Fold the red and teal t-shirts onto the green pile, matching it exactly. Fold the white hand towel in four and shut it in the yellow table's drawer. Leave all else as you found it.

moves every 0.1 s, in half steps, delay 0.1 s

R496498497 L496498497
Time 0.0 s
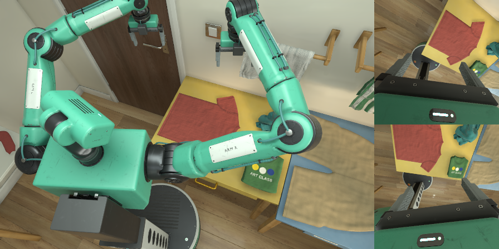C560 R524674409500600500600500492110e549642323 L440690460500600500600500491110e355650424

B500498495
B501494481
B502488464
B502483449
B502479439
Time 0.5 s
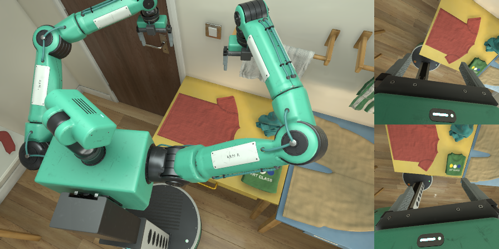C560 R532674401501600499599499485110e552642315 L453690458501600500599499484110e363650427

B502478435
B501479437
B501482444
B501486458
B501492476
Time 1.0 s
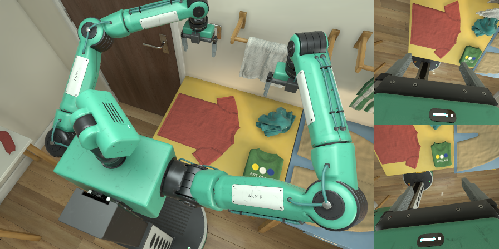C560 R561674369500600500593500463110e559642281 L496690442500600500593500463110e400650432

hold
hold
hold
hold
hold
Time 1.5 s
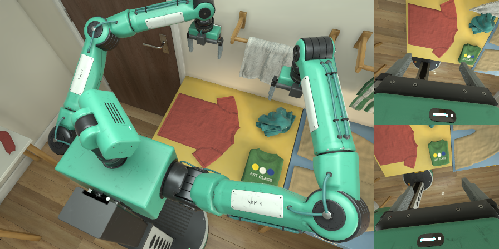C560 R562674366500600499592500461110e559642275 L499690441500600500592500460110e407650433

hold
hold
hold
hold
hold
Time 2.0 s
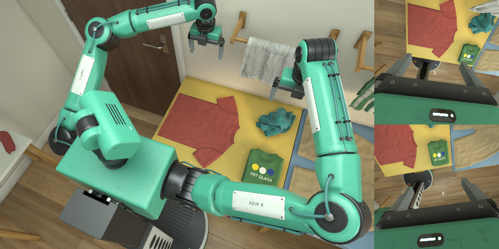C560 R563674365500600499592500461110e559642275 L500690440500600500592500460110e407650432

hold
R503504496
R506514494
R512526493
R519538492
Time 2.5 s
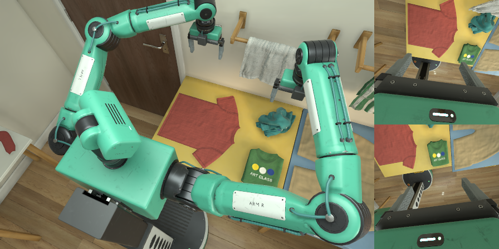C560 R564676365500600499592500461110e560643275 L500690440500600500592500460110e407650432

R523548492499500498500
R526562490e529548495
R526574490499498498500e535562492
R526588488499496498500e535570492
R524596489501496497500e532574492
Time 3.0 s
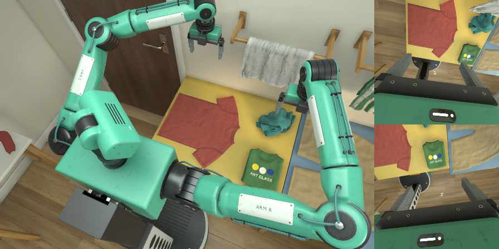C560 R572693363501600499592499462110e566655272 L499690440500600500592500460110e407650432

R519606492501496497500e532582492
R513616495501494497500e532592496
R506624494499494498500e529600498
R498634496499496498500e524608503
R488640500498498496500e519612501
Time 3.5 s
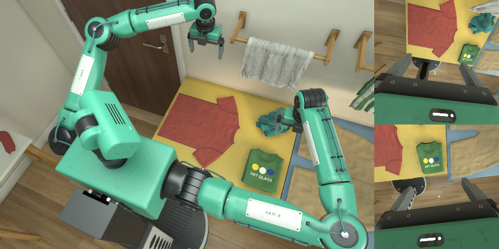C560 R576725361502600499594497466110e575679270 L499690440500600500592500460110e407650432

R479644500497500495500e514614508 Le509506500
R467650498496502493500e507620512 Le507504501
R454650500496504493500e499622514
R439642506498504492500
R425638509498504492500
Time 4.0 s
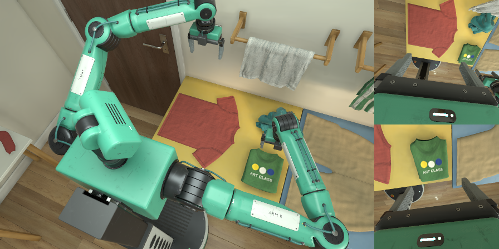C560 R569765362507600496593492464110e577710272 L500690440500600500592500460110e407650433

R413626516502502492500
R402608524505502493500e472618536
R390594528508500493500e468610541
R383578532512498493500e461604542
R381562533516498496500e456596540
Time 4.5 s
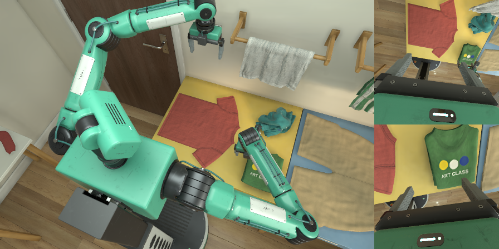C560 R544796368514599499592487462110e571743281 L499690440500600500592500460110e407650433

R381544533519498497500e454586541
R385532531520498498500e454576541
R388520529521500500500e453568539
R394510526519500501500e455560538
R405502522517500502500e457550535
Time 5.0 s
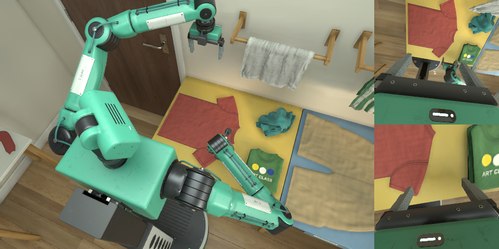C560 R514806377516597516592491461110e558766292 L499690440500600500592500460110e407651432

R415498519517500502500e462540530
R429494516515500503500e469532526
R443492513514500504500e475526521
R456492508511500503500e481518515
R468494504e486512512
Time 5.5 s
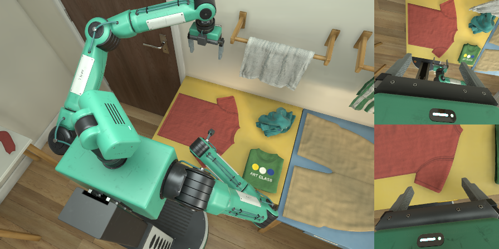C560 R494806382514594530592499460110e548777300 L499690440500600500592500460110e407651432

R483496502503500501500
hold
hold
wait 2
R496498497
R495496496
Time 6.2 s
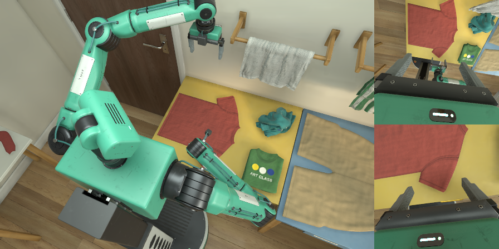C560 R492805382514594531592500460110e547778301 L500690440500600500592500460110e407650432

hold
hold
hold
L495502498
R497500499 L493506499
R497502499 L488512502502500499500
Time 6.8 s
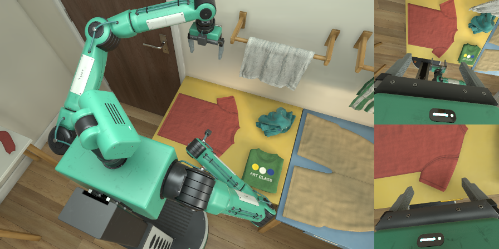C560 R492805382514594531592500460110e547778301 L499691440500600500592500460110e407651433

R497502499500500500496 L483520502502500499495
R497504499 L479528503502500499500
R497506499500500500497 L477536504502500499497
R496506497 L472544504504500498500e471512518
R496506497500500500497 L466552505504500498495e466514521
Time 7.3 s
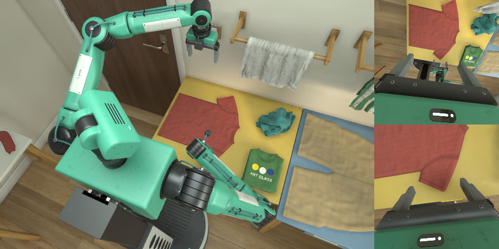C560 R492807382514594531592500460103e546778300 L496697441501600501592500460102e402653436

R495508498 L462560505504500498500e462518523
R495510498500500500496 L460566506504500498494e461522524
R496512497 L457574505505500497500
R496514497502500499495 L455578504505500497495
R496514497 L453580501505500497500
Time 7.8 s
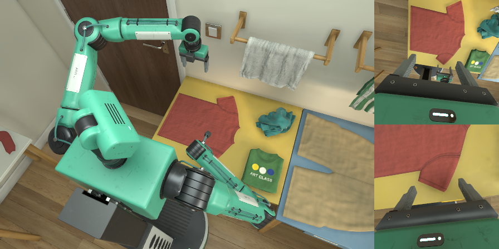C560 R491809382513594531592500460096e546778299 L486715443503600505592500460091e392657442

R496512497500500500496 L453580501505500497494e461530521
R496512497 L453580501505500497500e464526517
R496514497500500500496 L453582498506502499495e467528516
R496514497 L455580497506502499500e469528515
R496512497500500500496 L455578497504500498494
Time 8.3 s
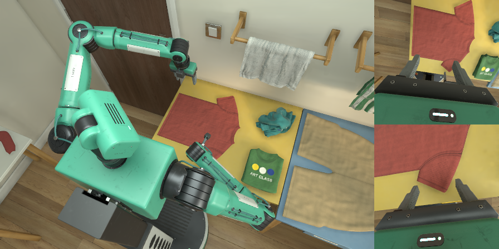C560 R491814381513594531592500460083e545779297 L473739444505599511591500460075e379666448

R496512497 L456580494504500498500
R496514497500500500496 L456582494505500497496
R496514497 L458582494505500497500e481532511
R496512497500500500495 L458580494505500497497
R496512497 L458580491506500499500
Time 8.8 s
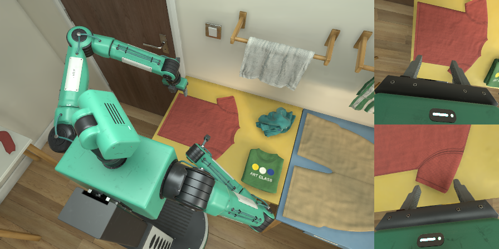C560 R490817381513594531592500460075e545779296 L463759443507599515592500460065e373673451

R496514497500500500496 L458580489506500499497
R496514497 L458580486505500497500
R496514497500500500496 L458580486505500497497e486542508
R496512497 L457580485505500497500e488542507
R498512496502500499496 L458580482505500497500e488548507
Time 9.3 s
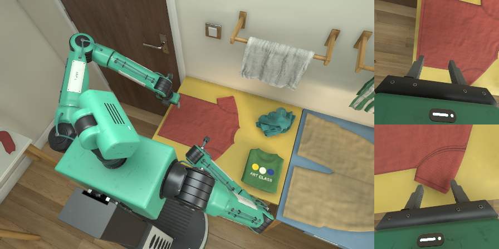C560 R490821381513594531592500460062e544780295 L453781441509598520592500460056e369684453

R498512496 L459580479505500497500e489556506
R496514497499500498496 L458580477506500499495
R496514497e496504505 L457580476506500499500e471586502
R496514497500500500496e501502502 L457578476505500497497e465590499
R496512497 L459576475505500497500e465584494
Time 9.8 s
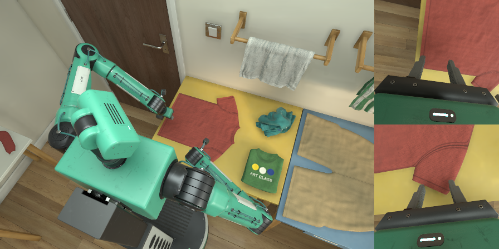C560 R489825380514594531592500460054e543780294 L442803436511596525591500460051e365701455

R498510496500500500497 L464568476505500497500e468582488
R498510496 L469562476505500497500e472574486
R498510496 L473554480505500497497e482556487
R498508496 L476546481e476552486
R499506498500500500497 L480538484502500499500e470554482
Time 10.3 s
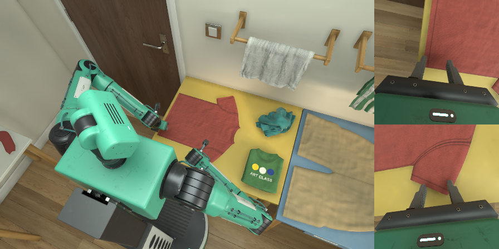C560 R489829380514594531592500460047e543780294 L433822430513595530592500460045e357721452

R497504499 L482530487502500499500e478542485
R497502499 L486524492
L492516493502500499500
R500500500 L494508494
R499500498 L498502496
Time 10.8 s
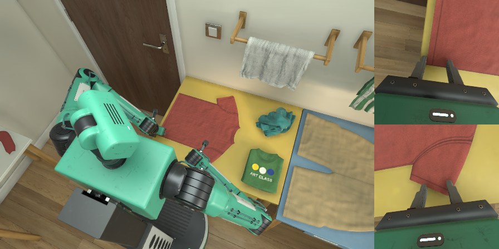C560 R489830380514594531592500460044e542781294 L429830427514594531592500460045e352730449

hold
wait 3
L499498498
L498496496
hold
hold
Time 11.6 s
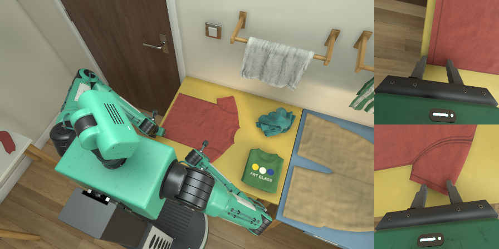C560 R489830380514594531592500460044e542781294 L429830426514594531592500460045e352731449

hold
R502502499 L502502499
R504506500 L504506500
R507508501 L506508499
R507508501 L508508498
R504508500 L506508499
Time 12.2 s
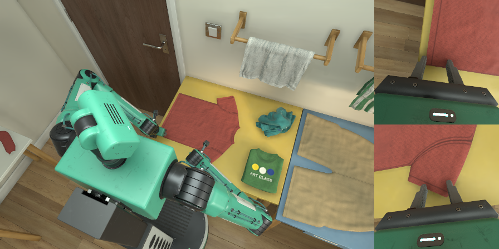C560 R490832380514594531592500460044e543780293 L430831427514594531592500460045e353731448

R504506500 L504506500
hold
R500500500
L499500498
hold
hold
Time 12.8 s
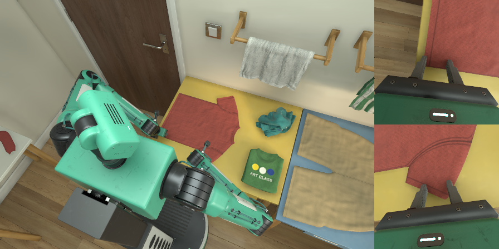C560 R491833380514594531592500460044e543780293 L431833427514594531592500460045e354733448

hold
R499500498
R499502498 L499500498
R499504498 L499504498
R499504498 L499504498
R499504498 L499504498
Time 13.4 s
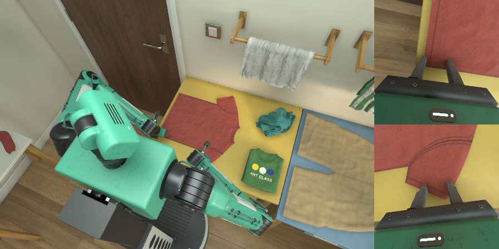C560 R491834380514594531592500460044e543780293 L431834427514594531592500460045e354733448

R499504498 L499504498
R499504498 L499504498
R499504498 L499504498500500500497
R499504498500500500493 L499504498500500500492
R499504498 L499504498
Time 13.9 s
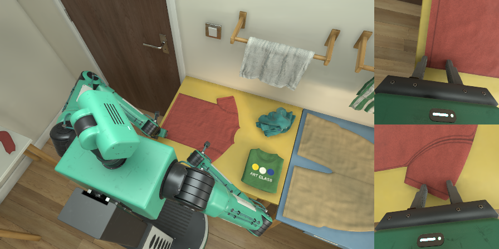C560 R490835380514594531592500460044e543780293 L431835427514594531592500460037e354734448

hold
R501504497500500500500 L499504498500500500500
R501504497500500500494 L499504498500500500494
hold
hold
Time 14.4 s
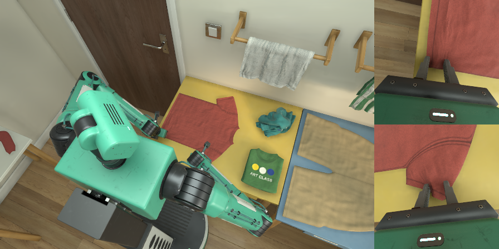C560 R490835380514594532592500460032e543780292 L431835427514594531592500460032e354734448

hold
R499504498500500500494 L499504498500500500495
hold
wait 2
R501504497499500498495 L497504499500500500494
hold
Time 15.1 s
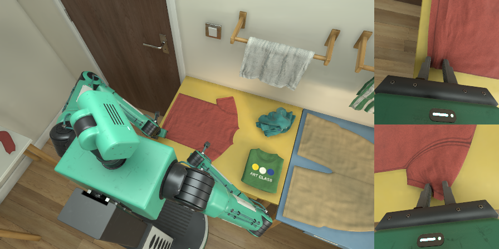C560 R490835380514594532592500460026e543780292 L431835427514594532592500460027e354734448

hold
R501504497498500501500
R501504497498500501494 L497504499500500500494
hold
hold
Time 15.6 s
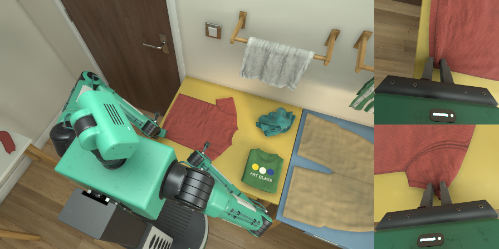C560 R490835380513594532592500460016e543780292 L431835427514594532591500459016e354734448

hold
R501504497500500500494 L499504498498500501494
hold
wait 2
R501504497499500498497 L497504499500500500497
hold
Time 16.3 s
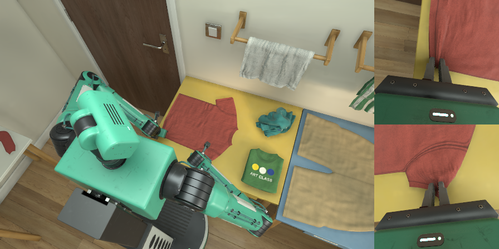C560 R490835380513594532592501460010e543780292 L431835427514594531591500459010e354734448

hold
hold
R499506498498500501495
hold
R501504497
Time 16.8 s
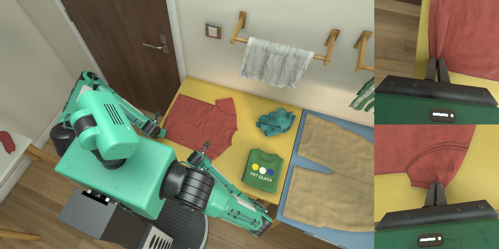C560 R490835380513594532592501460003e543780292 L431835427514594531591500459006e354734448

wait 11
L497506499
hold
L497504499
R502506499499500498500
hold
R501504497
hold
hold
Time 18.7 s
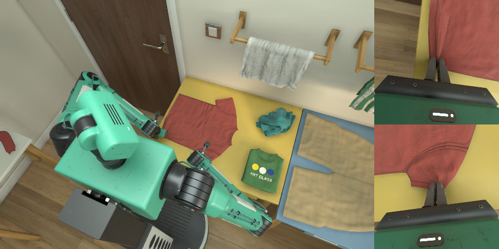C560 R490835380514594531592500460003e543780293 L431835427514594531591500459006e354734448

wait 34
R502502499
R502500499
R502494499498500501500 L497502499498498501500
R502488499496500502500 L497498499496498502500
R501482502494500501500 L500494500495500503500
R501478502494500501500 L500490500493500504500
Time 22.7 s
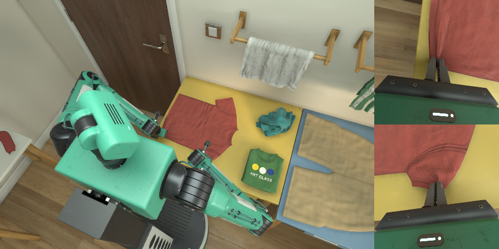C560 R491833381513595530592500460003e543780293 L431834427513595530592500460006e354734448

R502474504492500502500 L501488502492500502500
R504470507493500504500 L500486504492500502500
R507468512491502505500 L500486504491498505500
R508466514489502504500 L501484506489498506500
R509464520489500504500 L505482509489500506500
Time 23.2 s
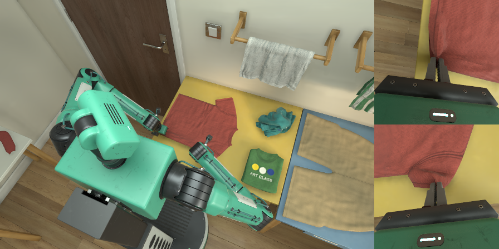C560 R492825383509597521591500459003e544780300 L431831428509597521592500461006e354729449

R512464526489500504500 L506482511489500506500
R515466531489500504500 L505484513489500504500e509472509
R516468530489500504500 L505484513489500504500e508476507
R516472533489500504500 L506486515489500506500e510480506
R517474536490500503500 L508488514489500506500e510482506
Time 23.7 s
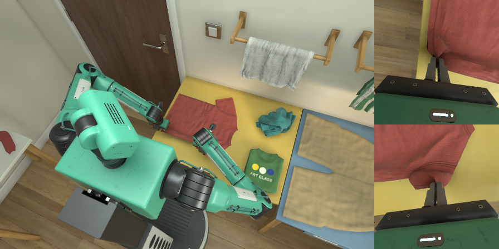C560 R496816392505599511591500460003e545779311 L433827432505599511592500460006e356723451

R518478538490500503500 L509488516491500505500
R518482538491500505500 L506488515490500503500
R518484538491500505500 L507490517490500503500
R518488538490500503500 L507492517491500505500
R519490540490500503500e502488549 L508494519491500505500
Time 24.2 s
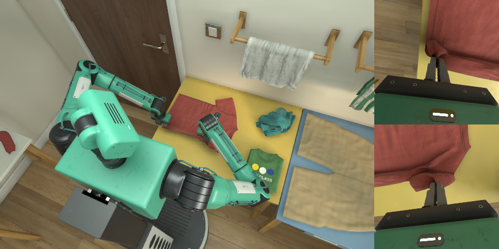C560 R500812401501600503592500460003e545778320 L435824436502600503592500460006e357720452

R520494541491500505500e512478551 L508496519489500506500
R520498541491500505500e518470549 L509496516489500506500
R522500540490500503500e508476548 L509496516490500503500
R521502539490500503500e499484544 L507498517490500503500
R518504538491500505500e503480546 L507500517491500505500
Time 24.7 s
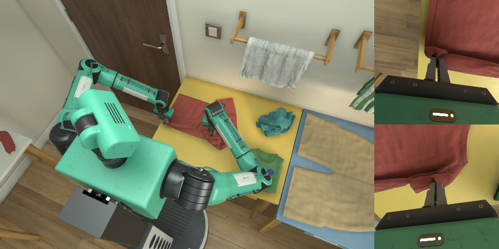C560 R507812414497600492592500460003e547772335 L438824442497600492592500460006e361719453

R519508540489500506500e506472549 L507502517489500506500
R520512537489500504500e500476546 L509502516489500506500
R519516535490500503500 L509504516489500504500
R516522534490500503500 L506506515489500504500
R516524533489500504500 L505510513489500506500
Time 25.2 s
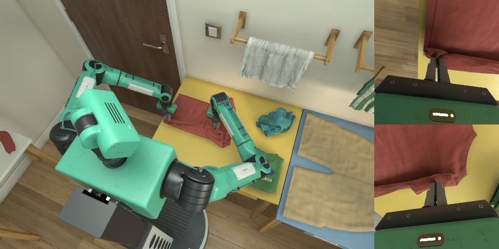C560 R512816424492598482592500460003e546768346 L440825446492598481592500460006e365722452

R515528531489500504500 L506510511489500506500
R513530525489500504500 L503512510489500506500
R511530519490500503500 L502512508491500505500e523514496
R508528514493500504500 L502510504490500503500e523514496
R507528508493500504500 L502510504490500503500
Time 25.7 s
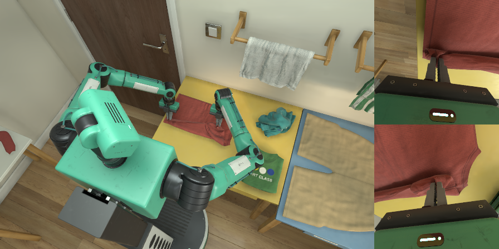C560 R515823430488595472592500460003e541767354 L442828449488596473592500460006e370725452

R503524505492500502500 L501510502493500504500
R502520504494500501500 L500508500495500503500
R501516502496500500500 L500506500495500503500
R502514499496500502500 L497504499
R502510499 L497502499498500501500
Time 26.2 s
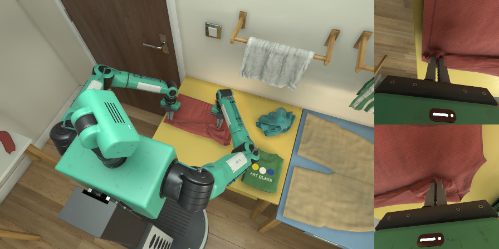C560 R515830432486593467592500460003e537766358 L442831450486593466592500460006e373728451

L499502498498500501500
R499500498499500498500 L499500498
hold
hold
hold
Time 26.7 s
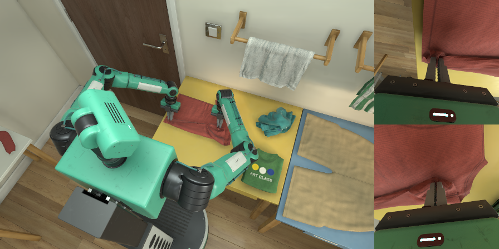C560 R515831432485593466592500460003e536766359 L442831450485593465592500460006e374729450

hold
R500498496
R499500494 L497500495
R499502489 L493500492
R499502485 L492502490
R498502483 L492502489
R498502483 L492502489
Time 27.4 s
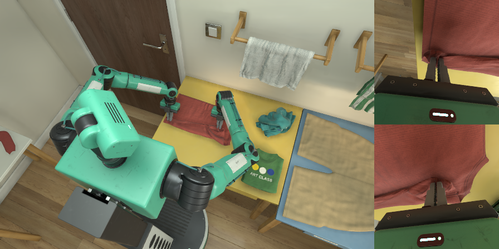C560 R515831430485593466592500460003e537767358 L441832448485593466592500460006e373729450

R498502483 L492502489
R499502485 L492502489
R498500488 L492502490
R500500491
L496500497
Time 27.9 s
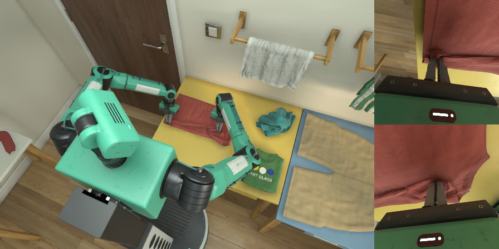C560 R515832427485593466592500460003e538769354 L440832446486593466592500461006e371730450

hold
hold
R499500498500500500500
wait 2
R500498496
R500498496500500500510 L497500499500500500504
R501500497500500500506
L499498498500500500497
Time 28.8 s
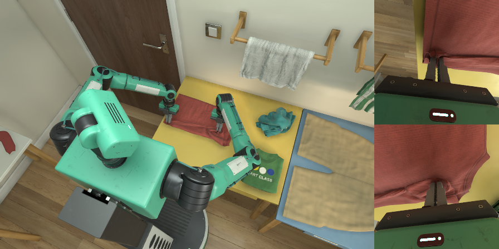C560 R515832426485593466592500460003e538769354 L439832446486593466592500461010e371730450

L499498498
R499498498500500500510 L499498498501502502513
hold
L499498498500500500500
hold
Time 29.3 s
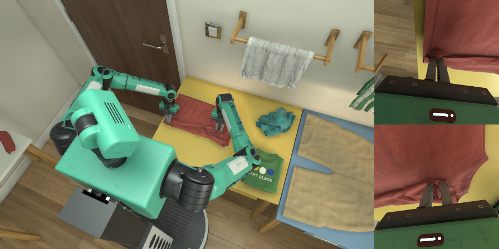C560 R515832426485593466592500460018e538769354 L439832446485593466592500460005e371730450

hold
hold
hold
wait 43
R499498498500500500508 L499500498500500500508
hold
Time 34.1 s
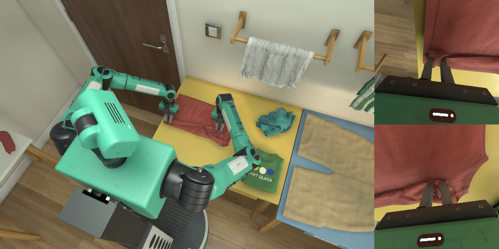C560 R515832426485593466592500460018e538769354 L439832446485593465592500460018e371730450

hold
hold
R499498498500500500509 L499498498500500500509
hold
R499498498500500500509 L499498498500500500509
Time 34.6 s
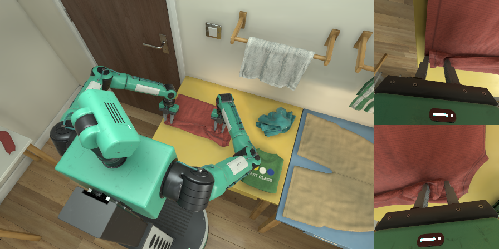C560 R515832426485593466592500460035e538769354 L439833446485593465592500460035e371730450

hold
hold
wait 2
R501494502 L501494502
R503488505 L503490505
R505480513 L507482512
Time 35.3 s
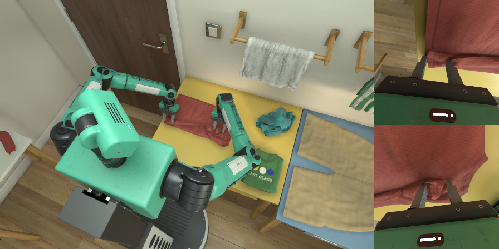C560 R515832427485593466592500460044e538769354 L439832447485593465592500460044e371730450

R509476520502500499500 L508476519502500499500
R510472526509500495500 L511472524505500497500e510480506
R510472526517500493500 L511472524510500497500
R511472528520500491500 L511472524511500496500
R514474529522500490500 L511474524513500495500
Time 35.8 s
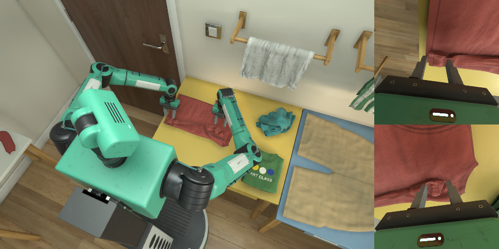C560 R518826433488596473592500460044e539766356 L442826452487594470592500460044e372725452

R512476530524500489500 L511476524512500493500
R510478531524500489500 L511478524512500493500
R507480530524500489500 L508482523513500495500
R508484527522500490500 L507484521511500496500
R506490519515500494500 L506488515507500496500
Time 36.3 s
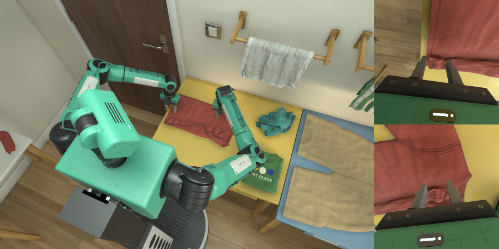C560 R521820442498600494591500460044e542765355 L445821459492598481592500460044e370720453

R504492511510500497500e506494503 L505492509505500497500
hold
hold
hold
R497498495502500499500 L498498496502500499500
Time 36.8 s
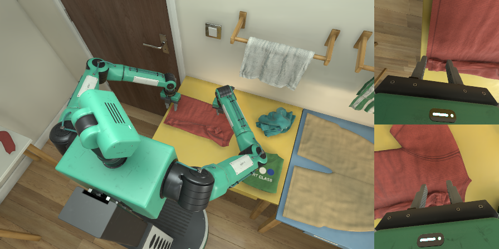C560 R521819444500600500591500460044e544764354 L446819461493598484592500460044e370719453

R497496490504500498500 L497496495505500497500
R493492483507500496500 L495496491510500497500
R492490477511500496500 L493494488513500495500e488484502
R488488470515500494500 L493494483519500492500e483480502
R487488464519500492500 L491494480524500489500e483482502
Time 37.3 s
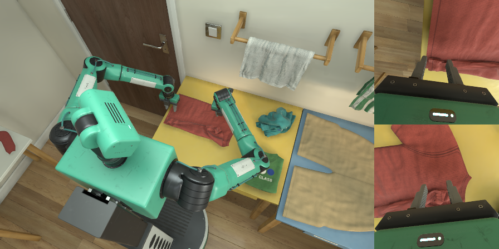C560 R520818441503600506591500460044e546765349 L445819459496600492592500460044e367717453

R483488461520500491500 L489496476526500488500
R484490459520500491500 L490496478526500488500
R486492462520500491500 L490498478526500488500
R486496462520500491500 L491498475527500487500
R485498465523500492500 L488500474528500489500
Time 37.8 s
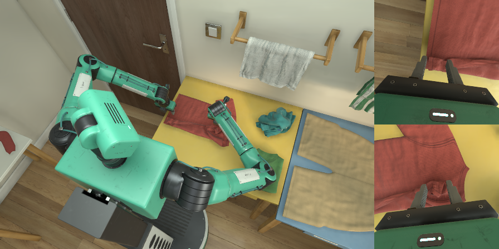C560 R517815431512596525591500459044e551768335 L443818454507599516592500460044e361713454

R485500465522500490500 L489500476528500489500
R486504467522500490500 L490504478526500488500
R487506468522500490500 L489510476527500487500e492532493
R486508471522500490500 L489514476527500487500e498536492
R488512470522500490500 L491514475527502487500
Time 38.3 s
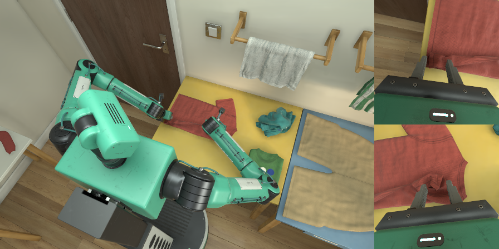C560 R513816422520588544591500459044e553771321 L440820447517590540592500461044e357719452

R489514472520500491500 L490516478526502490500
R488516474519498492500 L490518478525500491500
R489514481517498493500 L492516481520500491500
R491512484515500494500 L494512485516500491500e490542485
R496508489510500497500 L495508491512500493500e487538484
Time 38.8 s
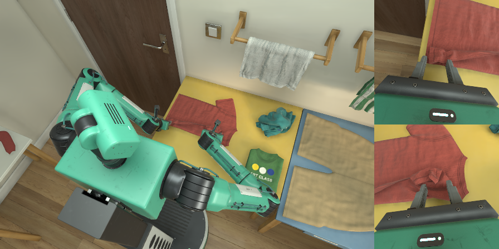C560 R511821416526577558592500460044e552774310 L438824442525578558592500460044e356731449

R496504493505500497500 L496506493507500496500e486530487
Le492514493
hold
hold
hold
R501502502 L500500500
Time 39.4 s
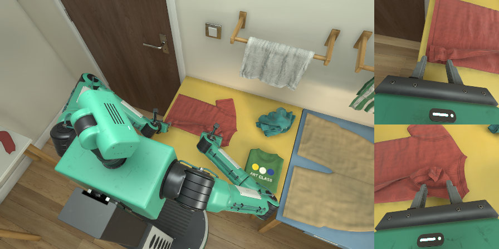C560 R510822415527574561592500460044e551775307 L437826441527575561592499460044e353737447

R501504506 L501502502
R502510512 L505508504
R502514520500500500497 L507510505
R503516521e497502520 L508512507
R503514519 L507512508
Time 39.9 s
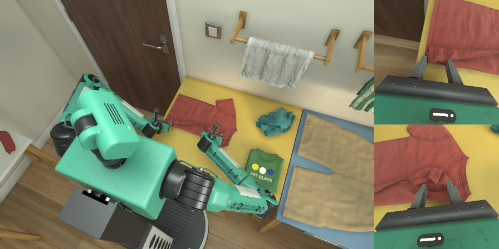C560 R511824418527574561591500460041e550776309 L438827442527575561592499460044e354738446

R503516519 L507512508
R502514520 L508510507
R501510515 L505508504
R502508508 L503504501
L500502500
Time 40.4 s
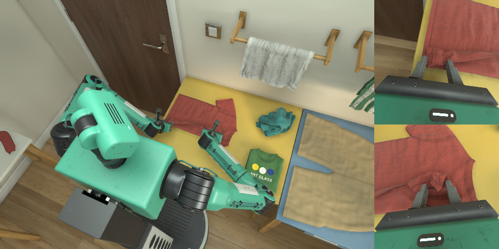C560 R512828423527575561591500460041e548777313 L440831445527575561592499460044e356739446

R500500500
hold
hold
hold
R499498498500500500492 L499498498503500501490
hold
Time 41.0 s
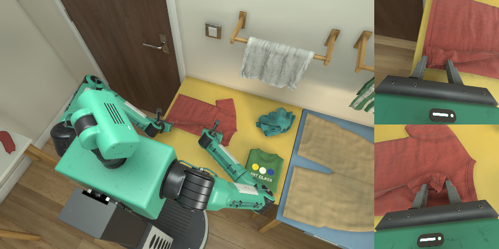C560 R512829424527574561591500460041e548777313 L441831445527575561592499460044e356739446

L501498497500500500500
hold
L500498500
R499498498500500500491 L500498500500500500490
L499498498500500500490
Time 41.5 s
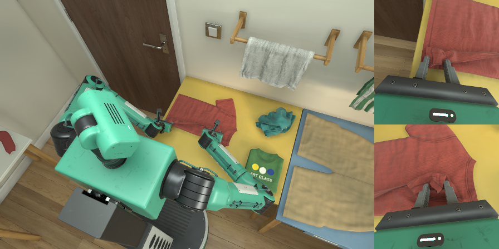C560 R512829424527575561591500460024e548777313 L441831445527574561592500460025e356740446

L499498498500500500503
hold
R499498498500500500490 L497500499500500500490
R499498498500500500490
L499498498
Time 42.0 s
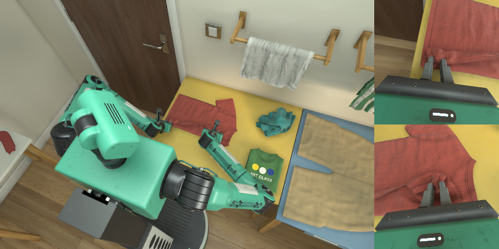C560 R512829424527575561591500460014e548777313 L441831445527575561592500460016e356740446

hold
R500498500502500499494 L499498498500500500492
hold
hold
R499498498500500500503
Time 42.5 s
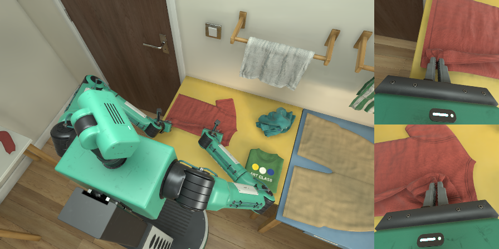C560 R512829424527574561591500460006e548777313 L441831445526575561592500460007e356740446

R499498498500500500495 L499498498502500499495
hold
L499498498500500500500
hold
hold
hold
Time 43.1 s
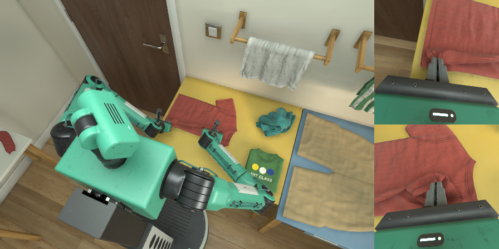C560 R512829424527574561591500460003e548777313 L441831445527574561592500460003e356740446

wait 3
R499494498
R498488496 L499494498
R498480496 L499490498
R497472495 L499484498e501488506
R498462492 L499480498e501486506
R497456490 L498478496e497488504
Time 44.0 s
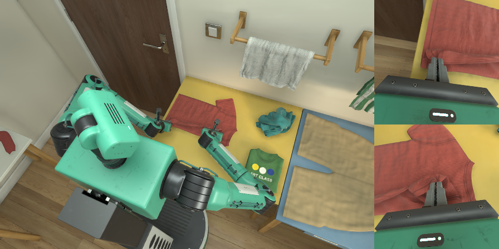C560 R512825423527574561592500460003e549776313 L441829445527574561592500460003e356739446

R495456487 L496478497e495488503
R494456485 L495480496e496488505
R493458483498500501500 L495480496
R494458481 L495482496498500501500
R493460479495500503500 L494482494493500504500
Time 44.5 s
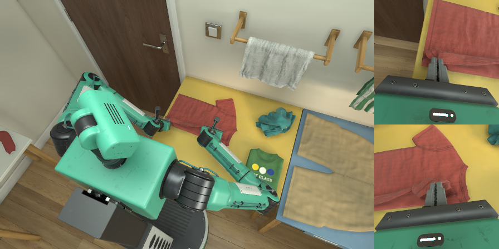C560 R511814420527575561592500460003e552773312 L440824444527574561592500460003e355736447

R492464477489500504500e513486511 L494484489489500504500
R490466474487500505500e512486514 L494486489487500505500
R487466468487502505500e510490510 L493486488487500505500
R486468467487502505500 L491486484487500505500
R485470465487500505500 L490486482488500507500
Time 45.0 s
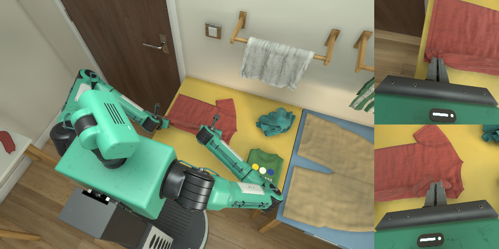C560 R508804412524581553591500460003e555770314 L438820441523582553592500460003e352730449

R487476468489500506500 L492490486489500506500
R490482474491500505500 L493492488493500504500
R492488481 L493496492494500501500
R495492487496500500500 L494498494
L498498496498500501500
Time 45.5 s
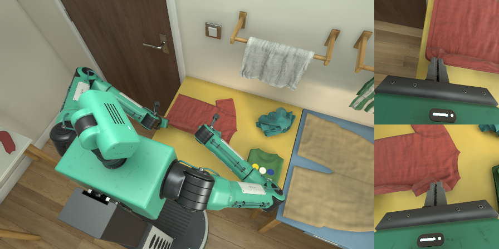C560 R506799406520586547592500460003e556769314 L437818439520586546592500460003e351728449

hold
hold
hold
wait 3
R500498500498500501500
L499498498496500502500
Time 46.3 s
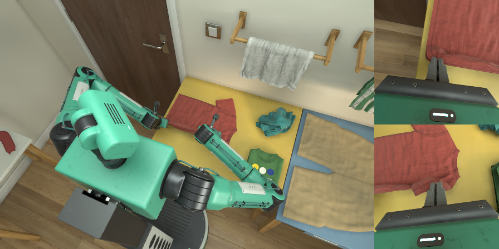C560 R505799405520587546592500460003e556769314 L437818438520587546592500460003e351728449

R501498502495500503500 L498498501493500504500e505486504
R501498506491500505500 L501498502490500503500e506482506
R505498509485500506500 L502498504487500505500
R506502511483500507500 L499500503483500507500
R508502514480500509500 L500500504480500509500
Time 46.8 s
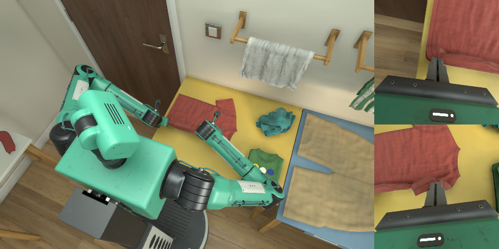C560 R506799407517590539592500460003e556769317 L437818439517590539592500460003e352725450

R509502516477502508500 L501500506476500511500
R509502516474500510500 L504500507474500512500
R511504519474500510500 L504500507474500512500
R512504521474500512500 L502500508474500512500
R511504519474502512500 L502500508474500512500e519484506
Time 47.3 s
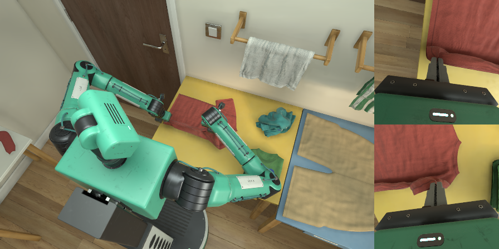C560 R508800412508598518592500460003e554768327 L438819441508598519592500460003e355720452

R511504519474500512500 L502500508472500511500e521488505
R512508521474500510500e498478551 L504500507472500511500
R511514524474500510500e506468553 L503502510474498512500
R513518525476500511500e506466552 L504506511474498512500
R513524525478500510500e499472548 L504510511474500512500
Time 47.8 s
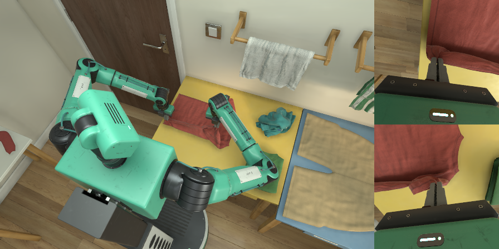C560 R511802418498600494592500460003e553764339 L439819444498600494592500460003e359718453

R514528526478500510500e488482550 L506508511474500512500
R513532525475500509500e477492549 L503510510474500512500
R512534523475500509500e476488552 L503512510474500512500
R510534522480500509500e481480549 L504512507476500511500
R511534519483502507500e478486544 L504512507478500510500
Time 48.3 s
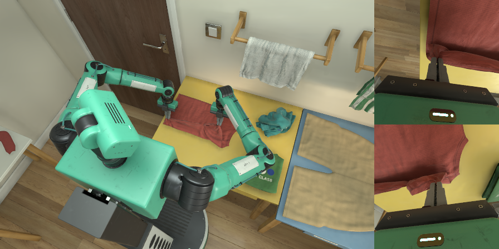C560 R515811425488595472592500460003e550759352 L440822447487594470592500460003e367723452

R510534515487502505500e473496538 L503512505481500508500
R509534513489500504500 L501512506483500507500
R507532512489500504500 L500512504485500506500
R505528509490500503500 L500512504488500507500
R503522505493500504500 L500510504489500506500
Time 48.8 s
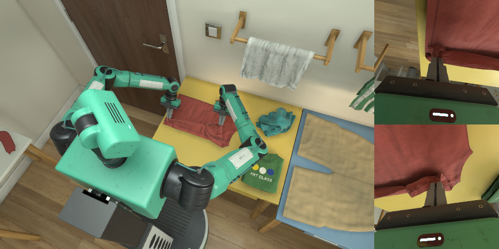C560 R518821430481589458591500459003e542757363 L441826449480585452592500461003e377732449

R502518504495500503500 L502506499492500502500
R503512501 L500502500496500502500
R500506500 L499502498496500502500
R500500500500500500500 L499500498
hold
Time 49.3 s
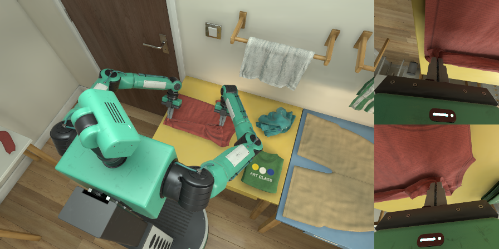C560 R518825431480587455591500459003e540758365 L442828450477582447592500461003e380734448

hold
hold
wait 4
R500500500498500501500 L498500501
R500504504 L499502503498500501500
R500506509 L500504504495500503500
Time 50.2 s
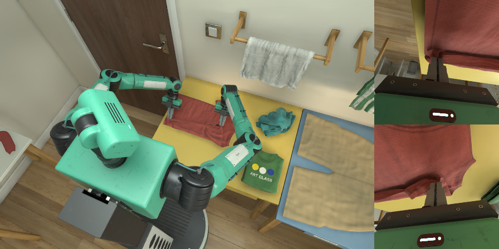C560 R519826432479586454591500459003e539757366 L442828450477581447592500461003e381735448

R502508512497500499500 L501506506493500504500
R503510514 L499506507493502504500
R502510517 L501506506493502504500
R502510517500498500500 L499506507493500504500
R503508514498498501500 L501506506492500502500
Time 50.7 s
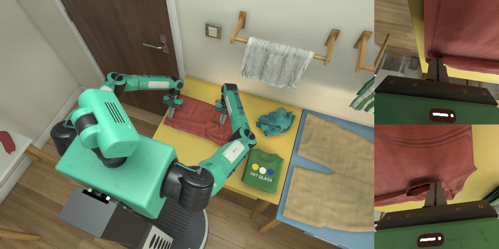C560 R519828436479585453591500459003e534756371 L442830452474577442592500460003e386738446

R503506510 L500504504494500501500
R501502506 L501502502496500502500
L498500501
R499498498
hold
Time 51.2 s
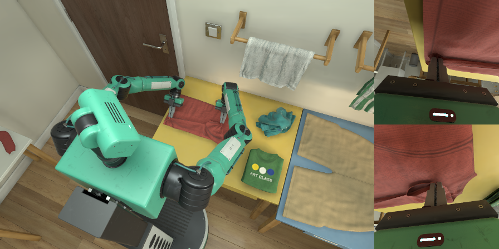C560 R520830438479585452592500460003e530755376 L442831454473574438592500460003e391741443

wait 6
R498498496500500500510 L498498496500500500510
R498498496500500500507 L498498496500500500507
L499500498
L499498498500500500497
R499498498500500500497
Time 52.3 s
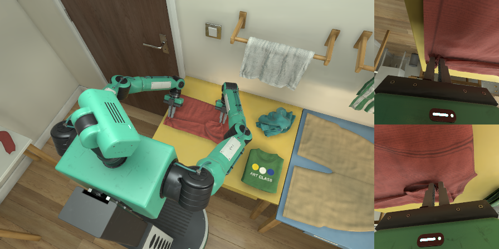C560 R520830438479585452592500460009e530755376 L442832454473574438592500460009e391741443

L499498498500500500506
R499496498500500500506
hold
L498496496502500499497
R498498496500500500497
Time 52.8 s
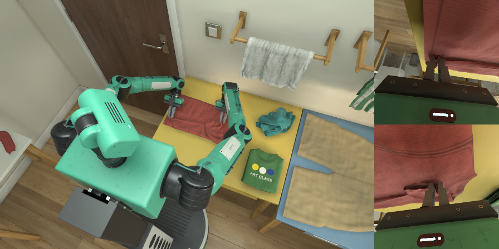C560 R520830438479585451592500460009e529754376 L442832454473574438592500460009e391741443

L499498498
R498498496500500500506 L499498498500500500506
hold
hold
hold
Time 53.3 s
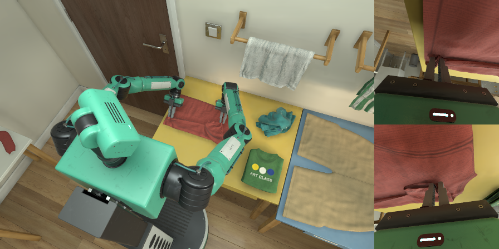C560 R520830438479585451592500460009e529755376 L442832454474574439592500460009e391741444

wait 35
R499496498500500500524 L499498498500500500524
hold
L499498498
R499498498
R499498498500500500504 L499498498500500500504
R503492505 L502492508
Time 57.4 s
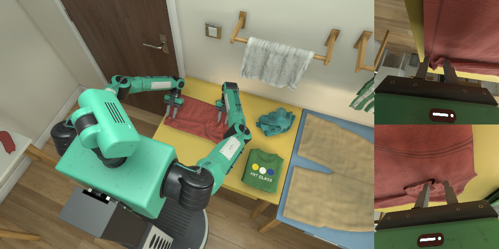C560 R520830439479585451592500460033e529754376 L442832454474574439592500460033e391741443

R508484519 L508480523
R513480532504500498500 L515472535504500498500
R512478539509500495500 L516472541507500496500
R512480534514500492500 L515476540513500495500
R510480531522500490503 L514480533519500492500e504472511
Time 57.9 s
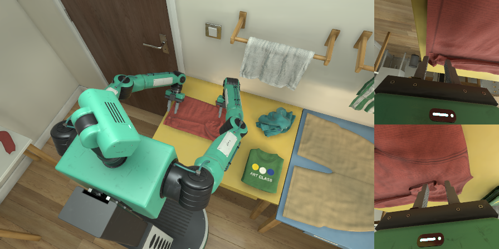C560 R522827445480586453592500460037e525749382 L445827461475576440592499461037e395739443

R510484526526500488500 L512482530522500490500
R509486525526500490500 L512484530525500491500
R508486527526500490500 L510488531524500489500
R506486528526500490500e527496483 L509488529522500490500
R505488527527500487500 L507490526522500490500
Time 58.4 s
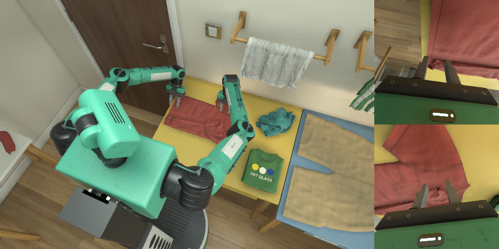C560 R525823454488596473592500460040e533750377 L449823470481588456592500460037e391731447

R505488522527500487500 L508488523524500489500
R505490518526500490500 L509490520524500489500
R505492518526500490500 L509490520524500489500
R504494516525500491500 L506494515522500490500
R502494512522500490500 L504496511520500491500
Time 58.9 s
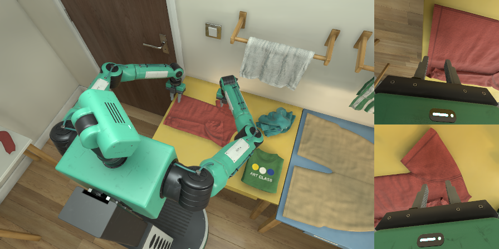C560 R527821460499600498591500460040e541751370 L452821477490597476592500460037e384725451

R502496508520500491500 L502496508517500493500
R498498505517500493500 L502496504512500493500e495488503
R499498503511500496500 L501498502511500494500
R498496501507500496500 L498498501507500496500
R499498498504500498500
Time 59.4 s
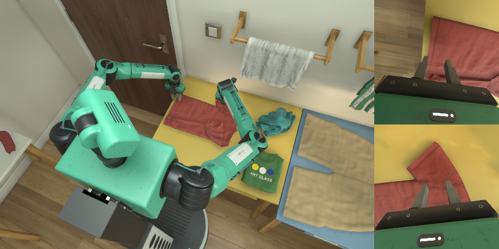C560 R528820463506599514591500459040e544753365 L453820480496599490592500460037e379721452

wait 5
R499496498
hold
hold
R502498499500500500497 L500498500
R505498504502500499497 L503498505503500501500
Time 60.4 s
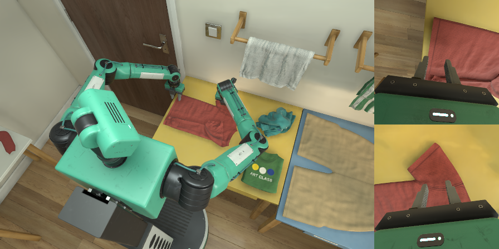C560 R528820463507599516591500459040e545753364 L452821480497600491592500460037e379721452

R508498514505500497500 L507498512504500500500
R514502526509500495500 L511502524507500496500
R520506537513500495496 L516506533509500495500
R523510542515500494500 L517510536511502496500
R525514541514500492500 L519514535511502496500
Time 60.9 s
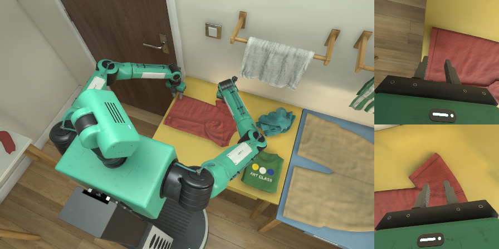C560 R531821469510597521591500459033e543753366 L455821485498600496592500460037e381722452

R521518539512500493500 L517518532510500497500
R519522535511498496500 L516520530510500497500
R516526530 L513526525
R514530526504500498497 L511532519
R510524518502500499497 L508528514
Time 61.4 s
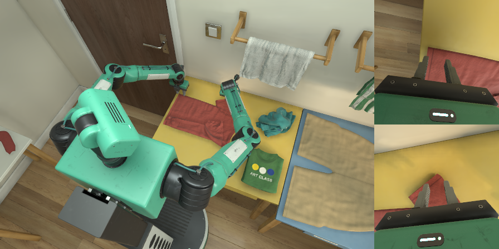C560 R537828479513594531592500460033e537753372 L460827494501600504591501460037e389728449

R507516508 L504518507
R503506501 L501506502
hold
hold
R498498496
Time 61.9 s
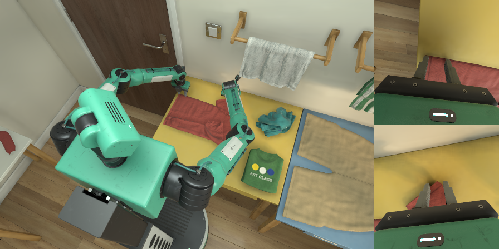C560 R539832482513594531592500460030e532753375 L461832496501600504591501460037e393732446

hold
R496498497
R494498497 L497500499
R491500496 L497502499
R491502496 L498506496
R489504497500502500500 L496504497
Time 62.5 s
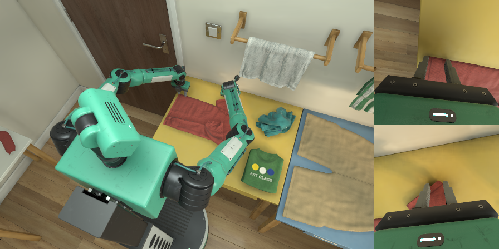C560 R538833482514594531592500460030e531754375 L461833496501600504591501460037e394733446

R491502496 L497504499
R494500497
L498500496
R498498496
hold
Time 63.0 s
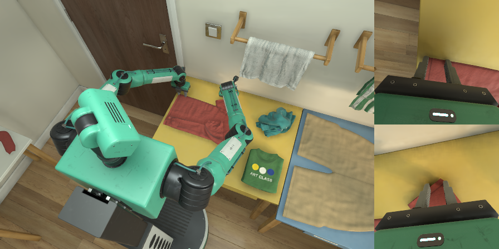C560 R536834482514594531591500459030e531754375 L461834496501600504592501460037e394734445

L498496496500500500497
L498498496500500500496
R499500498 L499500498500500500509
R499502498 L498502496
R499502498 L498504496
R499502498 L498504496
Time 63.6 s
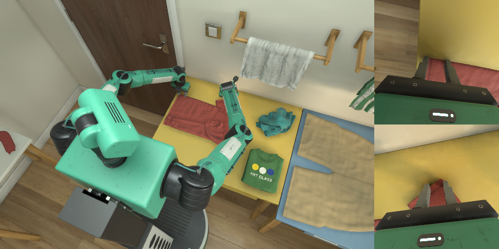C560 R536834482514594531591500459030e530755375 L461835496501600504592501460036e394734445

R499502498 L498504496
R499504498502500499495 L498504496500500500493
L500504496
R501504497499500498495 L500504496500500500494
L502504495
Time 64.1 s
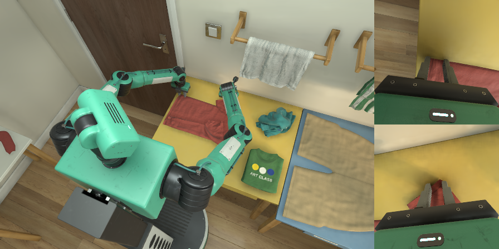C560 R536835482514594532591500459020e529755376 L461835496501600504591501460024e395735445

R501504497500500500494 L502504495500500500493
R501504497500500500500
R501504497500500500495 L502504495500500500494
L503504494
R501502497499500498497 L503504494500500500496
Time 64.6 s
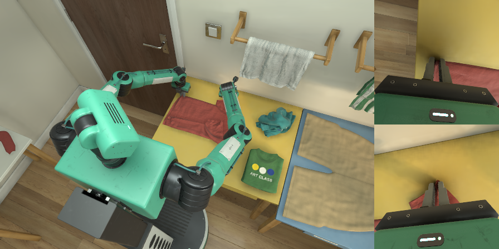C560 R536835482514594532591500460009e529755376 L461835496501600504592501460011e395735445

hold
R501504497 L503504494
hold
L504504495
hold
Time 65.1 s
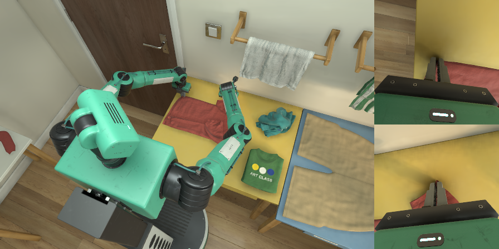C560 R536835482514594531591500460004e529755376 L462835496501600504592501460006e396735444

hold
hold
hold
R500500496 L500502496
R500496496 L500500496501500497500
R500490496502500499500 L500498496503500496500
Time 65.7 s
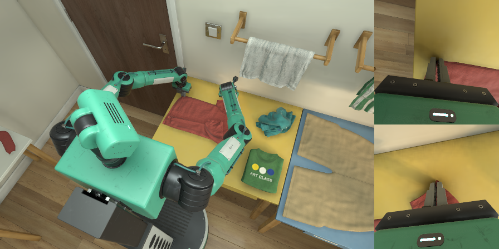C560 R536835482514594531591500460004e530755376 L462835496501600504592501460006e395735445

R496482493504500498500 L499494494504500498500
R495474491506500499500 L499488494505500497500
R494468489508500498500 L497484495507500496500
R493462488509500495500 L495480496509500495500
R490458485510500497500 L496480493509500495500
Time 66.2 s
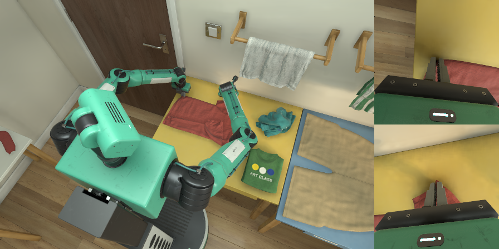C560 R536829481516592536591500459004e535755371 L462833495504600508591500460006e391732447

R490456482511500496500 L495480491511500494500
R488456479511500496500 L494478489512500493500
R487458475511500496500 L493478488513500495500
R485460472511500496500 L492482486513500495500
R483464468511500496500e528500471 L493482483514500492500
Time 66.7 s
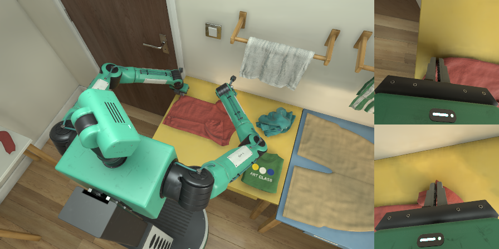C560 R533818476520587545591500459004e544756362 L461828493508598519591500460006e383726450

R481464465509500495500 L489482481516500491500e478476510
R478464460509500495500 L489482476517500493500
R476466456510500497500 L488484474517500493500
R476472452510500497500 L487486473516500491500
R476474452509500495500 L486488474516500491500
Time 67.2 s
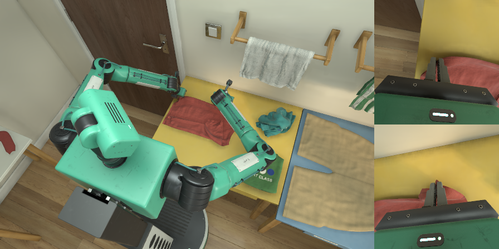C560 R527809465523582553591500459004e552757352 L459824487515593534591500460006e376720453

R476480452509500495500 L486492474517500493500
R474486453510500497500 L487494475517500493500
R477496453508500498500e510508469 L490496478515500494500e487508498
R476502452507500496500 L491498480515500494500e490510499
R476508452507500496500 L492500481515500494500e489516497
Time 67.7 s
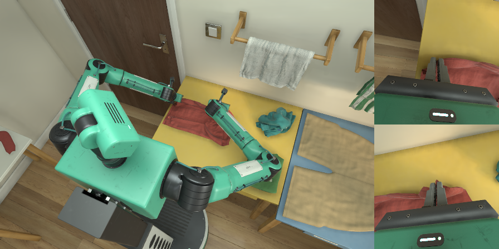C560 R521805453526576559591500459004e555759342 L456822481521586547591500460006e369720453

R474512453505500497500 L492502481514500492500e488522495
R476516452505500497500 L493502483514500492500
R476522452507500496500 L491506484513500495500
R476524456508500498500 L492506486513500495500
R478524460506500499500 L492506486515500494500
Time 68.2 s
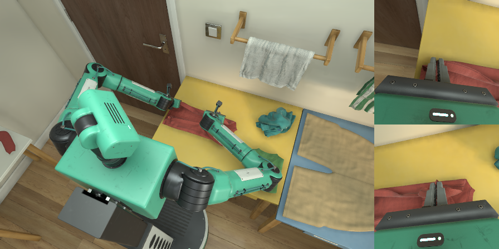C560 R515810440529571564591500459004e556764333 L454823477525578558592500460006e365725452

R481526460505498497500 L492508486512500493500
R481528465e496512480 L494510485509500495500
R484530470504500498500e494512485 L494508489510500497500
R487530475 L495510491507500496500
R490528478502500499500 L496508493505500497500
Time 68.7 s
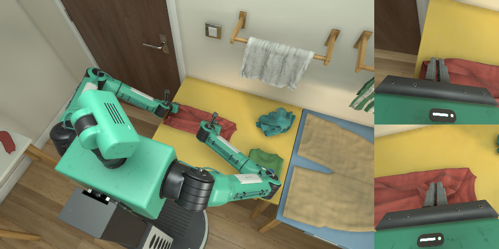C560 R510818431530568567592500460004e555768326 L452826474529570565592500460006e363731450

R492524481502500499500 L496506493505500497500
R492520486 L496506493506500499500
R494516489 L497506495e506504499
R496510493 L499504498502500499500
R497506495 L500500500502500499500
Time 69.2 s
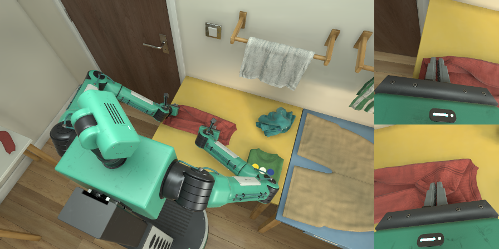C560 R509824428530568567591500460004e553771322 L452828473530567568592500460006e362734449

R498502496502500499500 L499498498
hold
hold
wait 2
R498498496 L496500497
R496500493 L495500496
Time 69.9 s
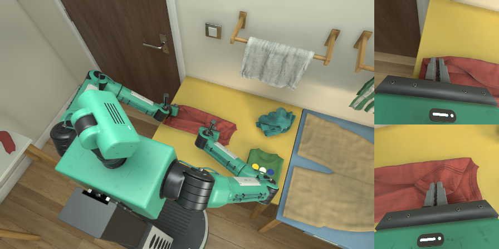C560 R509825428530567568591500460004e552771322 L452828473530567568592500460006e363734449

R496504489502500499500 L495502491502500499500
R496506484 L494502489504500498500
R495508482502500499500 L492502489
R495508482502500499500 L492502490502500499500
R495508482504500498500 L494502489502500499500
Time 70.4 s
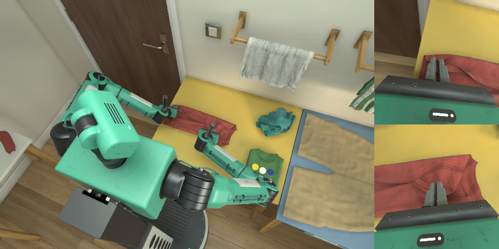C560 R508826424531566569591500460004e552772319 L450829471531566569592500460006e361736448

R495508482 L494502489502500499500
R496506484 L495502491502500499500
R497502490e504496498 L496500493502500499500
R500500496502500499500e504496503
hold
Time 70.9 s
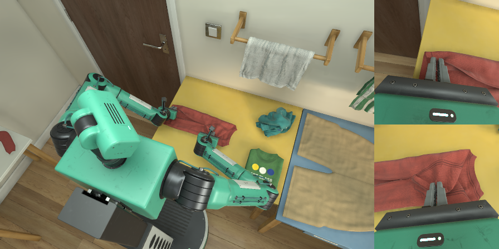C560 R507828421531565570591500460004e552773317 L449830469531564570592499460006e360737447

L499500498
R499498498
R499498498500500500510 L499498498500500500510
L499498498
hold
R499498498
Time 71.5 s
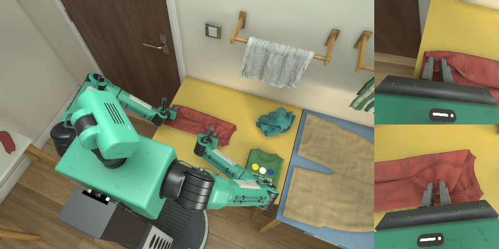C560 R507828421531564570591500460014e552773317 L449830469531564570592499460016e360738447

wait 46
R499498498500500500521 L498498496500500500522
R496494493 L496494493
R492488486500500500525 L492486486500500500510e497490504
R488474474 L486470474e489482506
R484462463496500502500 L479456461498500501500e479476507
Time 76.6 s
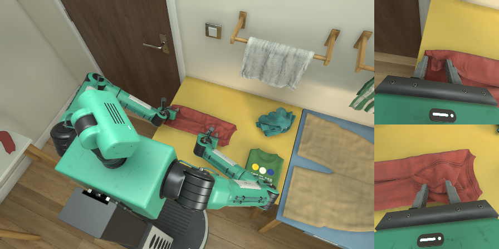C560 R506827420531564570591500459040e552773316 L448829468531565570592499460040e360737447

R484460463488500507500 L477454462489500506500
R486464471478500510500 L477458467478500510500
R491468480474500512500 L481464474474500512500
R492470481474500512500 L482468476473500513500
R492472481474500510500 L483470477474500512500e488450511
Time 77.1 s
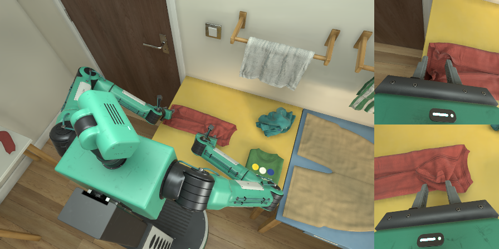C560 R503818412526575561592500460040e556769315 L443818459527575561592500460040e354727450

R492474486477500508500 L483474482478500510500e493456508
R495484491483500507500 L489482488483500507500e498470505
R498490496491500505500 L493490492489500504500
R499494498496500502500 L496494497
R499496498
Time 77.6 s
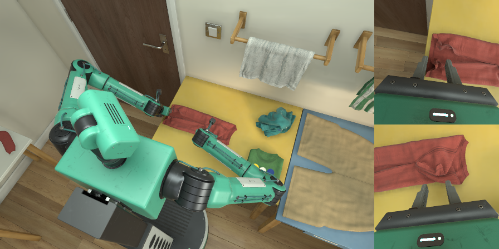C560 R502813409520586546592500460040e558766320 L440813455521586546591499459040e351718452

hold
hold
L499500498
hold
hold
R500500500 L499500498
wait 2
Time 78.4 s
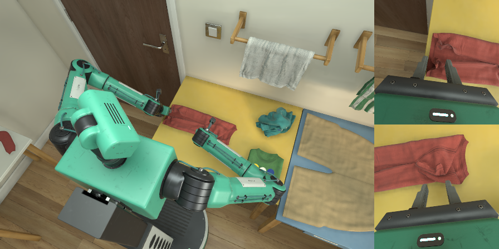C560 R502813409520587546592500460040e558766320 L440813455521586546591499459040e351718452

hold
B501499504
B505497518
B509493536
B513491551
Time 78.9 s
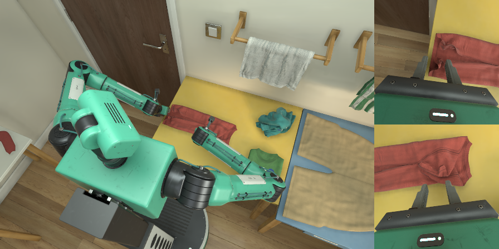C560 R499813412518586547593500463040e558766323 L436813456519586547593499463040e349718451

B515490558
B516490558
B514491551
B510493539
B504496520
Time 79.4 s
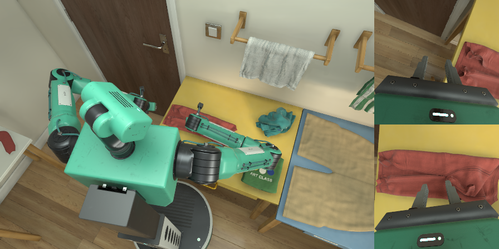C560 R486813433509587549598500482040e561766356 L415813463510587549598499482040e331718439

hold
hold
hold
hold
hold
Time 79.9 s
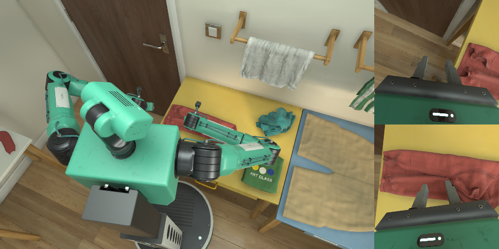C560 R484813433508587550599500484040e561766362 L412813462509586550599499484040e328718437

hold
hold
hold
R499498498500498500500
R500498500499496498500
R500498500496494497500 L501498497
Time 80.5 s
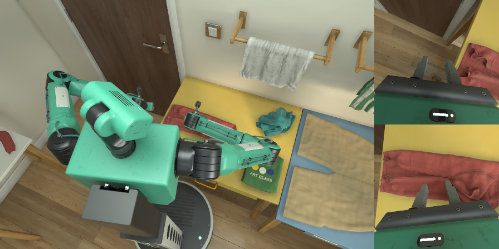C560 R484813434508587550599500485040e561766362 L412813462509586550599499484040e328718437

R498496501496492497500 L503498496498502501500
R498496501496490497500
R498496501495486496500 L503498496497502499500
R496494502494484497500 L503498496497502499500
R496494502494484497500 L503498496498504501500
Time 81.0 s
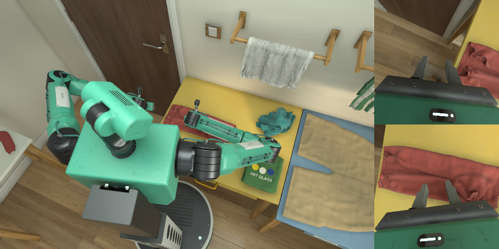C560 R484812434506588547600497494040e562764364 L413813462509587548598499483040e328718437

R497494504493482495497 L504500495498504501497
R497494504492480493500 L506498494496504500500
R497494506490478494500 L506498494
R494494506489474492500 L504498495496504500500
R494494506489472492500 L505500493496504500500
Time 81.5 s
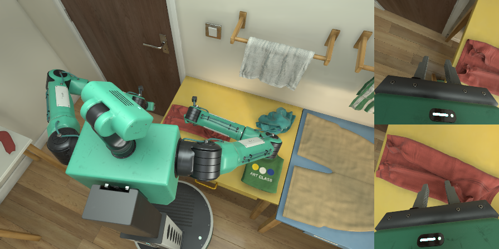C560 R483811436502591541599493512037e562761368 L414813461510589545598499480037e329717437

R495494507488470491500 L505498493496504500500
R493494508486470492500 L507498492496506500500
R491492509486468492500 L508498493494506501500
R491494509486468492497 L508500493494506501497
R492496511488468491500e491478537 L507500492496504500497
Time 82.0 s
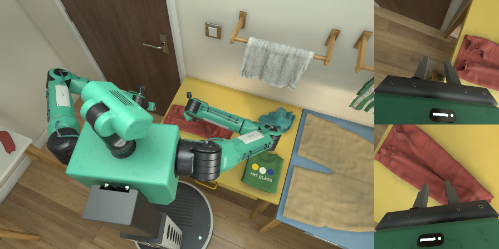C560 R481810438499596530591488540037e562756375 L416813460512591541597499475037e330716438

R492496511488468491500 L507500492496504500500
R491494509486468492500 L507500492494506501500
R491496509486468492500 L508498493494506501500
R491496512486468492500 L508498493496504500500
R491496512486466492500 L510498492496504500500
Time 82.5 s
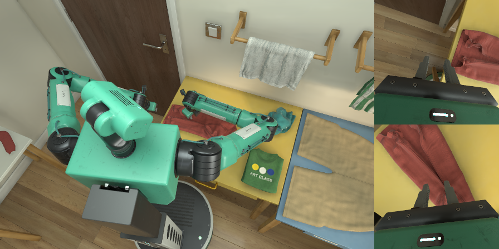C560 R479809442500598517574488567034e559752384 L418814458513593535596498471034e331714439

R491496512489466492500 L509500491496506500500
R491498512490468494500 L510500492496504500500e513492507
R492500514494466497500 L507500492496504502500
R490500515496464500500 L508498493496502502500
R490498515496464502500 L509500491496502502500
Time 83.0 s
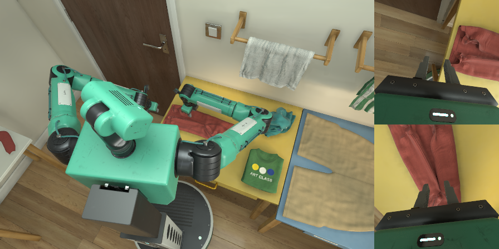C560 R476809446502600507545493589034e553748393 L421814457513594531594497467034e334713440

R492498514497466504500 L509500491
R491500516497466504500 L507500492498502501500
R490500519497464504500 L509500491496502502500
R490500519497464504500 L510500492496502502500
R492500518497464504500 L510502492497502504500
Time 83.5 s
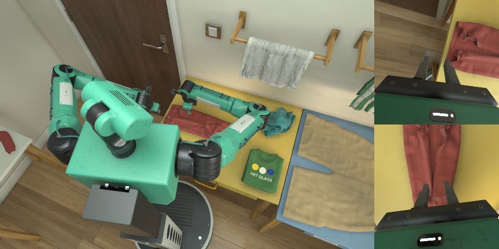C560 R474809451497600503514497599034e551746397 L423814455513595528594498465034e337713441

R490500519496464502500 L508502493
R488502520496464502500 L509500491498502501500
R488502520497464504500 L509500491498502501500
R488502520497464504500 L509502491496502502500
R486502521496464502500e477488524 L510502492496502502500
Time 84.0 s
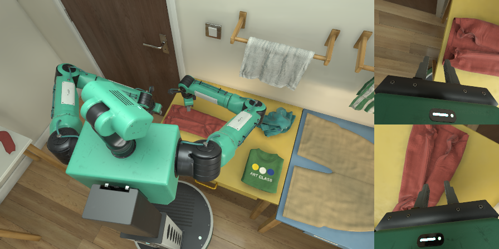C560 R471810456494600499483500599034e548744400 L425815453511596526593499464034e340714442

R486504519496464502500 L510502492496502502500
R486504519497466504500 L511502492498502501500
R483504519497466504500 L511504492498502501500
R481506520497464504500 L511504492498502501500
R480506518496464502500 L510504492496502502500e519496506
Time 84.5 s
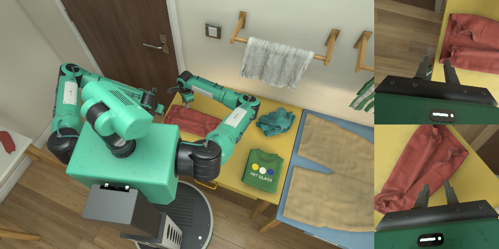C560 R467812462492599493452502588034e541742406 L428816452510597523593499462034e343715443

R479506516496464502500 L511504492e519496506
R477506517497466504500 L511504492498502501500e518502504
R476506515497468504500 L510506490496502502500e517510502
R475506513496468502500 L511504492
R476506511496472502500 L511504494498502501500
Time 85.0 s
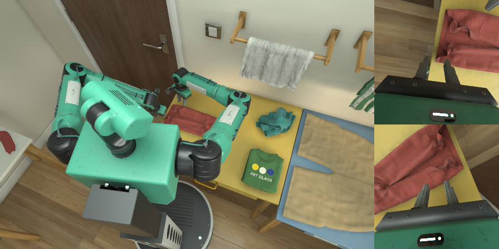C560 R461814467492599487426503567034e532742411 L431818450509598520592499461034e347715444

R475508509499476503500 L511506494
R475516509499480503500 L511510494
R474524507499484503500 L510516492
R472528506499486503500 L509518495
R472528506500488504500 L509518495
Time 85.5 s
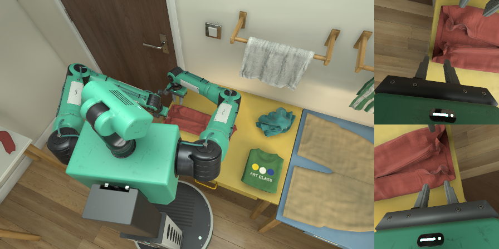C560 R454818470493598483413502550034e522743415 L434821449509598519592499460034e350717444

R476524506499490503500 L509516495
R480522504499492503500 L506514494
R483518502501494502500 L504510495
R488512500501496502500 L504508495
R491506500 L503504496
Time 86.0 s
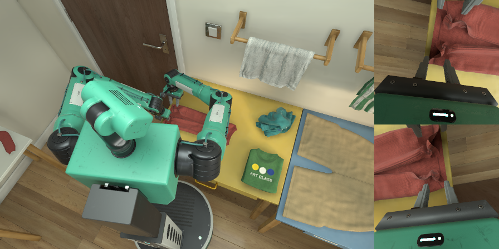C560 R448825472492598481409501542034e513746416 L436825448509598519592499460034e353721444

R496504500500498500500 L503502496
hold
hold
hold
hold
hold
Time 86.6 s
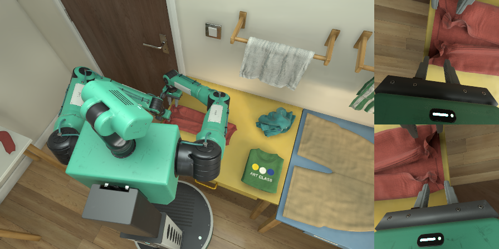C560 R447826472492598481409500540034e511747416 L436826448509598519592499460034e353722444

R501496497 L499496498
hold
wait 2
R501502497 L501502497
R501506497 L501508497e510500501
R501512497 L503514496e514504501
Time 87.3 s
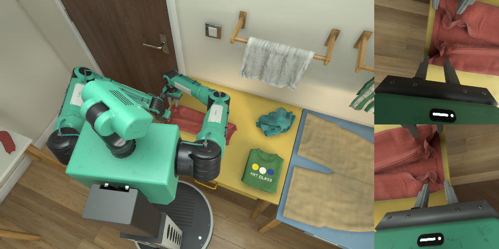C560 R447827472492598481409500540034e511747416 L436827448509598519592499460034e354722444

R501516497 L504516498501500502500e511512499
R503518496 L502516499e508516498
R501516497 L501516497e508514498
R501512497 L500514496
R501508497 L501510497
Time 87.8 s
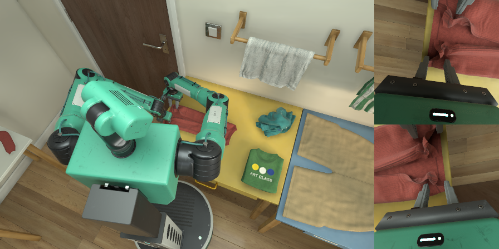C560 R447831472492598481409500540034e510749415 L437831447508598519592500460034e356724444

hold
R502500499 L502500499500500500497
R502498499500500500497 L501498497500500500509
R501498497500500500496 L501498497
hold
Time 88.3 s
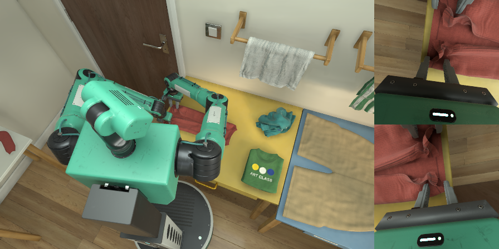C560 R447833472492598481408500540030e509749415 L437832447508598519592500460033e356726443

R501498497500500500503
hold
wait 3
R499500498 L502500499
R499502498 L502502499
R501504497 L499504498
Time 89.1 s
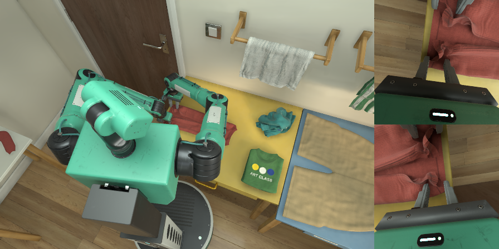C560 R447833472492598480408500540033e509750415 L437832448508598519592500460033e356726443

R501504497 L499504498
R500504496 L502504499
R500504496501500502493 L502504499500500500493
R500504496
R501504497 L500502500
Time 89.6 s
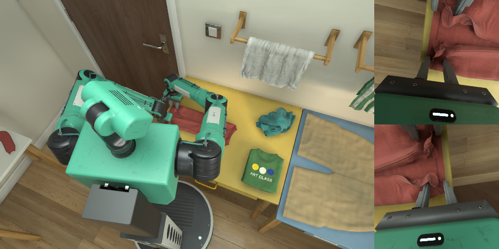C560 R447834472491598481408500540026e509750414 L437834448508598519592500460026e357727443

L500504500
R500504496499500498495 L500506500500500500495
hold
R501504497500500500500
hold
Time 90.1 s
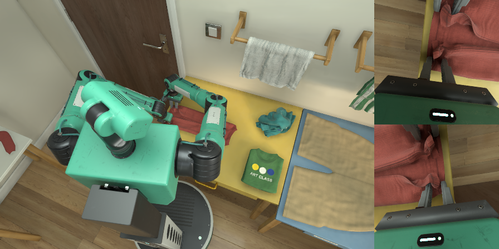C560 R447834471492598481409500540021e508750414 L437834448508598519592500460021e357727443

R500504496500500500494 L500504500500500500494
hold
R501504497500500500494 L497504499500500500494
hold
R501504497500500500496 L497504499501500502497
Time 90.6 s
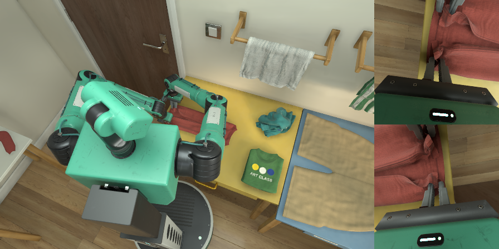C560 R447834472492598481409500540011e508750414 L437834448509598519592499460010e357727443

hold
R502504495500500500495 L498504501501500502495
hold
hold
hold
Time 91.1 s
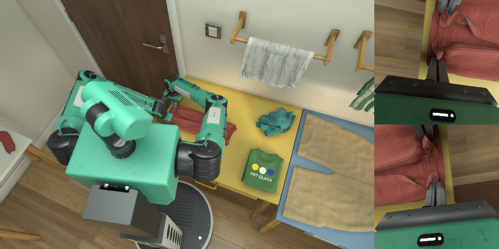C560 R447834472492598482408500540002e508751414 L437834448508598519591500460003e357727443

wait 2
R503500496 L499498498
R503492496 L499492498
R504480495 L501480497
R506466494498500501500 L504466495
R511456494 L509456491
R512450493 L511450492e504470507
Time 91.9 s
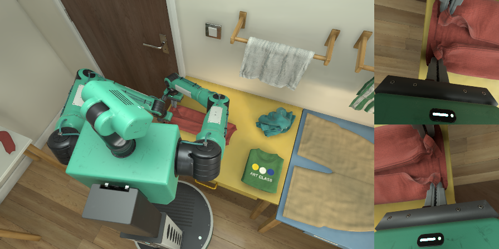C560 R448831471491598481409500540002e511749414 L438831448508598519591500460003e356725443

R517450493 L513450491501500502500e511470508
R518452490500500504500 L516452491502500504500e518470508
R521454488501500506500 L521454488503500505500
R525454487502500508500 L523454488504500507500
R526456486502500508500 L526456486503498510500
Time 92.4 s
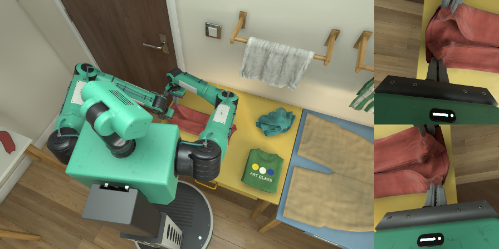C560 R452818470489598482409497540002e521745414 L441818446506598520591503460003e359717445

R528458485502500508500 L531458485505500509500
R533460484504500507500 L533460484504500507500
R534462484504500507500 L532462483504500507500
R531468485501500506500 L532466483502500508500e547482502
R525474487501500506500 L529474486503500505500e539482501
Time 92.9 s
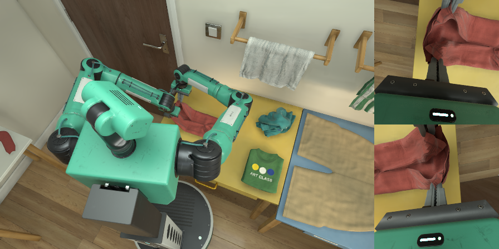C560 R461807466482597485409490540002e536742409 L449807442499597523591511460003e369712447

R518482490 L519484489502500504500
R512488493501500502500 L511490494
L503494496
hold
hold
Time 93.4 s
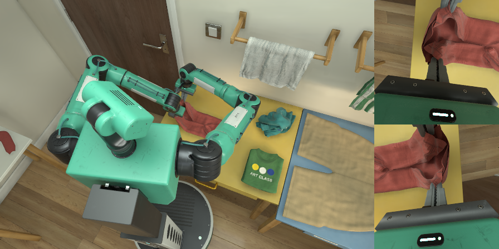C560 R465803464479597486409487540002e542741406 L454803440496597525591514460003e376709447

hold
hold
L499498498
hold
R496500497
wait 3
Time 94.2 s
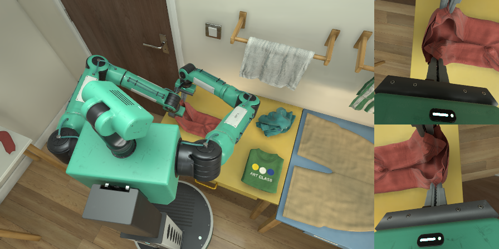C560 R465804464479597486409487540002e541741407 L454803440496597525591514460003e376709447

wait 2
B499498500
B497491500
B494478500
B489464500
B486452500
B484445500
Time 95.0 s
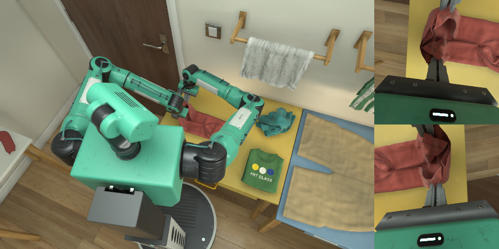C560 R474804460480597485409487540002e555741400 L464803435497597524591513460003e389709441

L503498496501500502500 B483442501
B482443501
B484448500
L497498499 B487457500
B490467500
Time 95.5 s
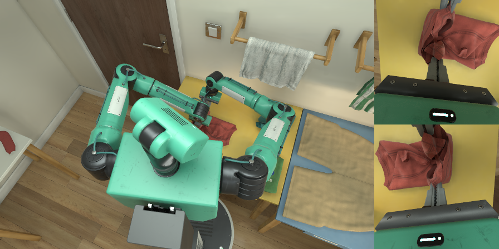C560 R503804446479597486409486540002e582741388 L493803421495597525591514460003e416709428

R494498501 B494480500
hold
hold
hold
hold
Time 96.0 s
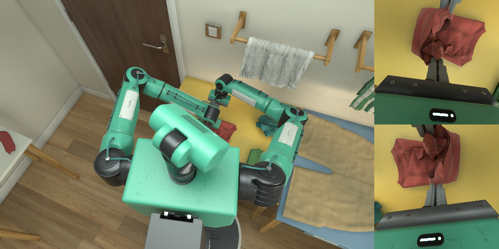C560 R510804443479597486409487540002e586741386 L499803419496597525591514460003e420709426

hold
hold
hold
hold
hold
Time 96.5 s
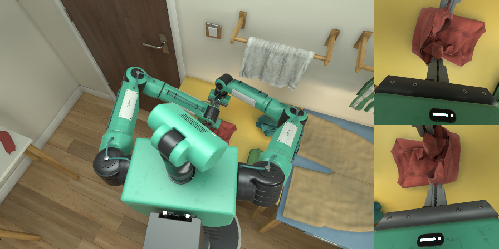C560 R510803443479597486409487540002e586741386 L499803418496597525591514460003e421709426

hold
hold
R503500496501500502500 L502500495501500502500
R509502495503500505500 L505504493503500505500
R516508491506500511500 L510508490506500511500
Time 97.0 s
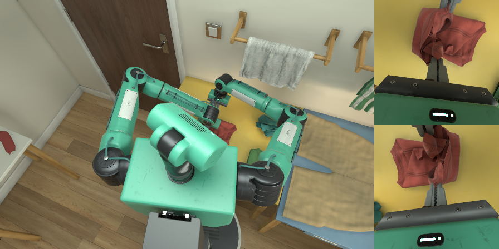C560 R510804443479597486409486540002e587741385 L499803418495597525591515460003e421709426

R521514488507500517500 L515512485507500517500
R527518487510500522500 L519518480509500520500
R527520487511500524500 L522524481510500522500
R527524487511500524500 L520528482511500524500
R526528488511500524500 L517528481511500524500
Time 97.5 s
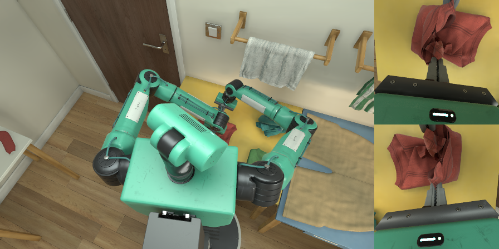C560 R516808441464593493413470539002e596745375 L504808415481593531587531462003e436713423

R524530489512500521500 L515526482511500519500
R521530488510500518500 L515528482510500518500e554538473
R519532489507500517500 L515532485509500516500e539556472
R519534489507500517500 L513534486507500517500e529566470
R516532491506500515500 L509532488506502515500e525562470
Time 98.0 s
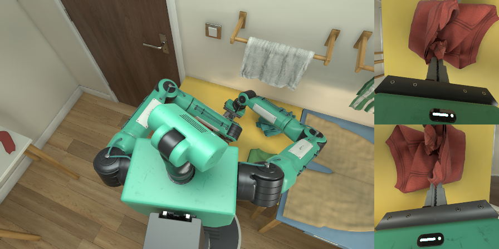C560 R523816438447585500420451535002e604752363 L509816411464585539580549466003e453723416

R512528493506500511500 L508528489507502512500e524546473
R509520495504500507500 L505520493505500509500e521526480
R503512494503500505500 L502512495
L499504498501500502500
R499500498 L499500498
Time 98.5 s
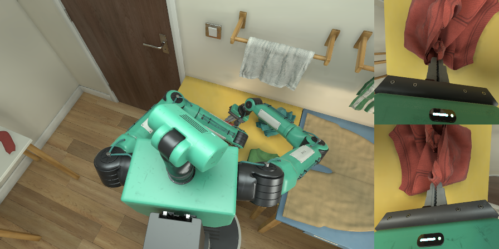C560 R526823437439579504426442532002e605756357 L511823409456579542574559467003e458733410

L499498498
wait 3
L497498499
L496498500
hold
hold
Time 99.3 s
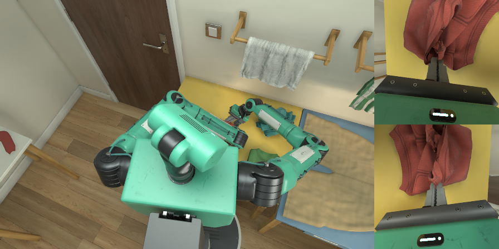C560 R526823437439579504426441532002e605756357 L511823409456579542574559467003e458733410

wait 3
R501500497 L501500497
R503500496501500502500 L504502495e501516493
R509502495502500504500 L510502492501500502500e502526487
R513504495502500504500 L510504490e507526485
R515506494503500505500 L515506490503500501500e514518483
R515506494503500505500 L515506490
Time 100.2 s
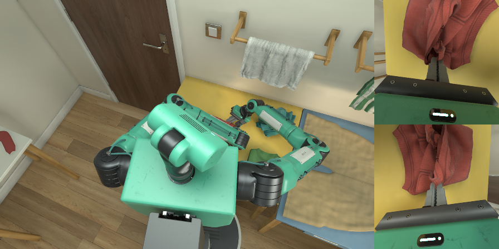C560 R529824436438578505427440532002e606756355 L513824408455579542574559468003e459737408

R515506494502500504500 L513506491502500504500
R513504495502500504500 L513504491
R510502497502500504500 L510504492
R505502497 L506502494
R501500497
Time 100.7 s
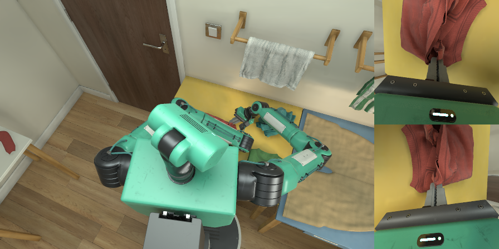C560 R533826435434575506429436531002e607757352 L517826406453577543572561468003e463740404

hold
hold
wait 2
R499498498500500500510 L497498499500500500510
R499498498500500500507 L497498499500500500506
hold
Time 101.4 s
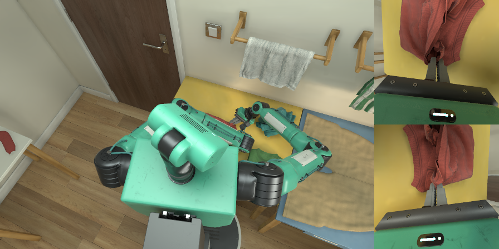C560 R533826435434575506430436531012e607757352 L517826406454577543573561468012e464740404

hold
R497498499500500500519 L499498498500500500521
hold
R499492498499500498512 L499494498499500498524
R504474495497500490500 L503476496499500494500
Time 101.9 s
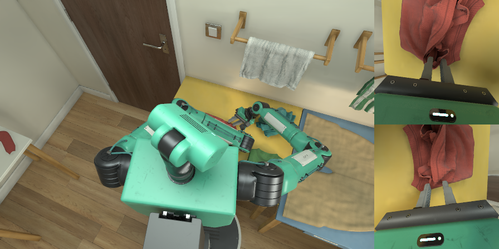C560 R533827435434575506430436531028e607758352 L517826406453577543572561468027e464740404

R508458493494500485504 L507458496496500489504
R504450495491500480500 L504452498493500483500
R497450499489500476504 L496452502491500480503
R478456510490500474500e489466551 L481458511490500478500
R460464515490500474503 L465464519489500476504e420472546
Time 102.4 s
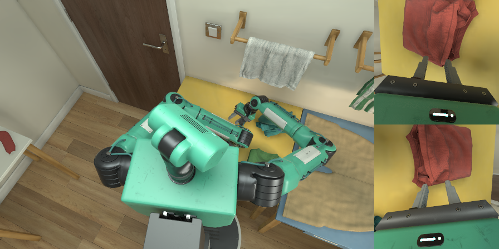C560 R534817435446584501421449535039e610750356 L519817405463584539579551466038e457734410

R447472520488500474500 L452472524488500474500e408474544
R442478523488500474500 L446480527488500474500e398480538
R442486523489500476500 L446488527489500476500e399488528
R444492522490500478500 L448494526490500478500
R442498523491502480500 L446500527491502480500
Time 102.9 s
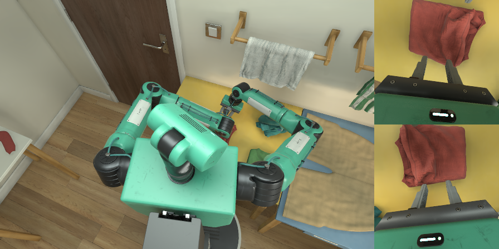C560 R520810441468594491412474539042e595745377 L506810413486594530588526461042e427728422

R440502524492502481504 L443504529490502482503
R439506526492502481500 L441508530491502484500
R441508525492502481500 L443510529493502483500e405496497
R446510523493504483500 L448512526492504481500e412496493
R455514518496504484500 L455514522493504483500
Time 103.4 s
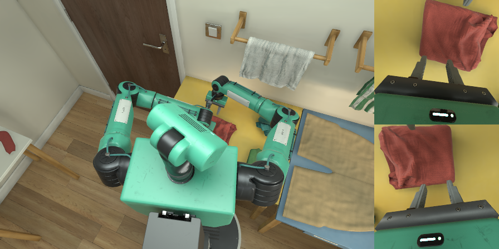C560 R506812447483597484410491542046e578744389 L492812420501597523590509458045e406728422

R467522514496502489500 L467522516494502489500
R478526510 L478528510
R487530505 L487532505
R492530502 L492530502
R494522501 L496522500
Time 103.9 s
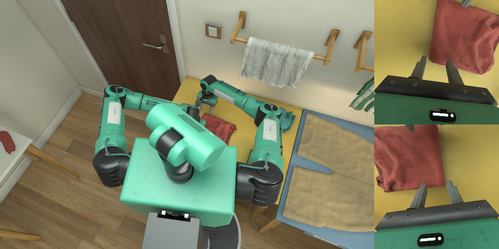C560 R497819451491598481410500544046e562746394 L484819425509598519590500456045e393731419

R496512502502500499500 L496512500
hold
hold
hold
R501498497 L502498499
hold
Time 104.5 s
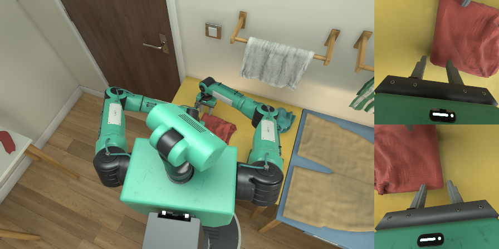C560 R496822452491598481410500544046e561747394 L483822425509598519590500456045e393732419

R503498496
hold
hold
hold
R501502497 L501502497499500498500
R501506497499500498500 L501508497498500496500
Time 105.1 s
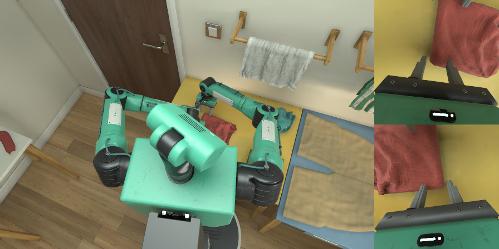C560 R497822452491598481410500544046e561747394 L483822425509598519590500456045e393732419

R501514497497500495500 L499514498499500494500
R499520498496500493500 L499520498498500492500
R499522498498500492500 L501524497496500493500
R501522497498500492500 L502524499496500493500e497512495
R503522496497500490500 L504522498496500493500e497510495
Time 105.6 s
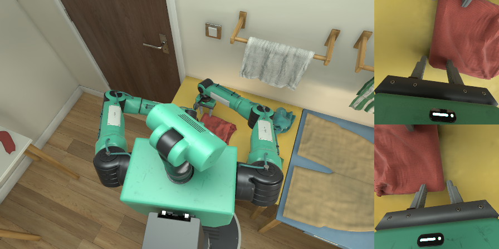C560 R496827452496598479410506543046e557748394 L484827425515598516590494456045e391735417

R501522497496500493500 L503522496496500493500e493512492
R498516496497500495500 L501516497496498493500e494512494
R501510497498500496500 L499510498
L501504497501500497500
hold
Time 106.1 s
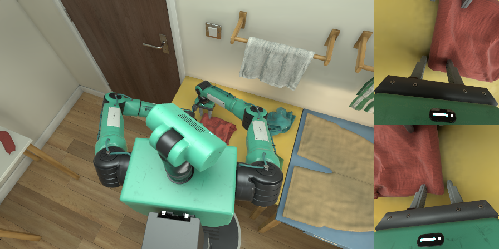C560 R496832451501597476411512543046e550749395 L484832425520597513590488457045e389738416

R501498497
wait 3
L502498499
L504498498
hold
hold
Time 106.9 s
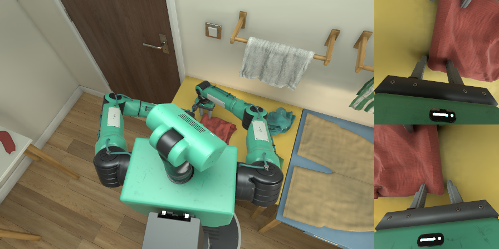C560 R496832451501597476411512543046e550749395 L484832425520597514589487457045e389738416

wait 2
L501500497
R501500497 L502502499
R501502497 L502502499
R501504497 L502502499
R500504496 L501502497
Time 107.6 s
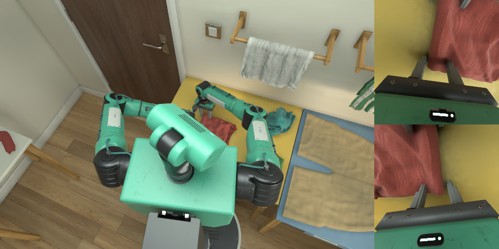C560 R497832451501597476411512543046e550749395 L484832425520597514589487457045e390738416

R500504496 L501504497
R500502496502500499493 L502504499500500500493
R501500497
R501500497500500500500
hold
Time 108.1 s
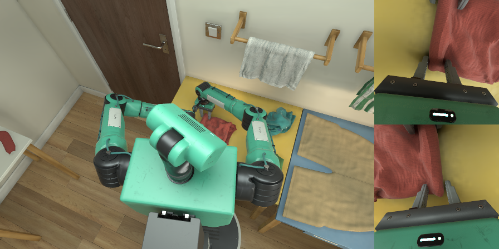C560 R497834451502597476411512543039e550750394 L485833425520597514589487457038e390739415

R501500497500500500492 L500502500500500500490
L500502500500500500490
R501500497 L501504497
hold
R501502497
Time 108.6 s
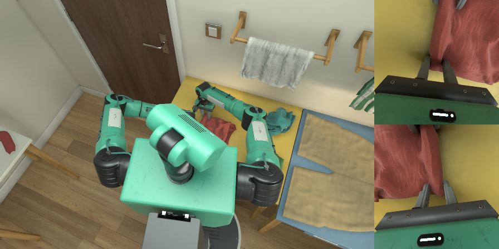C560 R497834451502597476411513543031e549750394 L485834425521597513589487457028e390739415

hold
R501502497 L502502499501500502503
hold
R500502496
hold
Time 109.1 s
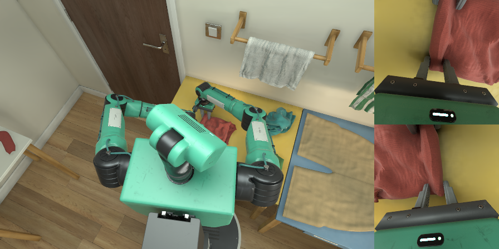C560 R497834451502597476411513543031e549750394 L485834426520597514589488457031e391739415

R501502497 L502504499
hold
R501504497 L501502497
L501502497500500500500
hold
R500502496
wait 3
L502504499
hold
L501502497
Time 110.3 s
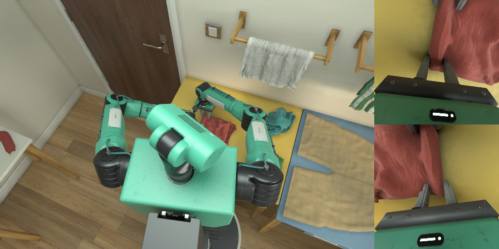C560 R497834451502597476411513543031e549750394 L485834426520597513589487457031e390740415

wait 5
L502504499
hold
L501502497
hold
hold
hold
L502504499
hold
L501502497
R501504497
hold
L502504499
hold
R501502497
hold
L501502497
hold
hold
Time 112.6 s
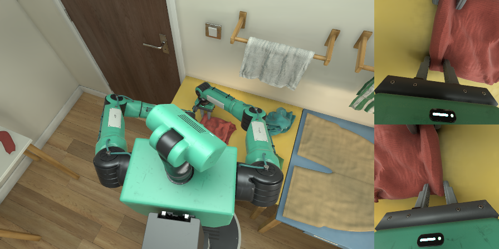C560 R497834451502597476411513543031e549750394 L485834426520597514589487457031e390740415

L502504499
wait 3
R500504496 L501502497
R500504496501500502490 L501502497500500500490
R501502497501500502490 L502504499500500500490
R501502497500500500490
hold
R499504498501500502493 L497504499501500502492
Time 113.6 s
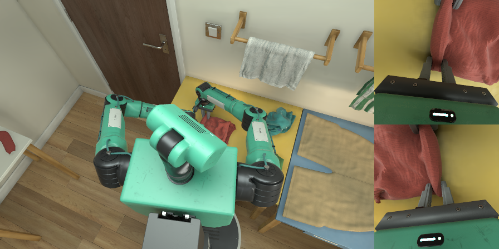C560 R497834451502597476411513543021e549750394 L485834425521597513589487457022e390740415

hold
hold
R499502498 L498504501
R499504498500500500493 L498504501501500502492
L498504501501500502492
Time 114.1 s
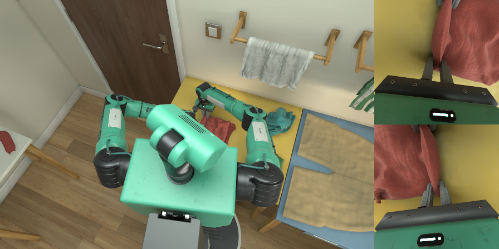C560 R497834451502597477411512543009e549750394 L485834425521597513589487457008e390740415

R501504497500500500495 L499504498
R501502497500500500495
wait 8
R501502497
hold
R501504497
hold
L499502498
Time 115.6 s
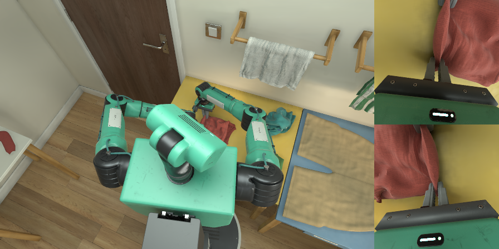C560 R497834451502597476411513543007e549750394 L485834425520597514589487457008e390740415

R501502497
L499504498
hold
hold
R501504497
hold
hold
hold
hold
hold
hold
hold
hold
hold
hold
hold
hold
R501502497
hold
hold
R501504497
hold
hold
hold
hold
hold
hold
hold
hold
hold
R501502497
hold
hold
R501504497
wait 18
R503500496 L500502500
R503498496 L500500500
R503494496 L501494497
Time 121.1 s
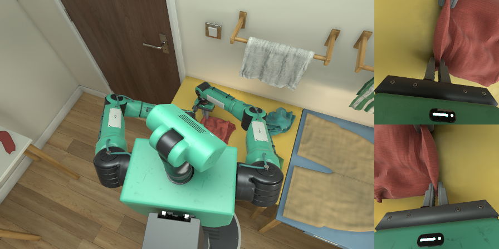C560 R497834451502597476411513543007e549750394 L485834426520597514589487457008e390740415

R503488496 L503488496500498500500
R505480497501498502500 L504480498
R507472496 L505472497
R509466495 L506468494
R508462493 L508464493
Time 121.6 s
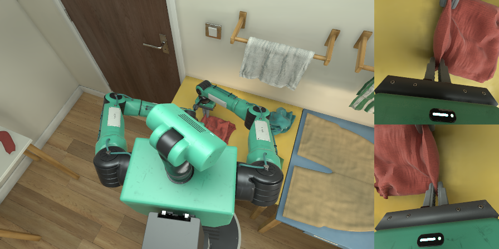C560 R498828450502597477410512542007e554748394 L486828425520597514590487458008e390737416

R511458494498498501500 L509458495498498501500
R512454493 L512454493e508474511
R516450491 L516450491501500502500e514472513
R519446489501502502500 L519446489e514472513
R525444487 L525444487501502502500
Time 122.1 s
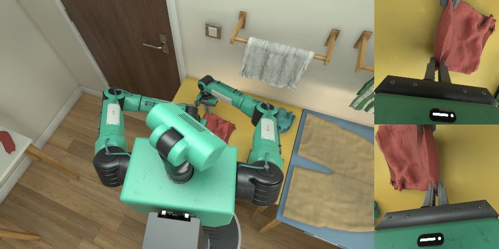C560 R501817449502597476410512542007e560745395 L489817424519597514590488458008e391732418

R528440485501502502500 L531440485501502502500
R530440484499502503500 L534440484502502504500
R532442483499502503500 L532440483
R530440484501502502500e545474491 L528440485501502502500
R529438482501504502500e542472493 L519440489501504502500
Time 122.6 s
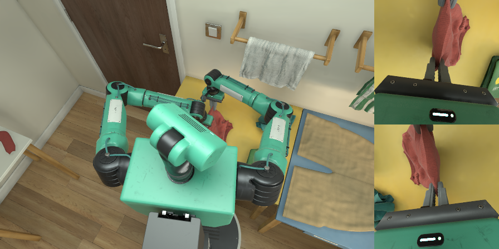C560 R509800445499597478410509544007e576738392 L497800420518597515590490456008e398724422

R525436484500508504500e541474491 L513436491502508504500
R524434485501512506500 L508432493503512505500e513454511
R524428485503516505500 L504428495504516507500e508446511
R520426482504518507500 L502426495504518507500e509446509
R516432484504520507500 L500432496504520507500
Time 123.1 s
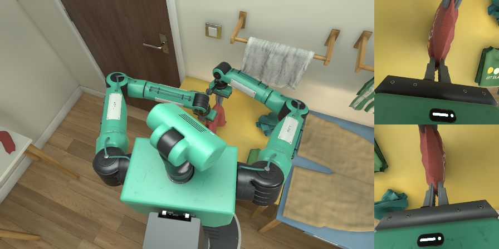C560 R516784442493598480415504553007e586733390 L500784419515598515585495447008e401714424

R511444487504520507500 L500444496504520507500
R504460491503522505500 L499460498505522504500
R498472492505524504500 L498472501505524504500
R495478491504526503500 L496480502505526504500
R495480491505528502500 L495480503505528502500
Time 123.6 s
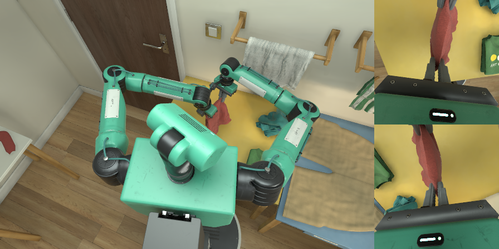C560 R518772439484598487428498569007e594729385 L500772418513598516572502431008e402705425

R498480492505530502500 L491480505505530502500
R495482491506530503500 L489482506505530502500
R493482492505528504500 L489482508505528502500
R495484491504528503500e503504496 L488484511505528502500e483482498
R495486491505528502500e510500492 L487486514505528502500e482482496
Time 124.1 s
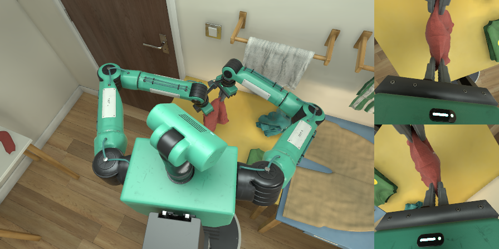C560 R517768438480598496449493585007e598730382 L498768421516597517551507414008e398701425

R494486489506528503500e511498492 L485486515505528502500
R492486490506530503500 L484486516505528502500
R492488490505530502500 L482488517506528503500
R492490490505528502500 L478490519505528502500
R492490490505528502500 L478490519505530502500
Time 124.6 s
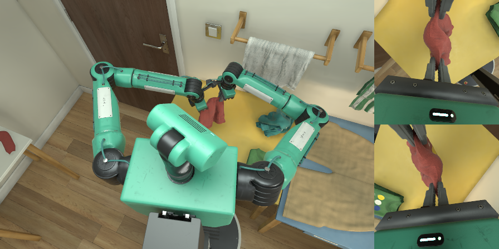C560 R515765436479597507474487596007e601730380 L494765425519597518527512404008e393697424

R490492490504526503500 L478492521505528502500
R491492491504526503500 L479494520505526502500
R493494492505524502500 L479494520505522502500
R492494490505520502500 L481496520505520502500
R493496492504518503500 L482496517504518503500
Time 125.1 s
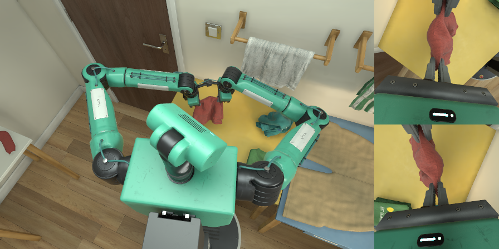C560 R513763433480596517499482598006e602731378 L488763432522596518501518402008e384695421

R493496492504518503500 L484498513503518501500
R494498494503514501500 L486498512503514501500
R494498494503512501500 L488498511503512501500e486494496
R495498496503510501500 L491498509503510501500
R497498495501508502500 L492498507503508501500
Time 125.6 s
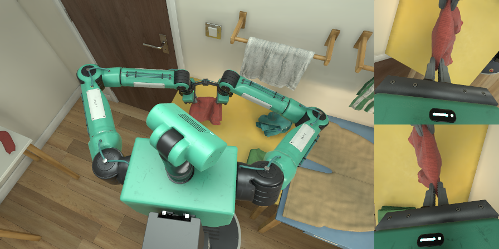C560 R512763433481596523512479597006e602732378 L484763436523596517488520403008e380694420

L495498503
R498498496500502500500 L496498502500502500500
L497498499
hold
R499498498
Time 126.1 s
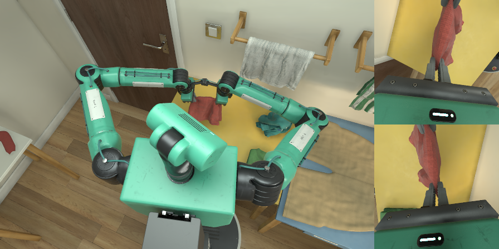C560 R512763432481596523514480597006e602732378 L483763437523596517486520403008e379695420

hold
hold
hold
hold
hold
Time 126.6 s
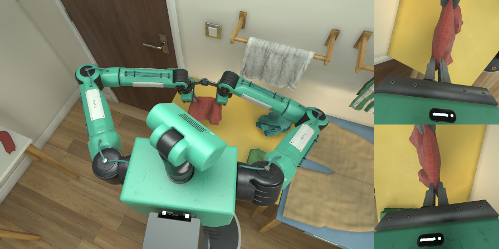C560 R512763432481596523514480597006e602732378 L483763437523596517486520403008e379694420

hold
hold
B497497497
B491489491
B483479484
R509496491503502501500 B476469477
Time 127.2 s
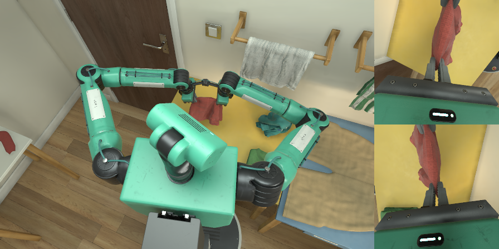C560 R514763431482596523515480597006e604732375 L485763436524596516485520403008e382694419

B469462471
B464456466
B460453463
B459451462
B459451462
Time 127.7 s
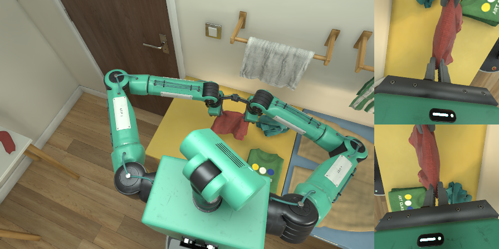C560 R551763401485595526527479594006e635732330 L523763409525596513473520406008e421694405

B461454464
B465458467
B470464471
B477472477
B485481485
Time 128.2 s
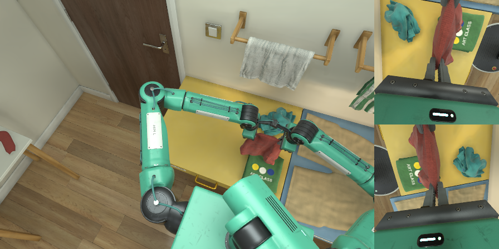C560 R580763370488595528538479590006e653732295 L553763381526596511463520410008e448695391

hold
hold
hold
hold
R502496492500500500500
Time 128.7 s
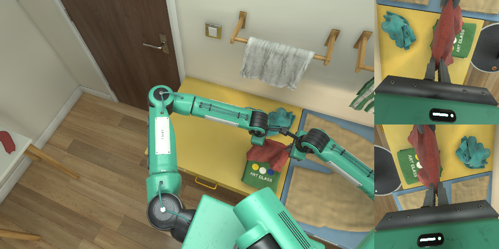C560 R585763364489596527540479589006e657732286 L558764376527596509460520410008e454695388

hold
hold
hold
hold
R497498499
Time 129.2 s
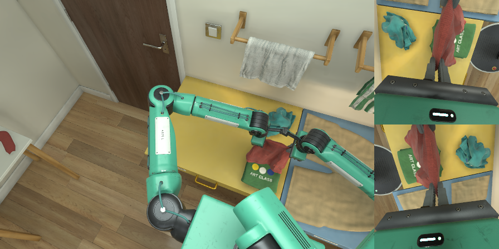C560 R585763363489596527540479589006e657732286 L559763375527596510460520411008e454694387

hold
hold
hold
R501502506 L501502506
R505506518502500499500 L505504518502500499500
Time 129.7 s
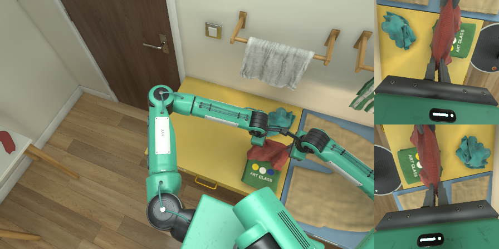C560 R585763363489596527540479589006e657732287 L559763375527596510460520411008e454694387

R510510531 L510510531504500498500
R513512541504500498500 L515514540504500498500
R515514549 L516516546504500498500
R516516550504500498500 L516514546504500498500
R515516549505500497500 L516514546505500497500
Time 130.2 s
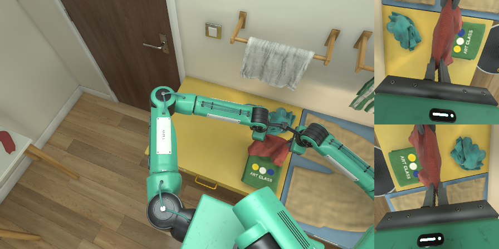C560 R588766372490595529539478589006e654733289 L562766384528595512461522411008e456697388

R514514542505500497500 L514514542e514510501
R512510534 L510510535504500498500e512504500
R508506523 L507506521
R503502510 L503502510
hold
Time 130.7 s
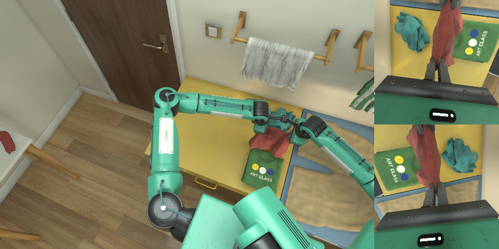C560 R592770383491595531539475589006e651734293 L566770395529595514461525411008e458699388

R498498496502500499500
hold
hold
hold
hold
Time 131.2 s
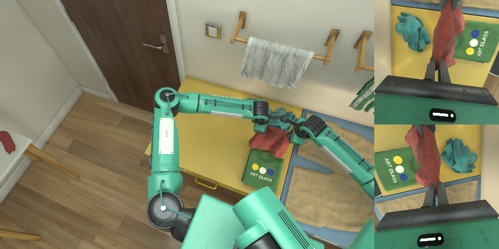C560 R592770384491595531539474589006e651734293 L566770395530594514461526412008e458699388

hold
hold
hold
hold
hold
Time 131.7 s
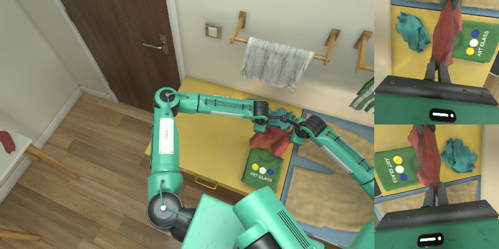C560 R592770384491595531539474589006e651734293 L566770395529594514461526411008e458699388

hold
hold
hold
hold
hold
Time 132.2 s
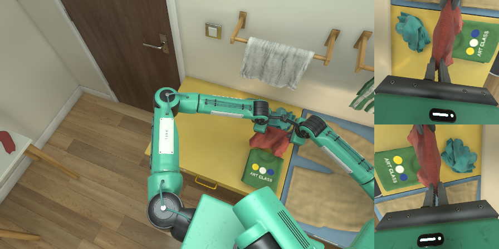C560 R592770384491595531539474589006e651734293 L566770395529594514461526411008e458699388

R501498502 L502498499
R503498505 L505500504
R508500511 L508502511
R511502517 L510502518
R513504520 L513504520
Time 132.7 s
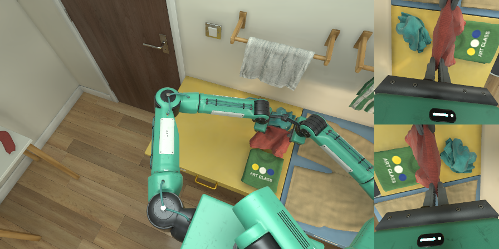C560 R593770385491595531539474589006e651734294 L567770397529594514461526411008e459700388

R514506522 L514506522
R517510523 L516510521
R515512519 L515512519502500499500
R509516513502502499500 L509516513
R504518503504502498500 L504518503504500498500
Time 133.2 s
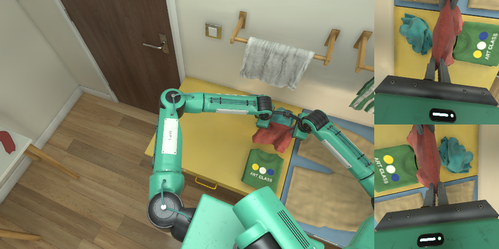C560 R597773391491595531539474589006e650734295 L571773403529594514461526412008e464702388

R493522483508500498500 L494522485508500498500
R487526468511500496500 L487526468511500496500
R483526461511500496500 L483526461511500494500e484508500
R481524460511500494500 L482524459511500494500
R482522462511500494500 L482520462511500496500
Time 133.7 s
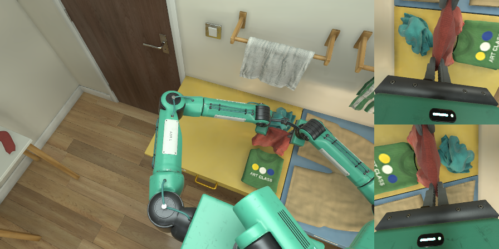C560 R595780386494592539538466586006e652739289 L569780397533592522462534414008e461705388

R483520461510500497500 L482522462510500497500
R482520459510500497500 L482520459509500495500
R482518459510500497500 L482520459511500494500
R482518459511500496500 L482518459511500496500
R483520461511500494500e505514477 L483520461510500497500
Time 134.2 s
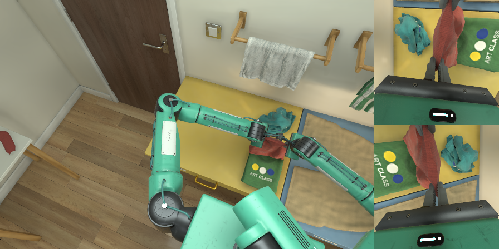C560 R591786377497589546537458583006e654744282 L565786388536588530464543417008e458709387

R482522462511500494500 L484522463511500496500
R483522464511500496500 L483524464513500495500
R483524464513500495500 L483524464512500493500e495528496
R484522466513500495500 L484522466512500493500
R484526463513500495500 L483524464513500495500
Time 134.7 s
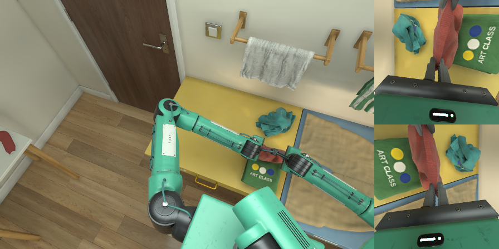C560 R587792368502583555534448578006e655749275 L561792379540583539466553422008e456716386

R485526465512500493500 L484526463511500496500
R484526466512500493500 L485526465513500495500
R484524466513500495500 L486526467512500493500
R484526466513500495500 L484528466512500493500
R484526466513500495500 L486526467513502495500
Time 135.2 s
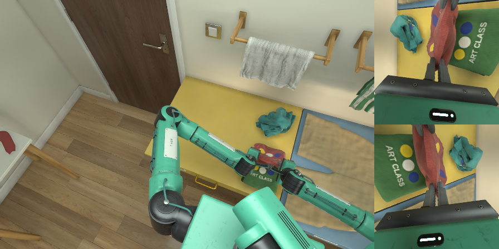C560 R582800358506575566531436570006e653757265 L557800369544575549470564429008e456729384

R487528468513500495500 L487526468513502495500e508534489
R487526468513500495500 L487526468513500495500e506534490
R487522473511500494500 L487522473511500494500e505532488
R488520477509500495500 L489520476509500495500
R489518481507500496500 L489518481507500496500
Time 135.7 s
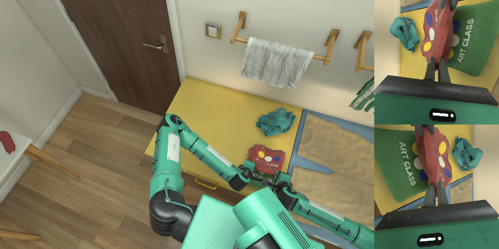C560 R580807351509568573528428564006e651763259 L554807362548568556472572436007e457736381

R493514483508500498500 L490514482508500498500
R494512485506500499500e498504492 L495510487506500499500
R495510487505500497500e498502496 L496510489505500497500
R496506493e496504497 L496506493
L495502496502500499500
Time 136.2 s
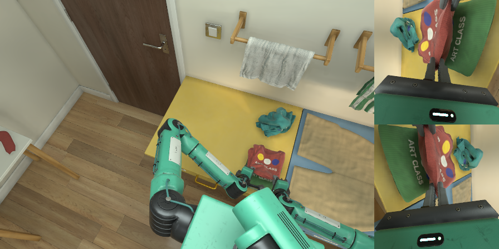C560 R578811347511563577526424559006e649765256 L552811358549563560474576441007e458742379

L498500496
R499498498
hold
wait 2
L497498499
hold
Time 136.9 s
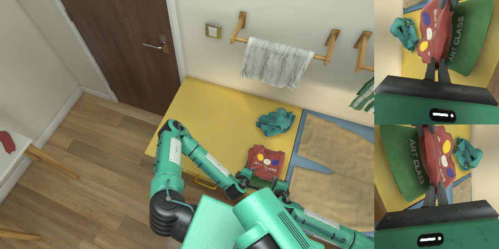C560 R578811346511563577526424559006e649766255 L552811357549563560474577441007e458743378

L497498499
hold
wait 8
R498502496502500499500 L498502496502500499500
R496506493504500498500 L496506493504500498500
R495512487506500499500 L495512487505500497500
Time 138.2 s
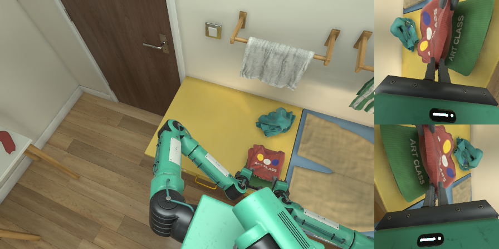C560 R577812346511563577526423559006e649766255 L552812357550562561475577442007e457743378

R495516482508500498500 L494516485508500498500
R495520482509500495500 L493518483510500497500
R494518485511500494500 L495518482509500495500
R494516485511500496500 L495518487509500495500e510520490
R495516487510500497500 L495516487510500497500
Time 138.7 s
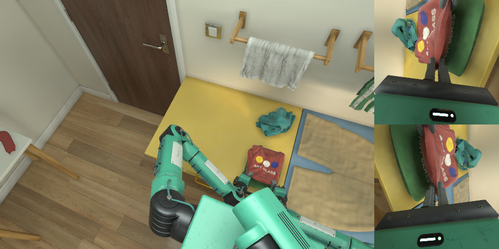C560 R576817342513556582523418552006e647769251 L551817354551556565477582447007e459749375

R495514487509500495500 L495514487510500497500
R494512489509500495500 L496512489509500495500
R495508491507500496500 L495508491507500496500
R497504495505500497500 L497504495505500497500
hold
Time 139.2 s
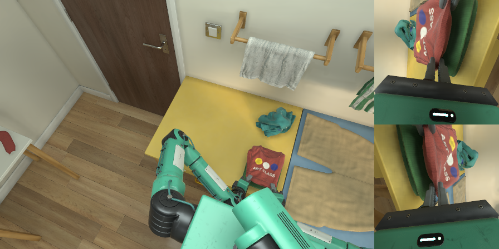C560 R575820340515549586520414546006e645772247 L550820351553549569480586454007e460754372

hold
hold
L499498498
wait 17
R498500496 L497500495
R496500493 L497500490
R494500489 L496500489
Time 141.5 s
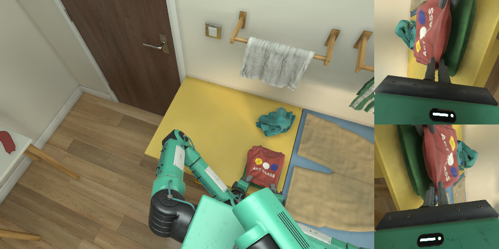C560 R575821339515549586520413546006e644773247 L549821351553549569480587454007e461755372

R496500489 L497500490
hold
hold
hold
hold
R499498498500500500508 L499498498500500500507
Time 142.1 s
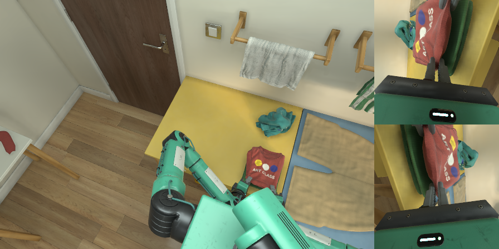C560 R575821338515549586520413546006e644773246 L549821349553549569480587454007e461756371

hold
hold
hold
R497498499
hold
hold
R499498498
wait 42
R499498498500500500510 L499498498500500500510
R497498495 L497498495
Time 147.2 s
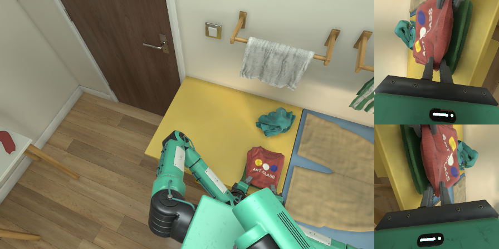C560 R575821338515549586520413546014e644773246 L549821349553549569480587454015e461756371

R495498491500500500510 L494498489500500500504
R492498481 L489498481
R487496473e500500491 L486498471e503508494
R486496467e500500491 L484498467
R484496467500500500504 L486496467500500500504e491518487
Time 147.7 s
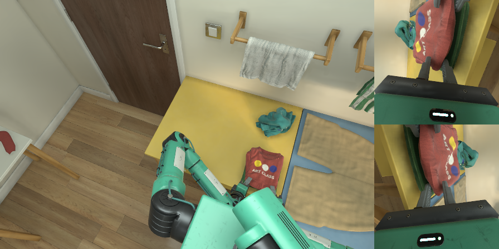C560 R573820335515549586520414546025e644773244 L548820346553549569480587454026e461757370

R486494471498500501500 L486492471498500501500e484518488
R488490474496500502500 L488490474496500502500
R489486476 L489486476
R490484478498500501503 L490486478498500501503e486510492
R491488484498500501500 L493488483e485510493
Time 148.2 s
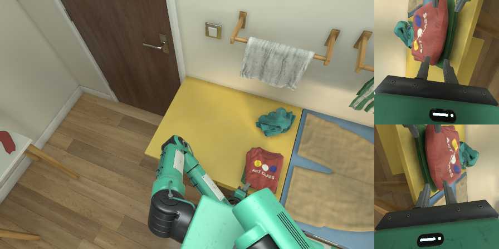C560 R570818327515551585521415548029e644774241 L544818338552551568479586453030e459760368

R494492489 L494492489497500499500
hold
L499498498500500500500
hold
R497498499
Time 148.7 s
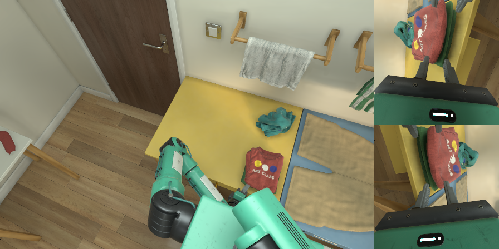C560 R569817325514552584521415548032e644774240 L543817336552552568479585451033e457762366

hold
hold
R499496498 L497496499
R499494498 L497492499498498501500
R500490500499502498500 L496488502496496502500
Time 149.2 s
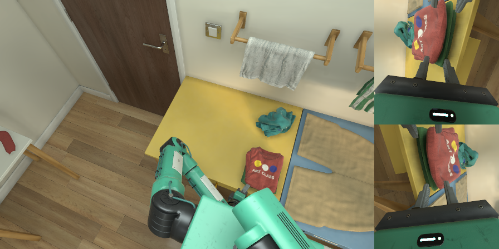C560 R569816325514552584521415548032e644774240 L543817336552552568479585451033e457762366

R500486500498504496503 L495484503495494503500
R498482501498506496500 L492480502492490502500
R499478503498508496500 L490474503492488502503
R500474504497510495500 L489470506491486505500
R502470508497510495500 L489466508488486507503
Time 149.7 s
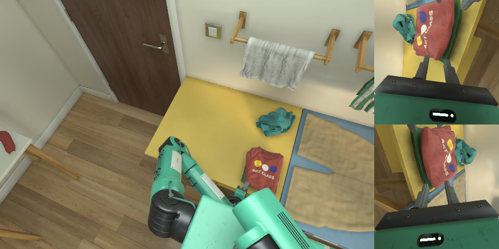C560 R569811326521553582521415549035e641776242 L541811337544559568481580443036e456761367

R502468512496510493500 L488462511485482506500e498488508
R503468514496512493503 L486462512485480506500e498488508
R505470518496512493500 L485464515482480505500e492490507
R508474519496512493500 L485466518481480503500
R508474523e492500532 L485470522480482497500
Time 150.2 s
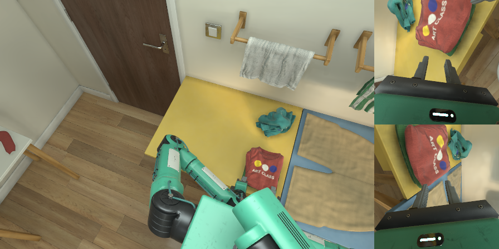C560 R571804330533554577522416550038e636779249 L538801341529571564489569429037e453759369

R509476529497502499500 L484472525478484494500
R512478534 L483474532477486492500
R515480540 L484474538476486490500
R515482544 L486476542476486490500
R518482549498500501500 L488476545477486492500
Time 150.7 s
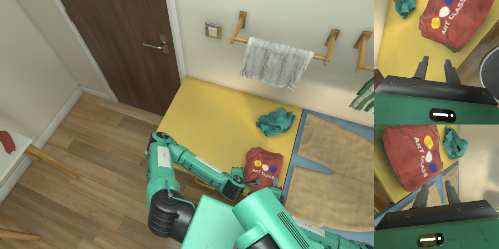C560 R574798340533555576522417551038e638776256 L534794351527582551504552415037e440752370

R519484551 L491478546477486492500
R521486555e508482535 L494480547476486490500
R522488556e508482535 L496484548476486490500
R520490557498500501500e505484534 L499486548477486492500
R520494557e503486530 L504488545480488493500
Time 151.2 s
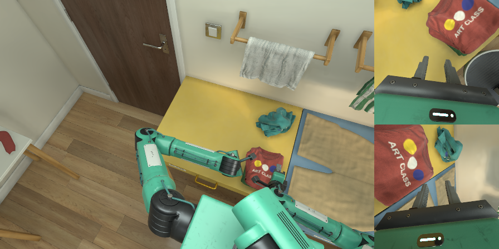C560 R580795355533557575523418552038e639772264 L533790364528589536519531407037e428744371

R520496557e500486530 L508488544480490493500
R523498558e500488530 L510490543484490495500
R522500561e498488530 L512490546486492496500
R521502564e495488532 L514492547489494497500
R520504566e491488534 L515492549489492497500
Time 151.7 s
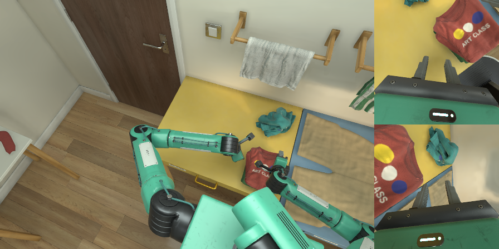C560 R585795370533557575523418553038e639770271 L535788375530592525527517405037e426740372

R520506569e491488537 L517494548487492498500
R520506569 L518494549489494497500
R518506563 L518496545489494497500
R517508557 L515496540491494496500
R515508549 L514496533494496497500
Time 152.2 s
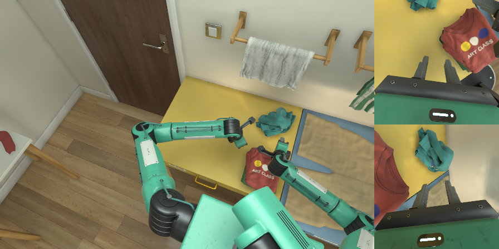C560 R590798389533557575523418553038e636767280 L540787389531594517534506406037e429738374

R513506541 L513496527495498498500e516492509
R509504534 L511496524495496498500
R507502526 L508496519
R506502515 L506498511497498499500
R502500508 L505498504
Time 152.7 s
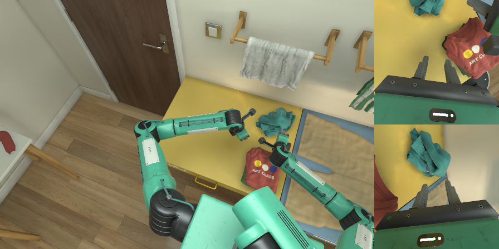C560 R593800399533557575523418553038e634766285 L542786396532594513536501407037e432737376

R502500504
hold
L499498498
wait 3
R500498496 L501498497
L503498496
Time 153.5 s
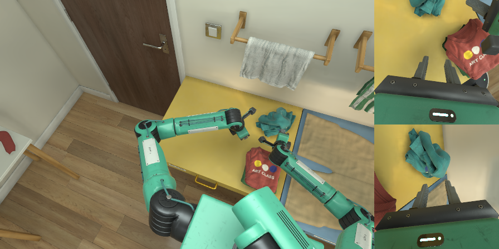C560 R594800400533557575523418553038e633766286 L543786396532594513537500407037e433737376

hold
R501498497
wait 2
B501503500
B503511500
B506523500
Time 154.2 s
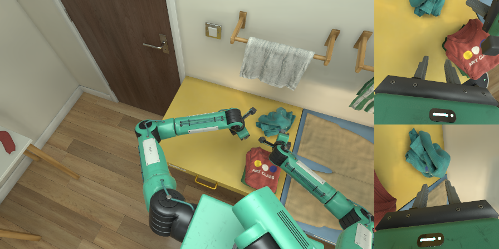C560 R594800400533557575523418553038e633766286 L543786396532594513537500407037e433737376

B510536501
B513546501
B515555501
B515559501
B516562501
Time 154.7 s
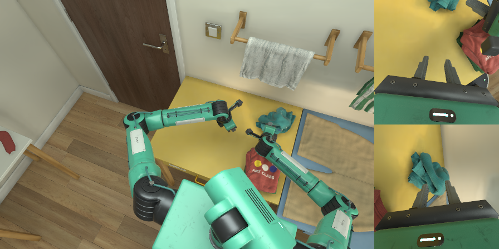C560 R577800414532558575523418553038e617766300 L526786410532594513537500407037e416737389

B517561501
B516558501
B514553501
B512545501
B509534501
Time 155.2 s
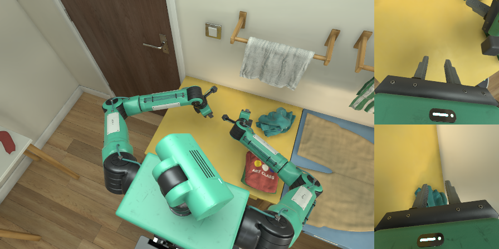C560 R549800437532558575523418553038e588766324 L498787433532594513537500407037e387737413

B506523501
R506498494 B503511501
hold
hold
hold
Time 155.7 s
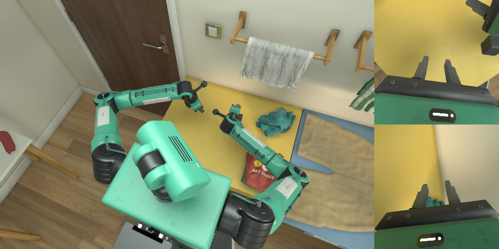C560 R542800442532557575522418553038e583766328 L491786438532594513537500407037e382737417

hold
hold
hold
hold
hold
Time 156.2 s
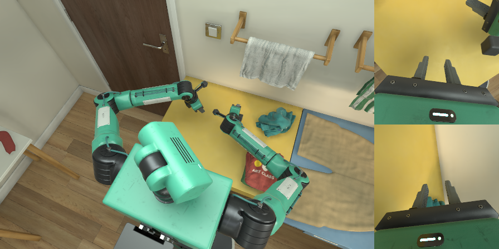C560 R542800442532557575522418553038e582766328 L491786438532594513537500407037e381737416

R502498495497500499500 L498498496
R504498491 L494498497502500499503
R508498486493498499500 L488498495502502499500
R512498480489496497500 L485498493504504498500
R516498475484494495500 L478498489503504496500
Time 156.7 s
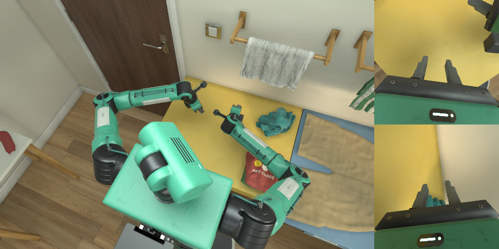C560 R543800440532560574522420556038e584765328 L490786437533594513537500407040e380737416

R520502471479494495500 L473498488503504496500
R524502469477494495500 L468498488504506495500
R528504469473494492500 L466498487506508494500
R529506470473492492500 L463498486506506494503
R529506473473492492500 L463498486506506494500
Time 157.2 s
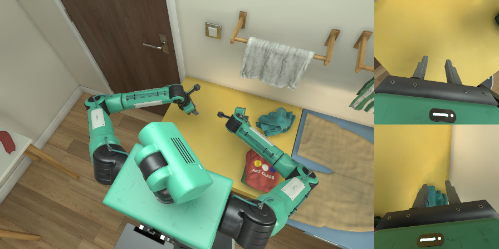C560 R548801433531571563514431571038e590760327 L483786435537592515532503405040e370736412

R529508473471492493500 L465498485506506494500
R529508477471492493503 L463500486506508494505
R530512479471492493500 L463500486504508495500
R529514482473492492500 L463498486504506495505
R527514483473494492500 L465498485506506494500
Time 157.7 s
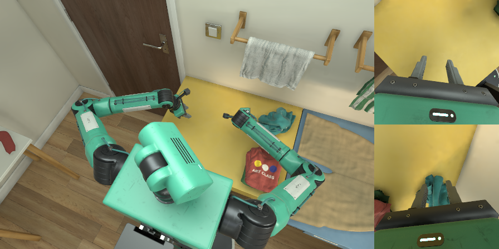C560 R556804427532584545504452588041e594754328 L473786432543589517526506404045e357733406

R528514485473494492500 L465498485506508494500
R526514486473492492500 L463498486506506494500
R526518486473492492500 L463498486506506494500
R528524489474492489500 L463498486507506496500
R527532495475490488500 L466498487505506497503
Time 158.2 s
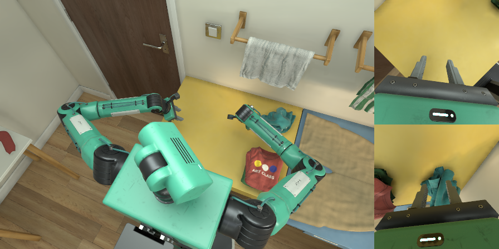C560 R563808423536590525495476597041e593751332 L463786428548585520521511403046e345729398

R526540497479490486500 L467498486504506495500
R524542503482492487500 L471498489504506495500
R521538505485494490500 L476498490503506496500
R516530505489494492500 L484498491503504496500
R510520501493496495500 L489498492
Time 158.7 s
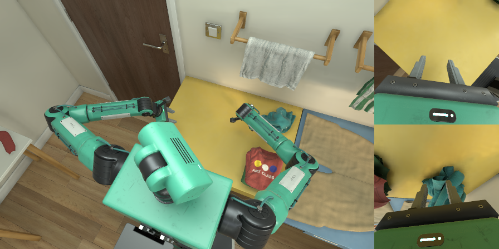C560 R569819424544589510485496599041e588751338 L454786426552583520516514402049e337723391

R504510500496498497500 L494498494
R504504498 L496498497
hold
L501498497
hold
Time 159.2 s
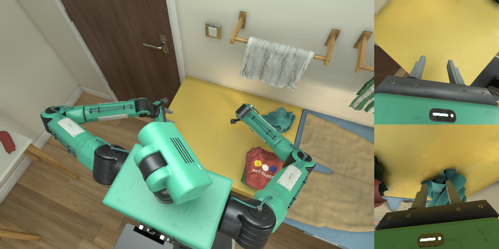C560 R571822424546588508483500599041e586751339 L452786425553582521516514402049e335721390

hold
R504502500
R508506502500500500505
R515512506
R518518508500500500506
R518522508
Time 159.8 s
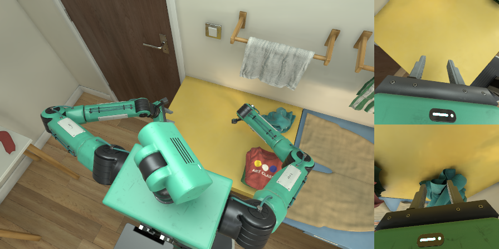C560 R573824426546588507483500599049e586751340 L452786425553582521516514402049e335721390

R516522505
R514522501
R513524499
R511520499
R508512498
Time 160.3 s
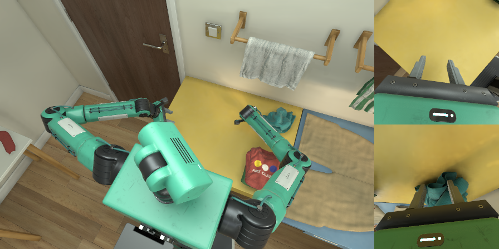C560 R577831427546588507484500599049e583753340 L452786425553582521516514402049e335721390

R504506498
hold
R501498497
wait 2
R501498497502500499490
R501498497502500499490
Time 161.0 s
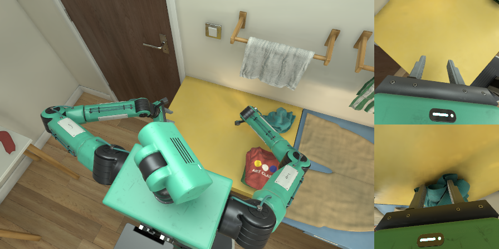C560 R578832427546588507483500599049e583754340 L452786425553582521516514402049e335721390

R501498497500500500497
hold
hold
hold
R501498497500500500490
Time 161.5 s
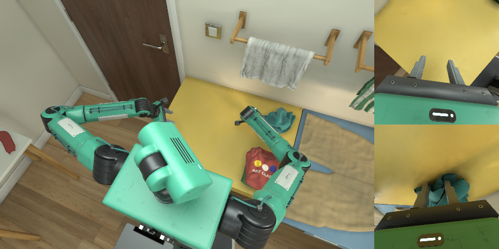C560 R578832427547588508483500599036e583754340 L452786425553582521516514402049e335721390

R501498497500500500490
R501498497500500500497
hold
R501498497501500502490
hold
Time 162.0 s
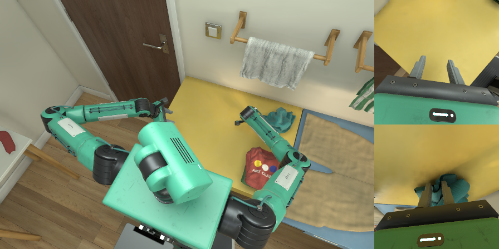C560 R578832427547588508483500599023e583754340 L452786425553582521516514402049e335721390

R501500497500500500497
hold
R501498497
R501498497500500500495
R501498497500500500495
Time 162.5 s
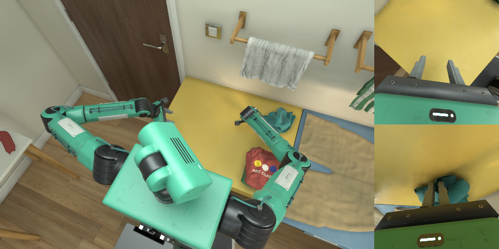C560 R578832427546588508483500599010e583754340 L452786425553582521516514402049e335721390

hold
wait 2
R502498499502500499490
hold
R501498497
hold
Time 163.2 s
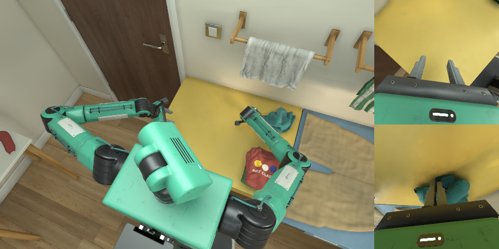C560 R578832427547588508483500599003e583754340 L452786425553582521516514402049e335721390

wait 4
Le503516496
Le501528490
Le502534487
Le502536487
Le504538486
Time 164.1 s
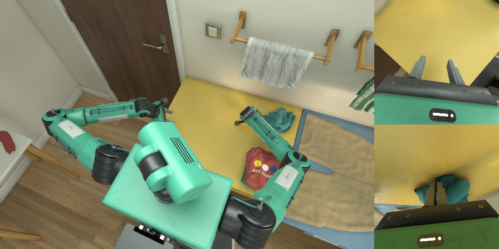C560 R578832427547588508483500599003e583754340 L452786425553582521516514402049e335726388

Le503540485
Le507542483
L503498496e507544483
Le510546481
Le511552478
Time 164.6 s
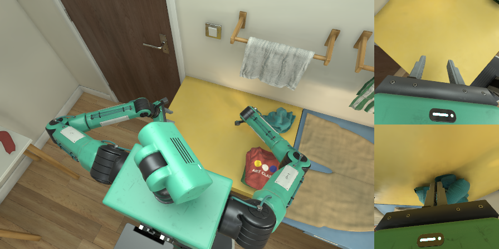C560 R578832427547588508483500599003e583754340 L452786425553582521516514402049e335735383

Le513556474
Le517560473
Le521562472
L504498498e525566470
L504498498503502501500e530566468
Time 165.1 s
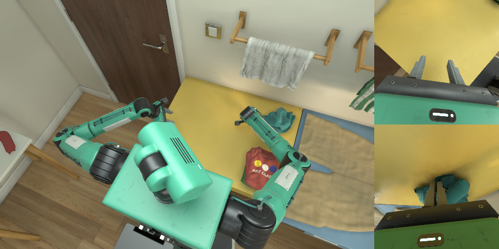C560 R578832427547588508483500599003e583754340 L452786425553582521516514402049e338749376

Le532564467
L500500496500500500500e523544476
R498496496 L498500496499498498500e508518489
R496492497 L495498496501500497500e495502491
R496488497 L492500493502500495500e489496488
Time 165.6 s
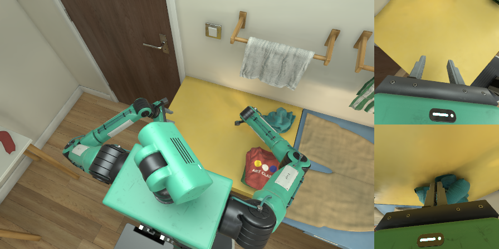C560 R577832427547588508483500599003e583754340 L452786425554581521516514402049e343761368

R494484497 L489500492500500491500
R491482496 L488502491500500488500
R488478495e504488507 L485502490500500488500
R485474497 L483504489501500486500
R480470497 L481504490502500483500
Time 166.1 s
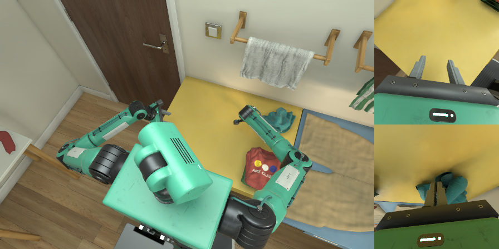C560 R575828427547588508483500599003e585752341 L448787423561576521517513402049e336758360

R477464496 L480504488501500481500
R476460497499500503500 L481504486500500479500e487504448
R471456497 L482504485500498479500e492512443
R462448501499504507500 L484504484498500480500e492506452
R454442503501508511500 L484504484500500484500e491498462
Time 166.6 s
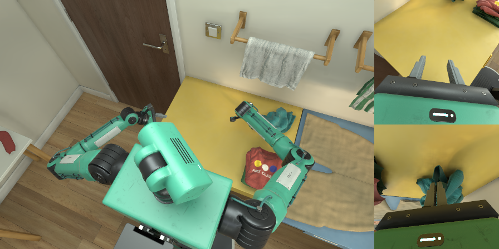C560 R569819426546589508483500599003e586749342 L444789421573565521519511402049e332757349

R448438506501508513500 L483504486500500484500
R443436504501508513500 L485504485500500484500
R441432505501508515500 L487504484500500484500
R440430508501508515500 L488504486500500484500
R442430507501508513500 L489502488499500485500
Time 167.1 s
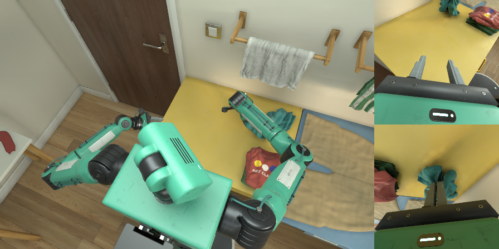C560 R553801428534594506491497600003e583745347 L439791417583552521520507402049e330758336

R443428504501508513500 L492502489499500485500
R448428501501510515500 L495500491501500486500
R456428499503510514500 L498500492502500487500
R458426498504510516500e495476516 L500500491500502488500
R459424495504510516500e505458518 L500500491500502491500
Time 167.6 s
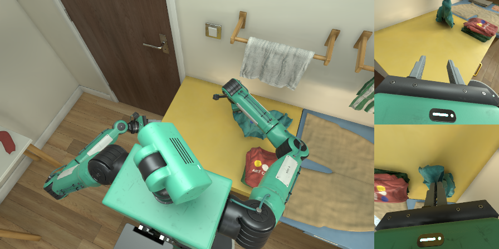C560 R539782430522597505500495600003e580741352 L437791415589540521521505402049e333763328

R460422494504510516500e513440520 L499500494500500491500
R461422492504510516500e517434518 L499502494500500491500
R463422491504510516500e517434514 L501500493500500491500
R463422491504510516500e514430513 L501500493501502490500
R465418490504510516500e508442511 L499500494501502490500
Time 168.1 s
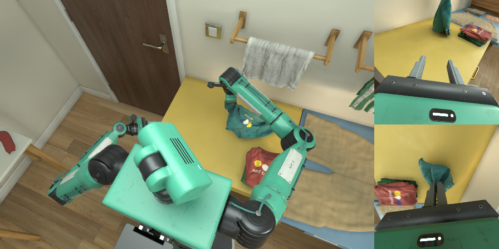C560 R529763429510599508509491599003e583727356 L437792414592533520521503402049e336766324

R465418490504510516500e502464508 L500500496500500491500
R467420490504510516500e502458508 L500498496500500491500
R468418492504510516500e504450507 L500498496500500491500
R470416491504510516500e501458506 L500498496500500491500
R470418491507510517500e498470505 L501500497500502491500
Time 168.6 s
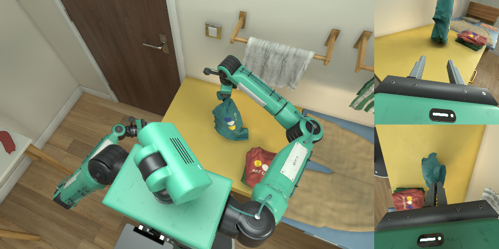C560 R519742427496599512519489598003e585713358 L436792413595525520520501402049e340770320

R471418493509508513500 L501500497
R472418495513508511500
R472416495515508510500 L503498496
R474416494515506510500
R476416493514506508500
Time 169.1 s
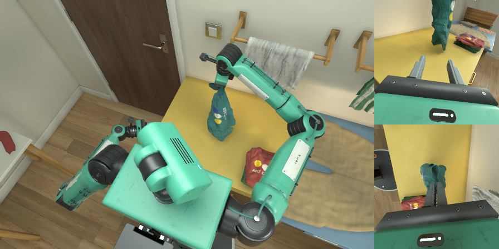C560 R511720426486597522529483594003e584705360 L436793413596521519519500402049e342772320

R476414493516508509500 L503498496
R477416495516508509500
R478418494514506508500 L503498496
R479422495514506508500 L503498496
R481428494514506508500 L503498496
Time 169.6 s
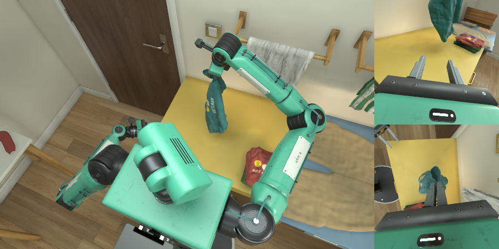C560 R505698425480591535536473589003e581696361 L437793413596521519519500402049e342772320

R485434494513504507500
R488440495510504506500 L503498496
R489446497510504506500
R489452497510504506500
R493458495507504505500
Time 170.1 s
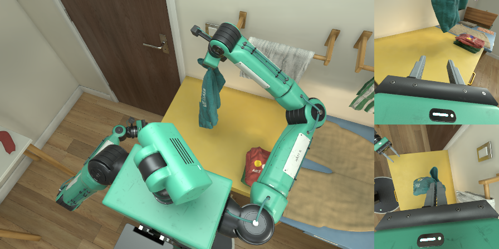C560 R500681424476586546542467585003e579688362 L437793413596521519519500402049e342772320

R494466494506504503500 L503498496
R495472496506502503500
R498476496
R501482497503502501500
R500490496503502501500e501488497
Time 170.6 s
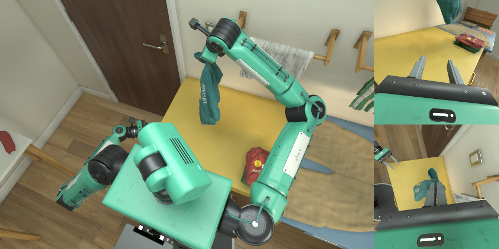C560 R499672424475582551545463582003e577683362 L437793413596521519519500402049e342772319

R500494496
hold
hold
hold
hold
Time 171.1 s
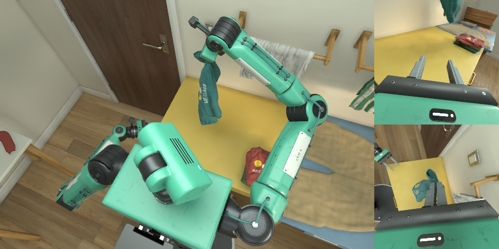C560 R498671424475582552545463581003e578682362 L437793413596521519519500402049e342772319

hold
hold
hold
hold
hold
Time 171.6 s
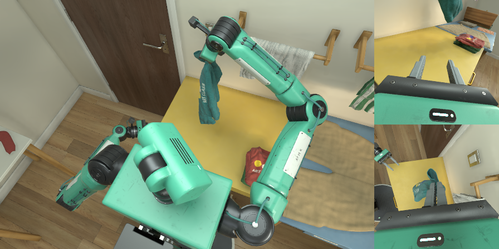C560 R498671424475582552545463581003e578682362 L437793413596521519519500402049e342772319

hold
hold
hold
hold
hold
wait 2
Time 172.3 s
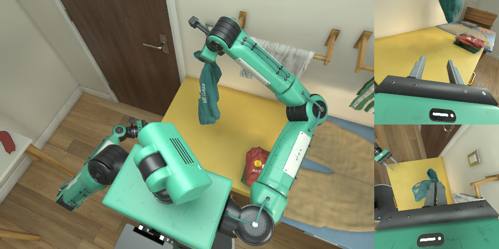C560 R498671424475582552545463581003e578682362 L437793413596521519519500402049e342772319

hold
hold
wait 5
R501498497499502503500
R501498497499504503500 L502496499
R501498497499504503500 L502496499500498500500
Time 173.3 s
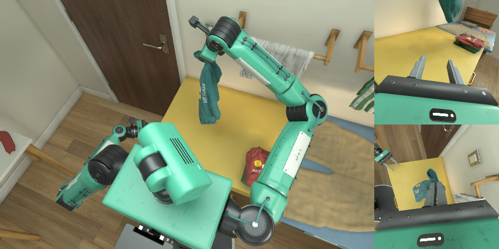C560 R498671424474582551547464581003e578682362 L437793413596521519519500402049e342772320

R501498497499506503500 L503496496
R502498499498508505500
R502498499498510505500 L503496496
R502498499498512505500 L504496498500498500503
R501498502498514508500
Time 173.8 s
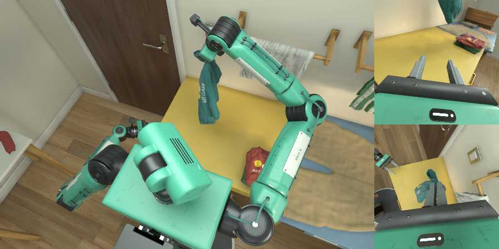C560 R498672425475582552553467578003e577683362 L438792413596521520520500402049e342772319

R501496502497514511500 L503496496501498502500
R501496502497516511500 L503494496501498502500
R503498501497518511500 L504494498501498502500
R501498502495518512500 L504494498500496500500
R501498502495520512500 L504494498498496501500e493494504
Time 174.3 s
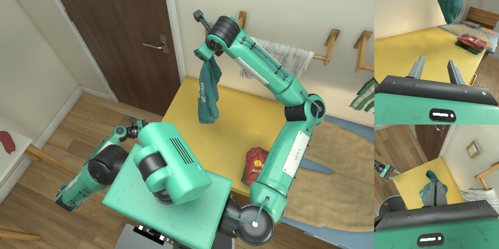C560 R498671426475581553567475570003e577683363 L438791413595522522522500403052e342771319

R502498504496522514500 L504494498e491492505
R500498504496522514500 L504492498501498502500
R500498504494524515500 L503492496501496502500
R501498502494524515500 L503494496501496502503
R501498502494522515500 L504494498501496502500
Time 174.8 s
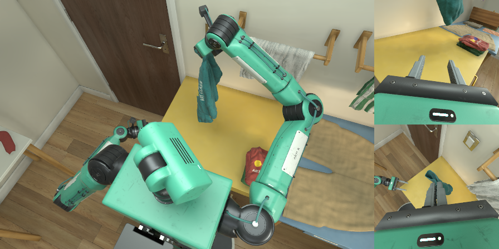C560 R498671428476581554584489554003e575684364 L439790413594523525526500403055e341770318

R502498504496522514500 L505494497
R502498504496522514500 L505494497498496501500
R502498504494524515500 L504494498498496501500
R502498504494524515500 L503492496
R500498504494522515500 L503492496501498502503
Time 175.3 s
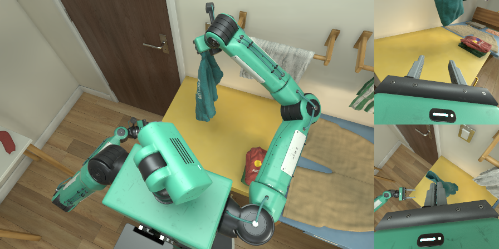C560 R498671430477580555594503535003e574685365 L440789413593524528529499404055e340769318

R500498504496522514500 L504494498501496502500
R501498502496524514500 L505494497
R501498502494524515500 L505494497498496501500
R501496502494522515500 L504494498499496503500
R500496504496522514500 L503494496501496502500
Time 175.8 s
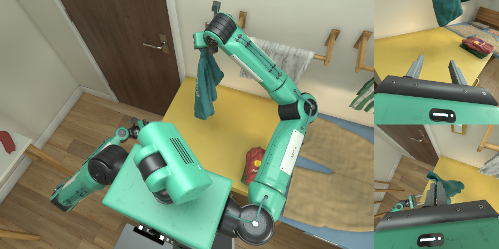C560 R498671432478580555598517514003e572686366 L441788413592526531532500405058e339768318

R500498504496524514500 L504492495
R502498504494524515500 L505492497498496501500
R502498504494522515500 L504494498498496501503
R502498504494522515500 L504494498
R502498504496522514500 L504494495501498502500
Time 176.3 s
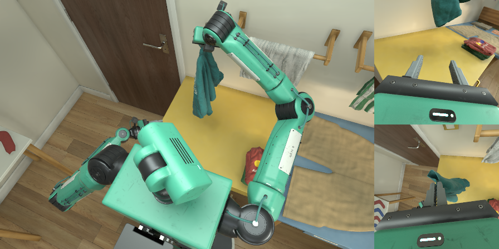C560 R498672434480581556596528494003e570686367 L441787413590527533535499406061e338767318

R502498504496522514500 L504494495501496502500
R499498503494524515500 L504494498501496502500
R499498503494524515500 L504494498498496501500
R500498504496522514500e495500503 L504494498
R502498504497522515500 L504492498501496502500
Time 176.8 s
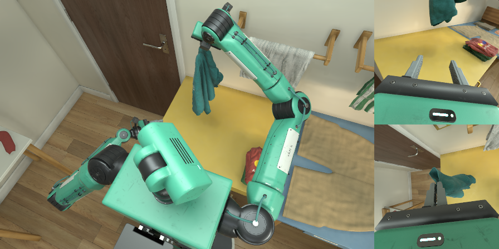C560 R498672437481581556587540471003e568687368 L442785413589528536538499407061e337765319

R502496504495524516500 L504492498501496502503
R501498502494522515500 L504494495e490496510
R499496503496522514500 L505494497501498502500e491496512
R500498504496522514500 L504494498499496503500
R502496504496522514500 L504494498
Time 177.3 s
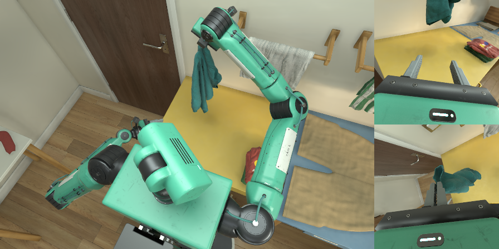C560 R497671438482581556574549453003e566687369 L443784413588529538540500408064e335764320

R503498501495520512500 L503494496500496500500
R503498501495518512500 L503494496
R501498502497516511500 L503494496501498502500
R501498502496516509500 L504496498499498503500
R501498502498514508500 L504496498
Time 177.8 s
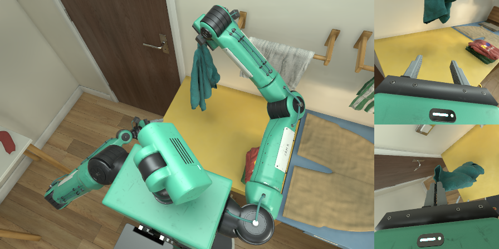C560 R498671440483581556559553440003e564688370 L444783413586530541542500409064e335763320

R500496500498512508500e496496502 L503496496500498500500
R502496499498510505500 L503494496
R503498496498508505500
R501500497498508505500
L502498499501498502500
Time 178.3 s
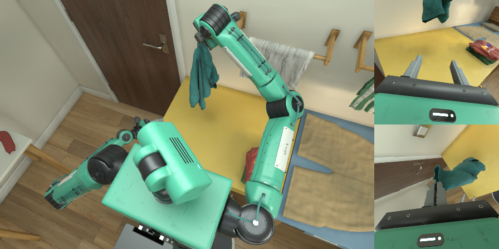C560 R497672441484582555549555432003e563688370 L444783412586531541544500410064e335763320

R502496499499504503500
hold
hold
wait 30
L503496496
R500496496 L506496494501498497500
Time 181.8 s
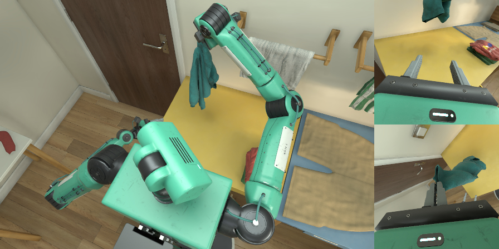C560 R498671441484582555547555431003e563688370 L444783413585531542544500410064e335763320

R500494496 L512496493503494496500
R502490495 L519496492504490495500
R503488496e501486497 L525494491507488492500
R503488496e504480495 L529494491509486491497
R503486496e501482497 L533494489509482488500
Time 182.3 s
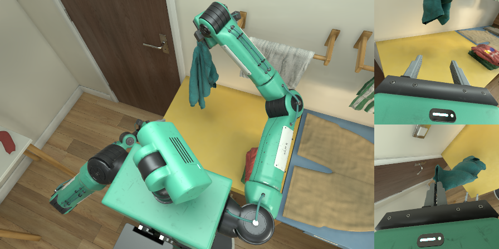C560 R497670441484582555547555431003e563686370 L448782412583526548550501413064e340768315

R502482495e497486499 L537492489511480487500
R502482495 L539492488511480487500
R503482496 L540492490511480487496
R501484497 L540492490511478487500
R501482497 L539492492511478487500
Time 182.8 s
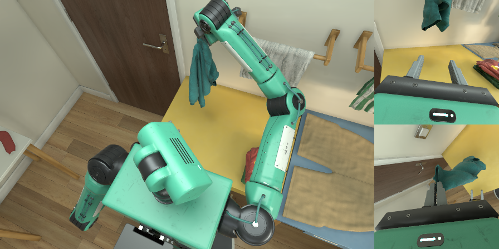C560 R498666441484582555547555431003e563682370 L457781409576511565565502424057e361780299

R500482496 L539490492511478487500
R500482496 L537488493511480487500
R501482497 L537490493514480488500
R501482497 L536490494515480490497
R501482497 L535490497515480490500
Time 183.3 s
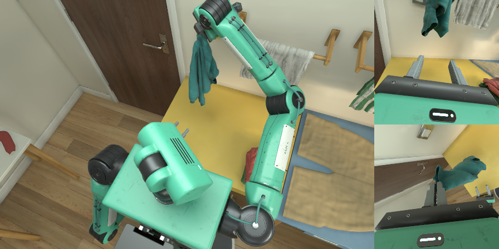C560 R498662441484582555547555431003e561679370 L468778408560494580580501440057e384786287

R500482496 L536488499516480491500
R500482496 L536488499517480493500
R500484496 L536486499516478491500
R501484497e502480492 L534486500516480491500
R503484496e504476491 L532488501516482491500
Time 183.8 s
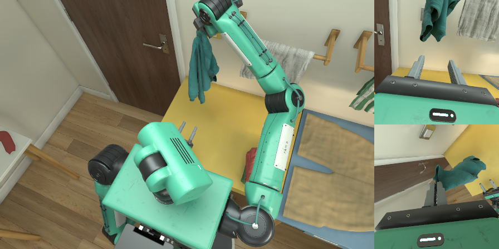C560 R497658441484582555547555431003e560676369 L477776408544479587589502455054e395789287

R503482496e506476490 L530488500516482491500
R498484496e503480494 L525488500512484493500
R498488496 L519490501510488497500
R499492498 L514492501507490496500
R499494498 L509496500505494497500
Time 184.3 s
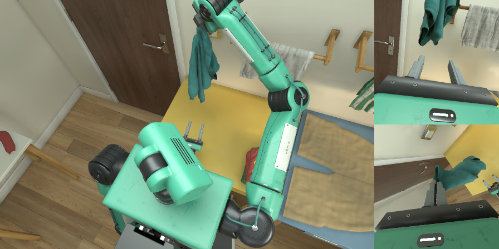C560 R498654441484582555547555431003e561670367 L485773409528465589596501470054e407792291

L504496500504496498500
L502498499
hold
R500496496
L499498498
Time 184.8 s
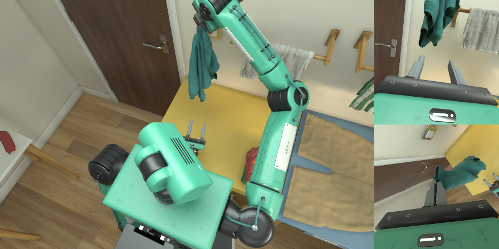C560 R498654441484582555547555431003e560670367 L486773409525463589596500473054e409793291

hold
hold
R498498496
R496498497 L497498499
hold
hold
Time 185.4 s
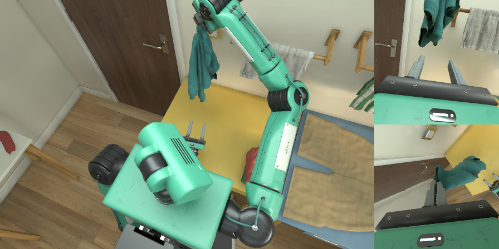C560 R498654441484582555547555431003e560670367 L486773409525463589596500473054e409793291

hold
hold
hold
hold
hold
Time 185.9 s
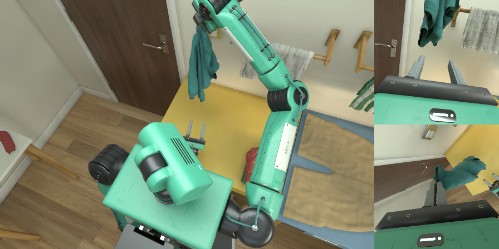C560 R497654441484582555547555431003e560670367 L486773409525463589596500473054e409793291

L499500498503500501500
L499500498504498503500
L498502501506496506500
L499502503509494509497
L498504505513492511500
L499506507516490512500
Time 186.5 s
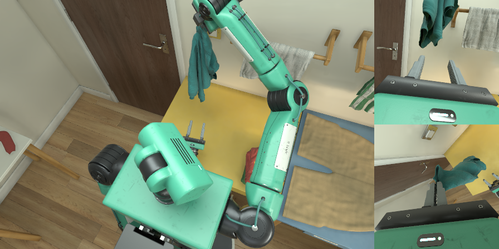C560 R497654441484582555547555431003e560670367 L486773410524460588597505476051e408793293

L499504510518488515500
L499504510519488517497
L500502512521488518500
L501502513521486518500
L501500515521486518500
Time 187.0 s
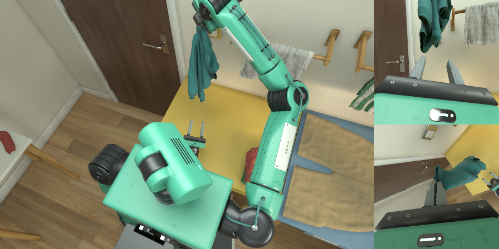C560 R497654441484582555547555431003e560670367 L485775413522449583597522488048e408796300

L504500516519488517496
L504498516519488517500e503510539
L502498517519486517500
L503496519520484516500
L504492520521482514500
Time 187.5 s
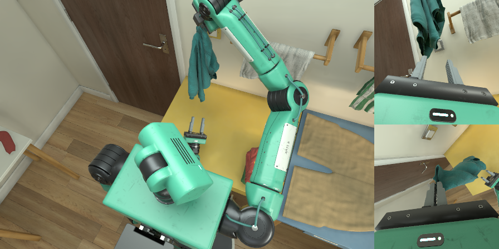C560 R497654441484582555547555431003e560670367 L486775418521438575592539506044e410798309

L507486521520482512500
L508482523520482512500
L508478523519484510500
L507476521516484509500
L505480518514486508500
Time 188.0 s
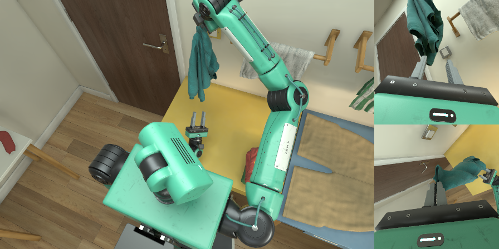C560 R497654441484582555547555431003e560670367 L488771425517426565583546530044e418799320

L503482514510490506500
L503488510506494503500
L503492505504496503500
hold
hold
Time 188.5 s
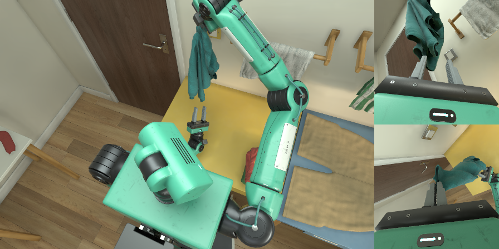C560 R497654441484582555547555431003e560670367 L489768428516422561579547540044e420799324

hold
L500494500500500500497
L503488505
L504480511
L504476516
L504474516
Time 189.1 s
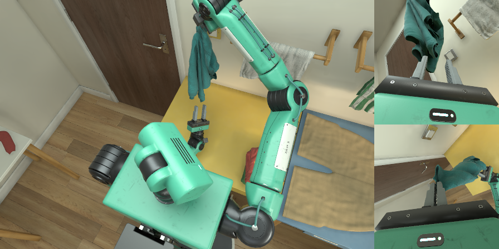C560 R497654441484582555547555431003e560670367 L490765430516422561579547540041e422799326

L505472518
L505472518
L506474515
L504480511
L502486508
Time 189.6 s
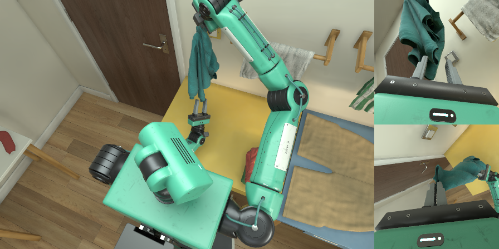C560 R497654441484582555547555431003e560670367 L491759435516422561579547540041e424799329

hold
hold
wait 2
L499498498502500499489
hold
hold
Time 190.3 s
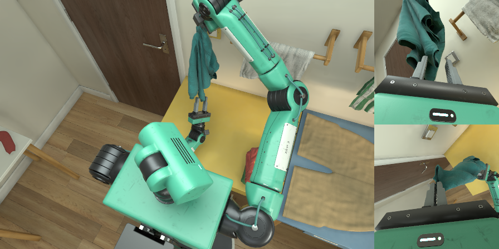C560 R497654441484582555547555431003e560670367 L492758436516422561579547540038e424799330

hold
L501498497500500500490
hold
L499498498500500500490
L499498498
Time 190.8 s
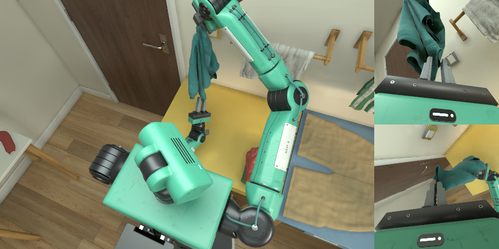C560 R497654441484582555547555431003e560670367 L492758436516422561579547540020e425799330

hold
hold
L501498497500500500495
L499498498500500500495
hold
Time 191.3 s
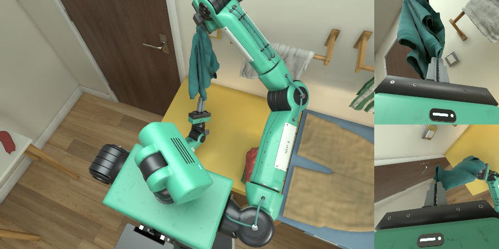C560 R497654441484582555547555431003e560670367 L492758436516422561579547540003e425799330

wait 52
R500498496 L498498496501500502500
R502500495502500499500 L497498495499500503500
R503500494501498497500 L494498494500500504500
R505502493501496497500 L491496491499500507500
R507504492501494497500 L488496491498500508500
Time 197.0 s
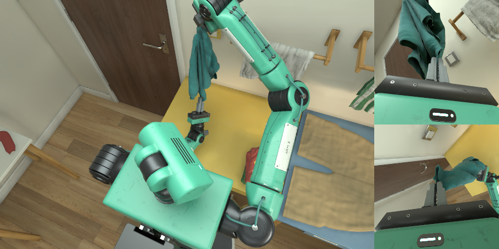C560 R498654440484582555549555432003e561670367 L491758436518423561577549540003e423799329

R509506491502492495500 L484498488499500510500
R511506487501490493500 L480496488501500513500
R513508486501490493500 L477498487498502517500
R513510486502488492500 L476496486496502518500
R515512485504486491500 L473494483497500520500
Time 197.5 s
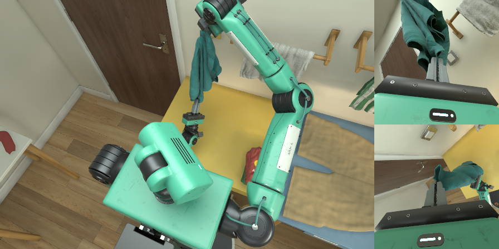C560 R501656438484582555557553437003e564672366 L486757433528427562571559538003e415800326

R518514483503486489500 L470492482498500522500
R520518482503484489500 L466490484497500524500
R521520480502480487500 L463490486497500527500
R522522479502480487500 L461488487496500530500
R524524478504478486500 L459484488497502531500
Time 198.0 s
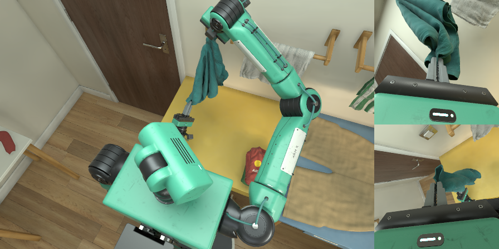C560 R506662434484582555571548449003e571677364 L477755430543437564556575536003e399799320

R524528478503478485500 L458482491497502531500
R524530478503478485500 L460482497495500532500
R524532478505476484500 L462482501495500532500
R524532478506478485500 L463480507491504530500
R526532477507480487500 L463478511488508527500
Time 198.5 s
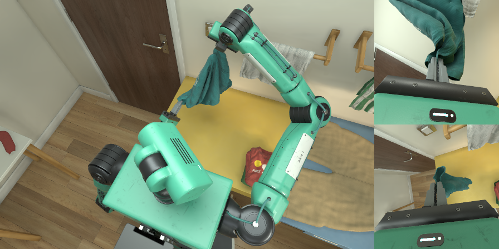C560 R513670429484582555586539468003e580683361 L467751429560456566532590531003e378794321

R526536477508480489500 L459472516483510523500
R526538477510480490500e544538472 L454468521479512520500
R529540475511480492500e549540464 L452462521477514520500
R529542475511482492500 L453456523476514518500
R529544475511482492500 L453452523476514518500
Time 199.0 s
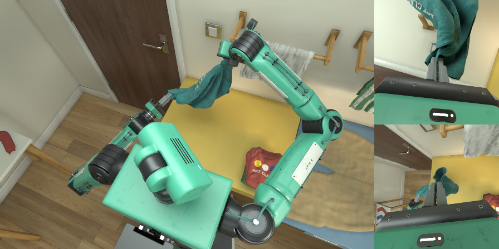C560 R520680424481578560594532487003e591693353 L455743434574482564514598511003e349777337

R528546476511482492500 L453450526477514520500
R526546477509482491500 L458450523477514520500e405310580
R522544479509482491500 L463450520478514519500e427300567
R516532484508486493500 L475460513484510513500e457340546
R509520491505492497500 L490474508489506508500e481396531
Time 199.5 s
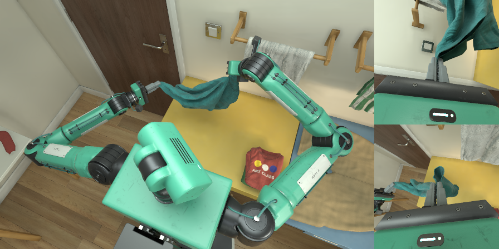C560 R526693419478574563597524505003e601704344 L443730441583508555498599489003e321732358

R505512493504494498500 L491482505492504507500e490426519
R502512492503494496500 L490482503494504506500
R502512492504494495500 L494484501494504506500
R505512493504494498500 L496482502494504506500
R505514493504494498500e506510494 L496480502492504507500e501466511
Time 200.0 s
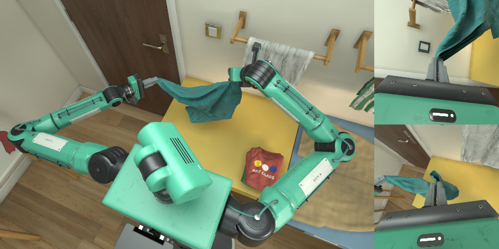C560 R527697417476572565597521512003e605709339 L442726443585518550490598481003e318708364

R504526491507492496500e507526485 L498468505486504508500
R501540490511488496500e512540475 L499458507477504508500
R501548493512488498500 L504452507471502509500
R499546494512490498500 L509450509467498507500
R498548492512490498500 L513452511467494507500
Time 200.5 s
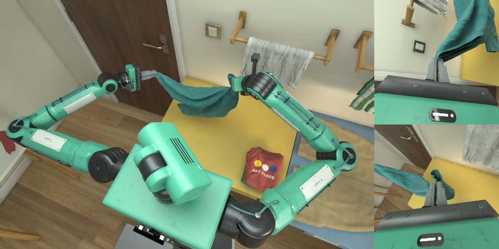C560 R527707416472568568596517522003e607716334 L442717445584532543483592464003e319705367

R498548492513490499500 L513452511467494507500
R496548493513492499500 L514452513468494504500
R497546495513492499500 L516452512468492504500
R494546494513492499500 L516452512467494507500e530436543
R494550494513490499500 L517452511467494507500
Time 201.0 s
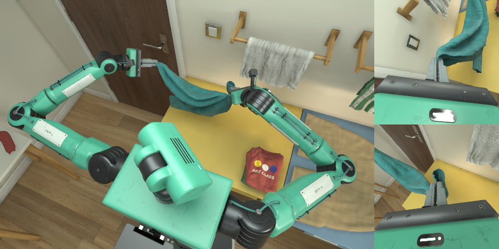C560 R526721416467559574594512532003e609730324 L446703450580550534482573434003e326691380

R495550496513490499500 L519450510469494506500
R495548496515492499500 L520452507469494506500
R494546497516492500500 L521450505472494506500
R491548496514494501500 L523450504476496506500
R489546497517496502500 L529450498482498510500
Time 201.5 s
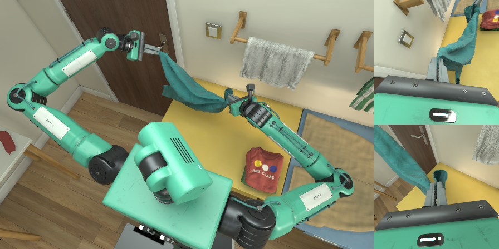C560 R524733416462550578591508540003e610739316 L450692452576561523483553417003e333678386

R486544499517496502500 L533452493491500512500
R484540500517498502500 L539456488495502512500
R484536500515498503500 L542460486494502510500
R482534501513498502500 L542464486494500510500
R481530503513498502500e483532489 L542466486496500509500e545466523
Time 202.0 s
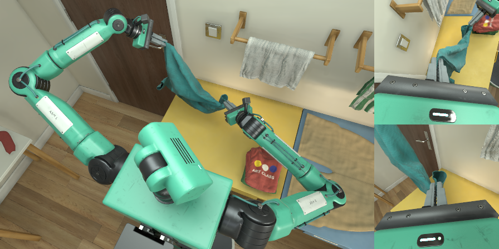C560 R520745416459537583590504543003e606752309 L460681450569570517477543413003e344663392

R483526502513498502500 L538468486497500506500e540476524
R486524503510498501500 L533474486496502505500
R488518502508500502500 L530476488496502505500
R488514500507500501500 L526480488497500504500
R490512499507500501500 L521482488499500503500
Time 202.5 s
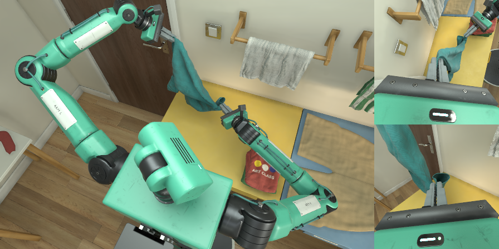C560 R516752418458529586590501544003e601760306 L469674448565575513474538411003e353655397

R493510499 L516486491499500503500
R496506500503500501500 L511490494499500503500
R497502499 L506494494
L503496496
hold
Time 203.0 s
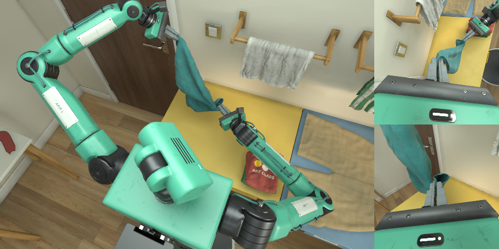C560 R515754418458526587590500544003e598764304 L473672447563577513473537411003e358651397

hold
hold
hold
hold
R502498499 L502496495
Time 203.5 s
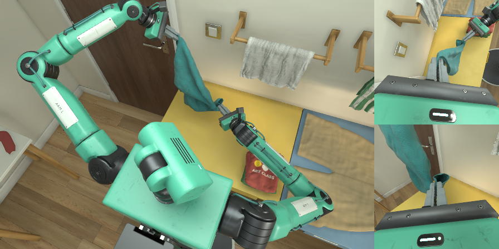C560 R515754418458526587590500544003e598763304 L473671447563576513473537411003e358651397

hold
hold
hold
hold
hold
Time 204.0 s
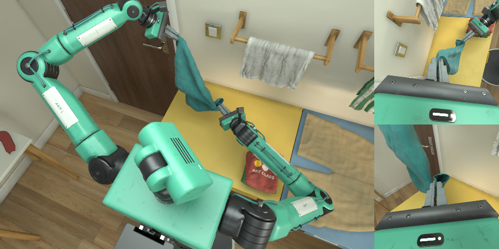C560 R515754419458526587590500544003e599763305 L473671446563576513473537411003e358651397

hold
hold
hold
R498500496502498499518
R498504496502498499540
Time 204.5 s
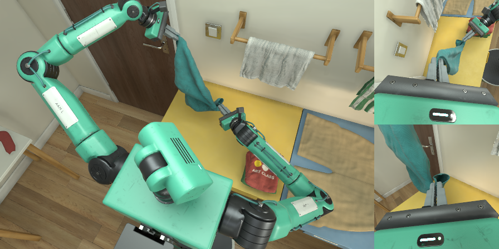C560 R515754418457526587590500544011e599763304 L473671446563576513473537411003e358651397

R498510496503496501533
R498516492504492503520
R499526482505488504500
R502534474506486503509
R500542463506486503500
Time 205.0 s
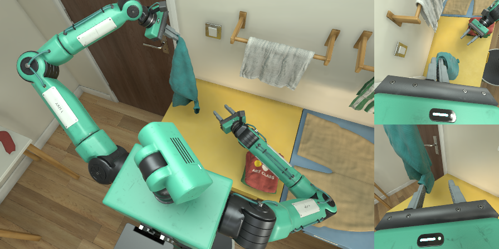C560 R514759416451523584586500550061e600763301 L473671446563576513473537411003e358651397

R499544457506486503504
R500540459505488504500
R502528470504492503500
R500514484
R499504494500498500500
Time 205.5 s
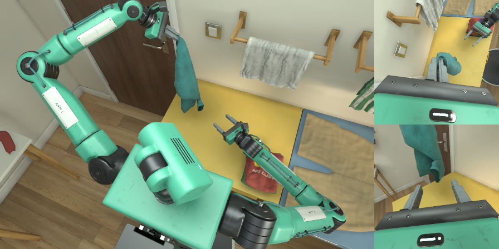C560 R514769408442517580581500559066e604760292 L473671446563576513473537411003e358651397

hold
hold
hold
hold
hold
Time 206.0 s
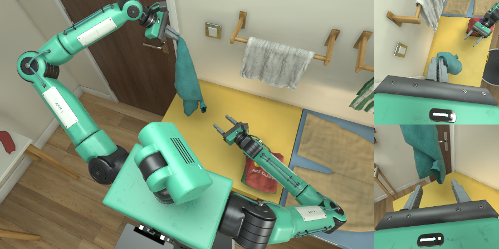C560 R514769408442518579581500559066e605760292 L473671446563576513473537411003e358651397

hold
hold
hold
hold
hold
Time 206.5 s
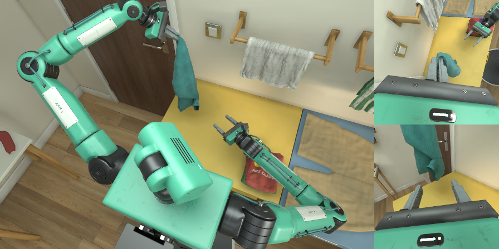C560 R514769408442518579581500559066e605760292 L473671446563576513473537411003e358651397

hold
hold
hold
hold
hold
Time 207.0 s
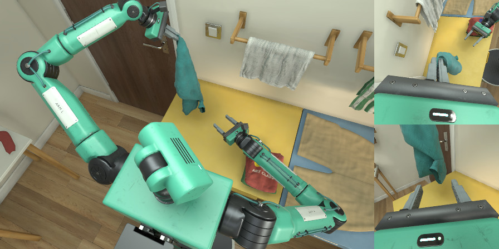C560 R514769408442518579581500559066e605760292 L473671446563576513473537411003e358651397

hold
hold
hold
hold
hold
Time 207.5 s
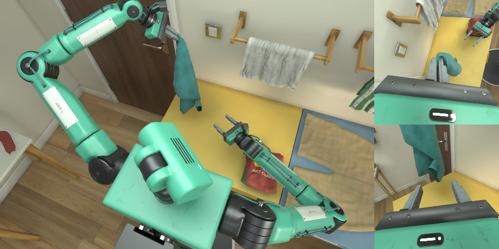C560 R514769408442518579581500559066e605760292 L473671446563576513473537411003e358651397

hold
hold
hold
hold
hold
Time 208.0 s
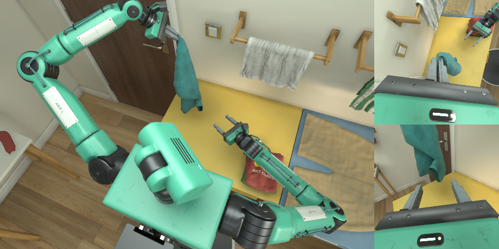C560 R514769408442518579581500559066e605760292 L473671446563576513473537411003e358651397

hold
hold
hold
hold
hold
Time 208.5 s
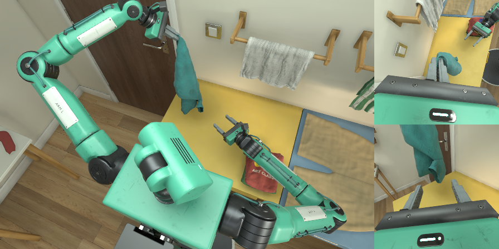C560 R514769408442518579581500559066e605760292 L473671446563576513473537411003e358651397

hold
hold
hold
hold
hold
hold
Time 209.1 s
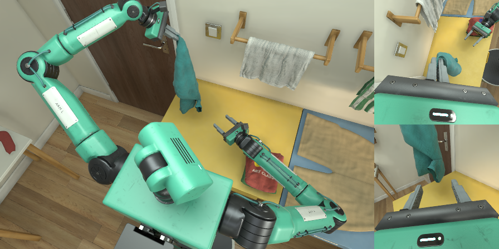C560 R514769408442518579581500559066e605760292 L473671446563576513473537411003e358651397

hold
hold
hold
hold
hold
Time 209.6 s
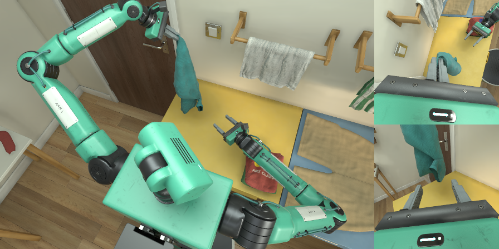C560 R514769408442518579581500559066e605760292 L473671446563576513473537411003e358651397

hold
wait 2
R496498497503500501500 L501498497498500501500
R492498498504502503500 L501498497498498501500
R486500499506506503500 L500498496497494499500
R477500499509508504500 L498498496495490498500
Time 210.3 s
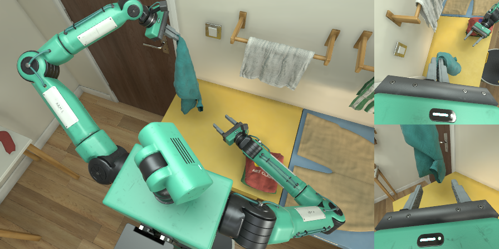C560 R514769408442516580581500559066e603762291 L473671447563577513474536411003e358651398

R470500498512510505500 L498498496493486499500
R466500500515512506497 L498498496492484498500
R464500501515514507500 L500498496490482499500
R462500502516514509500 L501498497490482499500
R462500501516514509500 L501498497490482499500
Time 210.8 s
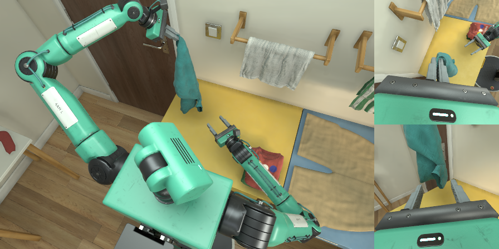C560 R506770408450504586586498551063e585780285 L473671446562577515486530406003e358649396

R463500500515514507500 L500498496490482499500
R463500500517514507500 L500496496492482498500
R464500501517514507500 L501496497492482498500
R462502502515514507500 L501498497490480499500
R463500500516514509497 L501498497491480500500
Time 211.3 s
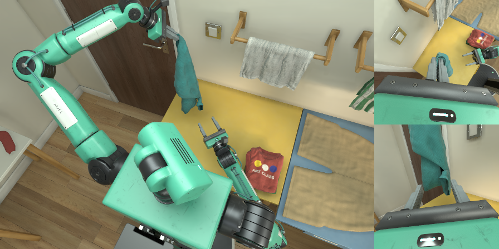C560 R496771409461488591592497539063e555796276 L473671446561577519503522402003e358646394

R465500499516514509497 L501498497491482500500
R466500500515512507500 L502496495492484498500
R470498500513510507500 L503498496492486498500
R477498499510510506500 L501498497495488498500
R484500500506506503500 L503498496496492500500
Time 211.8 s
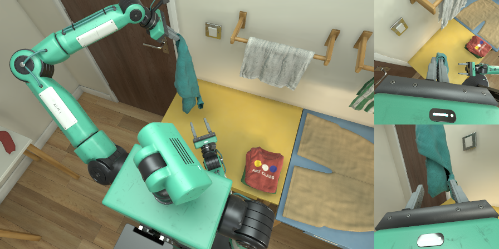C560 R486771410473473592596499528060e526800271 L473671446558578522519513403003e359643393

R490500499505504502500 L502496495497494499500
hold
L503498496
hold
hold
hold
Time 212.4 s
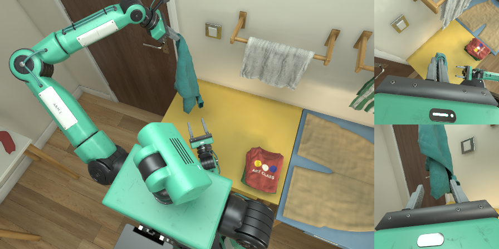C560 R484772410477469592597500525060e518799270 L473671446557579522523511403003e360643392

hold
hold
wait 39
L501496497498498501500
L501496497497494499500
L503498496496492497500
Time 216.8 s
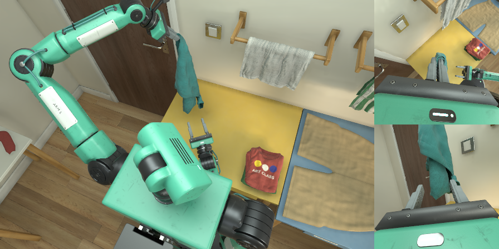C560 R484772410477469592597500525060e518799270 L473671447557579522524510403003e360642392

L502498495494490497500
L500498496492486498500
L501498497489482497500
L503498496488480495500
L502496495486478496500
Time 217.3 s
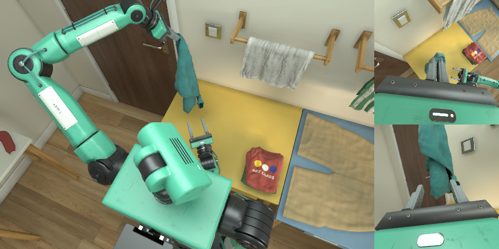C560 R484772410477469592597500525060e518799270 L473671447557579523535503406003e360641391

L500498496484476495500
L500498496484474495500
L503498496484474495500
L503496496484474495500
L503496496485472493500
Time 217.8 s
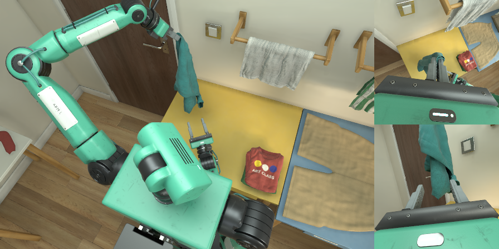C560 R484772410477469592597500525060e518799270 L473671446555580524554488417003e361638389

L500498496485472493500
L500498496484474495500
L501496497484474495500
L503498496483472493500
L503498496483472493500e504502503
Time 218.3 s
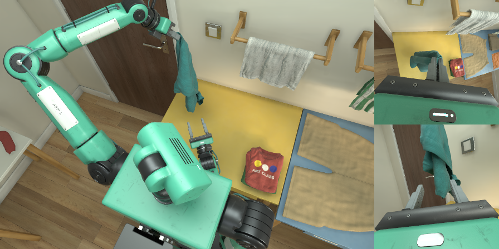C560 R484772410477469592597500525060e518799270 L473671447553581525574471439003e363634386

L500498496484474495500e501510511
L499498498484474495500
L501496497483472493500
L502496495485472493500
L503496494485474494500e505500504
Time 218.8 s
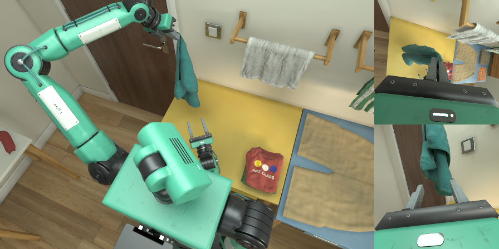C560 R484772410477469592597500525060e518799270 L472671447551582525583460462003e364634387

L503498496484474495500e502510512
L502498499483474493500
L501498497483474493500
L502496495484472495500e505500504
L502498495484472495500e502508512
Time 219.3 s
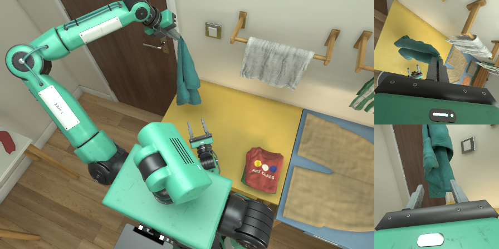C560 R484772410477469592597500525060e518799270 L473671447550583525587451490003e365633387

L501498497485476494500
L501498497485478494500
L502498495488480495500
L502496495491482496500e504500503
L502496495492484498500
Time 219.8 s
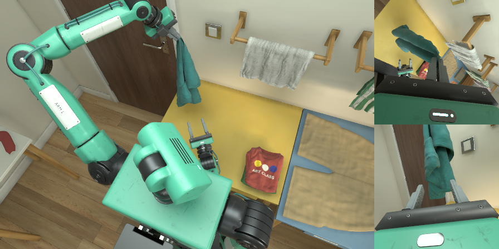C560 R484772410477469592597500525060e518799270 L473671447548584524583447517003e366633387

L501498497492488498500e501510511
L501498497495492498500
L501498497496494497500e499508510
L502498495497496499500
L502498495
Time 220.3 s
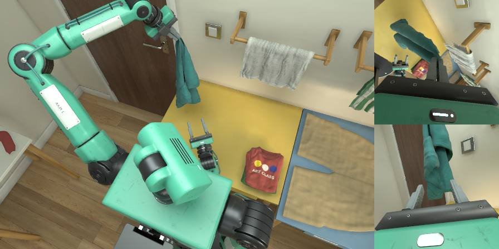C560 R484772410477469592597500525060e518799270 L473671447548585524580447528003e366634389

hold
hold
hold
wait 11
R504496498501498502500 L501498497503502501500
R505496497503494501500 L501498497504506500500
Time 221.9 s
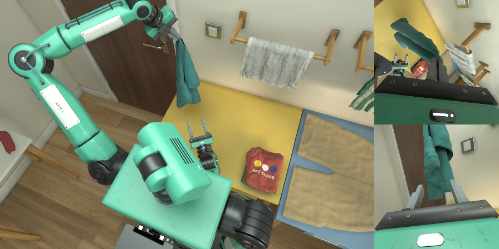C560 R484772410476469592597500525060e519799270 L473671446547585523580447529003e366634389

R506498499503492501497 L503498496505508502500
R507498501504490503500 L503498496506512503500
R507496501506488503500 L503496496509514504500
R510496501508484502500 L500496496511518503500
R511496503508482502500 L500498496511520503500
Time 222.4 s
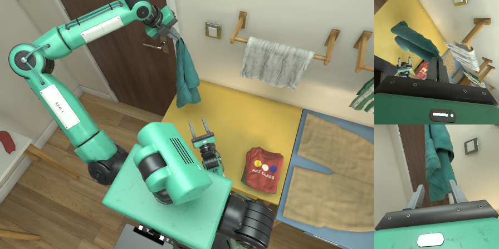C560 R485771411470465589595501532057e528800273 L473671447548585524583448519003e365635390

R512494505509482504500 L501498497512522505500
R508492507509480504496 L503498496514522504500
R508492507509480504500 L502498495514522504500
R508492507509480504495 L500498496515522506500
R507492508509480504500 L500498496515522506500
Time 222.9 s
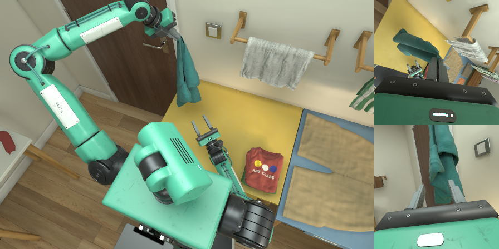C560 R488770413457457580588501548053e545798283 L473671447550584524586450496003e364638391

R508492510509480504500 L502496495514524504500
R506492511507480505500 L503496496514524504500
R506490511507480505497 L501498497515522506500
R504490511507480505500 L501498497515522506500
R502490512506480506500 L502498495514522504500
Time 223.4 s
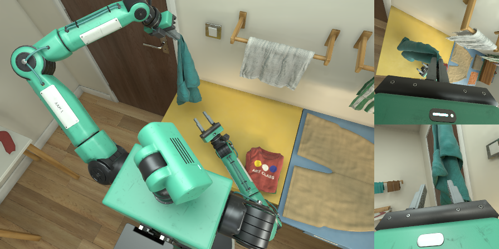C560 R489768417446449567578500563048e557793295 L473671447551583524585456472003e363640392

R499488514506480506500 L502498495514522504500
R496488518506482506500 L501498497515522506500
R494488519506482506500 L501496497515522506500
R493486520506480506497 L503496496514522504500
R491486521506480506500 L502498495514522504500
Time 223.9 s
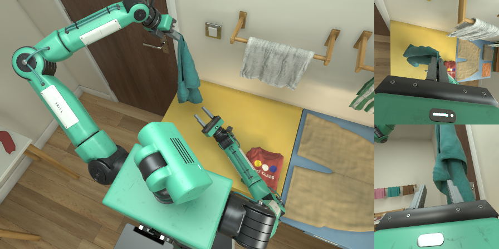C560 R489765422438443554565501576048e561789308 L473671447552582524579465449003e362642393

R491488521506482506500 L500498496514520504500
R490488519505484504500 L500498496512518505500
R491488516504486503500 L502496495511516503500
R492490511502490504500 L503496496508512502500
R495492507502492504500 L503498496505510502500
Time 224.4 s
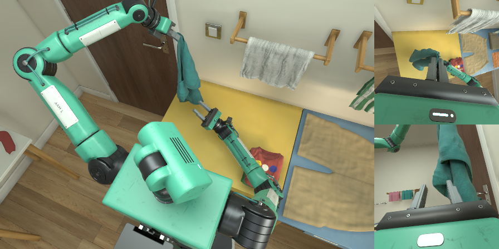C560 R486762428433438541552500585045e560784321 L473671446553581524569475433003e361644394

R497494506 L502498495505508502500
R499494503503498501500
R499496498
R501498497500498500500
hold
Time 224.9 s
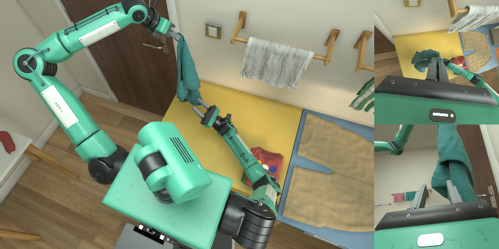C560 R485761430433436537548500587045e558782325 L473671446554581524566478428003e360645395

R501498497500500500500
R501498497 L501498497
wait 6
R499496498
R498492501501496502496
R496486505501492502500
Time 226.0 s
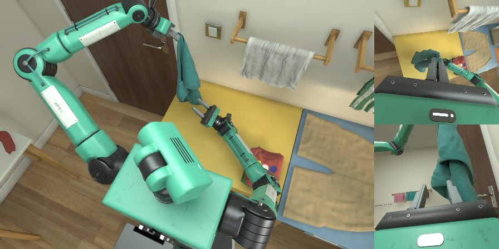C560 R485761430433436537548500588045e558782325 L473671446554581524566478428003e360645395

R493480508501490502496
R491474512502488504500
R490474510502488504500
R490474510502488504500
R491474512501486502494
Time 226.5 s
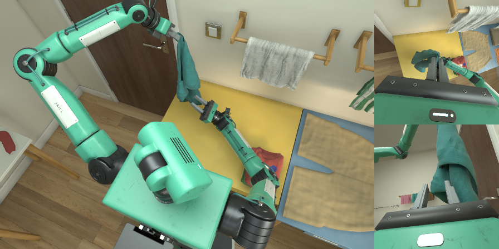C560 R482756433431434530540500592037e556778332 L473671447554581524566478428003e360645395

R489472513501486502500
R491474512502486504500
R492476511502488504500
R491476509501490502497
R494482506501492502500
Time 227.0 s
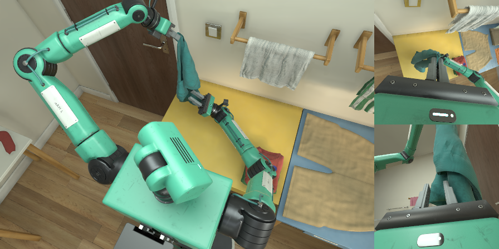C560 R480750437430431520528500596031e553773341 L473671447554581524566478428003e360645395

R496488502501494502500
hold
hold
hold
hold
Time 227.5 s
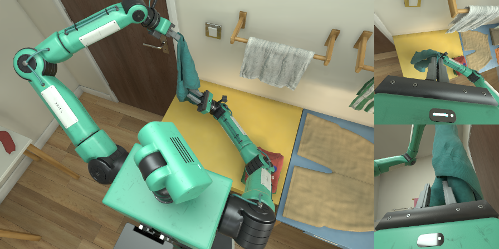C560 R478747438430431517524500597028e552771344 L473671446554581524566478428003e360645395

hold
R501494497
R499490498
R496484502
R494480501
R492476502
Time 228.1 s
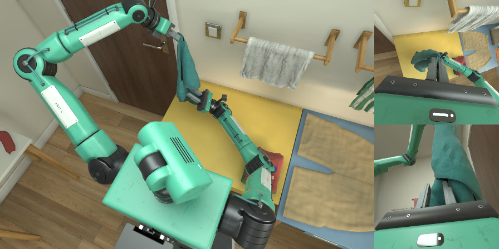C560 R477745439430431517524500597028e552770345 L473671446554581524566478428003e360645395

R494476501
R494476501
R494478501
R496482500
R497488499
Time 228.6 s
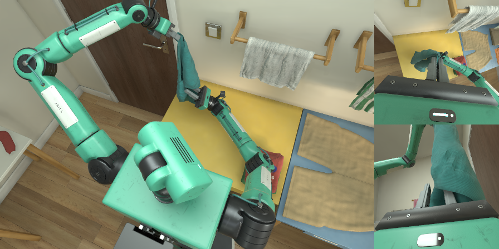C560 R476740440430431517524500597028e552769346 L473671446554581524566478428003e360645395

hold
hold
R501498497
hold
hold
R501498497500500500491
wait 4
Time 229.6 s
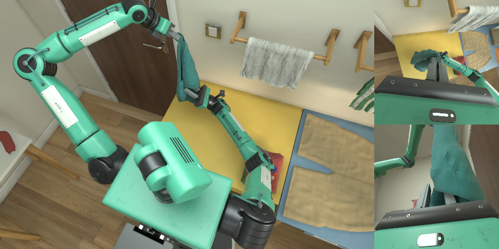C560 R475739441430431517524500597026e551768346 L473671446554581524566478428003e360645395

hold
R502498495500500500491
hold
R501498497
hold
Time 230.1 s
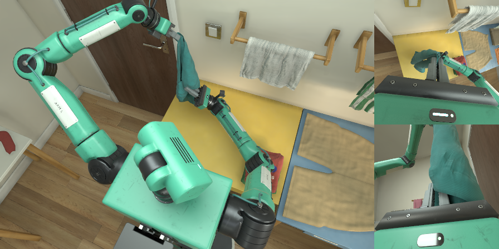C560 R475739440430431517524500597009e552768346 L473671446554581524566478428003e360645395

hold
hold
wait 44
R503498496500500500495
R503498496500500500495
hold
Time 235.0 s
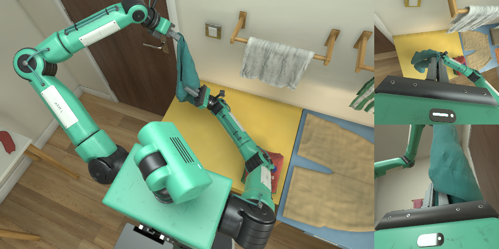C560 R475739441430431517524500597002e552768346 L473671446554581524566478428003e360645395

R500496496
hold
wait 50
R503498496498500501500 L503498496500502500500
R504498495496500502500
R504498495495498503500 L500498496503502501500
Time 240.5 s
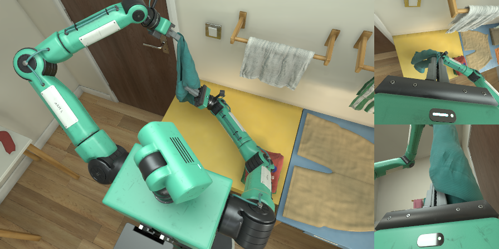C560 R475739440430431517524500597002e552768346 L473671446554581524566478428003e360645395

R506498494492498502500 L500496496503504501500
R505498493490498503500 L500496496503504501500
R508496493488498502500 L501498497503504501500
R508496493486496503500 L499498498504506500500
R510496492484496504500 L498498496505506502500
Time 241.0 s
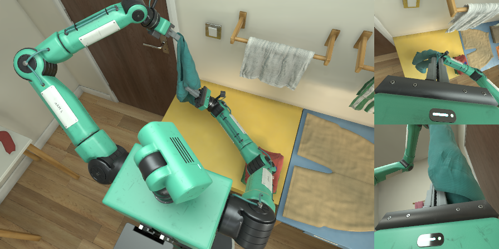C560 R476739440431431522522509597002e554770344 L472671447554581524563480425003e360645395

R510496490482496505500 L498500496505506502500e499512507
R514494488481496506500 L498500496505508502500
R514494488478496505500 L498500496505510502500
R517492489476494506500 L497500495505510502500
R516494487473494508500 L497502495505510502500
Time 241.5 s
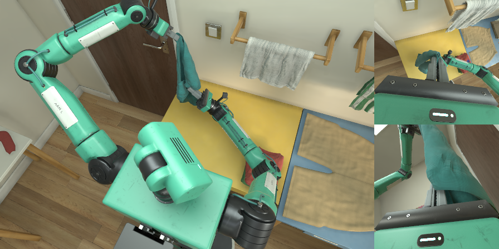C560 R479738438433432531517527595002e559773338 L471672447555580524558484420003e359647396

R517492486471494509500 L495502496507510501500
R519490485472494506500 L495502496508510502500
R522490486472492506500 L494504497508512502500
R524490485470492507500 L495504496508512502500
R524490485468494508500 L494506497507512501500
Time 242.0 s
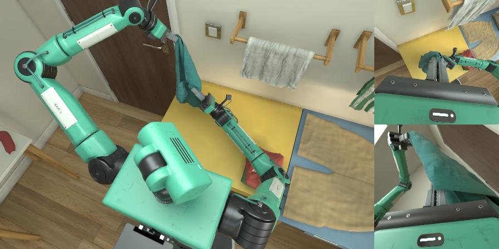C560 R484736435435438545509552585002e568774331 L470673447556580524550490414003e357650396

R521488484471494509500 L494504494507512501500
R520488482471494509500 L493506495508512502500
R523488483470492507500 L493506495506510503500
R524488482470492507500 L494506494506510503500
R525486484470494507500 L494506494508512502500
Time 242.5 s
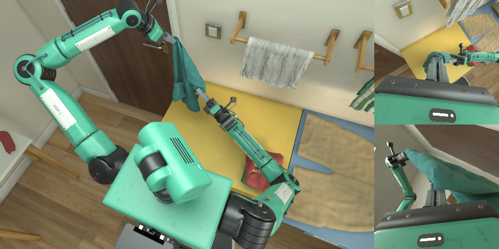C560 R490734431437448557499575567002e577773324 L468675446557579523541497409003e354653396

R524486482471498505500 L493510495507516501500
R526484481469502501500 L490512494507516501500
R528482480468504499500 L489514492507516501500
R531480478469504501500 L490516490509518500500
R531480478469502501500 L490520490509518500500
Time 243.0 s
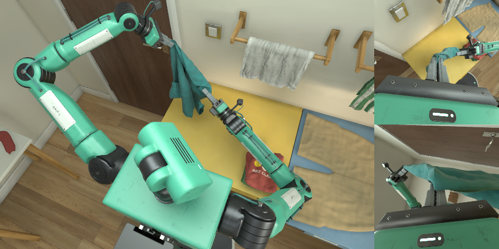C560 R496731427438464570496591542002e585771317 L465679446559578520528504404003e351657396

R531480478468502499500 L488522491507518501500
R531478478470504498500 L488522491507518501500
R530478476470504500500e529476491 L490524490507518501500
R529476477469502501500e531468499 L489524488507516501500
R528476480468502499500e530466504 L489522488507516501500
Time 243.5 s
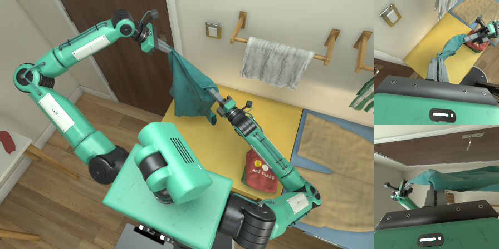C560 R505725421440489579496599511002e594765311 L462686444562577515510512401003e346664395

R522480481469502501500e524468510 L490520490507516501500
R518482483470504503500e520470512 L492520490507516501500
R516482484469504506500 L492518490507514501500
R515482485470502507500 L492516490504512500500
R515482485470502512500 L494516489504512498500
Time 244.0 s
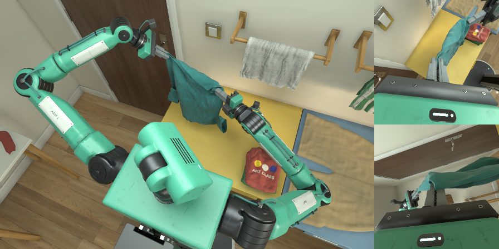C560 R510721417442509581494599485002e598759313 L459691442563577512497518402003e343668395

R516482487470502512500 L494516489504510498500
R516484487469502510500 L493514492504510500500
R513484486469502510500 L493514492504510500500
R511484487470504512500 L494516489504512500500
R512484489472504511500 L494514489504512500500
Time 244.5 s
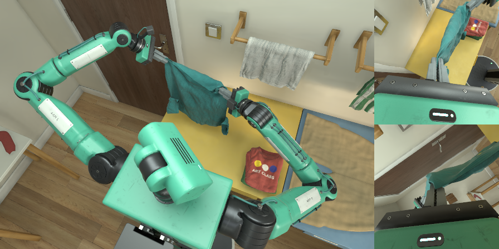C560 R514716414442527577482588455002e602751318 L457697440565576508487522403003e340673394

R510486490471502509500 L495514491504510500500
R510486490473502508500 L495512491504510498500
R508486489475502509500 L496512493504508498500
R506488490477502508500e508476514 L496510493504508500500
R505490493479502507500e505478513 L498508492503508501500
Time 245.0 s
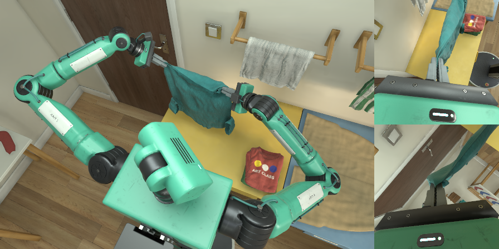C560 R516713412441539570474574437002e603746322 L456700439566575505479525405003e339675393

R505490493481502508500e502482512 L498506492502508499500
R503492494483502507500 L499506494502506499500
R502492495485502506500 L499506494503504501500e502494499
R502492495487502505500 L499504494503504501500e502490499
R502494495489500504500 L499502494502504499500
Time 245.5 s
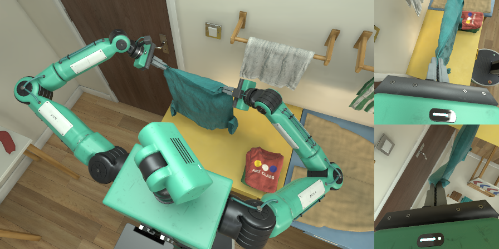C560 R517711411439547564469560426002e604741325 L455703438567575503473527408003e338676392

R502496495492500502500 L500502496502504499500
R500496496494500501500 L500500496
R503496496496500502500
R503498496496500502500 L500498496
hold
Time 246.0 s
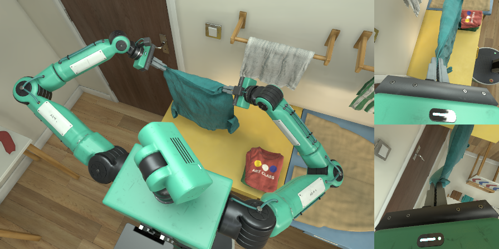C560 R517710410438550560467553422002e604739326 L455704438567574502471528409003e338676392

R501498497
hold
hold
hold
L503498496
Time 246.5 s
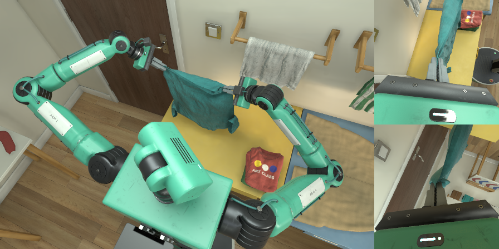C560 R517710411438551560467552421002e604739327 L455704438567574502471528409003e338676392

hold
hold
hold
hold
hold
hold
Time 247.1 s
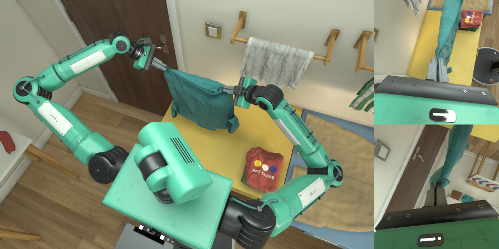C560 R517710411438551560467552421002e604739327 L455704438567574502471528409003e338676392

hold
hold
hold
hold
hold
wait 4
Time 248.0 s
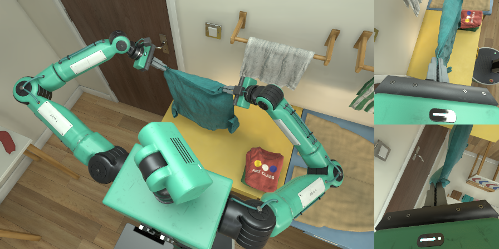C560 R517710411438551560467552421002e604739327 L455704438567574502471528409003e338676392

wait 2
L500498496
R499498494 L499498494500502500500
R499498489 L497498490
R497500481500496500500 L496498484497502499500
R494500476499494503500 L492498477495502498500
R492500468497492504500 L488500470494502497500
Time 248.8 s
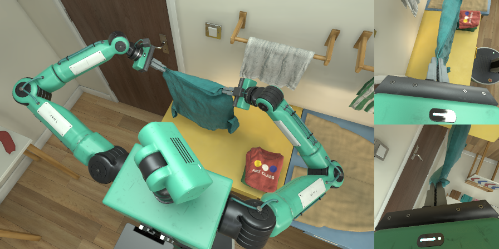C560 R517710408437551559468552421002e604739326 L454704436567574500470527409003e337677391

R489502463497488504500 L484500463494504497500
R487502455497486504500 L482502455491506496500
R484504450497486504500 L482502451490506494500
R483504443497484504500 L480502447488506495500
R482504442497482504500 L476502444488506495500
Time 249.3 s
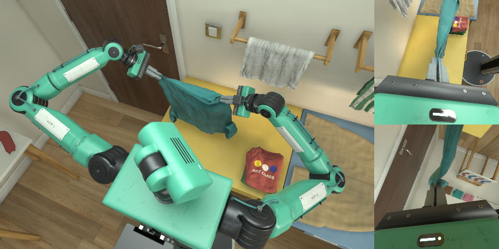C560 R513712398429550550475549416002e606742322 L450705425570571491467521408003e332682387

R480504443496482505500 L477502442488506495500
R480506443496482505500 L478504444488506495500
R481506444495484503500 L477504446488508495500
R480506443495484503500 L476502444487508493500
R477504437494484506500 L475502438487508493500
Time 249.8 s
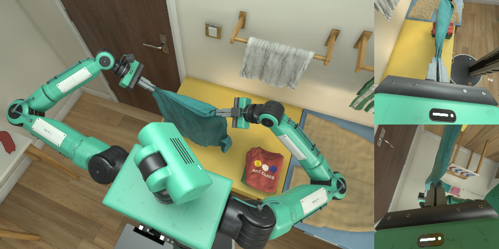C560 R507713383421549536487545412002e606745317 L443706411573566480463513408003e325691379

R474504432494484506500 L472502433487508493500
R473504430493484504500 L472504429487510493500
R473506430491484505500 L471504429489510492500
R475506434491486505500 L473504435487510493500
R476508440491486505500 L476506440488510495500e487534464
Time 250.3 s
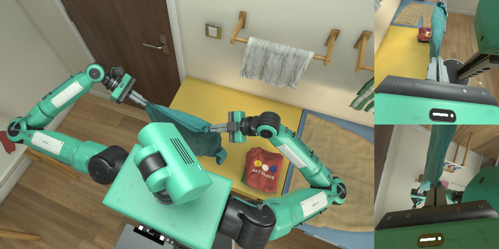C560 R500715366414547521498539408002e607747313 L436708394575558467456506410003e320704368

R483510452493484504500 L481508453488510495500
R489512467493484504500 L487510468488510495500
R495520482495490503500 L495518482493506495500
R498530492 L500528491496504497500
R500536496 L500536496
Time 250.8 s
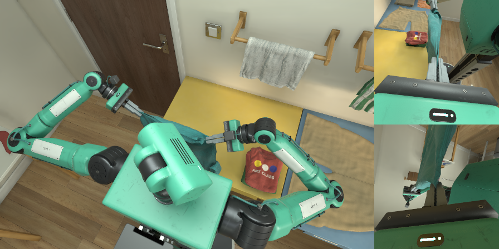C560 R496720357411545509508534406002e605752311 L432712385575551457450500413003e317712360

R503540496 L501540497e498516492
R503538496 L501536497
R501530497 L501528497
R501520497 L501520497
R502512499 L501512497
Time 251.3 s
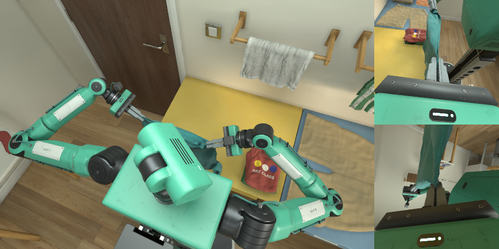C560 R496729357411545509508534406002e604756304 L432721385574551456449499414003e317715358

R501506497 L501504497
hold
hold
hold
hold
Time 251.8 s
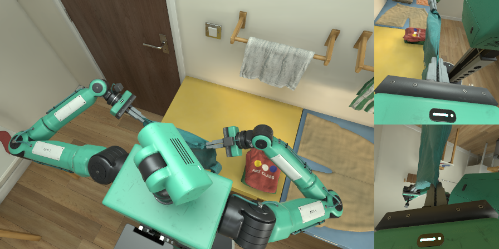C560 R496730357411545509508534406002e604757302 L432722385574551456449499414003e317715358

hold
hold
hold
hold
hold
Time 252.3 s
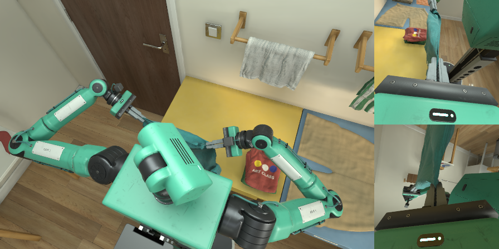C560 R496730357411545509508534406002e604757302 L432722385574551456449499414003e317715358

hold
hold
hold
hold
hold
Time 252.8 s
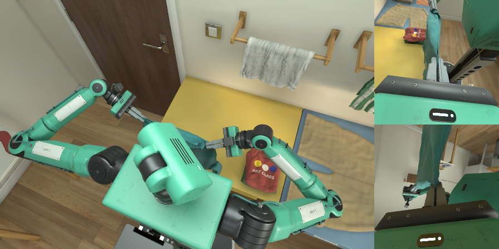C560 R496730357411545509508534406002e604757302 L432722385574551456449499414003e317715358

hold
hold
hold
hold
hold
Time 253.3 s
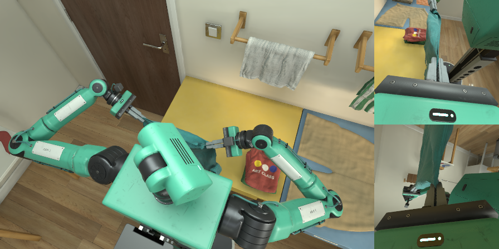C560 R496730357411545509508534406002e604757302 L432722385574551456449499414003e317715358

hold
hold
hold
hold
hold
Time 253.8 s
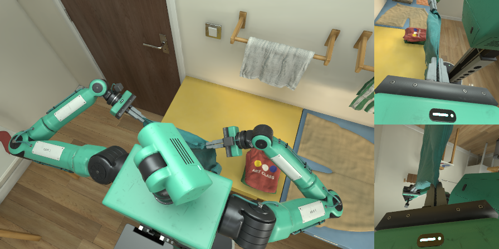C560 R496730357411545509508534406002e604757302 L432722385574551456449499414003e317715358

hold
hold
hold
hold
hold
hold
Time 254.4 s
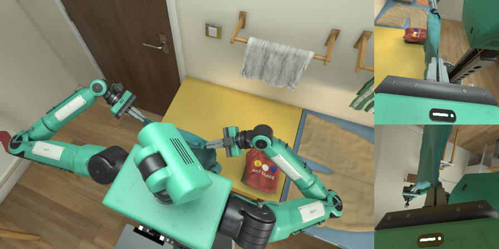C560 R496730357411545509508534406002e604757302 L432722385574551456449499414003e317715358

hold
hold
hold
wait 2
Le502510504
Le505522504
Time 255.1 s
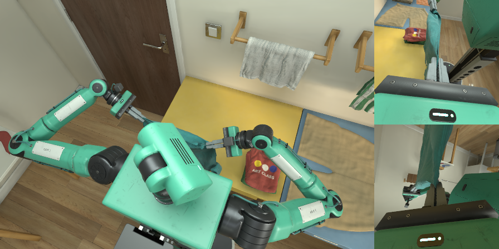C560 R496730357411545509508534406002e604757302 L432722385574551456449499414003e317715358

Le505524504
Le507530505
Le507532505
Le508532507
Le510536506
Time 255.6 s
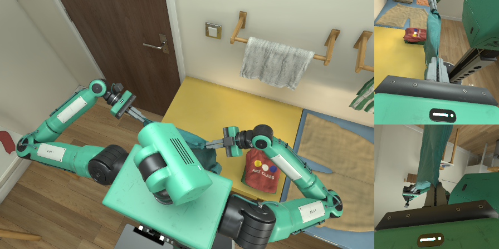C560 R496730357411545509508534406002e604757302 L432722385574551456449499414003e319723359

Le513540507
Le515540507
Le519546510
L501500497e515540507
R502502499 L499502498e512526505
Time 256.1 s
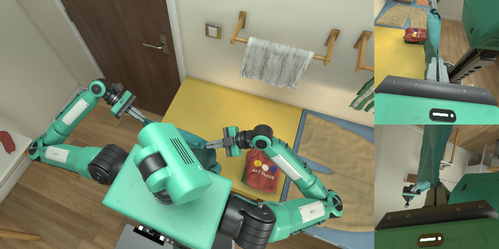C560 R496730357411545509508534406002e604757302 L432723385574551456449500414003e324736361

R502506499 L501506497e507516501
R504512498 L502510499
R504516500 L503516501
R504522503 L502520504
R505526504e492516486 L503524505
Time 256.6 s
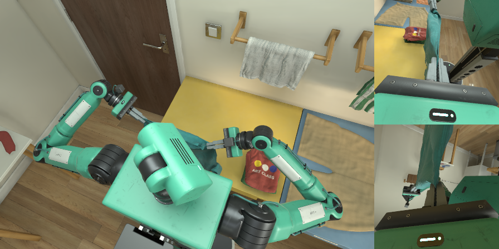C560 R497734358411545509508534406002e604759300 L432726386574551456449499414003e325740360

R506530506 L505528509
R508530510 L507532512
R509534516502504499500 L509534516
R512534521504506495500 L512536521
R514536526504508495500 L514538529
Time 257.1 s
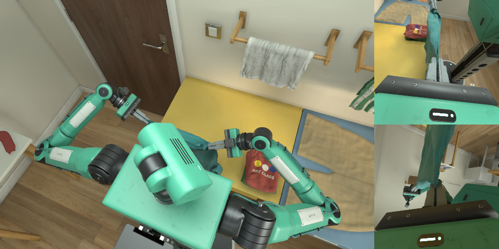C560 R498742361411545511506534406002e602762296 L434734390574550456449499414003e326741360

R516536533505510497500 L516540537e503484526
R518538538505510497500 L519538542e507484533
R520538541504510495500 L520538544e513494536
R520536541504508495500 L522540545e520510537
R519536540504510495500 L521540543501498502500
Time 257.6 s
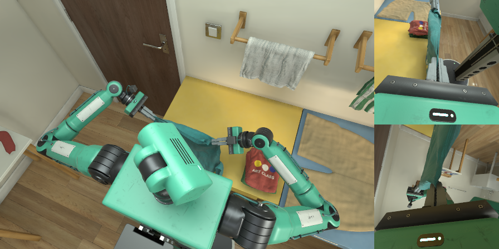C560 R503752371414548520500538408002e601764293 L439745401574550456449499414003e327738367

R519536540504512495500 L519540542502496504500
R518536538505512497500 L518538541506494506500
R517536536505512497500 L519540540507494508500
R520536537504514495500 L519540540507494508500
R520536537504514495500 L519540542507492508500
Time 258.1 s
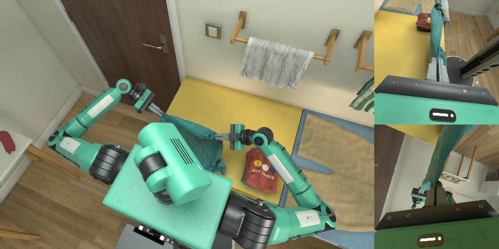C560 R508762382418549530492542410002e599766292 L444757413573555460452500412003e334744374

R518538538504514495500 L519540542507492508500
R517536539504514495500 L520538541507494508500
R518534538503512496500 L520538541507494508500
R519536540503512496500 L519538542507492508500
R518534538504514495500 L518538541507492508500
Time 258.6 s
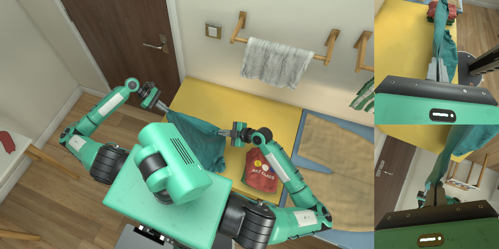C560 R513773394425551541483545412002e597769292 L450768425571562467458501409003e342751380

R518534538504514495500 L519540540507494508500
R518536538503514496500 L520538541507494508500
R518538538503512496500 L519540542507494508500
R518536538503510496500 L519540542507494508500
R518534538500508496500 L519538542506494506500
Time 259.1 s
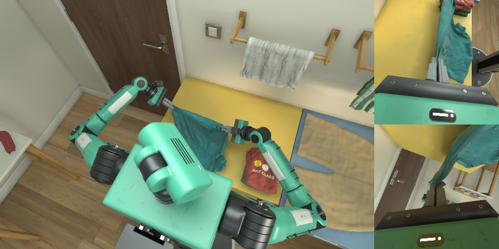C560 R518783405432552551474548416002e593773293 L455779437568568475463503407003e351756385

R518536538498508496500 L520538541503494505500
R518536538499508498500 L520540541503494505500
R518536538499506498500 L519540542505494504500
R518536538498506496500 L518538541505494504500
R517536536498506496500 L519538540505494504500
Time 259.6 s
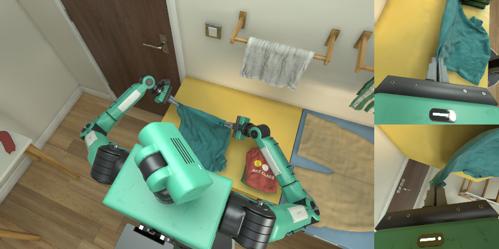C560 R523793416436555554470548417002e589775298 L460790449566572480467504406003e360760390

R517534536498506496500 L519536540503494505500
R516532534499506498500 L517534536503494505500
R516530533499506498500 L514532533505494504500
R514524526499506498500 L512526530504496503500
R512520523 L512524526502496504500
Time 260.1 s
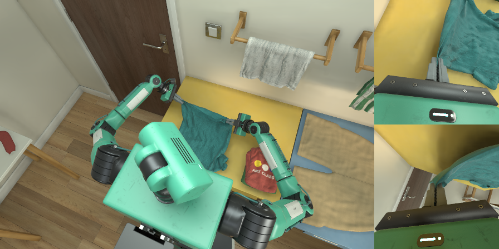C560 R527802426440557556467547418002e585776304 L464800459564575485472506404003e370763394

R511520519499504498500 L512520521502496504500
R509516516 L511516519504496503500
R507514512499504498500 L509514516
R506510511 L504510511501498502500
R504506507 L504506507
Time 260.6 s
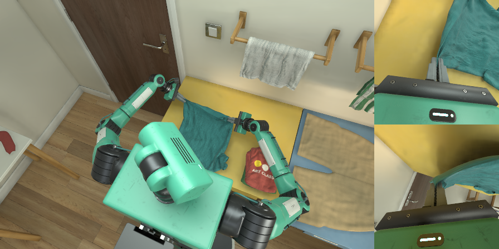C560 R529808431443558558465546419002e582777308 L467806465563577488474506404003e376764397

R505502504 L502502504
R503500501 L503500501
hold
hold
hold
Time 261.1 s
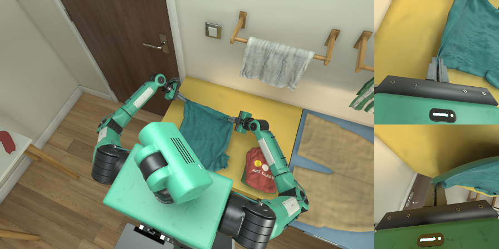C560 R530808432443558558465546419002e582777309 L468807466563577488474506404003e378764397

hold
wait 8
R500500500500502500500 L500500500
R501500502498504501500
R502502504497506504500 L504502503
R505504504496506505500 L504504507
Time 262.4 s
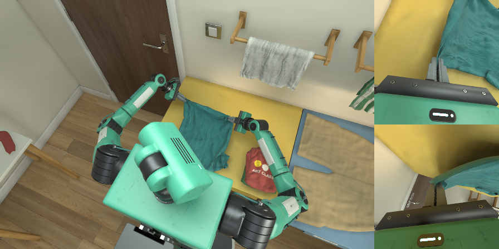C560 R530809433444558559462545419002e581777309 L468807467563577488474506404003e378764398

R506506506492510507500 L505508509
R508508510491512509500 L506510511
R507510512491516512500 L508512514
R508512514487518514500 L510514518
R509514516485520515500 L508516519
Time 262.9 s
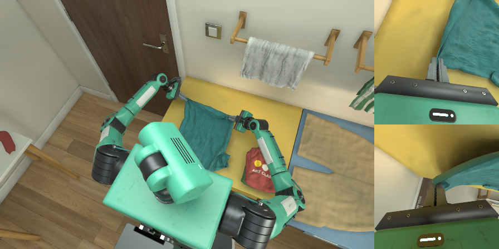C560 R531811435445558560451535421002e579778311 L469810470563577488474506404003e382765399

R510514518485522515500e488500516 L509518520503498501500
R509514516485522515500 L511518519
R510512515485522515500 L510516518
R510512515485522518500 L509516516
R508512514485522518500 L506516515
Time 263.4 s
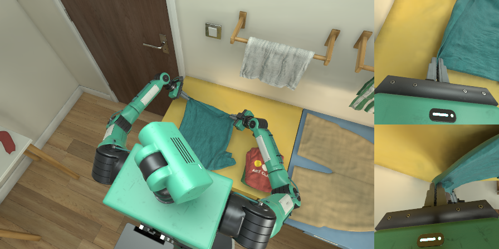C560 R534816440449559562432516429002e576779314 L472816476563577489475507404003e389764401

R505512513485522518500 L505516513
R508512511485522515500 L507516512
R508512510486522517500 L507514512500500500500
R505512509487522518500 L506512511498502501500
R505510509486522519500 L506514511
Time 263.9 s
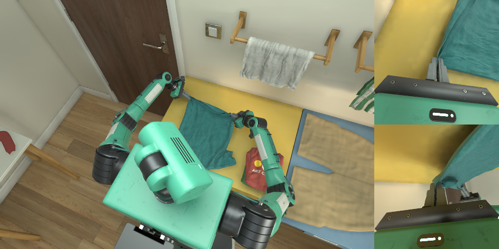C560 R536820444452560564418494443002e571781316 L474821480563577489474507404003e395764404

R507510508486522519500 L504514511
R505510509487522518500 L505512509
R507510508487522518500 L505512509499500503500
R505508509487522518500 L505512509
R504508507487522518500 L505512509498502501500
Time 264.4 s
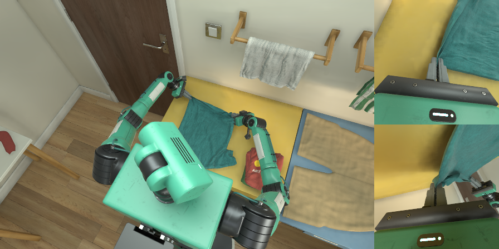C560 R537823447454560566411473463002e566782318 L475825483562577487473505404003e402762407

R506508506487522518500e490500510 L501512506
R505508504487522518500 L503508505
R503506505489520517500 L502510504
R502506504489518517500 L504508503498502501500
R504506503490516515500e477506508 L503506501
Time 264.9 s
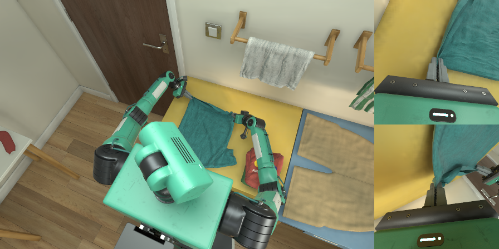C560 R538826449457560568412454485002e563784319 L476829486562577486472504404003e409759409

R503504501492514511500e465510508 L502504499
R500502500494510510500e463510507 L500502500
R500500500495508507500e468508508
R502500499497506504500 L501500497
R501500497499504503500e483502507
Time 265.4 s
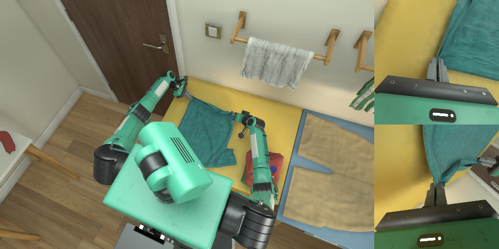C560 R539827450458560568416445497002e555786320 L476830486561577484471503404003e414756411

Re488500507
hold
hold
hold
hold
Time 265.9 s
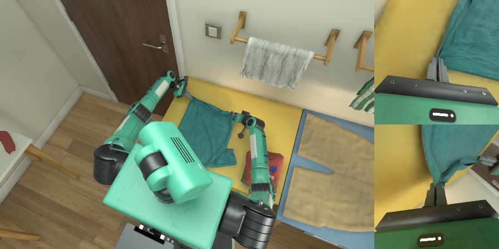C560 R539827450458560568417445498002e553787319 L476831487561578484472503404003e415756411

hold
R500496500 L499494494
hold
R499496498
hold
L500496496
hold
R501498497500500500505
Re490500508
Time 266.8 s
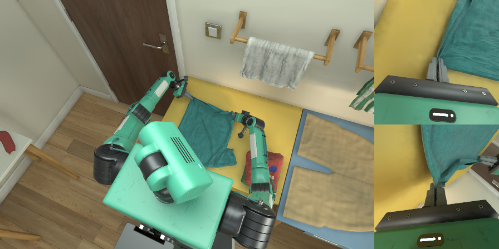C560 R539827450458560568417445498002e553787320 L476830486561578484472503404003e414756411

R500496500500500500519
Re482500510
hold
Re489500508
R503496496500500500511
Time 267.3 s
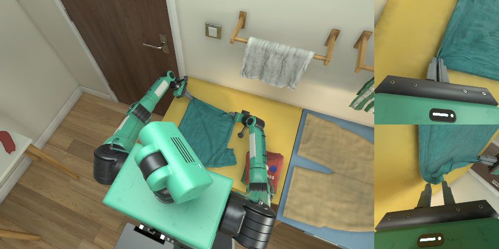C560 R539827450458560568417445498024e550787320 L476830486561577484472503404003e414756411

R503492494e492502502
R508482486500500500503e491506496
R515466473e481512486
R518454463499498498500e473514480
R510458465501488490500e476508490
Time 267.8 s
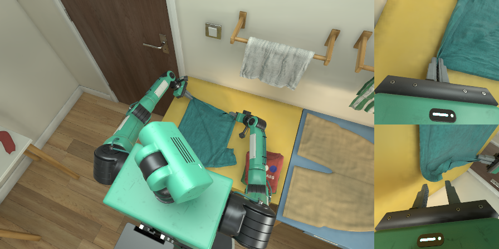C560 R541822446458560568417445498038e545790316 L476831486561578484472503404003e414757411

R499470473502476483500e489500504
R491478480503470480500
R490478482504470477500
R490478482503470476500
R490478482504470477500
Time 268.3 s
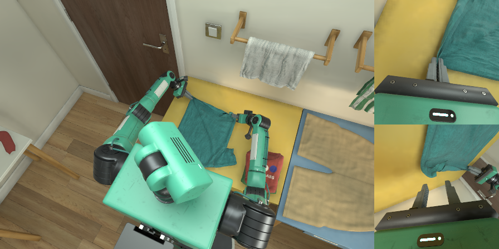C560 R541816441455566561412458480038e546790316 L476831486561577484472503404003e414757411

R491482484504470477500
R491484484502470478500
R490484485502468478500
R488484486504468477503
R491486487504470477500
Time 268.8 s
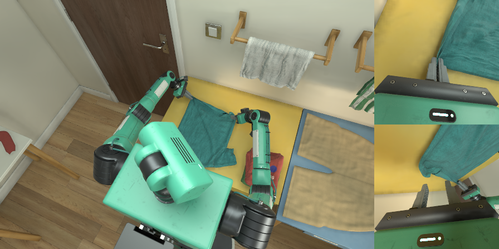C560 R538811437454574549414477454038e553787318 L476830486561578484472503404003e414757411

R491488487504470477500
R488490486503470476500
R489490488503470476500
R490490485504468477500
R490490485502470478500
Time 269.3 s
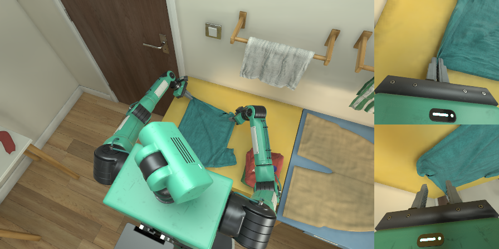C560 R535808434459582539428497431041e559784321 L476830486561578484472503404003e414757411

R487490484502470478500
R487492484504470477500e521482514
R486494483504470477500
R485494481505468479500
R482496480507466483500
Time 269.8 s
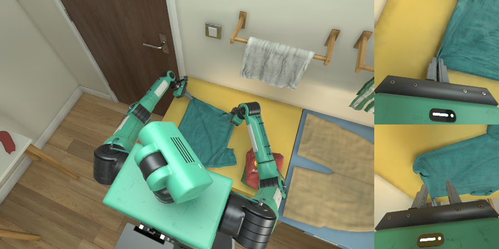C560 R532806430467589531451512414041e564780324 L476830486561578484472503404003e414756411

R483494482508466486500
R482494480509466488500
R480494479510466490500
R477496478510464490500
R477496478510464490500
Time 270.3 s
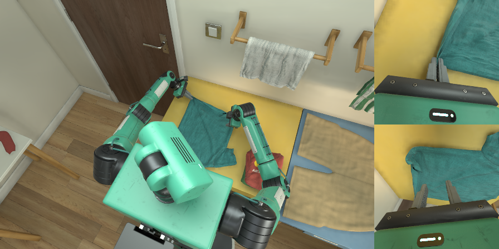C560 R527806426470591528483524405041e567779323 L476830486561578484472503404003e414756411

R476494477510466490500
R473494476510466490500
R473496476510466490500
R475496479510468490500
R485498485505480493500
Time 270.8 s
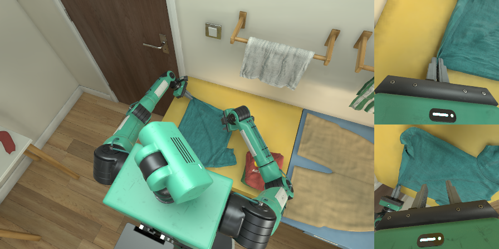C560 R519805420470591527520534408041e571778322 L476830486561578484472503404003e414756411

R494498494501492497500
R499498498
hold
R498498496500498500500
R489496488504486495500
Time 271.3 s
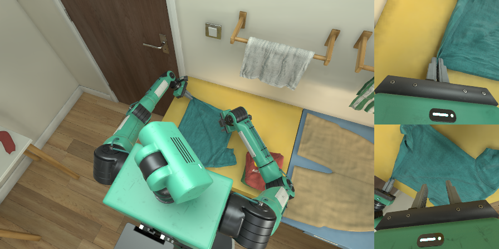C560 R518805419471592527526535410041e571778322 L476830486561578484472503404003e414756411

R476496481510474492500e511492503
R470496478510466490500
R469496476510464490500
R470496475509464488500
R469498473511464487500
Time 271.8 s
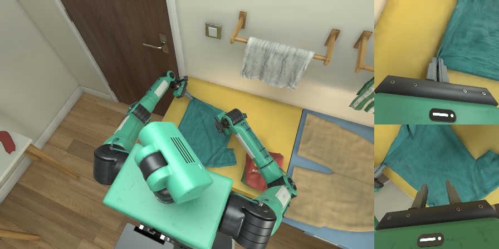C560 R512804415471592526549538421041e573776322 L476830486561578484472503404003e414756411

R469498476510466490500
R469498476510466490500
R470496478510466490500
R470496478510464490500
R471498477510466490500
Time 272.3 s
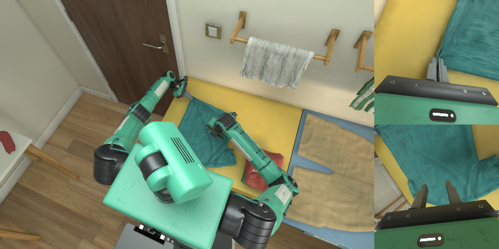C560 R503804409472592526575538446041e574775323 L476830486561578484472503404003e414756411

R471498477510466490500
R470498478511464492500
R470500478511464494500
R471502477511464494500
R471502477511464494500
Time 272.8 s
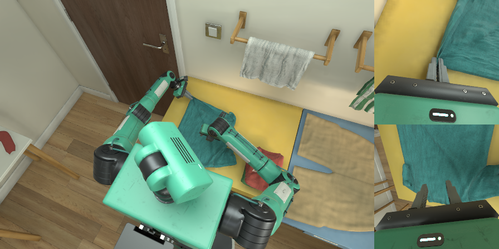C560 R495804403471592526591535477041e575773325 L476830486561577484472503404003e414756411

R470502478512464493500e507488512
R470502478512464493500
R470502478511464494500
R469504476511464494500
R469506476511466494500
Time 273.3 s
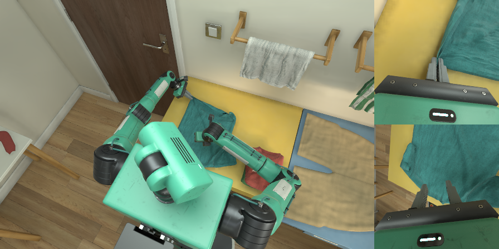C560 R487805398468591525595529512041e576771328 L476830486561578484472503404003e414756411

R470506478511466494500
R470508478511464494500
R470508478511464494500
R468508479511464496500
R467508477511464494500
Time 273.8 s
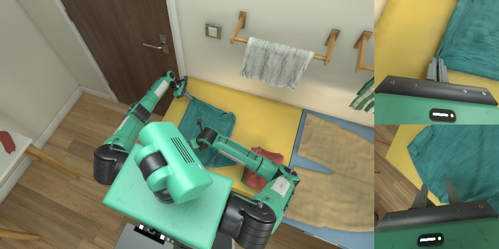C560 R478807393465591523587521545041e575770330 L476830486561578484472503404003e414756411

R467510477511464494500
R468510479511464494500
R470510478511464494500
R470510478511466494500
R471510480511468494500
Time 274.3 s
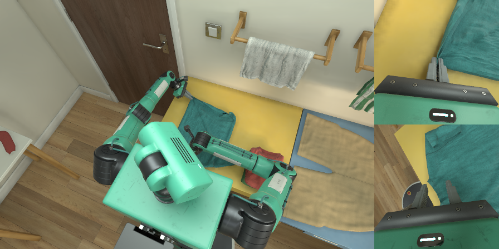C560 R470810387463591520567511573041e572768335 L476830486561578484472503404003e414756411

R474508482510472497500
R478508485508476498500
R482506487507480496500
R484504488505484497500
R488502491504488498500
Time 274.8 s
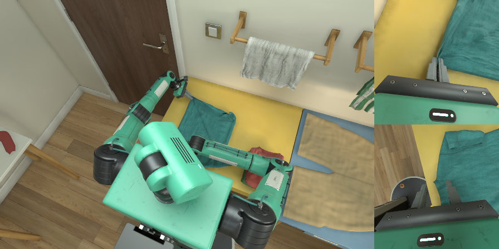C560 R463813384462591518547502588041e569767338 L476830486561578484472503404003e414756411

R493502492502492499500
R497500495502494499500
hold
hold
hold
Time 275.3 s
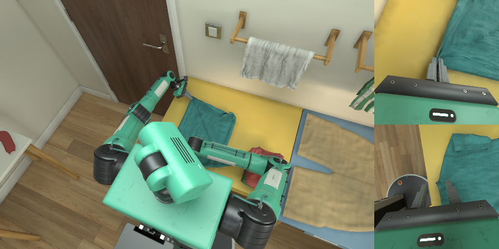C560 R461814382461591517540500592041e568767339 L476830486561577484472503404003e414756411

L502496495
L504496491 B502502500
L504496486 B503504500
L506498485 B504505500
L507498483 B505506500
L509496479 B506507501
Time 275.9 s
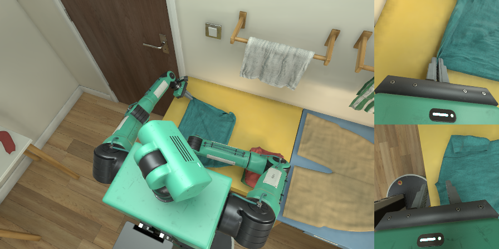C560 R460814384461591517540500592041e567767342 L476830486561578484472503404003e410759411

L511498478 B507508501
L512496475 B508509500
L512496473 B509511500
L514498472 B509512500
L515498469 B509512500
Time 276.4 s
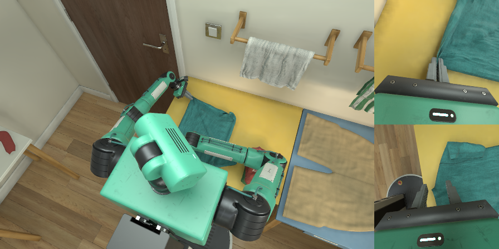C560 R457814389461591517540500592041e565767347 L476830486561578485472503404003e404763413

L515496469 B510512500
L515498469e489508492 B510512501
R501498497 L517498468500502500500 B511513501
L517498465 B511513501
L517496468 B511513500
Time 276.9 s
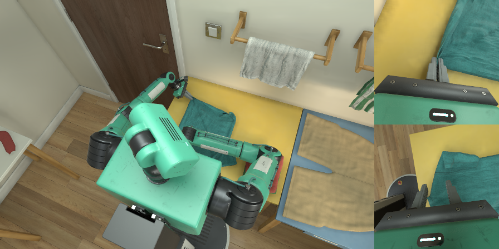C560 R453814398461591517540500592041e560767356 L476830486561578484471503404003e393768417

L515498469 B510512500
L515498469 B509512500
L516496471 B509511501
L512496473 B509510500
L512498475 B508510500
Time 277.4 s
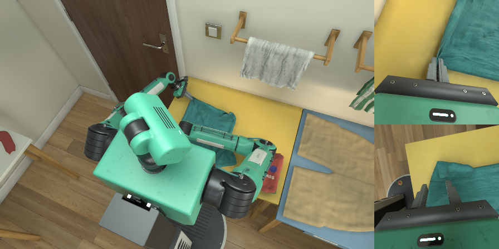C560 R449814404461591517540500592041e557767362 L476830486561578484471503404003e388770420

L513498477 B507509500
L510498481 B506508501
L508498482 B506506501
L507496485 B505505500
L505496488 B503504500
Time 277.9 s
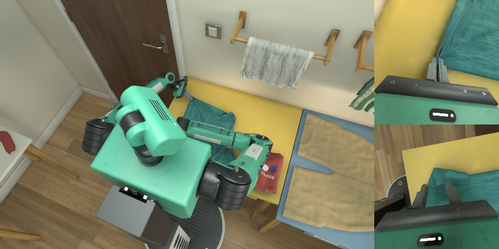C560 R446814410461591517540500592041e554767367 L476830486561578484472503404003e384772423

L505496493 B502503500
hold
hold
hold
hold
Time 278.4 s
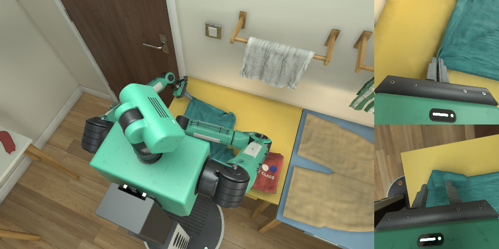C560 R446814411461591517540500592041e553767369 L476830486561578484471503404003e383773424

hold
R501502497
R501508497
R501516497
R501522497
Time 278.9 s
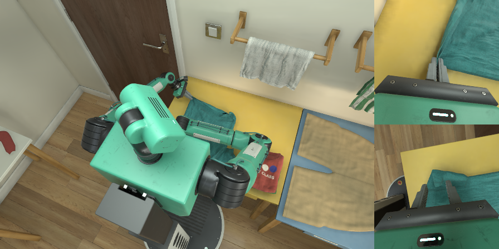C560 R446815411461591517540500592041e553767369 L476830486561578484471503404003e383773424

R499526498
R498528496
R498530496
R499530498
R499530498
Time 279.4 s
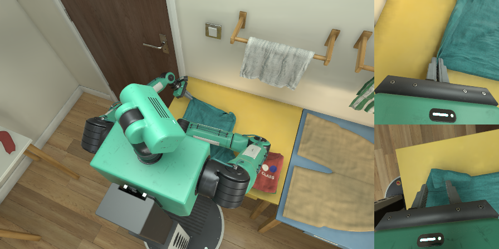C560 R445822411461591517540500592041e552770366 L476830486561578484471503404003e383773424

R499530498
R499528498
R500524500
R499516498
R499510498
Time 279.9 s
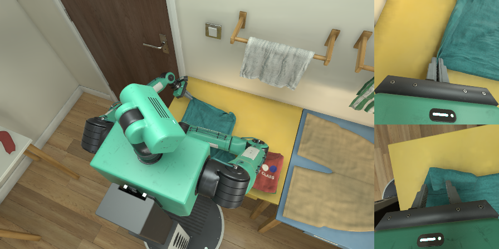C560 R445830411461591517540500592041e550772364 L476830486561578484471503404003e383773424

hold
R501500497
hold
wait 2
R501498497500502500489
hold
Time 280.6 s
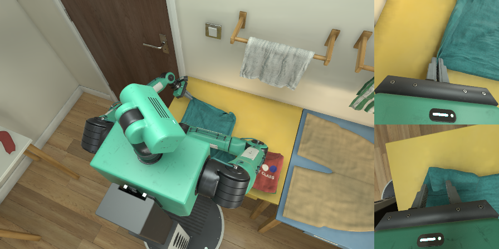C560 R445832411461591517540500592041e550773364 L476830486561578484471503404003e383773424

hold
hold
R502498499500500500490
hold
hold
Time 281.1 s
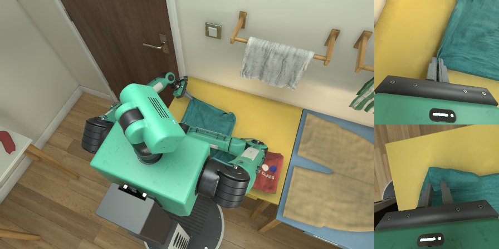C560 R445832411462591517541500591020e550773364 L476830486561578484471503404003e383773424

R499498498500498500490
hold
hold
R501500497
R501500497500502500495
R501498497502502499495
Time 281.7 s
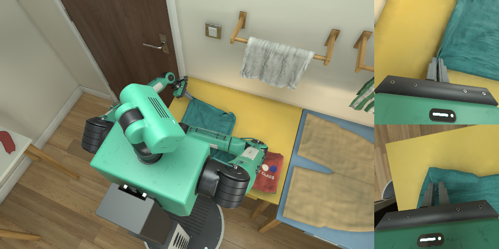C560 R445832411461591516540500592010e550773364 L476830486561578484471503404003e383773424

R501498497
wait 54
R501500497
hold
hold
hold
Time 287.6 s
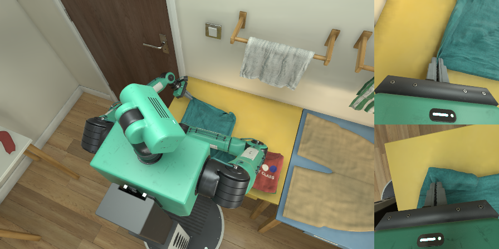C560 R445832411462591517541500591003e550773364 L476830486561578484471503404003e383773424

R504496498 L501496497501500502500
R504492498 L503494496502500504500
R504488498 L503492496503502505500
R504484495 L505490497507504508500
R509480495 L507486496508504511500
R511476494 L509482495509504513500
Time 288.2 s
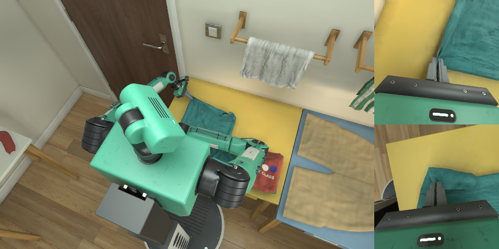C560 R445830411462591517541500591003e551772364 L476829486558580486470504405003e383772425

R514472492 L511480494511506517500
R518470490 L512480493513508520500
R522470490 L514480492514508522500
R524472489 L516482491513508525500
R526474488499498503500 L517484493513504525500
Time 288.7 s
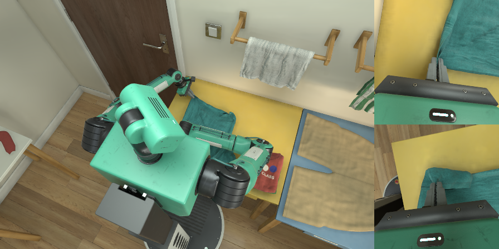C560 R449823409462591517541499591003e555770364 L479825485543590492463509407003e384768429

R529478486e536482491 L518488490513500525500
R535480485502500504500e538482486 L519490489512498523500
R539480483 L519490489512498523500
R541482482502500504500 L521490488512498523500
R542484481 L521492488512498523500
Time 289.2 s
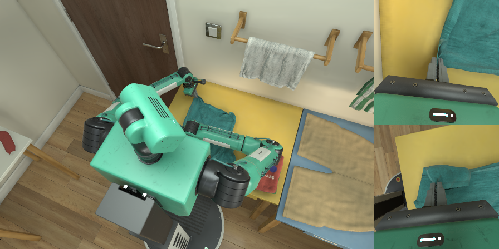C560 R458817406460590518540500592003e565766360 L484822483522597502460511409003e392765433

R542488481501500502500 L522492490512498523500
R541490482502500504500 L519494489512496523500
R539492483 L519494489513496525500
R537496484500500504500 L519498489513498525500
R533504486 L518500490513498525500
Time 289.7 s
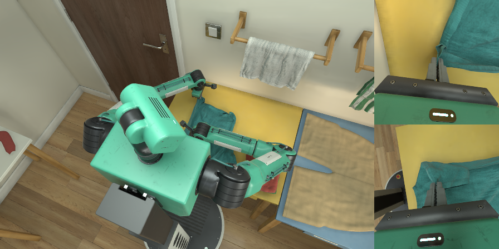C560 R469814402458588519540499592003e576762352 L490821480500599514460513409003e404762435

R533510484502500504500 L516506491512496526500
R531514485502500504500 L518508490512496526500
R529518486502500504500 L516508491512496526500
R527522487502500504500 L513512491512496526500
R526526488502500504500 L512512493511496524500
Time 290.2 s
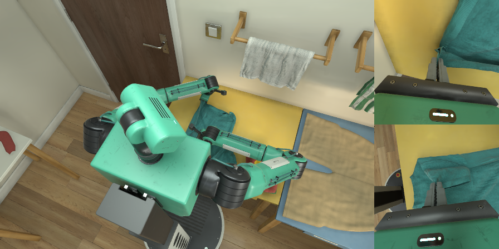C560 R479818398454587520540500592003e584760341 L495823478474593525460514409003e423759433

R520524491 L511512494509496520500
R516522491501500502500 L508512493510498518500
R512518493501500502500 L506510494508498514500
R509516495501500502500 L504506495506498511500
R504510495 L502502499503500505500
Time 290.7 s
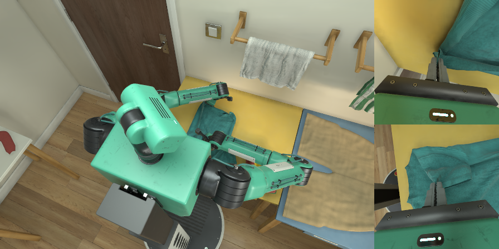C560 R484824396452585521540500592003e587759336 L498827477459586531460514409003e434758429

R503506496 L499502498502500504500
hold
hold
hold
hold
hold
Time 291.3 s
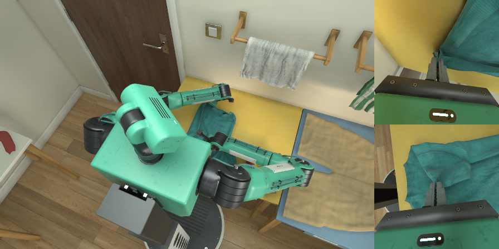C560 R485825396452585521540500592003e587759335 L498828477456584532460514409003e438758428

R496498500 L496500502
hold
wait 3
R499500498501500502500 L497500499
R501504497 L499502498501500502500
R504508495501500502500 L501504497502500504500
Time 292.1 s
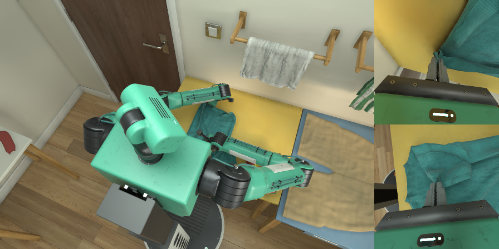C560 R485825396451584522540500592003e587759335 L498828477456584532460514409003e438758428

R508508493502500504500 L503504496502500504500
R509508495503500505500 L504504495502500504500
R509510495503500505500 L503504496502500504500
R508510493502500504500 L503504496502500504500
R508508493502500504500 L503506496502500504500
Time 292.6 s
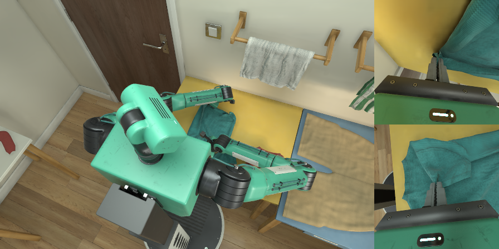C560 R488829395448582523540500592003e589759330 L500830476452581533460514409003e443757425

R506506494 L503504496502500504500
R503504496501500502500 L501502497
hold
hold
hold
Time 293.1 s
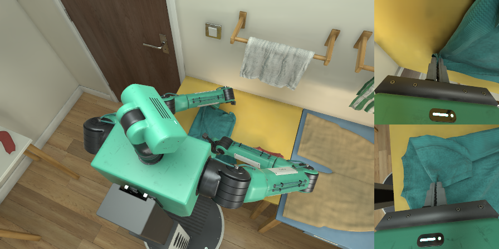C560 R489830394446581524540500592003e590758329 L500831476451580534460514410003e446757423

R497500499500500500508 L497498499500498500508
hold
R499498498
hold
R497498499500500500511 L496498497502500499511
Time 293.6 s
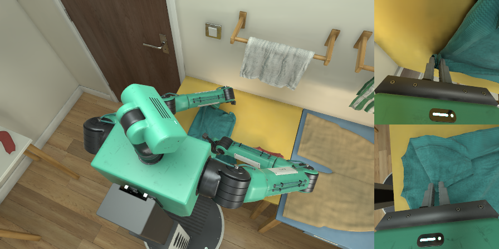C560 R489830394446581524540500592011e590758329 L501831476451580533460513409011e446756423

hold
hold
hold
R500498500500500500511 L497498499500500500511
hold
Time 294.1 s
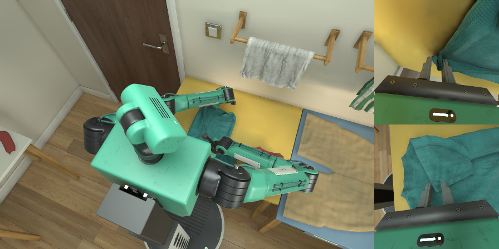C560 R489830394446581523540500592033e590758329 L500831476451580534461514409033e446757423

R497500499
hold
hold
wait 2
R501492497 L501492497
R504486495 L506486494
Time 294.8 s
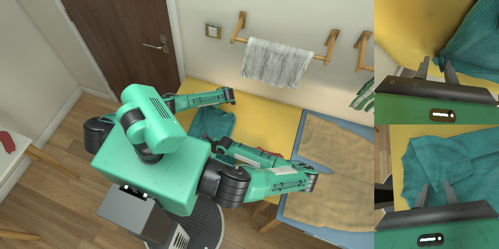C560 R489830394446581523540500592033e590758329 L500831476451580534461514409033e446757423

R511478494 L513476491499502498500
R516470491499500498500 L517466486498502496500
R525460487498500496500 L516458487497500495500
R535456485 L510456485496500493500
R547454486498500496500 L496458477493500492500
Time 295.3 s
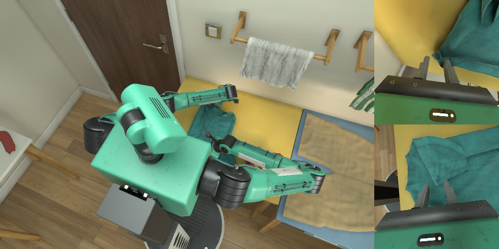C560 R494822392447582523540500592033e594754327 L505823474453582533460514409033e445755425

R558456489498500492503 L484460466491502491503
R566458496498500492500 L471464452490502490500e437516526
R571460505497500495500 L465468440490500490500
R574466510496500493500 L460472431488500491500
R567474514496500493500 L462476430488502491500
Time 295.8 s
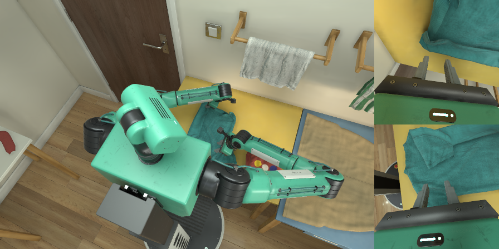C560 R512811391452585521540500592036e602740319 L499814462462588527460510409036e430759431

R560484517497500495500e513464495 L465480432488500491500e448520501
R553490521497500495503 L471484434490500490503e454504512
R548492526499500494500 L472486433491500491500e459490520
R550492529499500494500 L473486430491500491500e462482523
R548494533497500495500 L476488427488500491500e467478523
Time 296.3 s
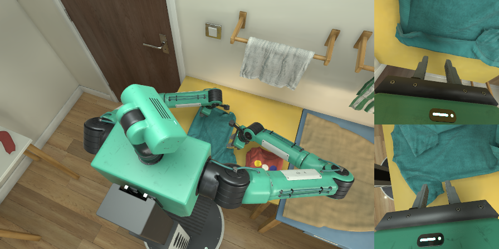C560 R527808397456588519540500592039e606731317 L491809444470594519460506409039e415762433

R545494537497500495500 L478490426488500491500e471478523
R539496538499500494500 L478492427490500490500e476476522
R535496538499500494500 L481494433491500491500e482472521
R526496536 L484496442492498493500e490472519
R520498528498502496500 L488498454494498494500e495476516
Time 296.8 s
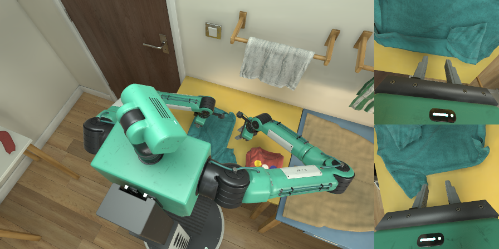C560 R539807407460590517540500592039e606729321 L486807425479597511459502409039e407756439

R512498518 L492500468495500496500e498482513
R504498511 L494498481e501484511
R500498504
L498498496
hold
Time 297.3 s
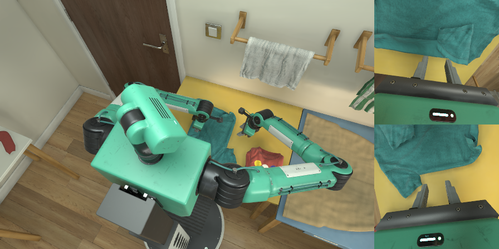C560 R541807411461590517541500591039e606729324 L485806419481598509460500409039e406752442

hold
R498500505501500497500 L502500495499500498500e504494503
R499502514500500496500 L504500486e509490504
R498504526500500491500 L511498474498500496500e516496500
R500506537500500488503 L515500460498500496500
R501510552500500484500 L524500448497500495500
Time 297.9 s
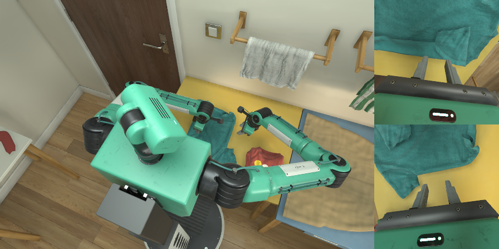C560 R542807414464592517541499591039e605729327 L486807417482598508460500409039e408751442

R501512561501500481500 L533502439498500492500
R498514563502502478500 L541502437497500490500
R494514560501502477500 L544504439495500491500
R490514556498502476500 L549506444495500491500
R486514553496502477500 L555508447497500490500
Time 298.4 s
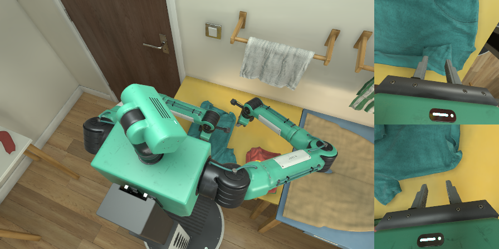C560 R542811429480596517540492591042e599732344 L496808401488599505460500409039e418756437

R481516549495502478500 L562510450498500492500
R478514546492502477500e452500579 L564516454496500493500
R476514543492502477500 L565520456496500493500
R476514540492502477500 L566524457498500492500
R480516534495502478500 L563528461498500492500
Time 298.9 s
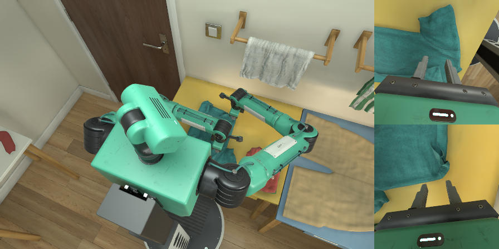C560 R537816443501599512540489591042e587733364 L513812388495600502460499408039e432760428

R484520529494502481500 L558532464498500492500
R487522523495502482500 L552538469499500494500
R490524519495502487500 L543542474
R493522513498502492500 L533540482
R495518507499500494500 L525536487
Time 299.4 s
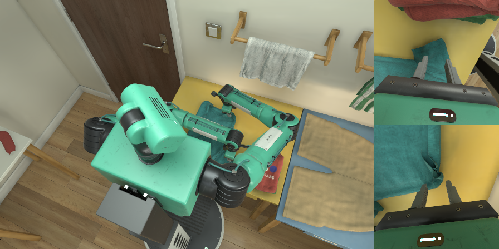C560 R534822450517598505540488591042e574736376 L528821380499600500460500408039e444764418

R497510504498500496500 L515524490499500498500
R496506502498500496500 L506514494
hold
R497500499 L499500498
hold
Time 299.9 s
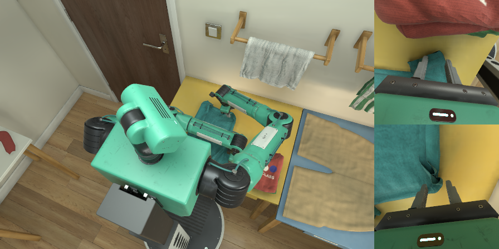C560 R533825452521598504540488591042e571737379 L533828378500600500460500408039e447766413

hold
R499500498 L497502499e502494504
R500506500 L497506499
R500512500 L498510501
R500516500 L497512499
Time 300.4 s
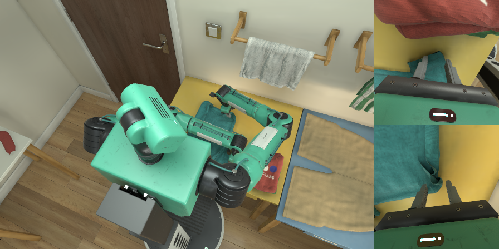C560 R534827452521598504540488591042e570738379 L533829378500600500460500408039e447765413

R502516499 L497514499
R502516499 L497514499
R502514499 L497512499
R500508500 L497508499
R500502500
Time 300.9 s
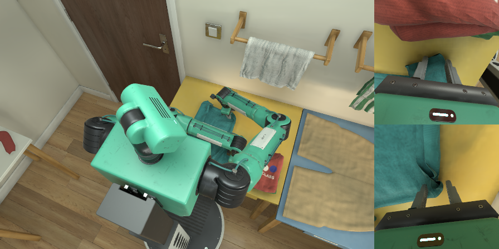C560 R534831452521598504540488591042e569740378 L533833378500600500460500408039e447766412

hold
hold
R497498499500500500490
hold
hold
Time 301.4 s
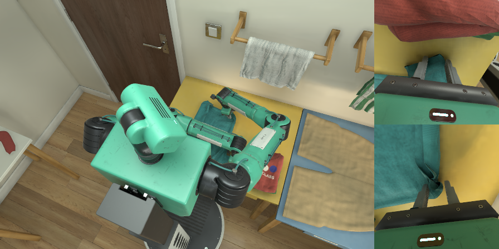C560 R535832452521598504540488591032e569741378 L533833378500600500460500408039e447766412

hold
R499498498500500500489
hold
hold
hold
R497498499502500499490
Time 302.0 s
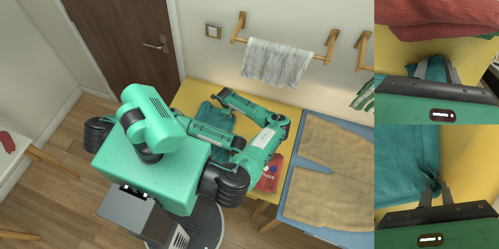C560 R535832452521598504540488591021e569741378 L533833378500600500460500408039e447766412

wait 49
R497498499500500500495
R497498499500500500495
R497498499500500500495
hold
hold
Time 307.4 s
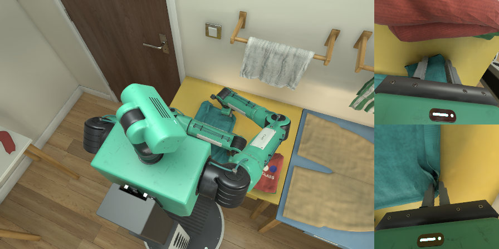C560 R535832452521598504540488591011e569741378 L533833378500600500460500408039e447766412

hold
hold
hold
hold
hold
R499496498
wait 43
L499500498
L499502498
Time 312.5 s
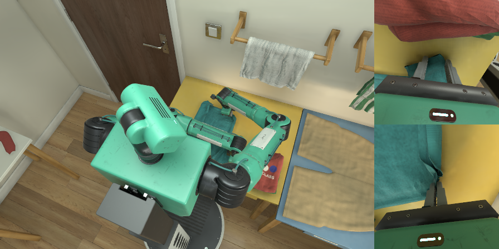C560 R535832452521598504540488591003e569741378 L533833378500600500460500408039e447766412

L497502499
L497502499
L497504499
L497504499
L497502499500500500490
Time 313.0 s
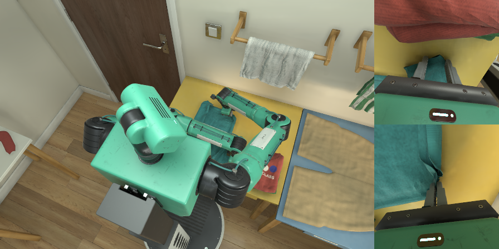C560 R535832452521598504540488591003e569741378 L533834378500600500460500408039e447767412

L497502499500500500490
L499504498
L497504499500500500503
L497504499500500500496
hold
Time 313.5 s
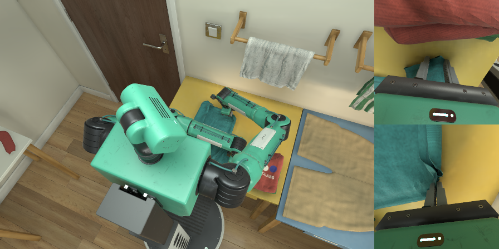C560 R535831452521598504540488591003e569741378 L533835377500600500460500408032e447767411

hold
hold
L497502499500500500492
hold
hold
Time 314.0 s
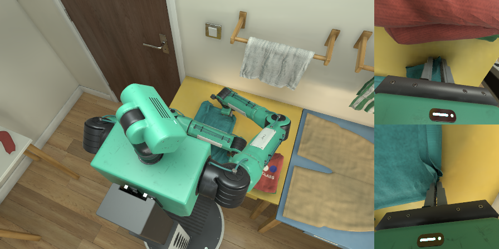C560 R535832452521598504540488591003e569741378 L533835378500600500460500408017e447767411

hold
L497504499500500500494
hold
L495502498
hold
L497504499498500501496
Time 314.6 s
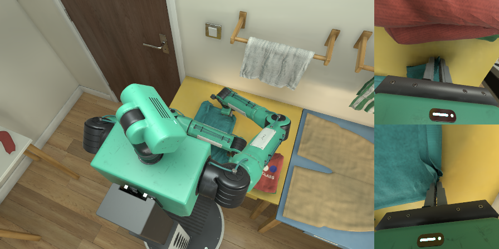C560 R535832452521598504540488591003e569741378 L533835378500600501460501409012e447767411

hold
hold
hold
L496502497500500500495
hold
hold
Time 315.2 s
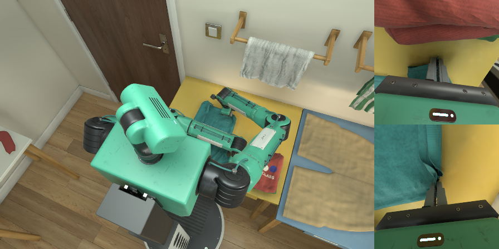C560 R535832452521598504540488591003e569741378 L533835378500600500460500409004e447767411

hold
L497504499
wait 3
R499494498501500502500 L495500498499500498500
R500488500502500504500 L495498498
R505480502504500507500 L495494498
R505476502503498510500 L495490498
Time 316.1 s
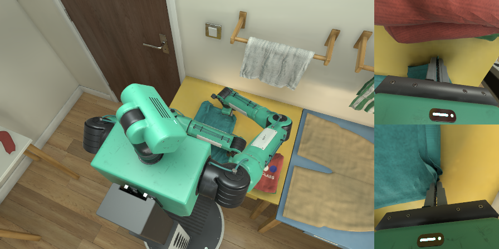C560 R535830452519598505540487591003e570740377 L533835378500600500460500408004e447767411

R511478503503498514500 L496488500
R512482505504498516500e522490486 L496488500
R513488507504498516500 L496490500
R514490508504498516500 L496492500
R513496507502498517500 L496494500
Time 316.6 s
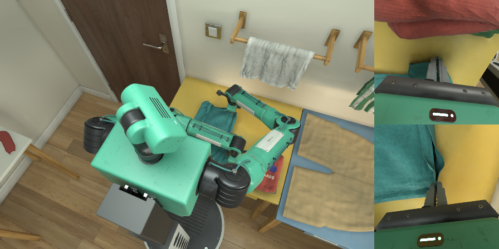C560 R539826454505599509540490591003e576738373 L532833378500600500460500408004e446767412

R514496508503500519500 L497492499
R514500508505500518500 L496492500
R514502508504498516500 L496490500
R509504509503498514500 L494492501
R508506507502500512500 L494492501
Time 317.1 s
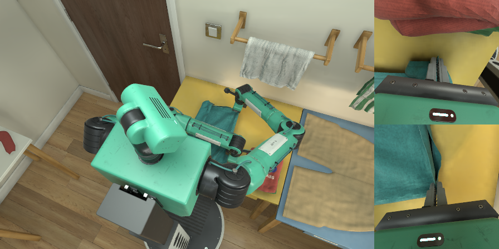C560 R543826457488599512540494591003e580740368 L531831378500600500460500408004e445766414

R505504504502500508500 L494494501
R503502501501500506500
R500500500 L497496499
hold
hold
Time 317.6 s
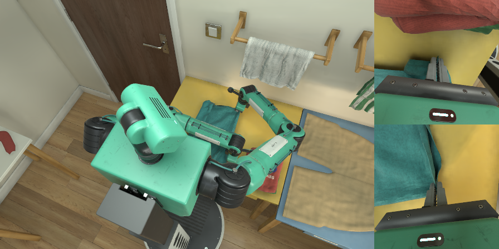C560 R544827458483598513540495591003e580742367 L531830378500600500460500408004e445766414

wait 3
R497498499501500497500 L497496499499500498500
R497496499500500496500 L496492500
R496494500498500492500 L494484501499500498500
R496494502497500490500 L492478502498500496500
R494494501497500486500 L491472505497500495500
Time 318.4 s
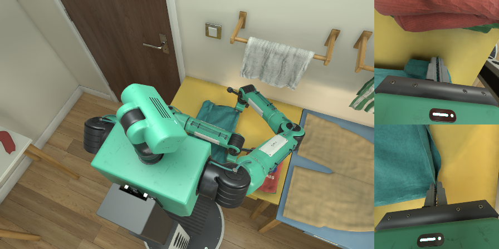C560 R544827458486598513540494591003e579741368 L530828379501600499460500408004e444766415

R492494502495502482500 L488466507496500493500
R491490505495502478500 L482460510496500493500
R491490505494502476500 L477456512497500490500
R489490506493502474500 L472458515497500490500
R489490506492502473500e460484544 L469460515494500489500
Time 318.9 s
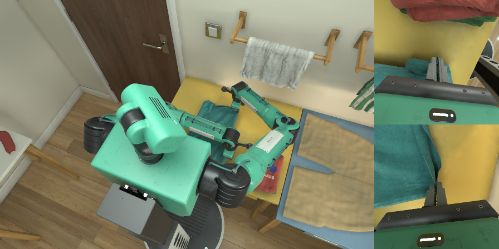C560 R543826459502600508540492591003e575738374 L527819381508600497460500408004e438765421

R487490505493502474500 L466462516493500488500
R487488505493502479500 L460466519492500486500
R485488506494502481500 L454468521493500483500
R483488507492502481500 L451472522493500483500
R481488508493502483500 L447476524491500484500
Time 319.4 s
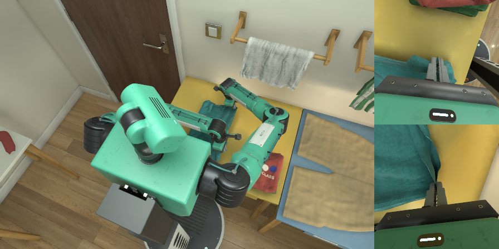C560 R540824461524597501540489591003e566735383 L517810386520598491460500408004e422765429

R484488509493502483500 L445480525491500484500
R483492507493502483500 L445484525493500483500
R482494505493502483500 L447492524492500481500e405492513
R482498505493502483500 L448504522492500481500
R483500507492502481500 L448512522491500480500
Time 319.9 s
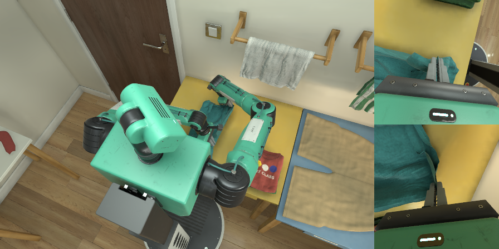C560 R535822463538592494540490591003e554734391 L503805393535592484460500408004e397764434

R483502507492502481500 L448520522491500480500
R483502507495502482500 L450524521491500480500
R485504506495502482500 L456528520490500478500
R489504504493502483500 L459532518490500478500
R490504503494500485500 L463534516492500481500
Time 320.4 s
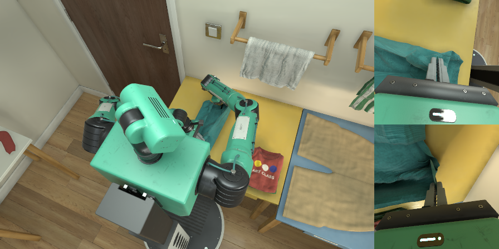C560 R530823465554583486540489591003e535738397 L489812400554581476460500408004e366763428

R492506502495500487500 L468534513492500486500
R494506501496500489500 L476534511493500488500
R496506500497502490500 L483532507496500489500
R497504499498502492500 L489526504497500490500
R499502498498500492500 L490522503496500493500
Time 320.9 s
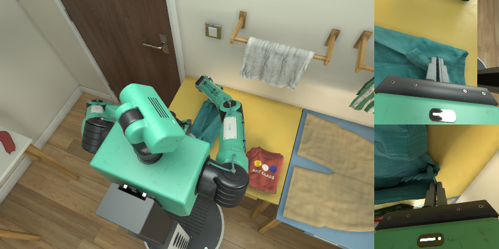C560 R528825466562577481540490591003e522741398 L482820404563572472460500408004e357761425

R500500496 L494514501
R498500496 L497508499499500498500
R503498496
hold
hold
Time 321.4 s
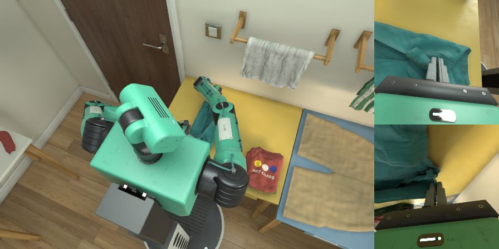C560 R528826467564574480540489591003e516742398 L481824405566569471460500408004e355761424

hold
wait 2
R503496494 L503498496
R505496493
hold
hold
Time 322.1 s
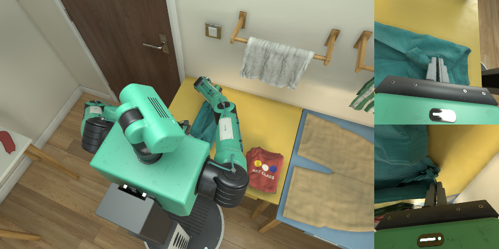C560 R528826466564574481540489591003e518742398 L481824405566569471460500408004e355761424

hold
L504496495501500502500
R502496495 L508492493502500504500
R503496494502500504500 L515484490504500507500
R506494494503500505500 L521478488505500509500
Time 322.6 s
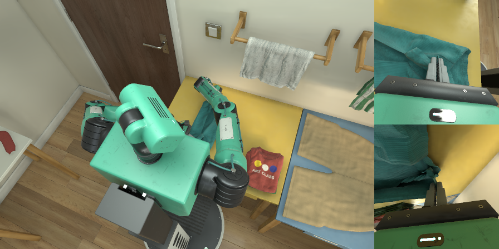C560 R528826466564574481540489591003e519742398 L482823404565570471460500408004e356762424

R510492492503498510500 L530472484505500513500
R510490492504498511500 L536468478507500517500
R514490492504500511500e546482497 L544470476509500520500
R513492491505498513500 L550474475509502520500
R513492491506498515500 L553478471509502520500
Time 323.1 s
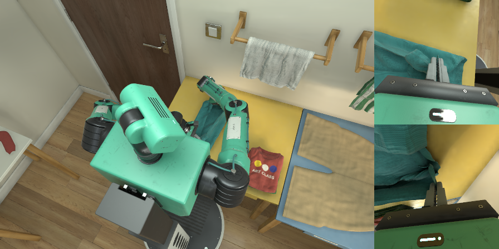C560 R530824465558580483540490591003e531739397 L490816400556579475460500408004e368765427

R513494491506498515500 L557480471511500519500
R513494491506500515500 L559482470510500518500
R515494490507500517500 L559486470508500519500
R515496490507498517500 L557492471509500520500
R515498490509498516500 L557498471509500520500
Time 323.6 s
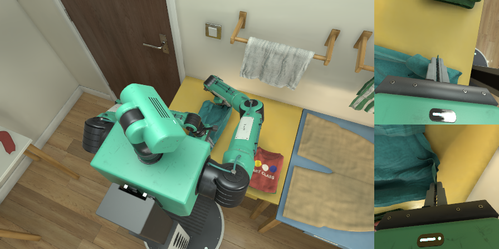C560 R534823463547588489540490591003e546735394 L505812393541590482460500408004e394768430

R515500490509498516500 L555508472510500518500
R515500490507498517500 L553520471509500516500
R515502490507498517500 L551530472507500517500
R513506491507498517500 L548536476507500517500
R511506492507498517500 L541538480510500518500
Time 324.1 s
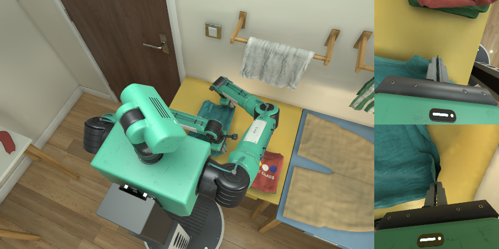C560 R538823461533594497540489591003e560735387 L520816385524596489460499408004e420769426

R510506492506498515500 L534534484509500516500
R507504492504498511500 L526530486508500514500
R504502495504500507500 L519524489506500511500
R501502497503500505500 L510518492504500507500
L504510495502500504500
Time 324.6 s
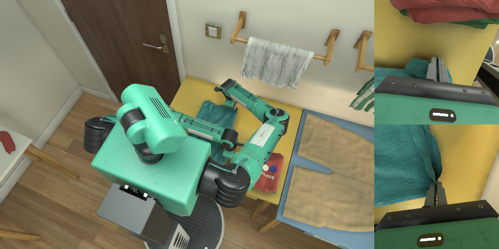C560 R541825460522598502540489591003e567736382 L529825381510599495460500408004e437768418

R498500496 L501504497
hold
R499498498
hold
hold
hold
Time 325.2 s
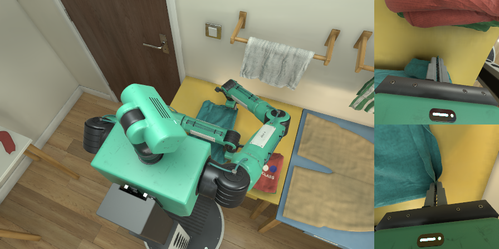C560 R541826460520598502540489591003e568736381 L530827381509600496460500408004e439768417

R496496500 L498498501
R494496501 L496498502
hold
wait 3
L497496499
R497498499 L495492498499500498500
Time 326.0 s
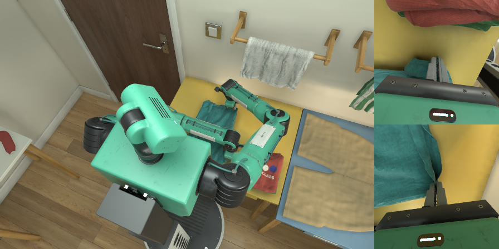C560 R541825460520598502540489591003e568736381 L530826381509600496460500408004e438768417

R497496499499500498500 L489486501497500495500
R496494500498500496500 L486482503495500491500e475496521
R495494503499500494500 L482478505495500487500
R492494502498500492500 L479474507494500485500
R492494502497502490500e477492520 L474474507490500482500
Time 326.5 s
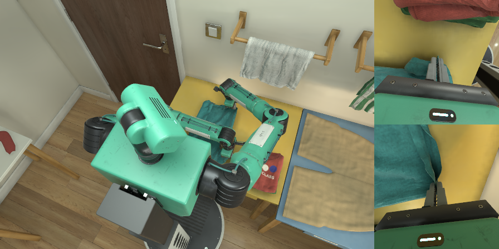C560 R540825460523597501540489591003e566736382 L527822382516598493460500408004e433768420

R492492502496502489500 L470472507489500481500
R493492504496502489500 L465476510491500480500
R490494503494500489500 L464480513492500481500
R490494503493500488500 L462482514492500481500
R489492504495502487500 L459484513492500481500
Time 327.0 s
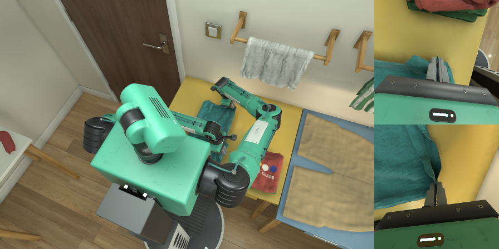C560 R538824461532595496540490591003e561735387 L519816385533593485460500408004e416770426

R489494504495502487500 L458488514493500483500
R489494504495502487500 L458490514493500483500
R489496504494502485500 L458494514491502484500
R487498505494502485500 L458498514490500482500
R485500506494500485500 L460504515492500481500
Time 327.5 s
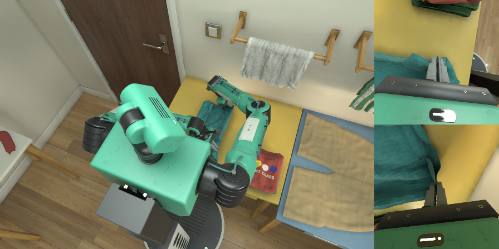C560 R535823463544589491540490591003e551735392 L508814390547586479460500408004e395770428

R485502506493502483500 L460508515492500481500
R487502505493502483500 L462512514493500483500
R487504505496502484500 L461516512493500483500
R487504505496500484500 L465518510493500483500
R488504502495500487500 L467520511492500486500
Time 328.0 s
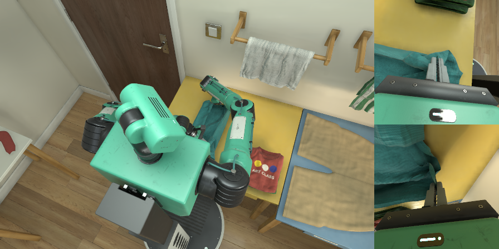C560 R531825465556581485540489591003e536738397 L497817394561575474460500408004e375769426

R490504503496502489500 L473520508494500489500
R494506501497502490500 L476520506495500491500
R493506499498500492500 L482518505498500492500
R497502499499500494500 L489516504499500494500
R499500498498500496500 L493510499498500496500
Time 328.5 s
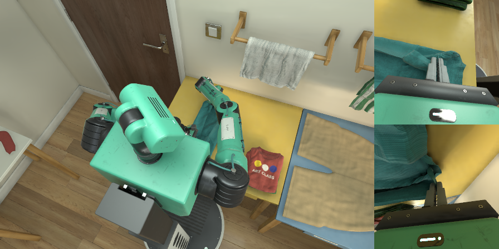C560 R529827466564575481540489591003e519742398 L490823397568567471460500408004e363767423

R501500497 L496506497
hold
L499500498
hold
hold
hold
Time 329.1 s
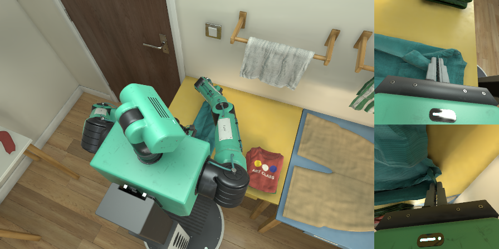C560 R529827466564574480540490591003e516743398 L490824397568567470460500408004e362766423

hold
R503496494 L503498496
R505496493 L504498495
hold
R502498495
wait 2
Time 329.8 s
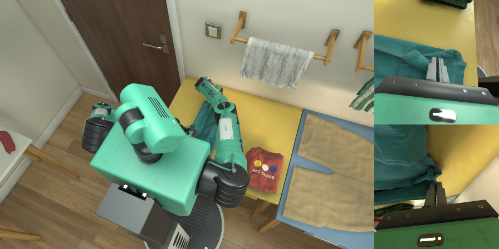C560 R529827466564574480540490591003e518742398 L490824397568567470460500408004e362767423

hold
R501498497 L498502496
R497502499 L495504498
R494504501 L493506499
R494504501 L490506503
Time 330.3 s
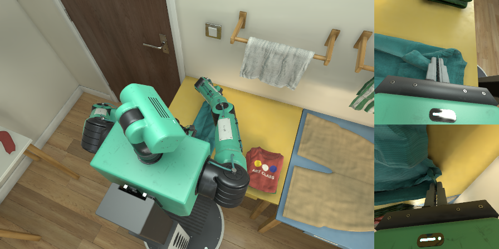C560 R528828467564574480540490591003e514743397 L489825397568567470460500408004e362766423

R495502498 L490508503
R498500496 L489508501
R500498496
hold
hold
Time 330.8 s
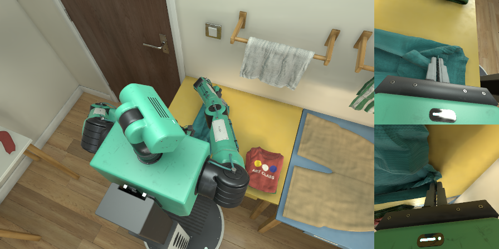C560 R527829467564574480540490591003e508745397 L487826398568567470460500408004e360766423

hold
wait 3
R502494492
hold
hold
hold
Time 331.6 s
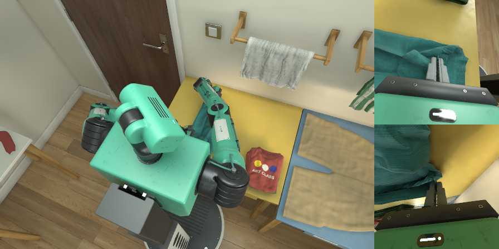C560 R528829467564574480540490591003e511744397 L487826398568567470460500408004e360766423

R500498496
R500498496500500500507 L501498497500500500510
L501500497500500500507
R500496496500500500510 L499500498500500500513
hold
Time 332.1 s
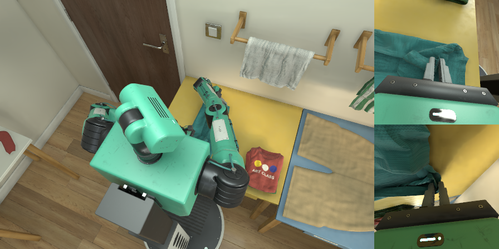C560 R527829467564574480540490591019e509744397 L487826398568567470460500408011e360766423

hold
hold
hold
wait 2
R495494496502500499510 L496496500500500500510
R490490499503498501500 L489494504
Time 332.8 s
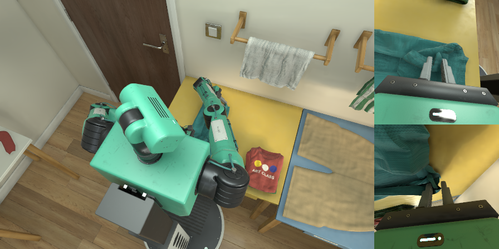C560 R527829467564574480540490591021e507745397 L487826398568567470460500408021e360766423

R480484502503498505500 L479490507502502504500
R477480504503498510500 L472488511503502505500
R478478501507498512500 L468482513503500505500
R487478498509498516500 L468478513504500507500
R496476493512496521500e598468504 L474478512505500509500
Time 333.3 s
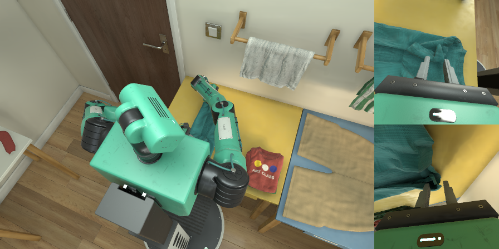C560 R522825469559579484539488591030e516741398 L480823401566569471460500408031e355761424

R500476491515496524500 L478478510505500509500
R502476487516496525500 L479478507505500509500
R499478487516496525500 L481478508505500509500
R499478487516496525500 L483478507505500509500
R501480486514496526500 L485478506503500510500
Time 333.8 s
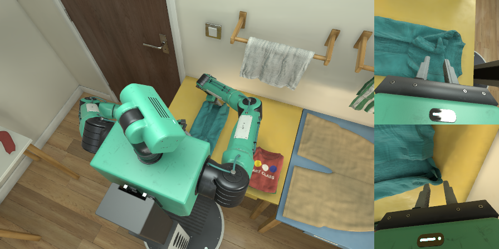C560 R521819467541591499538484591030e543734396 L474818404560576474460501408031e351756426

R507482483513496525500 L489478506503500510500
R507484480515496524503 L492480507504500507503
R508484482514496522500 L495482503504500507500
R507488483511496517500 L496484500504500507500
R505492488507498512500 L499488498
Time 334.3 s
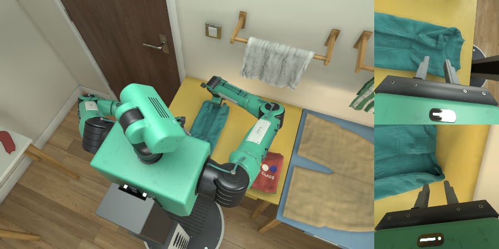C560 R523814463521597513539480590033e563732387 L471813406554581476460500408034e350753428

R504496491504498507500e518496488 L502492499501500502500
hold
R501498497501500502500
R501498497
hold
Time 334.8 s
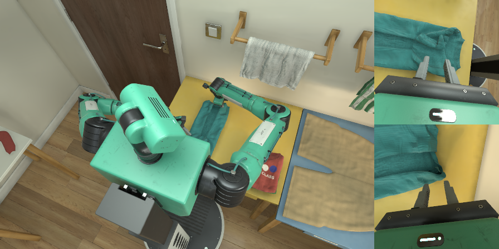C560 R523814462517597516539479590033e568731383 L471811406553582477460500408034e351752429

hold
hold
R500500500
R501500502
R500500500
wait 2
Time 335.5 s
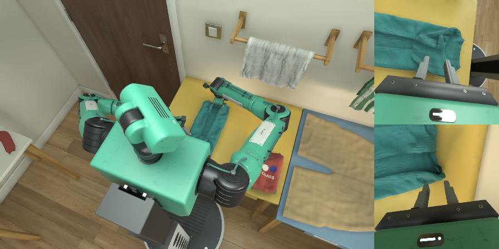C560 R523814462517597516539479590033e568731384 L471811406553582477460500408034e351752429

L501498497501500502500
L503498496502500504500
L504498495504500507500
L508500493503500510500
L511500492505502513500
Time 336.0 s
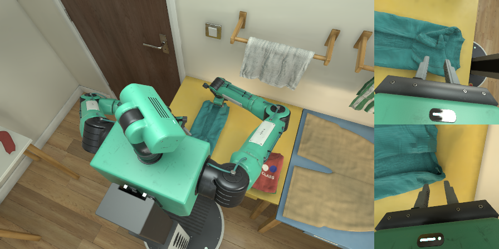C560 R523814462517597516539479590033e568731384 L472811406549584478460500408034e354753430

L513500491507500517500
L515500490511500519500
L517502489511500524500
L519502489512500526500e578508526
L519502489513500527500
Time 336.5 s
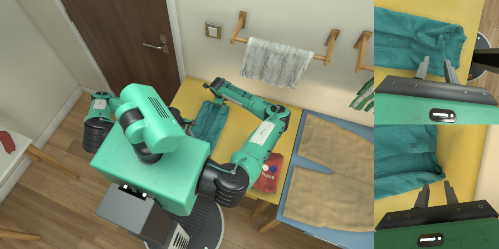C560 R523814462517597516539479590033e568731384 L476812403532594486460500409034e369757434

L519502489513500527500
L518504488513500527500
L518504488513500527500
L517504489513500527500
L517502489514500529500
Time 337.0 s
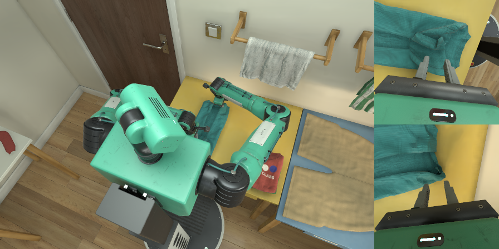C560 R523814462517597516539479590033e568731384 L481814401507600497460500408034e391759438

L517504489514500529500
L518504488513500527500
L519504489512500526500
L520504487513500527500e589484497
L520504487513500527500e594468501
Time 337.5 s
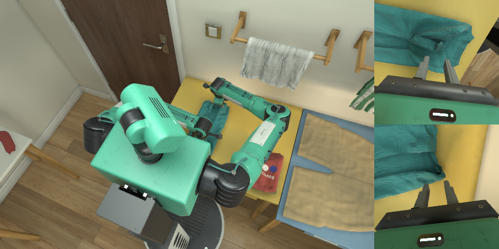C560 R523814462517597516539479590033e568732384 L486815398481598508460500408034e414758436

L519504489513500527500e593462499
L518506490511500528500e587464493
L513508491513500527500e586466487
L511508492512500526500e580466484
L508510493512500526500e574468480
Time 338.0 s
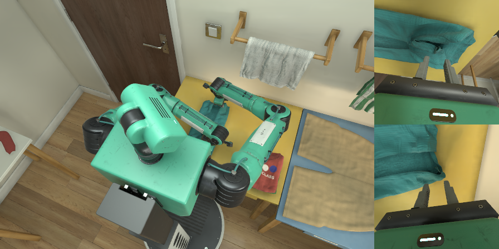C560 R523814462516597516539479590033e568732384 L490817396459590518460500409034e434750435

L505510497511500524500e565472478
L501514497509500520500e551482477
L497518499507500517500e540490478
L496520500507500512500e531496481
L494518501506500511500e525498484
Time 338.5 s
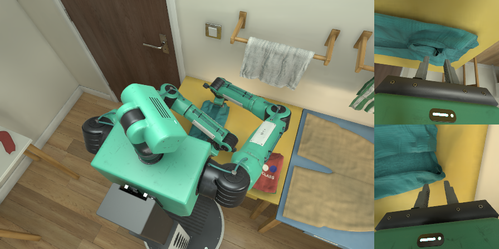C560 R523814462516597516539479590033e568732383 L491822395442577526460500408034e451744428

L494512501504500507500e514500488
L496508500502500504500
L497504499
hold
hold
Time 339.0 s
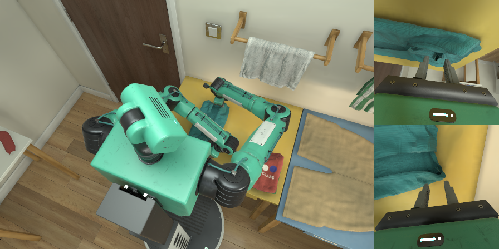C560 R523814462516597516539479590033e568731383 L491824396439575527460500408034e453745426

hold
hold
L496498500
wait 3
L494506501
L489510501
L488512502
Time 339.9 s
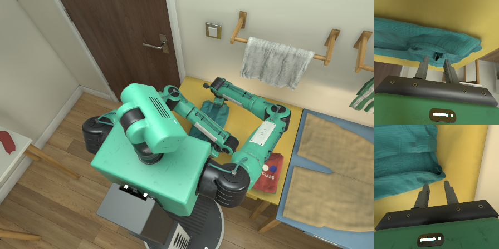C560 R523814462516597516539479590033e568731383 L490825396439575527460500408034e453745426

L491508500
L495504498
L497500499
L497498499500500500493
hold
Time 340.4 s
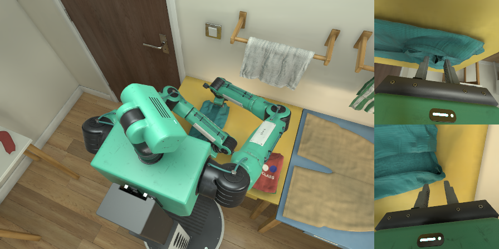C560 R523814462516597516539479590033e568731383 L489827396439575527460500408034e452746427

L497500499500500500491
hold
hold
L499498498500500500491
hold
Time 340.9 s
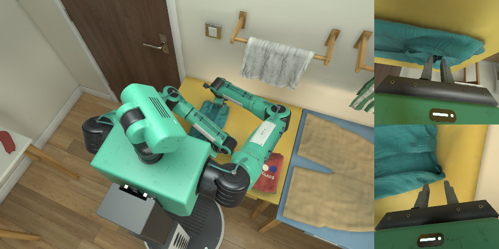C560 R523814462516597516539479590033e568731383 L488827396439575527460500408018e451746427

hold
hold
L497498499500500500495
hold
hold
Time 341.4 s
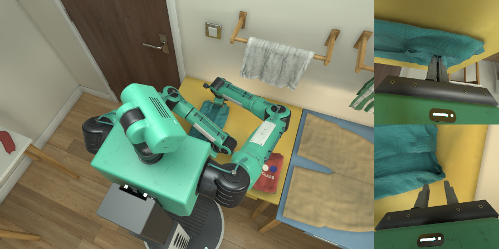C560 R523814462516597516539479590033e568731383 L489827396439574527460500408003e452746427

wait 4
L497498499500500496500
L497494499499500494500
L497492499495500491500
L497492499494500489500
L496492500495500487500
L496490500493500483500
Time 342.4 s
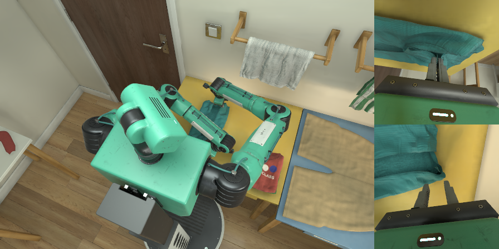C560 R523814462516597516539479590033e568731383 L488826396443579525460500408003e449745429

L494488501491500480500
L494488501489500476500
L494490501488500474500
L491490500488500474500
L491492500488500474500e445488532
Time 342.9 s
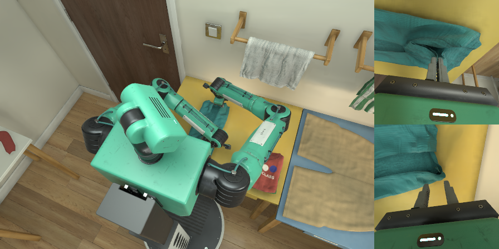C560 R523814462516597516539479590033e568731383 L487823397462591517460500409003e435742439

L492494502487500473500e443490529
L492494502487500473500
L490496503487500473500
L488496502488500474500
L488496502488500474500
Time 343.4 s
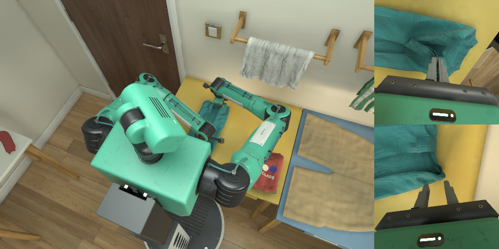C560 R523814462516597516539479590033e568731383 L485822398484598507459500409003e422741445

L490496503487500473500
L490498503487500473500
L490498503487500473500
L489498501490500474500
L489498501490500474500
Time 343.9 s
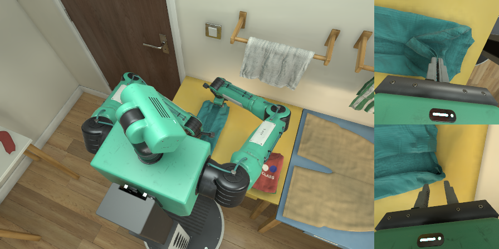C560 R523814462516597516539479590033e568731383 L483821399511599495459500409003e398742448

L490500503487500473500
L490502503487500473500
L490502503487500473500e432500492
L492502502487500473500
L492506502488500474500
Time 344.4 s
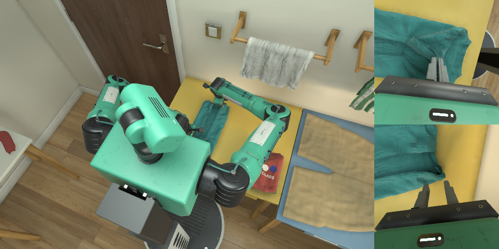C560 R523814462516597516539479590033e568731383 L480822400532594486459500409003e383743446

L491508500488500474500
L493506499489500476500
L494506501490498478500
L496506500492500481500
L496506500494500485500
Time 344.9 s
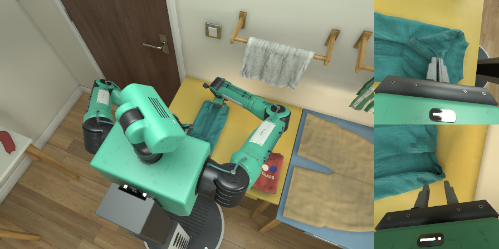C560 R523814462517597516539479590033e568731383 L478824401552582477460500409003e368744442

L497502499496500489500
L497502499495500491500
L499500498496500493500
hold
L501500497
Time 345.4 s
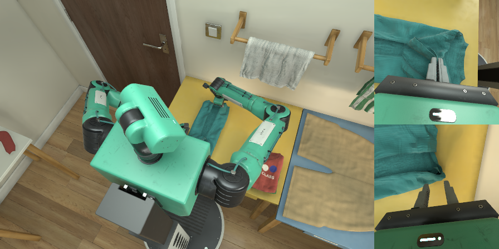C560 R523814462517597516539479590033e568731384 L478825402561575473459500409003e364744441

hold
hold
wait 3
L503498496
hold
hold
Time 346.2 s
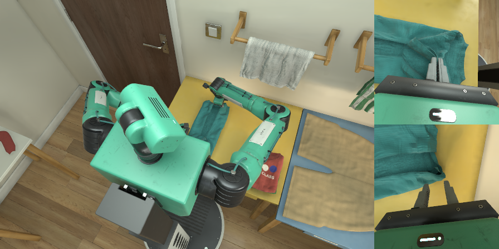C560 R523814462517597516539479590033e568731384 L478825402561575473459500409003e364744441

hold
L497500499499500498500
L496502500500500496500
L493504504500500496500
L490504508498500496500
L490504510497500495500
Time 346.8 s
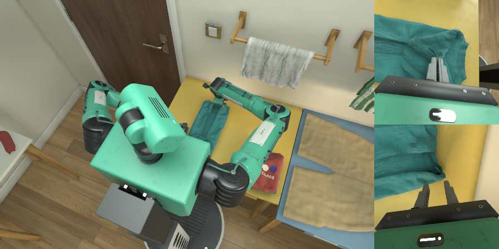C560 R523814462517597516539479590033e568731384 L477826403563573472459500409003e363744440

L490504510497500495500
L489506508497500495500
L490504508497500495500
L492504507500500496500
L495502503501500497500
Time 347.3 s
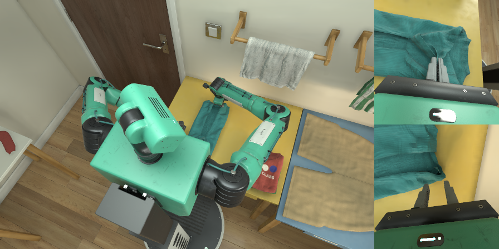C560 R523814462517597516539479590033e568731384 L474827406566569470459500409003e362739442

L497500499
hold
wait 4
L502498495
hold
hold
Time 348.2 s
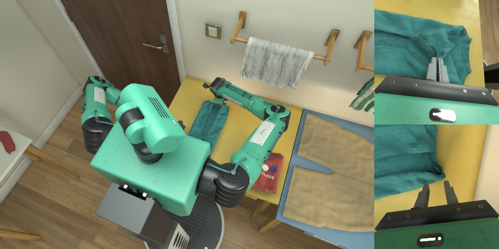C560 R523814462517597516539479590033e568731384 L473828406567568471459500409003e362738443

hold
L498502501500500500510
L496504502500500500513
L496502502
L497500499500500500508
L497498499
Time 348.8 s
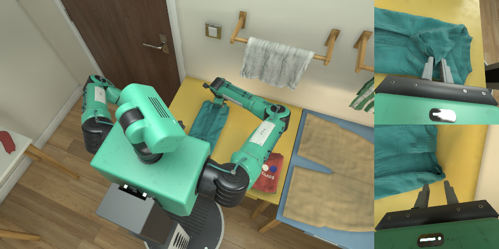C560 R523814462517597516539479590033e568731384 L473828407567568470459500409016e363737444

hold
hold
hold
hold
L495492498502500504500
L491484500505500509500
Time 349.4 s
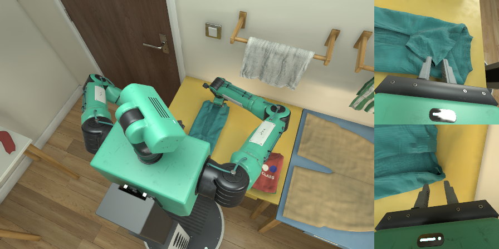C560 R523814462517597516539479590033e568731384 L472828407567568470459500409024e363736444

L489474501507500517500
L492470502510500522500
L499470503511500524500
L506474499512500526500
L511476496512500526500
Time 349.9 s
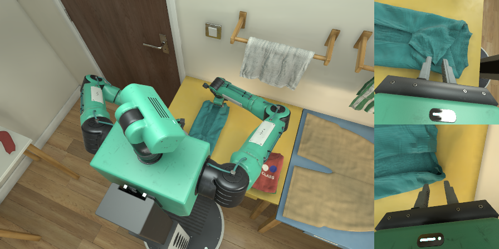C560 R523814462517597516539479590033e568731384 L470821408552582477459500409024e362735444

L513480495511500524500
L512488493508500519500
L511492494507500512500
hold
L503498496501500502500
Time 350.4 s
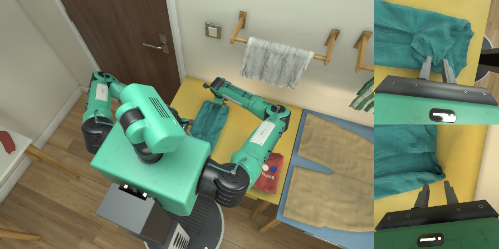C560 R523814462516597516539479590033e568731384 L473818408539590483459500409024e370735447

hold
hold
L499498498
hold
L499498498
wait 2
R501498497 L502498504501500502500
R503498496 L503496510503500501500
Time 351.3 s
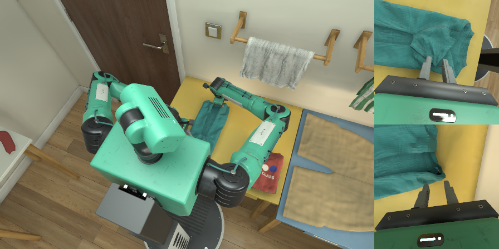C560 R523814462517597516539479590033e568731383 L473818408539590483459500409024e371735447

R505500497501500502500 L506494519505500502500
R505500497502500504500 L508490527508498502503
R507500496503498505500 L515488540511498503500e520480512
R509502495503498505503 L518488549514500504505
R511502494503498505500 L522488561517500507500
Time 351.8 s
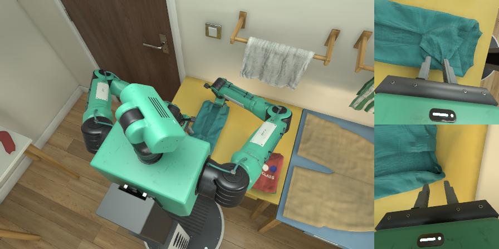C560 R524814462514598517539479590033e570732382 L475817414538592488460505408027e373732449

R511504494504498507500 L523488567517498507504
R510504497502498508500 L524490573519498506500
R510504497502498508505 L525492571520498507504
R510504497504498507500 L526494572520498507500e541482512
R507506496504498507500 L529496573517498507503e541482512
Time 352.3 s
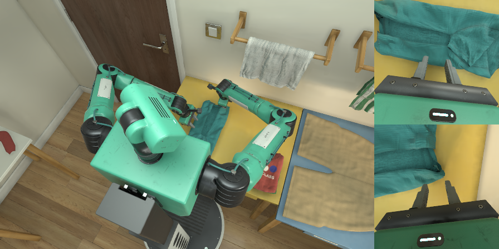C560 R527816462508598519539479590038e573733378 L481814433532595504460517410038e380727452

R508506498501500506500 L530498575511498508500e542486509
R507506501499500507505 L531502577505498509500e545488507
R507506501498500505500 L532506583500498509500e544490506
R506508499498498505503 L533510585498500508505e552496503
R506508499498500505500 L532514583498500508500e553500501
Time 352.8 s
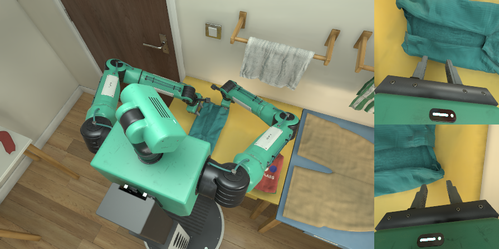C560 R529818462501598520539481590046e575735376 L491815456524596511460520410046e394723454

R504508500497500504500 L531516577498498508503
R503508501497500504500 L527518565498498508500
R503510501496498505503 L521518550496498509500
R504512503489500506500 L514520533491498509500
R503514505484500509500 L509518520485500510500
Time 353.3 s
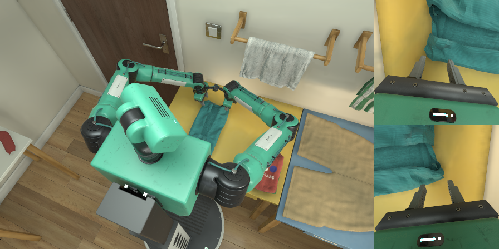C560 R531821462497598517539485591049e575736376 L497820473517598508460514410049e405726453

R501514506481500511500 L505518513481500511500
R502514504480500509500 L502516508481500508500
R502512504483500507500 L502514504485500506500
R501510502489500504500 L500510500489500506500
R500506500492500502500 L498506496491500505500
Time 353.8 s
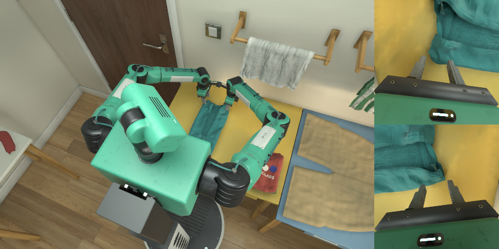C560 R532825464489599501540504592049e567739380 L499825477509599492459496409049e415731450

R500502500494500501500 L499502498
L499500498498500501500
R499498498500500500500
hold
hold
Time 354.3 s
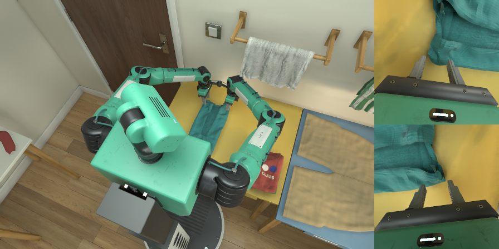C560 R531827465487599496540509591049e564740382 L499826477506599488459491409049e418733449

R501502497 L499502498
R502506499 L497506499
R500510500498500501500 L497512499498500501500
R499514498496500502500 L496514500496500502500
R499516498 L496516500
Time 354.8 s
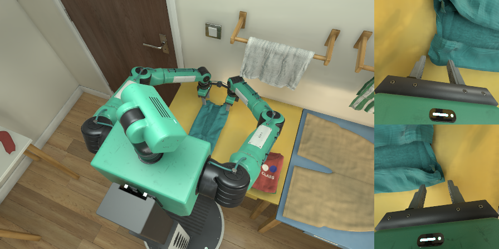C560 R532828465487599496540509591049e563741383 L499828478506599487459491409049e418734448

R501516497498500501500 L496514500498500501500
R501512497 L497512499498500501500
R501508497498500501500 L497508499
L499504498
L498500496500500500500
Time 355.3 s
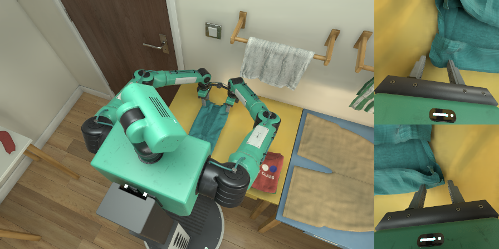C560 R532833465486599493539512591049e559743384 L498832478505599485460488409049e421737446

hold
R499498498
hold
R498500496 L499500498
R498502496 L499502498
R498504496 L499502498
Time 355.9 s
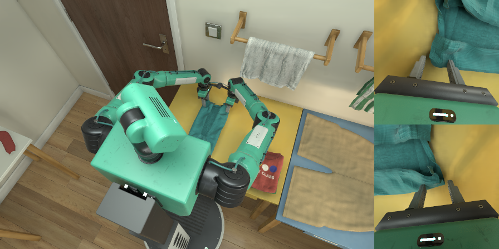C560 R532833465486599493539512591049e559743384 L498833478505599485460488409049e421737446

L499502498
R498502496 L498504496
R500502496500500500492 L498504496500500500492
R499502494 L497500495
R499500494500500500485 L497498495500500500491
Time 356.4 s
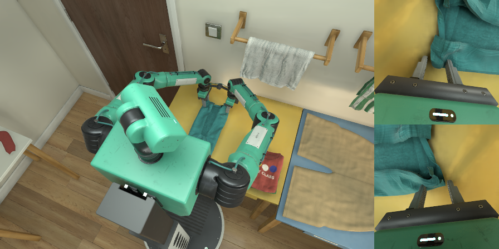C560 R532834464486599493539512591041e558744384 L498834478505599485460488409041e422738446

R496498493 L496498493
R496500493500500500490 L496500493500500500490
R498502492 L496500493500500500490
R498502492500500500490 L496502493500500500492
R496502493500500500490 L495504491
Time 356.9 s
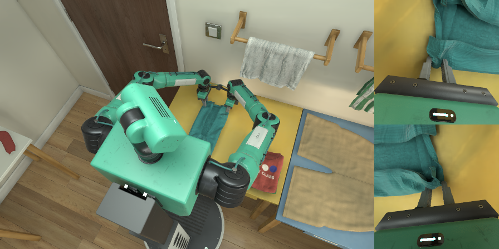C560 R531835463486599493539512591014e559745383 L498834476505599484460488409016e420739446

R495504491500500500495 L495504491500500500492
R495504491 L495502491500500500492
R498504492500500500495 L496504493
R498504492 L498504492
R498502492 L497502490
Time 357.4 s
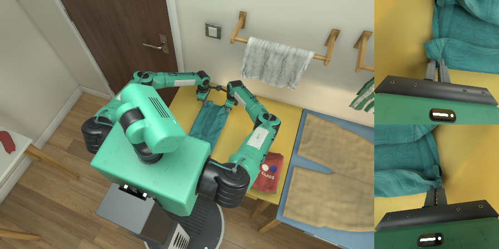C560 R531835462485599494540512591003e560745382 L497835475505599485460488409007e419739446

R498502492
L497504495
hold
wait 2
R500500496504500498500 L498502496504500498500
R500496496507500496500 L495498496507500496500
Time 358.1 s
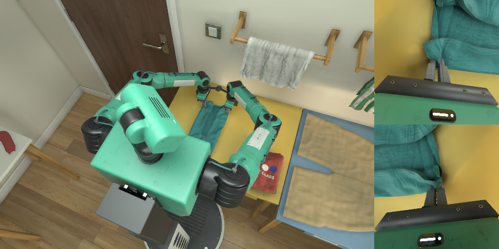C560 R530835461485599493539512591003e561745382 L497835475505599485460488409007e419739447

R497488495512500493500 L494492494513500495500
R496480493518500490500 L494484494519500494500
R497470490522500490500 L492474490523500492500
R495464487526500490500 L492468486526500488495
R490456482528500489500 L489460481527500487500
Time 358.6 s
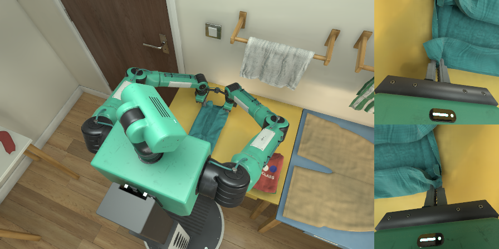C560 R530832460492600506540497592003e569743377 L496832474510599498459503409006e410734450

R488452477528500489500 L489452476527500487500e459462516
R487452473525500491500 L489450472526500488500e464464513
R486454467522500490500 L487452468524500489500
R484456463520500491500e529484477 L484456466520500491500
R483456461519500492500 L482456462519500492500
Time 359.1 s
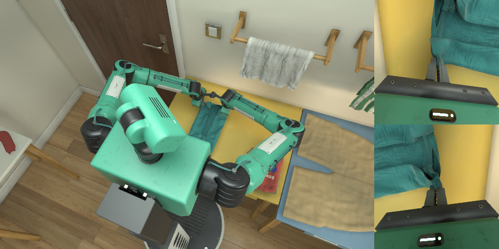C560 R527820454502595530539471588003e581738368 L493820467521595522461529412004e398725454

R483460461515500494500 L482460462516500491500
R483468461512500493500 L483468464512500493500
R486478471509500495500 L489478472509500495500
R492486481505500497500 L492486481506500499500
hold
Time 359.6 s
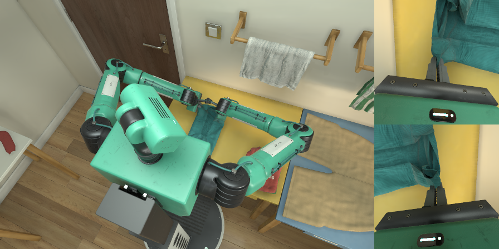C560 R523810444508590543536457583003e587736362 L489810458527590535464543417004e390723454

hold
hold
hold
hold
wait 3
R497496495502500499500 L497496495502500499500
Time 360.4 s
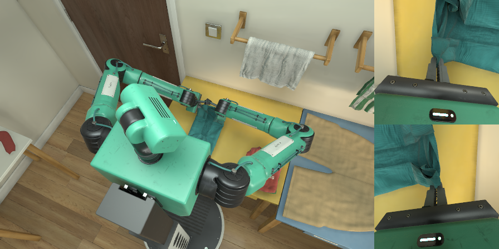C560 R523810444508590543536457583003e587736362 L488810458527590536464544418004e390723454

R495494491504500498500 L495492491
R493490483504500498500 L491488484504500498500
R490484478505500497500 L490484478507500496500
R486480471508500498500 L486482471509500495500
R483478464510500497500 L483480464510500497500e488500500
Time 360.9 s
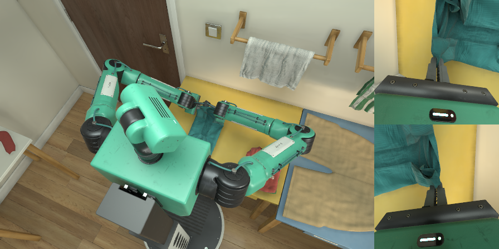C560 R521808441510588547535453581003e587736361 L487808454529588539464547419004e388723454

R478478455511500496500 L479478457510500497500e488500500
R475480450511500494500 L478478451511500496500e489508497
R476484447512500493500 L476482447513500495500e488516495
R477486449512500493500 L474486448514500492500e492518493
R477492449513500495500 L477492449512500493500e496520493
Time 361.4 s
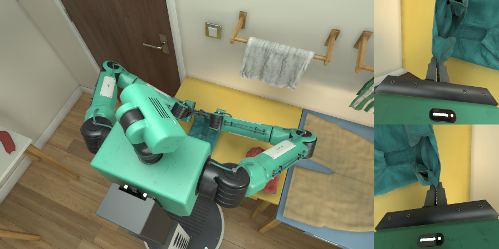C560 R516803428514582556533443575003e589739357 L481803442532582547467557425004e385725453

R476496447513500495500 L477496449513500495500e501526493
R476502444513500495500e493524492 L477502446513500495500e504532491
R475508445511500494500 L476508444511500496500e505538488
R476512447511500494500 L476514447511500496500e507538487
R475518445511500494500 L476518447511500494500e507544483
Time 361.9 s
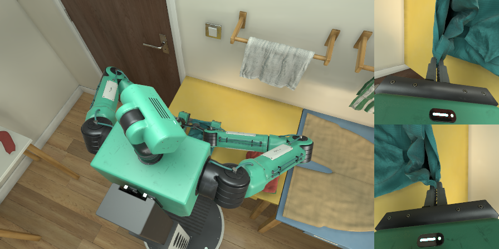C560 R509804413518574565530433568003e587746354 L474804427536574557470567432004e385735450

R477522446511500496500 L477520446511500494500e508546482
R478522448511500496500 L477522446511500496500e512548480
R478524451511500496500 L478524451513500495500e514546479
R478526451511500494500 L478526451512500493500e513546477
R479528454511500494500 L479528454511500494500e505552472
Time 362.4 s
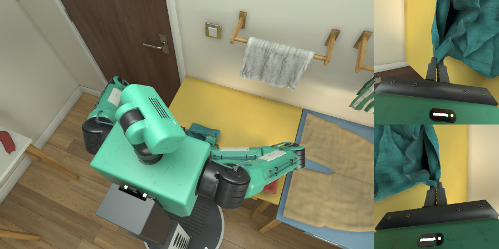C560 R504810401521567572527426561003e583755351 L469810415540566564473575439004e387745446

R480530456511498494500 L480530456510500497500e484564459
R483528461511500496500 L483530461510500497500e471566452
R486526467510500497500 L484526467509500495500e471556455
R488524474505500497500 L488522474507500496500e475542463
R491518480505500497500 L491518480505500497500e482530471
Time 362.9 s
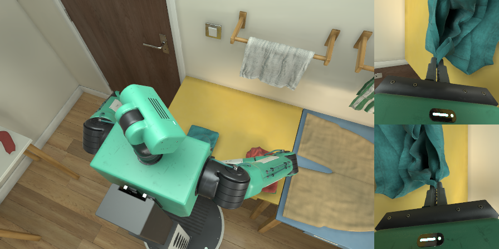C560 R499817391523559577524420554003e577764347 L464817405542559569476580445004e383761435

R493512488 L495512487504500498500e486522478
R498508492 L496508493504500498500e487516484
R500502496 Le491508491
hold
hold
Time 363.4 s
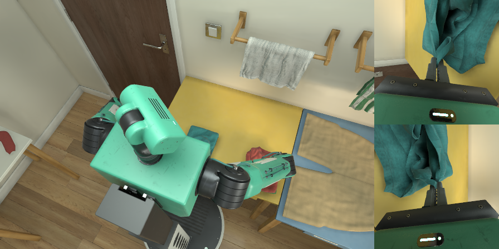C560 R498820389524557578523418553003e575767346 L463820403542557571477582448004e379766430

R499500498
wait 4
R499500498502500499500
hold
hold
hold
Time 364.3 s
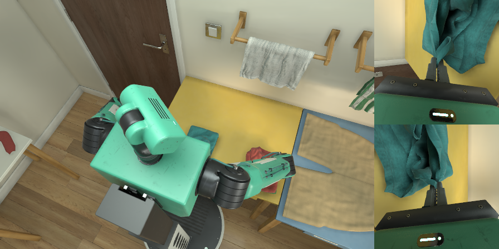C560 R498820389524557579523418552003e575767346 L463820403542557570477582448004e379766430

hold
hold
hold
R499498498
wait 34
R498500496 L499500494e493506492
R498502492502500499500 L498502492502500499500e488512486
R495504487504500498500e497510486 L497504490504500498500e487516480
R496504484505500497500e495516475 L498506488507500496500e488518477
R495508482508500498500e495518471 L496508484508500498500e489520476
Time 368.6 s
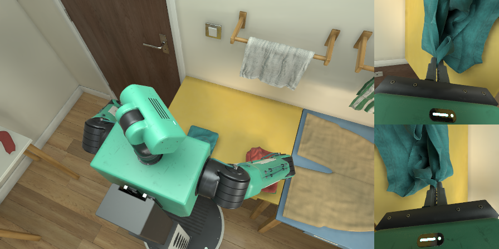C560 R498821387524556579522417552003e574769344 L463821401543556571478583448004e377769427

R494510481508500498500e494520472 L496510484508500498500e489520476
R495510482507500496500e492520473 L497510486507500496500e487520475
R494512485507500496500e492518473 L495512487507500496500e487518475
R491512484508498498500e492518473 L493512488507500496500e487516475
R492512486508500498500e492518473 L493512488507500496500e487516475
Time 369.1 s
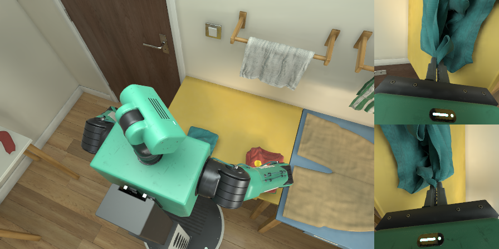C560 R496824383526550583520413546003e572775335 L462824398544549575480587454004e374775419

R496508489e493514474 L496508489e486514478
R496506493502500499500e497510479 L499504494e486510483
Re499504487 L499502498503500501500
hold
hold
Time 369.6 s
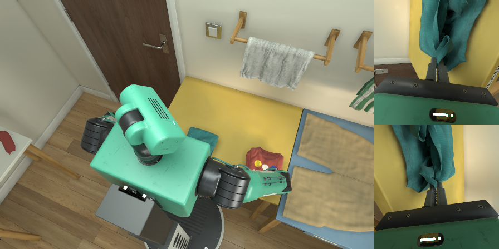C560 R496826381526547584519412543003e570777331 L461826396545547576481588457004e371777415

hold
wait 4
R498498496502500499510 L498498496500500500510
R499496494502500499512 L497498495500500500511
R499496494 L496498493
R497496495500500500507 L497496495500500500507
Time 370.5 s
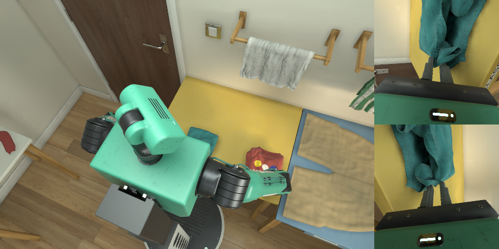C560 R495826381526546585519412543015e570777330 L461826396545547576481588457015e371777415

R497496495 L498494496
R498494496 L498494496
hold
hold
hold
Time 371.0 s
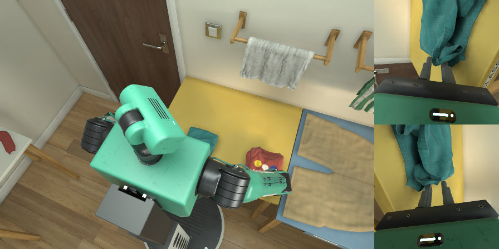C560 R495825380526547585519412543022e570777330 L461825395545547576481588457022e371777415

hold
hold
R495496491 L498496492
R492492481498500501500e497508479 L493492483
R486484471496500502500e497514461 L488484470496500500500e482508480
R483474461495500503503e495512462 L483474461494500501503e469512469
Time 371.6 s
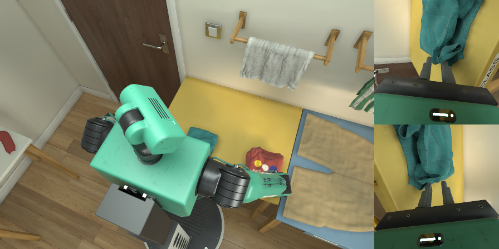C560 R494824378526548584519412544022e570778328 L460824393545547576481588457022e371778414

R482466459489500504500e497510461 L482466459489500506500e474508473
R484460466483500507505e500508459 L484460466484500509503e485502490
R492458481480500509500e504500475 L492458481478500510500
R500458500476500511503 L500458500476500511504
R507458517474500512500 L507458517476500511500
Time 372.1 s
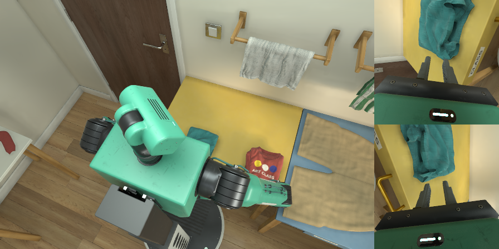C560 R491815370523561576524421556031e570780318 L457815385541561568475579444032e365779410

R511460524476500511500 L511460524478500510500
R510470522483500507500 L510470522481500508500
R507480517490500503500 L507480517489500504500
R503488510
R501496502498500501500 L501496502
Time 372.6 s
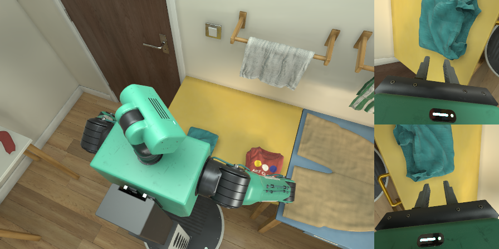C560 R493807376518574565529433568031e573777322 L459807391537574557470567432032e365775415

hold
hold
hold
hold
R499498503498500501500 L501498502496500502500
R502496508496500502503 L504498507495500503503
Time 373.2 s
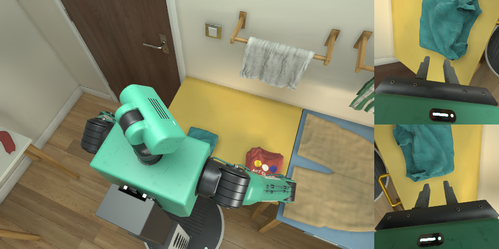C560 R493807376517574565530433568031e574777323 L459807391537574557470567432032e366775415

R505496518491500505500 L509496516490500503500
R510496526488500507500 L512496526487500505500
R514496538482500510500 L517496536483500507500e507474533
R515496544478500510504 L521496543477500508503
R516496550476500511500 L523496547474500510500
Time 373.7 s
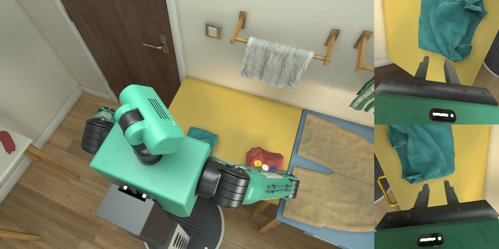C560 R496806384512583554534446577038e577773328 L463806399532583545467555423038e367769422

R516496550475498513500e520470537 L524496548474502510500
R516496550474498514500 L524496548474502510500
R516498550474500514504 L523496547474500510504
R515500549475500513500 L524498544473500508500
R518500549475498513500 L524500544473502508500
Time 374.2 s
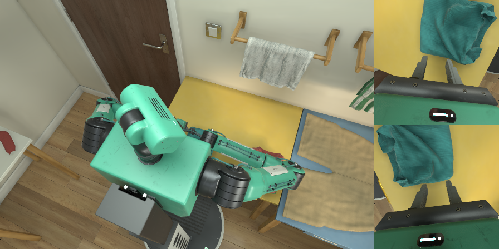C560 R501806399500595533539470587042e581766337 L470805412524594522462531413042e369762430

R519506551475500513500 L524506548473502508500
R517514552474500514503 L527516549471500509503
R517524552474500514500 L526526547471500509500
R517532548476500515500 L523532542474500510500
R513538536478500514500 L519536535475500509500
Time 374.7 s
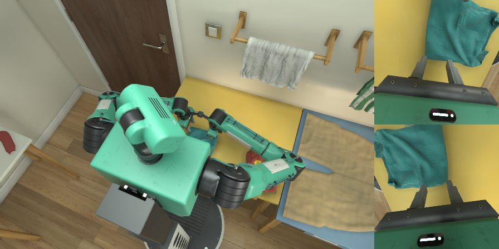C560 R505810411488599511540494591045e581763343 L476810424517599499460506409045e374759434

R511540524481500511500 L513538525479500507500
R506540515485500506500 L508540514484500504500
R503538510489500506500 L502538508490500503500
R502528504495500503500 L500528504495500503500
R502518499498500501500 L500518500496500502500
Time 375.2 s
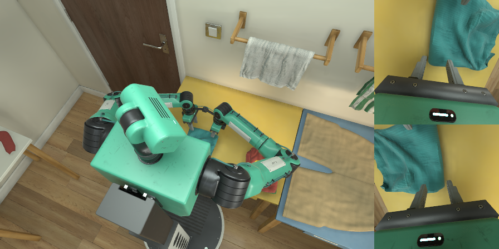C560 R507820417480598497540511591045e577764347 L479820430512598483460489409045e379761434

hold
R499502498 L499502498
R500498500500500500500
hold
R499498498
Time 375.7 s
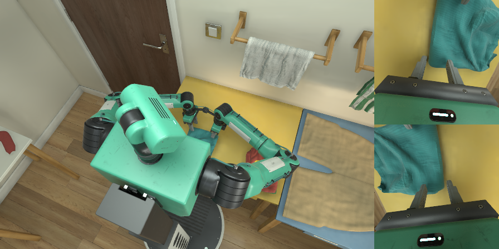C560 R508822417480598496540512591045e576765347 L479822430511598482460488409045e380762434

R499502498 L499502498
R499508498 L499506498
R499514498 L499514498
R499520498 L499520498
R499522498 L499522498
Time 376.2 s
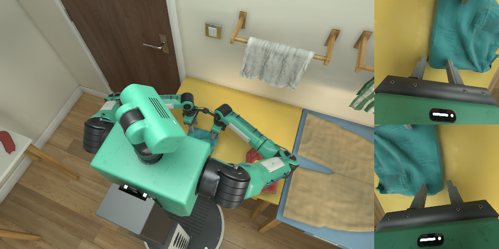C560 R507825417479598496540512591045e576766347 L479825430511598482460488409045e380762433

R499524498 L499522498
R501524497 L499524498
R501522497 L499522498
R499516498 L501516497
R499510498 L499510498
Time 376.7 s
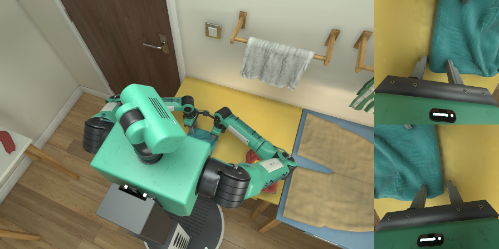C560 R508831417479598496540512591045e574767346 L479831430511598482460488409045e381764432

L499504498
L499500498
hold
hold
hold
hold
R500498500
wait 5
L499500498
R499502498 L499504498
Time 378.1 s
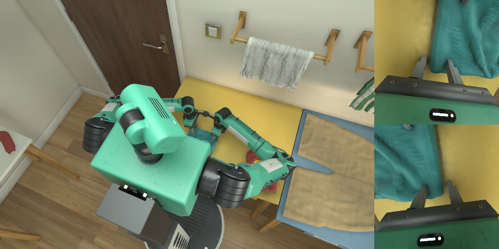C560 R508832417480598496540512591045e574768346 L479832430511598482460488409045e381765431

hold
L499504498
R499500498 L499504498
R499502498500500500493 L501504497500500500494
R498502496 L500502496
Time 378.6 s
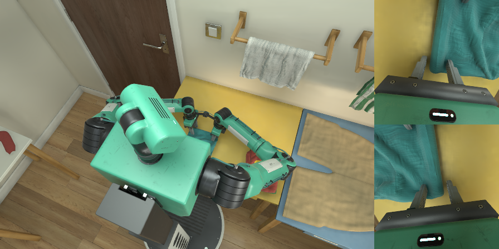C560 R508833417480598496540512591045e574768346 L479833430511598482460488409045e381765431

R498500496500500500487 L498500496500500500491
hold
R498500496500500500490 L499500498502500499490
R498502496500500500490 L498502496502500499490
R500502496500500500492 L497504495500500500492
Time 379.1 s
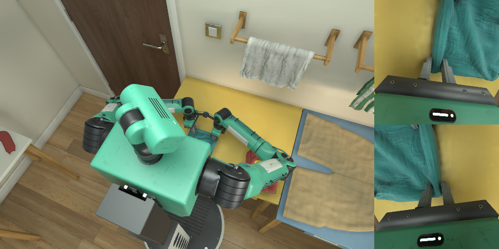C560 R507833417479598496540513591021e574768345 L479833429511598482460488409022e381765431

R500500496
R497502495500500500493 L498502496500500500493
L497504495
R500504496 L497504495
R500504496
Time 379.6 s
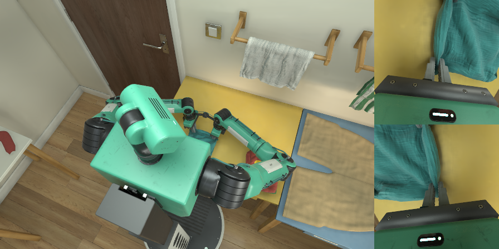C560 R507833416479598496540512591008e574768345 L479833429511598482460488409009e381766431

L497504495
hold
R498502496
hold
R500504496
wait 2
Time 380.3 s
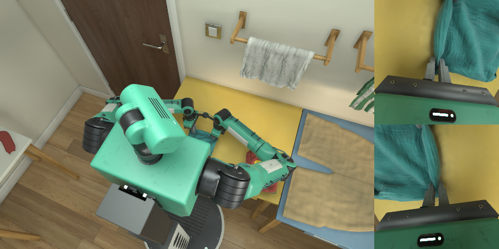C560 R507833416479598496540512591008e574768345 L479833428511598482460488409009e380766431

hold
R500496496 L497496495
R500488496 L497488495
R500476496 L497474495
R498464492 L496460493499500503500
R497454490 L495454491
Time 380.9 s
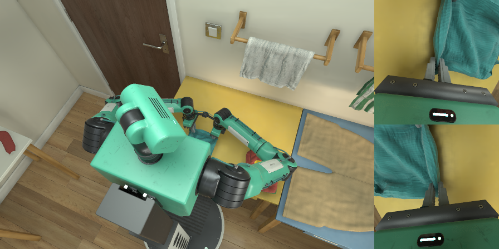C560 R507829415479598496540512591008e575767345 L478829427511598482460488409008e380764432

R496452489498500501500 L496452489496500502500
R494454485496500500500 L494452485
R493454483494500501500 L493452483496500502500
R490454482 L492454481496500502500
R492458481496500502500 L492458481496500502500
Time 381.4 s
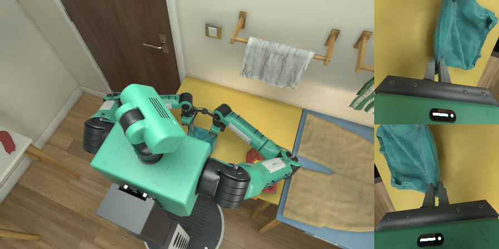C560 R505817412479597493540515590008e577765345 L477817424509597480460485409008e379762434

R493468483 L493470483496500502500
R496480489498500501500 L494480489
R497490495 L497490495
hold
hold
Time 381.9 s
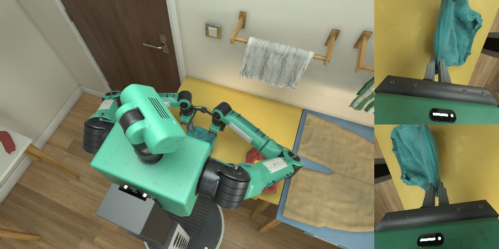C560 R504811409478597492540517590008e579763345 L476811422508597478461483410008e378760435

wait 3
R497494495 L498494496
R496488493 L496488493
R496478489502500499500 L494478489502500499500
R494468485504500498500 L494468485504500498500
R493456483504500498500 L493456483504500498500
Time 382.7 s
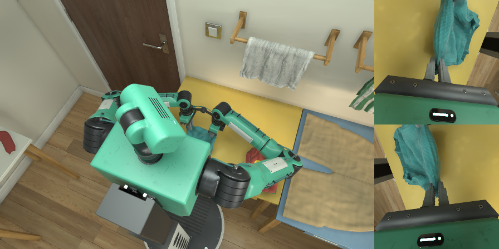C560 R504808408478597492540516590008e580763345 L475808420509597479460484410008e377759435

R493448483505500497500 L493448483505500497500
R495440487505500497500 L495440487505500497500
R495436491508500498500 L497436490507500496500
R499434498511500496500 L500434500511500496500
R504434507514500492500 L505434509515500494500
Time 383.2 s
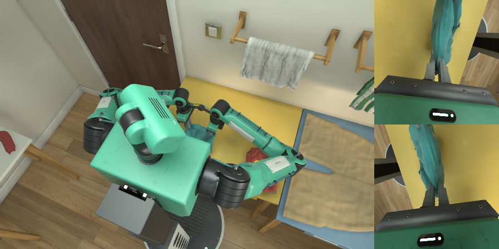C560 R502795405480598498540510591008e581759347 L474795417511598483460489409008e376756437

R507432517514500492500 L509434516515500494500
R508434523515500494500 L510434522515500494500
R511436528517500493500 L513436527517500493500
R515440531517500493500 L515440531517500493500
R514444533515498494500 L516444533514500492500
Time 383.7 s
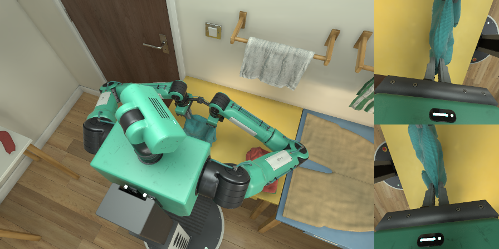C560 R505776411487598513541493591008e584751354 L476776423518598499460506409008e380747444

R515448535512500493500 L516448537512500493500
R518452541512500493500 L518452541513500495500
R518454545513500495500 L520456544513500495500
R520460544511500496500 L521460546511500494500
R520466544509500495500 L520466544509500495500
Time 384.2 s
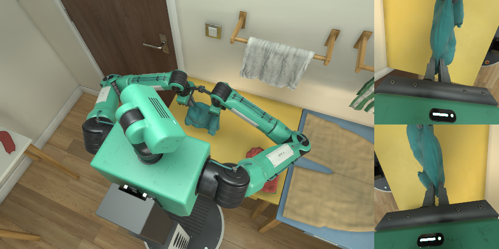C560 R509763422492597524539480590008e584743360 L481764434523597510461519410008e383740448

R517474539509500495500 L516474537510500497500
R513480532508500498500 L513480532508500498500
R509486520 L509486520
R506492511504500498500 L506490511504500498500
R502496504
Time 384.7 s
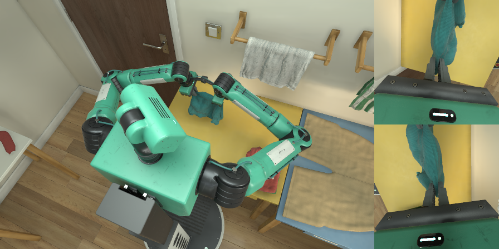C560 R513758430494595530539475589008e585740362 L485758443525596516461525411008e385737449

L500498500
hold
hold
hold
hold
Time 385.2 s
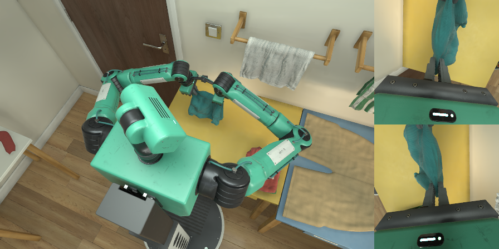C560 R513758431495595530539474588008e585740363 L486758444526595517461526412008e385736449

hold
hold
hold
hold
hold
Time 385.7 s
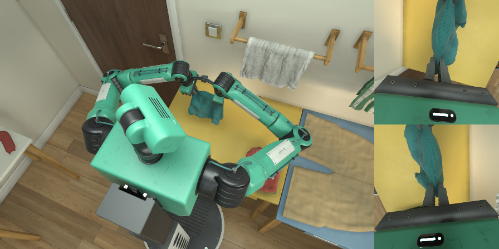C560 R513758431495595530539474588008e585740363 L486758444526595517461526412008e385736449

B498495500
B494486500
L502496495500500500500 B490476500
B486467500
B483459500
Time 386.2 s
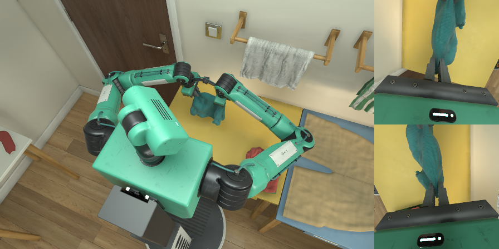C560 R518758426495595530539474588008e592740355 L490758439526595516461526411008e392736442

B480452500
B478446500
B476442500
B475439500
B474437500
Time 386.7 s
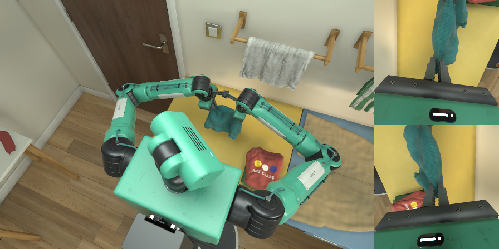C560 R537758407495595530539474588008e608740338 L509758419526595516461526411008e409736425

B473436500
B474437500
B475440499
B477444499
B478449500
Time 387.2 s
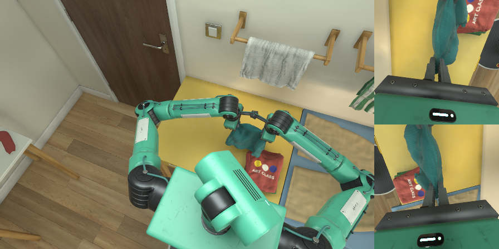C560 R563758380495595531539474588008e634740312 L535758392526595516461526412008e434736399

B482456500
B485462500
B488471500
B492481500
B496491500
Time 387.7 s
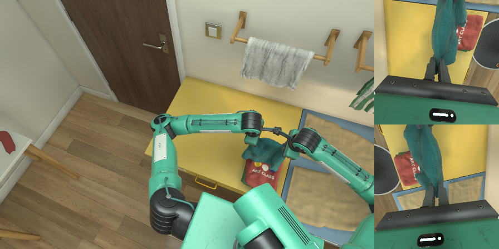C560 R580758362495595531539474588008e651740294 L552758375525595516461526412008e451736381

hold
hold
hold
hold
hold
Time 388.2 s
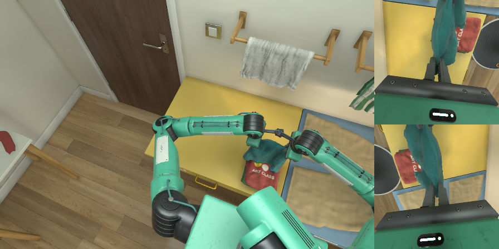C560 R581758361495595530539474588008e652740292 L553758374526595516461526411008e453736379

hold
hold
hold
hold
hold
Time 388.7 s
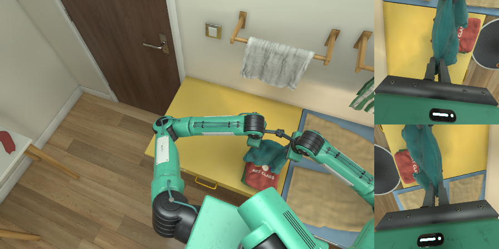C560 R581758361495595530539474588008e652740292 L553758373526595516461526412008e453736379

hold
hold
R501498502 L502498504
R507498508 L507498508
R514498517 L513498516
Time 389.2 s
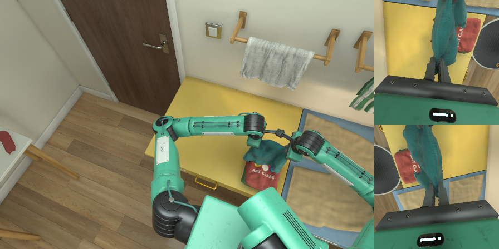C560 R581758361495595530539474588008e652740292 L553758374526595516461526412008e453736379

R522498524 L520498523
R526496531 L526496531
R529496537 L529496537
R531496540 L529496541
R529498541 L528498542
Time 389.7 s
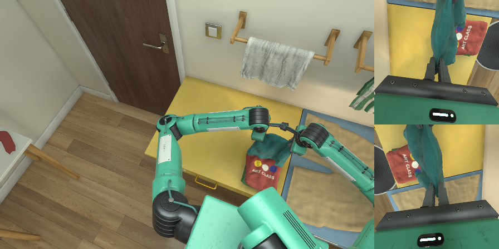C560 R587758369495595530539474588008e653738293 L559758381526595516461525412008e457735380

R525498541501500502500 L523498542
R523498542 L522498540
R521500543 L520502541
R519506542 L519506542502500499500
R518514541 L517514543
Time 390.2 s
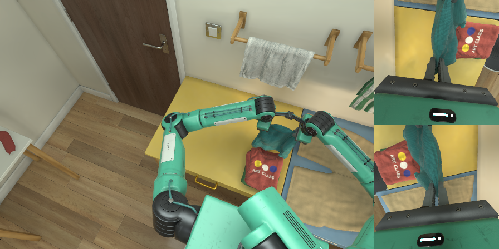C560 R595758381494595530539474589008e652736295 L566758393526595516461525411008e463733381

R518520541 L516518541
R515520535 L515522535
R513518527502500499500 L513518527
R510514518 L507514517
R505508509 L505506509
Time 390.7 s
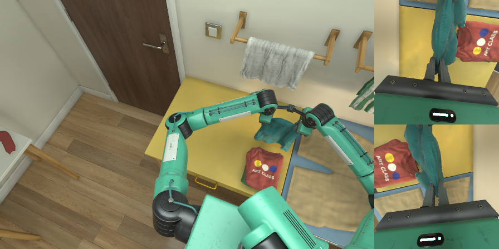C560 R599763391494595530539474588008e649737298 L571763403526595516461526412008e467734381

R499502503 L502502504
hold
R499498498
hold
hold
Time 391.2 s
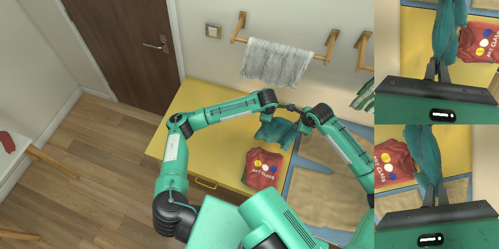C560 R600764393494595531539474588008e649737299 L572764405526595516461526412008e468734381

hold
hold
hold
hold
hold
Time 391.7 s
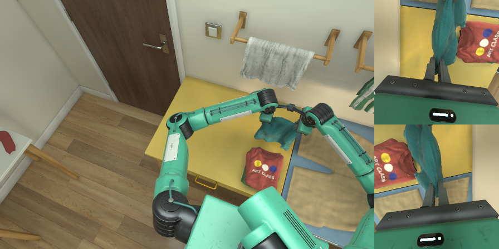C560 R600764393494595531539474588008e649737299 L572764405526595517461526412008e468734381

hold
R499500498 L496500497
R499502498 L496502497
R498508496 L497508499
R498514496 L497514499502500499500
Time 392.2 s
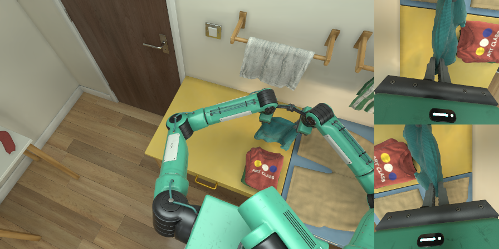C560 R600765393494595531539474588008e649737299 L571765405526595517461526412008e467734381

R498518496502500499500 L496518497
R497520495 L494520494
R498520492504500498500 L495520491504500498500
R496518489504500498500 L494518489
R490514478505500497500 L490516478505500497500
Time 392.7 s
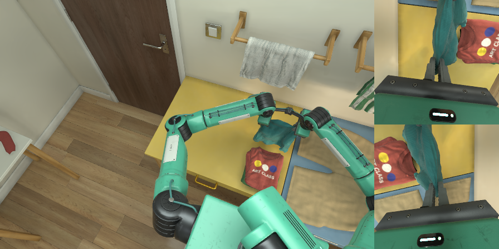C560 R599770392495595532539472588008e649740297 L570770405527595518461528412008e466737380

R484512467508500498500 L485514469507500496500
R482514459510500497500 L482512462509500495500
R481514458509500495500 L481512458509500495500
R482514459509500495500 L481514458510500497500
R483516464510500497500 L484516463510500497500
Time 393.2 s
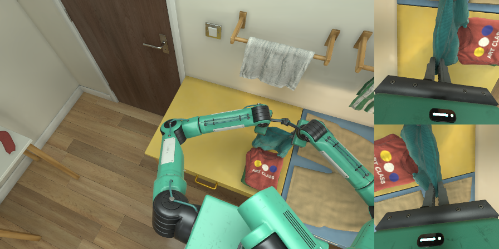C560 R596774384498592538538465586008e651744290 L567774397530592524462535414008e459742378

R484516463510500497500 L485518465509500495500
R483516464509500495500 L484518463509500495500
R483518464509500495500 L483518464511500494500
R485518465511500496500 L484516466511500496500
R484518463511500496500 L483518464511500496500
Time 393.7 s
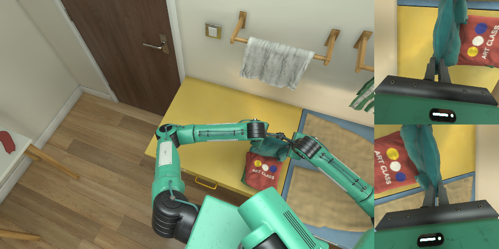C560 R592779375501589546536457582008e653749283 L563779387534588532464544418008e453747375

R485518465511500494500 L485518465511500496500e481512490
R484520466511500494500 L485520465511500494500
R484518466511500496500 L485518465511500494500
R483520464511500496500 L484520466511500496500
R485520465513500495500 L485520465513500495500
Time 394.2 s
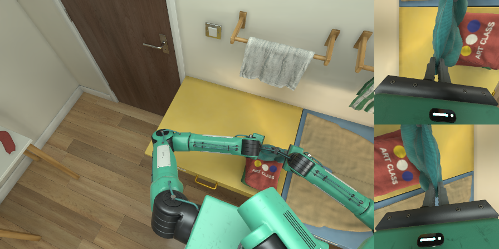C560 R588785366505583555534447577008e654754275 L559785378537583541466554422008e447751371

R486520467512500493500 L486522467513500495500
R484522467512498493500 L486522467512500493500
R485524469513500495500 L485522469512500493500
R485524469513500495500 L485524469513500495500
R486524471513500495500e498516476 L486524471513500495500
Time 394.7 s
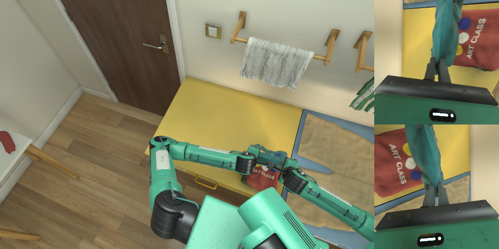C560 R584791357509576565531436570008e653760268 L555791370542576551470564429008e443757366

R487524473512500493500 L487524473513500495500
R489524476511500494500 L489524476511500496500
R490522478511500496500 L491522480511500494500
R492518481510500497500 L492518481509500495500
R493516483507500496500 L493516483507500496500
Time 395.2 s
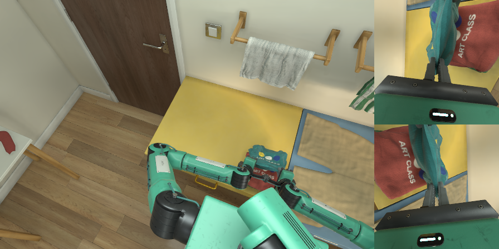C560 R581798351513568573528427563008e652765261 L553798363545568559473573437008e440763360

R494512489505500497500 L495512487505500497500
R494510489505500497500 L495508491506500499500
R496504493 L496506493
R497502495 L497504495502500499500
hold
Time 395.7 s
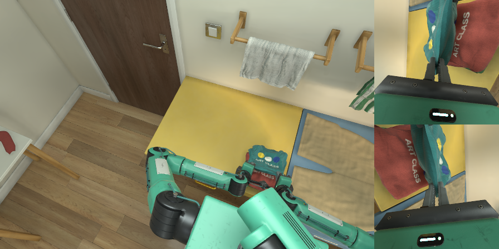C560 R580801348514564576526424559008e651767257 L551801361546564562474576441008e439766357

R499500498
hold
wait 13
R498500496502500499500 L498500496502500499500
R496504493504500500500 L496502493504500498500
R494508489506500499500 L494508489505500497500
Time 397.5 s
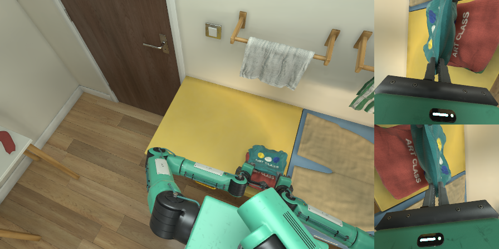C560 R580801348515563576526423559008e650767257 L551801360546563562475577441008e438766357

R494512485507500496500 L492512486507500496500
R491514484509500495500 L491516484510500497500
R491516484511500496500 L491516484510500497500e497508490
R492516486511500496500 L493516483511500494500
R494514485509500495500 L494514485511500494500
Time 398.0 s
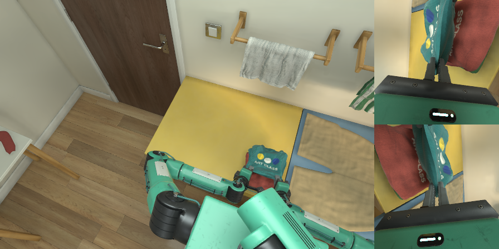C560 R578806344517556581523418552008e648771252 L549805357548557567477582447008e436769353

R492514486509500495500 L494514485510500497500
R492512486511500496500 L494512485510500497500
R493512488510500497500 L493512488509500495500
R496510489507500496500 L494510489509500495500
R495506491507500496500 L496508493
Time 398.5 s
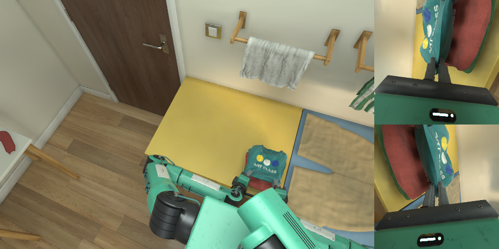C560 R577809341518549585521413545008e646773249 L548809354550549571480587454008e435772350

R497502495 L499502494504500498500
hold
L499500498
hold
hold
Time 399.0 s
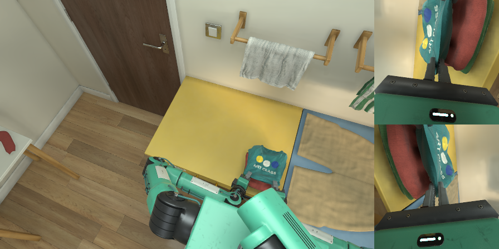C560 R576810340519546587519412543008e646774247 L548810353551546573482588457008e435773349

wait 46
R498500496502500499500 L498498496
R497500495 L497500495502500499500
R496502493502500499500 L496502493
R497502490 L495502491504500498500
R497502490504500498500 L495502491
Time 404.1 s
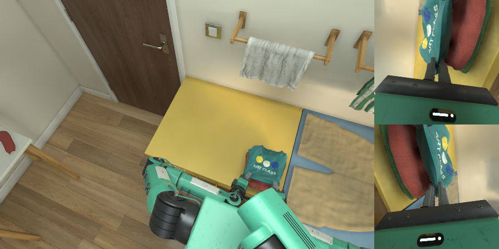C560 R576811340519545587519411542008e645774247 L547811352551546573482589457008e435773348

R495502491 L495502491504500500500
R495502491504500498500 L495502491
L498502492502500499500
R498500496
R499500498e504496507 L499498498
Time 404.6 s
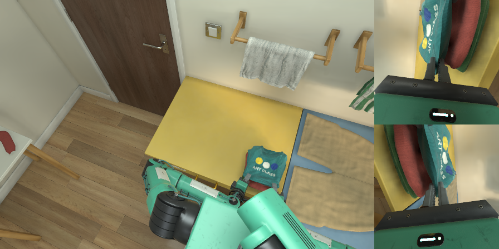C560 R575811338520543588518410540008e645775245 L547812351551543574483590460008e434774347

hold
hold
hold
hold
R499498498500500500504 L499498498500500500505
hold
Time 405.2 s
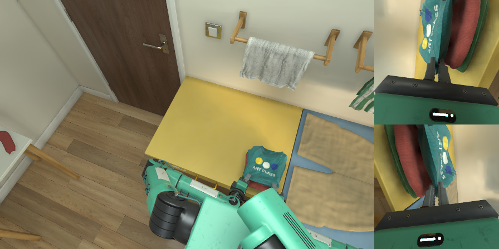C560 R575812338520543588518410540008e645775246 L547812351551543574483590460008e434774347

R499496498500500500505 L499498498500500500510
L499496498
R499496498500500500509 L499496498500500500509
R499496498 L499496498
hold
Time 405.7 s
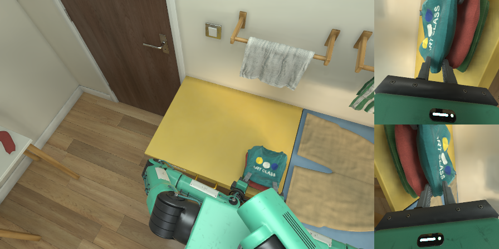C560 R575811338520543588518410540026e645775246 L547811350551543574483590459027e434774347

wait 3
R499498498
L499498498
R497496495 L497496495
R495496487 L493496488
R490494478 L490494478
R485492469 L487492468e497502495
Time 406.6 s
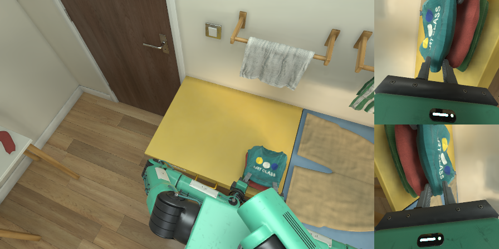C560 R575811337520543588518410540026e645775246 L546811350551543574483590459027e434774346

R484488466 L484490463e496504493
R484488463498500501500 L484488466500500500500
R485486465 L485486465496500502500
R486486467496500502500 L486484467496500502500
R487488473 L489488472
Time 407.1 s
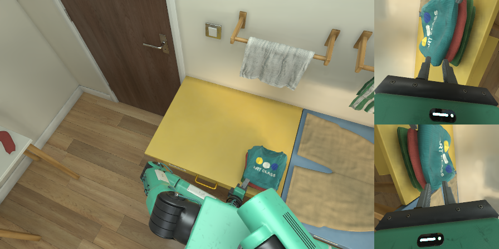C560 R571808328520544588518411541026e644776241 L542808341551545574482589459027e433776344

R490492482498500501500 L490492482498500501500
R494494489 L495494491
hold
hold
hold
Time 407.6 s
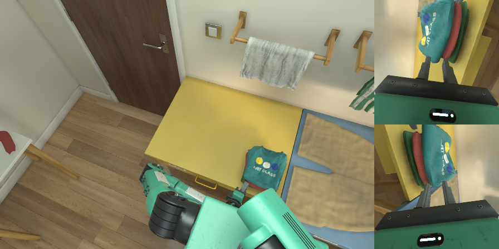C560 R569806324519546587519412543026e643777239 L541806337551546573481588457027e432777342

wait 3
R502498499498500501500 L497498499498500501500
R505496497496500502500 L494494501496500502497
R511492499494502501500 L492490507495498503500
R515488499489502501497 L490488510491498505500
R520484498486502503500e520482512 L484486513488498507500
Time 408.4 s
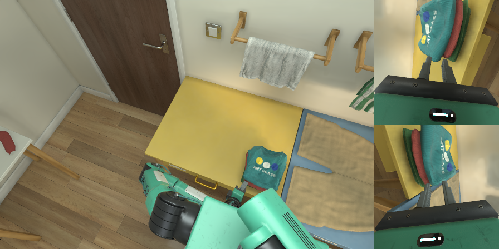C560 R571805324519549585520413546025e644776239 L540805338549549572480587454024e431776343

R525482500482502505497 L481484520485498510496
R532482505479504507500 L479482525482496512500
R536482508477504508497 L480482529477496512497e490468533
R535486510474504507500 L482486533475496513500
R534490513472506506500 L487490534476496515500
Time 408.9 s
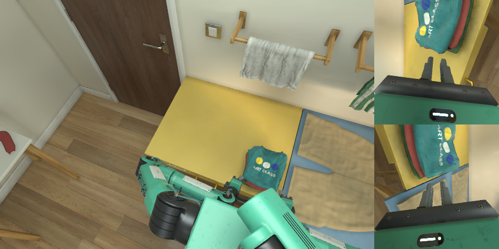C560 R579801325518565574526425560017e651770242 L535801345542566563473575439017e428770348

R533494518472504506500 L491494537476496515500
R530498522473502508497 L493498538475496516500
R530504529472504506500 L498502542475496516500
R532506533472504506500 L500504546477498517497
R532506537470502507500 L503506551476498515500
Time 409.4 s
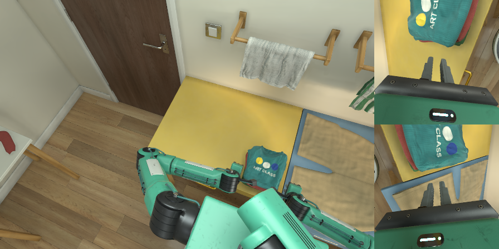C560 R588801332515583553533445576014e655764250 L533801356529583547466555424017e428763356

R532508542472502506500 L506510552475498516500
R531510544472502506500 L510512552475496516500
R531512544473502508497 L512512551476496515500
R529514545473502508500 L513514552476498515500
R527516545472504506500 L514516551475498516503
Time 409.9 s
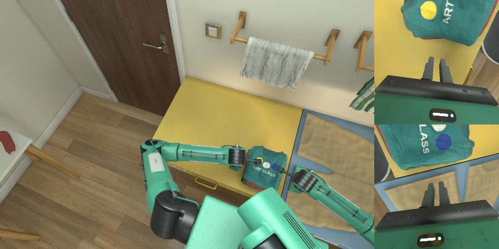C560 R596804344509595529538469587011e656759261 L536804370515595527462531413014e434757363

R521520546474502507500 L518522549476498515500
R519526547477500508500 L522528549479500512494
R515534549481500506500 L526540547481500511500
R511540544482500505500 L526548543484500509500
R504542532485500506500 L519550531487500505500
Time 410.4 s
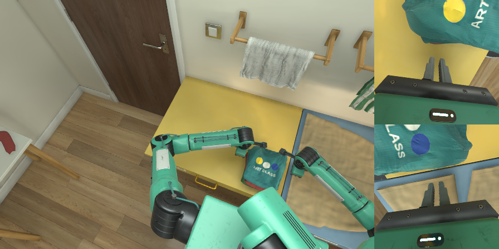C560 R602813358502600505540494592011e650759276 L542814385502600505460506409011e449757368

R499536519489500506500 L513544516490500503500
R495528507 L506536503495500503500
R493522504 L505530497
R494516501 L503520496
R496510500 L503512496
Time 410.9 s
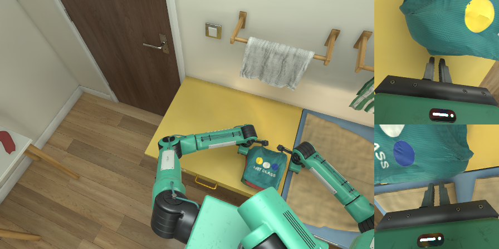C560 R601820361500600500540500592011e647761279 L545823387500600500460500408011e454759367

hold
L499500498
hold
hold
R497498499500500500503 L502500499500500500503
R496498500500500500497 L504500498500500500495
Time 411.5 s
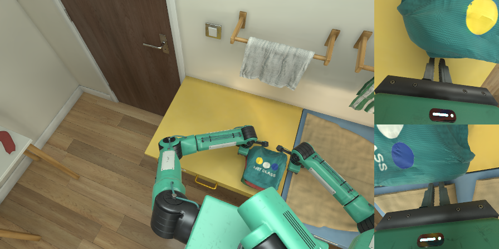C560 R601821361500600500540500592011e646761280 L545825387500600500460500408011e454760366

R494498501 L509500495
R492498502 L510500492
R490498503 L511500492
R489498504 L512498493
R489498504 L512498493e515496503
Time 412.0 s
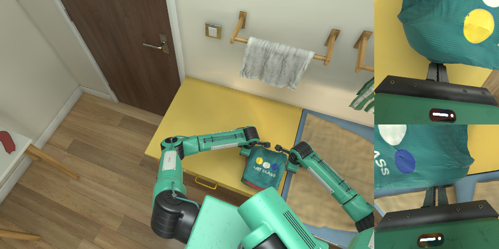C560 R598821362500600500540500592006e644762281 L548825385500600500460500408002e457761366

R490498503500500500497 L512498493
R490498503 L514498492
R489498501500500500505 L511498492
R491498500 L508498493
R494498501 L504498495
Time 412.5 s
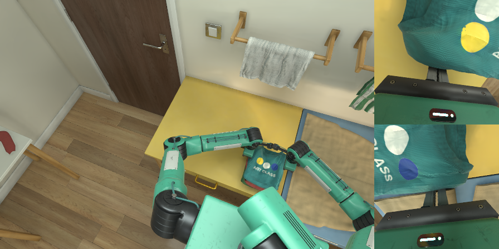C560 R596821363499600500540500592006e643762283 L551825384500600500460500408002e460760366

L503498496
hold
hold
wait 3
R501498497 L497498499
R506498494 L492498502
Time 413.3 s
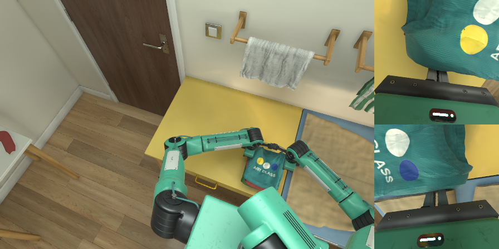C560 R596821363500600500540500592006e643762283 L552825384500600500460500408002e460760366

R514496492 L482496505
R525492487 L472492511
R533484484500500500504 L463482516500500500507
R533466486 L466462516
R529446491500502500503e528472494 L472442515502498499505
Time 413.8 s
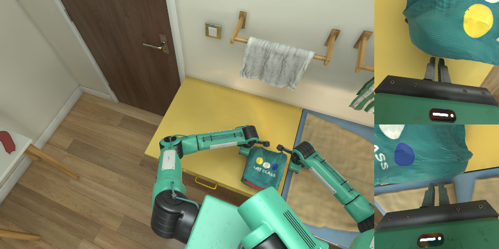C560 R602819361500600500540500592010e646761280 L545823387500600500460500409008e455759367

R526436493504504498500 L478430514504496498500
R519434494505508497505 L480428513505492497505
R520434496510512497500 L481428515509488495500
R520434498514518497505 L481430515512482493505
R517436498516520496500 L483430514514480492500
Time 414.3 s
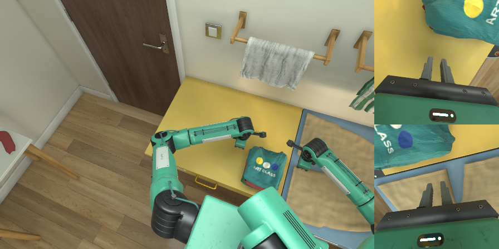C560 R608802360502600506547494588023e653754277 L540804391503600506467506406023e447753370

R516434500516520496504 L484432513513480491503
R514440501513518495500 L487438514511482492500
R511448503511516496500 L489446513511484494500
R505462502508512498500 L493460508507488496500
R502476499504508500500 L496476505505492497500
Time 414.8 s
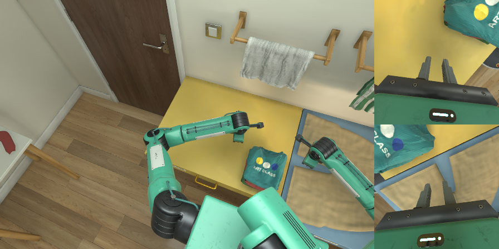C560 R612786360508598518561481577027e658750274 L536788395508598518485519403026e440748371

R502488499 L498488501
hold
hold
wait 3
R496500497
hold
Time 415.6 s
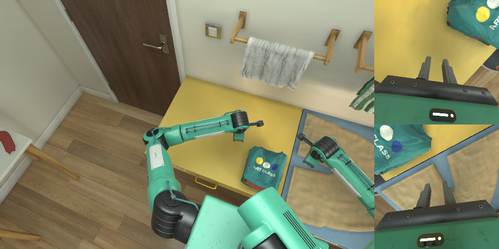C560 R613785360508598519562480576027e658749274 L536786395508598519486520403026e440747372

hold
hold
R499496498502502499500 L499496498
R499494498504502500500 L497494499501498497503
R499488498505506502500 L496488502504494495500
R500484500507510501503 L496484502505490493500
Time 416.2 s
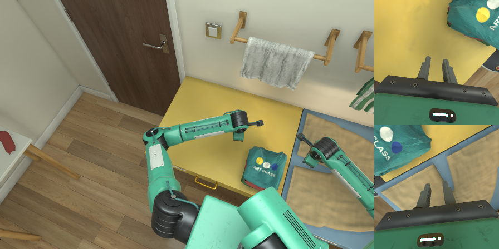C560 R612785360508598521563479575027e658750273 L536786396509598520487521403029e440747371

R499480503510512501500 L495480503506488490500e489492501
R499476503513514502504 L494476506506484490500
R497470504515518503500 L495468507508480486500
R498466505518522504500 L493462508510478485504
R498460508521526505500 L491458509511476483500
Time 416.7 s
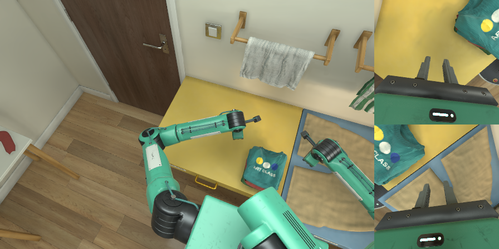C560 R612778362510594532575472560031e659750271 L534778398516594529507528404033e435746371

R498458508523526504504 L491456509513474482500
R496458509521526505500 L492456511513474482500
R496456509521526505500 L494456510510474481503
R494456510523526504500 L495456512510474481500
R495456512523526504503 L495454512513474482500
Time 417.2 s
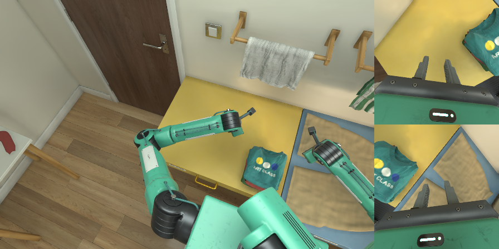C560 R611766365516587547588465534035e658752272 L533767401523587543535534413036e431746369

R493454513521526505500 L494454510513474482500
R493454513521526505500e490500519 L494452510513474482504
R493452513523526505500 L495452512512474480500
R493452513523524508504 L495452512510476476500
R493452513525522512500 L495452512507478476500
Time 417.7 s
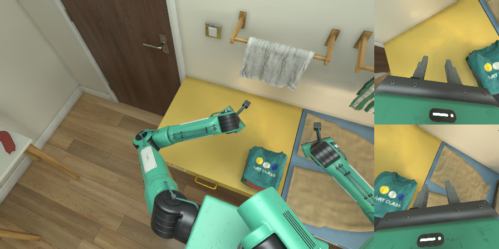C560 R610754368524577559594467505042e654753277 L531754405527577558560533428040e430746369

R493450515526520513500 L495450512508480473504
R491450516526518513500 L498450513508482473500
R489450517525518512504 L498450513508482473500
R487450518526518513500 L496448514508480473500
R487448518526520513500 L496450514508480473503
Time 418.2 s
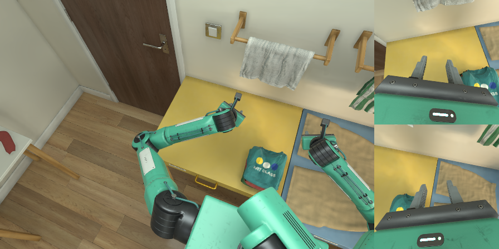C560 R608743373527567569596478483046e651755280 L530743408533567567578522441044e429747368

R486450519525518512500 L498450513508482473500
R487452518524516510503 L499452510507484476500
R490456515521516509500 L499458507506486478500
R491462512516514509500e485496527 L499464507507486483500
R492470511513510507500 L499470507504490486500e507498505
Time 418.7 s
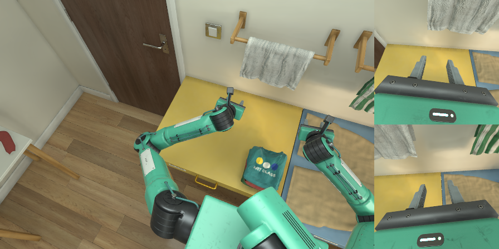C560 R604730378533554578593495464049e644756289 L530730412535554577590505456047e431749367

R493478508512506505500 L500476504503492489503
R496484505508504502500 L499484503502494492500
R498488501504504503500 L501490497
L501494497502500499500
L501496497502500499500
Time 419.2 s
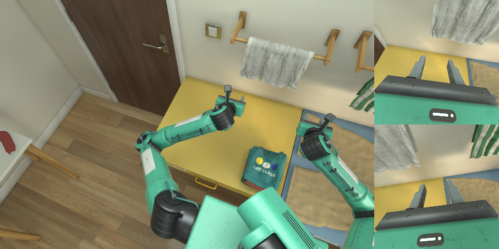C560 R604726380535550579591500460049e642755292 L530726413535550579592500460050e432749368

hold
hold
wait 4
R501500497503498501500 L496500500
R501504497 L492504502501502497500
R501510497505496502500 L485508506502504495500
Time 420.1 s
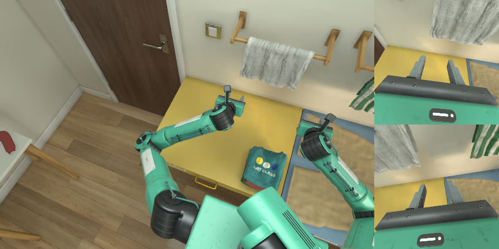C560 R604727380534550580592501460049e642756291 L529727413535550579591500460050e432749368

R500514500508492502500 L476514511504508491500
R501520502511490503500 L469520515506510490500
R502524504514488504503 L465524519507512487500
R503530505517486507500 L463528525507514485500
R505532509520484507500 L463532529508516482500
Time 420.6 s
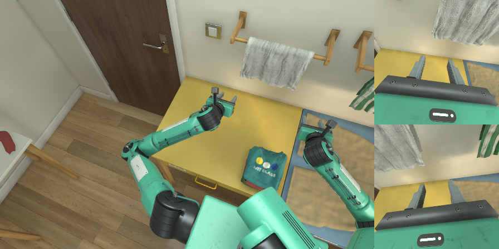C560 R604732382526543587595507468052e644760283 L522732418546542578587493452050e417751359

R508534514520482507500 L467534532507518480500
R507534517520482507500 L473532533509518479500
R509534520523482508500 L479532532509518479500
R508530523523480508500 L484530534509520479503
R509528525523480508500 L490526533509520479500
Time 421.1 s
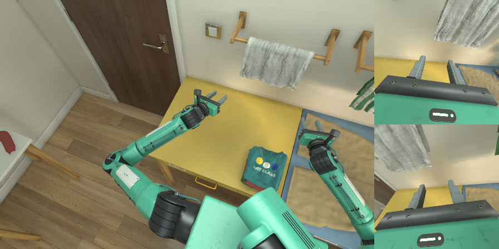C560 R606742388506524597598519489052e647768263 L514742428567525570574481436051e398748344

R509526525522480506500 L497524531509518479500
R510524526520482507500 L499524532509518479500
R511522528521482509503 L505522534509520479500
R510518531523480508500 L507518533509518479500
R508518532522480506500 L508514535511518478500
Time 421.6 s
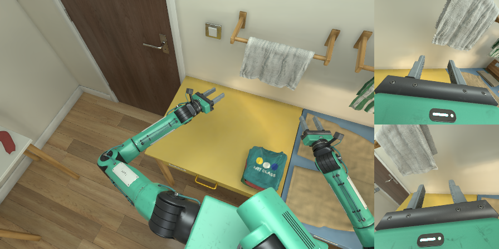C560 R608748395490507599596525508055e647770258 L514748437580507560559475423053e396743346

R509516534522482506500 L509514534509518479500
R509514534523482508500 L511512533509518479500
R509510534523480508500 L517512532509518479500
R507508537520482507500 L522508531510518481500
R499506544520482507500 L531506531508518482500
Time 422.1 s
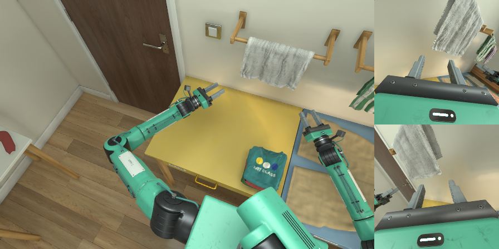C560 R611753406472484595591528532055e647769264 L518753448589484544538472412053e406736360

R489504551519484506500 L540506528507518483500
R482502555516486505500 L547504527507514485500
R479502553515488506500 L546500522507512487500
R482500542512490505500 L543500515503510489500
R485500531508492502500 L534498511502506492500
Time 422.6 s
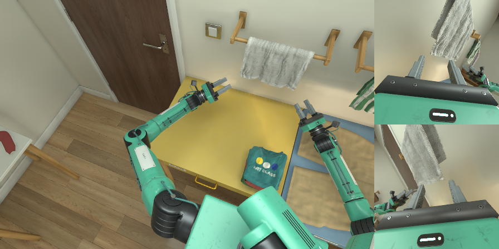C560 R607755420462470587585527546055e641767277 L528754455590471531523473406053e421740367

R492496518505494502500 L522496506503504494500
R494498510 L513496502
L506498499
hold
hold
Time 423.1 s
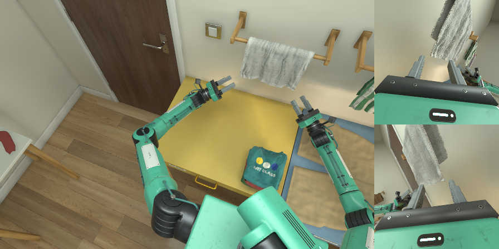C560 R606754424459467585583526550055e638766285 L532754457590467528520474405053e429742370

hold
hold
R504498498
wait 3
R497494504 L506494499
R492492511 L514492501
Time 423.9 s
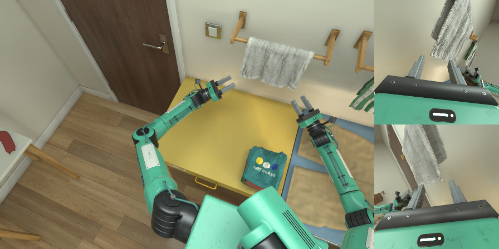C560 R606755424459467585583526550055e638765285 L532754457590467528520474405053e429742370

R488490520 L525490504
R487488530 L532488508
R484486534 L535484510
R483486535 L537484509
R482484533 L534484509
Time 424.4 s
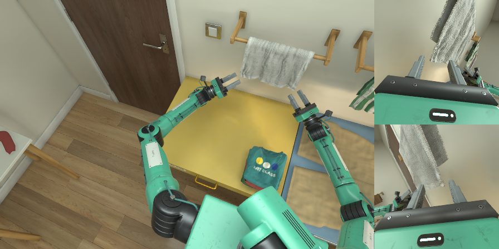C560 R602752432459467585583526550055e634763291 L540752459590467528519474405053e435742373

R483486532 L533484507
R488488525 L526486506
R493492515 L519492501
L509494500
hold
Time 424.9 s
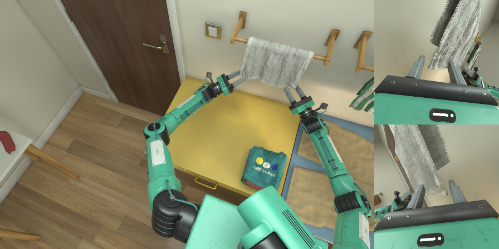C560 R599750439459467585583526550055e630760299 L547749462590467528520474405053e442742375

hold
hold
R500498496500500500489 L500498496500500500491
R500498496500500500478 L500498496500500500480
hold
R499496494503500501489 L499496494500500500489
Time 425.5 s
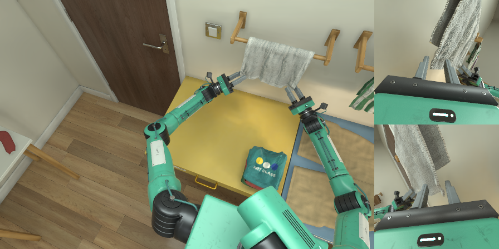C560 R599750439459467585583526550033e630760299 L547749462590467528520474406033e442742375

hold
R497498495500500500489 L499498494502500499489
hold
R500498496 L502498495500500500500
hold
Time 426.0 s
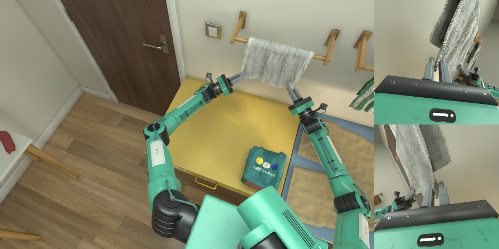C560 R599750439460466585583526550011e629760299 L546749461590466528519474405011e441742375

R502496495500500500489 L500496496500500500495
L500496496500500500495
R500498496
L500498496
hold
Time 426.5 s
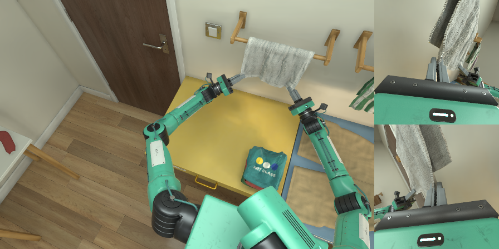C560 R599750438459467585583526550003e630760299 L547749461590466528519474405004e441742375

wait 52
L503496496
hold
hold
hold
hold
Le508492507
Le507476512
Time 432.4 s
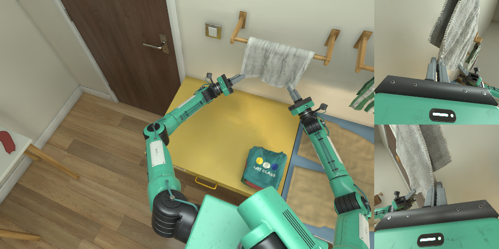C560 R599750438459467585583526550003e630760299 L547749461590466528519474405004e441742375

L500496496e507464517
Le510464518
Le513466516
Le516466516
L499496498e515464515
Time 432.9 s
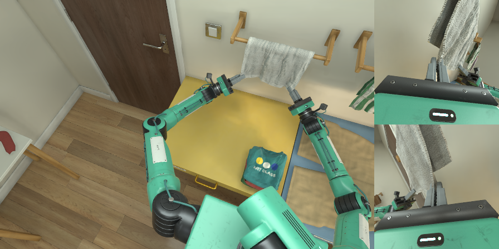C560 R599750438460467585583526550003e630760299 L547749461590466528519474405004e441734378

Le521464518
Le522464515
R502496495
R500496491 L501496493
R496496489498500501500 L496496489498500501500
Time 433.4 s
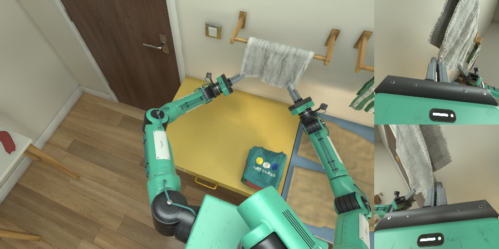C560 R599750438460467585583526550003e630761298 L547749461590466528519474405004e443725381

R494494485496500502500 L494492485496500502500
R494490481495500503500 L493490479495500503500
R493488474493500504500 L491490475493500504500
R490488469491500505500 L488488470491500505500
R487486464489498506500 L486484467489500504500
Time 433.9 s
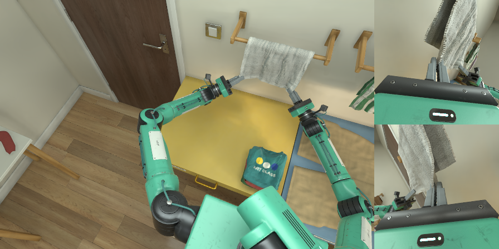C560 R597748435460469586582530548003e633762294 L545748457591469529520470407004e437723380

R485480460488498507500 L483482461487500505500
R485478456485500506500 L483480457485500506500e455470488
R483476452483500507500 L481476453484502509500
R482472451481500508500 L480472452484502509500
R481470449481500508500 L479470450481500508500
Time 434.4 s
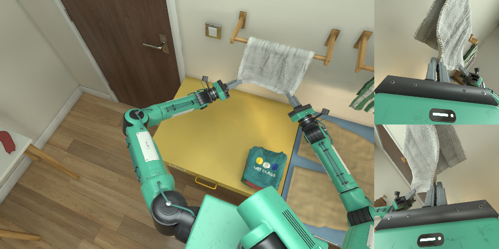C560 R593744424461478590580540544003e640763285 L541743447592478533522460411004e423716377

R481468449484500509500 L479470450481500508500
R483466452486500508500 L480466452483500507500
R484462454486498508500 L481464453487500505500
R485460456487498505500 L485462456489502506500
R485460456487500505500 L485458456489502506500
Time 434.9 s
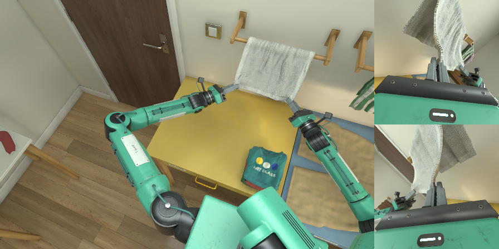C560 R588735412462489592577552538003e647760278 L535735435593490535525448418004e408709369

R485456456489500506500e522478495 L483456457487500505500
R485452456489500506500 L483454457487500505500
R486452458487500505500 L486452458489500504500
R489452458487500505500 L486450458489500506500e472470479
R489452458489500506500 L486450458489500506500
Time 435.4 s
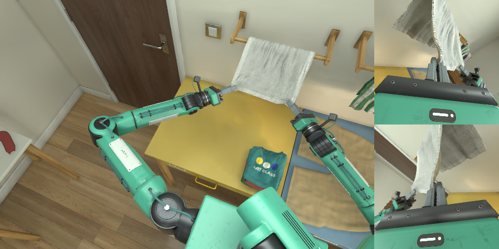C560 R584724400463498593574559531003e653754276 L530724424593498536528441425004e398704362

R486452458489500506500 L486450458489500504500
R486452458487500505500 L486452458487500505500
R485452456487500505500 L485452456488502507500
R485452456489500506500 L487452455489502506500
R487454455491500505500 L487454455492500502500
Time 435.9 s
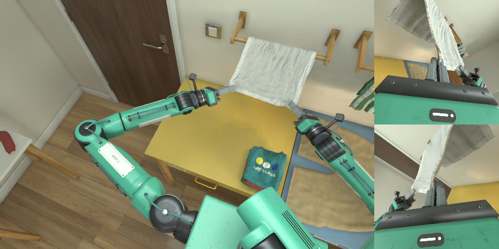C560 R580712390463507592571566524003e658747277 L526712413593507535531434432004e391695354

R487456455495500503500 L487456455494500501500e481470474
R485456456495500503500 L485456456495500503500e482460471
R484456454495500503500 L486454453496500502500e482466471
R486458453495500503500 L487456452496500502500e481494474
R487458455496500502500 L488458454495502503500e484514479
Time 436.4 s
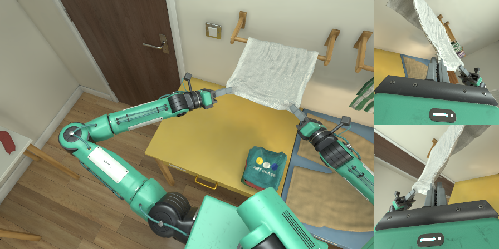C560 R575699377462512592569570519003e660740280 L521699401593512535533431436004e383687344

R487460459496500502500 L488460457
R486464462496500502500e507470512 L490462460496500502500
R488466466496500502500 L491466464
R492472468496500502500 L493470467498500501500
R494476472496500502500 L494476472496500500500
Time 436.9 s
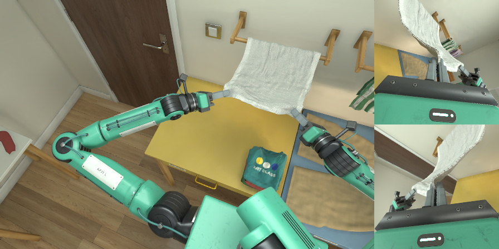C560 R572690368462514591568571517003e662733283 L518690392593515534534429438004e380690340

R494480476 L495480478
R495484482498500501500 L497482481
R497488486 L497486486
R499490489 L499492489498500501500
L501494493
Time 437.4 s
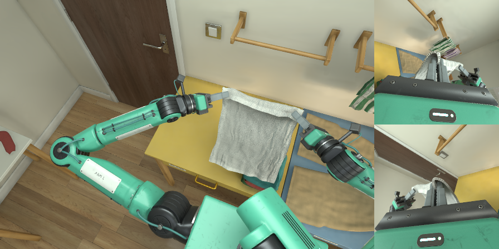C560 R570686363462516591567572516003e662730285 L516686387593516534534428440004e378691337

hold
hold
hold
R500498496 L500498496
hold
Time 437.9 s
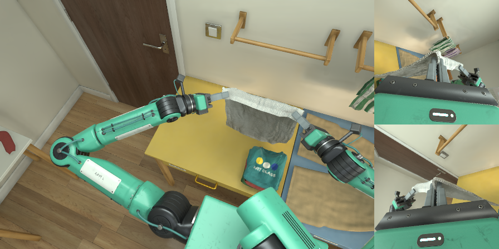C560 R570685363462516591567572516003e662729285 L516685386593516534534428440004e378691337

hold
hold
hold
hold
hold
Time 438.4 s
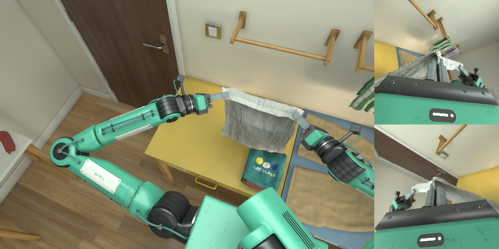C560 R570685362462516591567572516003e662729285 L516685386593516534534428440004e378692337

hold
hold
hold
hold
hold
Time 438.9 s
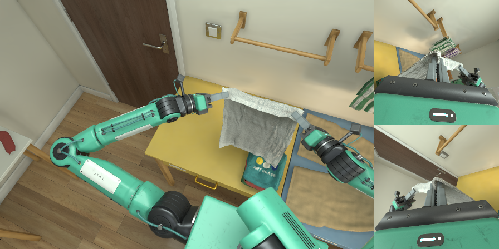C560 R570685362462516591567572516003e662729285 L516685386593516534534428440004e378692337

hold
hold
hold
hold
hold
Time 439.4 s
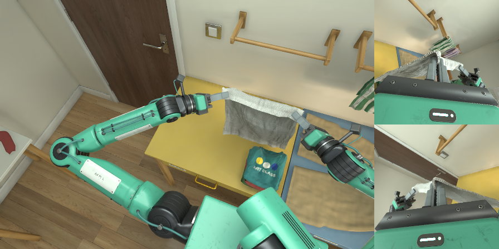C560 R570685362462516591567572516003e662729285 L516685386593516534534428440004e378691337

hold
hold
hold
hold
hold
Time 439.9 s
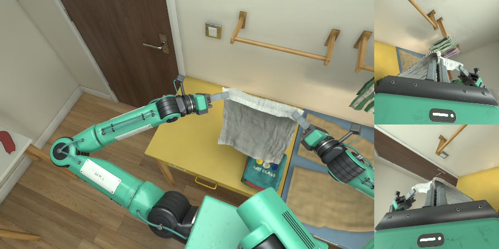C560 R570685362462516591567572516003e662729285 L516685386593516534534428440004e378691337

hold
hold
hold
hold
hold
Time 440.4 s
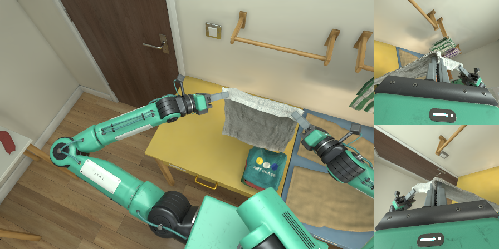C560 R570685362462516591567572516003e662729285 L516685386593516534534428440004e378692337

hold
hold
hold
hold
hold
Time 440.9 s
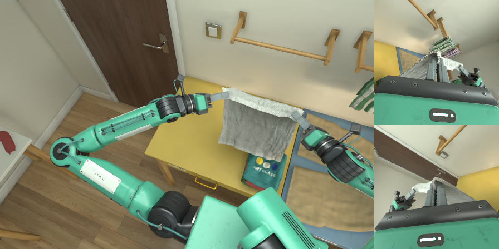C560 R570685362462516591567572516003e662729285 L516685386593516534534428440004e378692337

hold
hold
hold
B500501500
B499506500
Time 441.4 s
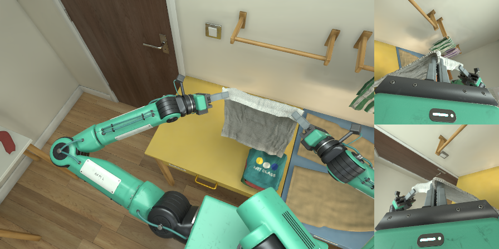C560 R570685362462516591567572516003e662729285 L516685386593516534534428440004e378692337

B499516500
B498528500
B496538499
B495547499
B495554500
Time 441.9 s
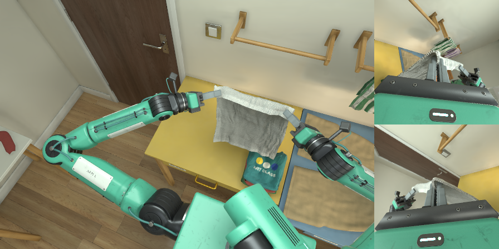C560 R558685366462516591567572516003e646729290 L504685390593516534534428440004e363692342

B494560500
B494564499
B494567499
B494568499
B493566500
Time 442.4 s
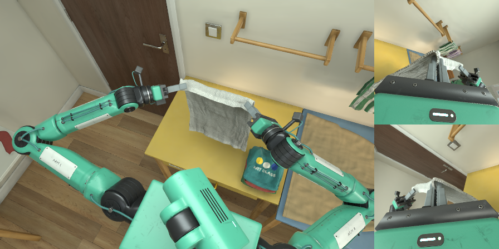C560 R526685377462516591567572516003e614729300 L472685401593516533534428440004e330691353

B494563500
B494558500
B495551499
B496543499
B497533500
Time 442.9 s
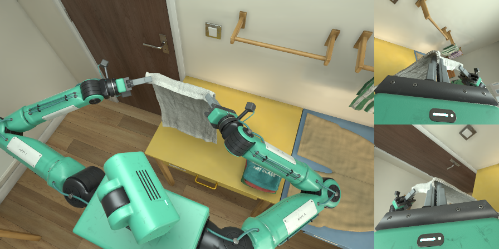C560 R498685386462516591568572515003e590729308 L444685410593516533534427440004e307691361

B498522500
B499512500
hold
hold
hold
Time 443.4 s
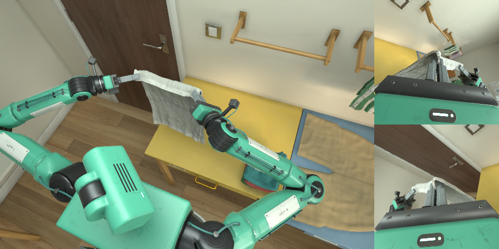C560 R488685389462516591568572515003e580729311 L434685413593516533534428440004e297691365

hold
hold
hold
hold
hold
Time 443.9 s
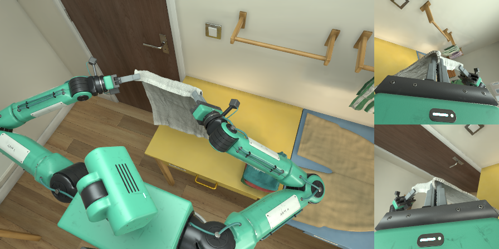C560 R488685389462516591568572516003e580729311 L434685413593516533534428440004e296692365

hold
hold
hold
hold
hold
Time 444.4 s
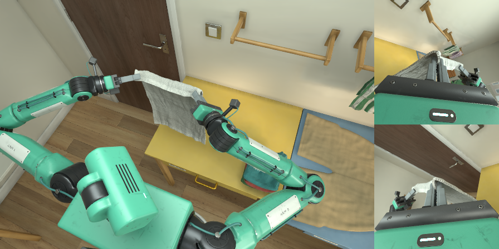C560 R488685389462516591568572516003e580729311 L434685413593516533534428440004e297692365

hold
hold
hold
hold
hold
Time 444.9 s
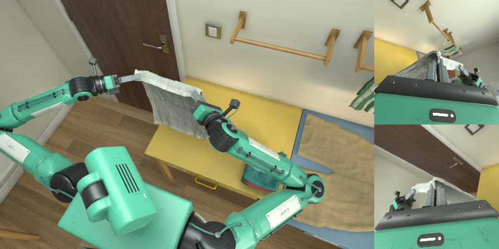C560 R488685389462516591568572515003e580729311 L435685413593516533534428440004e297692365

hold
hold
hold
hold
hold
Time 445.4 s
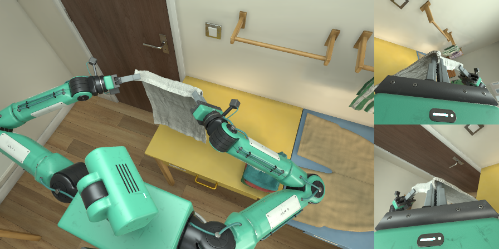C560 R488685389462516591568572515003e580729311 L435685413593516533534428440004e297691365

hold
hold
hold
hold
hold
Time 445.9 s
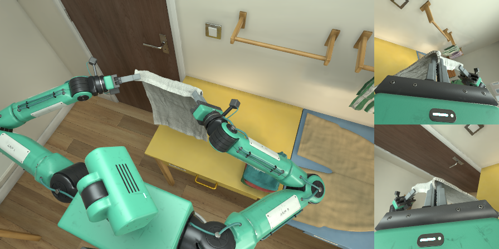C560 R488685389462516591568572515003e580729311 L434685413593516533534428440004e297692365

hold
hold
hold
R500500496 L500500496
R502504495498500501500 L502504495498500501500
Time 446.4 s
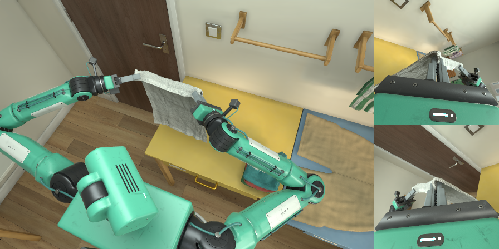C560 R488685389462516591568572515003e580729311 L434685413593516533534428440004e297692365

R503508494495500503500 L503508494496500502500
R505512493493500504500 L504512491495500503500
R506518490491500505500 L505518488491500505500
R505522488490500503500 L505522488489500506500
R506528485487500505500 L507526487487500505500
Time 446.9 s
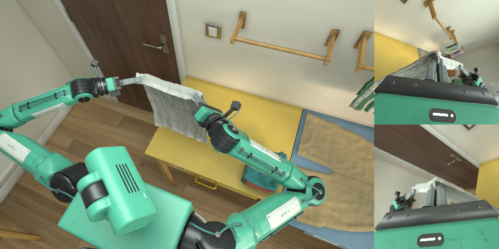C560 R489689388462520590565575511003e580730310 L435689412592521532536425444004e297691365

R506532485485500506500 L507532485485500506500
R507534485486500508500 L507534485486500508500
R507534485483500507500 L507534485486500508500
R507534485483500507500 L507534485485500506500
R507534485483500507500 L507534485483500507500
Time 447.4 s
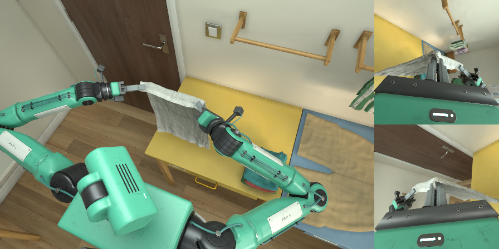C560 R491698385460530587561579501003e582733305 L437698409591530529541421454004e298691367

R507536485483500507500 L507534485484500509500
R508536486485500506500 L507534483486500508500
R508536486485500506500 L507536483485500506500
R507536485483500507500 L507536485483500507500
R507534485484500509500e508504473 L507534485484500509500e512482514
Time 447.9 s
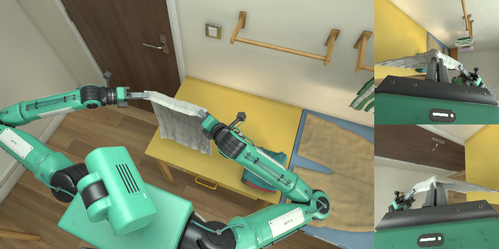C560 R493708382458540582556582489003e583736299 L439708405589539524546418466004e299690369

R507534485484500509500 L507532485486500508500
R507534485485500506500 L507532485486500508500
R508534486485500506500 L506536485486500508500
R508536486483500507500 L506534485485500506500
R508534486483500507500 L506534485485500506500e511502517
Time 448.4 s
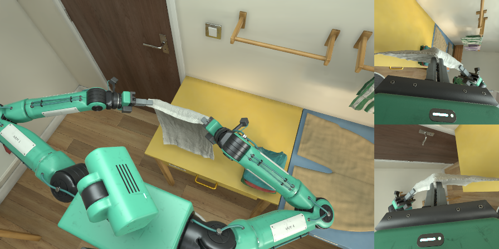C560 R495719378454549574550583476003e585738291 L441719402586549517552417479004e303687373

R506528485487500505500 L507528487488500507500e512504518
R504526486489500504500 L505526488488500507500e511500517
R503520489491500505500 L503520489491500505500e511494512
R502516492493500504500 L502514492493498504500
R502510495495500503500 L502508492
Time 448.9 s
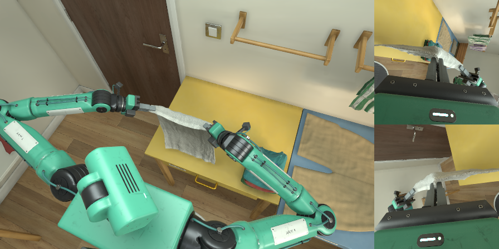C560 R496725376452554570547583468003e586739287 L442725400583554512556418487004e305687376

R501504497 L502504495498500501500
R501500497
hold
R500498496
hold
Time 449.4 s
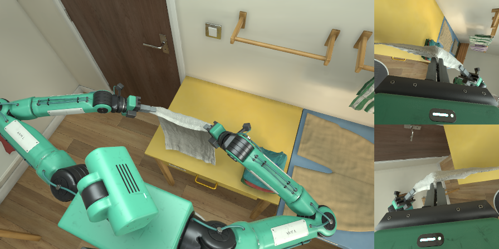C560 R496726376452554569546582467003e586739286 L442726399583555511556418488004e305687377

hold
hold
R499498498
hold
hold
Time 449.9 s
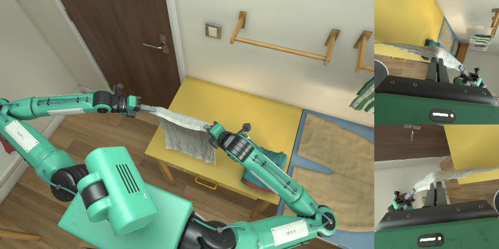C560 R496726375452554569546582467003e586740286 L442726399583555511556418488004e305687377

R498498496
hold
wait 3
R501500497 L501500497
R501502497 L501502497
R501506497 L501506497
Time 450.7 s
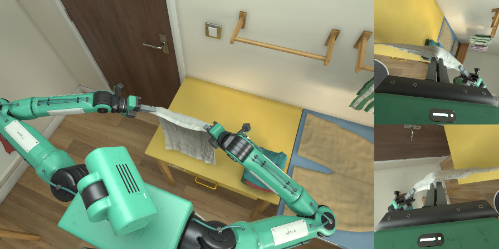C560 R496727375452554569546582467003e586740286 L442726399583555511556418488004e306687377

R502510499 L501510497
R502514499 L501514497
R502518499 L502518499
R503522501 L503522501
R504524503 L504524503
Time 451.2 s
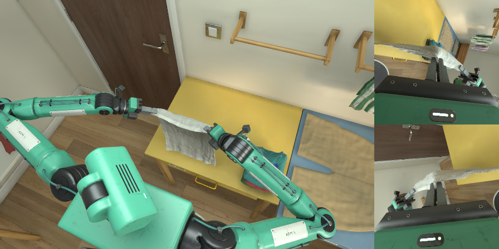C560 R496731376452554569546582467003e586741284 L443730400583555511556418488004e306687378

R505526504 L505526504
R506528506 L504528507
R508528511498502501500 L506528511498500501500e513512516
R510530518 L510528518
R512530526 L511530524
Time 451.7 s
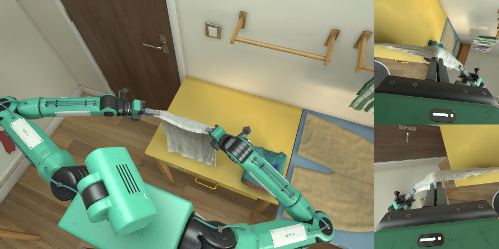C560 R498738379452555569546582466003e585745281 L444738402583555511556418489004e308689381

R514530529498500501500 L512530530
R514530529 L514530529498500501500
R514530529 L515530531
R514530529e494504506 L514530529
R514530529497500499500 L513530527
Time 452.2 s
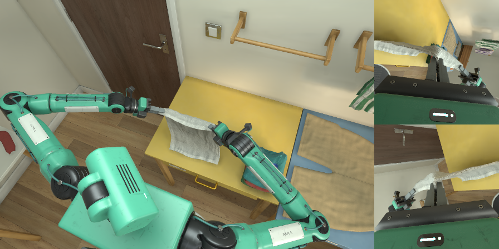C560 R502747387451555568545582466003e583748282 L448747411582556510557418490004e314690387

R513530527 L513530527498500501500
R513530527 L513530527
R513530527 L511530528
R513530527498502501500 L512530526498498501500
R514530526 L513530527
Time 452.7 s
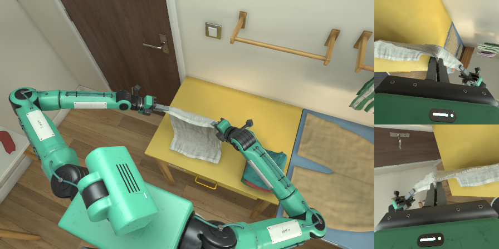C560 R505755395451556567545582465003e581750284 L451756419582556509557418491004e321692392

R514530526498500501500 L514528529
R513530527 L513530527498500501500
R513530527498500501500 L512530526
R513530527 L512532526
R513530527 L513530527500500500500
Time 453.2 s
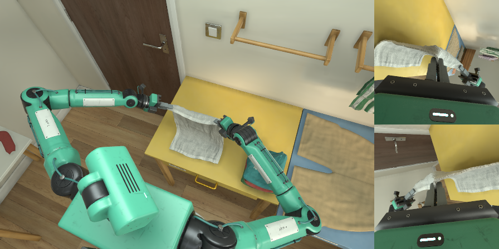C560 R509764403451557566545582463003e579753287 L455764427582557509558419492004e326697397

R513532527498502501500 L513530527
R514532526 L513530527498500501500
R513530527 L513530527
R512530526497500499500 L512530526e528528514
R513532527 L512532526
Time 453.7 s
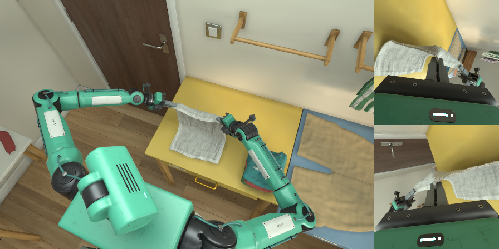C560 R512773411451557566544582462003e576755290 L459773435582557508558419493004e332706400

R513530527 L513530527498500501500
R513530527 L513530527
R513530525 L512530526
R512530526498500501500 L511530524
R512530523 L511528524
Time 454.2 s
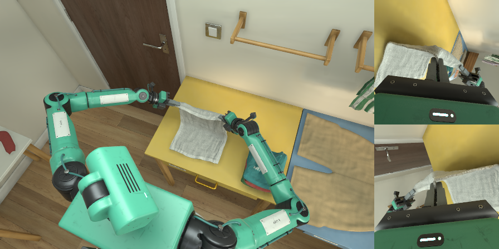C560 R516782419450558565544581462003e572758295 L462782443581558507558419494004e338714402

R510526522 L510526522498498501500
R511524519 L509524520
R509520516498502501500 L510520518
R506518515e489498517 L508520514
R507514512 L506514511
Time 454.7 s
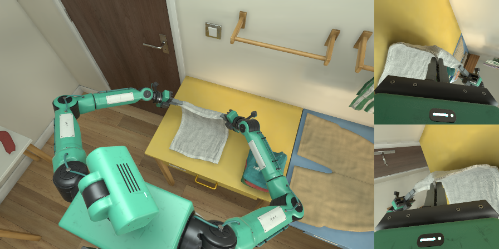C560 R518789425450558564543581460003e569760299 L465789449581558507558419495004e343722404

R506512511 L505512509
R504510507 L503510510
R503506505 L504506507
R502504504 L502502504
R503502501 L502500499
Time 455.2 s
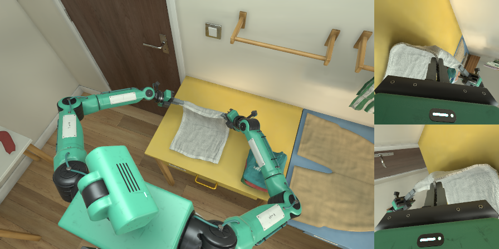C560 R519792428450558564543581460003e567760302 L466792452581558507558419495004e346725404

hold
hold
L499498498
hold
hold
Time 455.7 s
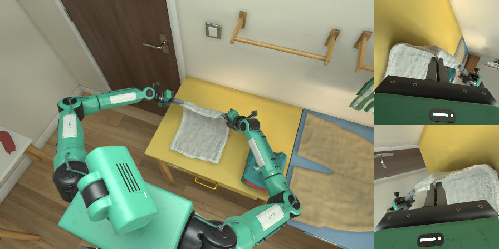C560 R520793428450558564543581460003e567760302 L466793452581558507558419495004e346726404

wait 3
R500498496 L500498496498500501500
R499498494498500501500 L498498492
R499500489 L498500488499500503500
R498500483496500500500 L498500483499500503500
R496502477496500500500 L496500477496500502500
R496504472496500500500 L494504472495500503500
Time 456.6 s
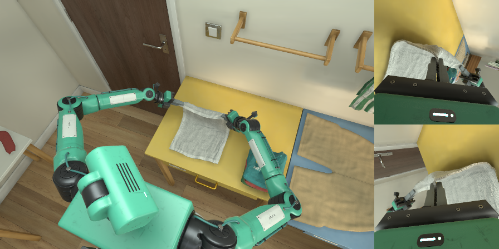C560 R519793426450559563543580458003e568760300 L465793450580559506560420496004e345724404

R494506469494500501500 L493506467496500505500e500486504
R495508466492500502500 L493508463494500506500e500484504
R493512463491500500500 L492510461494500506500e496484502
R492512461491500500500 L490512460494500506500e499486503
R491514462493500499500 L489512458496502505500
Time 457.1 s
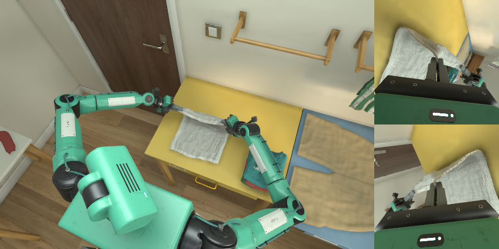C560 R518795419450562560543578454003e570760296 L464795442578563503563422500004e344721404

R489516463495500498500 L489514458498502505500
R489518463495500498500 L488518461498500505500
R489518463 L489518463
R489520463496500497500 L488520461500500504500
R487522464 L489520463500500504500
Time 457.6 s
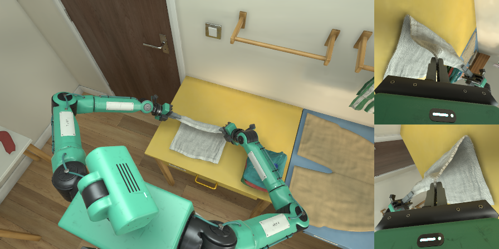C560 R516800409450566557543575450003e572761289 L461800432575566501566425502004e343717404

R491524466496500497500 L489522463500500504500
R491526466496500497500 L487526464500500504500
R489524467 L488526466500500504500e519484510
R487526468496500497500 L491526466500500504500e526478513
R488528470496500497500 L491526466500500504500e534476516
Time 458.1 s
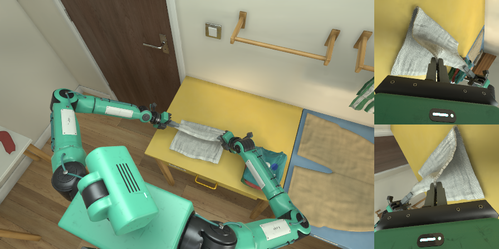C560 R513807400452568555545573448003e572763283 L458807423573569502569427502004e345712406

R488528470496500497500 L489526467498500505500e544474517
R491528471495500496500 L488526470498500505500e551472518
R492528473 L490528469500500504500e553476517
R490530474496500497500 L490530469500500504500e546486513
R491528475498500496500e500506496 L488528474501500506500e534498509
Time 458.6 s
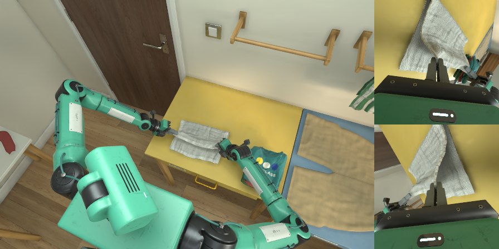C560 R510815393454571552547570446003e571764279 L455815415570571501571430502004e357704411

R491524480498500496500e499504498 L491524480e523504505
R494520485496500497500 L492520481500500504500e518506504
R492518486 L493518483e513510502
R494512489499500498500 L496512489
R496508493499500498500 L497508490
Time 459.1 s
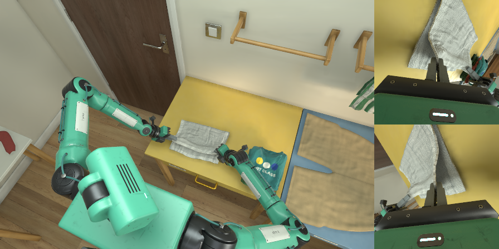C560 R508822388455574551548568444003e571766277 L453822410567574502574433502004e363704412

R497504495 L498504492
hold
hold
hold
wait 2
L498498501
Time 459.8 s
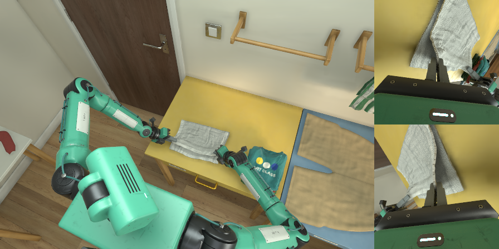C560 R508823388456574550549567444003e570767277 L452823408567574502574433502004e364705412

hold
hold
hold
R500502496 L500500496
R499504494 L499502494
R497506490 L496506489
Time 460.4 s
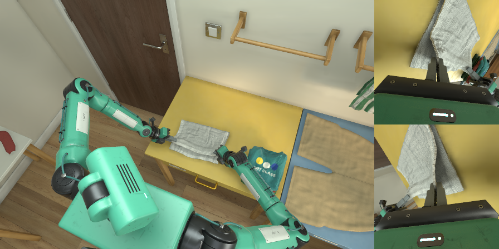C560 R508823387456574550549567444003e570767276 L452823409567574502574433502004e364705412

R496508489 L493508488
R494510485 L494510485
R494510485 L494510485
R494510485 L494512485
R495512487 L493512488
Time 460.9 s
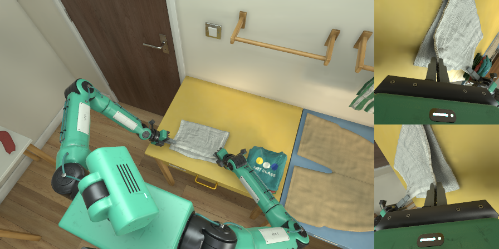C560 R507826385456574550549567444003e570768274 L451826406567574502574433502004e364707412

R495512487 L494510489
R496510489 L496510489e494518497
R495506491 L496508489e491518496
R496504493 L496504493e489510497
R498502496 Le495506498
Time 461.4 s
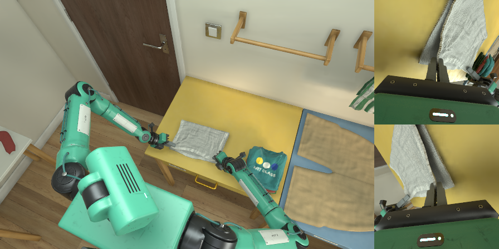C560 R506829382456574550549567444003e569768272 L450829403567574502574433502004e363711412

hold
hold
hold
R499498498500500500510 L499498498500500500504
R499498498500500500505
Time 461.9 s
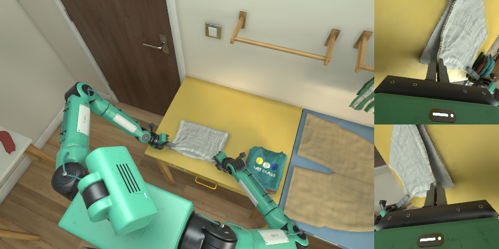C560 R506830382456574550549567444003e569769272 L450830403567574502574433502004e362711411

R499498498500500500504 L499498498500500500507
hold
hold
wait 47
R499498498500500500506 L499498498500500500506
hold
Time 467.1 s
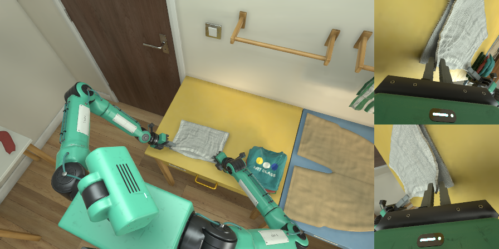C560 R506830382456574550549567444013e569769272 L450829403567574502574433502013e362711411

hold
hold
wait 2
R503498494 L494498497e489506497
R509496488 L486496496e478508494
R519490480 L474490498e460504490
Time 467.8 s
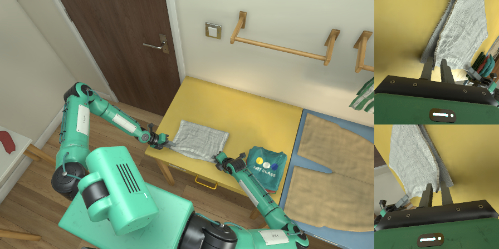C560 R506830381456574550549567444019e569768272 L449829403567574501574433502019e361711411

R525482475502500499503 L466482500500500500503e449498487
R528472476 L463472504e449486487
R525464479499500498506 L469462506500500500506e455474488
R514460483493500495500 L479460507
R500460488487500489505 L492460507500500500506
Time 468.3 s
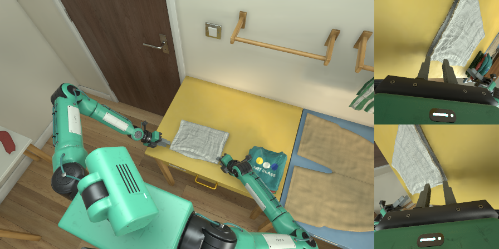C560 R512823376457575550549566444028e575763266 L441823404567574502574433502028e350708408

R491458491483500486500 L498460508
R485456490483500486505 L500460509500500500504
R483456489486500487500 L503462510
R479462491487500489500 L504466511
R480472493491500491500 L505474509
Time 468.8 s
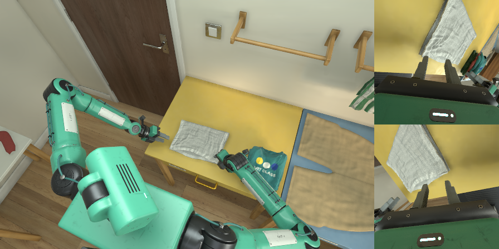C560 R510812373466586539556552435038e576760272 L440813407567574502574433502038e347699408

R485480494494498494500 L504482507
hold
L500496500500500500503
hold
R499498498
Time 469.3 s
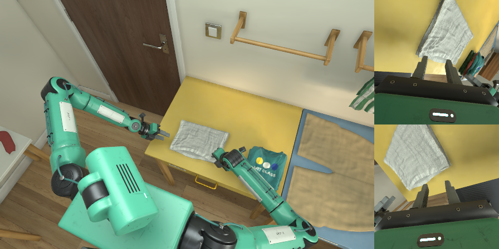C560 R507809372469588535559547434038e576760276 L441810409567574501574433502041e346696407

L501498497
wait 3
L501498497502502499500e495508498
L503498494503506501500e497510499
L508498489504512500500e497512499
L515496482508520498500
L522494479514530497500
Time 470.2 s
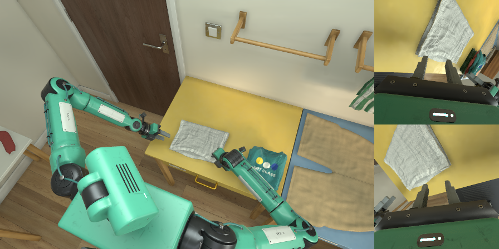C560 R507809372469588535558547434038e576760276 L442810408567574500574433497041e346697407

L529492473517538498500
L531492469520546496500
L533492464526554493500e497532499
L531490465529560491500e504534500
L533488464533566489500e502536499
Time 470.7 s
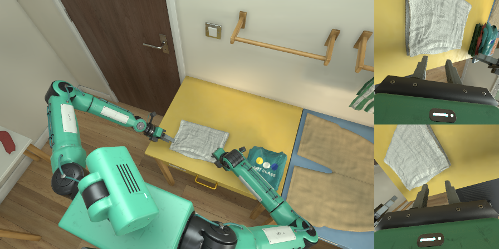C560 R507809372469588535558547434038e576760276 L449809401567573487564434459041e347703408

L530488468537570489500e503546496
L527490469541574487500e500546496
L523490476544576485500e502548495
L519492480548580483500e502546495
L513492491548580483500e501546493
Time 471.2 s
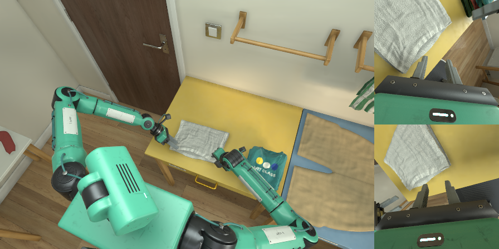C560 R507809372469588535558547434038e576760276 L457806393561574470512455412041e347713407

L508492498549580482500e501550490
L502494508550578484500e499546489
L496496518550576484500e500546488
L489496526550576487500e499546487
L483498532547574490500e499546485
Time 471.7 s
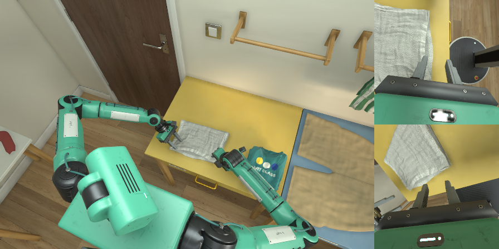C560 R507809372469588535558547434038e576760276 L459805394548581466442500419041e347725404

L478498539545570494500e499542485
L473498542541566496500e498542483
L468498545538562499500e498540483
L464498547535558501500e496534484
L460498547530552504500e495534482
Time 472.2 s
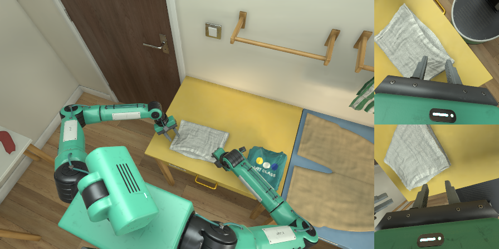C560 R507809372469588535558547434038e576760276 L452805405533591475407526475041e345736400

L458498544526546506500e495532482
L458498539523542508500e497526486
L460496536518536508500e498522488
L463496532514530508500e499524487
L466496525511526508500e500520488
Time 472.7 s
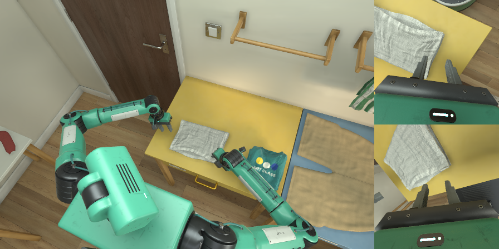C560 R507809372469588535558547434038e576760276 L442804417519597485405522522041e343743395

L472496520508520507500e501514493
L478496514506514506500e502510495
L485498506503508505500e503508496
L494498501501504502500
hold
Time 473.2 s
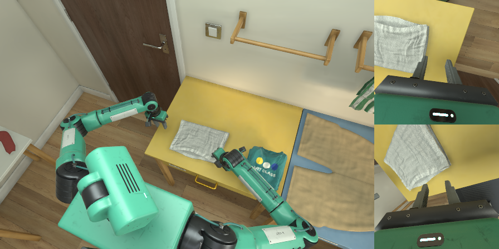C560 R507809372469588535558547434038e576760276 L434804422510599489409514539041e342747393

L500498500
hold
hold
B503498500
B513492500
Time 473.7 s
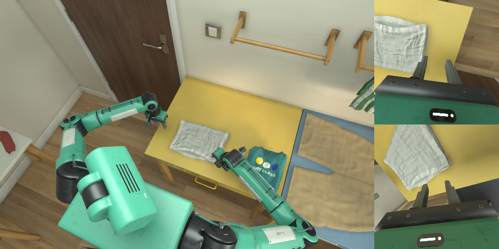C560 R507809373469588536559547434038e576760276 L435804422511599489409514539041e343747393

B526484501
B538477501
B546472501
B549471500
B546472500
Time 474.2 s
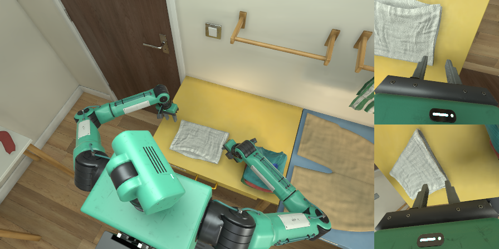C560 R524809385469588535559547434038e590760286 L451804435511599489409514539041e357747403

B539476501
B527483501
L493496495502500499500 B514492500
hold
hold
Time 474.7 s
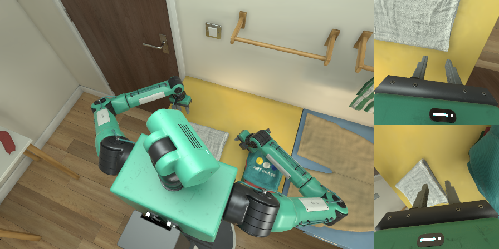C560 R539809395468588535559547434038e607760298 L466804445510599489409514539041e373747414

L496498497
hold
hold
hold
hold
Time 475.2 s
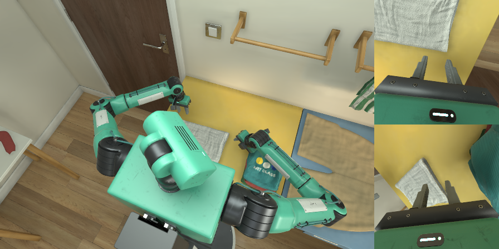C560 R538809395469588535559547434038e607760298 L465804444511599489409514539041e373747414

hold
hold
R496498497
R494498497499498498500
R487496493500494496500 L499498498
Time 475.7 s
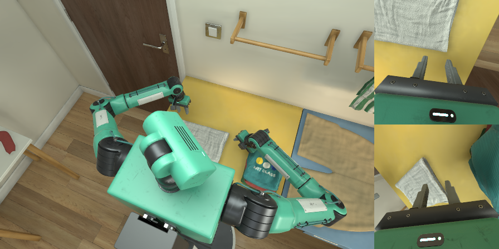C560 R537809394469588535559547434038e607760298 L465804444511599490409514539041e373747414

R482492492500490496503 L496498497
R474492489499488494500
R466490489498486492500 L496498497
R457490487497484490500 L494498497
R452488487499480489500 L494498497
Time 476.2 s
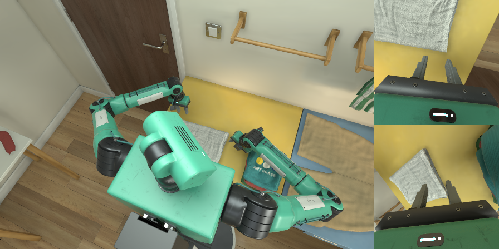C560 R531807392470590531568543440041e605761302 L465804444511599490409514539041e372747414

R445488487498478488500 L494498497499500498500
R440486487497476486500 L495498498
R435486490497474486500 L495498498
R435488490497474486503 L496496497500500500503
R437488493497476486500 L495496496
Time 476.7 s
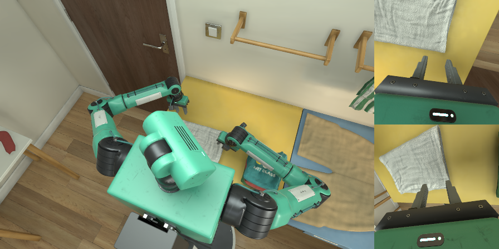C560 R513804390477595522585531458042e597764319 L463804444511599489409515539044e371746413

R435488494497476486500e460500572
R435490497497476486500 L498498496499500498500
R436490501497478486500 L499496498
R435490502495486487500
R433490503493496488500
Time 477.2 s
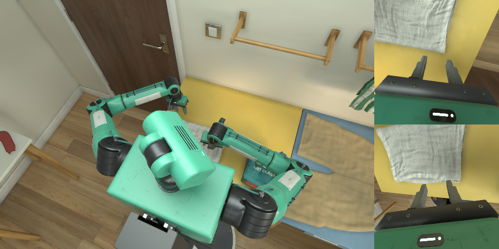C560 R498802390485598515595519474044e587765334 L462803444512599489409516539044e370746413

R431490503493504488500 L500496496
R429488507495510487500 L501494497
R425490509496512489500e414500559 L501494497
R426492511494512489500e416492555 L501494497
R427492513493510488500e421472564 L501494497
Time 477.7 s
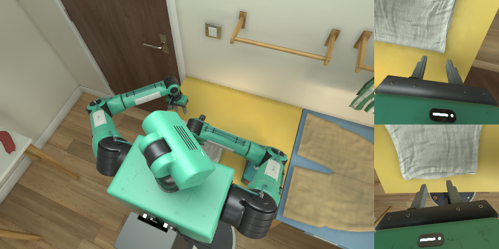C560 R478800392497599510594506468044e566766350 L462803444512599489409516539044e370746413

R429492516493510488500e427450572 L501494497
R431494520496510489500e427446567 L501494497
R435496522496508489500e426448556 L501492497
R439498522494506489500e426452548 L501490497
R446498523495502491500e430464534 L501490497
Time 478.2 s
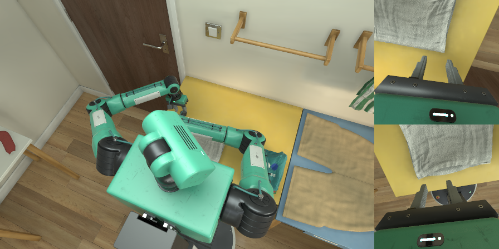C560 R459799398509599504591493460044e544755368 L462801444512599489409516539044e370745413

R454498521498500492500 L502490499
R461498517499500494500 L502490499
R468500513497500495500 L501490497
R475500509498500496500 L501492497
R485498506501500497500 L501494497
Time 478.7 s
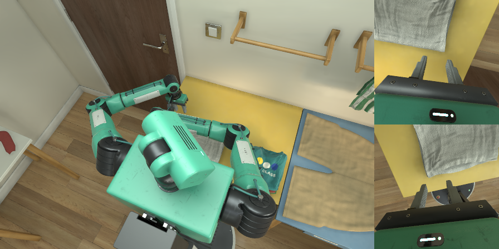C560 R448799403516599500590485460044e528749373 L462799444512599489409516539044e370745414

R490498503
R497498499500500500500
R499498498
hold
hold
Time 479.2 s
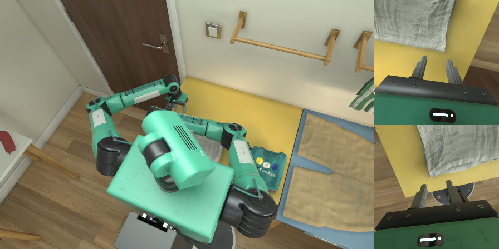C560 R446799404517599500590484460044e524748373 L462799444512599489409516539044e370745414

hold
hold
R503498496 L503498496
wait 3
R501502497 L501502497
R501514497e498512501 L501512497e503514501
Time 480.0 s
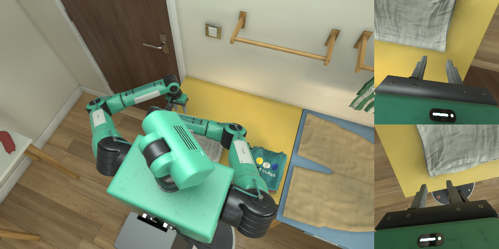C560 R446799404517599500590484460044e524748373 L462799444512599489409516539044e370745414

R501528497e498528501 L501528497e503532501
R502542499e498540501 L502542499e503544501
R502552499e497546499 L502552499e502548499
R501550497e497546499 L501550497e502546499
R501542497e497544499 L501542497e500544500
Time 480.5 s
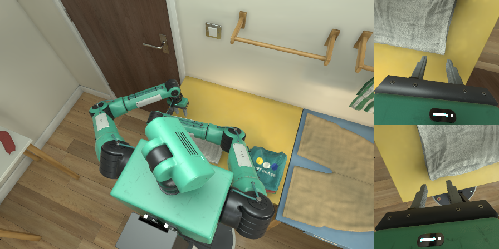C560 R446810404517599500590484460044e524756373 L462810444512599488409516539044e370753414

R501538497e498542501 L501536497e501542502
R503540496e498542501 L501538497e501544502
R501540497e498542501 L501540497e502544499
R501538497e498540501 L502538499e502542499
R501534497e498538501 L501534497e501540502
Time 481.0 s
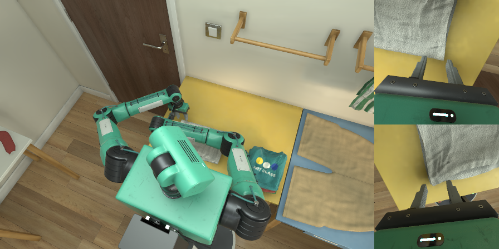C560 R446821404517599500590484460044e524768373 L462821444512599489409516539044e370764414

R501522497e499532503 L501522497e499534503
hold
R501498497
hold
hold
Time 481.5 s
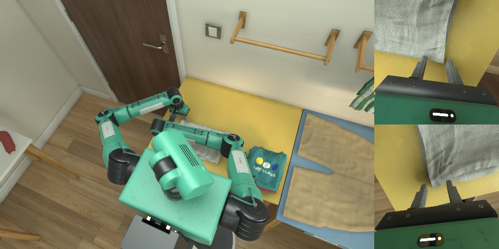C560 R446825404517599500590484460044e525774373 L462825444512599489409516539044e370771414

hold
R502504499 L499504498
R502510499 L499510498
R502516499 L499516498
R502520499 L499520498
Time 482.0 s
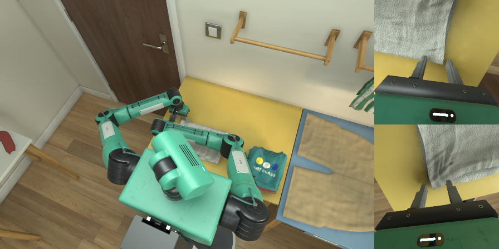C560 R446827404517599500590485460044e524775373 L462827444512599489409516539044e370771414

R503524501 L499522498
R503524501500502500500 L499522498
R500518500 L499518498502500499500
R500512500 L499512498
hold
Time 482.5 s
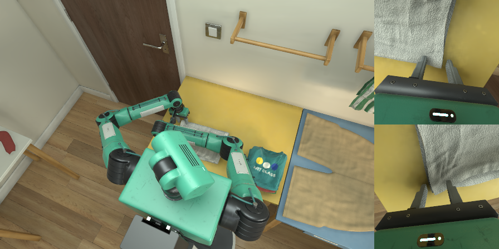C560 R446833405517599500590484459044e524777372 L462833444513599489409516539044e370773412

R501500497 L500500500
hold
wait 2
R501500497 L501500497
R503502496 L501502497
R503504496 L501502497
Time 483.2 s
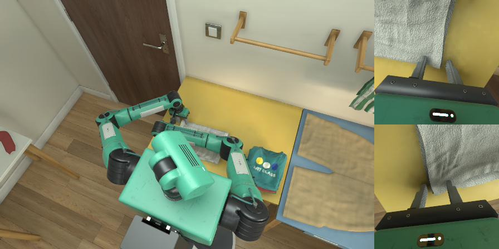C560 R446833404517599500590484459044e524777372 L462833444513599489409516539044e370773412

L503502496
R502502499 L503504496
R502504499500500500493 L502504499501500502493
R503502496 L504502498
R504500495500500500487 L505500497500500500491
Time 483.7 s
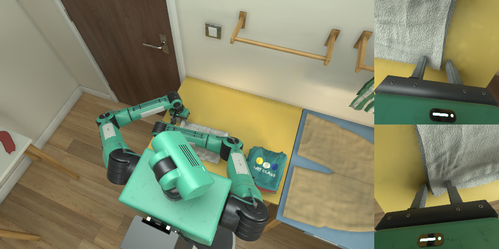C560 R447835404517599500590484459043e524778371 L462834444512599489409515539038e370774412

R507500496 L506500494
R507500496500500500490 L506500494500500500490
R507500496502500499490 L506500494500500500490
R507502496502500499493 L506502494500500500494
R507502496500500500500 L506502494
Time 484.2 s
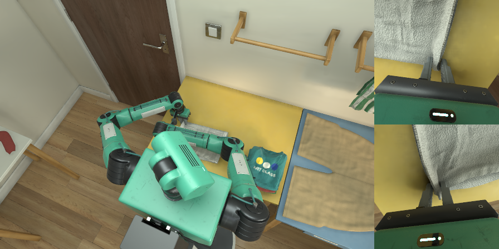C560 R448835404517598500590484459019e525778371 L463834443512599489409516539019e371774412

R506502494500500500495 L504502495501500502493
R506502494 L506502494
R507502496 L506502494
R507502496 L507502496
R507502496 L507502496
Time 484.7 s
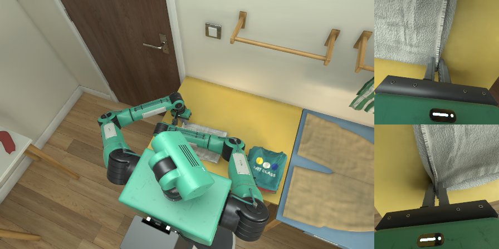C560 R449835403518598500590484459009e526778371 L464834443512599490409515539009e372775413

R506502494
hold
hold
hold
R504494498500500504500 L503494496501502502500
R504486498502500508500 L503486496501502506500
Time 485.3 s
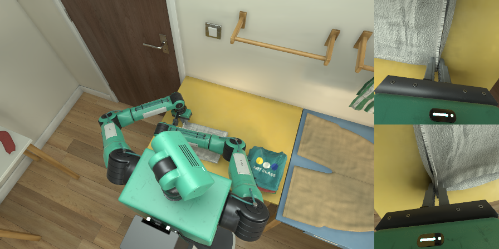C560 R450835403517598500590484459009e528779371 L465834443512599490409515539009e373775413

R505474497505498513500 L504474495505500513500
R506464494507498517500 L506464494507500517500
R511460494508498519500 L511460494507502517500
R512462493507500517500 L515462494507502517500
R516464491507500517500 L519462492509500516500
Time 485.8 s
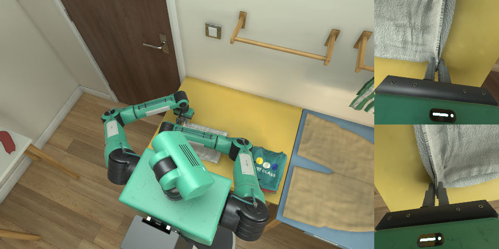C560 R452827403504600506592499460008e538779370 L467827442500600494409502541008e379772418

R520466491506498515500 L520464491509500516500
R519474492504498511500 L517472493505502513500
R512482493503500510500 L513482495503502510500
R506492494 L507490496
hold
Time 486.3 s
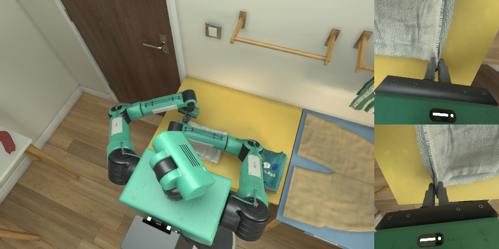C560 R456820401493599510591510460008e546780368 L471820440489599499409490541008e386771421

hold
hold
hold
R503496496 L503496496
R507492496501500502500 L504494495501500502500
R511488494502500504500 L511488494502500504500
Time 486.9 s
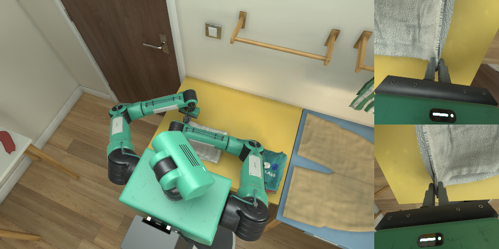C560 R456820401493599510591511460008e547780368 L471820440489599499409490541008e386771421

R514484492503500505500 L516482491503500505500
R519480489504498507500e531494494 L522478490504500507500e530482518
R526476488505498509500 L526476488505500509500e537466525
R529474486504500511500 L531472485506500511500e545460528
R533474484505500513500 L534472484505502513500e554460528
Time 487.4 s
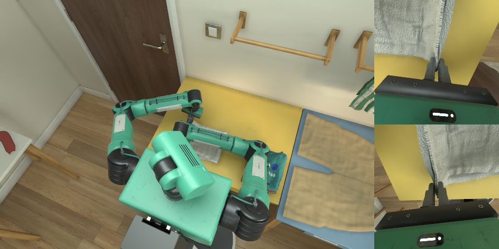C560 R460816399487598513591517462008e554780366 L475816438483599502410484541008e392767425

R537474484505498513500 L536474483505502513500e560458526
R539476483505498513500 L539476483506500515500e563458523
R539480483505500513500 L541480482508500514500e568458520
R538486482507500512500 L540484481507502512500e566458516
R538492482507498512500 L540488481505502513500e568460513
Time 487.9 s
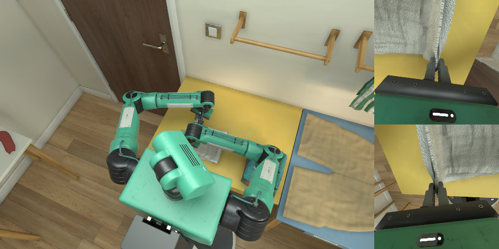C560 R470810396476595517588529463008e568781359 L485810434472596507413471540008e408756431

R537494484506498515500 L541492482505500513500e573462508
R539498483506500515500 L541498482507500512500e573466504
R541504482505500513500 L541502482507502512500e575466500
R541508482504500511500 L542506481505502513500e579468495
R541512482505498513500 L543510483507500512500e579472491
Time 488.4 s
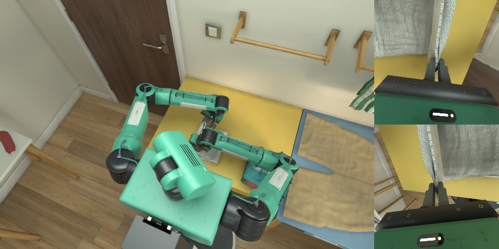C560 R480809392464591522584542466008e583784347 L496809430460591512418459539008e426745433

R541516482507498512500 L543514483507500512500e581476485
R539520483507500512500 L542518481507500512500e579474482
R537520484505500513500 L539520483507502512500e579480477
R535522485505498513500 L535520485505502513500e577480474
R529524486507498512500 L531522485504500511500e573486471
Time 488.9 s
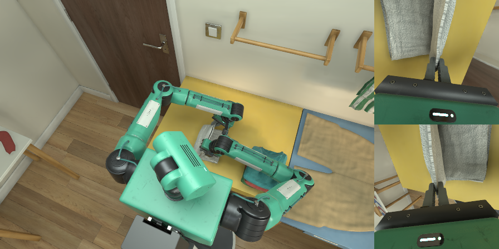C560 R491814388454584527579553469008e596786329 L507814426450585518424447537008e447738429

R525526487506500511500 L527524487506500511500e568490470
R521524488503500510500 L524524489505502509500
R518524490503500510500 L519524492504502507500
R512522493504500507500 L512520493503500505500
R509516495502500504500 L508516493503500505500
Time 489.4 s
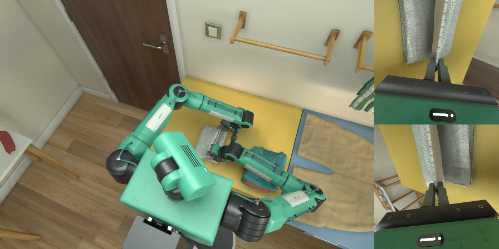C560 R498821385445578530573562472008e603786314 L515820423442579521430438535008e463738422

R504510495501500502500 L504510495
R502506499501500502500 L501506497
R499502498 L500500500
hold
hold
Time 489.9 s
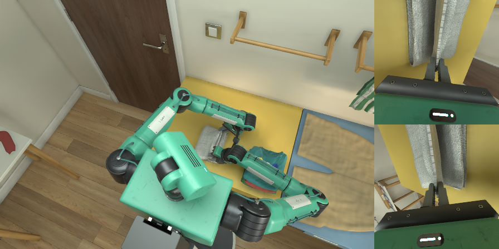C560 R500824384443576531572564473008e604786310 L517823422440577522431436534008e466741420

L497498499
R497500499
hold
L496498500
L494498501
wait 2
L499498498501500502500
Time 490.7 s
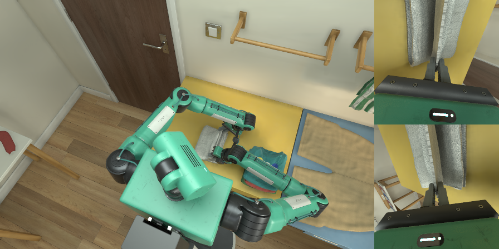C560 R500824384443576531572564473008e604786310 L516823422440577522431436534008e466740420

hold
L499500498
R499500498501498502500 L499502498
R503504496502498504500 L503504496501500502500
R506508494502500504500 L505506497502500504500
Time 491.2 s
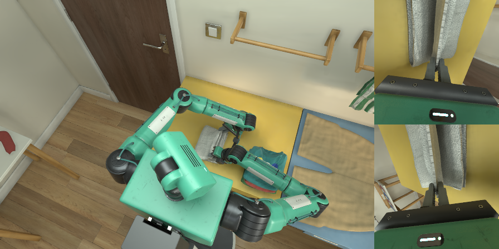C560 R500824384442576531571565474008e604786310 L517824422439576522432436534008e466741419

R508508493502500504500 L509508495503502505500
R506508494502500504500 L508510493
R506510494502500504500 L508510493502500504500
R506510494503498505500 L507510496503500505500
R506508494 L506508494
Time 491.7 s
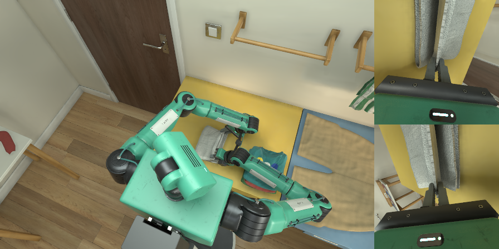C560 R503827383440573532569568475008e606786306 L519827421436573523434432533008e471744416

R504506495501500502500 L504506495
R499502498501500502500 L501502497501500502500
R497500499
hold
hold
hold
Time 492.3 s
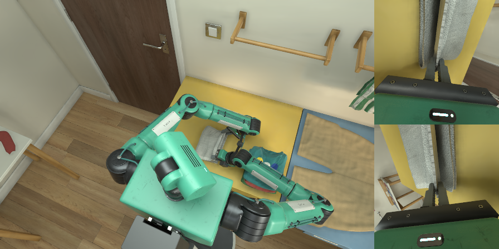C560 R504828382438572532568570476008e607785303 L520828420435572524436431533008e473746414

hold
hold
R496498500
hold
R496498500
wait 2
R498498496500500500504 L500498500500500500504
R499496498500500500508 L502496499500500500509
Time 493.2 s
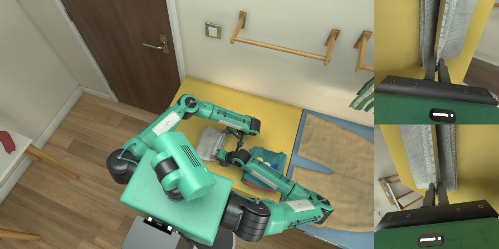C560 R503828383438572532568570476008e607786304 L520828420435572524436431533008e473746414

R499496498 L501494497
R499496498500500500508 L499494498502500499508
R499496498 L499496498
R501496497 L499496498
R499496498
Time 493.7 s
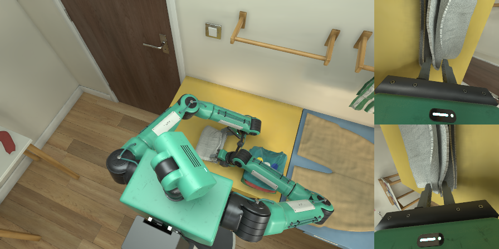C560 R504827382438571532568570476024e607785303 L521827420435572525436431532025e474745413

hold
hold
hold
R503496496501500497500 L503494496499500498500
R511492494499500494500 L510490492497500495500
R519484489497502490500 L518484490495500491500
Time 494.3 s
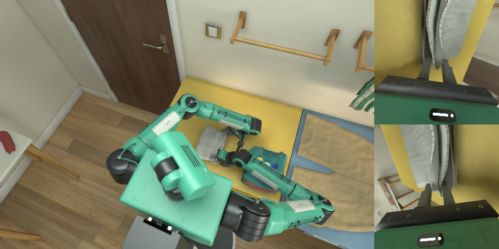C560 R505826382439573532569568476024e608784303 L522826419436573524434432533025e474745413

R525476487493502488503 L523476488495500487500e504482503
R527468487491502480500 L527468487491498480500e491474512
R526464488488502474505 L527464487488498474504e479474520
R517462493487502473500 L516462491488498474500
R507460496488500474500 L504460495488498474505
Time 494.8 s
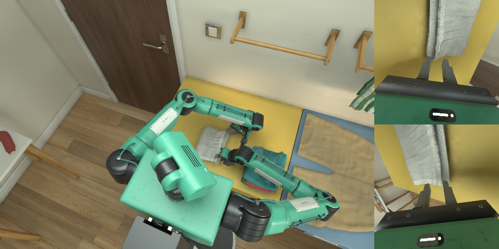C560 R512820379452584527578554469029e610779306 L529819417449584518424446537029e471740416

R498460496490500474500 L496460500488498474500
R493460499490502474504 L489460504488498474500
R488462500489502476500 L481462508489498476500
R485466501491502480500 L478464510491498480500
R485474501494500485500 L480472509494500485500
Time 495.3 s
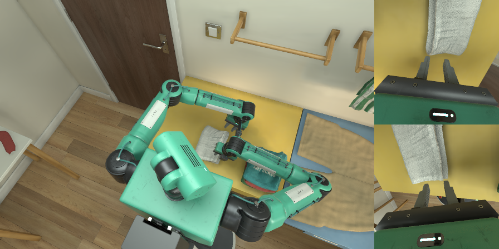C560 R511809379473594519588532464033e606775323 L527809418469595508414468540031e456734426

R489484501497500490500 L485484506495500491503
R493492499497500495500 L492492502
R497496499
L498498496500500500500
hold
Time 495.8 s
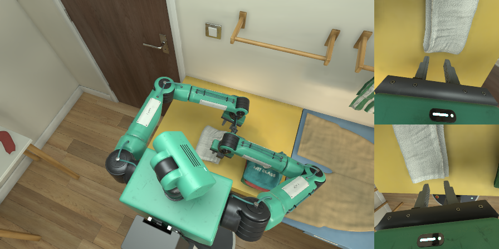C560 R509806379479596517589526463033e602774332 L525806419474596506412474540034e449732429

hold
hold
B497500500
B489500500
B478500500
B466500499
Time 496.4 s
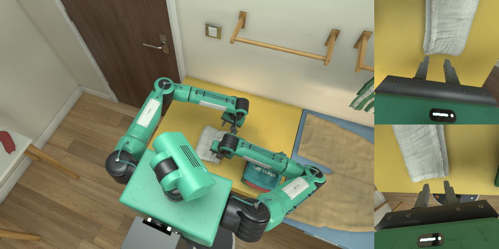C560 R508807377479596516589526463033e602774331 L524807417474596505412474541034e448732428

B455501499
B447501499
L497498499 B441501499
B436501499
B433501499
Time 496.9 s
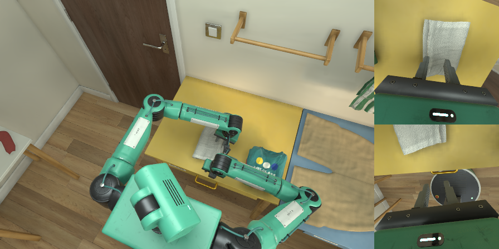C560 R497806352479596517589526463033e592774308 L513806392474596506412474541034e438732406

B435500499
B437500500
B441501500
B448501499
B458501499
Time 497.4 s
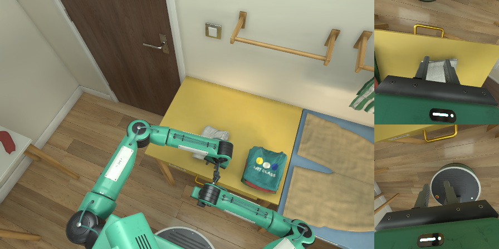C560 R483806321479596517589526463033e578774276 L499806361474596506412474541034e424732374

B467500500
B479500500
B490500500
hold
hold
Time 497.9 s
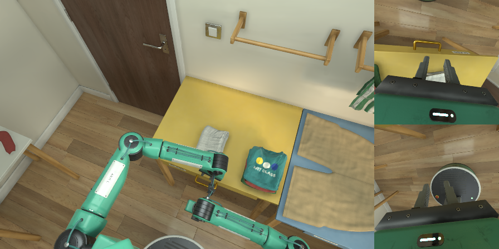C560 R478806309479596517589526463033e571774262 L494806349474596506412474541034e418732360

hold
hold
R498498496 L496496497
R497500499501498497500 L496498502
R498502501503498496500 L497498506
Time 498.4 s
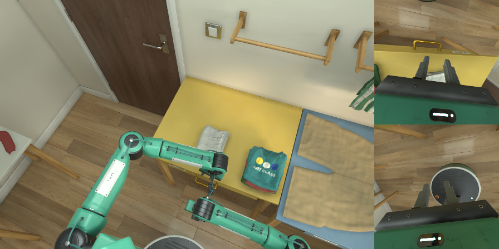C560 R479806310479596517589526463033e571774262 L494806350474596506412474541034e418732360

R498502501503496496500 L497498506501500497500
R500504500503494494500 L496496509
R500504500504494491500 L495496512501500497500
R499506503506492490500 L493496515501500497500
R499508503507490487500 L492496518500500496500
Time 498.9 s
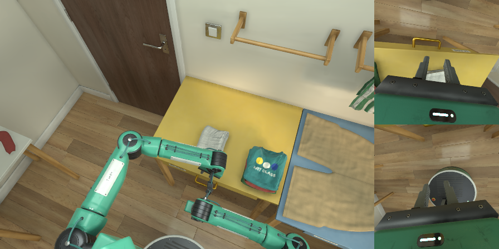C560 R479808310484597519592522468033e571773264 L493806353476597506412476541034e416732361

R500508504508488486500 L493496520502500495500
R499510503507488485503 L494494522502500495503
R500512504509486484500 L493494524502500495500
R500514504510484481500 L492494527502500495500
R501516506510484481500 L490494528502500495500
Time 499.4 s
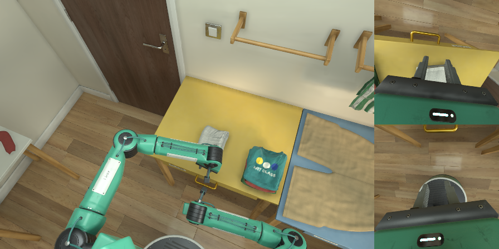C560 R479811312495597525598511481036e568773268 L492805359480598507411479541037e412732362

R501516506512482480500 L490494531502498495500
R502516508511482478500 L490496533501498493500
R502516508511482478500 L492496532501500493504
R500518509512482480500 L491496530503500494500
R502518508514482479500 L492496527503500494500
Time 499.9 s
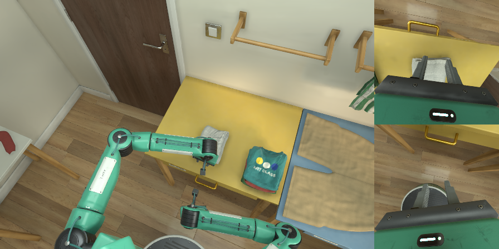C560 R480816314508593535600492497036e565772273 L490804368486599508410484540041e406731364

R502518508513482477500 L495496528501500493500
R502518508511482478503e487488523 L493496529501500493500
R502518508511482478500 L493496529503500494500e490496503
R500518509512482480500 L495496528503500494503e488496502
R502518508512484480500 L495496528501500493500e488502502
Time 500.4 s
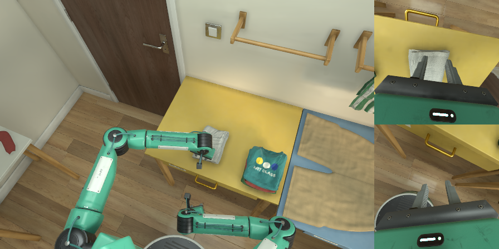C560 R481821317519586547595472512039e562770279 L488804376492599510409489540041e402731365

R502518508511484478500 L495498528501500493500e492504502
R500520509510484476500 L496500525502500495500
R501520511509484475500 L495498523502500495500
R501520511509484475500 L496498523
R500520509510486476500 L498498522500500496500
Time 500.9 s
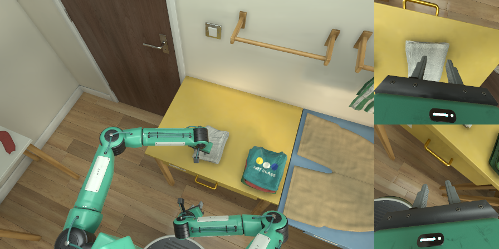C560 R481827320529576558584451522039e556769284 L487804383497599510408493540044e398731366

R500520509510486476500 L499500519502500495500
R500520509510486476500 L497500520502500495500
R499520510510486476500 L497500520500502496500
R500522512510484476500 L495500521500502496500
R501522513510484476500e471496523 L495500521502500495500
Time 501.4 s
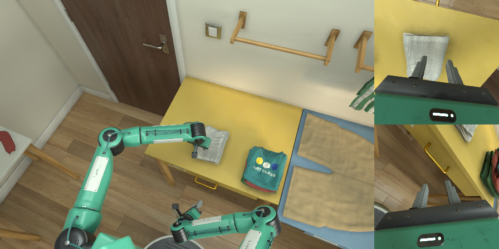C560 R481833323536563569568432527039e550769289 L487804389502599510409497540044e396732366

R501522513509486475500e470496524 L498498522502500495500
R501522515509486475500e471500518 L499498523502500495500
R500522516510484476500e481510506 L500500525502500495503
R501522518510484476500e489524492 L500500525
R502522517510486476500e494530485 L501500527500500496500
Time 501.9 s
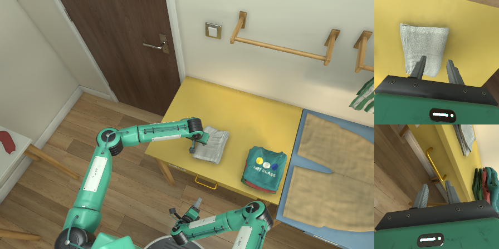C560 R481839328538548579546416528039e542770294 L486805396506599511408501540047e394734366

R505522518510488476500e496530484 L502500529502502495500
R504522520509488479500e498528483 L500502530502500495500
R506520524509490479500e498528483 L501500531502500495500
R509518525507494480500e498528480 L504500532501502493500
R511516528508496482500e498528480 L504502532
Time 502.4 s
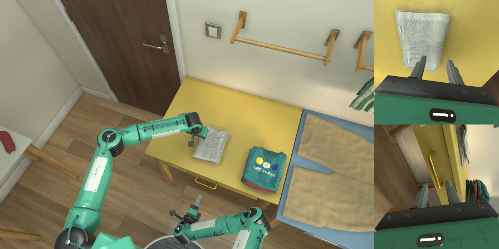C560 R483845334538533586524406525039e541778289 L487805405511599512409505541047e394735366

R509516529507496485500e500526479 L503502530500500496500
R510514526507496487500e499520485 L504500528502500495500
R508510523505496488500e499514489 L502498524502500495500
R505506518504498491500e500512491 L502500517
R504506511503498494500e500512488 L502500512501500497500
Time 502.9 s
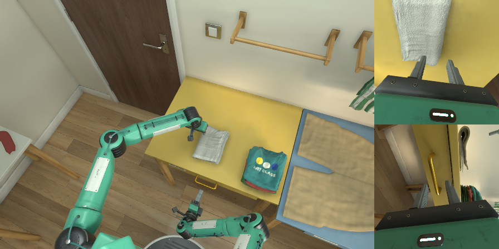C560 R486849342539522589510403520039e540785284 L488806413515598512409509541047e396737366

R504504507e502512487 L502498508
R502500504501500497500e503510489 L500498504
R501500502e502506492 L500498500
hold
hold
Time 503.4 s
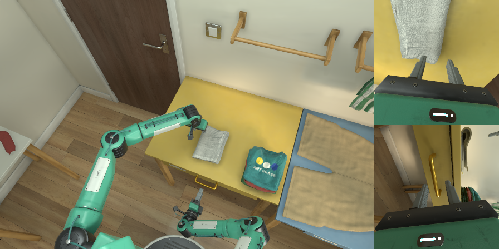C560 R486850343540521589508402519039e540787282 L488806415516598512410510541047e397737365

hold
hold
L501498497
R502498499 L503496496
hold
hold
R501498497
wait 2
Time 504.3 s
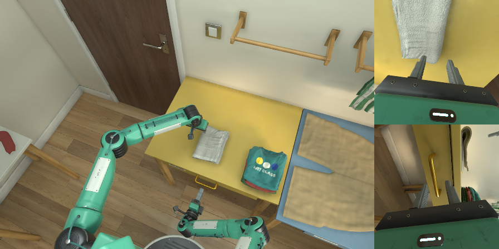C560 R487850343540521589508402519039e540787282 L489806414516598512410510541047e397737365

R502500504
R503502510e506508490
R508504519e508514482
R511508524e505510488
R513508527
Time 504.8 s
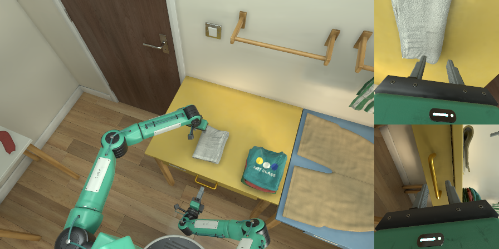C560 R488851346540521589508402519039e541789280 L489806414516598512410510541047e397737365

R513510527
R514510529
R511508528
R509506520
R505504513
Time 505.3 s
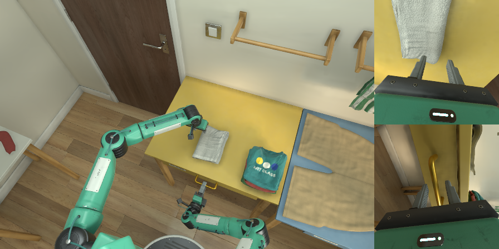C560 R491854354540521589508402519039e541789280 L489806414516598512410510541047e397737365

hold
hold
R501498497
hold
R501498497500500500487
R499498498
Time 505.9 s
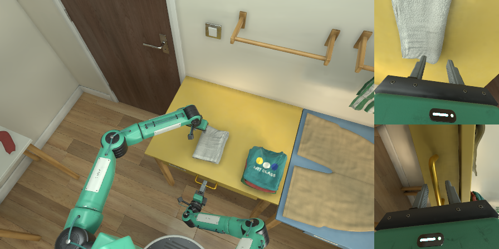C560 R492855355540521589508402519039e541789281 L489806414516598512410510541047e397737365

hold
hold
R499498498500500500487
hold
R499498498500498500487
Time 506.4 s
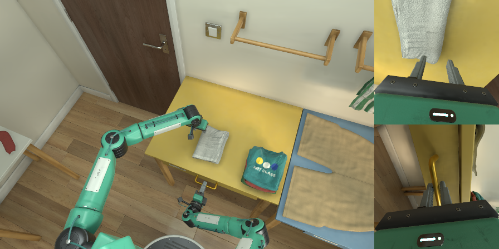C560 R492855355540521589508402519013e541789281 L489806414516598512410510541047e397737365

hold
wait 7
R500498496
R498498492
R495498487
R493498483
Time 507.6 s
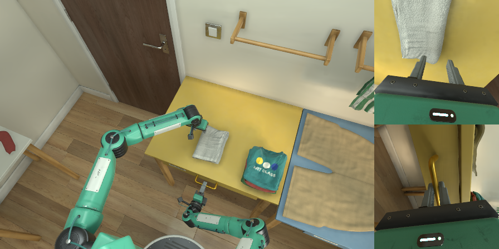C560 R492855355539521590509402519012e541789280 L489806415516598512410510541047e397737365

R490498478
R490498474
R490498474
R491498475
R491498475
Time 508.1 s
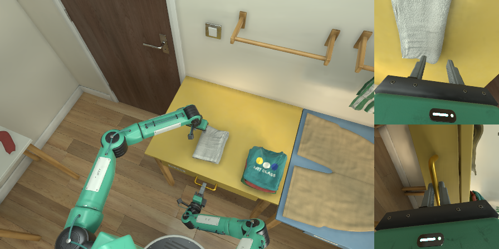C560 R491855353539521590509402519012e541790280 L489806415516598512410510541047e397737365

R491498475
R491498475
R491498475
R491498475
R491498475
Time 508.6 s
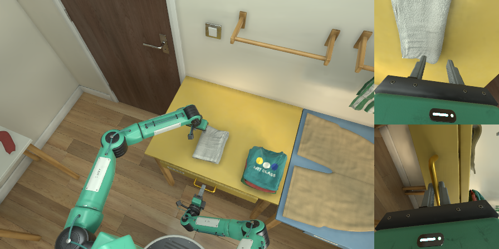C560 R490855350539521590509402519012e541790279 L489806415516598512410510541047e397737365

R491498475
R491498475
R491498475
R490498474
R490498474
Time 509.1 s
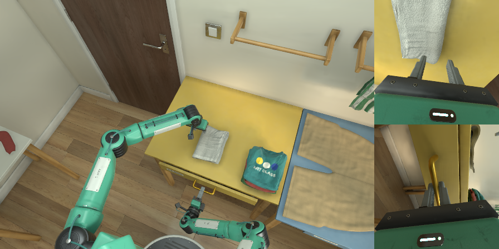C560 R489855348539521590509402519012e541791278 L489806415516598512410510541047e397737365

R491498475
R492498477
R491498475
R491498475
R491498475
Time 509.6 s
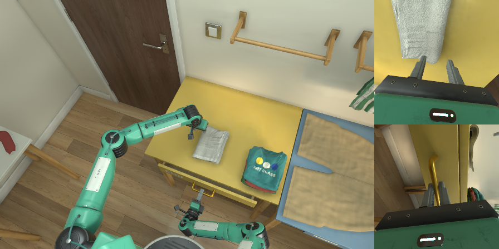C560 R487855345539521590509402519012e541792277 L489806415516598512410510541047e397737365

R491498475
R491498475
R491498475
R491498475
R491498475
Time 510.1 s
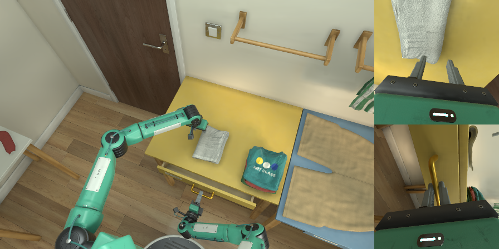C560 R486855342539521590509402519012e541793276 L489806415516598512410510541047e397737365

R491498475
R491498475
R491498475
R491498475
R491498475
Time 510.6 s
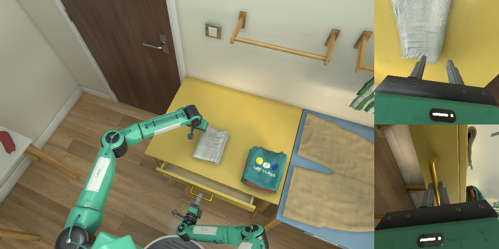C560 R485855339539521590509402519012e540794275 L489806415516598512410510541047e397737365

R491498475
R491498475
R491498475
R490498474
R490498474
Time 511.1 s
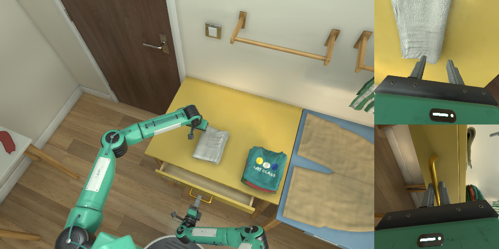C560 R484855336539521590509402519012e540795274 L489806415516598512410510541047e397737365

R491498475500500500500
R492498477
R491498475
R491498475
R491498475
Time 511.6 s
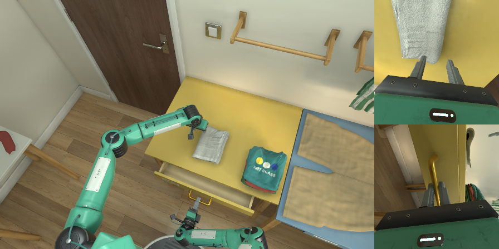C560 R482855333539521590509402519012e540797273 L489806415516598512410510541047e397737365

R491498475
R490498474
R490498474
R491498475
R491498475
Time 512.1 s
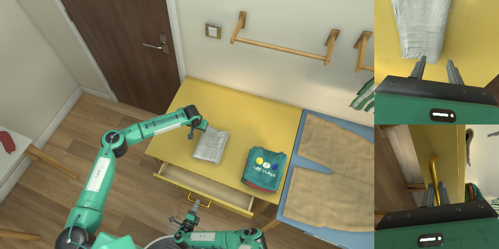C560 R481855330539521590509402519012e539798272 L489806415516598512410510541047e397737365

R491498475
R491498475
R491498475
R491498475
R491498475
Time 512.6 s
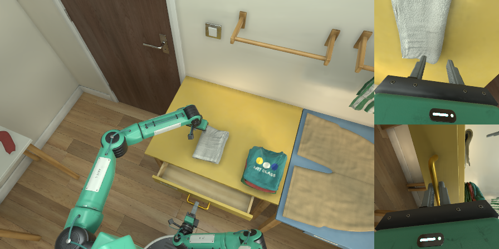C560 R480855328539520590509402519012e539799271 L489806415516598512410510541047e397737365

R491498475
R491498475
R491498475
R491498475
R490498474
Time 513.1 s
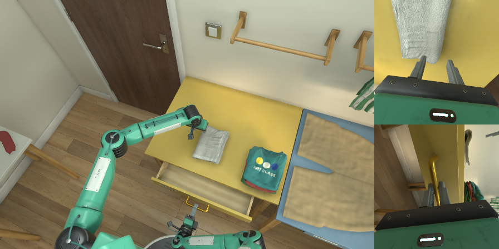C560 R479855325539520590509402519012e538800269 L489806415516598512410510541047e397737365

R490498474
R491498475
R491498475
R491498475
R491498475
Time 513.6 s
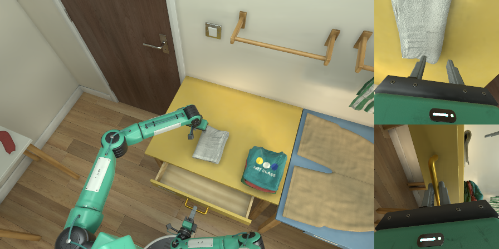C560 R477855322539520590509402519012e537801268 L489806415516598512410510541047e397737365

R491498475
R491498475
R491498475
R491498475
R491498475
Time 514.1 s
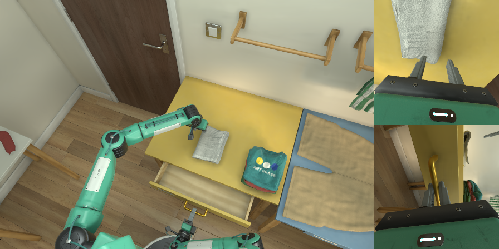C560 R476855319539520590509402519012e537802267 L489806415516598512410510541047e397737365

R491498475
R491498475
R490498474
R490498474
R491498475
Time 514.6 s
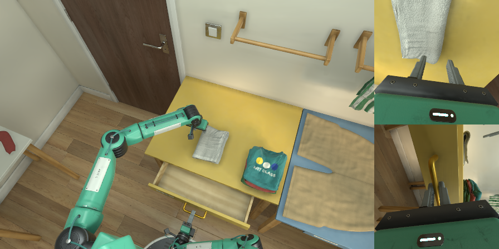C560 R475855316539520590509402519012e536803266 L489806415516598512410510541047e397737365

R491498475
R491498475
R491498475
R491498475
R490498474
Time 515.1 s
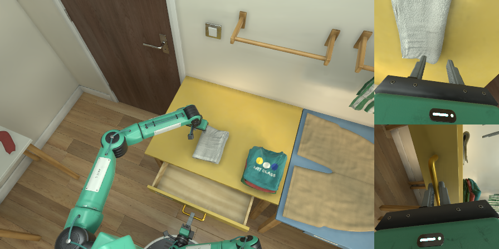C560 R474855313539520590509402519012e535804265 L489806415516598512410510541047e397737365

R491498475
R491498475
R491498475
R491498475
R491498475
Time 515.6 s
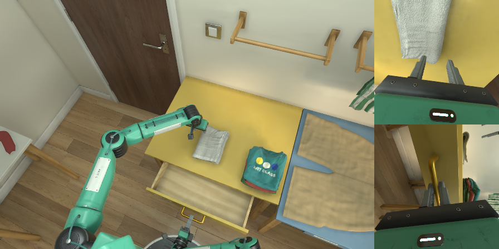C560 R472855310539520590508402519012e534805264 L489806415516598512410510541047e397737365

R491498475
R491498475
R491498475
R491498475
R491498475
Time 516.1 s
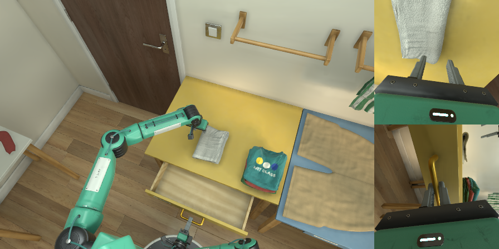C560 R471855308539520590508402519012e534806263 L489806415516598512410510541047e397737365

R491498475
R490498474
R490498474
R491498475
R491498475
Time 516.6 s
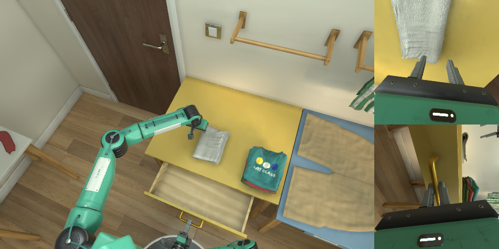C560 R470855305539520590508402519012e533808262 L489806415516598512410510541047e397737365

R490498474
R490498474
R491498475
R491498475
R491498475
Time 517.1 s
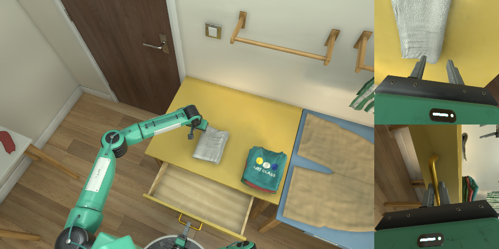C560 R469855302539520590508402519012e532809260 L489806415516598512410510541047e397737365

R491498475
R491498475
R491498475
R491498475
R491498475
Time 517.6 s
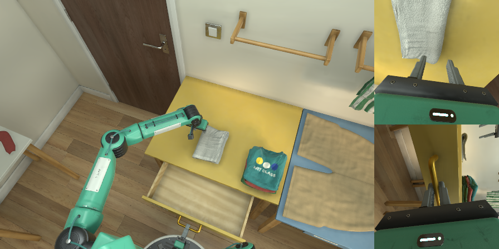C560 R467855299539520590508402519012e531810259 L489806415516598512410510541047e397737365

R491498475
R491498475
R491498475
R489498476
R488498474
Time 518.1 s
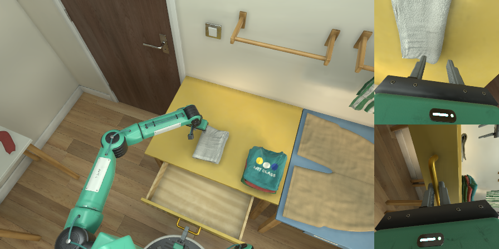C560 R466855296539520590508402519012e530811258 L489806415516598512410510541047e397737365

R488498474
R488498474
R489498476
R489498476
R489498476 L498498496
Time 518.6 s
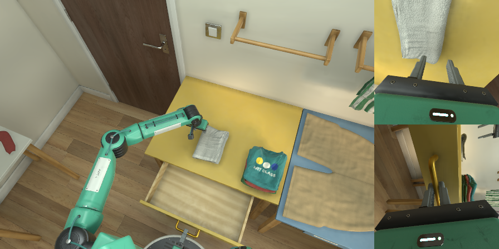C560 R465855293540520590508402519012e529813255 L489806414516598512410510542047e397737365

R488498474
R489498476
R490498478
R492498481
hold
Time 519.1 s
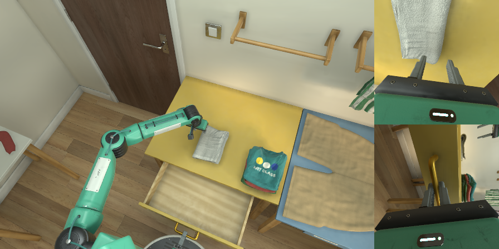C560 R464855291540520590508402519012e528814252 L488806414516598512410510541047e397737365

hold
R495498487500500500509e505510463
R494498489500500500510e506512458
Re504510470 L500496496
R500500500500500500511e506504481
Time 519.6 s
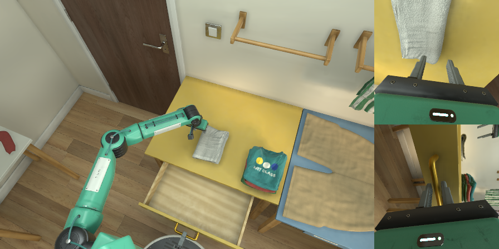C560 R463855289540520590508402519022e529816247 L488806414516598512410510541047e397737365

R502500504e507504483
R502500504e507502483
hold
hold
hold
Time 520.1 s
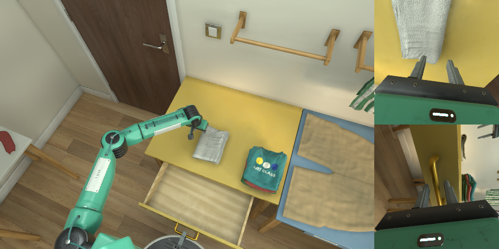C560 R463855290539521590508402519033e530817242 L489806414516598512410510542047e397737365

hold
R500498500498500501500e505502493
Re506504485
R500500500496500500500e506502481
R501500502494500501500e507502480
R502500504495500503500e510502481 L499498498
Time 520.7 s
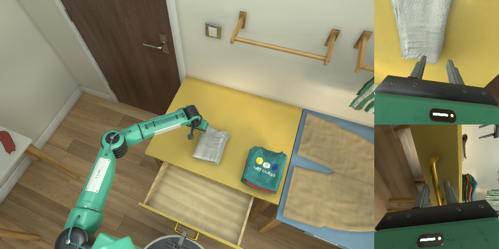C560 R463855290539523589509403521033e530817240 L489806414516598512410510541047e397737365

R501500502493498504500e510502481
R500498500490500503500e510500481 L499498498
R500498500489500504500e507500480 L499498498
R497498495486500508500e508500477
R496494489484500509500e507502471
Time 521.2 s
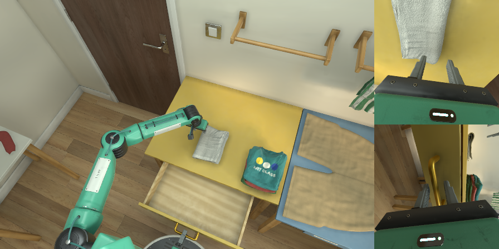C560 R464855291538531587512405529033e532818234 L488806414516598512410510541047e397737365

R487486473483500507500e499508448 L499498498
R482476459483500507500e490512428 L499498498
R484464463483500507500e489510431
R490454478485500506500e493506449
R499438498490500503500e491504459
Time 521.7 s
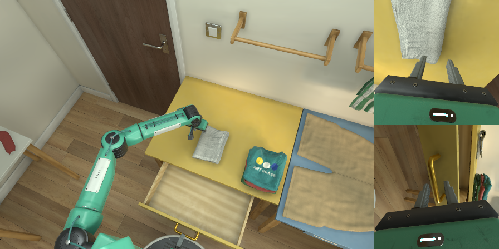C560 R461851284535547581519412544033e531820220 L488806414516598512410510542047e397738365

R506424515495500503500e491502471
R512428526495500503500e492502486
R513438532493500504503e486504487
R518452545490500503500e487504505
R522462556489500504500e494502531
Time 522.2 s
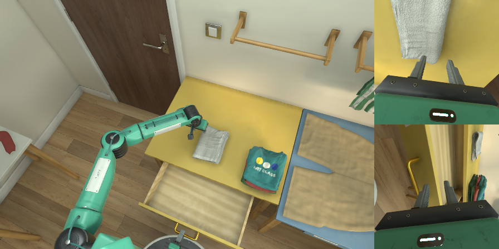C560 R462834288533556576522417551036e528821212 L488806414516598512410510541047e397738365

R524468569488500507500e498500551
R526472577488500507500e499500560
R528474576487500505500e499498560
R527476574487502505503e495496562
R523478567489506508500
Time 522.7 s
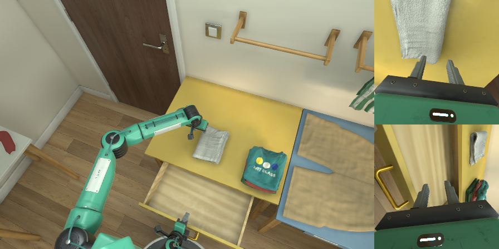C560 R469825307530566569526425561036e527821224 L488806415516598512410510541047e397738365

R518478561492510511503
R515478553495516516500 L502498499499500498500
R513478550498520517500 L503498501
R512478546499522519500 L504500503501502497500
R512480546499524519500 L504502503
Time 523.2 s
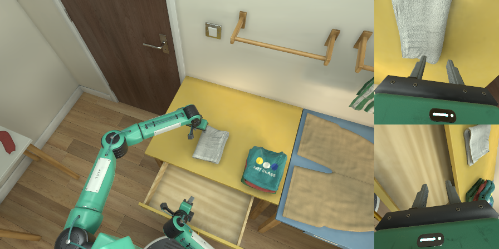C560 R474820323529574560542434562040e521821236 L489806415517598511410511541047e398738365

R509480545499524519500 L503502505
R508480544499522519503 L506500506
R507480542499522519500 L507502505
R507480542501524518503 L507502505501500497503
R505482543499524519500 L508502507
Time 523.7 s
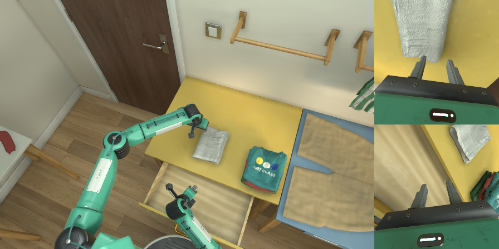C560 R477815336527580553565444552043e511821245 L490807417518598512410512542047e400739365

R504482541499524519500 L507502508
R504484541499522519500 L507504508
R504488541499522519500 L507504508
R505490543499524519500 L507504508499500498500
R506492545501524518503e475484537 L507504505
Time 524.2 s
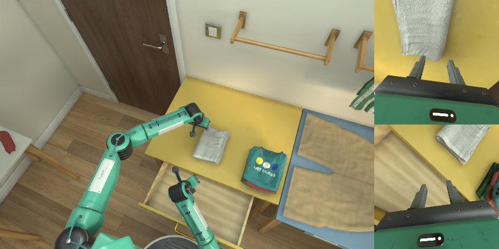C560 R478811348523586546585460534044e498818257 L492809420519597512410513542050e404741364

R506494545500524516500e491480542 L506506503501500497500
R506496545499524514500e504476545 L505506504
R507500546500526512500e511472549 L505506504
R505502547498528508500e509470550 L505506504502500499503
R506504549499530507500e497470549 L504508503501502497500
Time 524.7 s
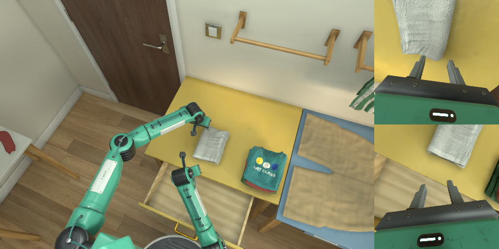C560 R479811360521589540594471515047e497813266 L494811421521597511410514542050e406742363

R505506547498528505504e495470546 L504510503
R505510547498528505500e501468547 L504510503
R505510547499528507500e504464548 L504512503
R504512545498526505500e498466542 L504512503501500497500
R502512542498524505500e497464540 L504512503
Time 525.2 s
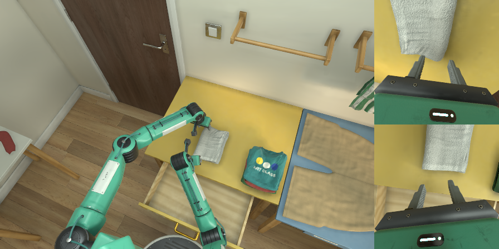C560 R481814374526591532597477489051e497804279 L495814423522597511411515543053e408744362

R502512538498522505500e503464539 L503510501
R506512536498520505503e509464536 L503510501
R504512532500518504500e502468533 L503510501
R502512529500518504500e500470530 L503508501
R500510525500516504500e500470530 L502506499
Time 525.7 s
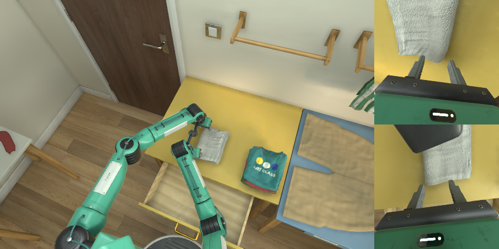C560 R482818385528593524593480470054e497795288 L496818424524597512411516543053e411746361

R504508523499514503500e501470527 L501506497501500497500
R503508519499510503500e501472522 L499506498
R501506515499508503500e502476520 L500504500500500500503
R501506511499508503500 L502502499
R503504510501506502500
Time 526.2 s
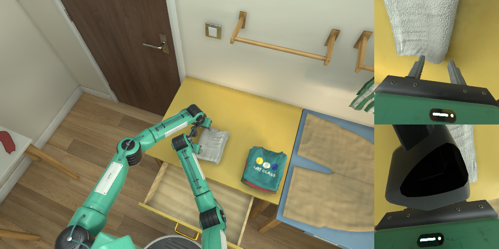C560 R482821391528594520590482459054e498788294 L496820425524596512411517543056e412748360

R501500506 L501498497
R499498503500502500500
hold
L498498496
hold
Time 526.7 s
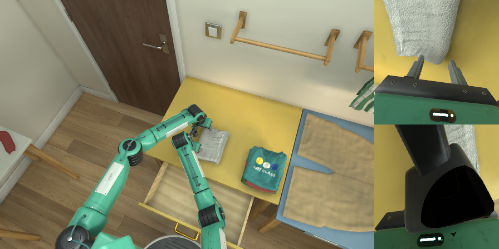C560 R482821393528594519588483456054e496786296 L496821425524596511411517543056e413748360

hold
hold
hold
R503498496
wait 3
R501502497 L501502497
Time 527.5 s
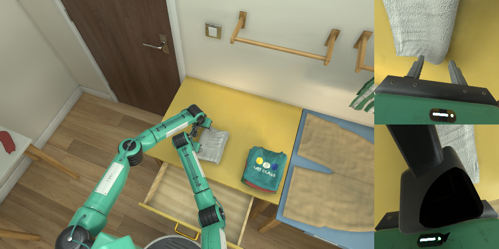C560 R482821393528594519588483456054e497787296 L496821425524596511411517543056e412748360

R503506496 L501506497
R503514496 L500514496
R503518496 L500518496
R502522495503500501500 L500522496
R502524495 L500524496
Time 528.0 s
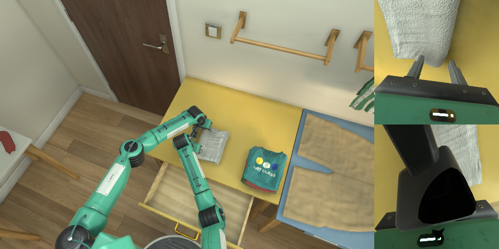C560 R482825393528594519588483456054e497788295 L496825425524596511411517543056e414750359

R502522495 L502524495
R501520497 L500522496
R503516496 L500516496
R501510497 L500510496
hold
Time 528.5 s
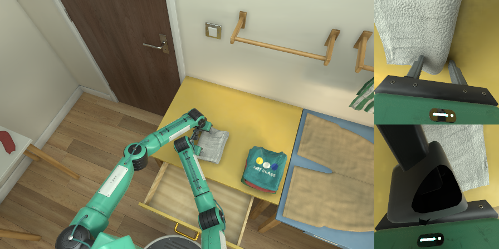C560 R483831392528594520588483456054e497790293 L497831425524596511411517543056e417754357

hold
hold
hold
R501498497
L497496495
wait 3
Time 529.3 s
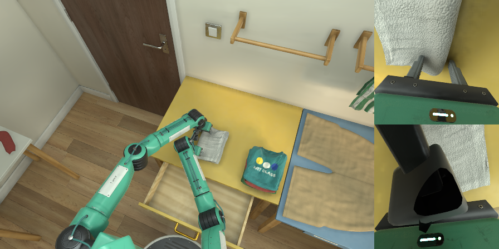C560 R483831392527594520588483456054e497790293 L496831425524596512411517543056e417754357

hold
R501500497 L500498496
R502502499 L500500496
R504504498 L500502496
R504502498 L501502497
R504504498 L501502497
R502504499500500500492 L502502495500500500490
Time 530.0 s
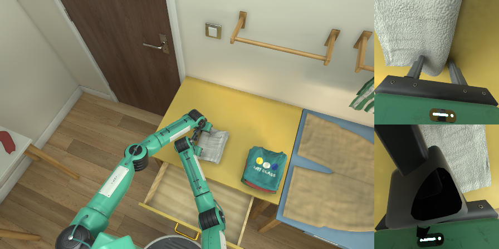C560 R483832392527594520588483456054e497790293 L497832425524596511411517543056e418754356

hold
R503498496500500500491 L500498496502500499490
L501498497
R505500497500500500490 L501500497500500500490
R505502497 L502500495
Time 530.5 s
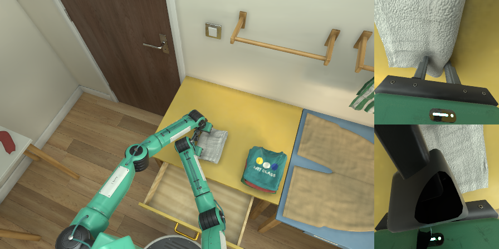C560 R484833392528594519588483456037e497790293 L497833425525596512412518543037e419755356

R505504497501500502490 L503502494500500500490
R505504497
R505504497500500500490 L505500493501500502490
R505504497
R505504497500500500492 L506502494500500500492
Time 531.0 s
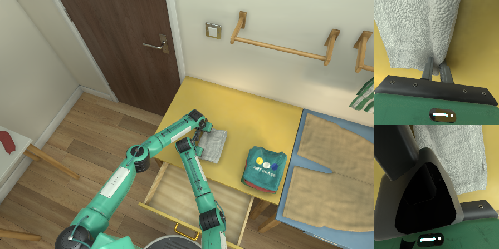C560 R485834392528594520588483456015e497790293 L498832425524596512411517543015e420755355

R505504497500500500492 L506504494500500500493
R505504497500500500493 L503504494500500500494
R505504497498500501493 L502502495500500500494
R503506496498500501494 L502502495500500500495
hold
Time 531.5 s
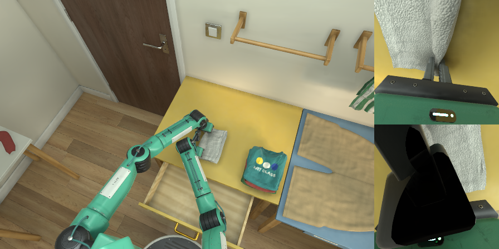C560 R485834392528594520588484456012e498791293 L498832424524596511411517543011e421755355

hold
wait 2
R504498495 L501498497
R503490494 L500492496502500499500
R503478494 L502482495
R502464492498500501500 L502472495
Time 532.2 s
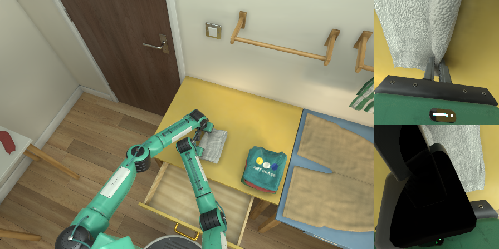C560 R486832392527594520588484456012e498791292 L499831424524596512411517543010e419754356

R504456491 L503462494
R507454492497500504500 L505458493499500503500
R510456492496500505500 L510456492
R514456492496498505500 L513456491499498503500
R516458491497498504500 L515458490497498504500
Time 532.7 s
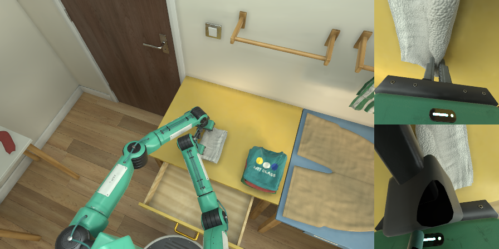C560 R487823391525595518588485456012e500790293 L500823423523597511411516543010e417750358

R517462489497500504500 L518458488
R513472491 L515466490499500503500
R510482492498500501500 L508478493
R504492495
hold
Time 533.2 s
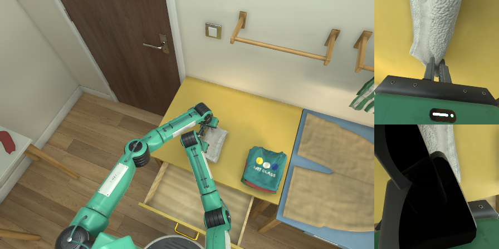C560 R490815389523596516589486457012e503789294 L504814422520597510411514542010e421745357

R501498497
L500496496
hold
hold
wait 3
R501496497498498501500
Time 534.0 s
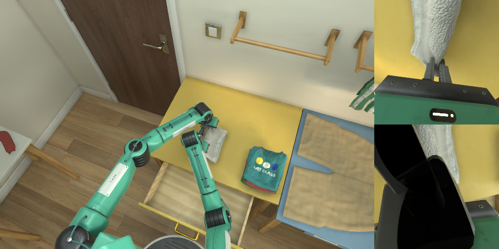C560 R491814389523596516589486457012e503788294 L504814422521597510411515542010e421745357

R501494497499498503500 L500494496501498502500
R503488496501498502500 L500488496
R503484494501496502500 L502482495502496504500
R505480493502494504500 L502478495502494504500
R505476493502494504500 L502476492500494504500
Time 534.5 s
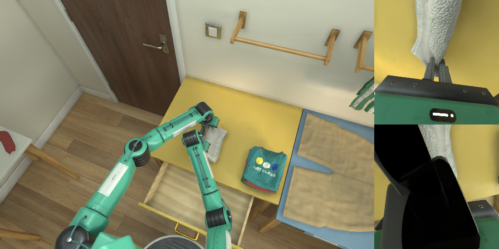C560 R491812389521596517590488459012e504788294 L504812421519598511409513541010e421744358

R507472492500494504500 L502472492501494506500
R509466491501492506500 L504466491501494506500
R510464490502490508500 L501462490501492506500e519472497
R511464487502490508500 L499462487500490509500e521474493
R511464487502488508500 L499462487501488511500e524478489
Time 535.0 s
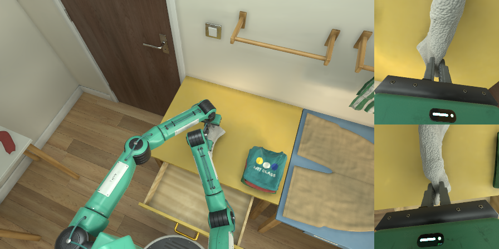C560 R494804387514597520593494465012e507789294 L505804420513598512407508535010e423739358

R511466487502488508500 L499466485501486511500
R514472483503484505500 L496470484502484508500
R512474480502480504500 L492474481500480504500
R513478477500476500500 L487480480500476500500
R513480477499474498500 L483480477501474497500
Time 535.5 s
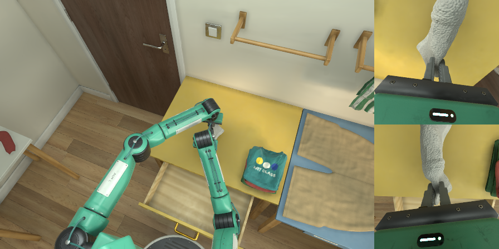C560 R497797383506597523598499479012e512790292 L504796416504599514402501521010e423733358

R511484474501472497500 L478482476501472497500
R511484471501472497500 L476484472499472498500
R510486469501472497500 L474486469498472496500
R510486469498474496500 L475486466500472496500
R508488468498472496500 L472488465501472497500e463490511
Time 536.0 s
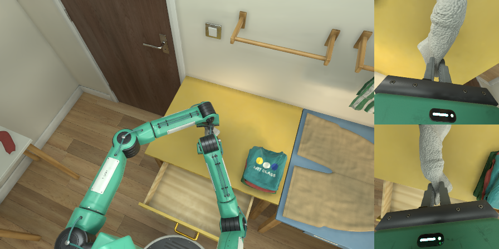C560 R500793376502597525600497504012e519791289 L498792410504599515400504496010e412731362

R507488467501472497500e533502486 L472488465499472498500
R507492467501472497500e537500484 L472490465498472496500
R508492468499474498500e538496486 L475492463498472496500
R506496469499474498500e538498486 L474496462501472497500
R504496470501472497500e544492485 L476496461501472497500
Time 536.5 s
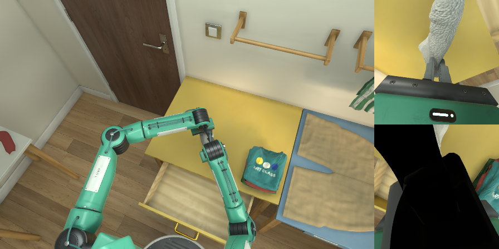C560 R502791368498597525596494529012e528792284 L491790400503599516404507471010e401728365

R504498470501472497500e552488483 L477498458501474497500
R503498469501474497500e556484481 L476500456501474497500
R503500469502474499500e556482481 L475500450501472497500
R503502469502474499500e556482478 L474502448502472499500
R502504467502472499500e555480479 L472502445502472499500
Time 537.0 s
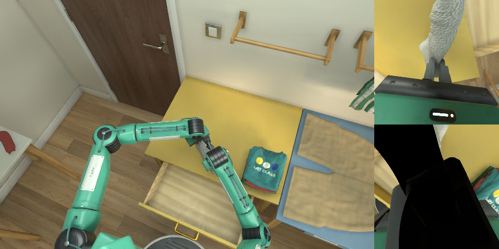C560 R503791360494597525585492551012e541789279 L485791389501598517415510449010e393728367

R501504468501472497500e552476478 L472502445501472497500
R499504469501474497500e550474479 L473504442501472497500
R499504469502474499495e549472478 L472506445502472499500
R500506470502474499495e545476478 L473508446500472500500
R501506472502474499495e534484479 L476508447501472497500
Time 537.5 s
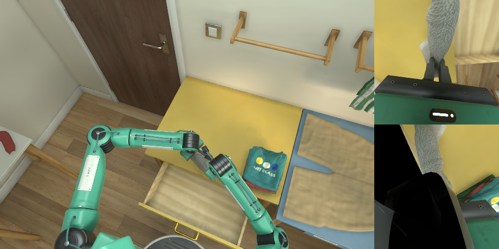C560 R503792352490596525570489571009e556783273 L478792374498598519430512430010e386728367

R499508473502472499500 L478510451501472497500
R497508474502472499500 L478508455502472499500
R496510477501474497500 L482510462502474499500
R496514480501476497500 L484514467501478497500
R495524482504482498500 L485524469502482499500
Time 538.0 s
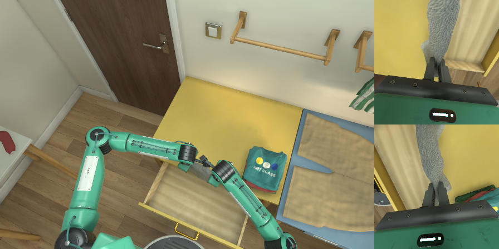C560 R503796346485596523549487586009e563782267 L472796362495598519451514414010e383732367

R495536482504488498500 L488536470502488499500
R495548482502492499500 L491546475504492498500
R496554484502492499500 L493554479504492498500
R496554489504492498500 L493556483502492499500
R498550492504494498500 L495550487502494499500
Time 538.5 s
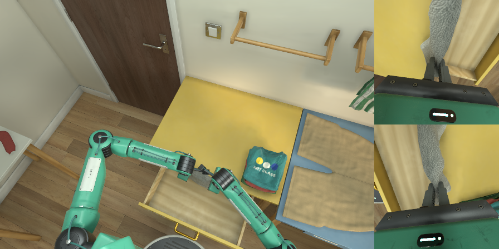C560 R502807342484596524542485589009e564786261 L470807356495598521458517411010e383738366

R497544495502496499500 L496544493502496499500
R498538496502496499500 L498538496
R499532498 L499532498502498499500
R500528500 L499528498e504512498
R500522500 L500524500e506506499
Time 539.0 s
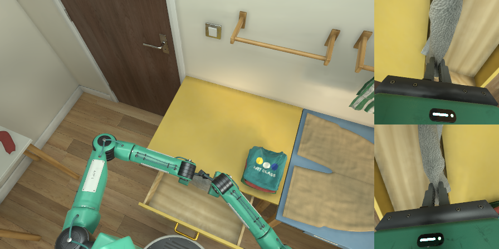C560 R502818342484596525540483590009e563789256 L469819355495598522460518410010e384745365

R500518500 L501518502
R500514500 L501514502
R500512500 L498512501
R500508500 L497508499
R500504500 L499504498
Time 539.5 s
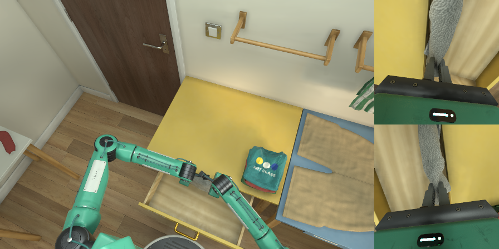C560 R502823342484596525540483590009e562791254 L470823356495597522460518410010e385746365

R499500498 L499500498500498500500
hold
hold
hold
hold
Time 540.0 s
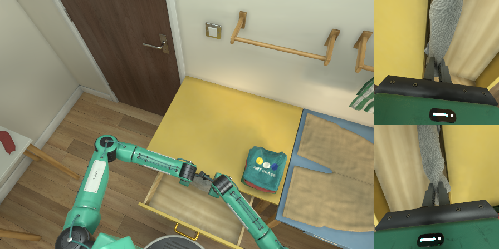C560 R502824342484596525540483590009e562791254 L470824356495598522460518410010e385747365

hold
R497498499 L498500501
L499500503
hold
hold
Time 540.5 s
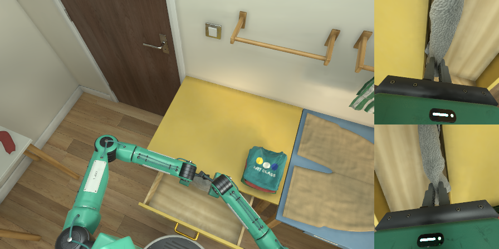C560 R502824342484596525540483590009e562791254 L470824356495598521460518410010e385747365

hold
hold
hold
hold
hold
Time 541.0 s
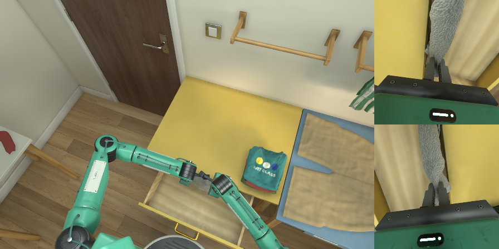C560 R502824342484596525540483590009e562791254 L470824356495598521460518410010e385747365

hold
hold
hold
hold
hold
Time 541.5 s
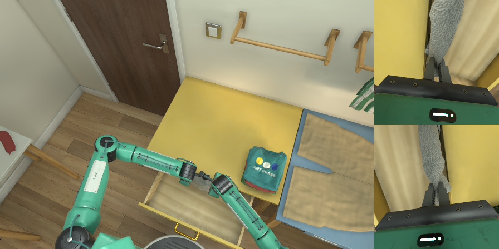C560 R502824342484596525540483590009e562791254 L470824356495598521460518410010e385747365

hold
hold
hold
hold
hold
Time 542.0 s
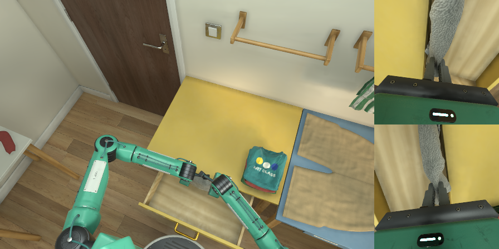C560 R502824342484596525540483590009e562791254 L470824356495598521460518410010e385747365

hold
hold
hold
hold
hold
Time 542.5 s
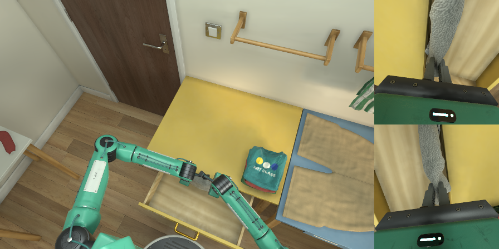C560 R502824342484596525540483590009e562791254 L470824356495598521460518410010e385747365

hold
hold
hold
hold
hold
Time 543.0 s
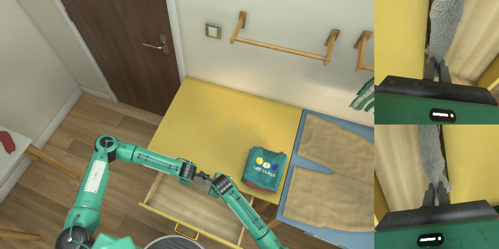C560 R502824342484596525540483590009e562791254 L470824356495598521460518410010e385747365

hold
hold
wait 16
R499500498 L499500498
R499504498502498499500 L498502496502498499500
R498508496504498498500 L498506496504498498500
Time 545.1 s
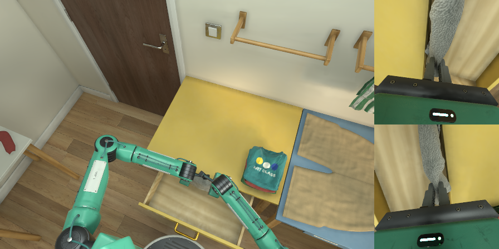C560 R502824342484596525540483590009e562791254 L470824356495597522460518410010e385747365

R497512495 L497510495
R496516493505500497500 L496514493504500498500
R496518489507500496500 L496516489505500497500
R492518481507498496500 L493518483508498498500
R490520478507498496500 L490518478508498498500
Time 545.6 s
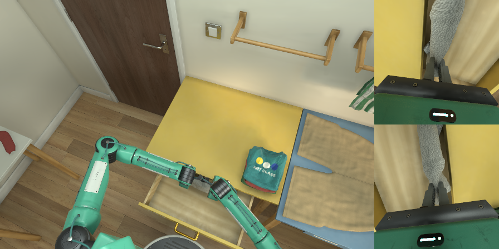C560 R501828340486595529539479589009e562793251 L469828354496597525461521411010e385749364

R489520476507500496500 L488520474507500496500
R488522474508500498500 L488522474507500496500
R488520474 L488522474507500496500
R488522474505500497500 L488524474507500496500
R489522476507500496500 L488524477
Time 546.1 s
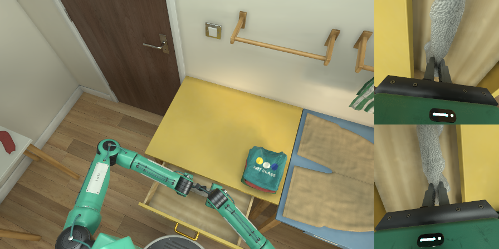C560 R498834334488593533539473588009e562796245 L466834348499595531461528412010e384754363

R488524474507498496500 L489522476506500499500
R489522476505498497500 L489522476506500499500
R489524476505500497500 L489524476505500497500
R489522476505500497500 L489524476505498497500
R488522474506500499500 L489522476505498497500
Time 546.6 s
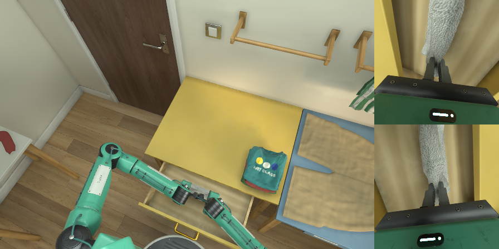C560 R496841328490592538538468587009e561799238 L464841342500594535462532413010e384759361

R488522474506500499500 L488522474505500497500e506514494
R488524474505500497500 L488524474505500497500
R489522476505500497500 L489522476505500497500
R489522476505500497500 L490522478505500497500
R489520481 L491520480
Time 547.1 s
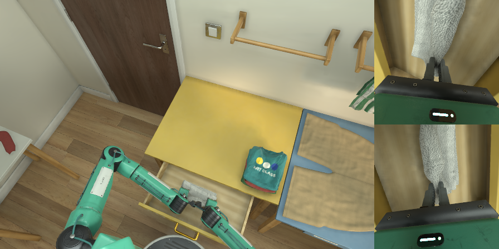C560 R493848322492591542538464585009e560802231 L461848336502592539463536415010e385764360

R491520484504500498500 L491520484504500500500
R493516488504500498500 L494516489
R497512490504500498500 L495512491504500498500
R497506495 L496508493
R498504496 L497504495
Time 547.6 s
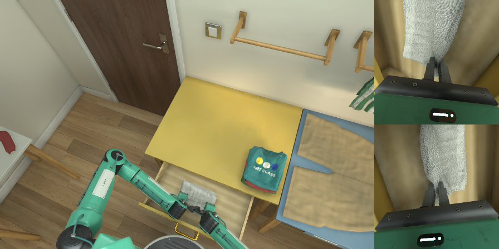C560 R491853318493590544538462584009e559804227 L460852332503591541463539416010e386769358

hold
hold
R499498498
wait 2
R499500498502498499510 L498500496502500499510
R497502495502500499518 L497502495500500500518
R496500493 L496502493
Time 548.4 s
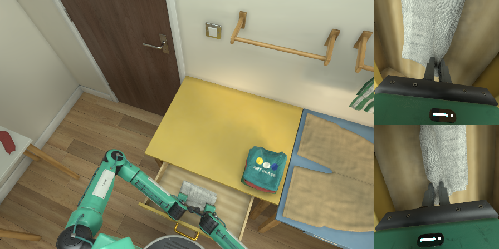C560 R491853318493590544537462585019e559804227 L459853332503591541463539416015e386769357

R496498493500500500514 L496500493500500500513
R496498493 L496498493
R495496491500500500514 L496496493502500499514
R495492491 L495492491
R495492491 L495492491
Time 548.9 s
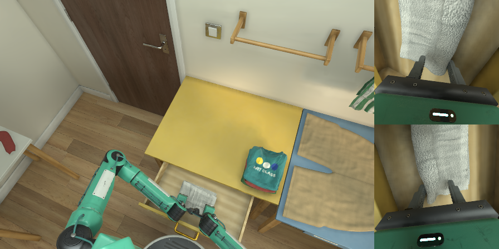C560 R490853316493590544537461584055e558804226 L459853330503591541463539416055e386770357

L497494495
hold
hold
R497496495 L497496495498500501500
R497494490498500501500 L495494491
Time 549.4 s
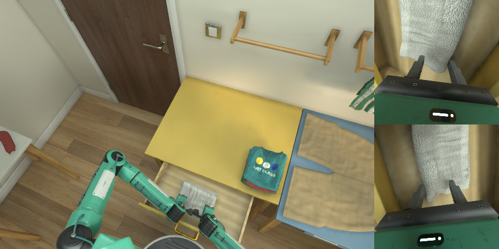C560 R490852315493590544537461584055e558804225 L458852329503591541463539416055e386770357

R493488483496500502500 L493490483496500502500
R491482480495500503500 L490484478495500503500
R490476478 L490476478
R490470478498500501500 L490470478498500501500
R491464480 L491464480e501486506
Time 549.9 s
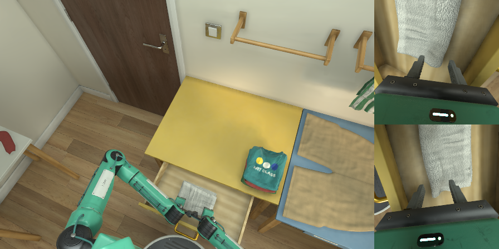C560 R488848311492591541538464585055e559804224 L456848325502592538462536415055e385769357

R491458484502500499500 L491458484502500499500e504482507
R494458489505500497500 L494458489505500497500e504484507
R501460493507500496500 L494460494507500496500
R506462494507500496500 L491460500507498496500
R511460494507500496500 L487460505508498498500
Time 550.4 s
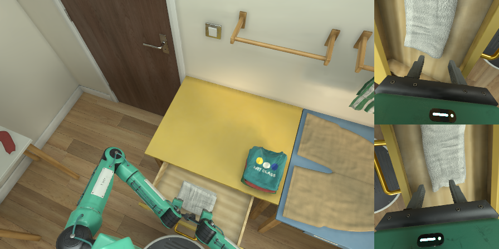C560 R487838308493589545537461584055e560803224 L454838322504591541463540416055e386766359

R516460491508500498500 L481462508508500498500
R522464490508500498500 L477464508507500496500
R521470488505500497500 L477468508505500497500
R518474490505500497500 L479474507506500499500
R512480493 L485482506
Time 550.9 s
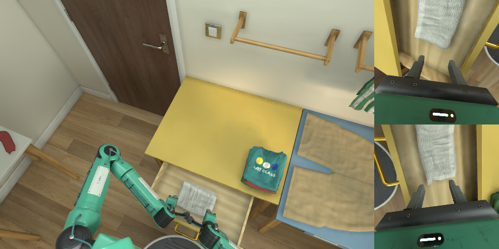C560 R492829305495587550536455582055e565799221 L449828324506588547464546418055e381761361

R509488495502500499500 L490490503502500499500
L496494500
hold
hold
hold
R496498497501500497500 L498498501
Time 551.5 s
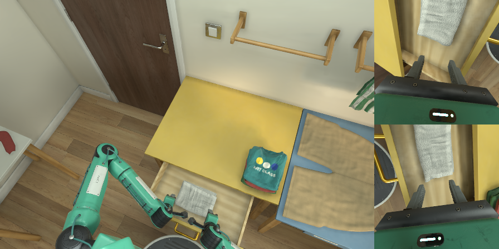C560 R494826305496586551536454581055e567797220 L448826325506587548465547419055e379760361

R495498496503502496500 L496496502
R490498494506502494500 L495492503499502498500
R486500492507504492496 L493488504498502496503
R482502487509506488500 L489484508498502496500
R478500485511506487494 L486482512495502496503e467470507
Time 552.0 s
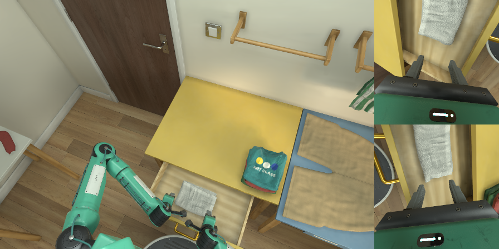C560 R492827303502584554535449578051e564800220 L447825326508588547465547419058e377758362

R473502480514506483500 L484478516494504494500e457464505
R469504476514508481500 L479474520494504494500e444466501
R466504475516510480500 L476472522494504494500
R463504475518510479495 L473470526494504494505
R462506473518510479500 L474470528493504495500
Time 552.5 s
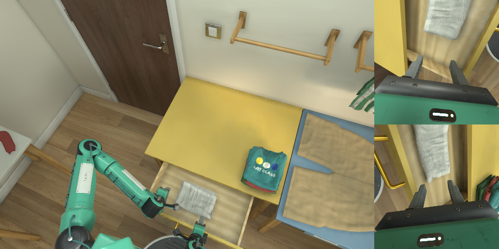C560 R483828297521573565530432566044e550810219 L441818332515590542464544418066e360748362

R460506472517510481500 L474470528494502494507
R457508471516506487500 L471470530495498496500
R456510469513502491496e463518495 L468468533498496496507
R452514467512500493500 L467466539499494498500
R452518467511500496500e459518475 L465466540499492498508
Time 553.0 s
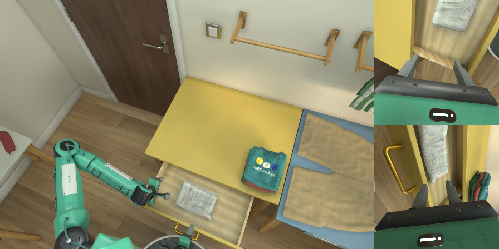C560 R473830291532561572524421556040e540816217 L434810340518590539466543416080e345740359

R455524468511500496500e460518469 L468468541498492496500
R461528471511500496500 L468470538500492496509
R469536476511500496500 L473470538501492497500
R476546481509500495500 L476474536499492498509
R481554483509500495500 L479476532498492496500
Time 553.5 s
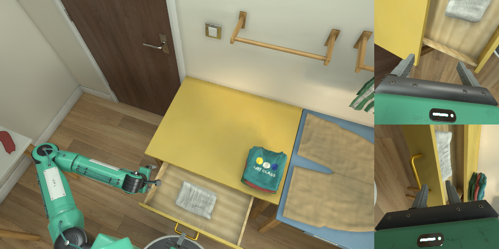C560 R462839284535551578521414547040e531820211 L425802351517590539474542413105e329733352

R485554485508500498500 L483480527498492496504
R491544491510498497500 L489486517499494498500
R498534496510498497500e498500505 L495492507499494498500
R503524501510500497500e500500509
R503514505511500496500
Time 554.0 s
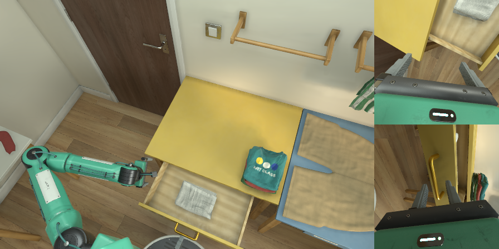C560 R460851282536543583517410539040e528821209 L422799357517591538480541411110e322730347

R502506504507500496500
R503504501504500498500
hold
R502500499502500499500
hold
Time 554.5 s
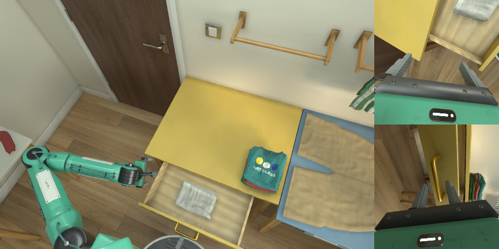C560 R460852283537538585515408535040e528821211 L422799357517591538480541411110e322730347

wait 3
L503498496
hold
R504500498
hold
R502498499
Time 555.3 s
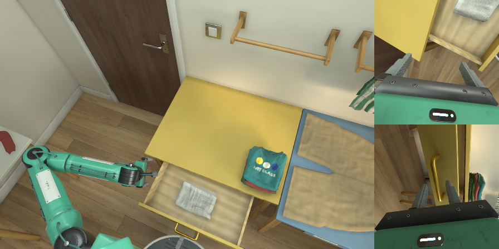C560 R460853283537538585515407535040e528821211 L422799356517591538480541411110e323730347

R500498500
R504502507
R508506514502500499500
R512510521504500498500
R512512526504500498500
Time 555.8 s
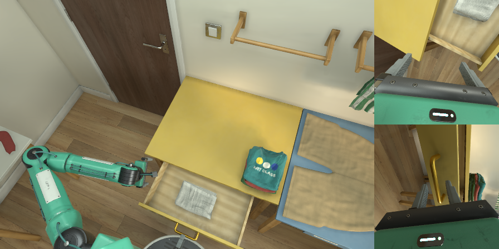C560 R461853285538537585515407534040e528821211 L422799356517591538480541411110e323730347

R512510526
R511508519503500501500
R508504510
hold
hold
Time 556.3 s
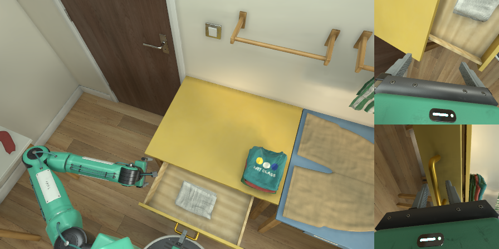C560 R464856290538535586514406532040e529821214 L422799356517591538480541411110e323730347

hold
R501500497500500500485
hold
hold
R499498498
R499498498500500500488
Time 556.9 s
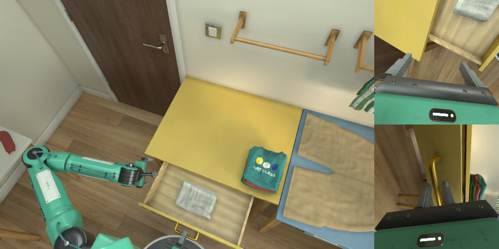C560 R464856290538535586514406532025e529821214 L422799356517591538480541411110e323730347

hold
hold
hold
R501498497502500499487
hold
hold
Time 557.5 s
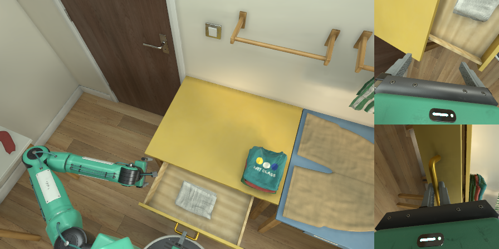C560 R463856290538535586514406532012e529821214 L422799356517591538480541411110e323730347

R501498497500500500500
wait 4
R502498499
R503498501
R506498506
R508498514
R512498523
R516498534
R520498541
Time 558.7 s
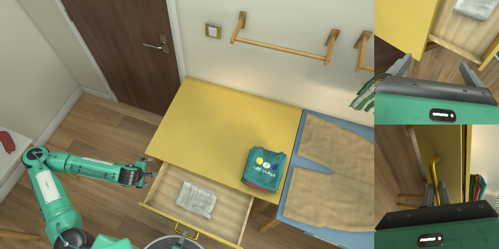C560 R464856291538535586514406532012e529821214 L422799356517591539480542411110e323730347

R523500547
R523500551
R525500555
R526500556
R526500556
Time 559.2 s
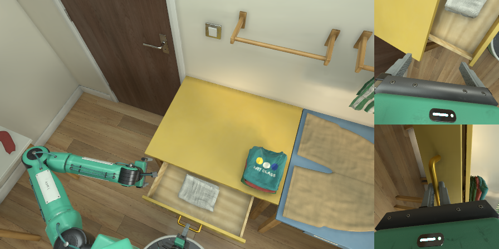C560 R469856302538535586514406532012e532820220 L422799356517591539480541411110e323730347

R527500558
R526500556 L502498499
R526500556
R526500556
R526500556
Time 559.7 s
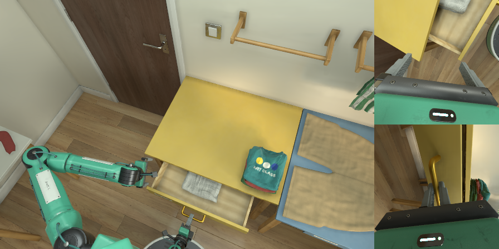C560 R473856313538535586514406532012e533819224 L422799356517591539480541411110e323730347

R526500556
R526500556
R526500556
R526502556
R526502556
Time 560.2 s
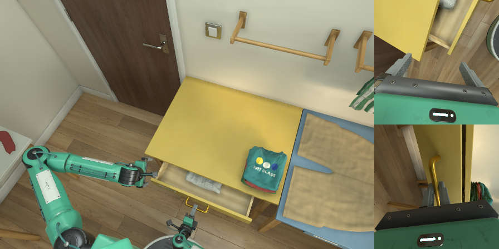C560 R479856325538535586514406532012e535817230 L422799356517591539480541411110e323730347

R526502556
R526502556
R524502553
R523502551
R521502548
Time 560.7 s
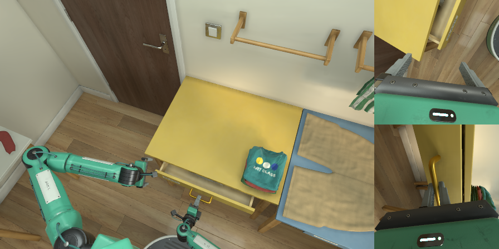C560 R484856337538535586514406532012e536816236 L422799356517591539480542411110e323730347

R521502543
R518502538
R516502533
R512502526
R511502519
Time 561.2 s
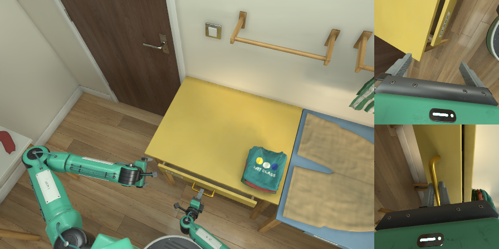C560 R488855345538535586514406532012e536815240 L422799356517591539480541411110e323730347

R508502514
hold
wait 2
R508502514
R510502518
R511500519502500499500
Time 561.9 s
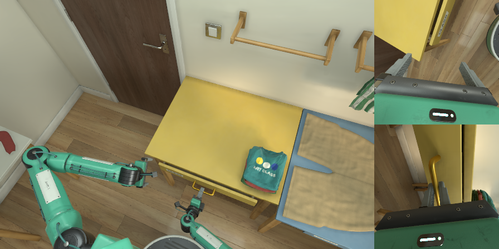C560 R488855347538535586514406532012e536815240 L422799356517591539480542411110e323730347

R511500519
R511500519
R511500519
R511500519
R511500519
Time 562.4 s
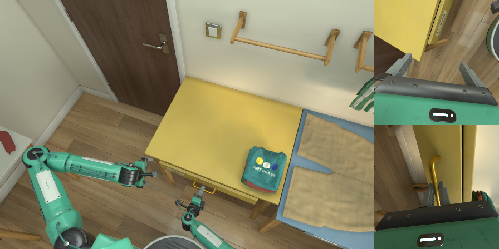C560 R489855349538534586514406531012e536814242 L422799356517591539480541411110e323730347

R511500519
R510498518
R510498518
R511498519
R511498519
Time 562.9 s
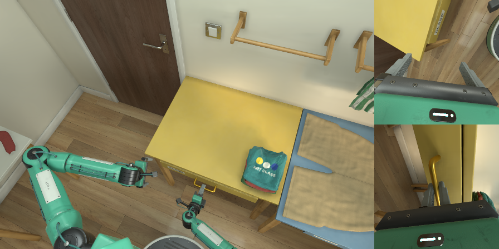C560 R490855351538534586514406531012e536814243 L422799356517591539480541411110e323730347

R511498519
R510498518
R511498519
R511498519
R511498519
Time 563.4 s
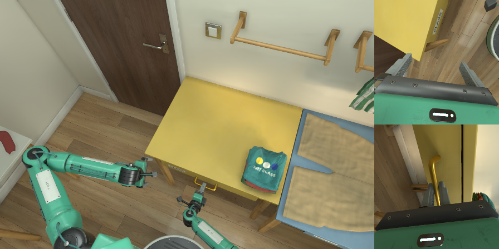C560 R492855354538534586514406531012e536814244 L422799356517591539480541411110e323730347

R510498518
R511498519
R511496519
R512496521
R513496525
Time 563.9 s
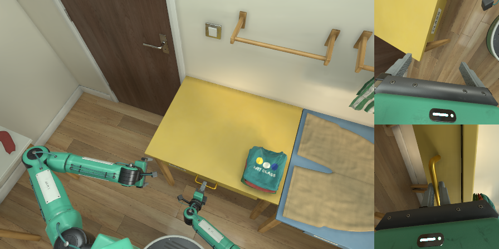C560 R492855355538535586514406532012e535814245 L422799356517591539480542411110e323730347

R502500499500500500500
hold
hold
hold
hold
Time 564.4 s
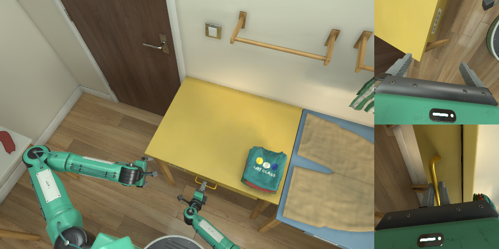C560 R492856355537535586515406532012e536814245 L422799357517591538480541411110e323730347

R500500500500500500510
R500500500500500500503
R502498499500500500512
hold
R501498497
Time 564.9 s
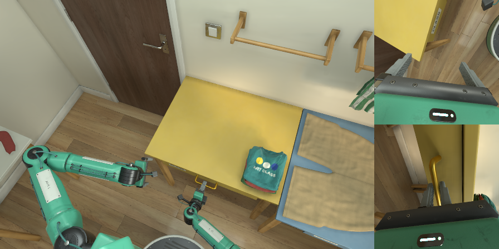C560 R492856355537535586515406532025e536814245 L422799357517591538480541411110e323730347

hold
R499498498502500499514
hold
hold
hold
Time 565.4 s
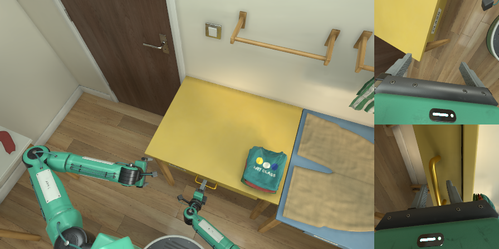C560 R492856355538535586514406531043e535814245 L422799356517591538480541411110e323730347

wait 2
R498498492498500501503
R495494482498500501507
R489488467
R484482454498500501509
R482476442496500502500e511502474
R483468436492500502513e517500473
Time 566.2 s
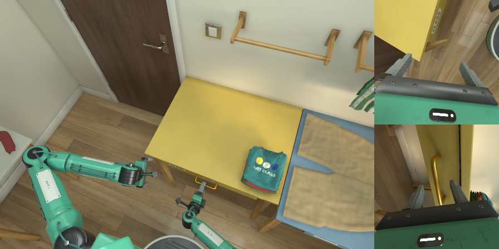C560 R490854349537536585515407533059e536815241 L422799357517591538480541411110e323730347

R491460434489500504500e522498470
R500454434485500506514
R511448437483500507500
R517444443483502507508
R520442448481502508500
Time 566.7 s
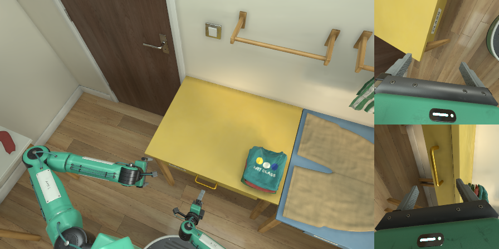C560 R488843332535548581519412544086e543813232 L422799356517591538480541411110e323730347

R520440453480500509508
R522438456480500509500e531480494
R524438460481500508506e530480500
R525444466483502507500e524484503
R521454475488502507500e519488506
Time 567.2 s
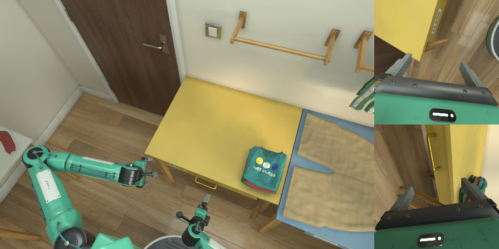C560 R494825319530565569526424560108e552808228 L422799356517591538480541411110e323730347

R516466484491500505500
R510478490495500503500
R504490495
hold
R502498499
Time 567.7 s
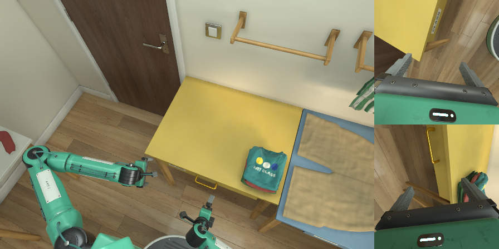C560 R497819316528570565528429564108e554807229 L422799356517591538480541411110e323730347

hold
hold
hold
hold
hold
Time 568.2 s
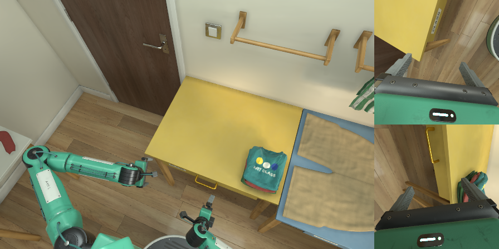C560 R497819316528570565528429564108e554807229 L422799356517591538480541411110e323730347

hold
hold
hold
hold
hold
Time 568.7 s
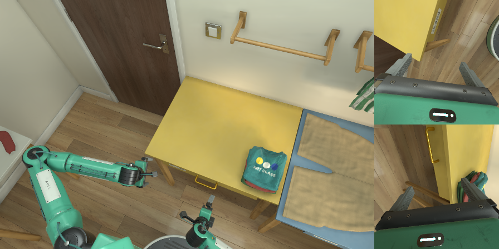C560 R497819316528570565528429564108e554807229 L422799356517591538480541411110e323730347

done
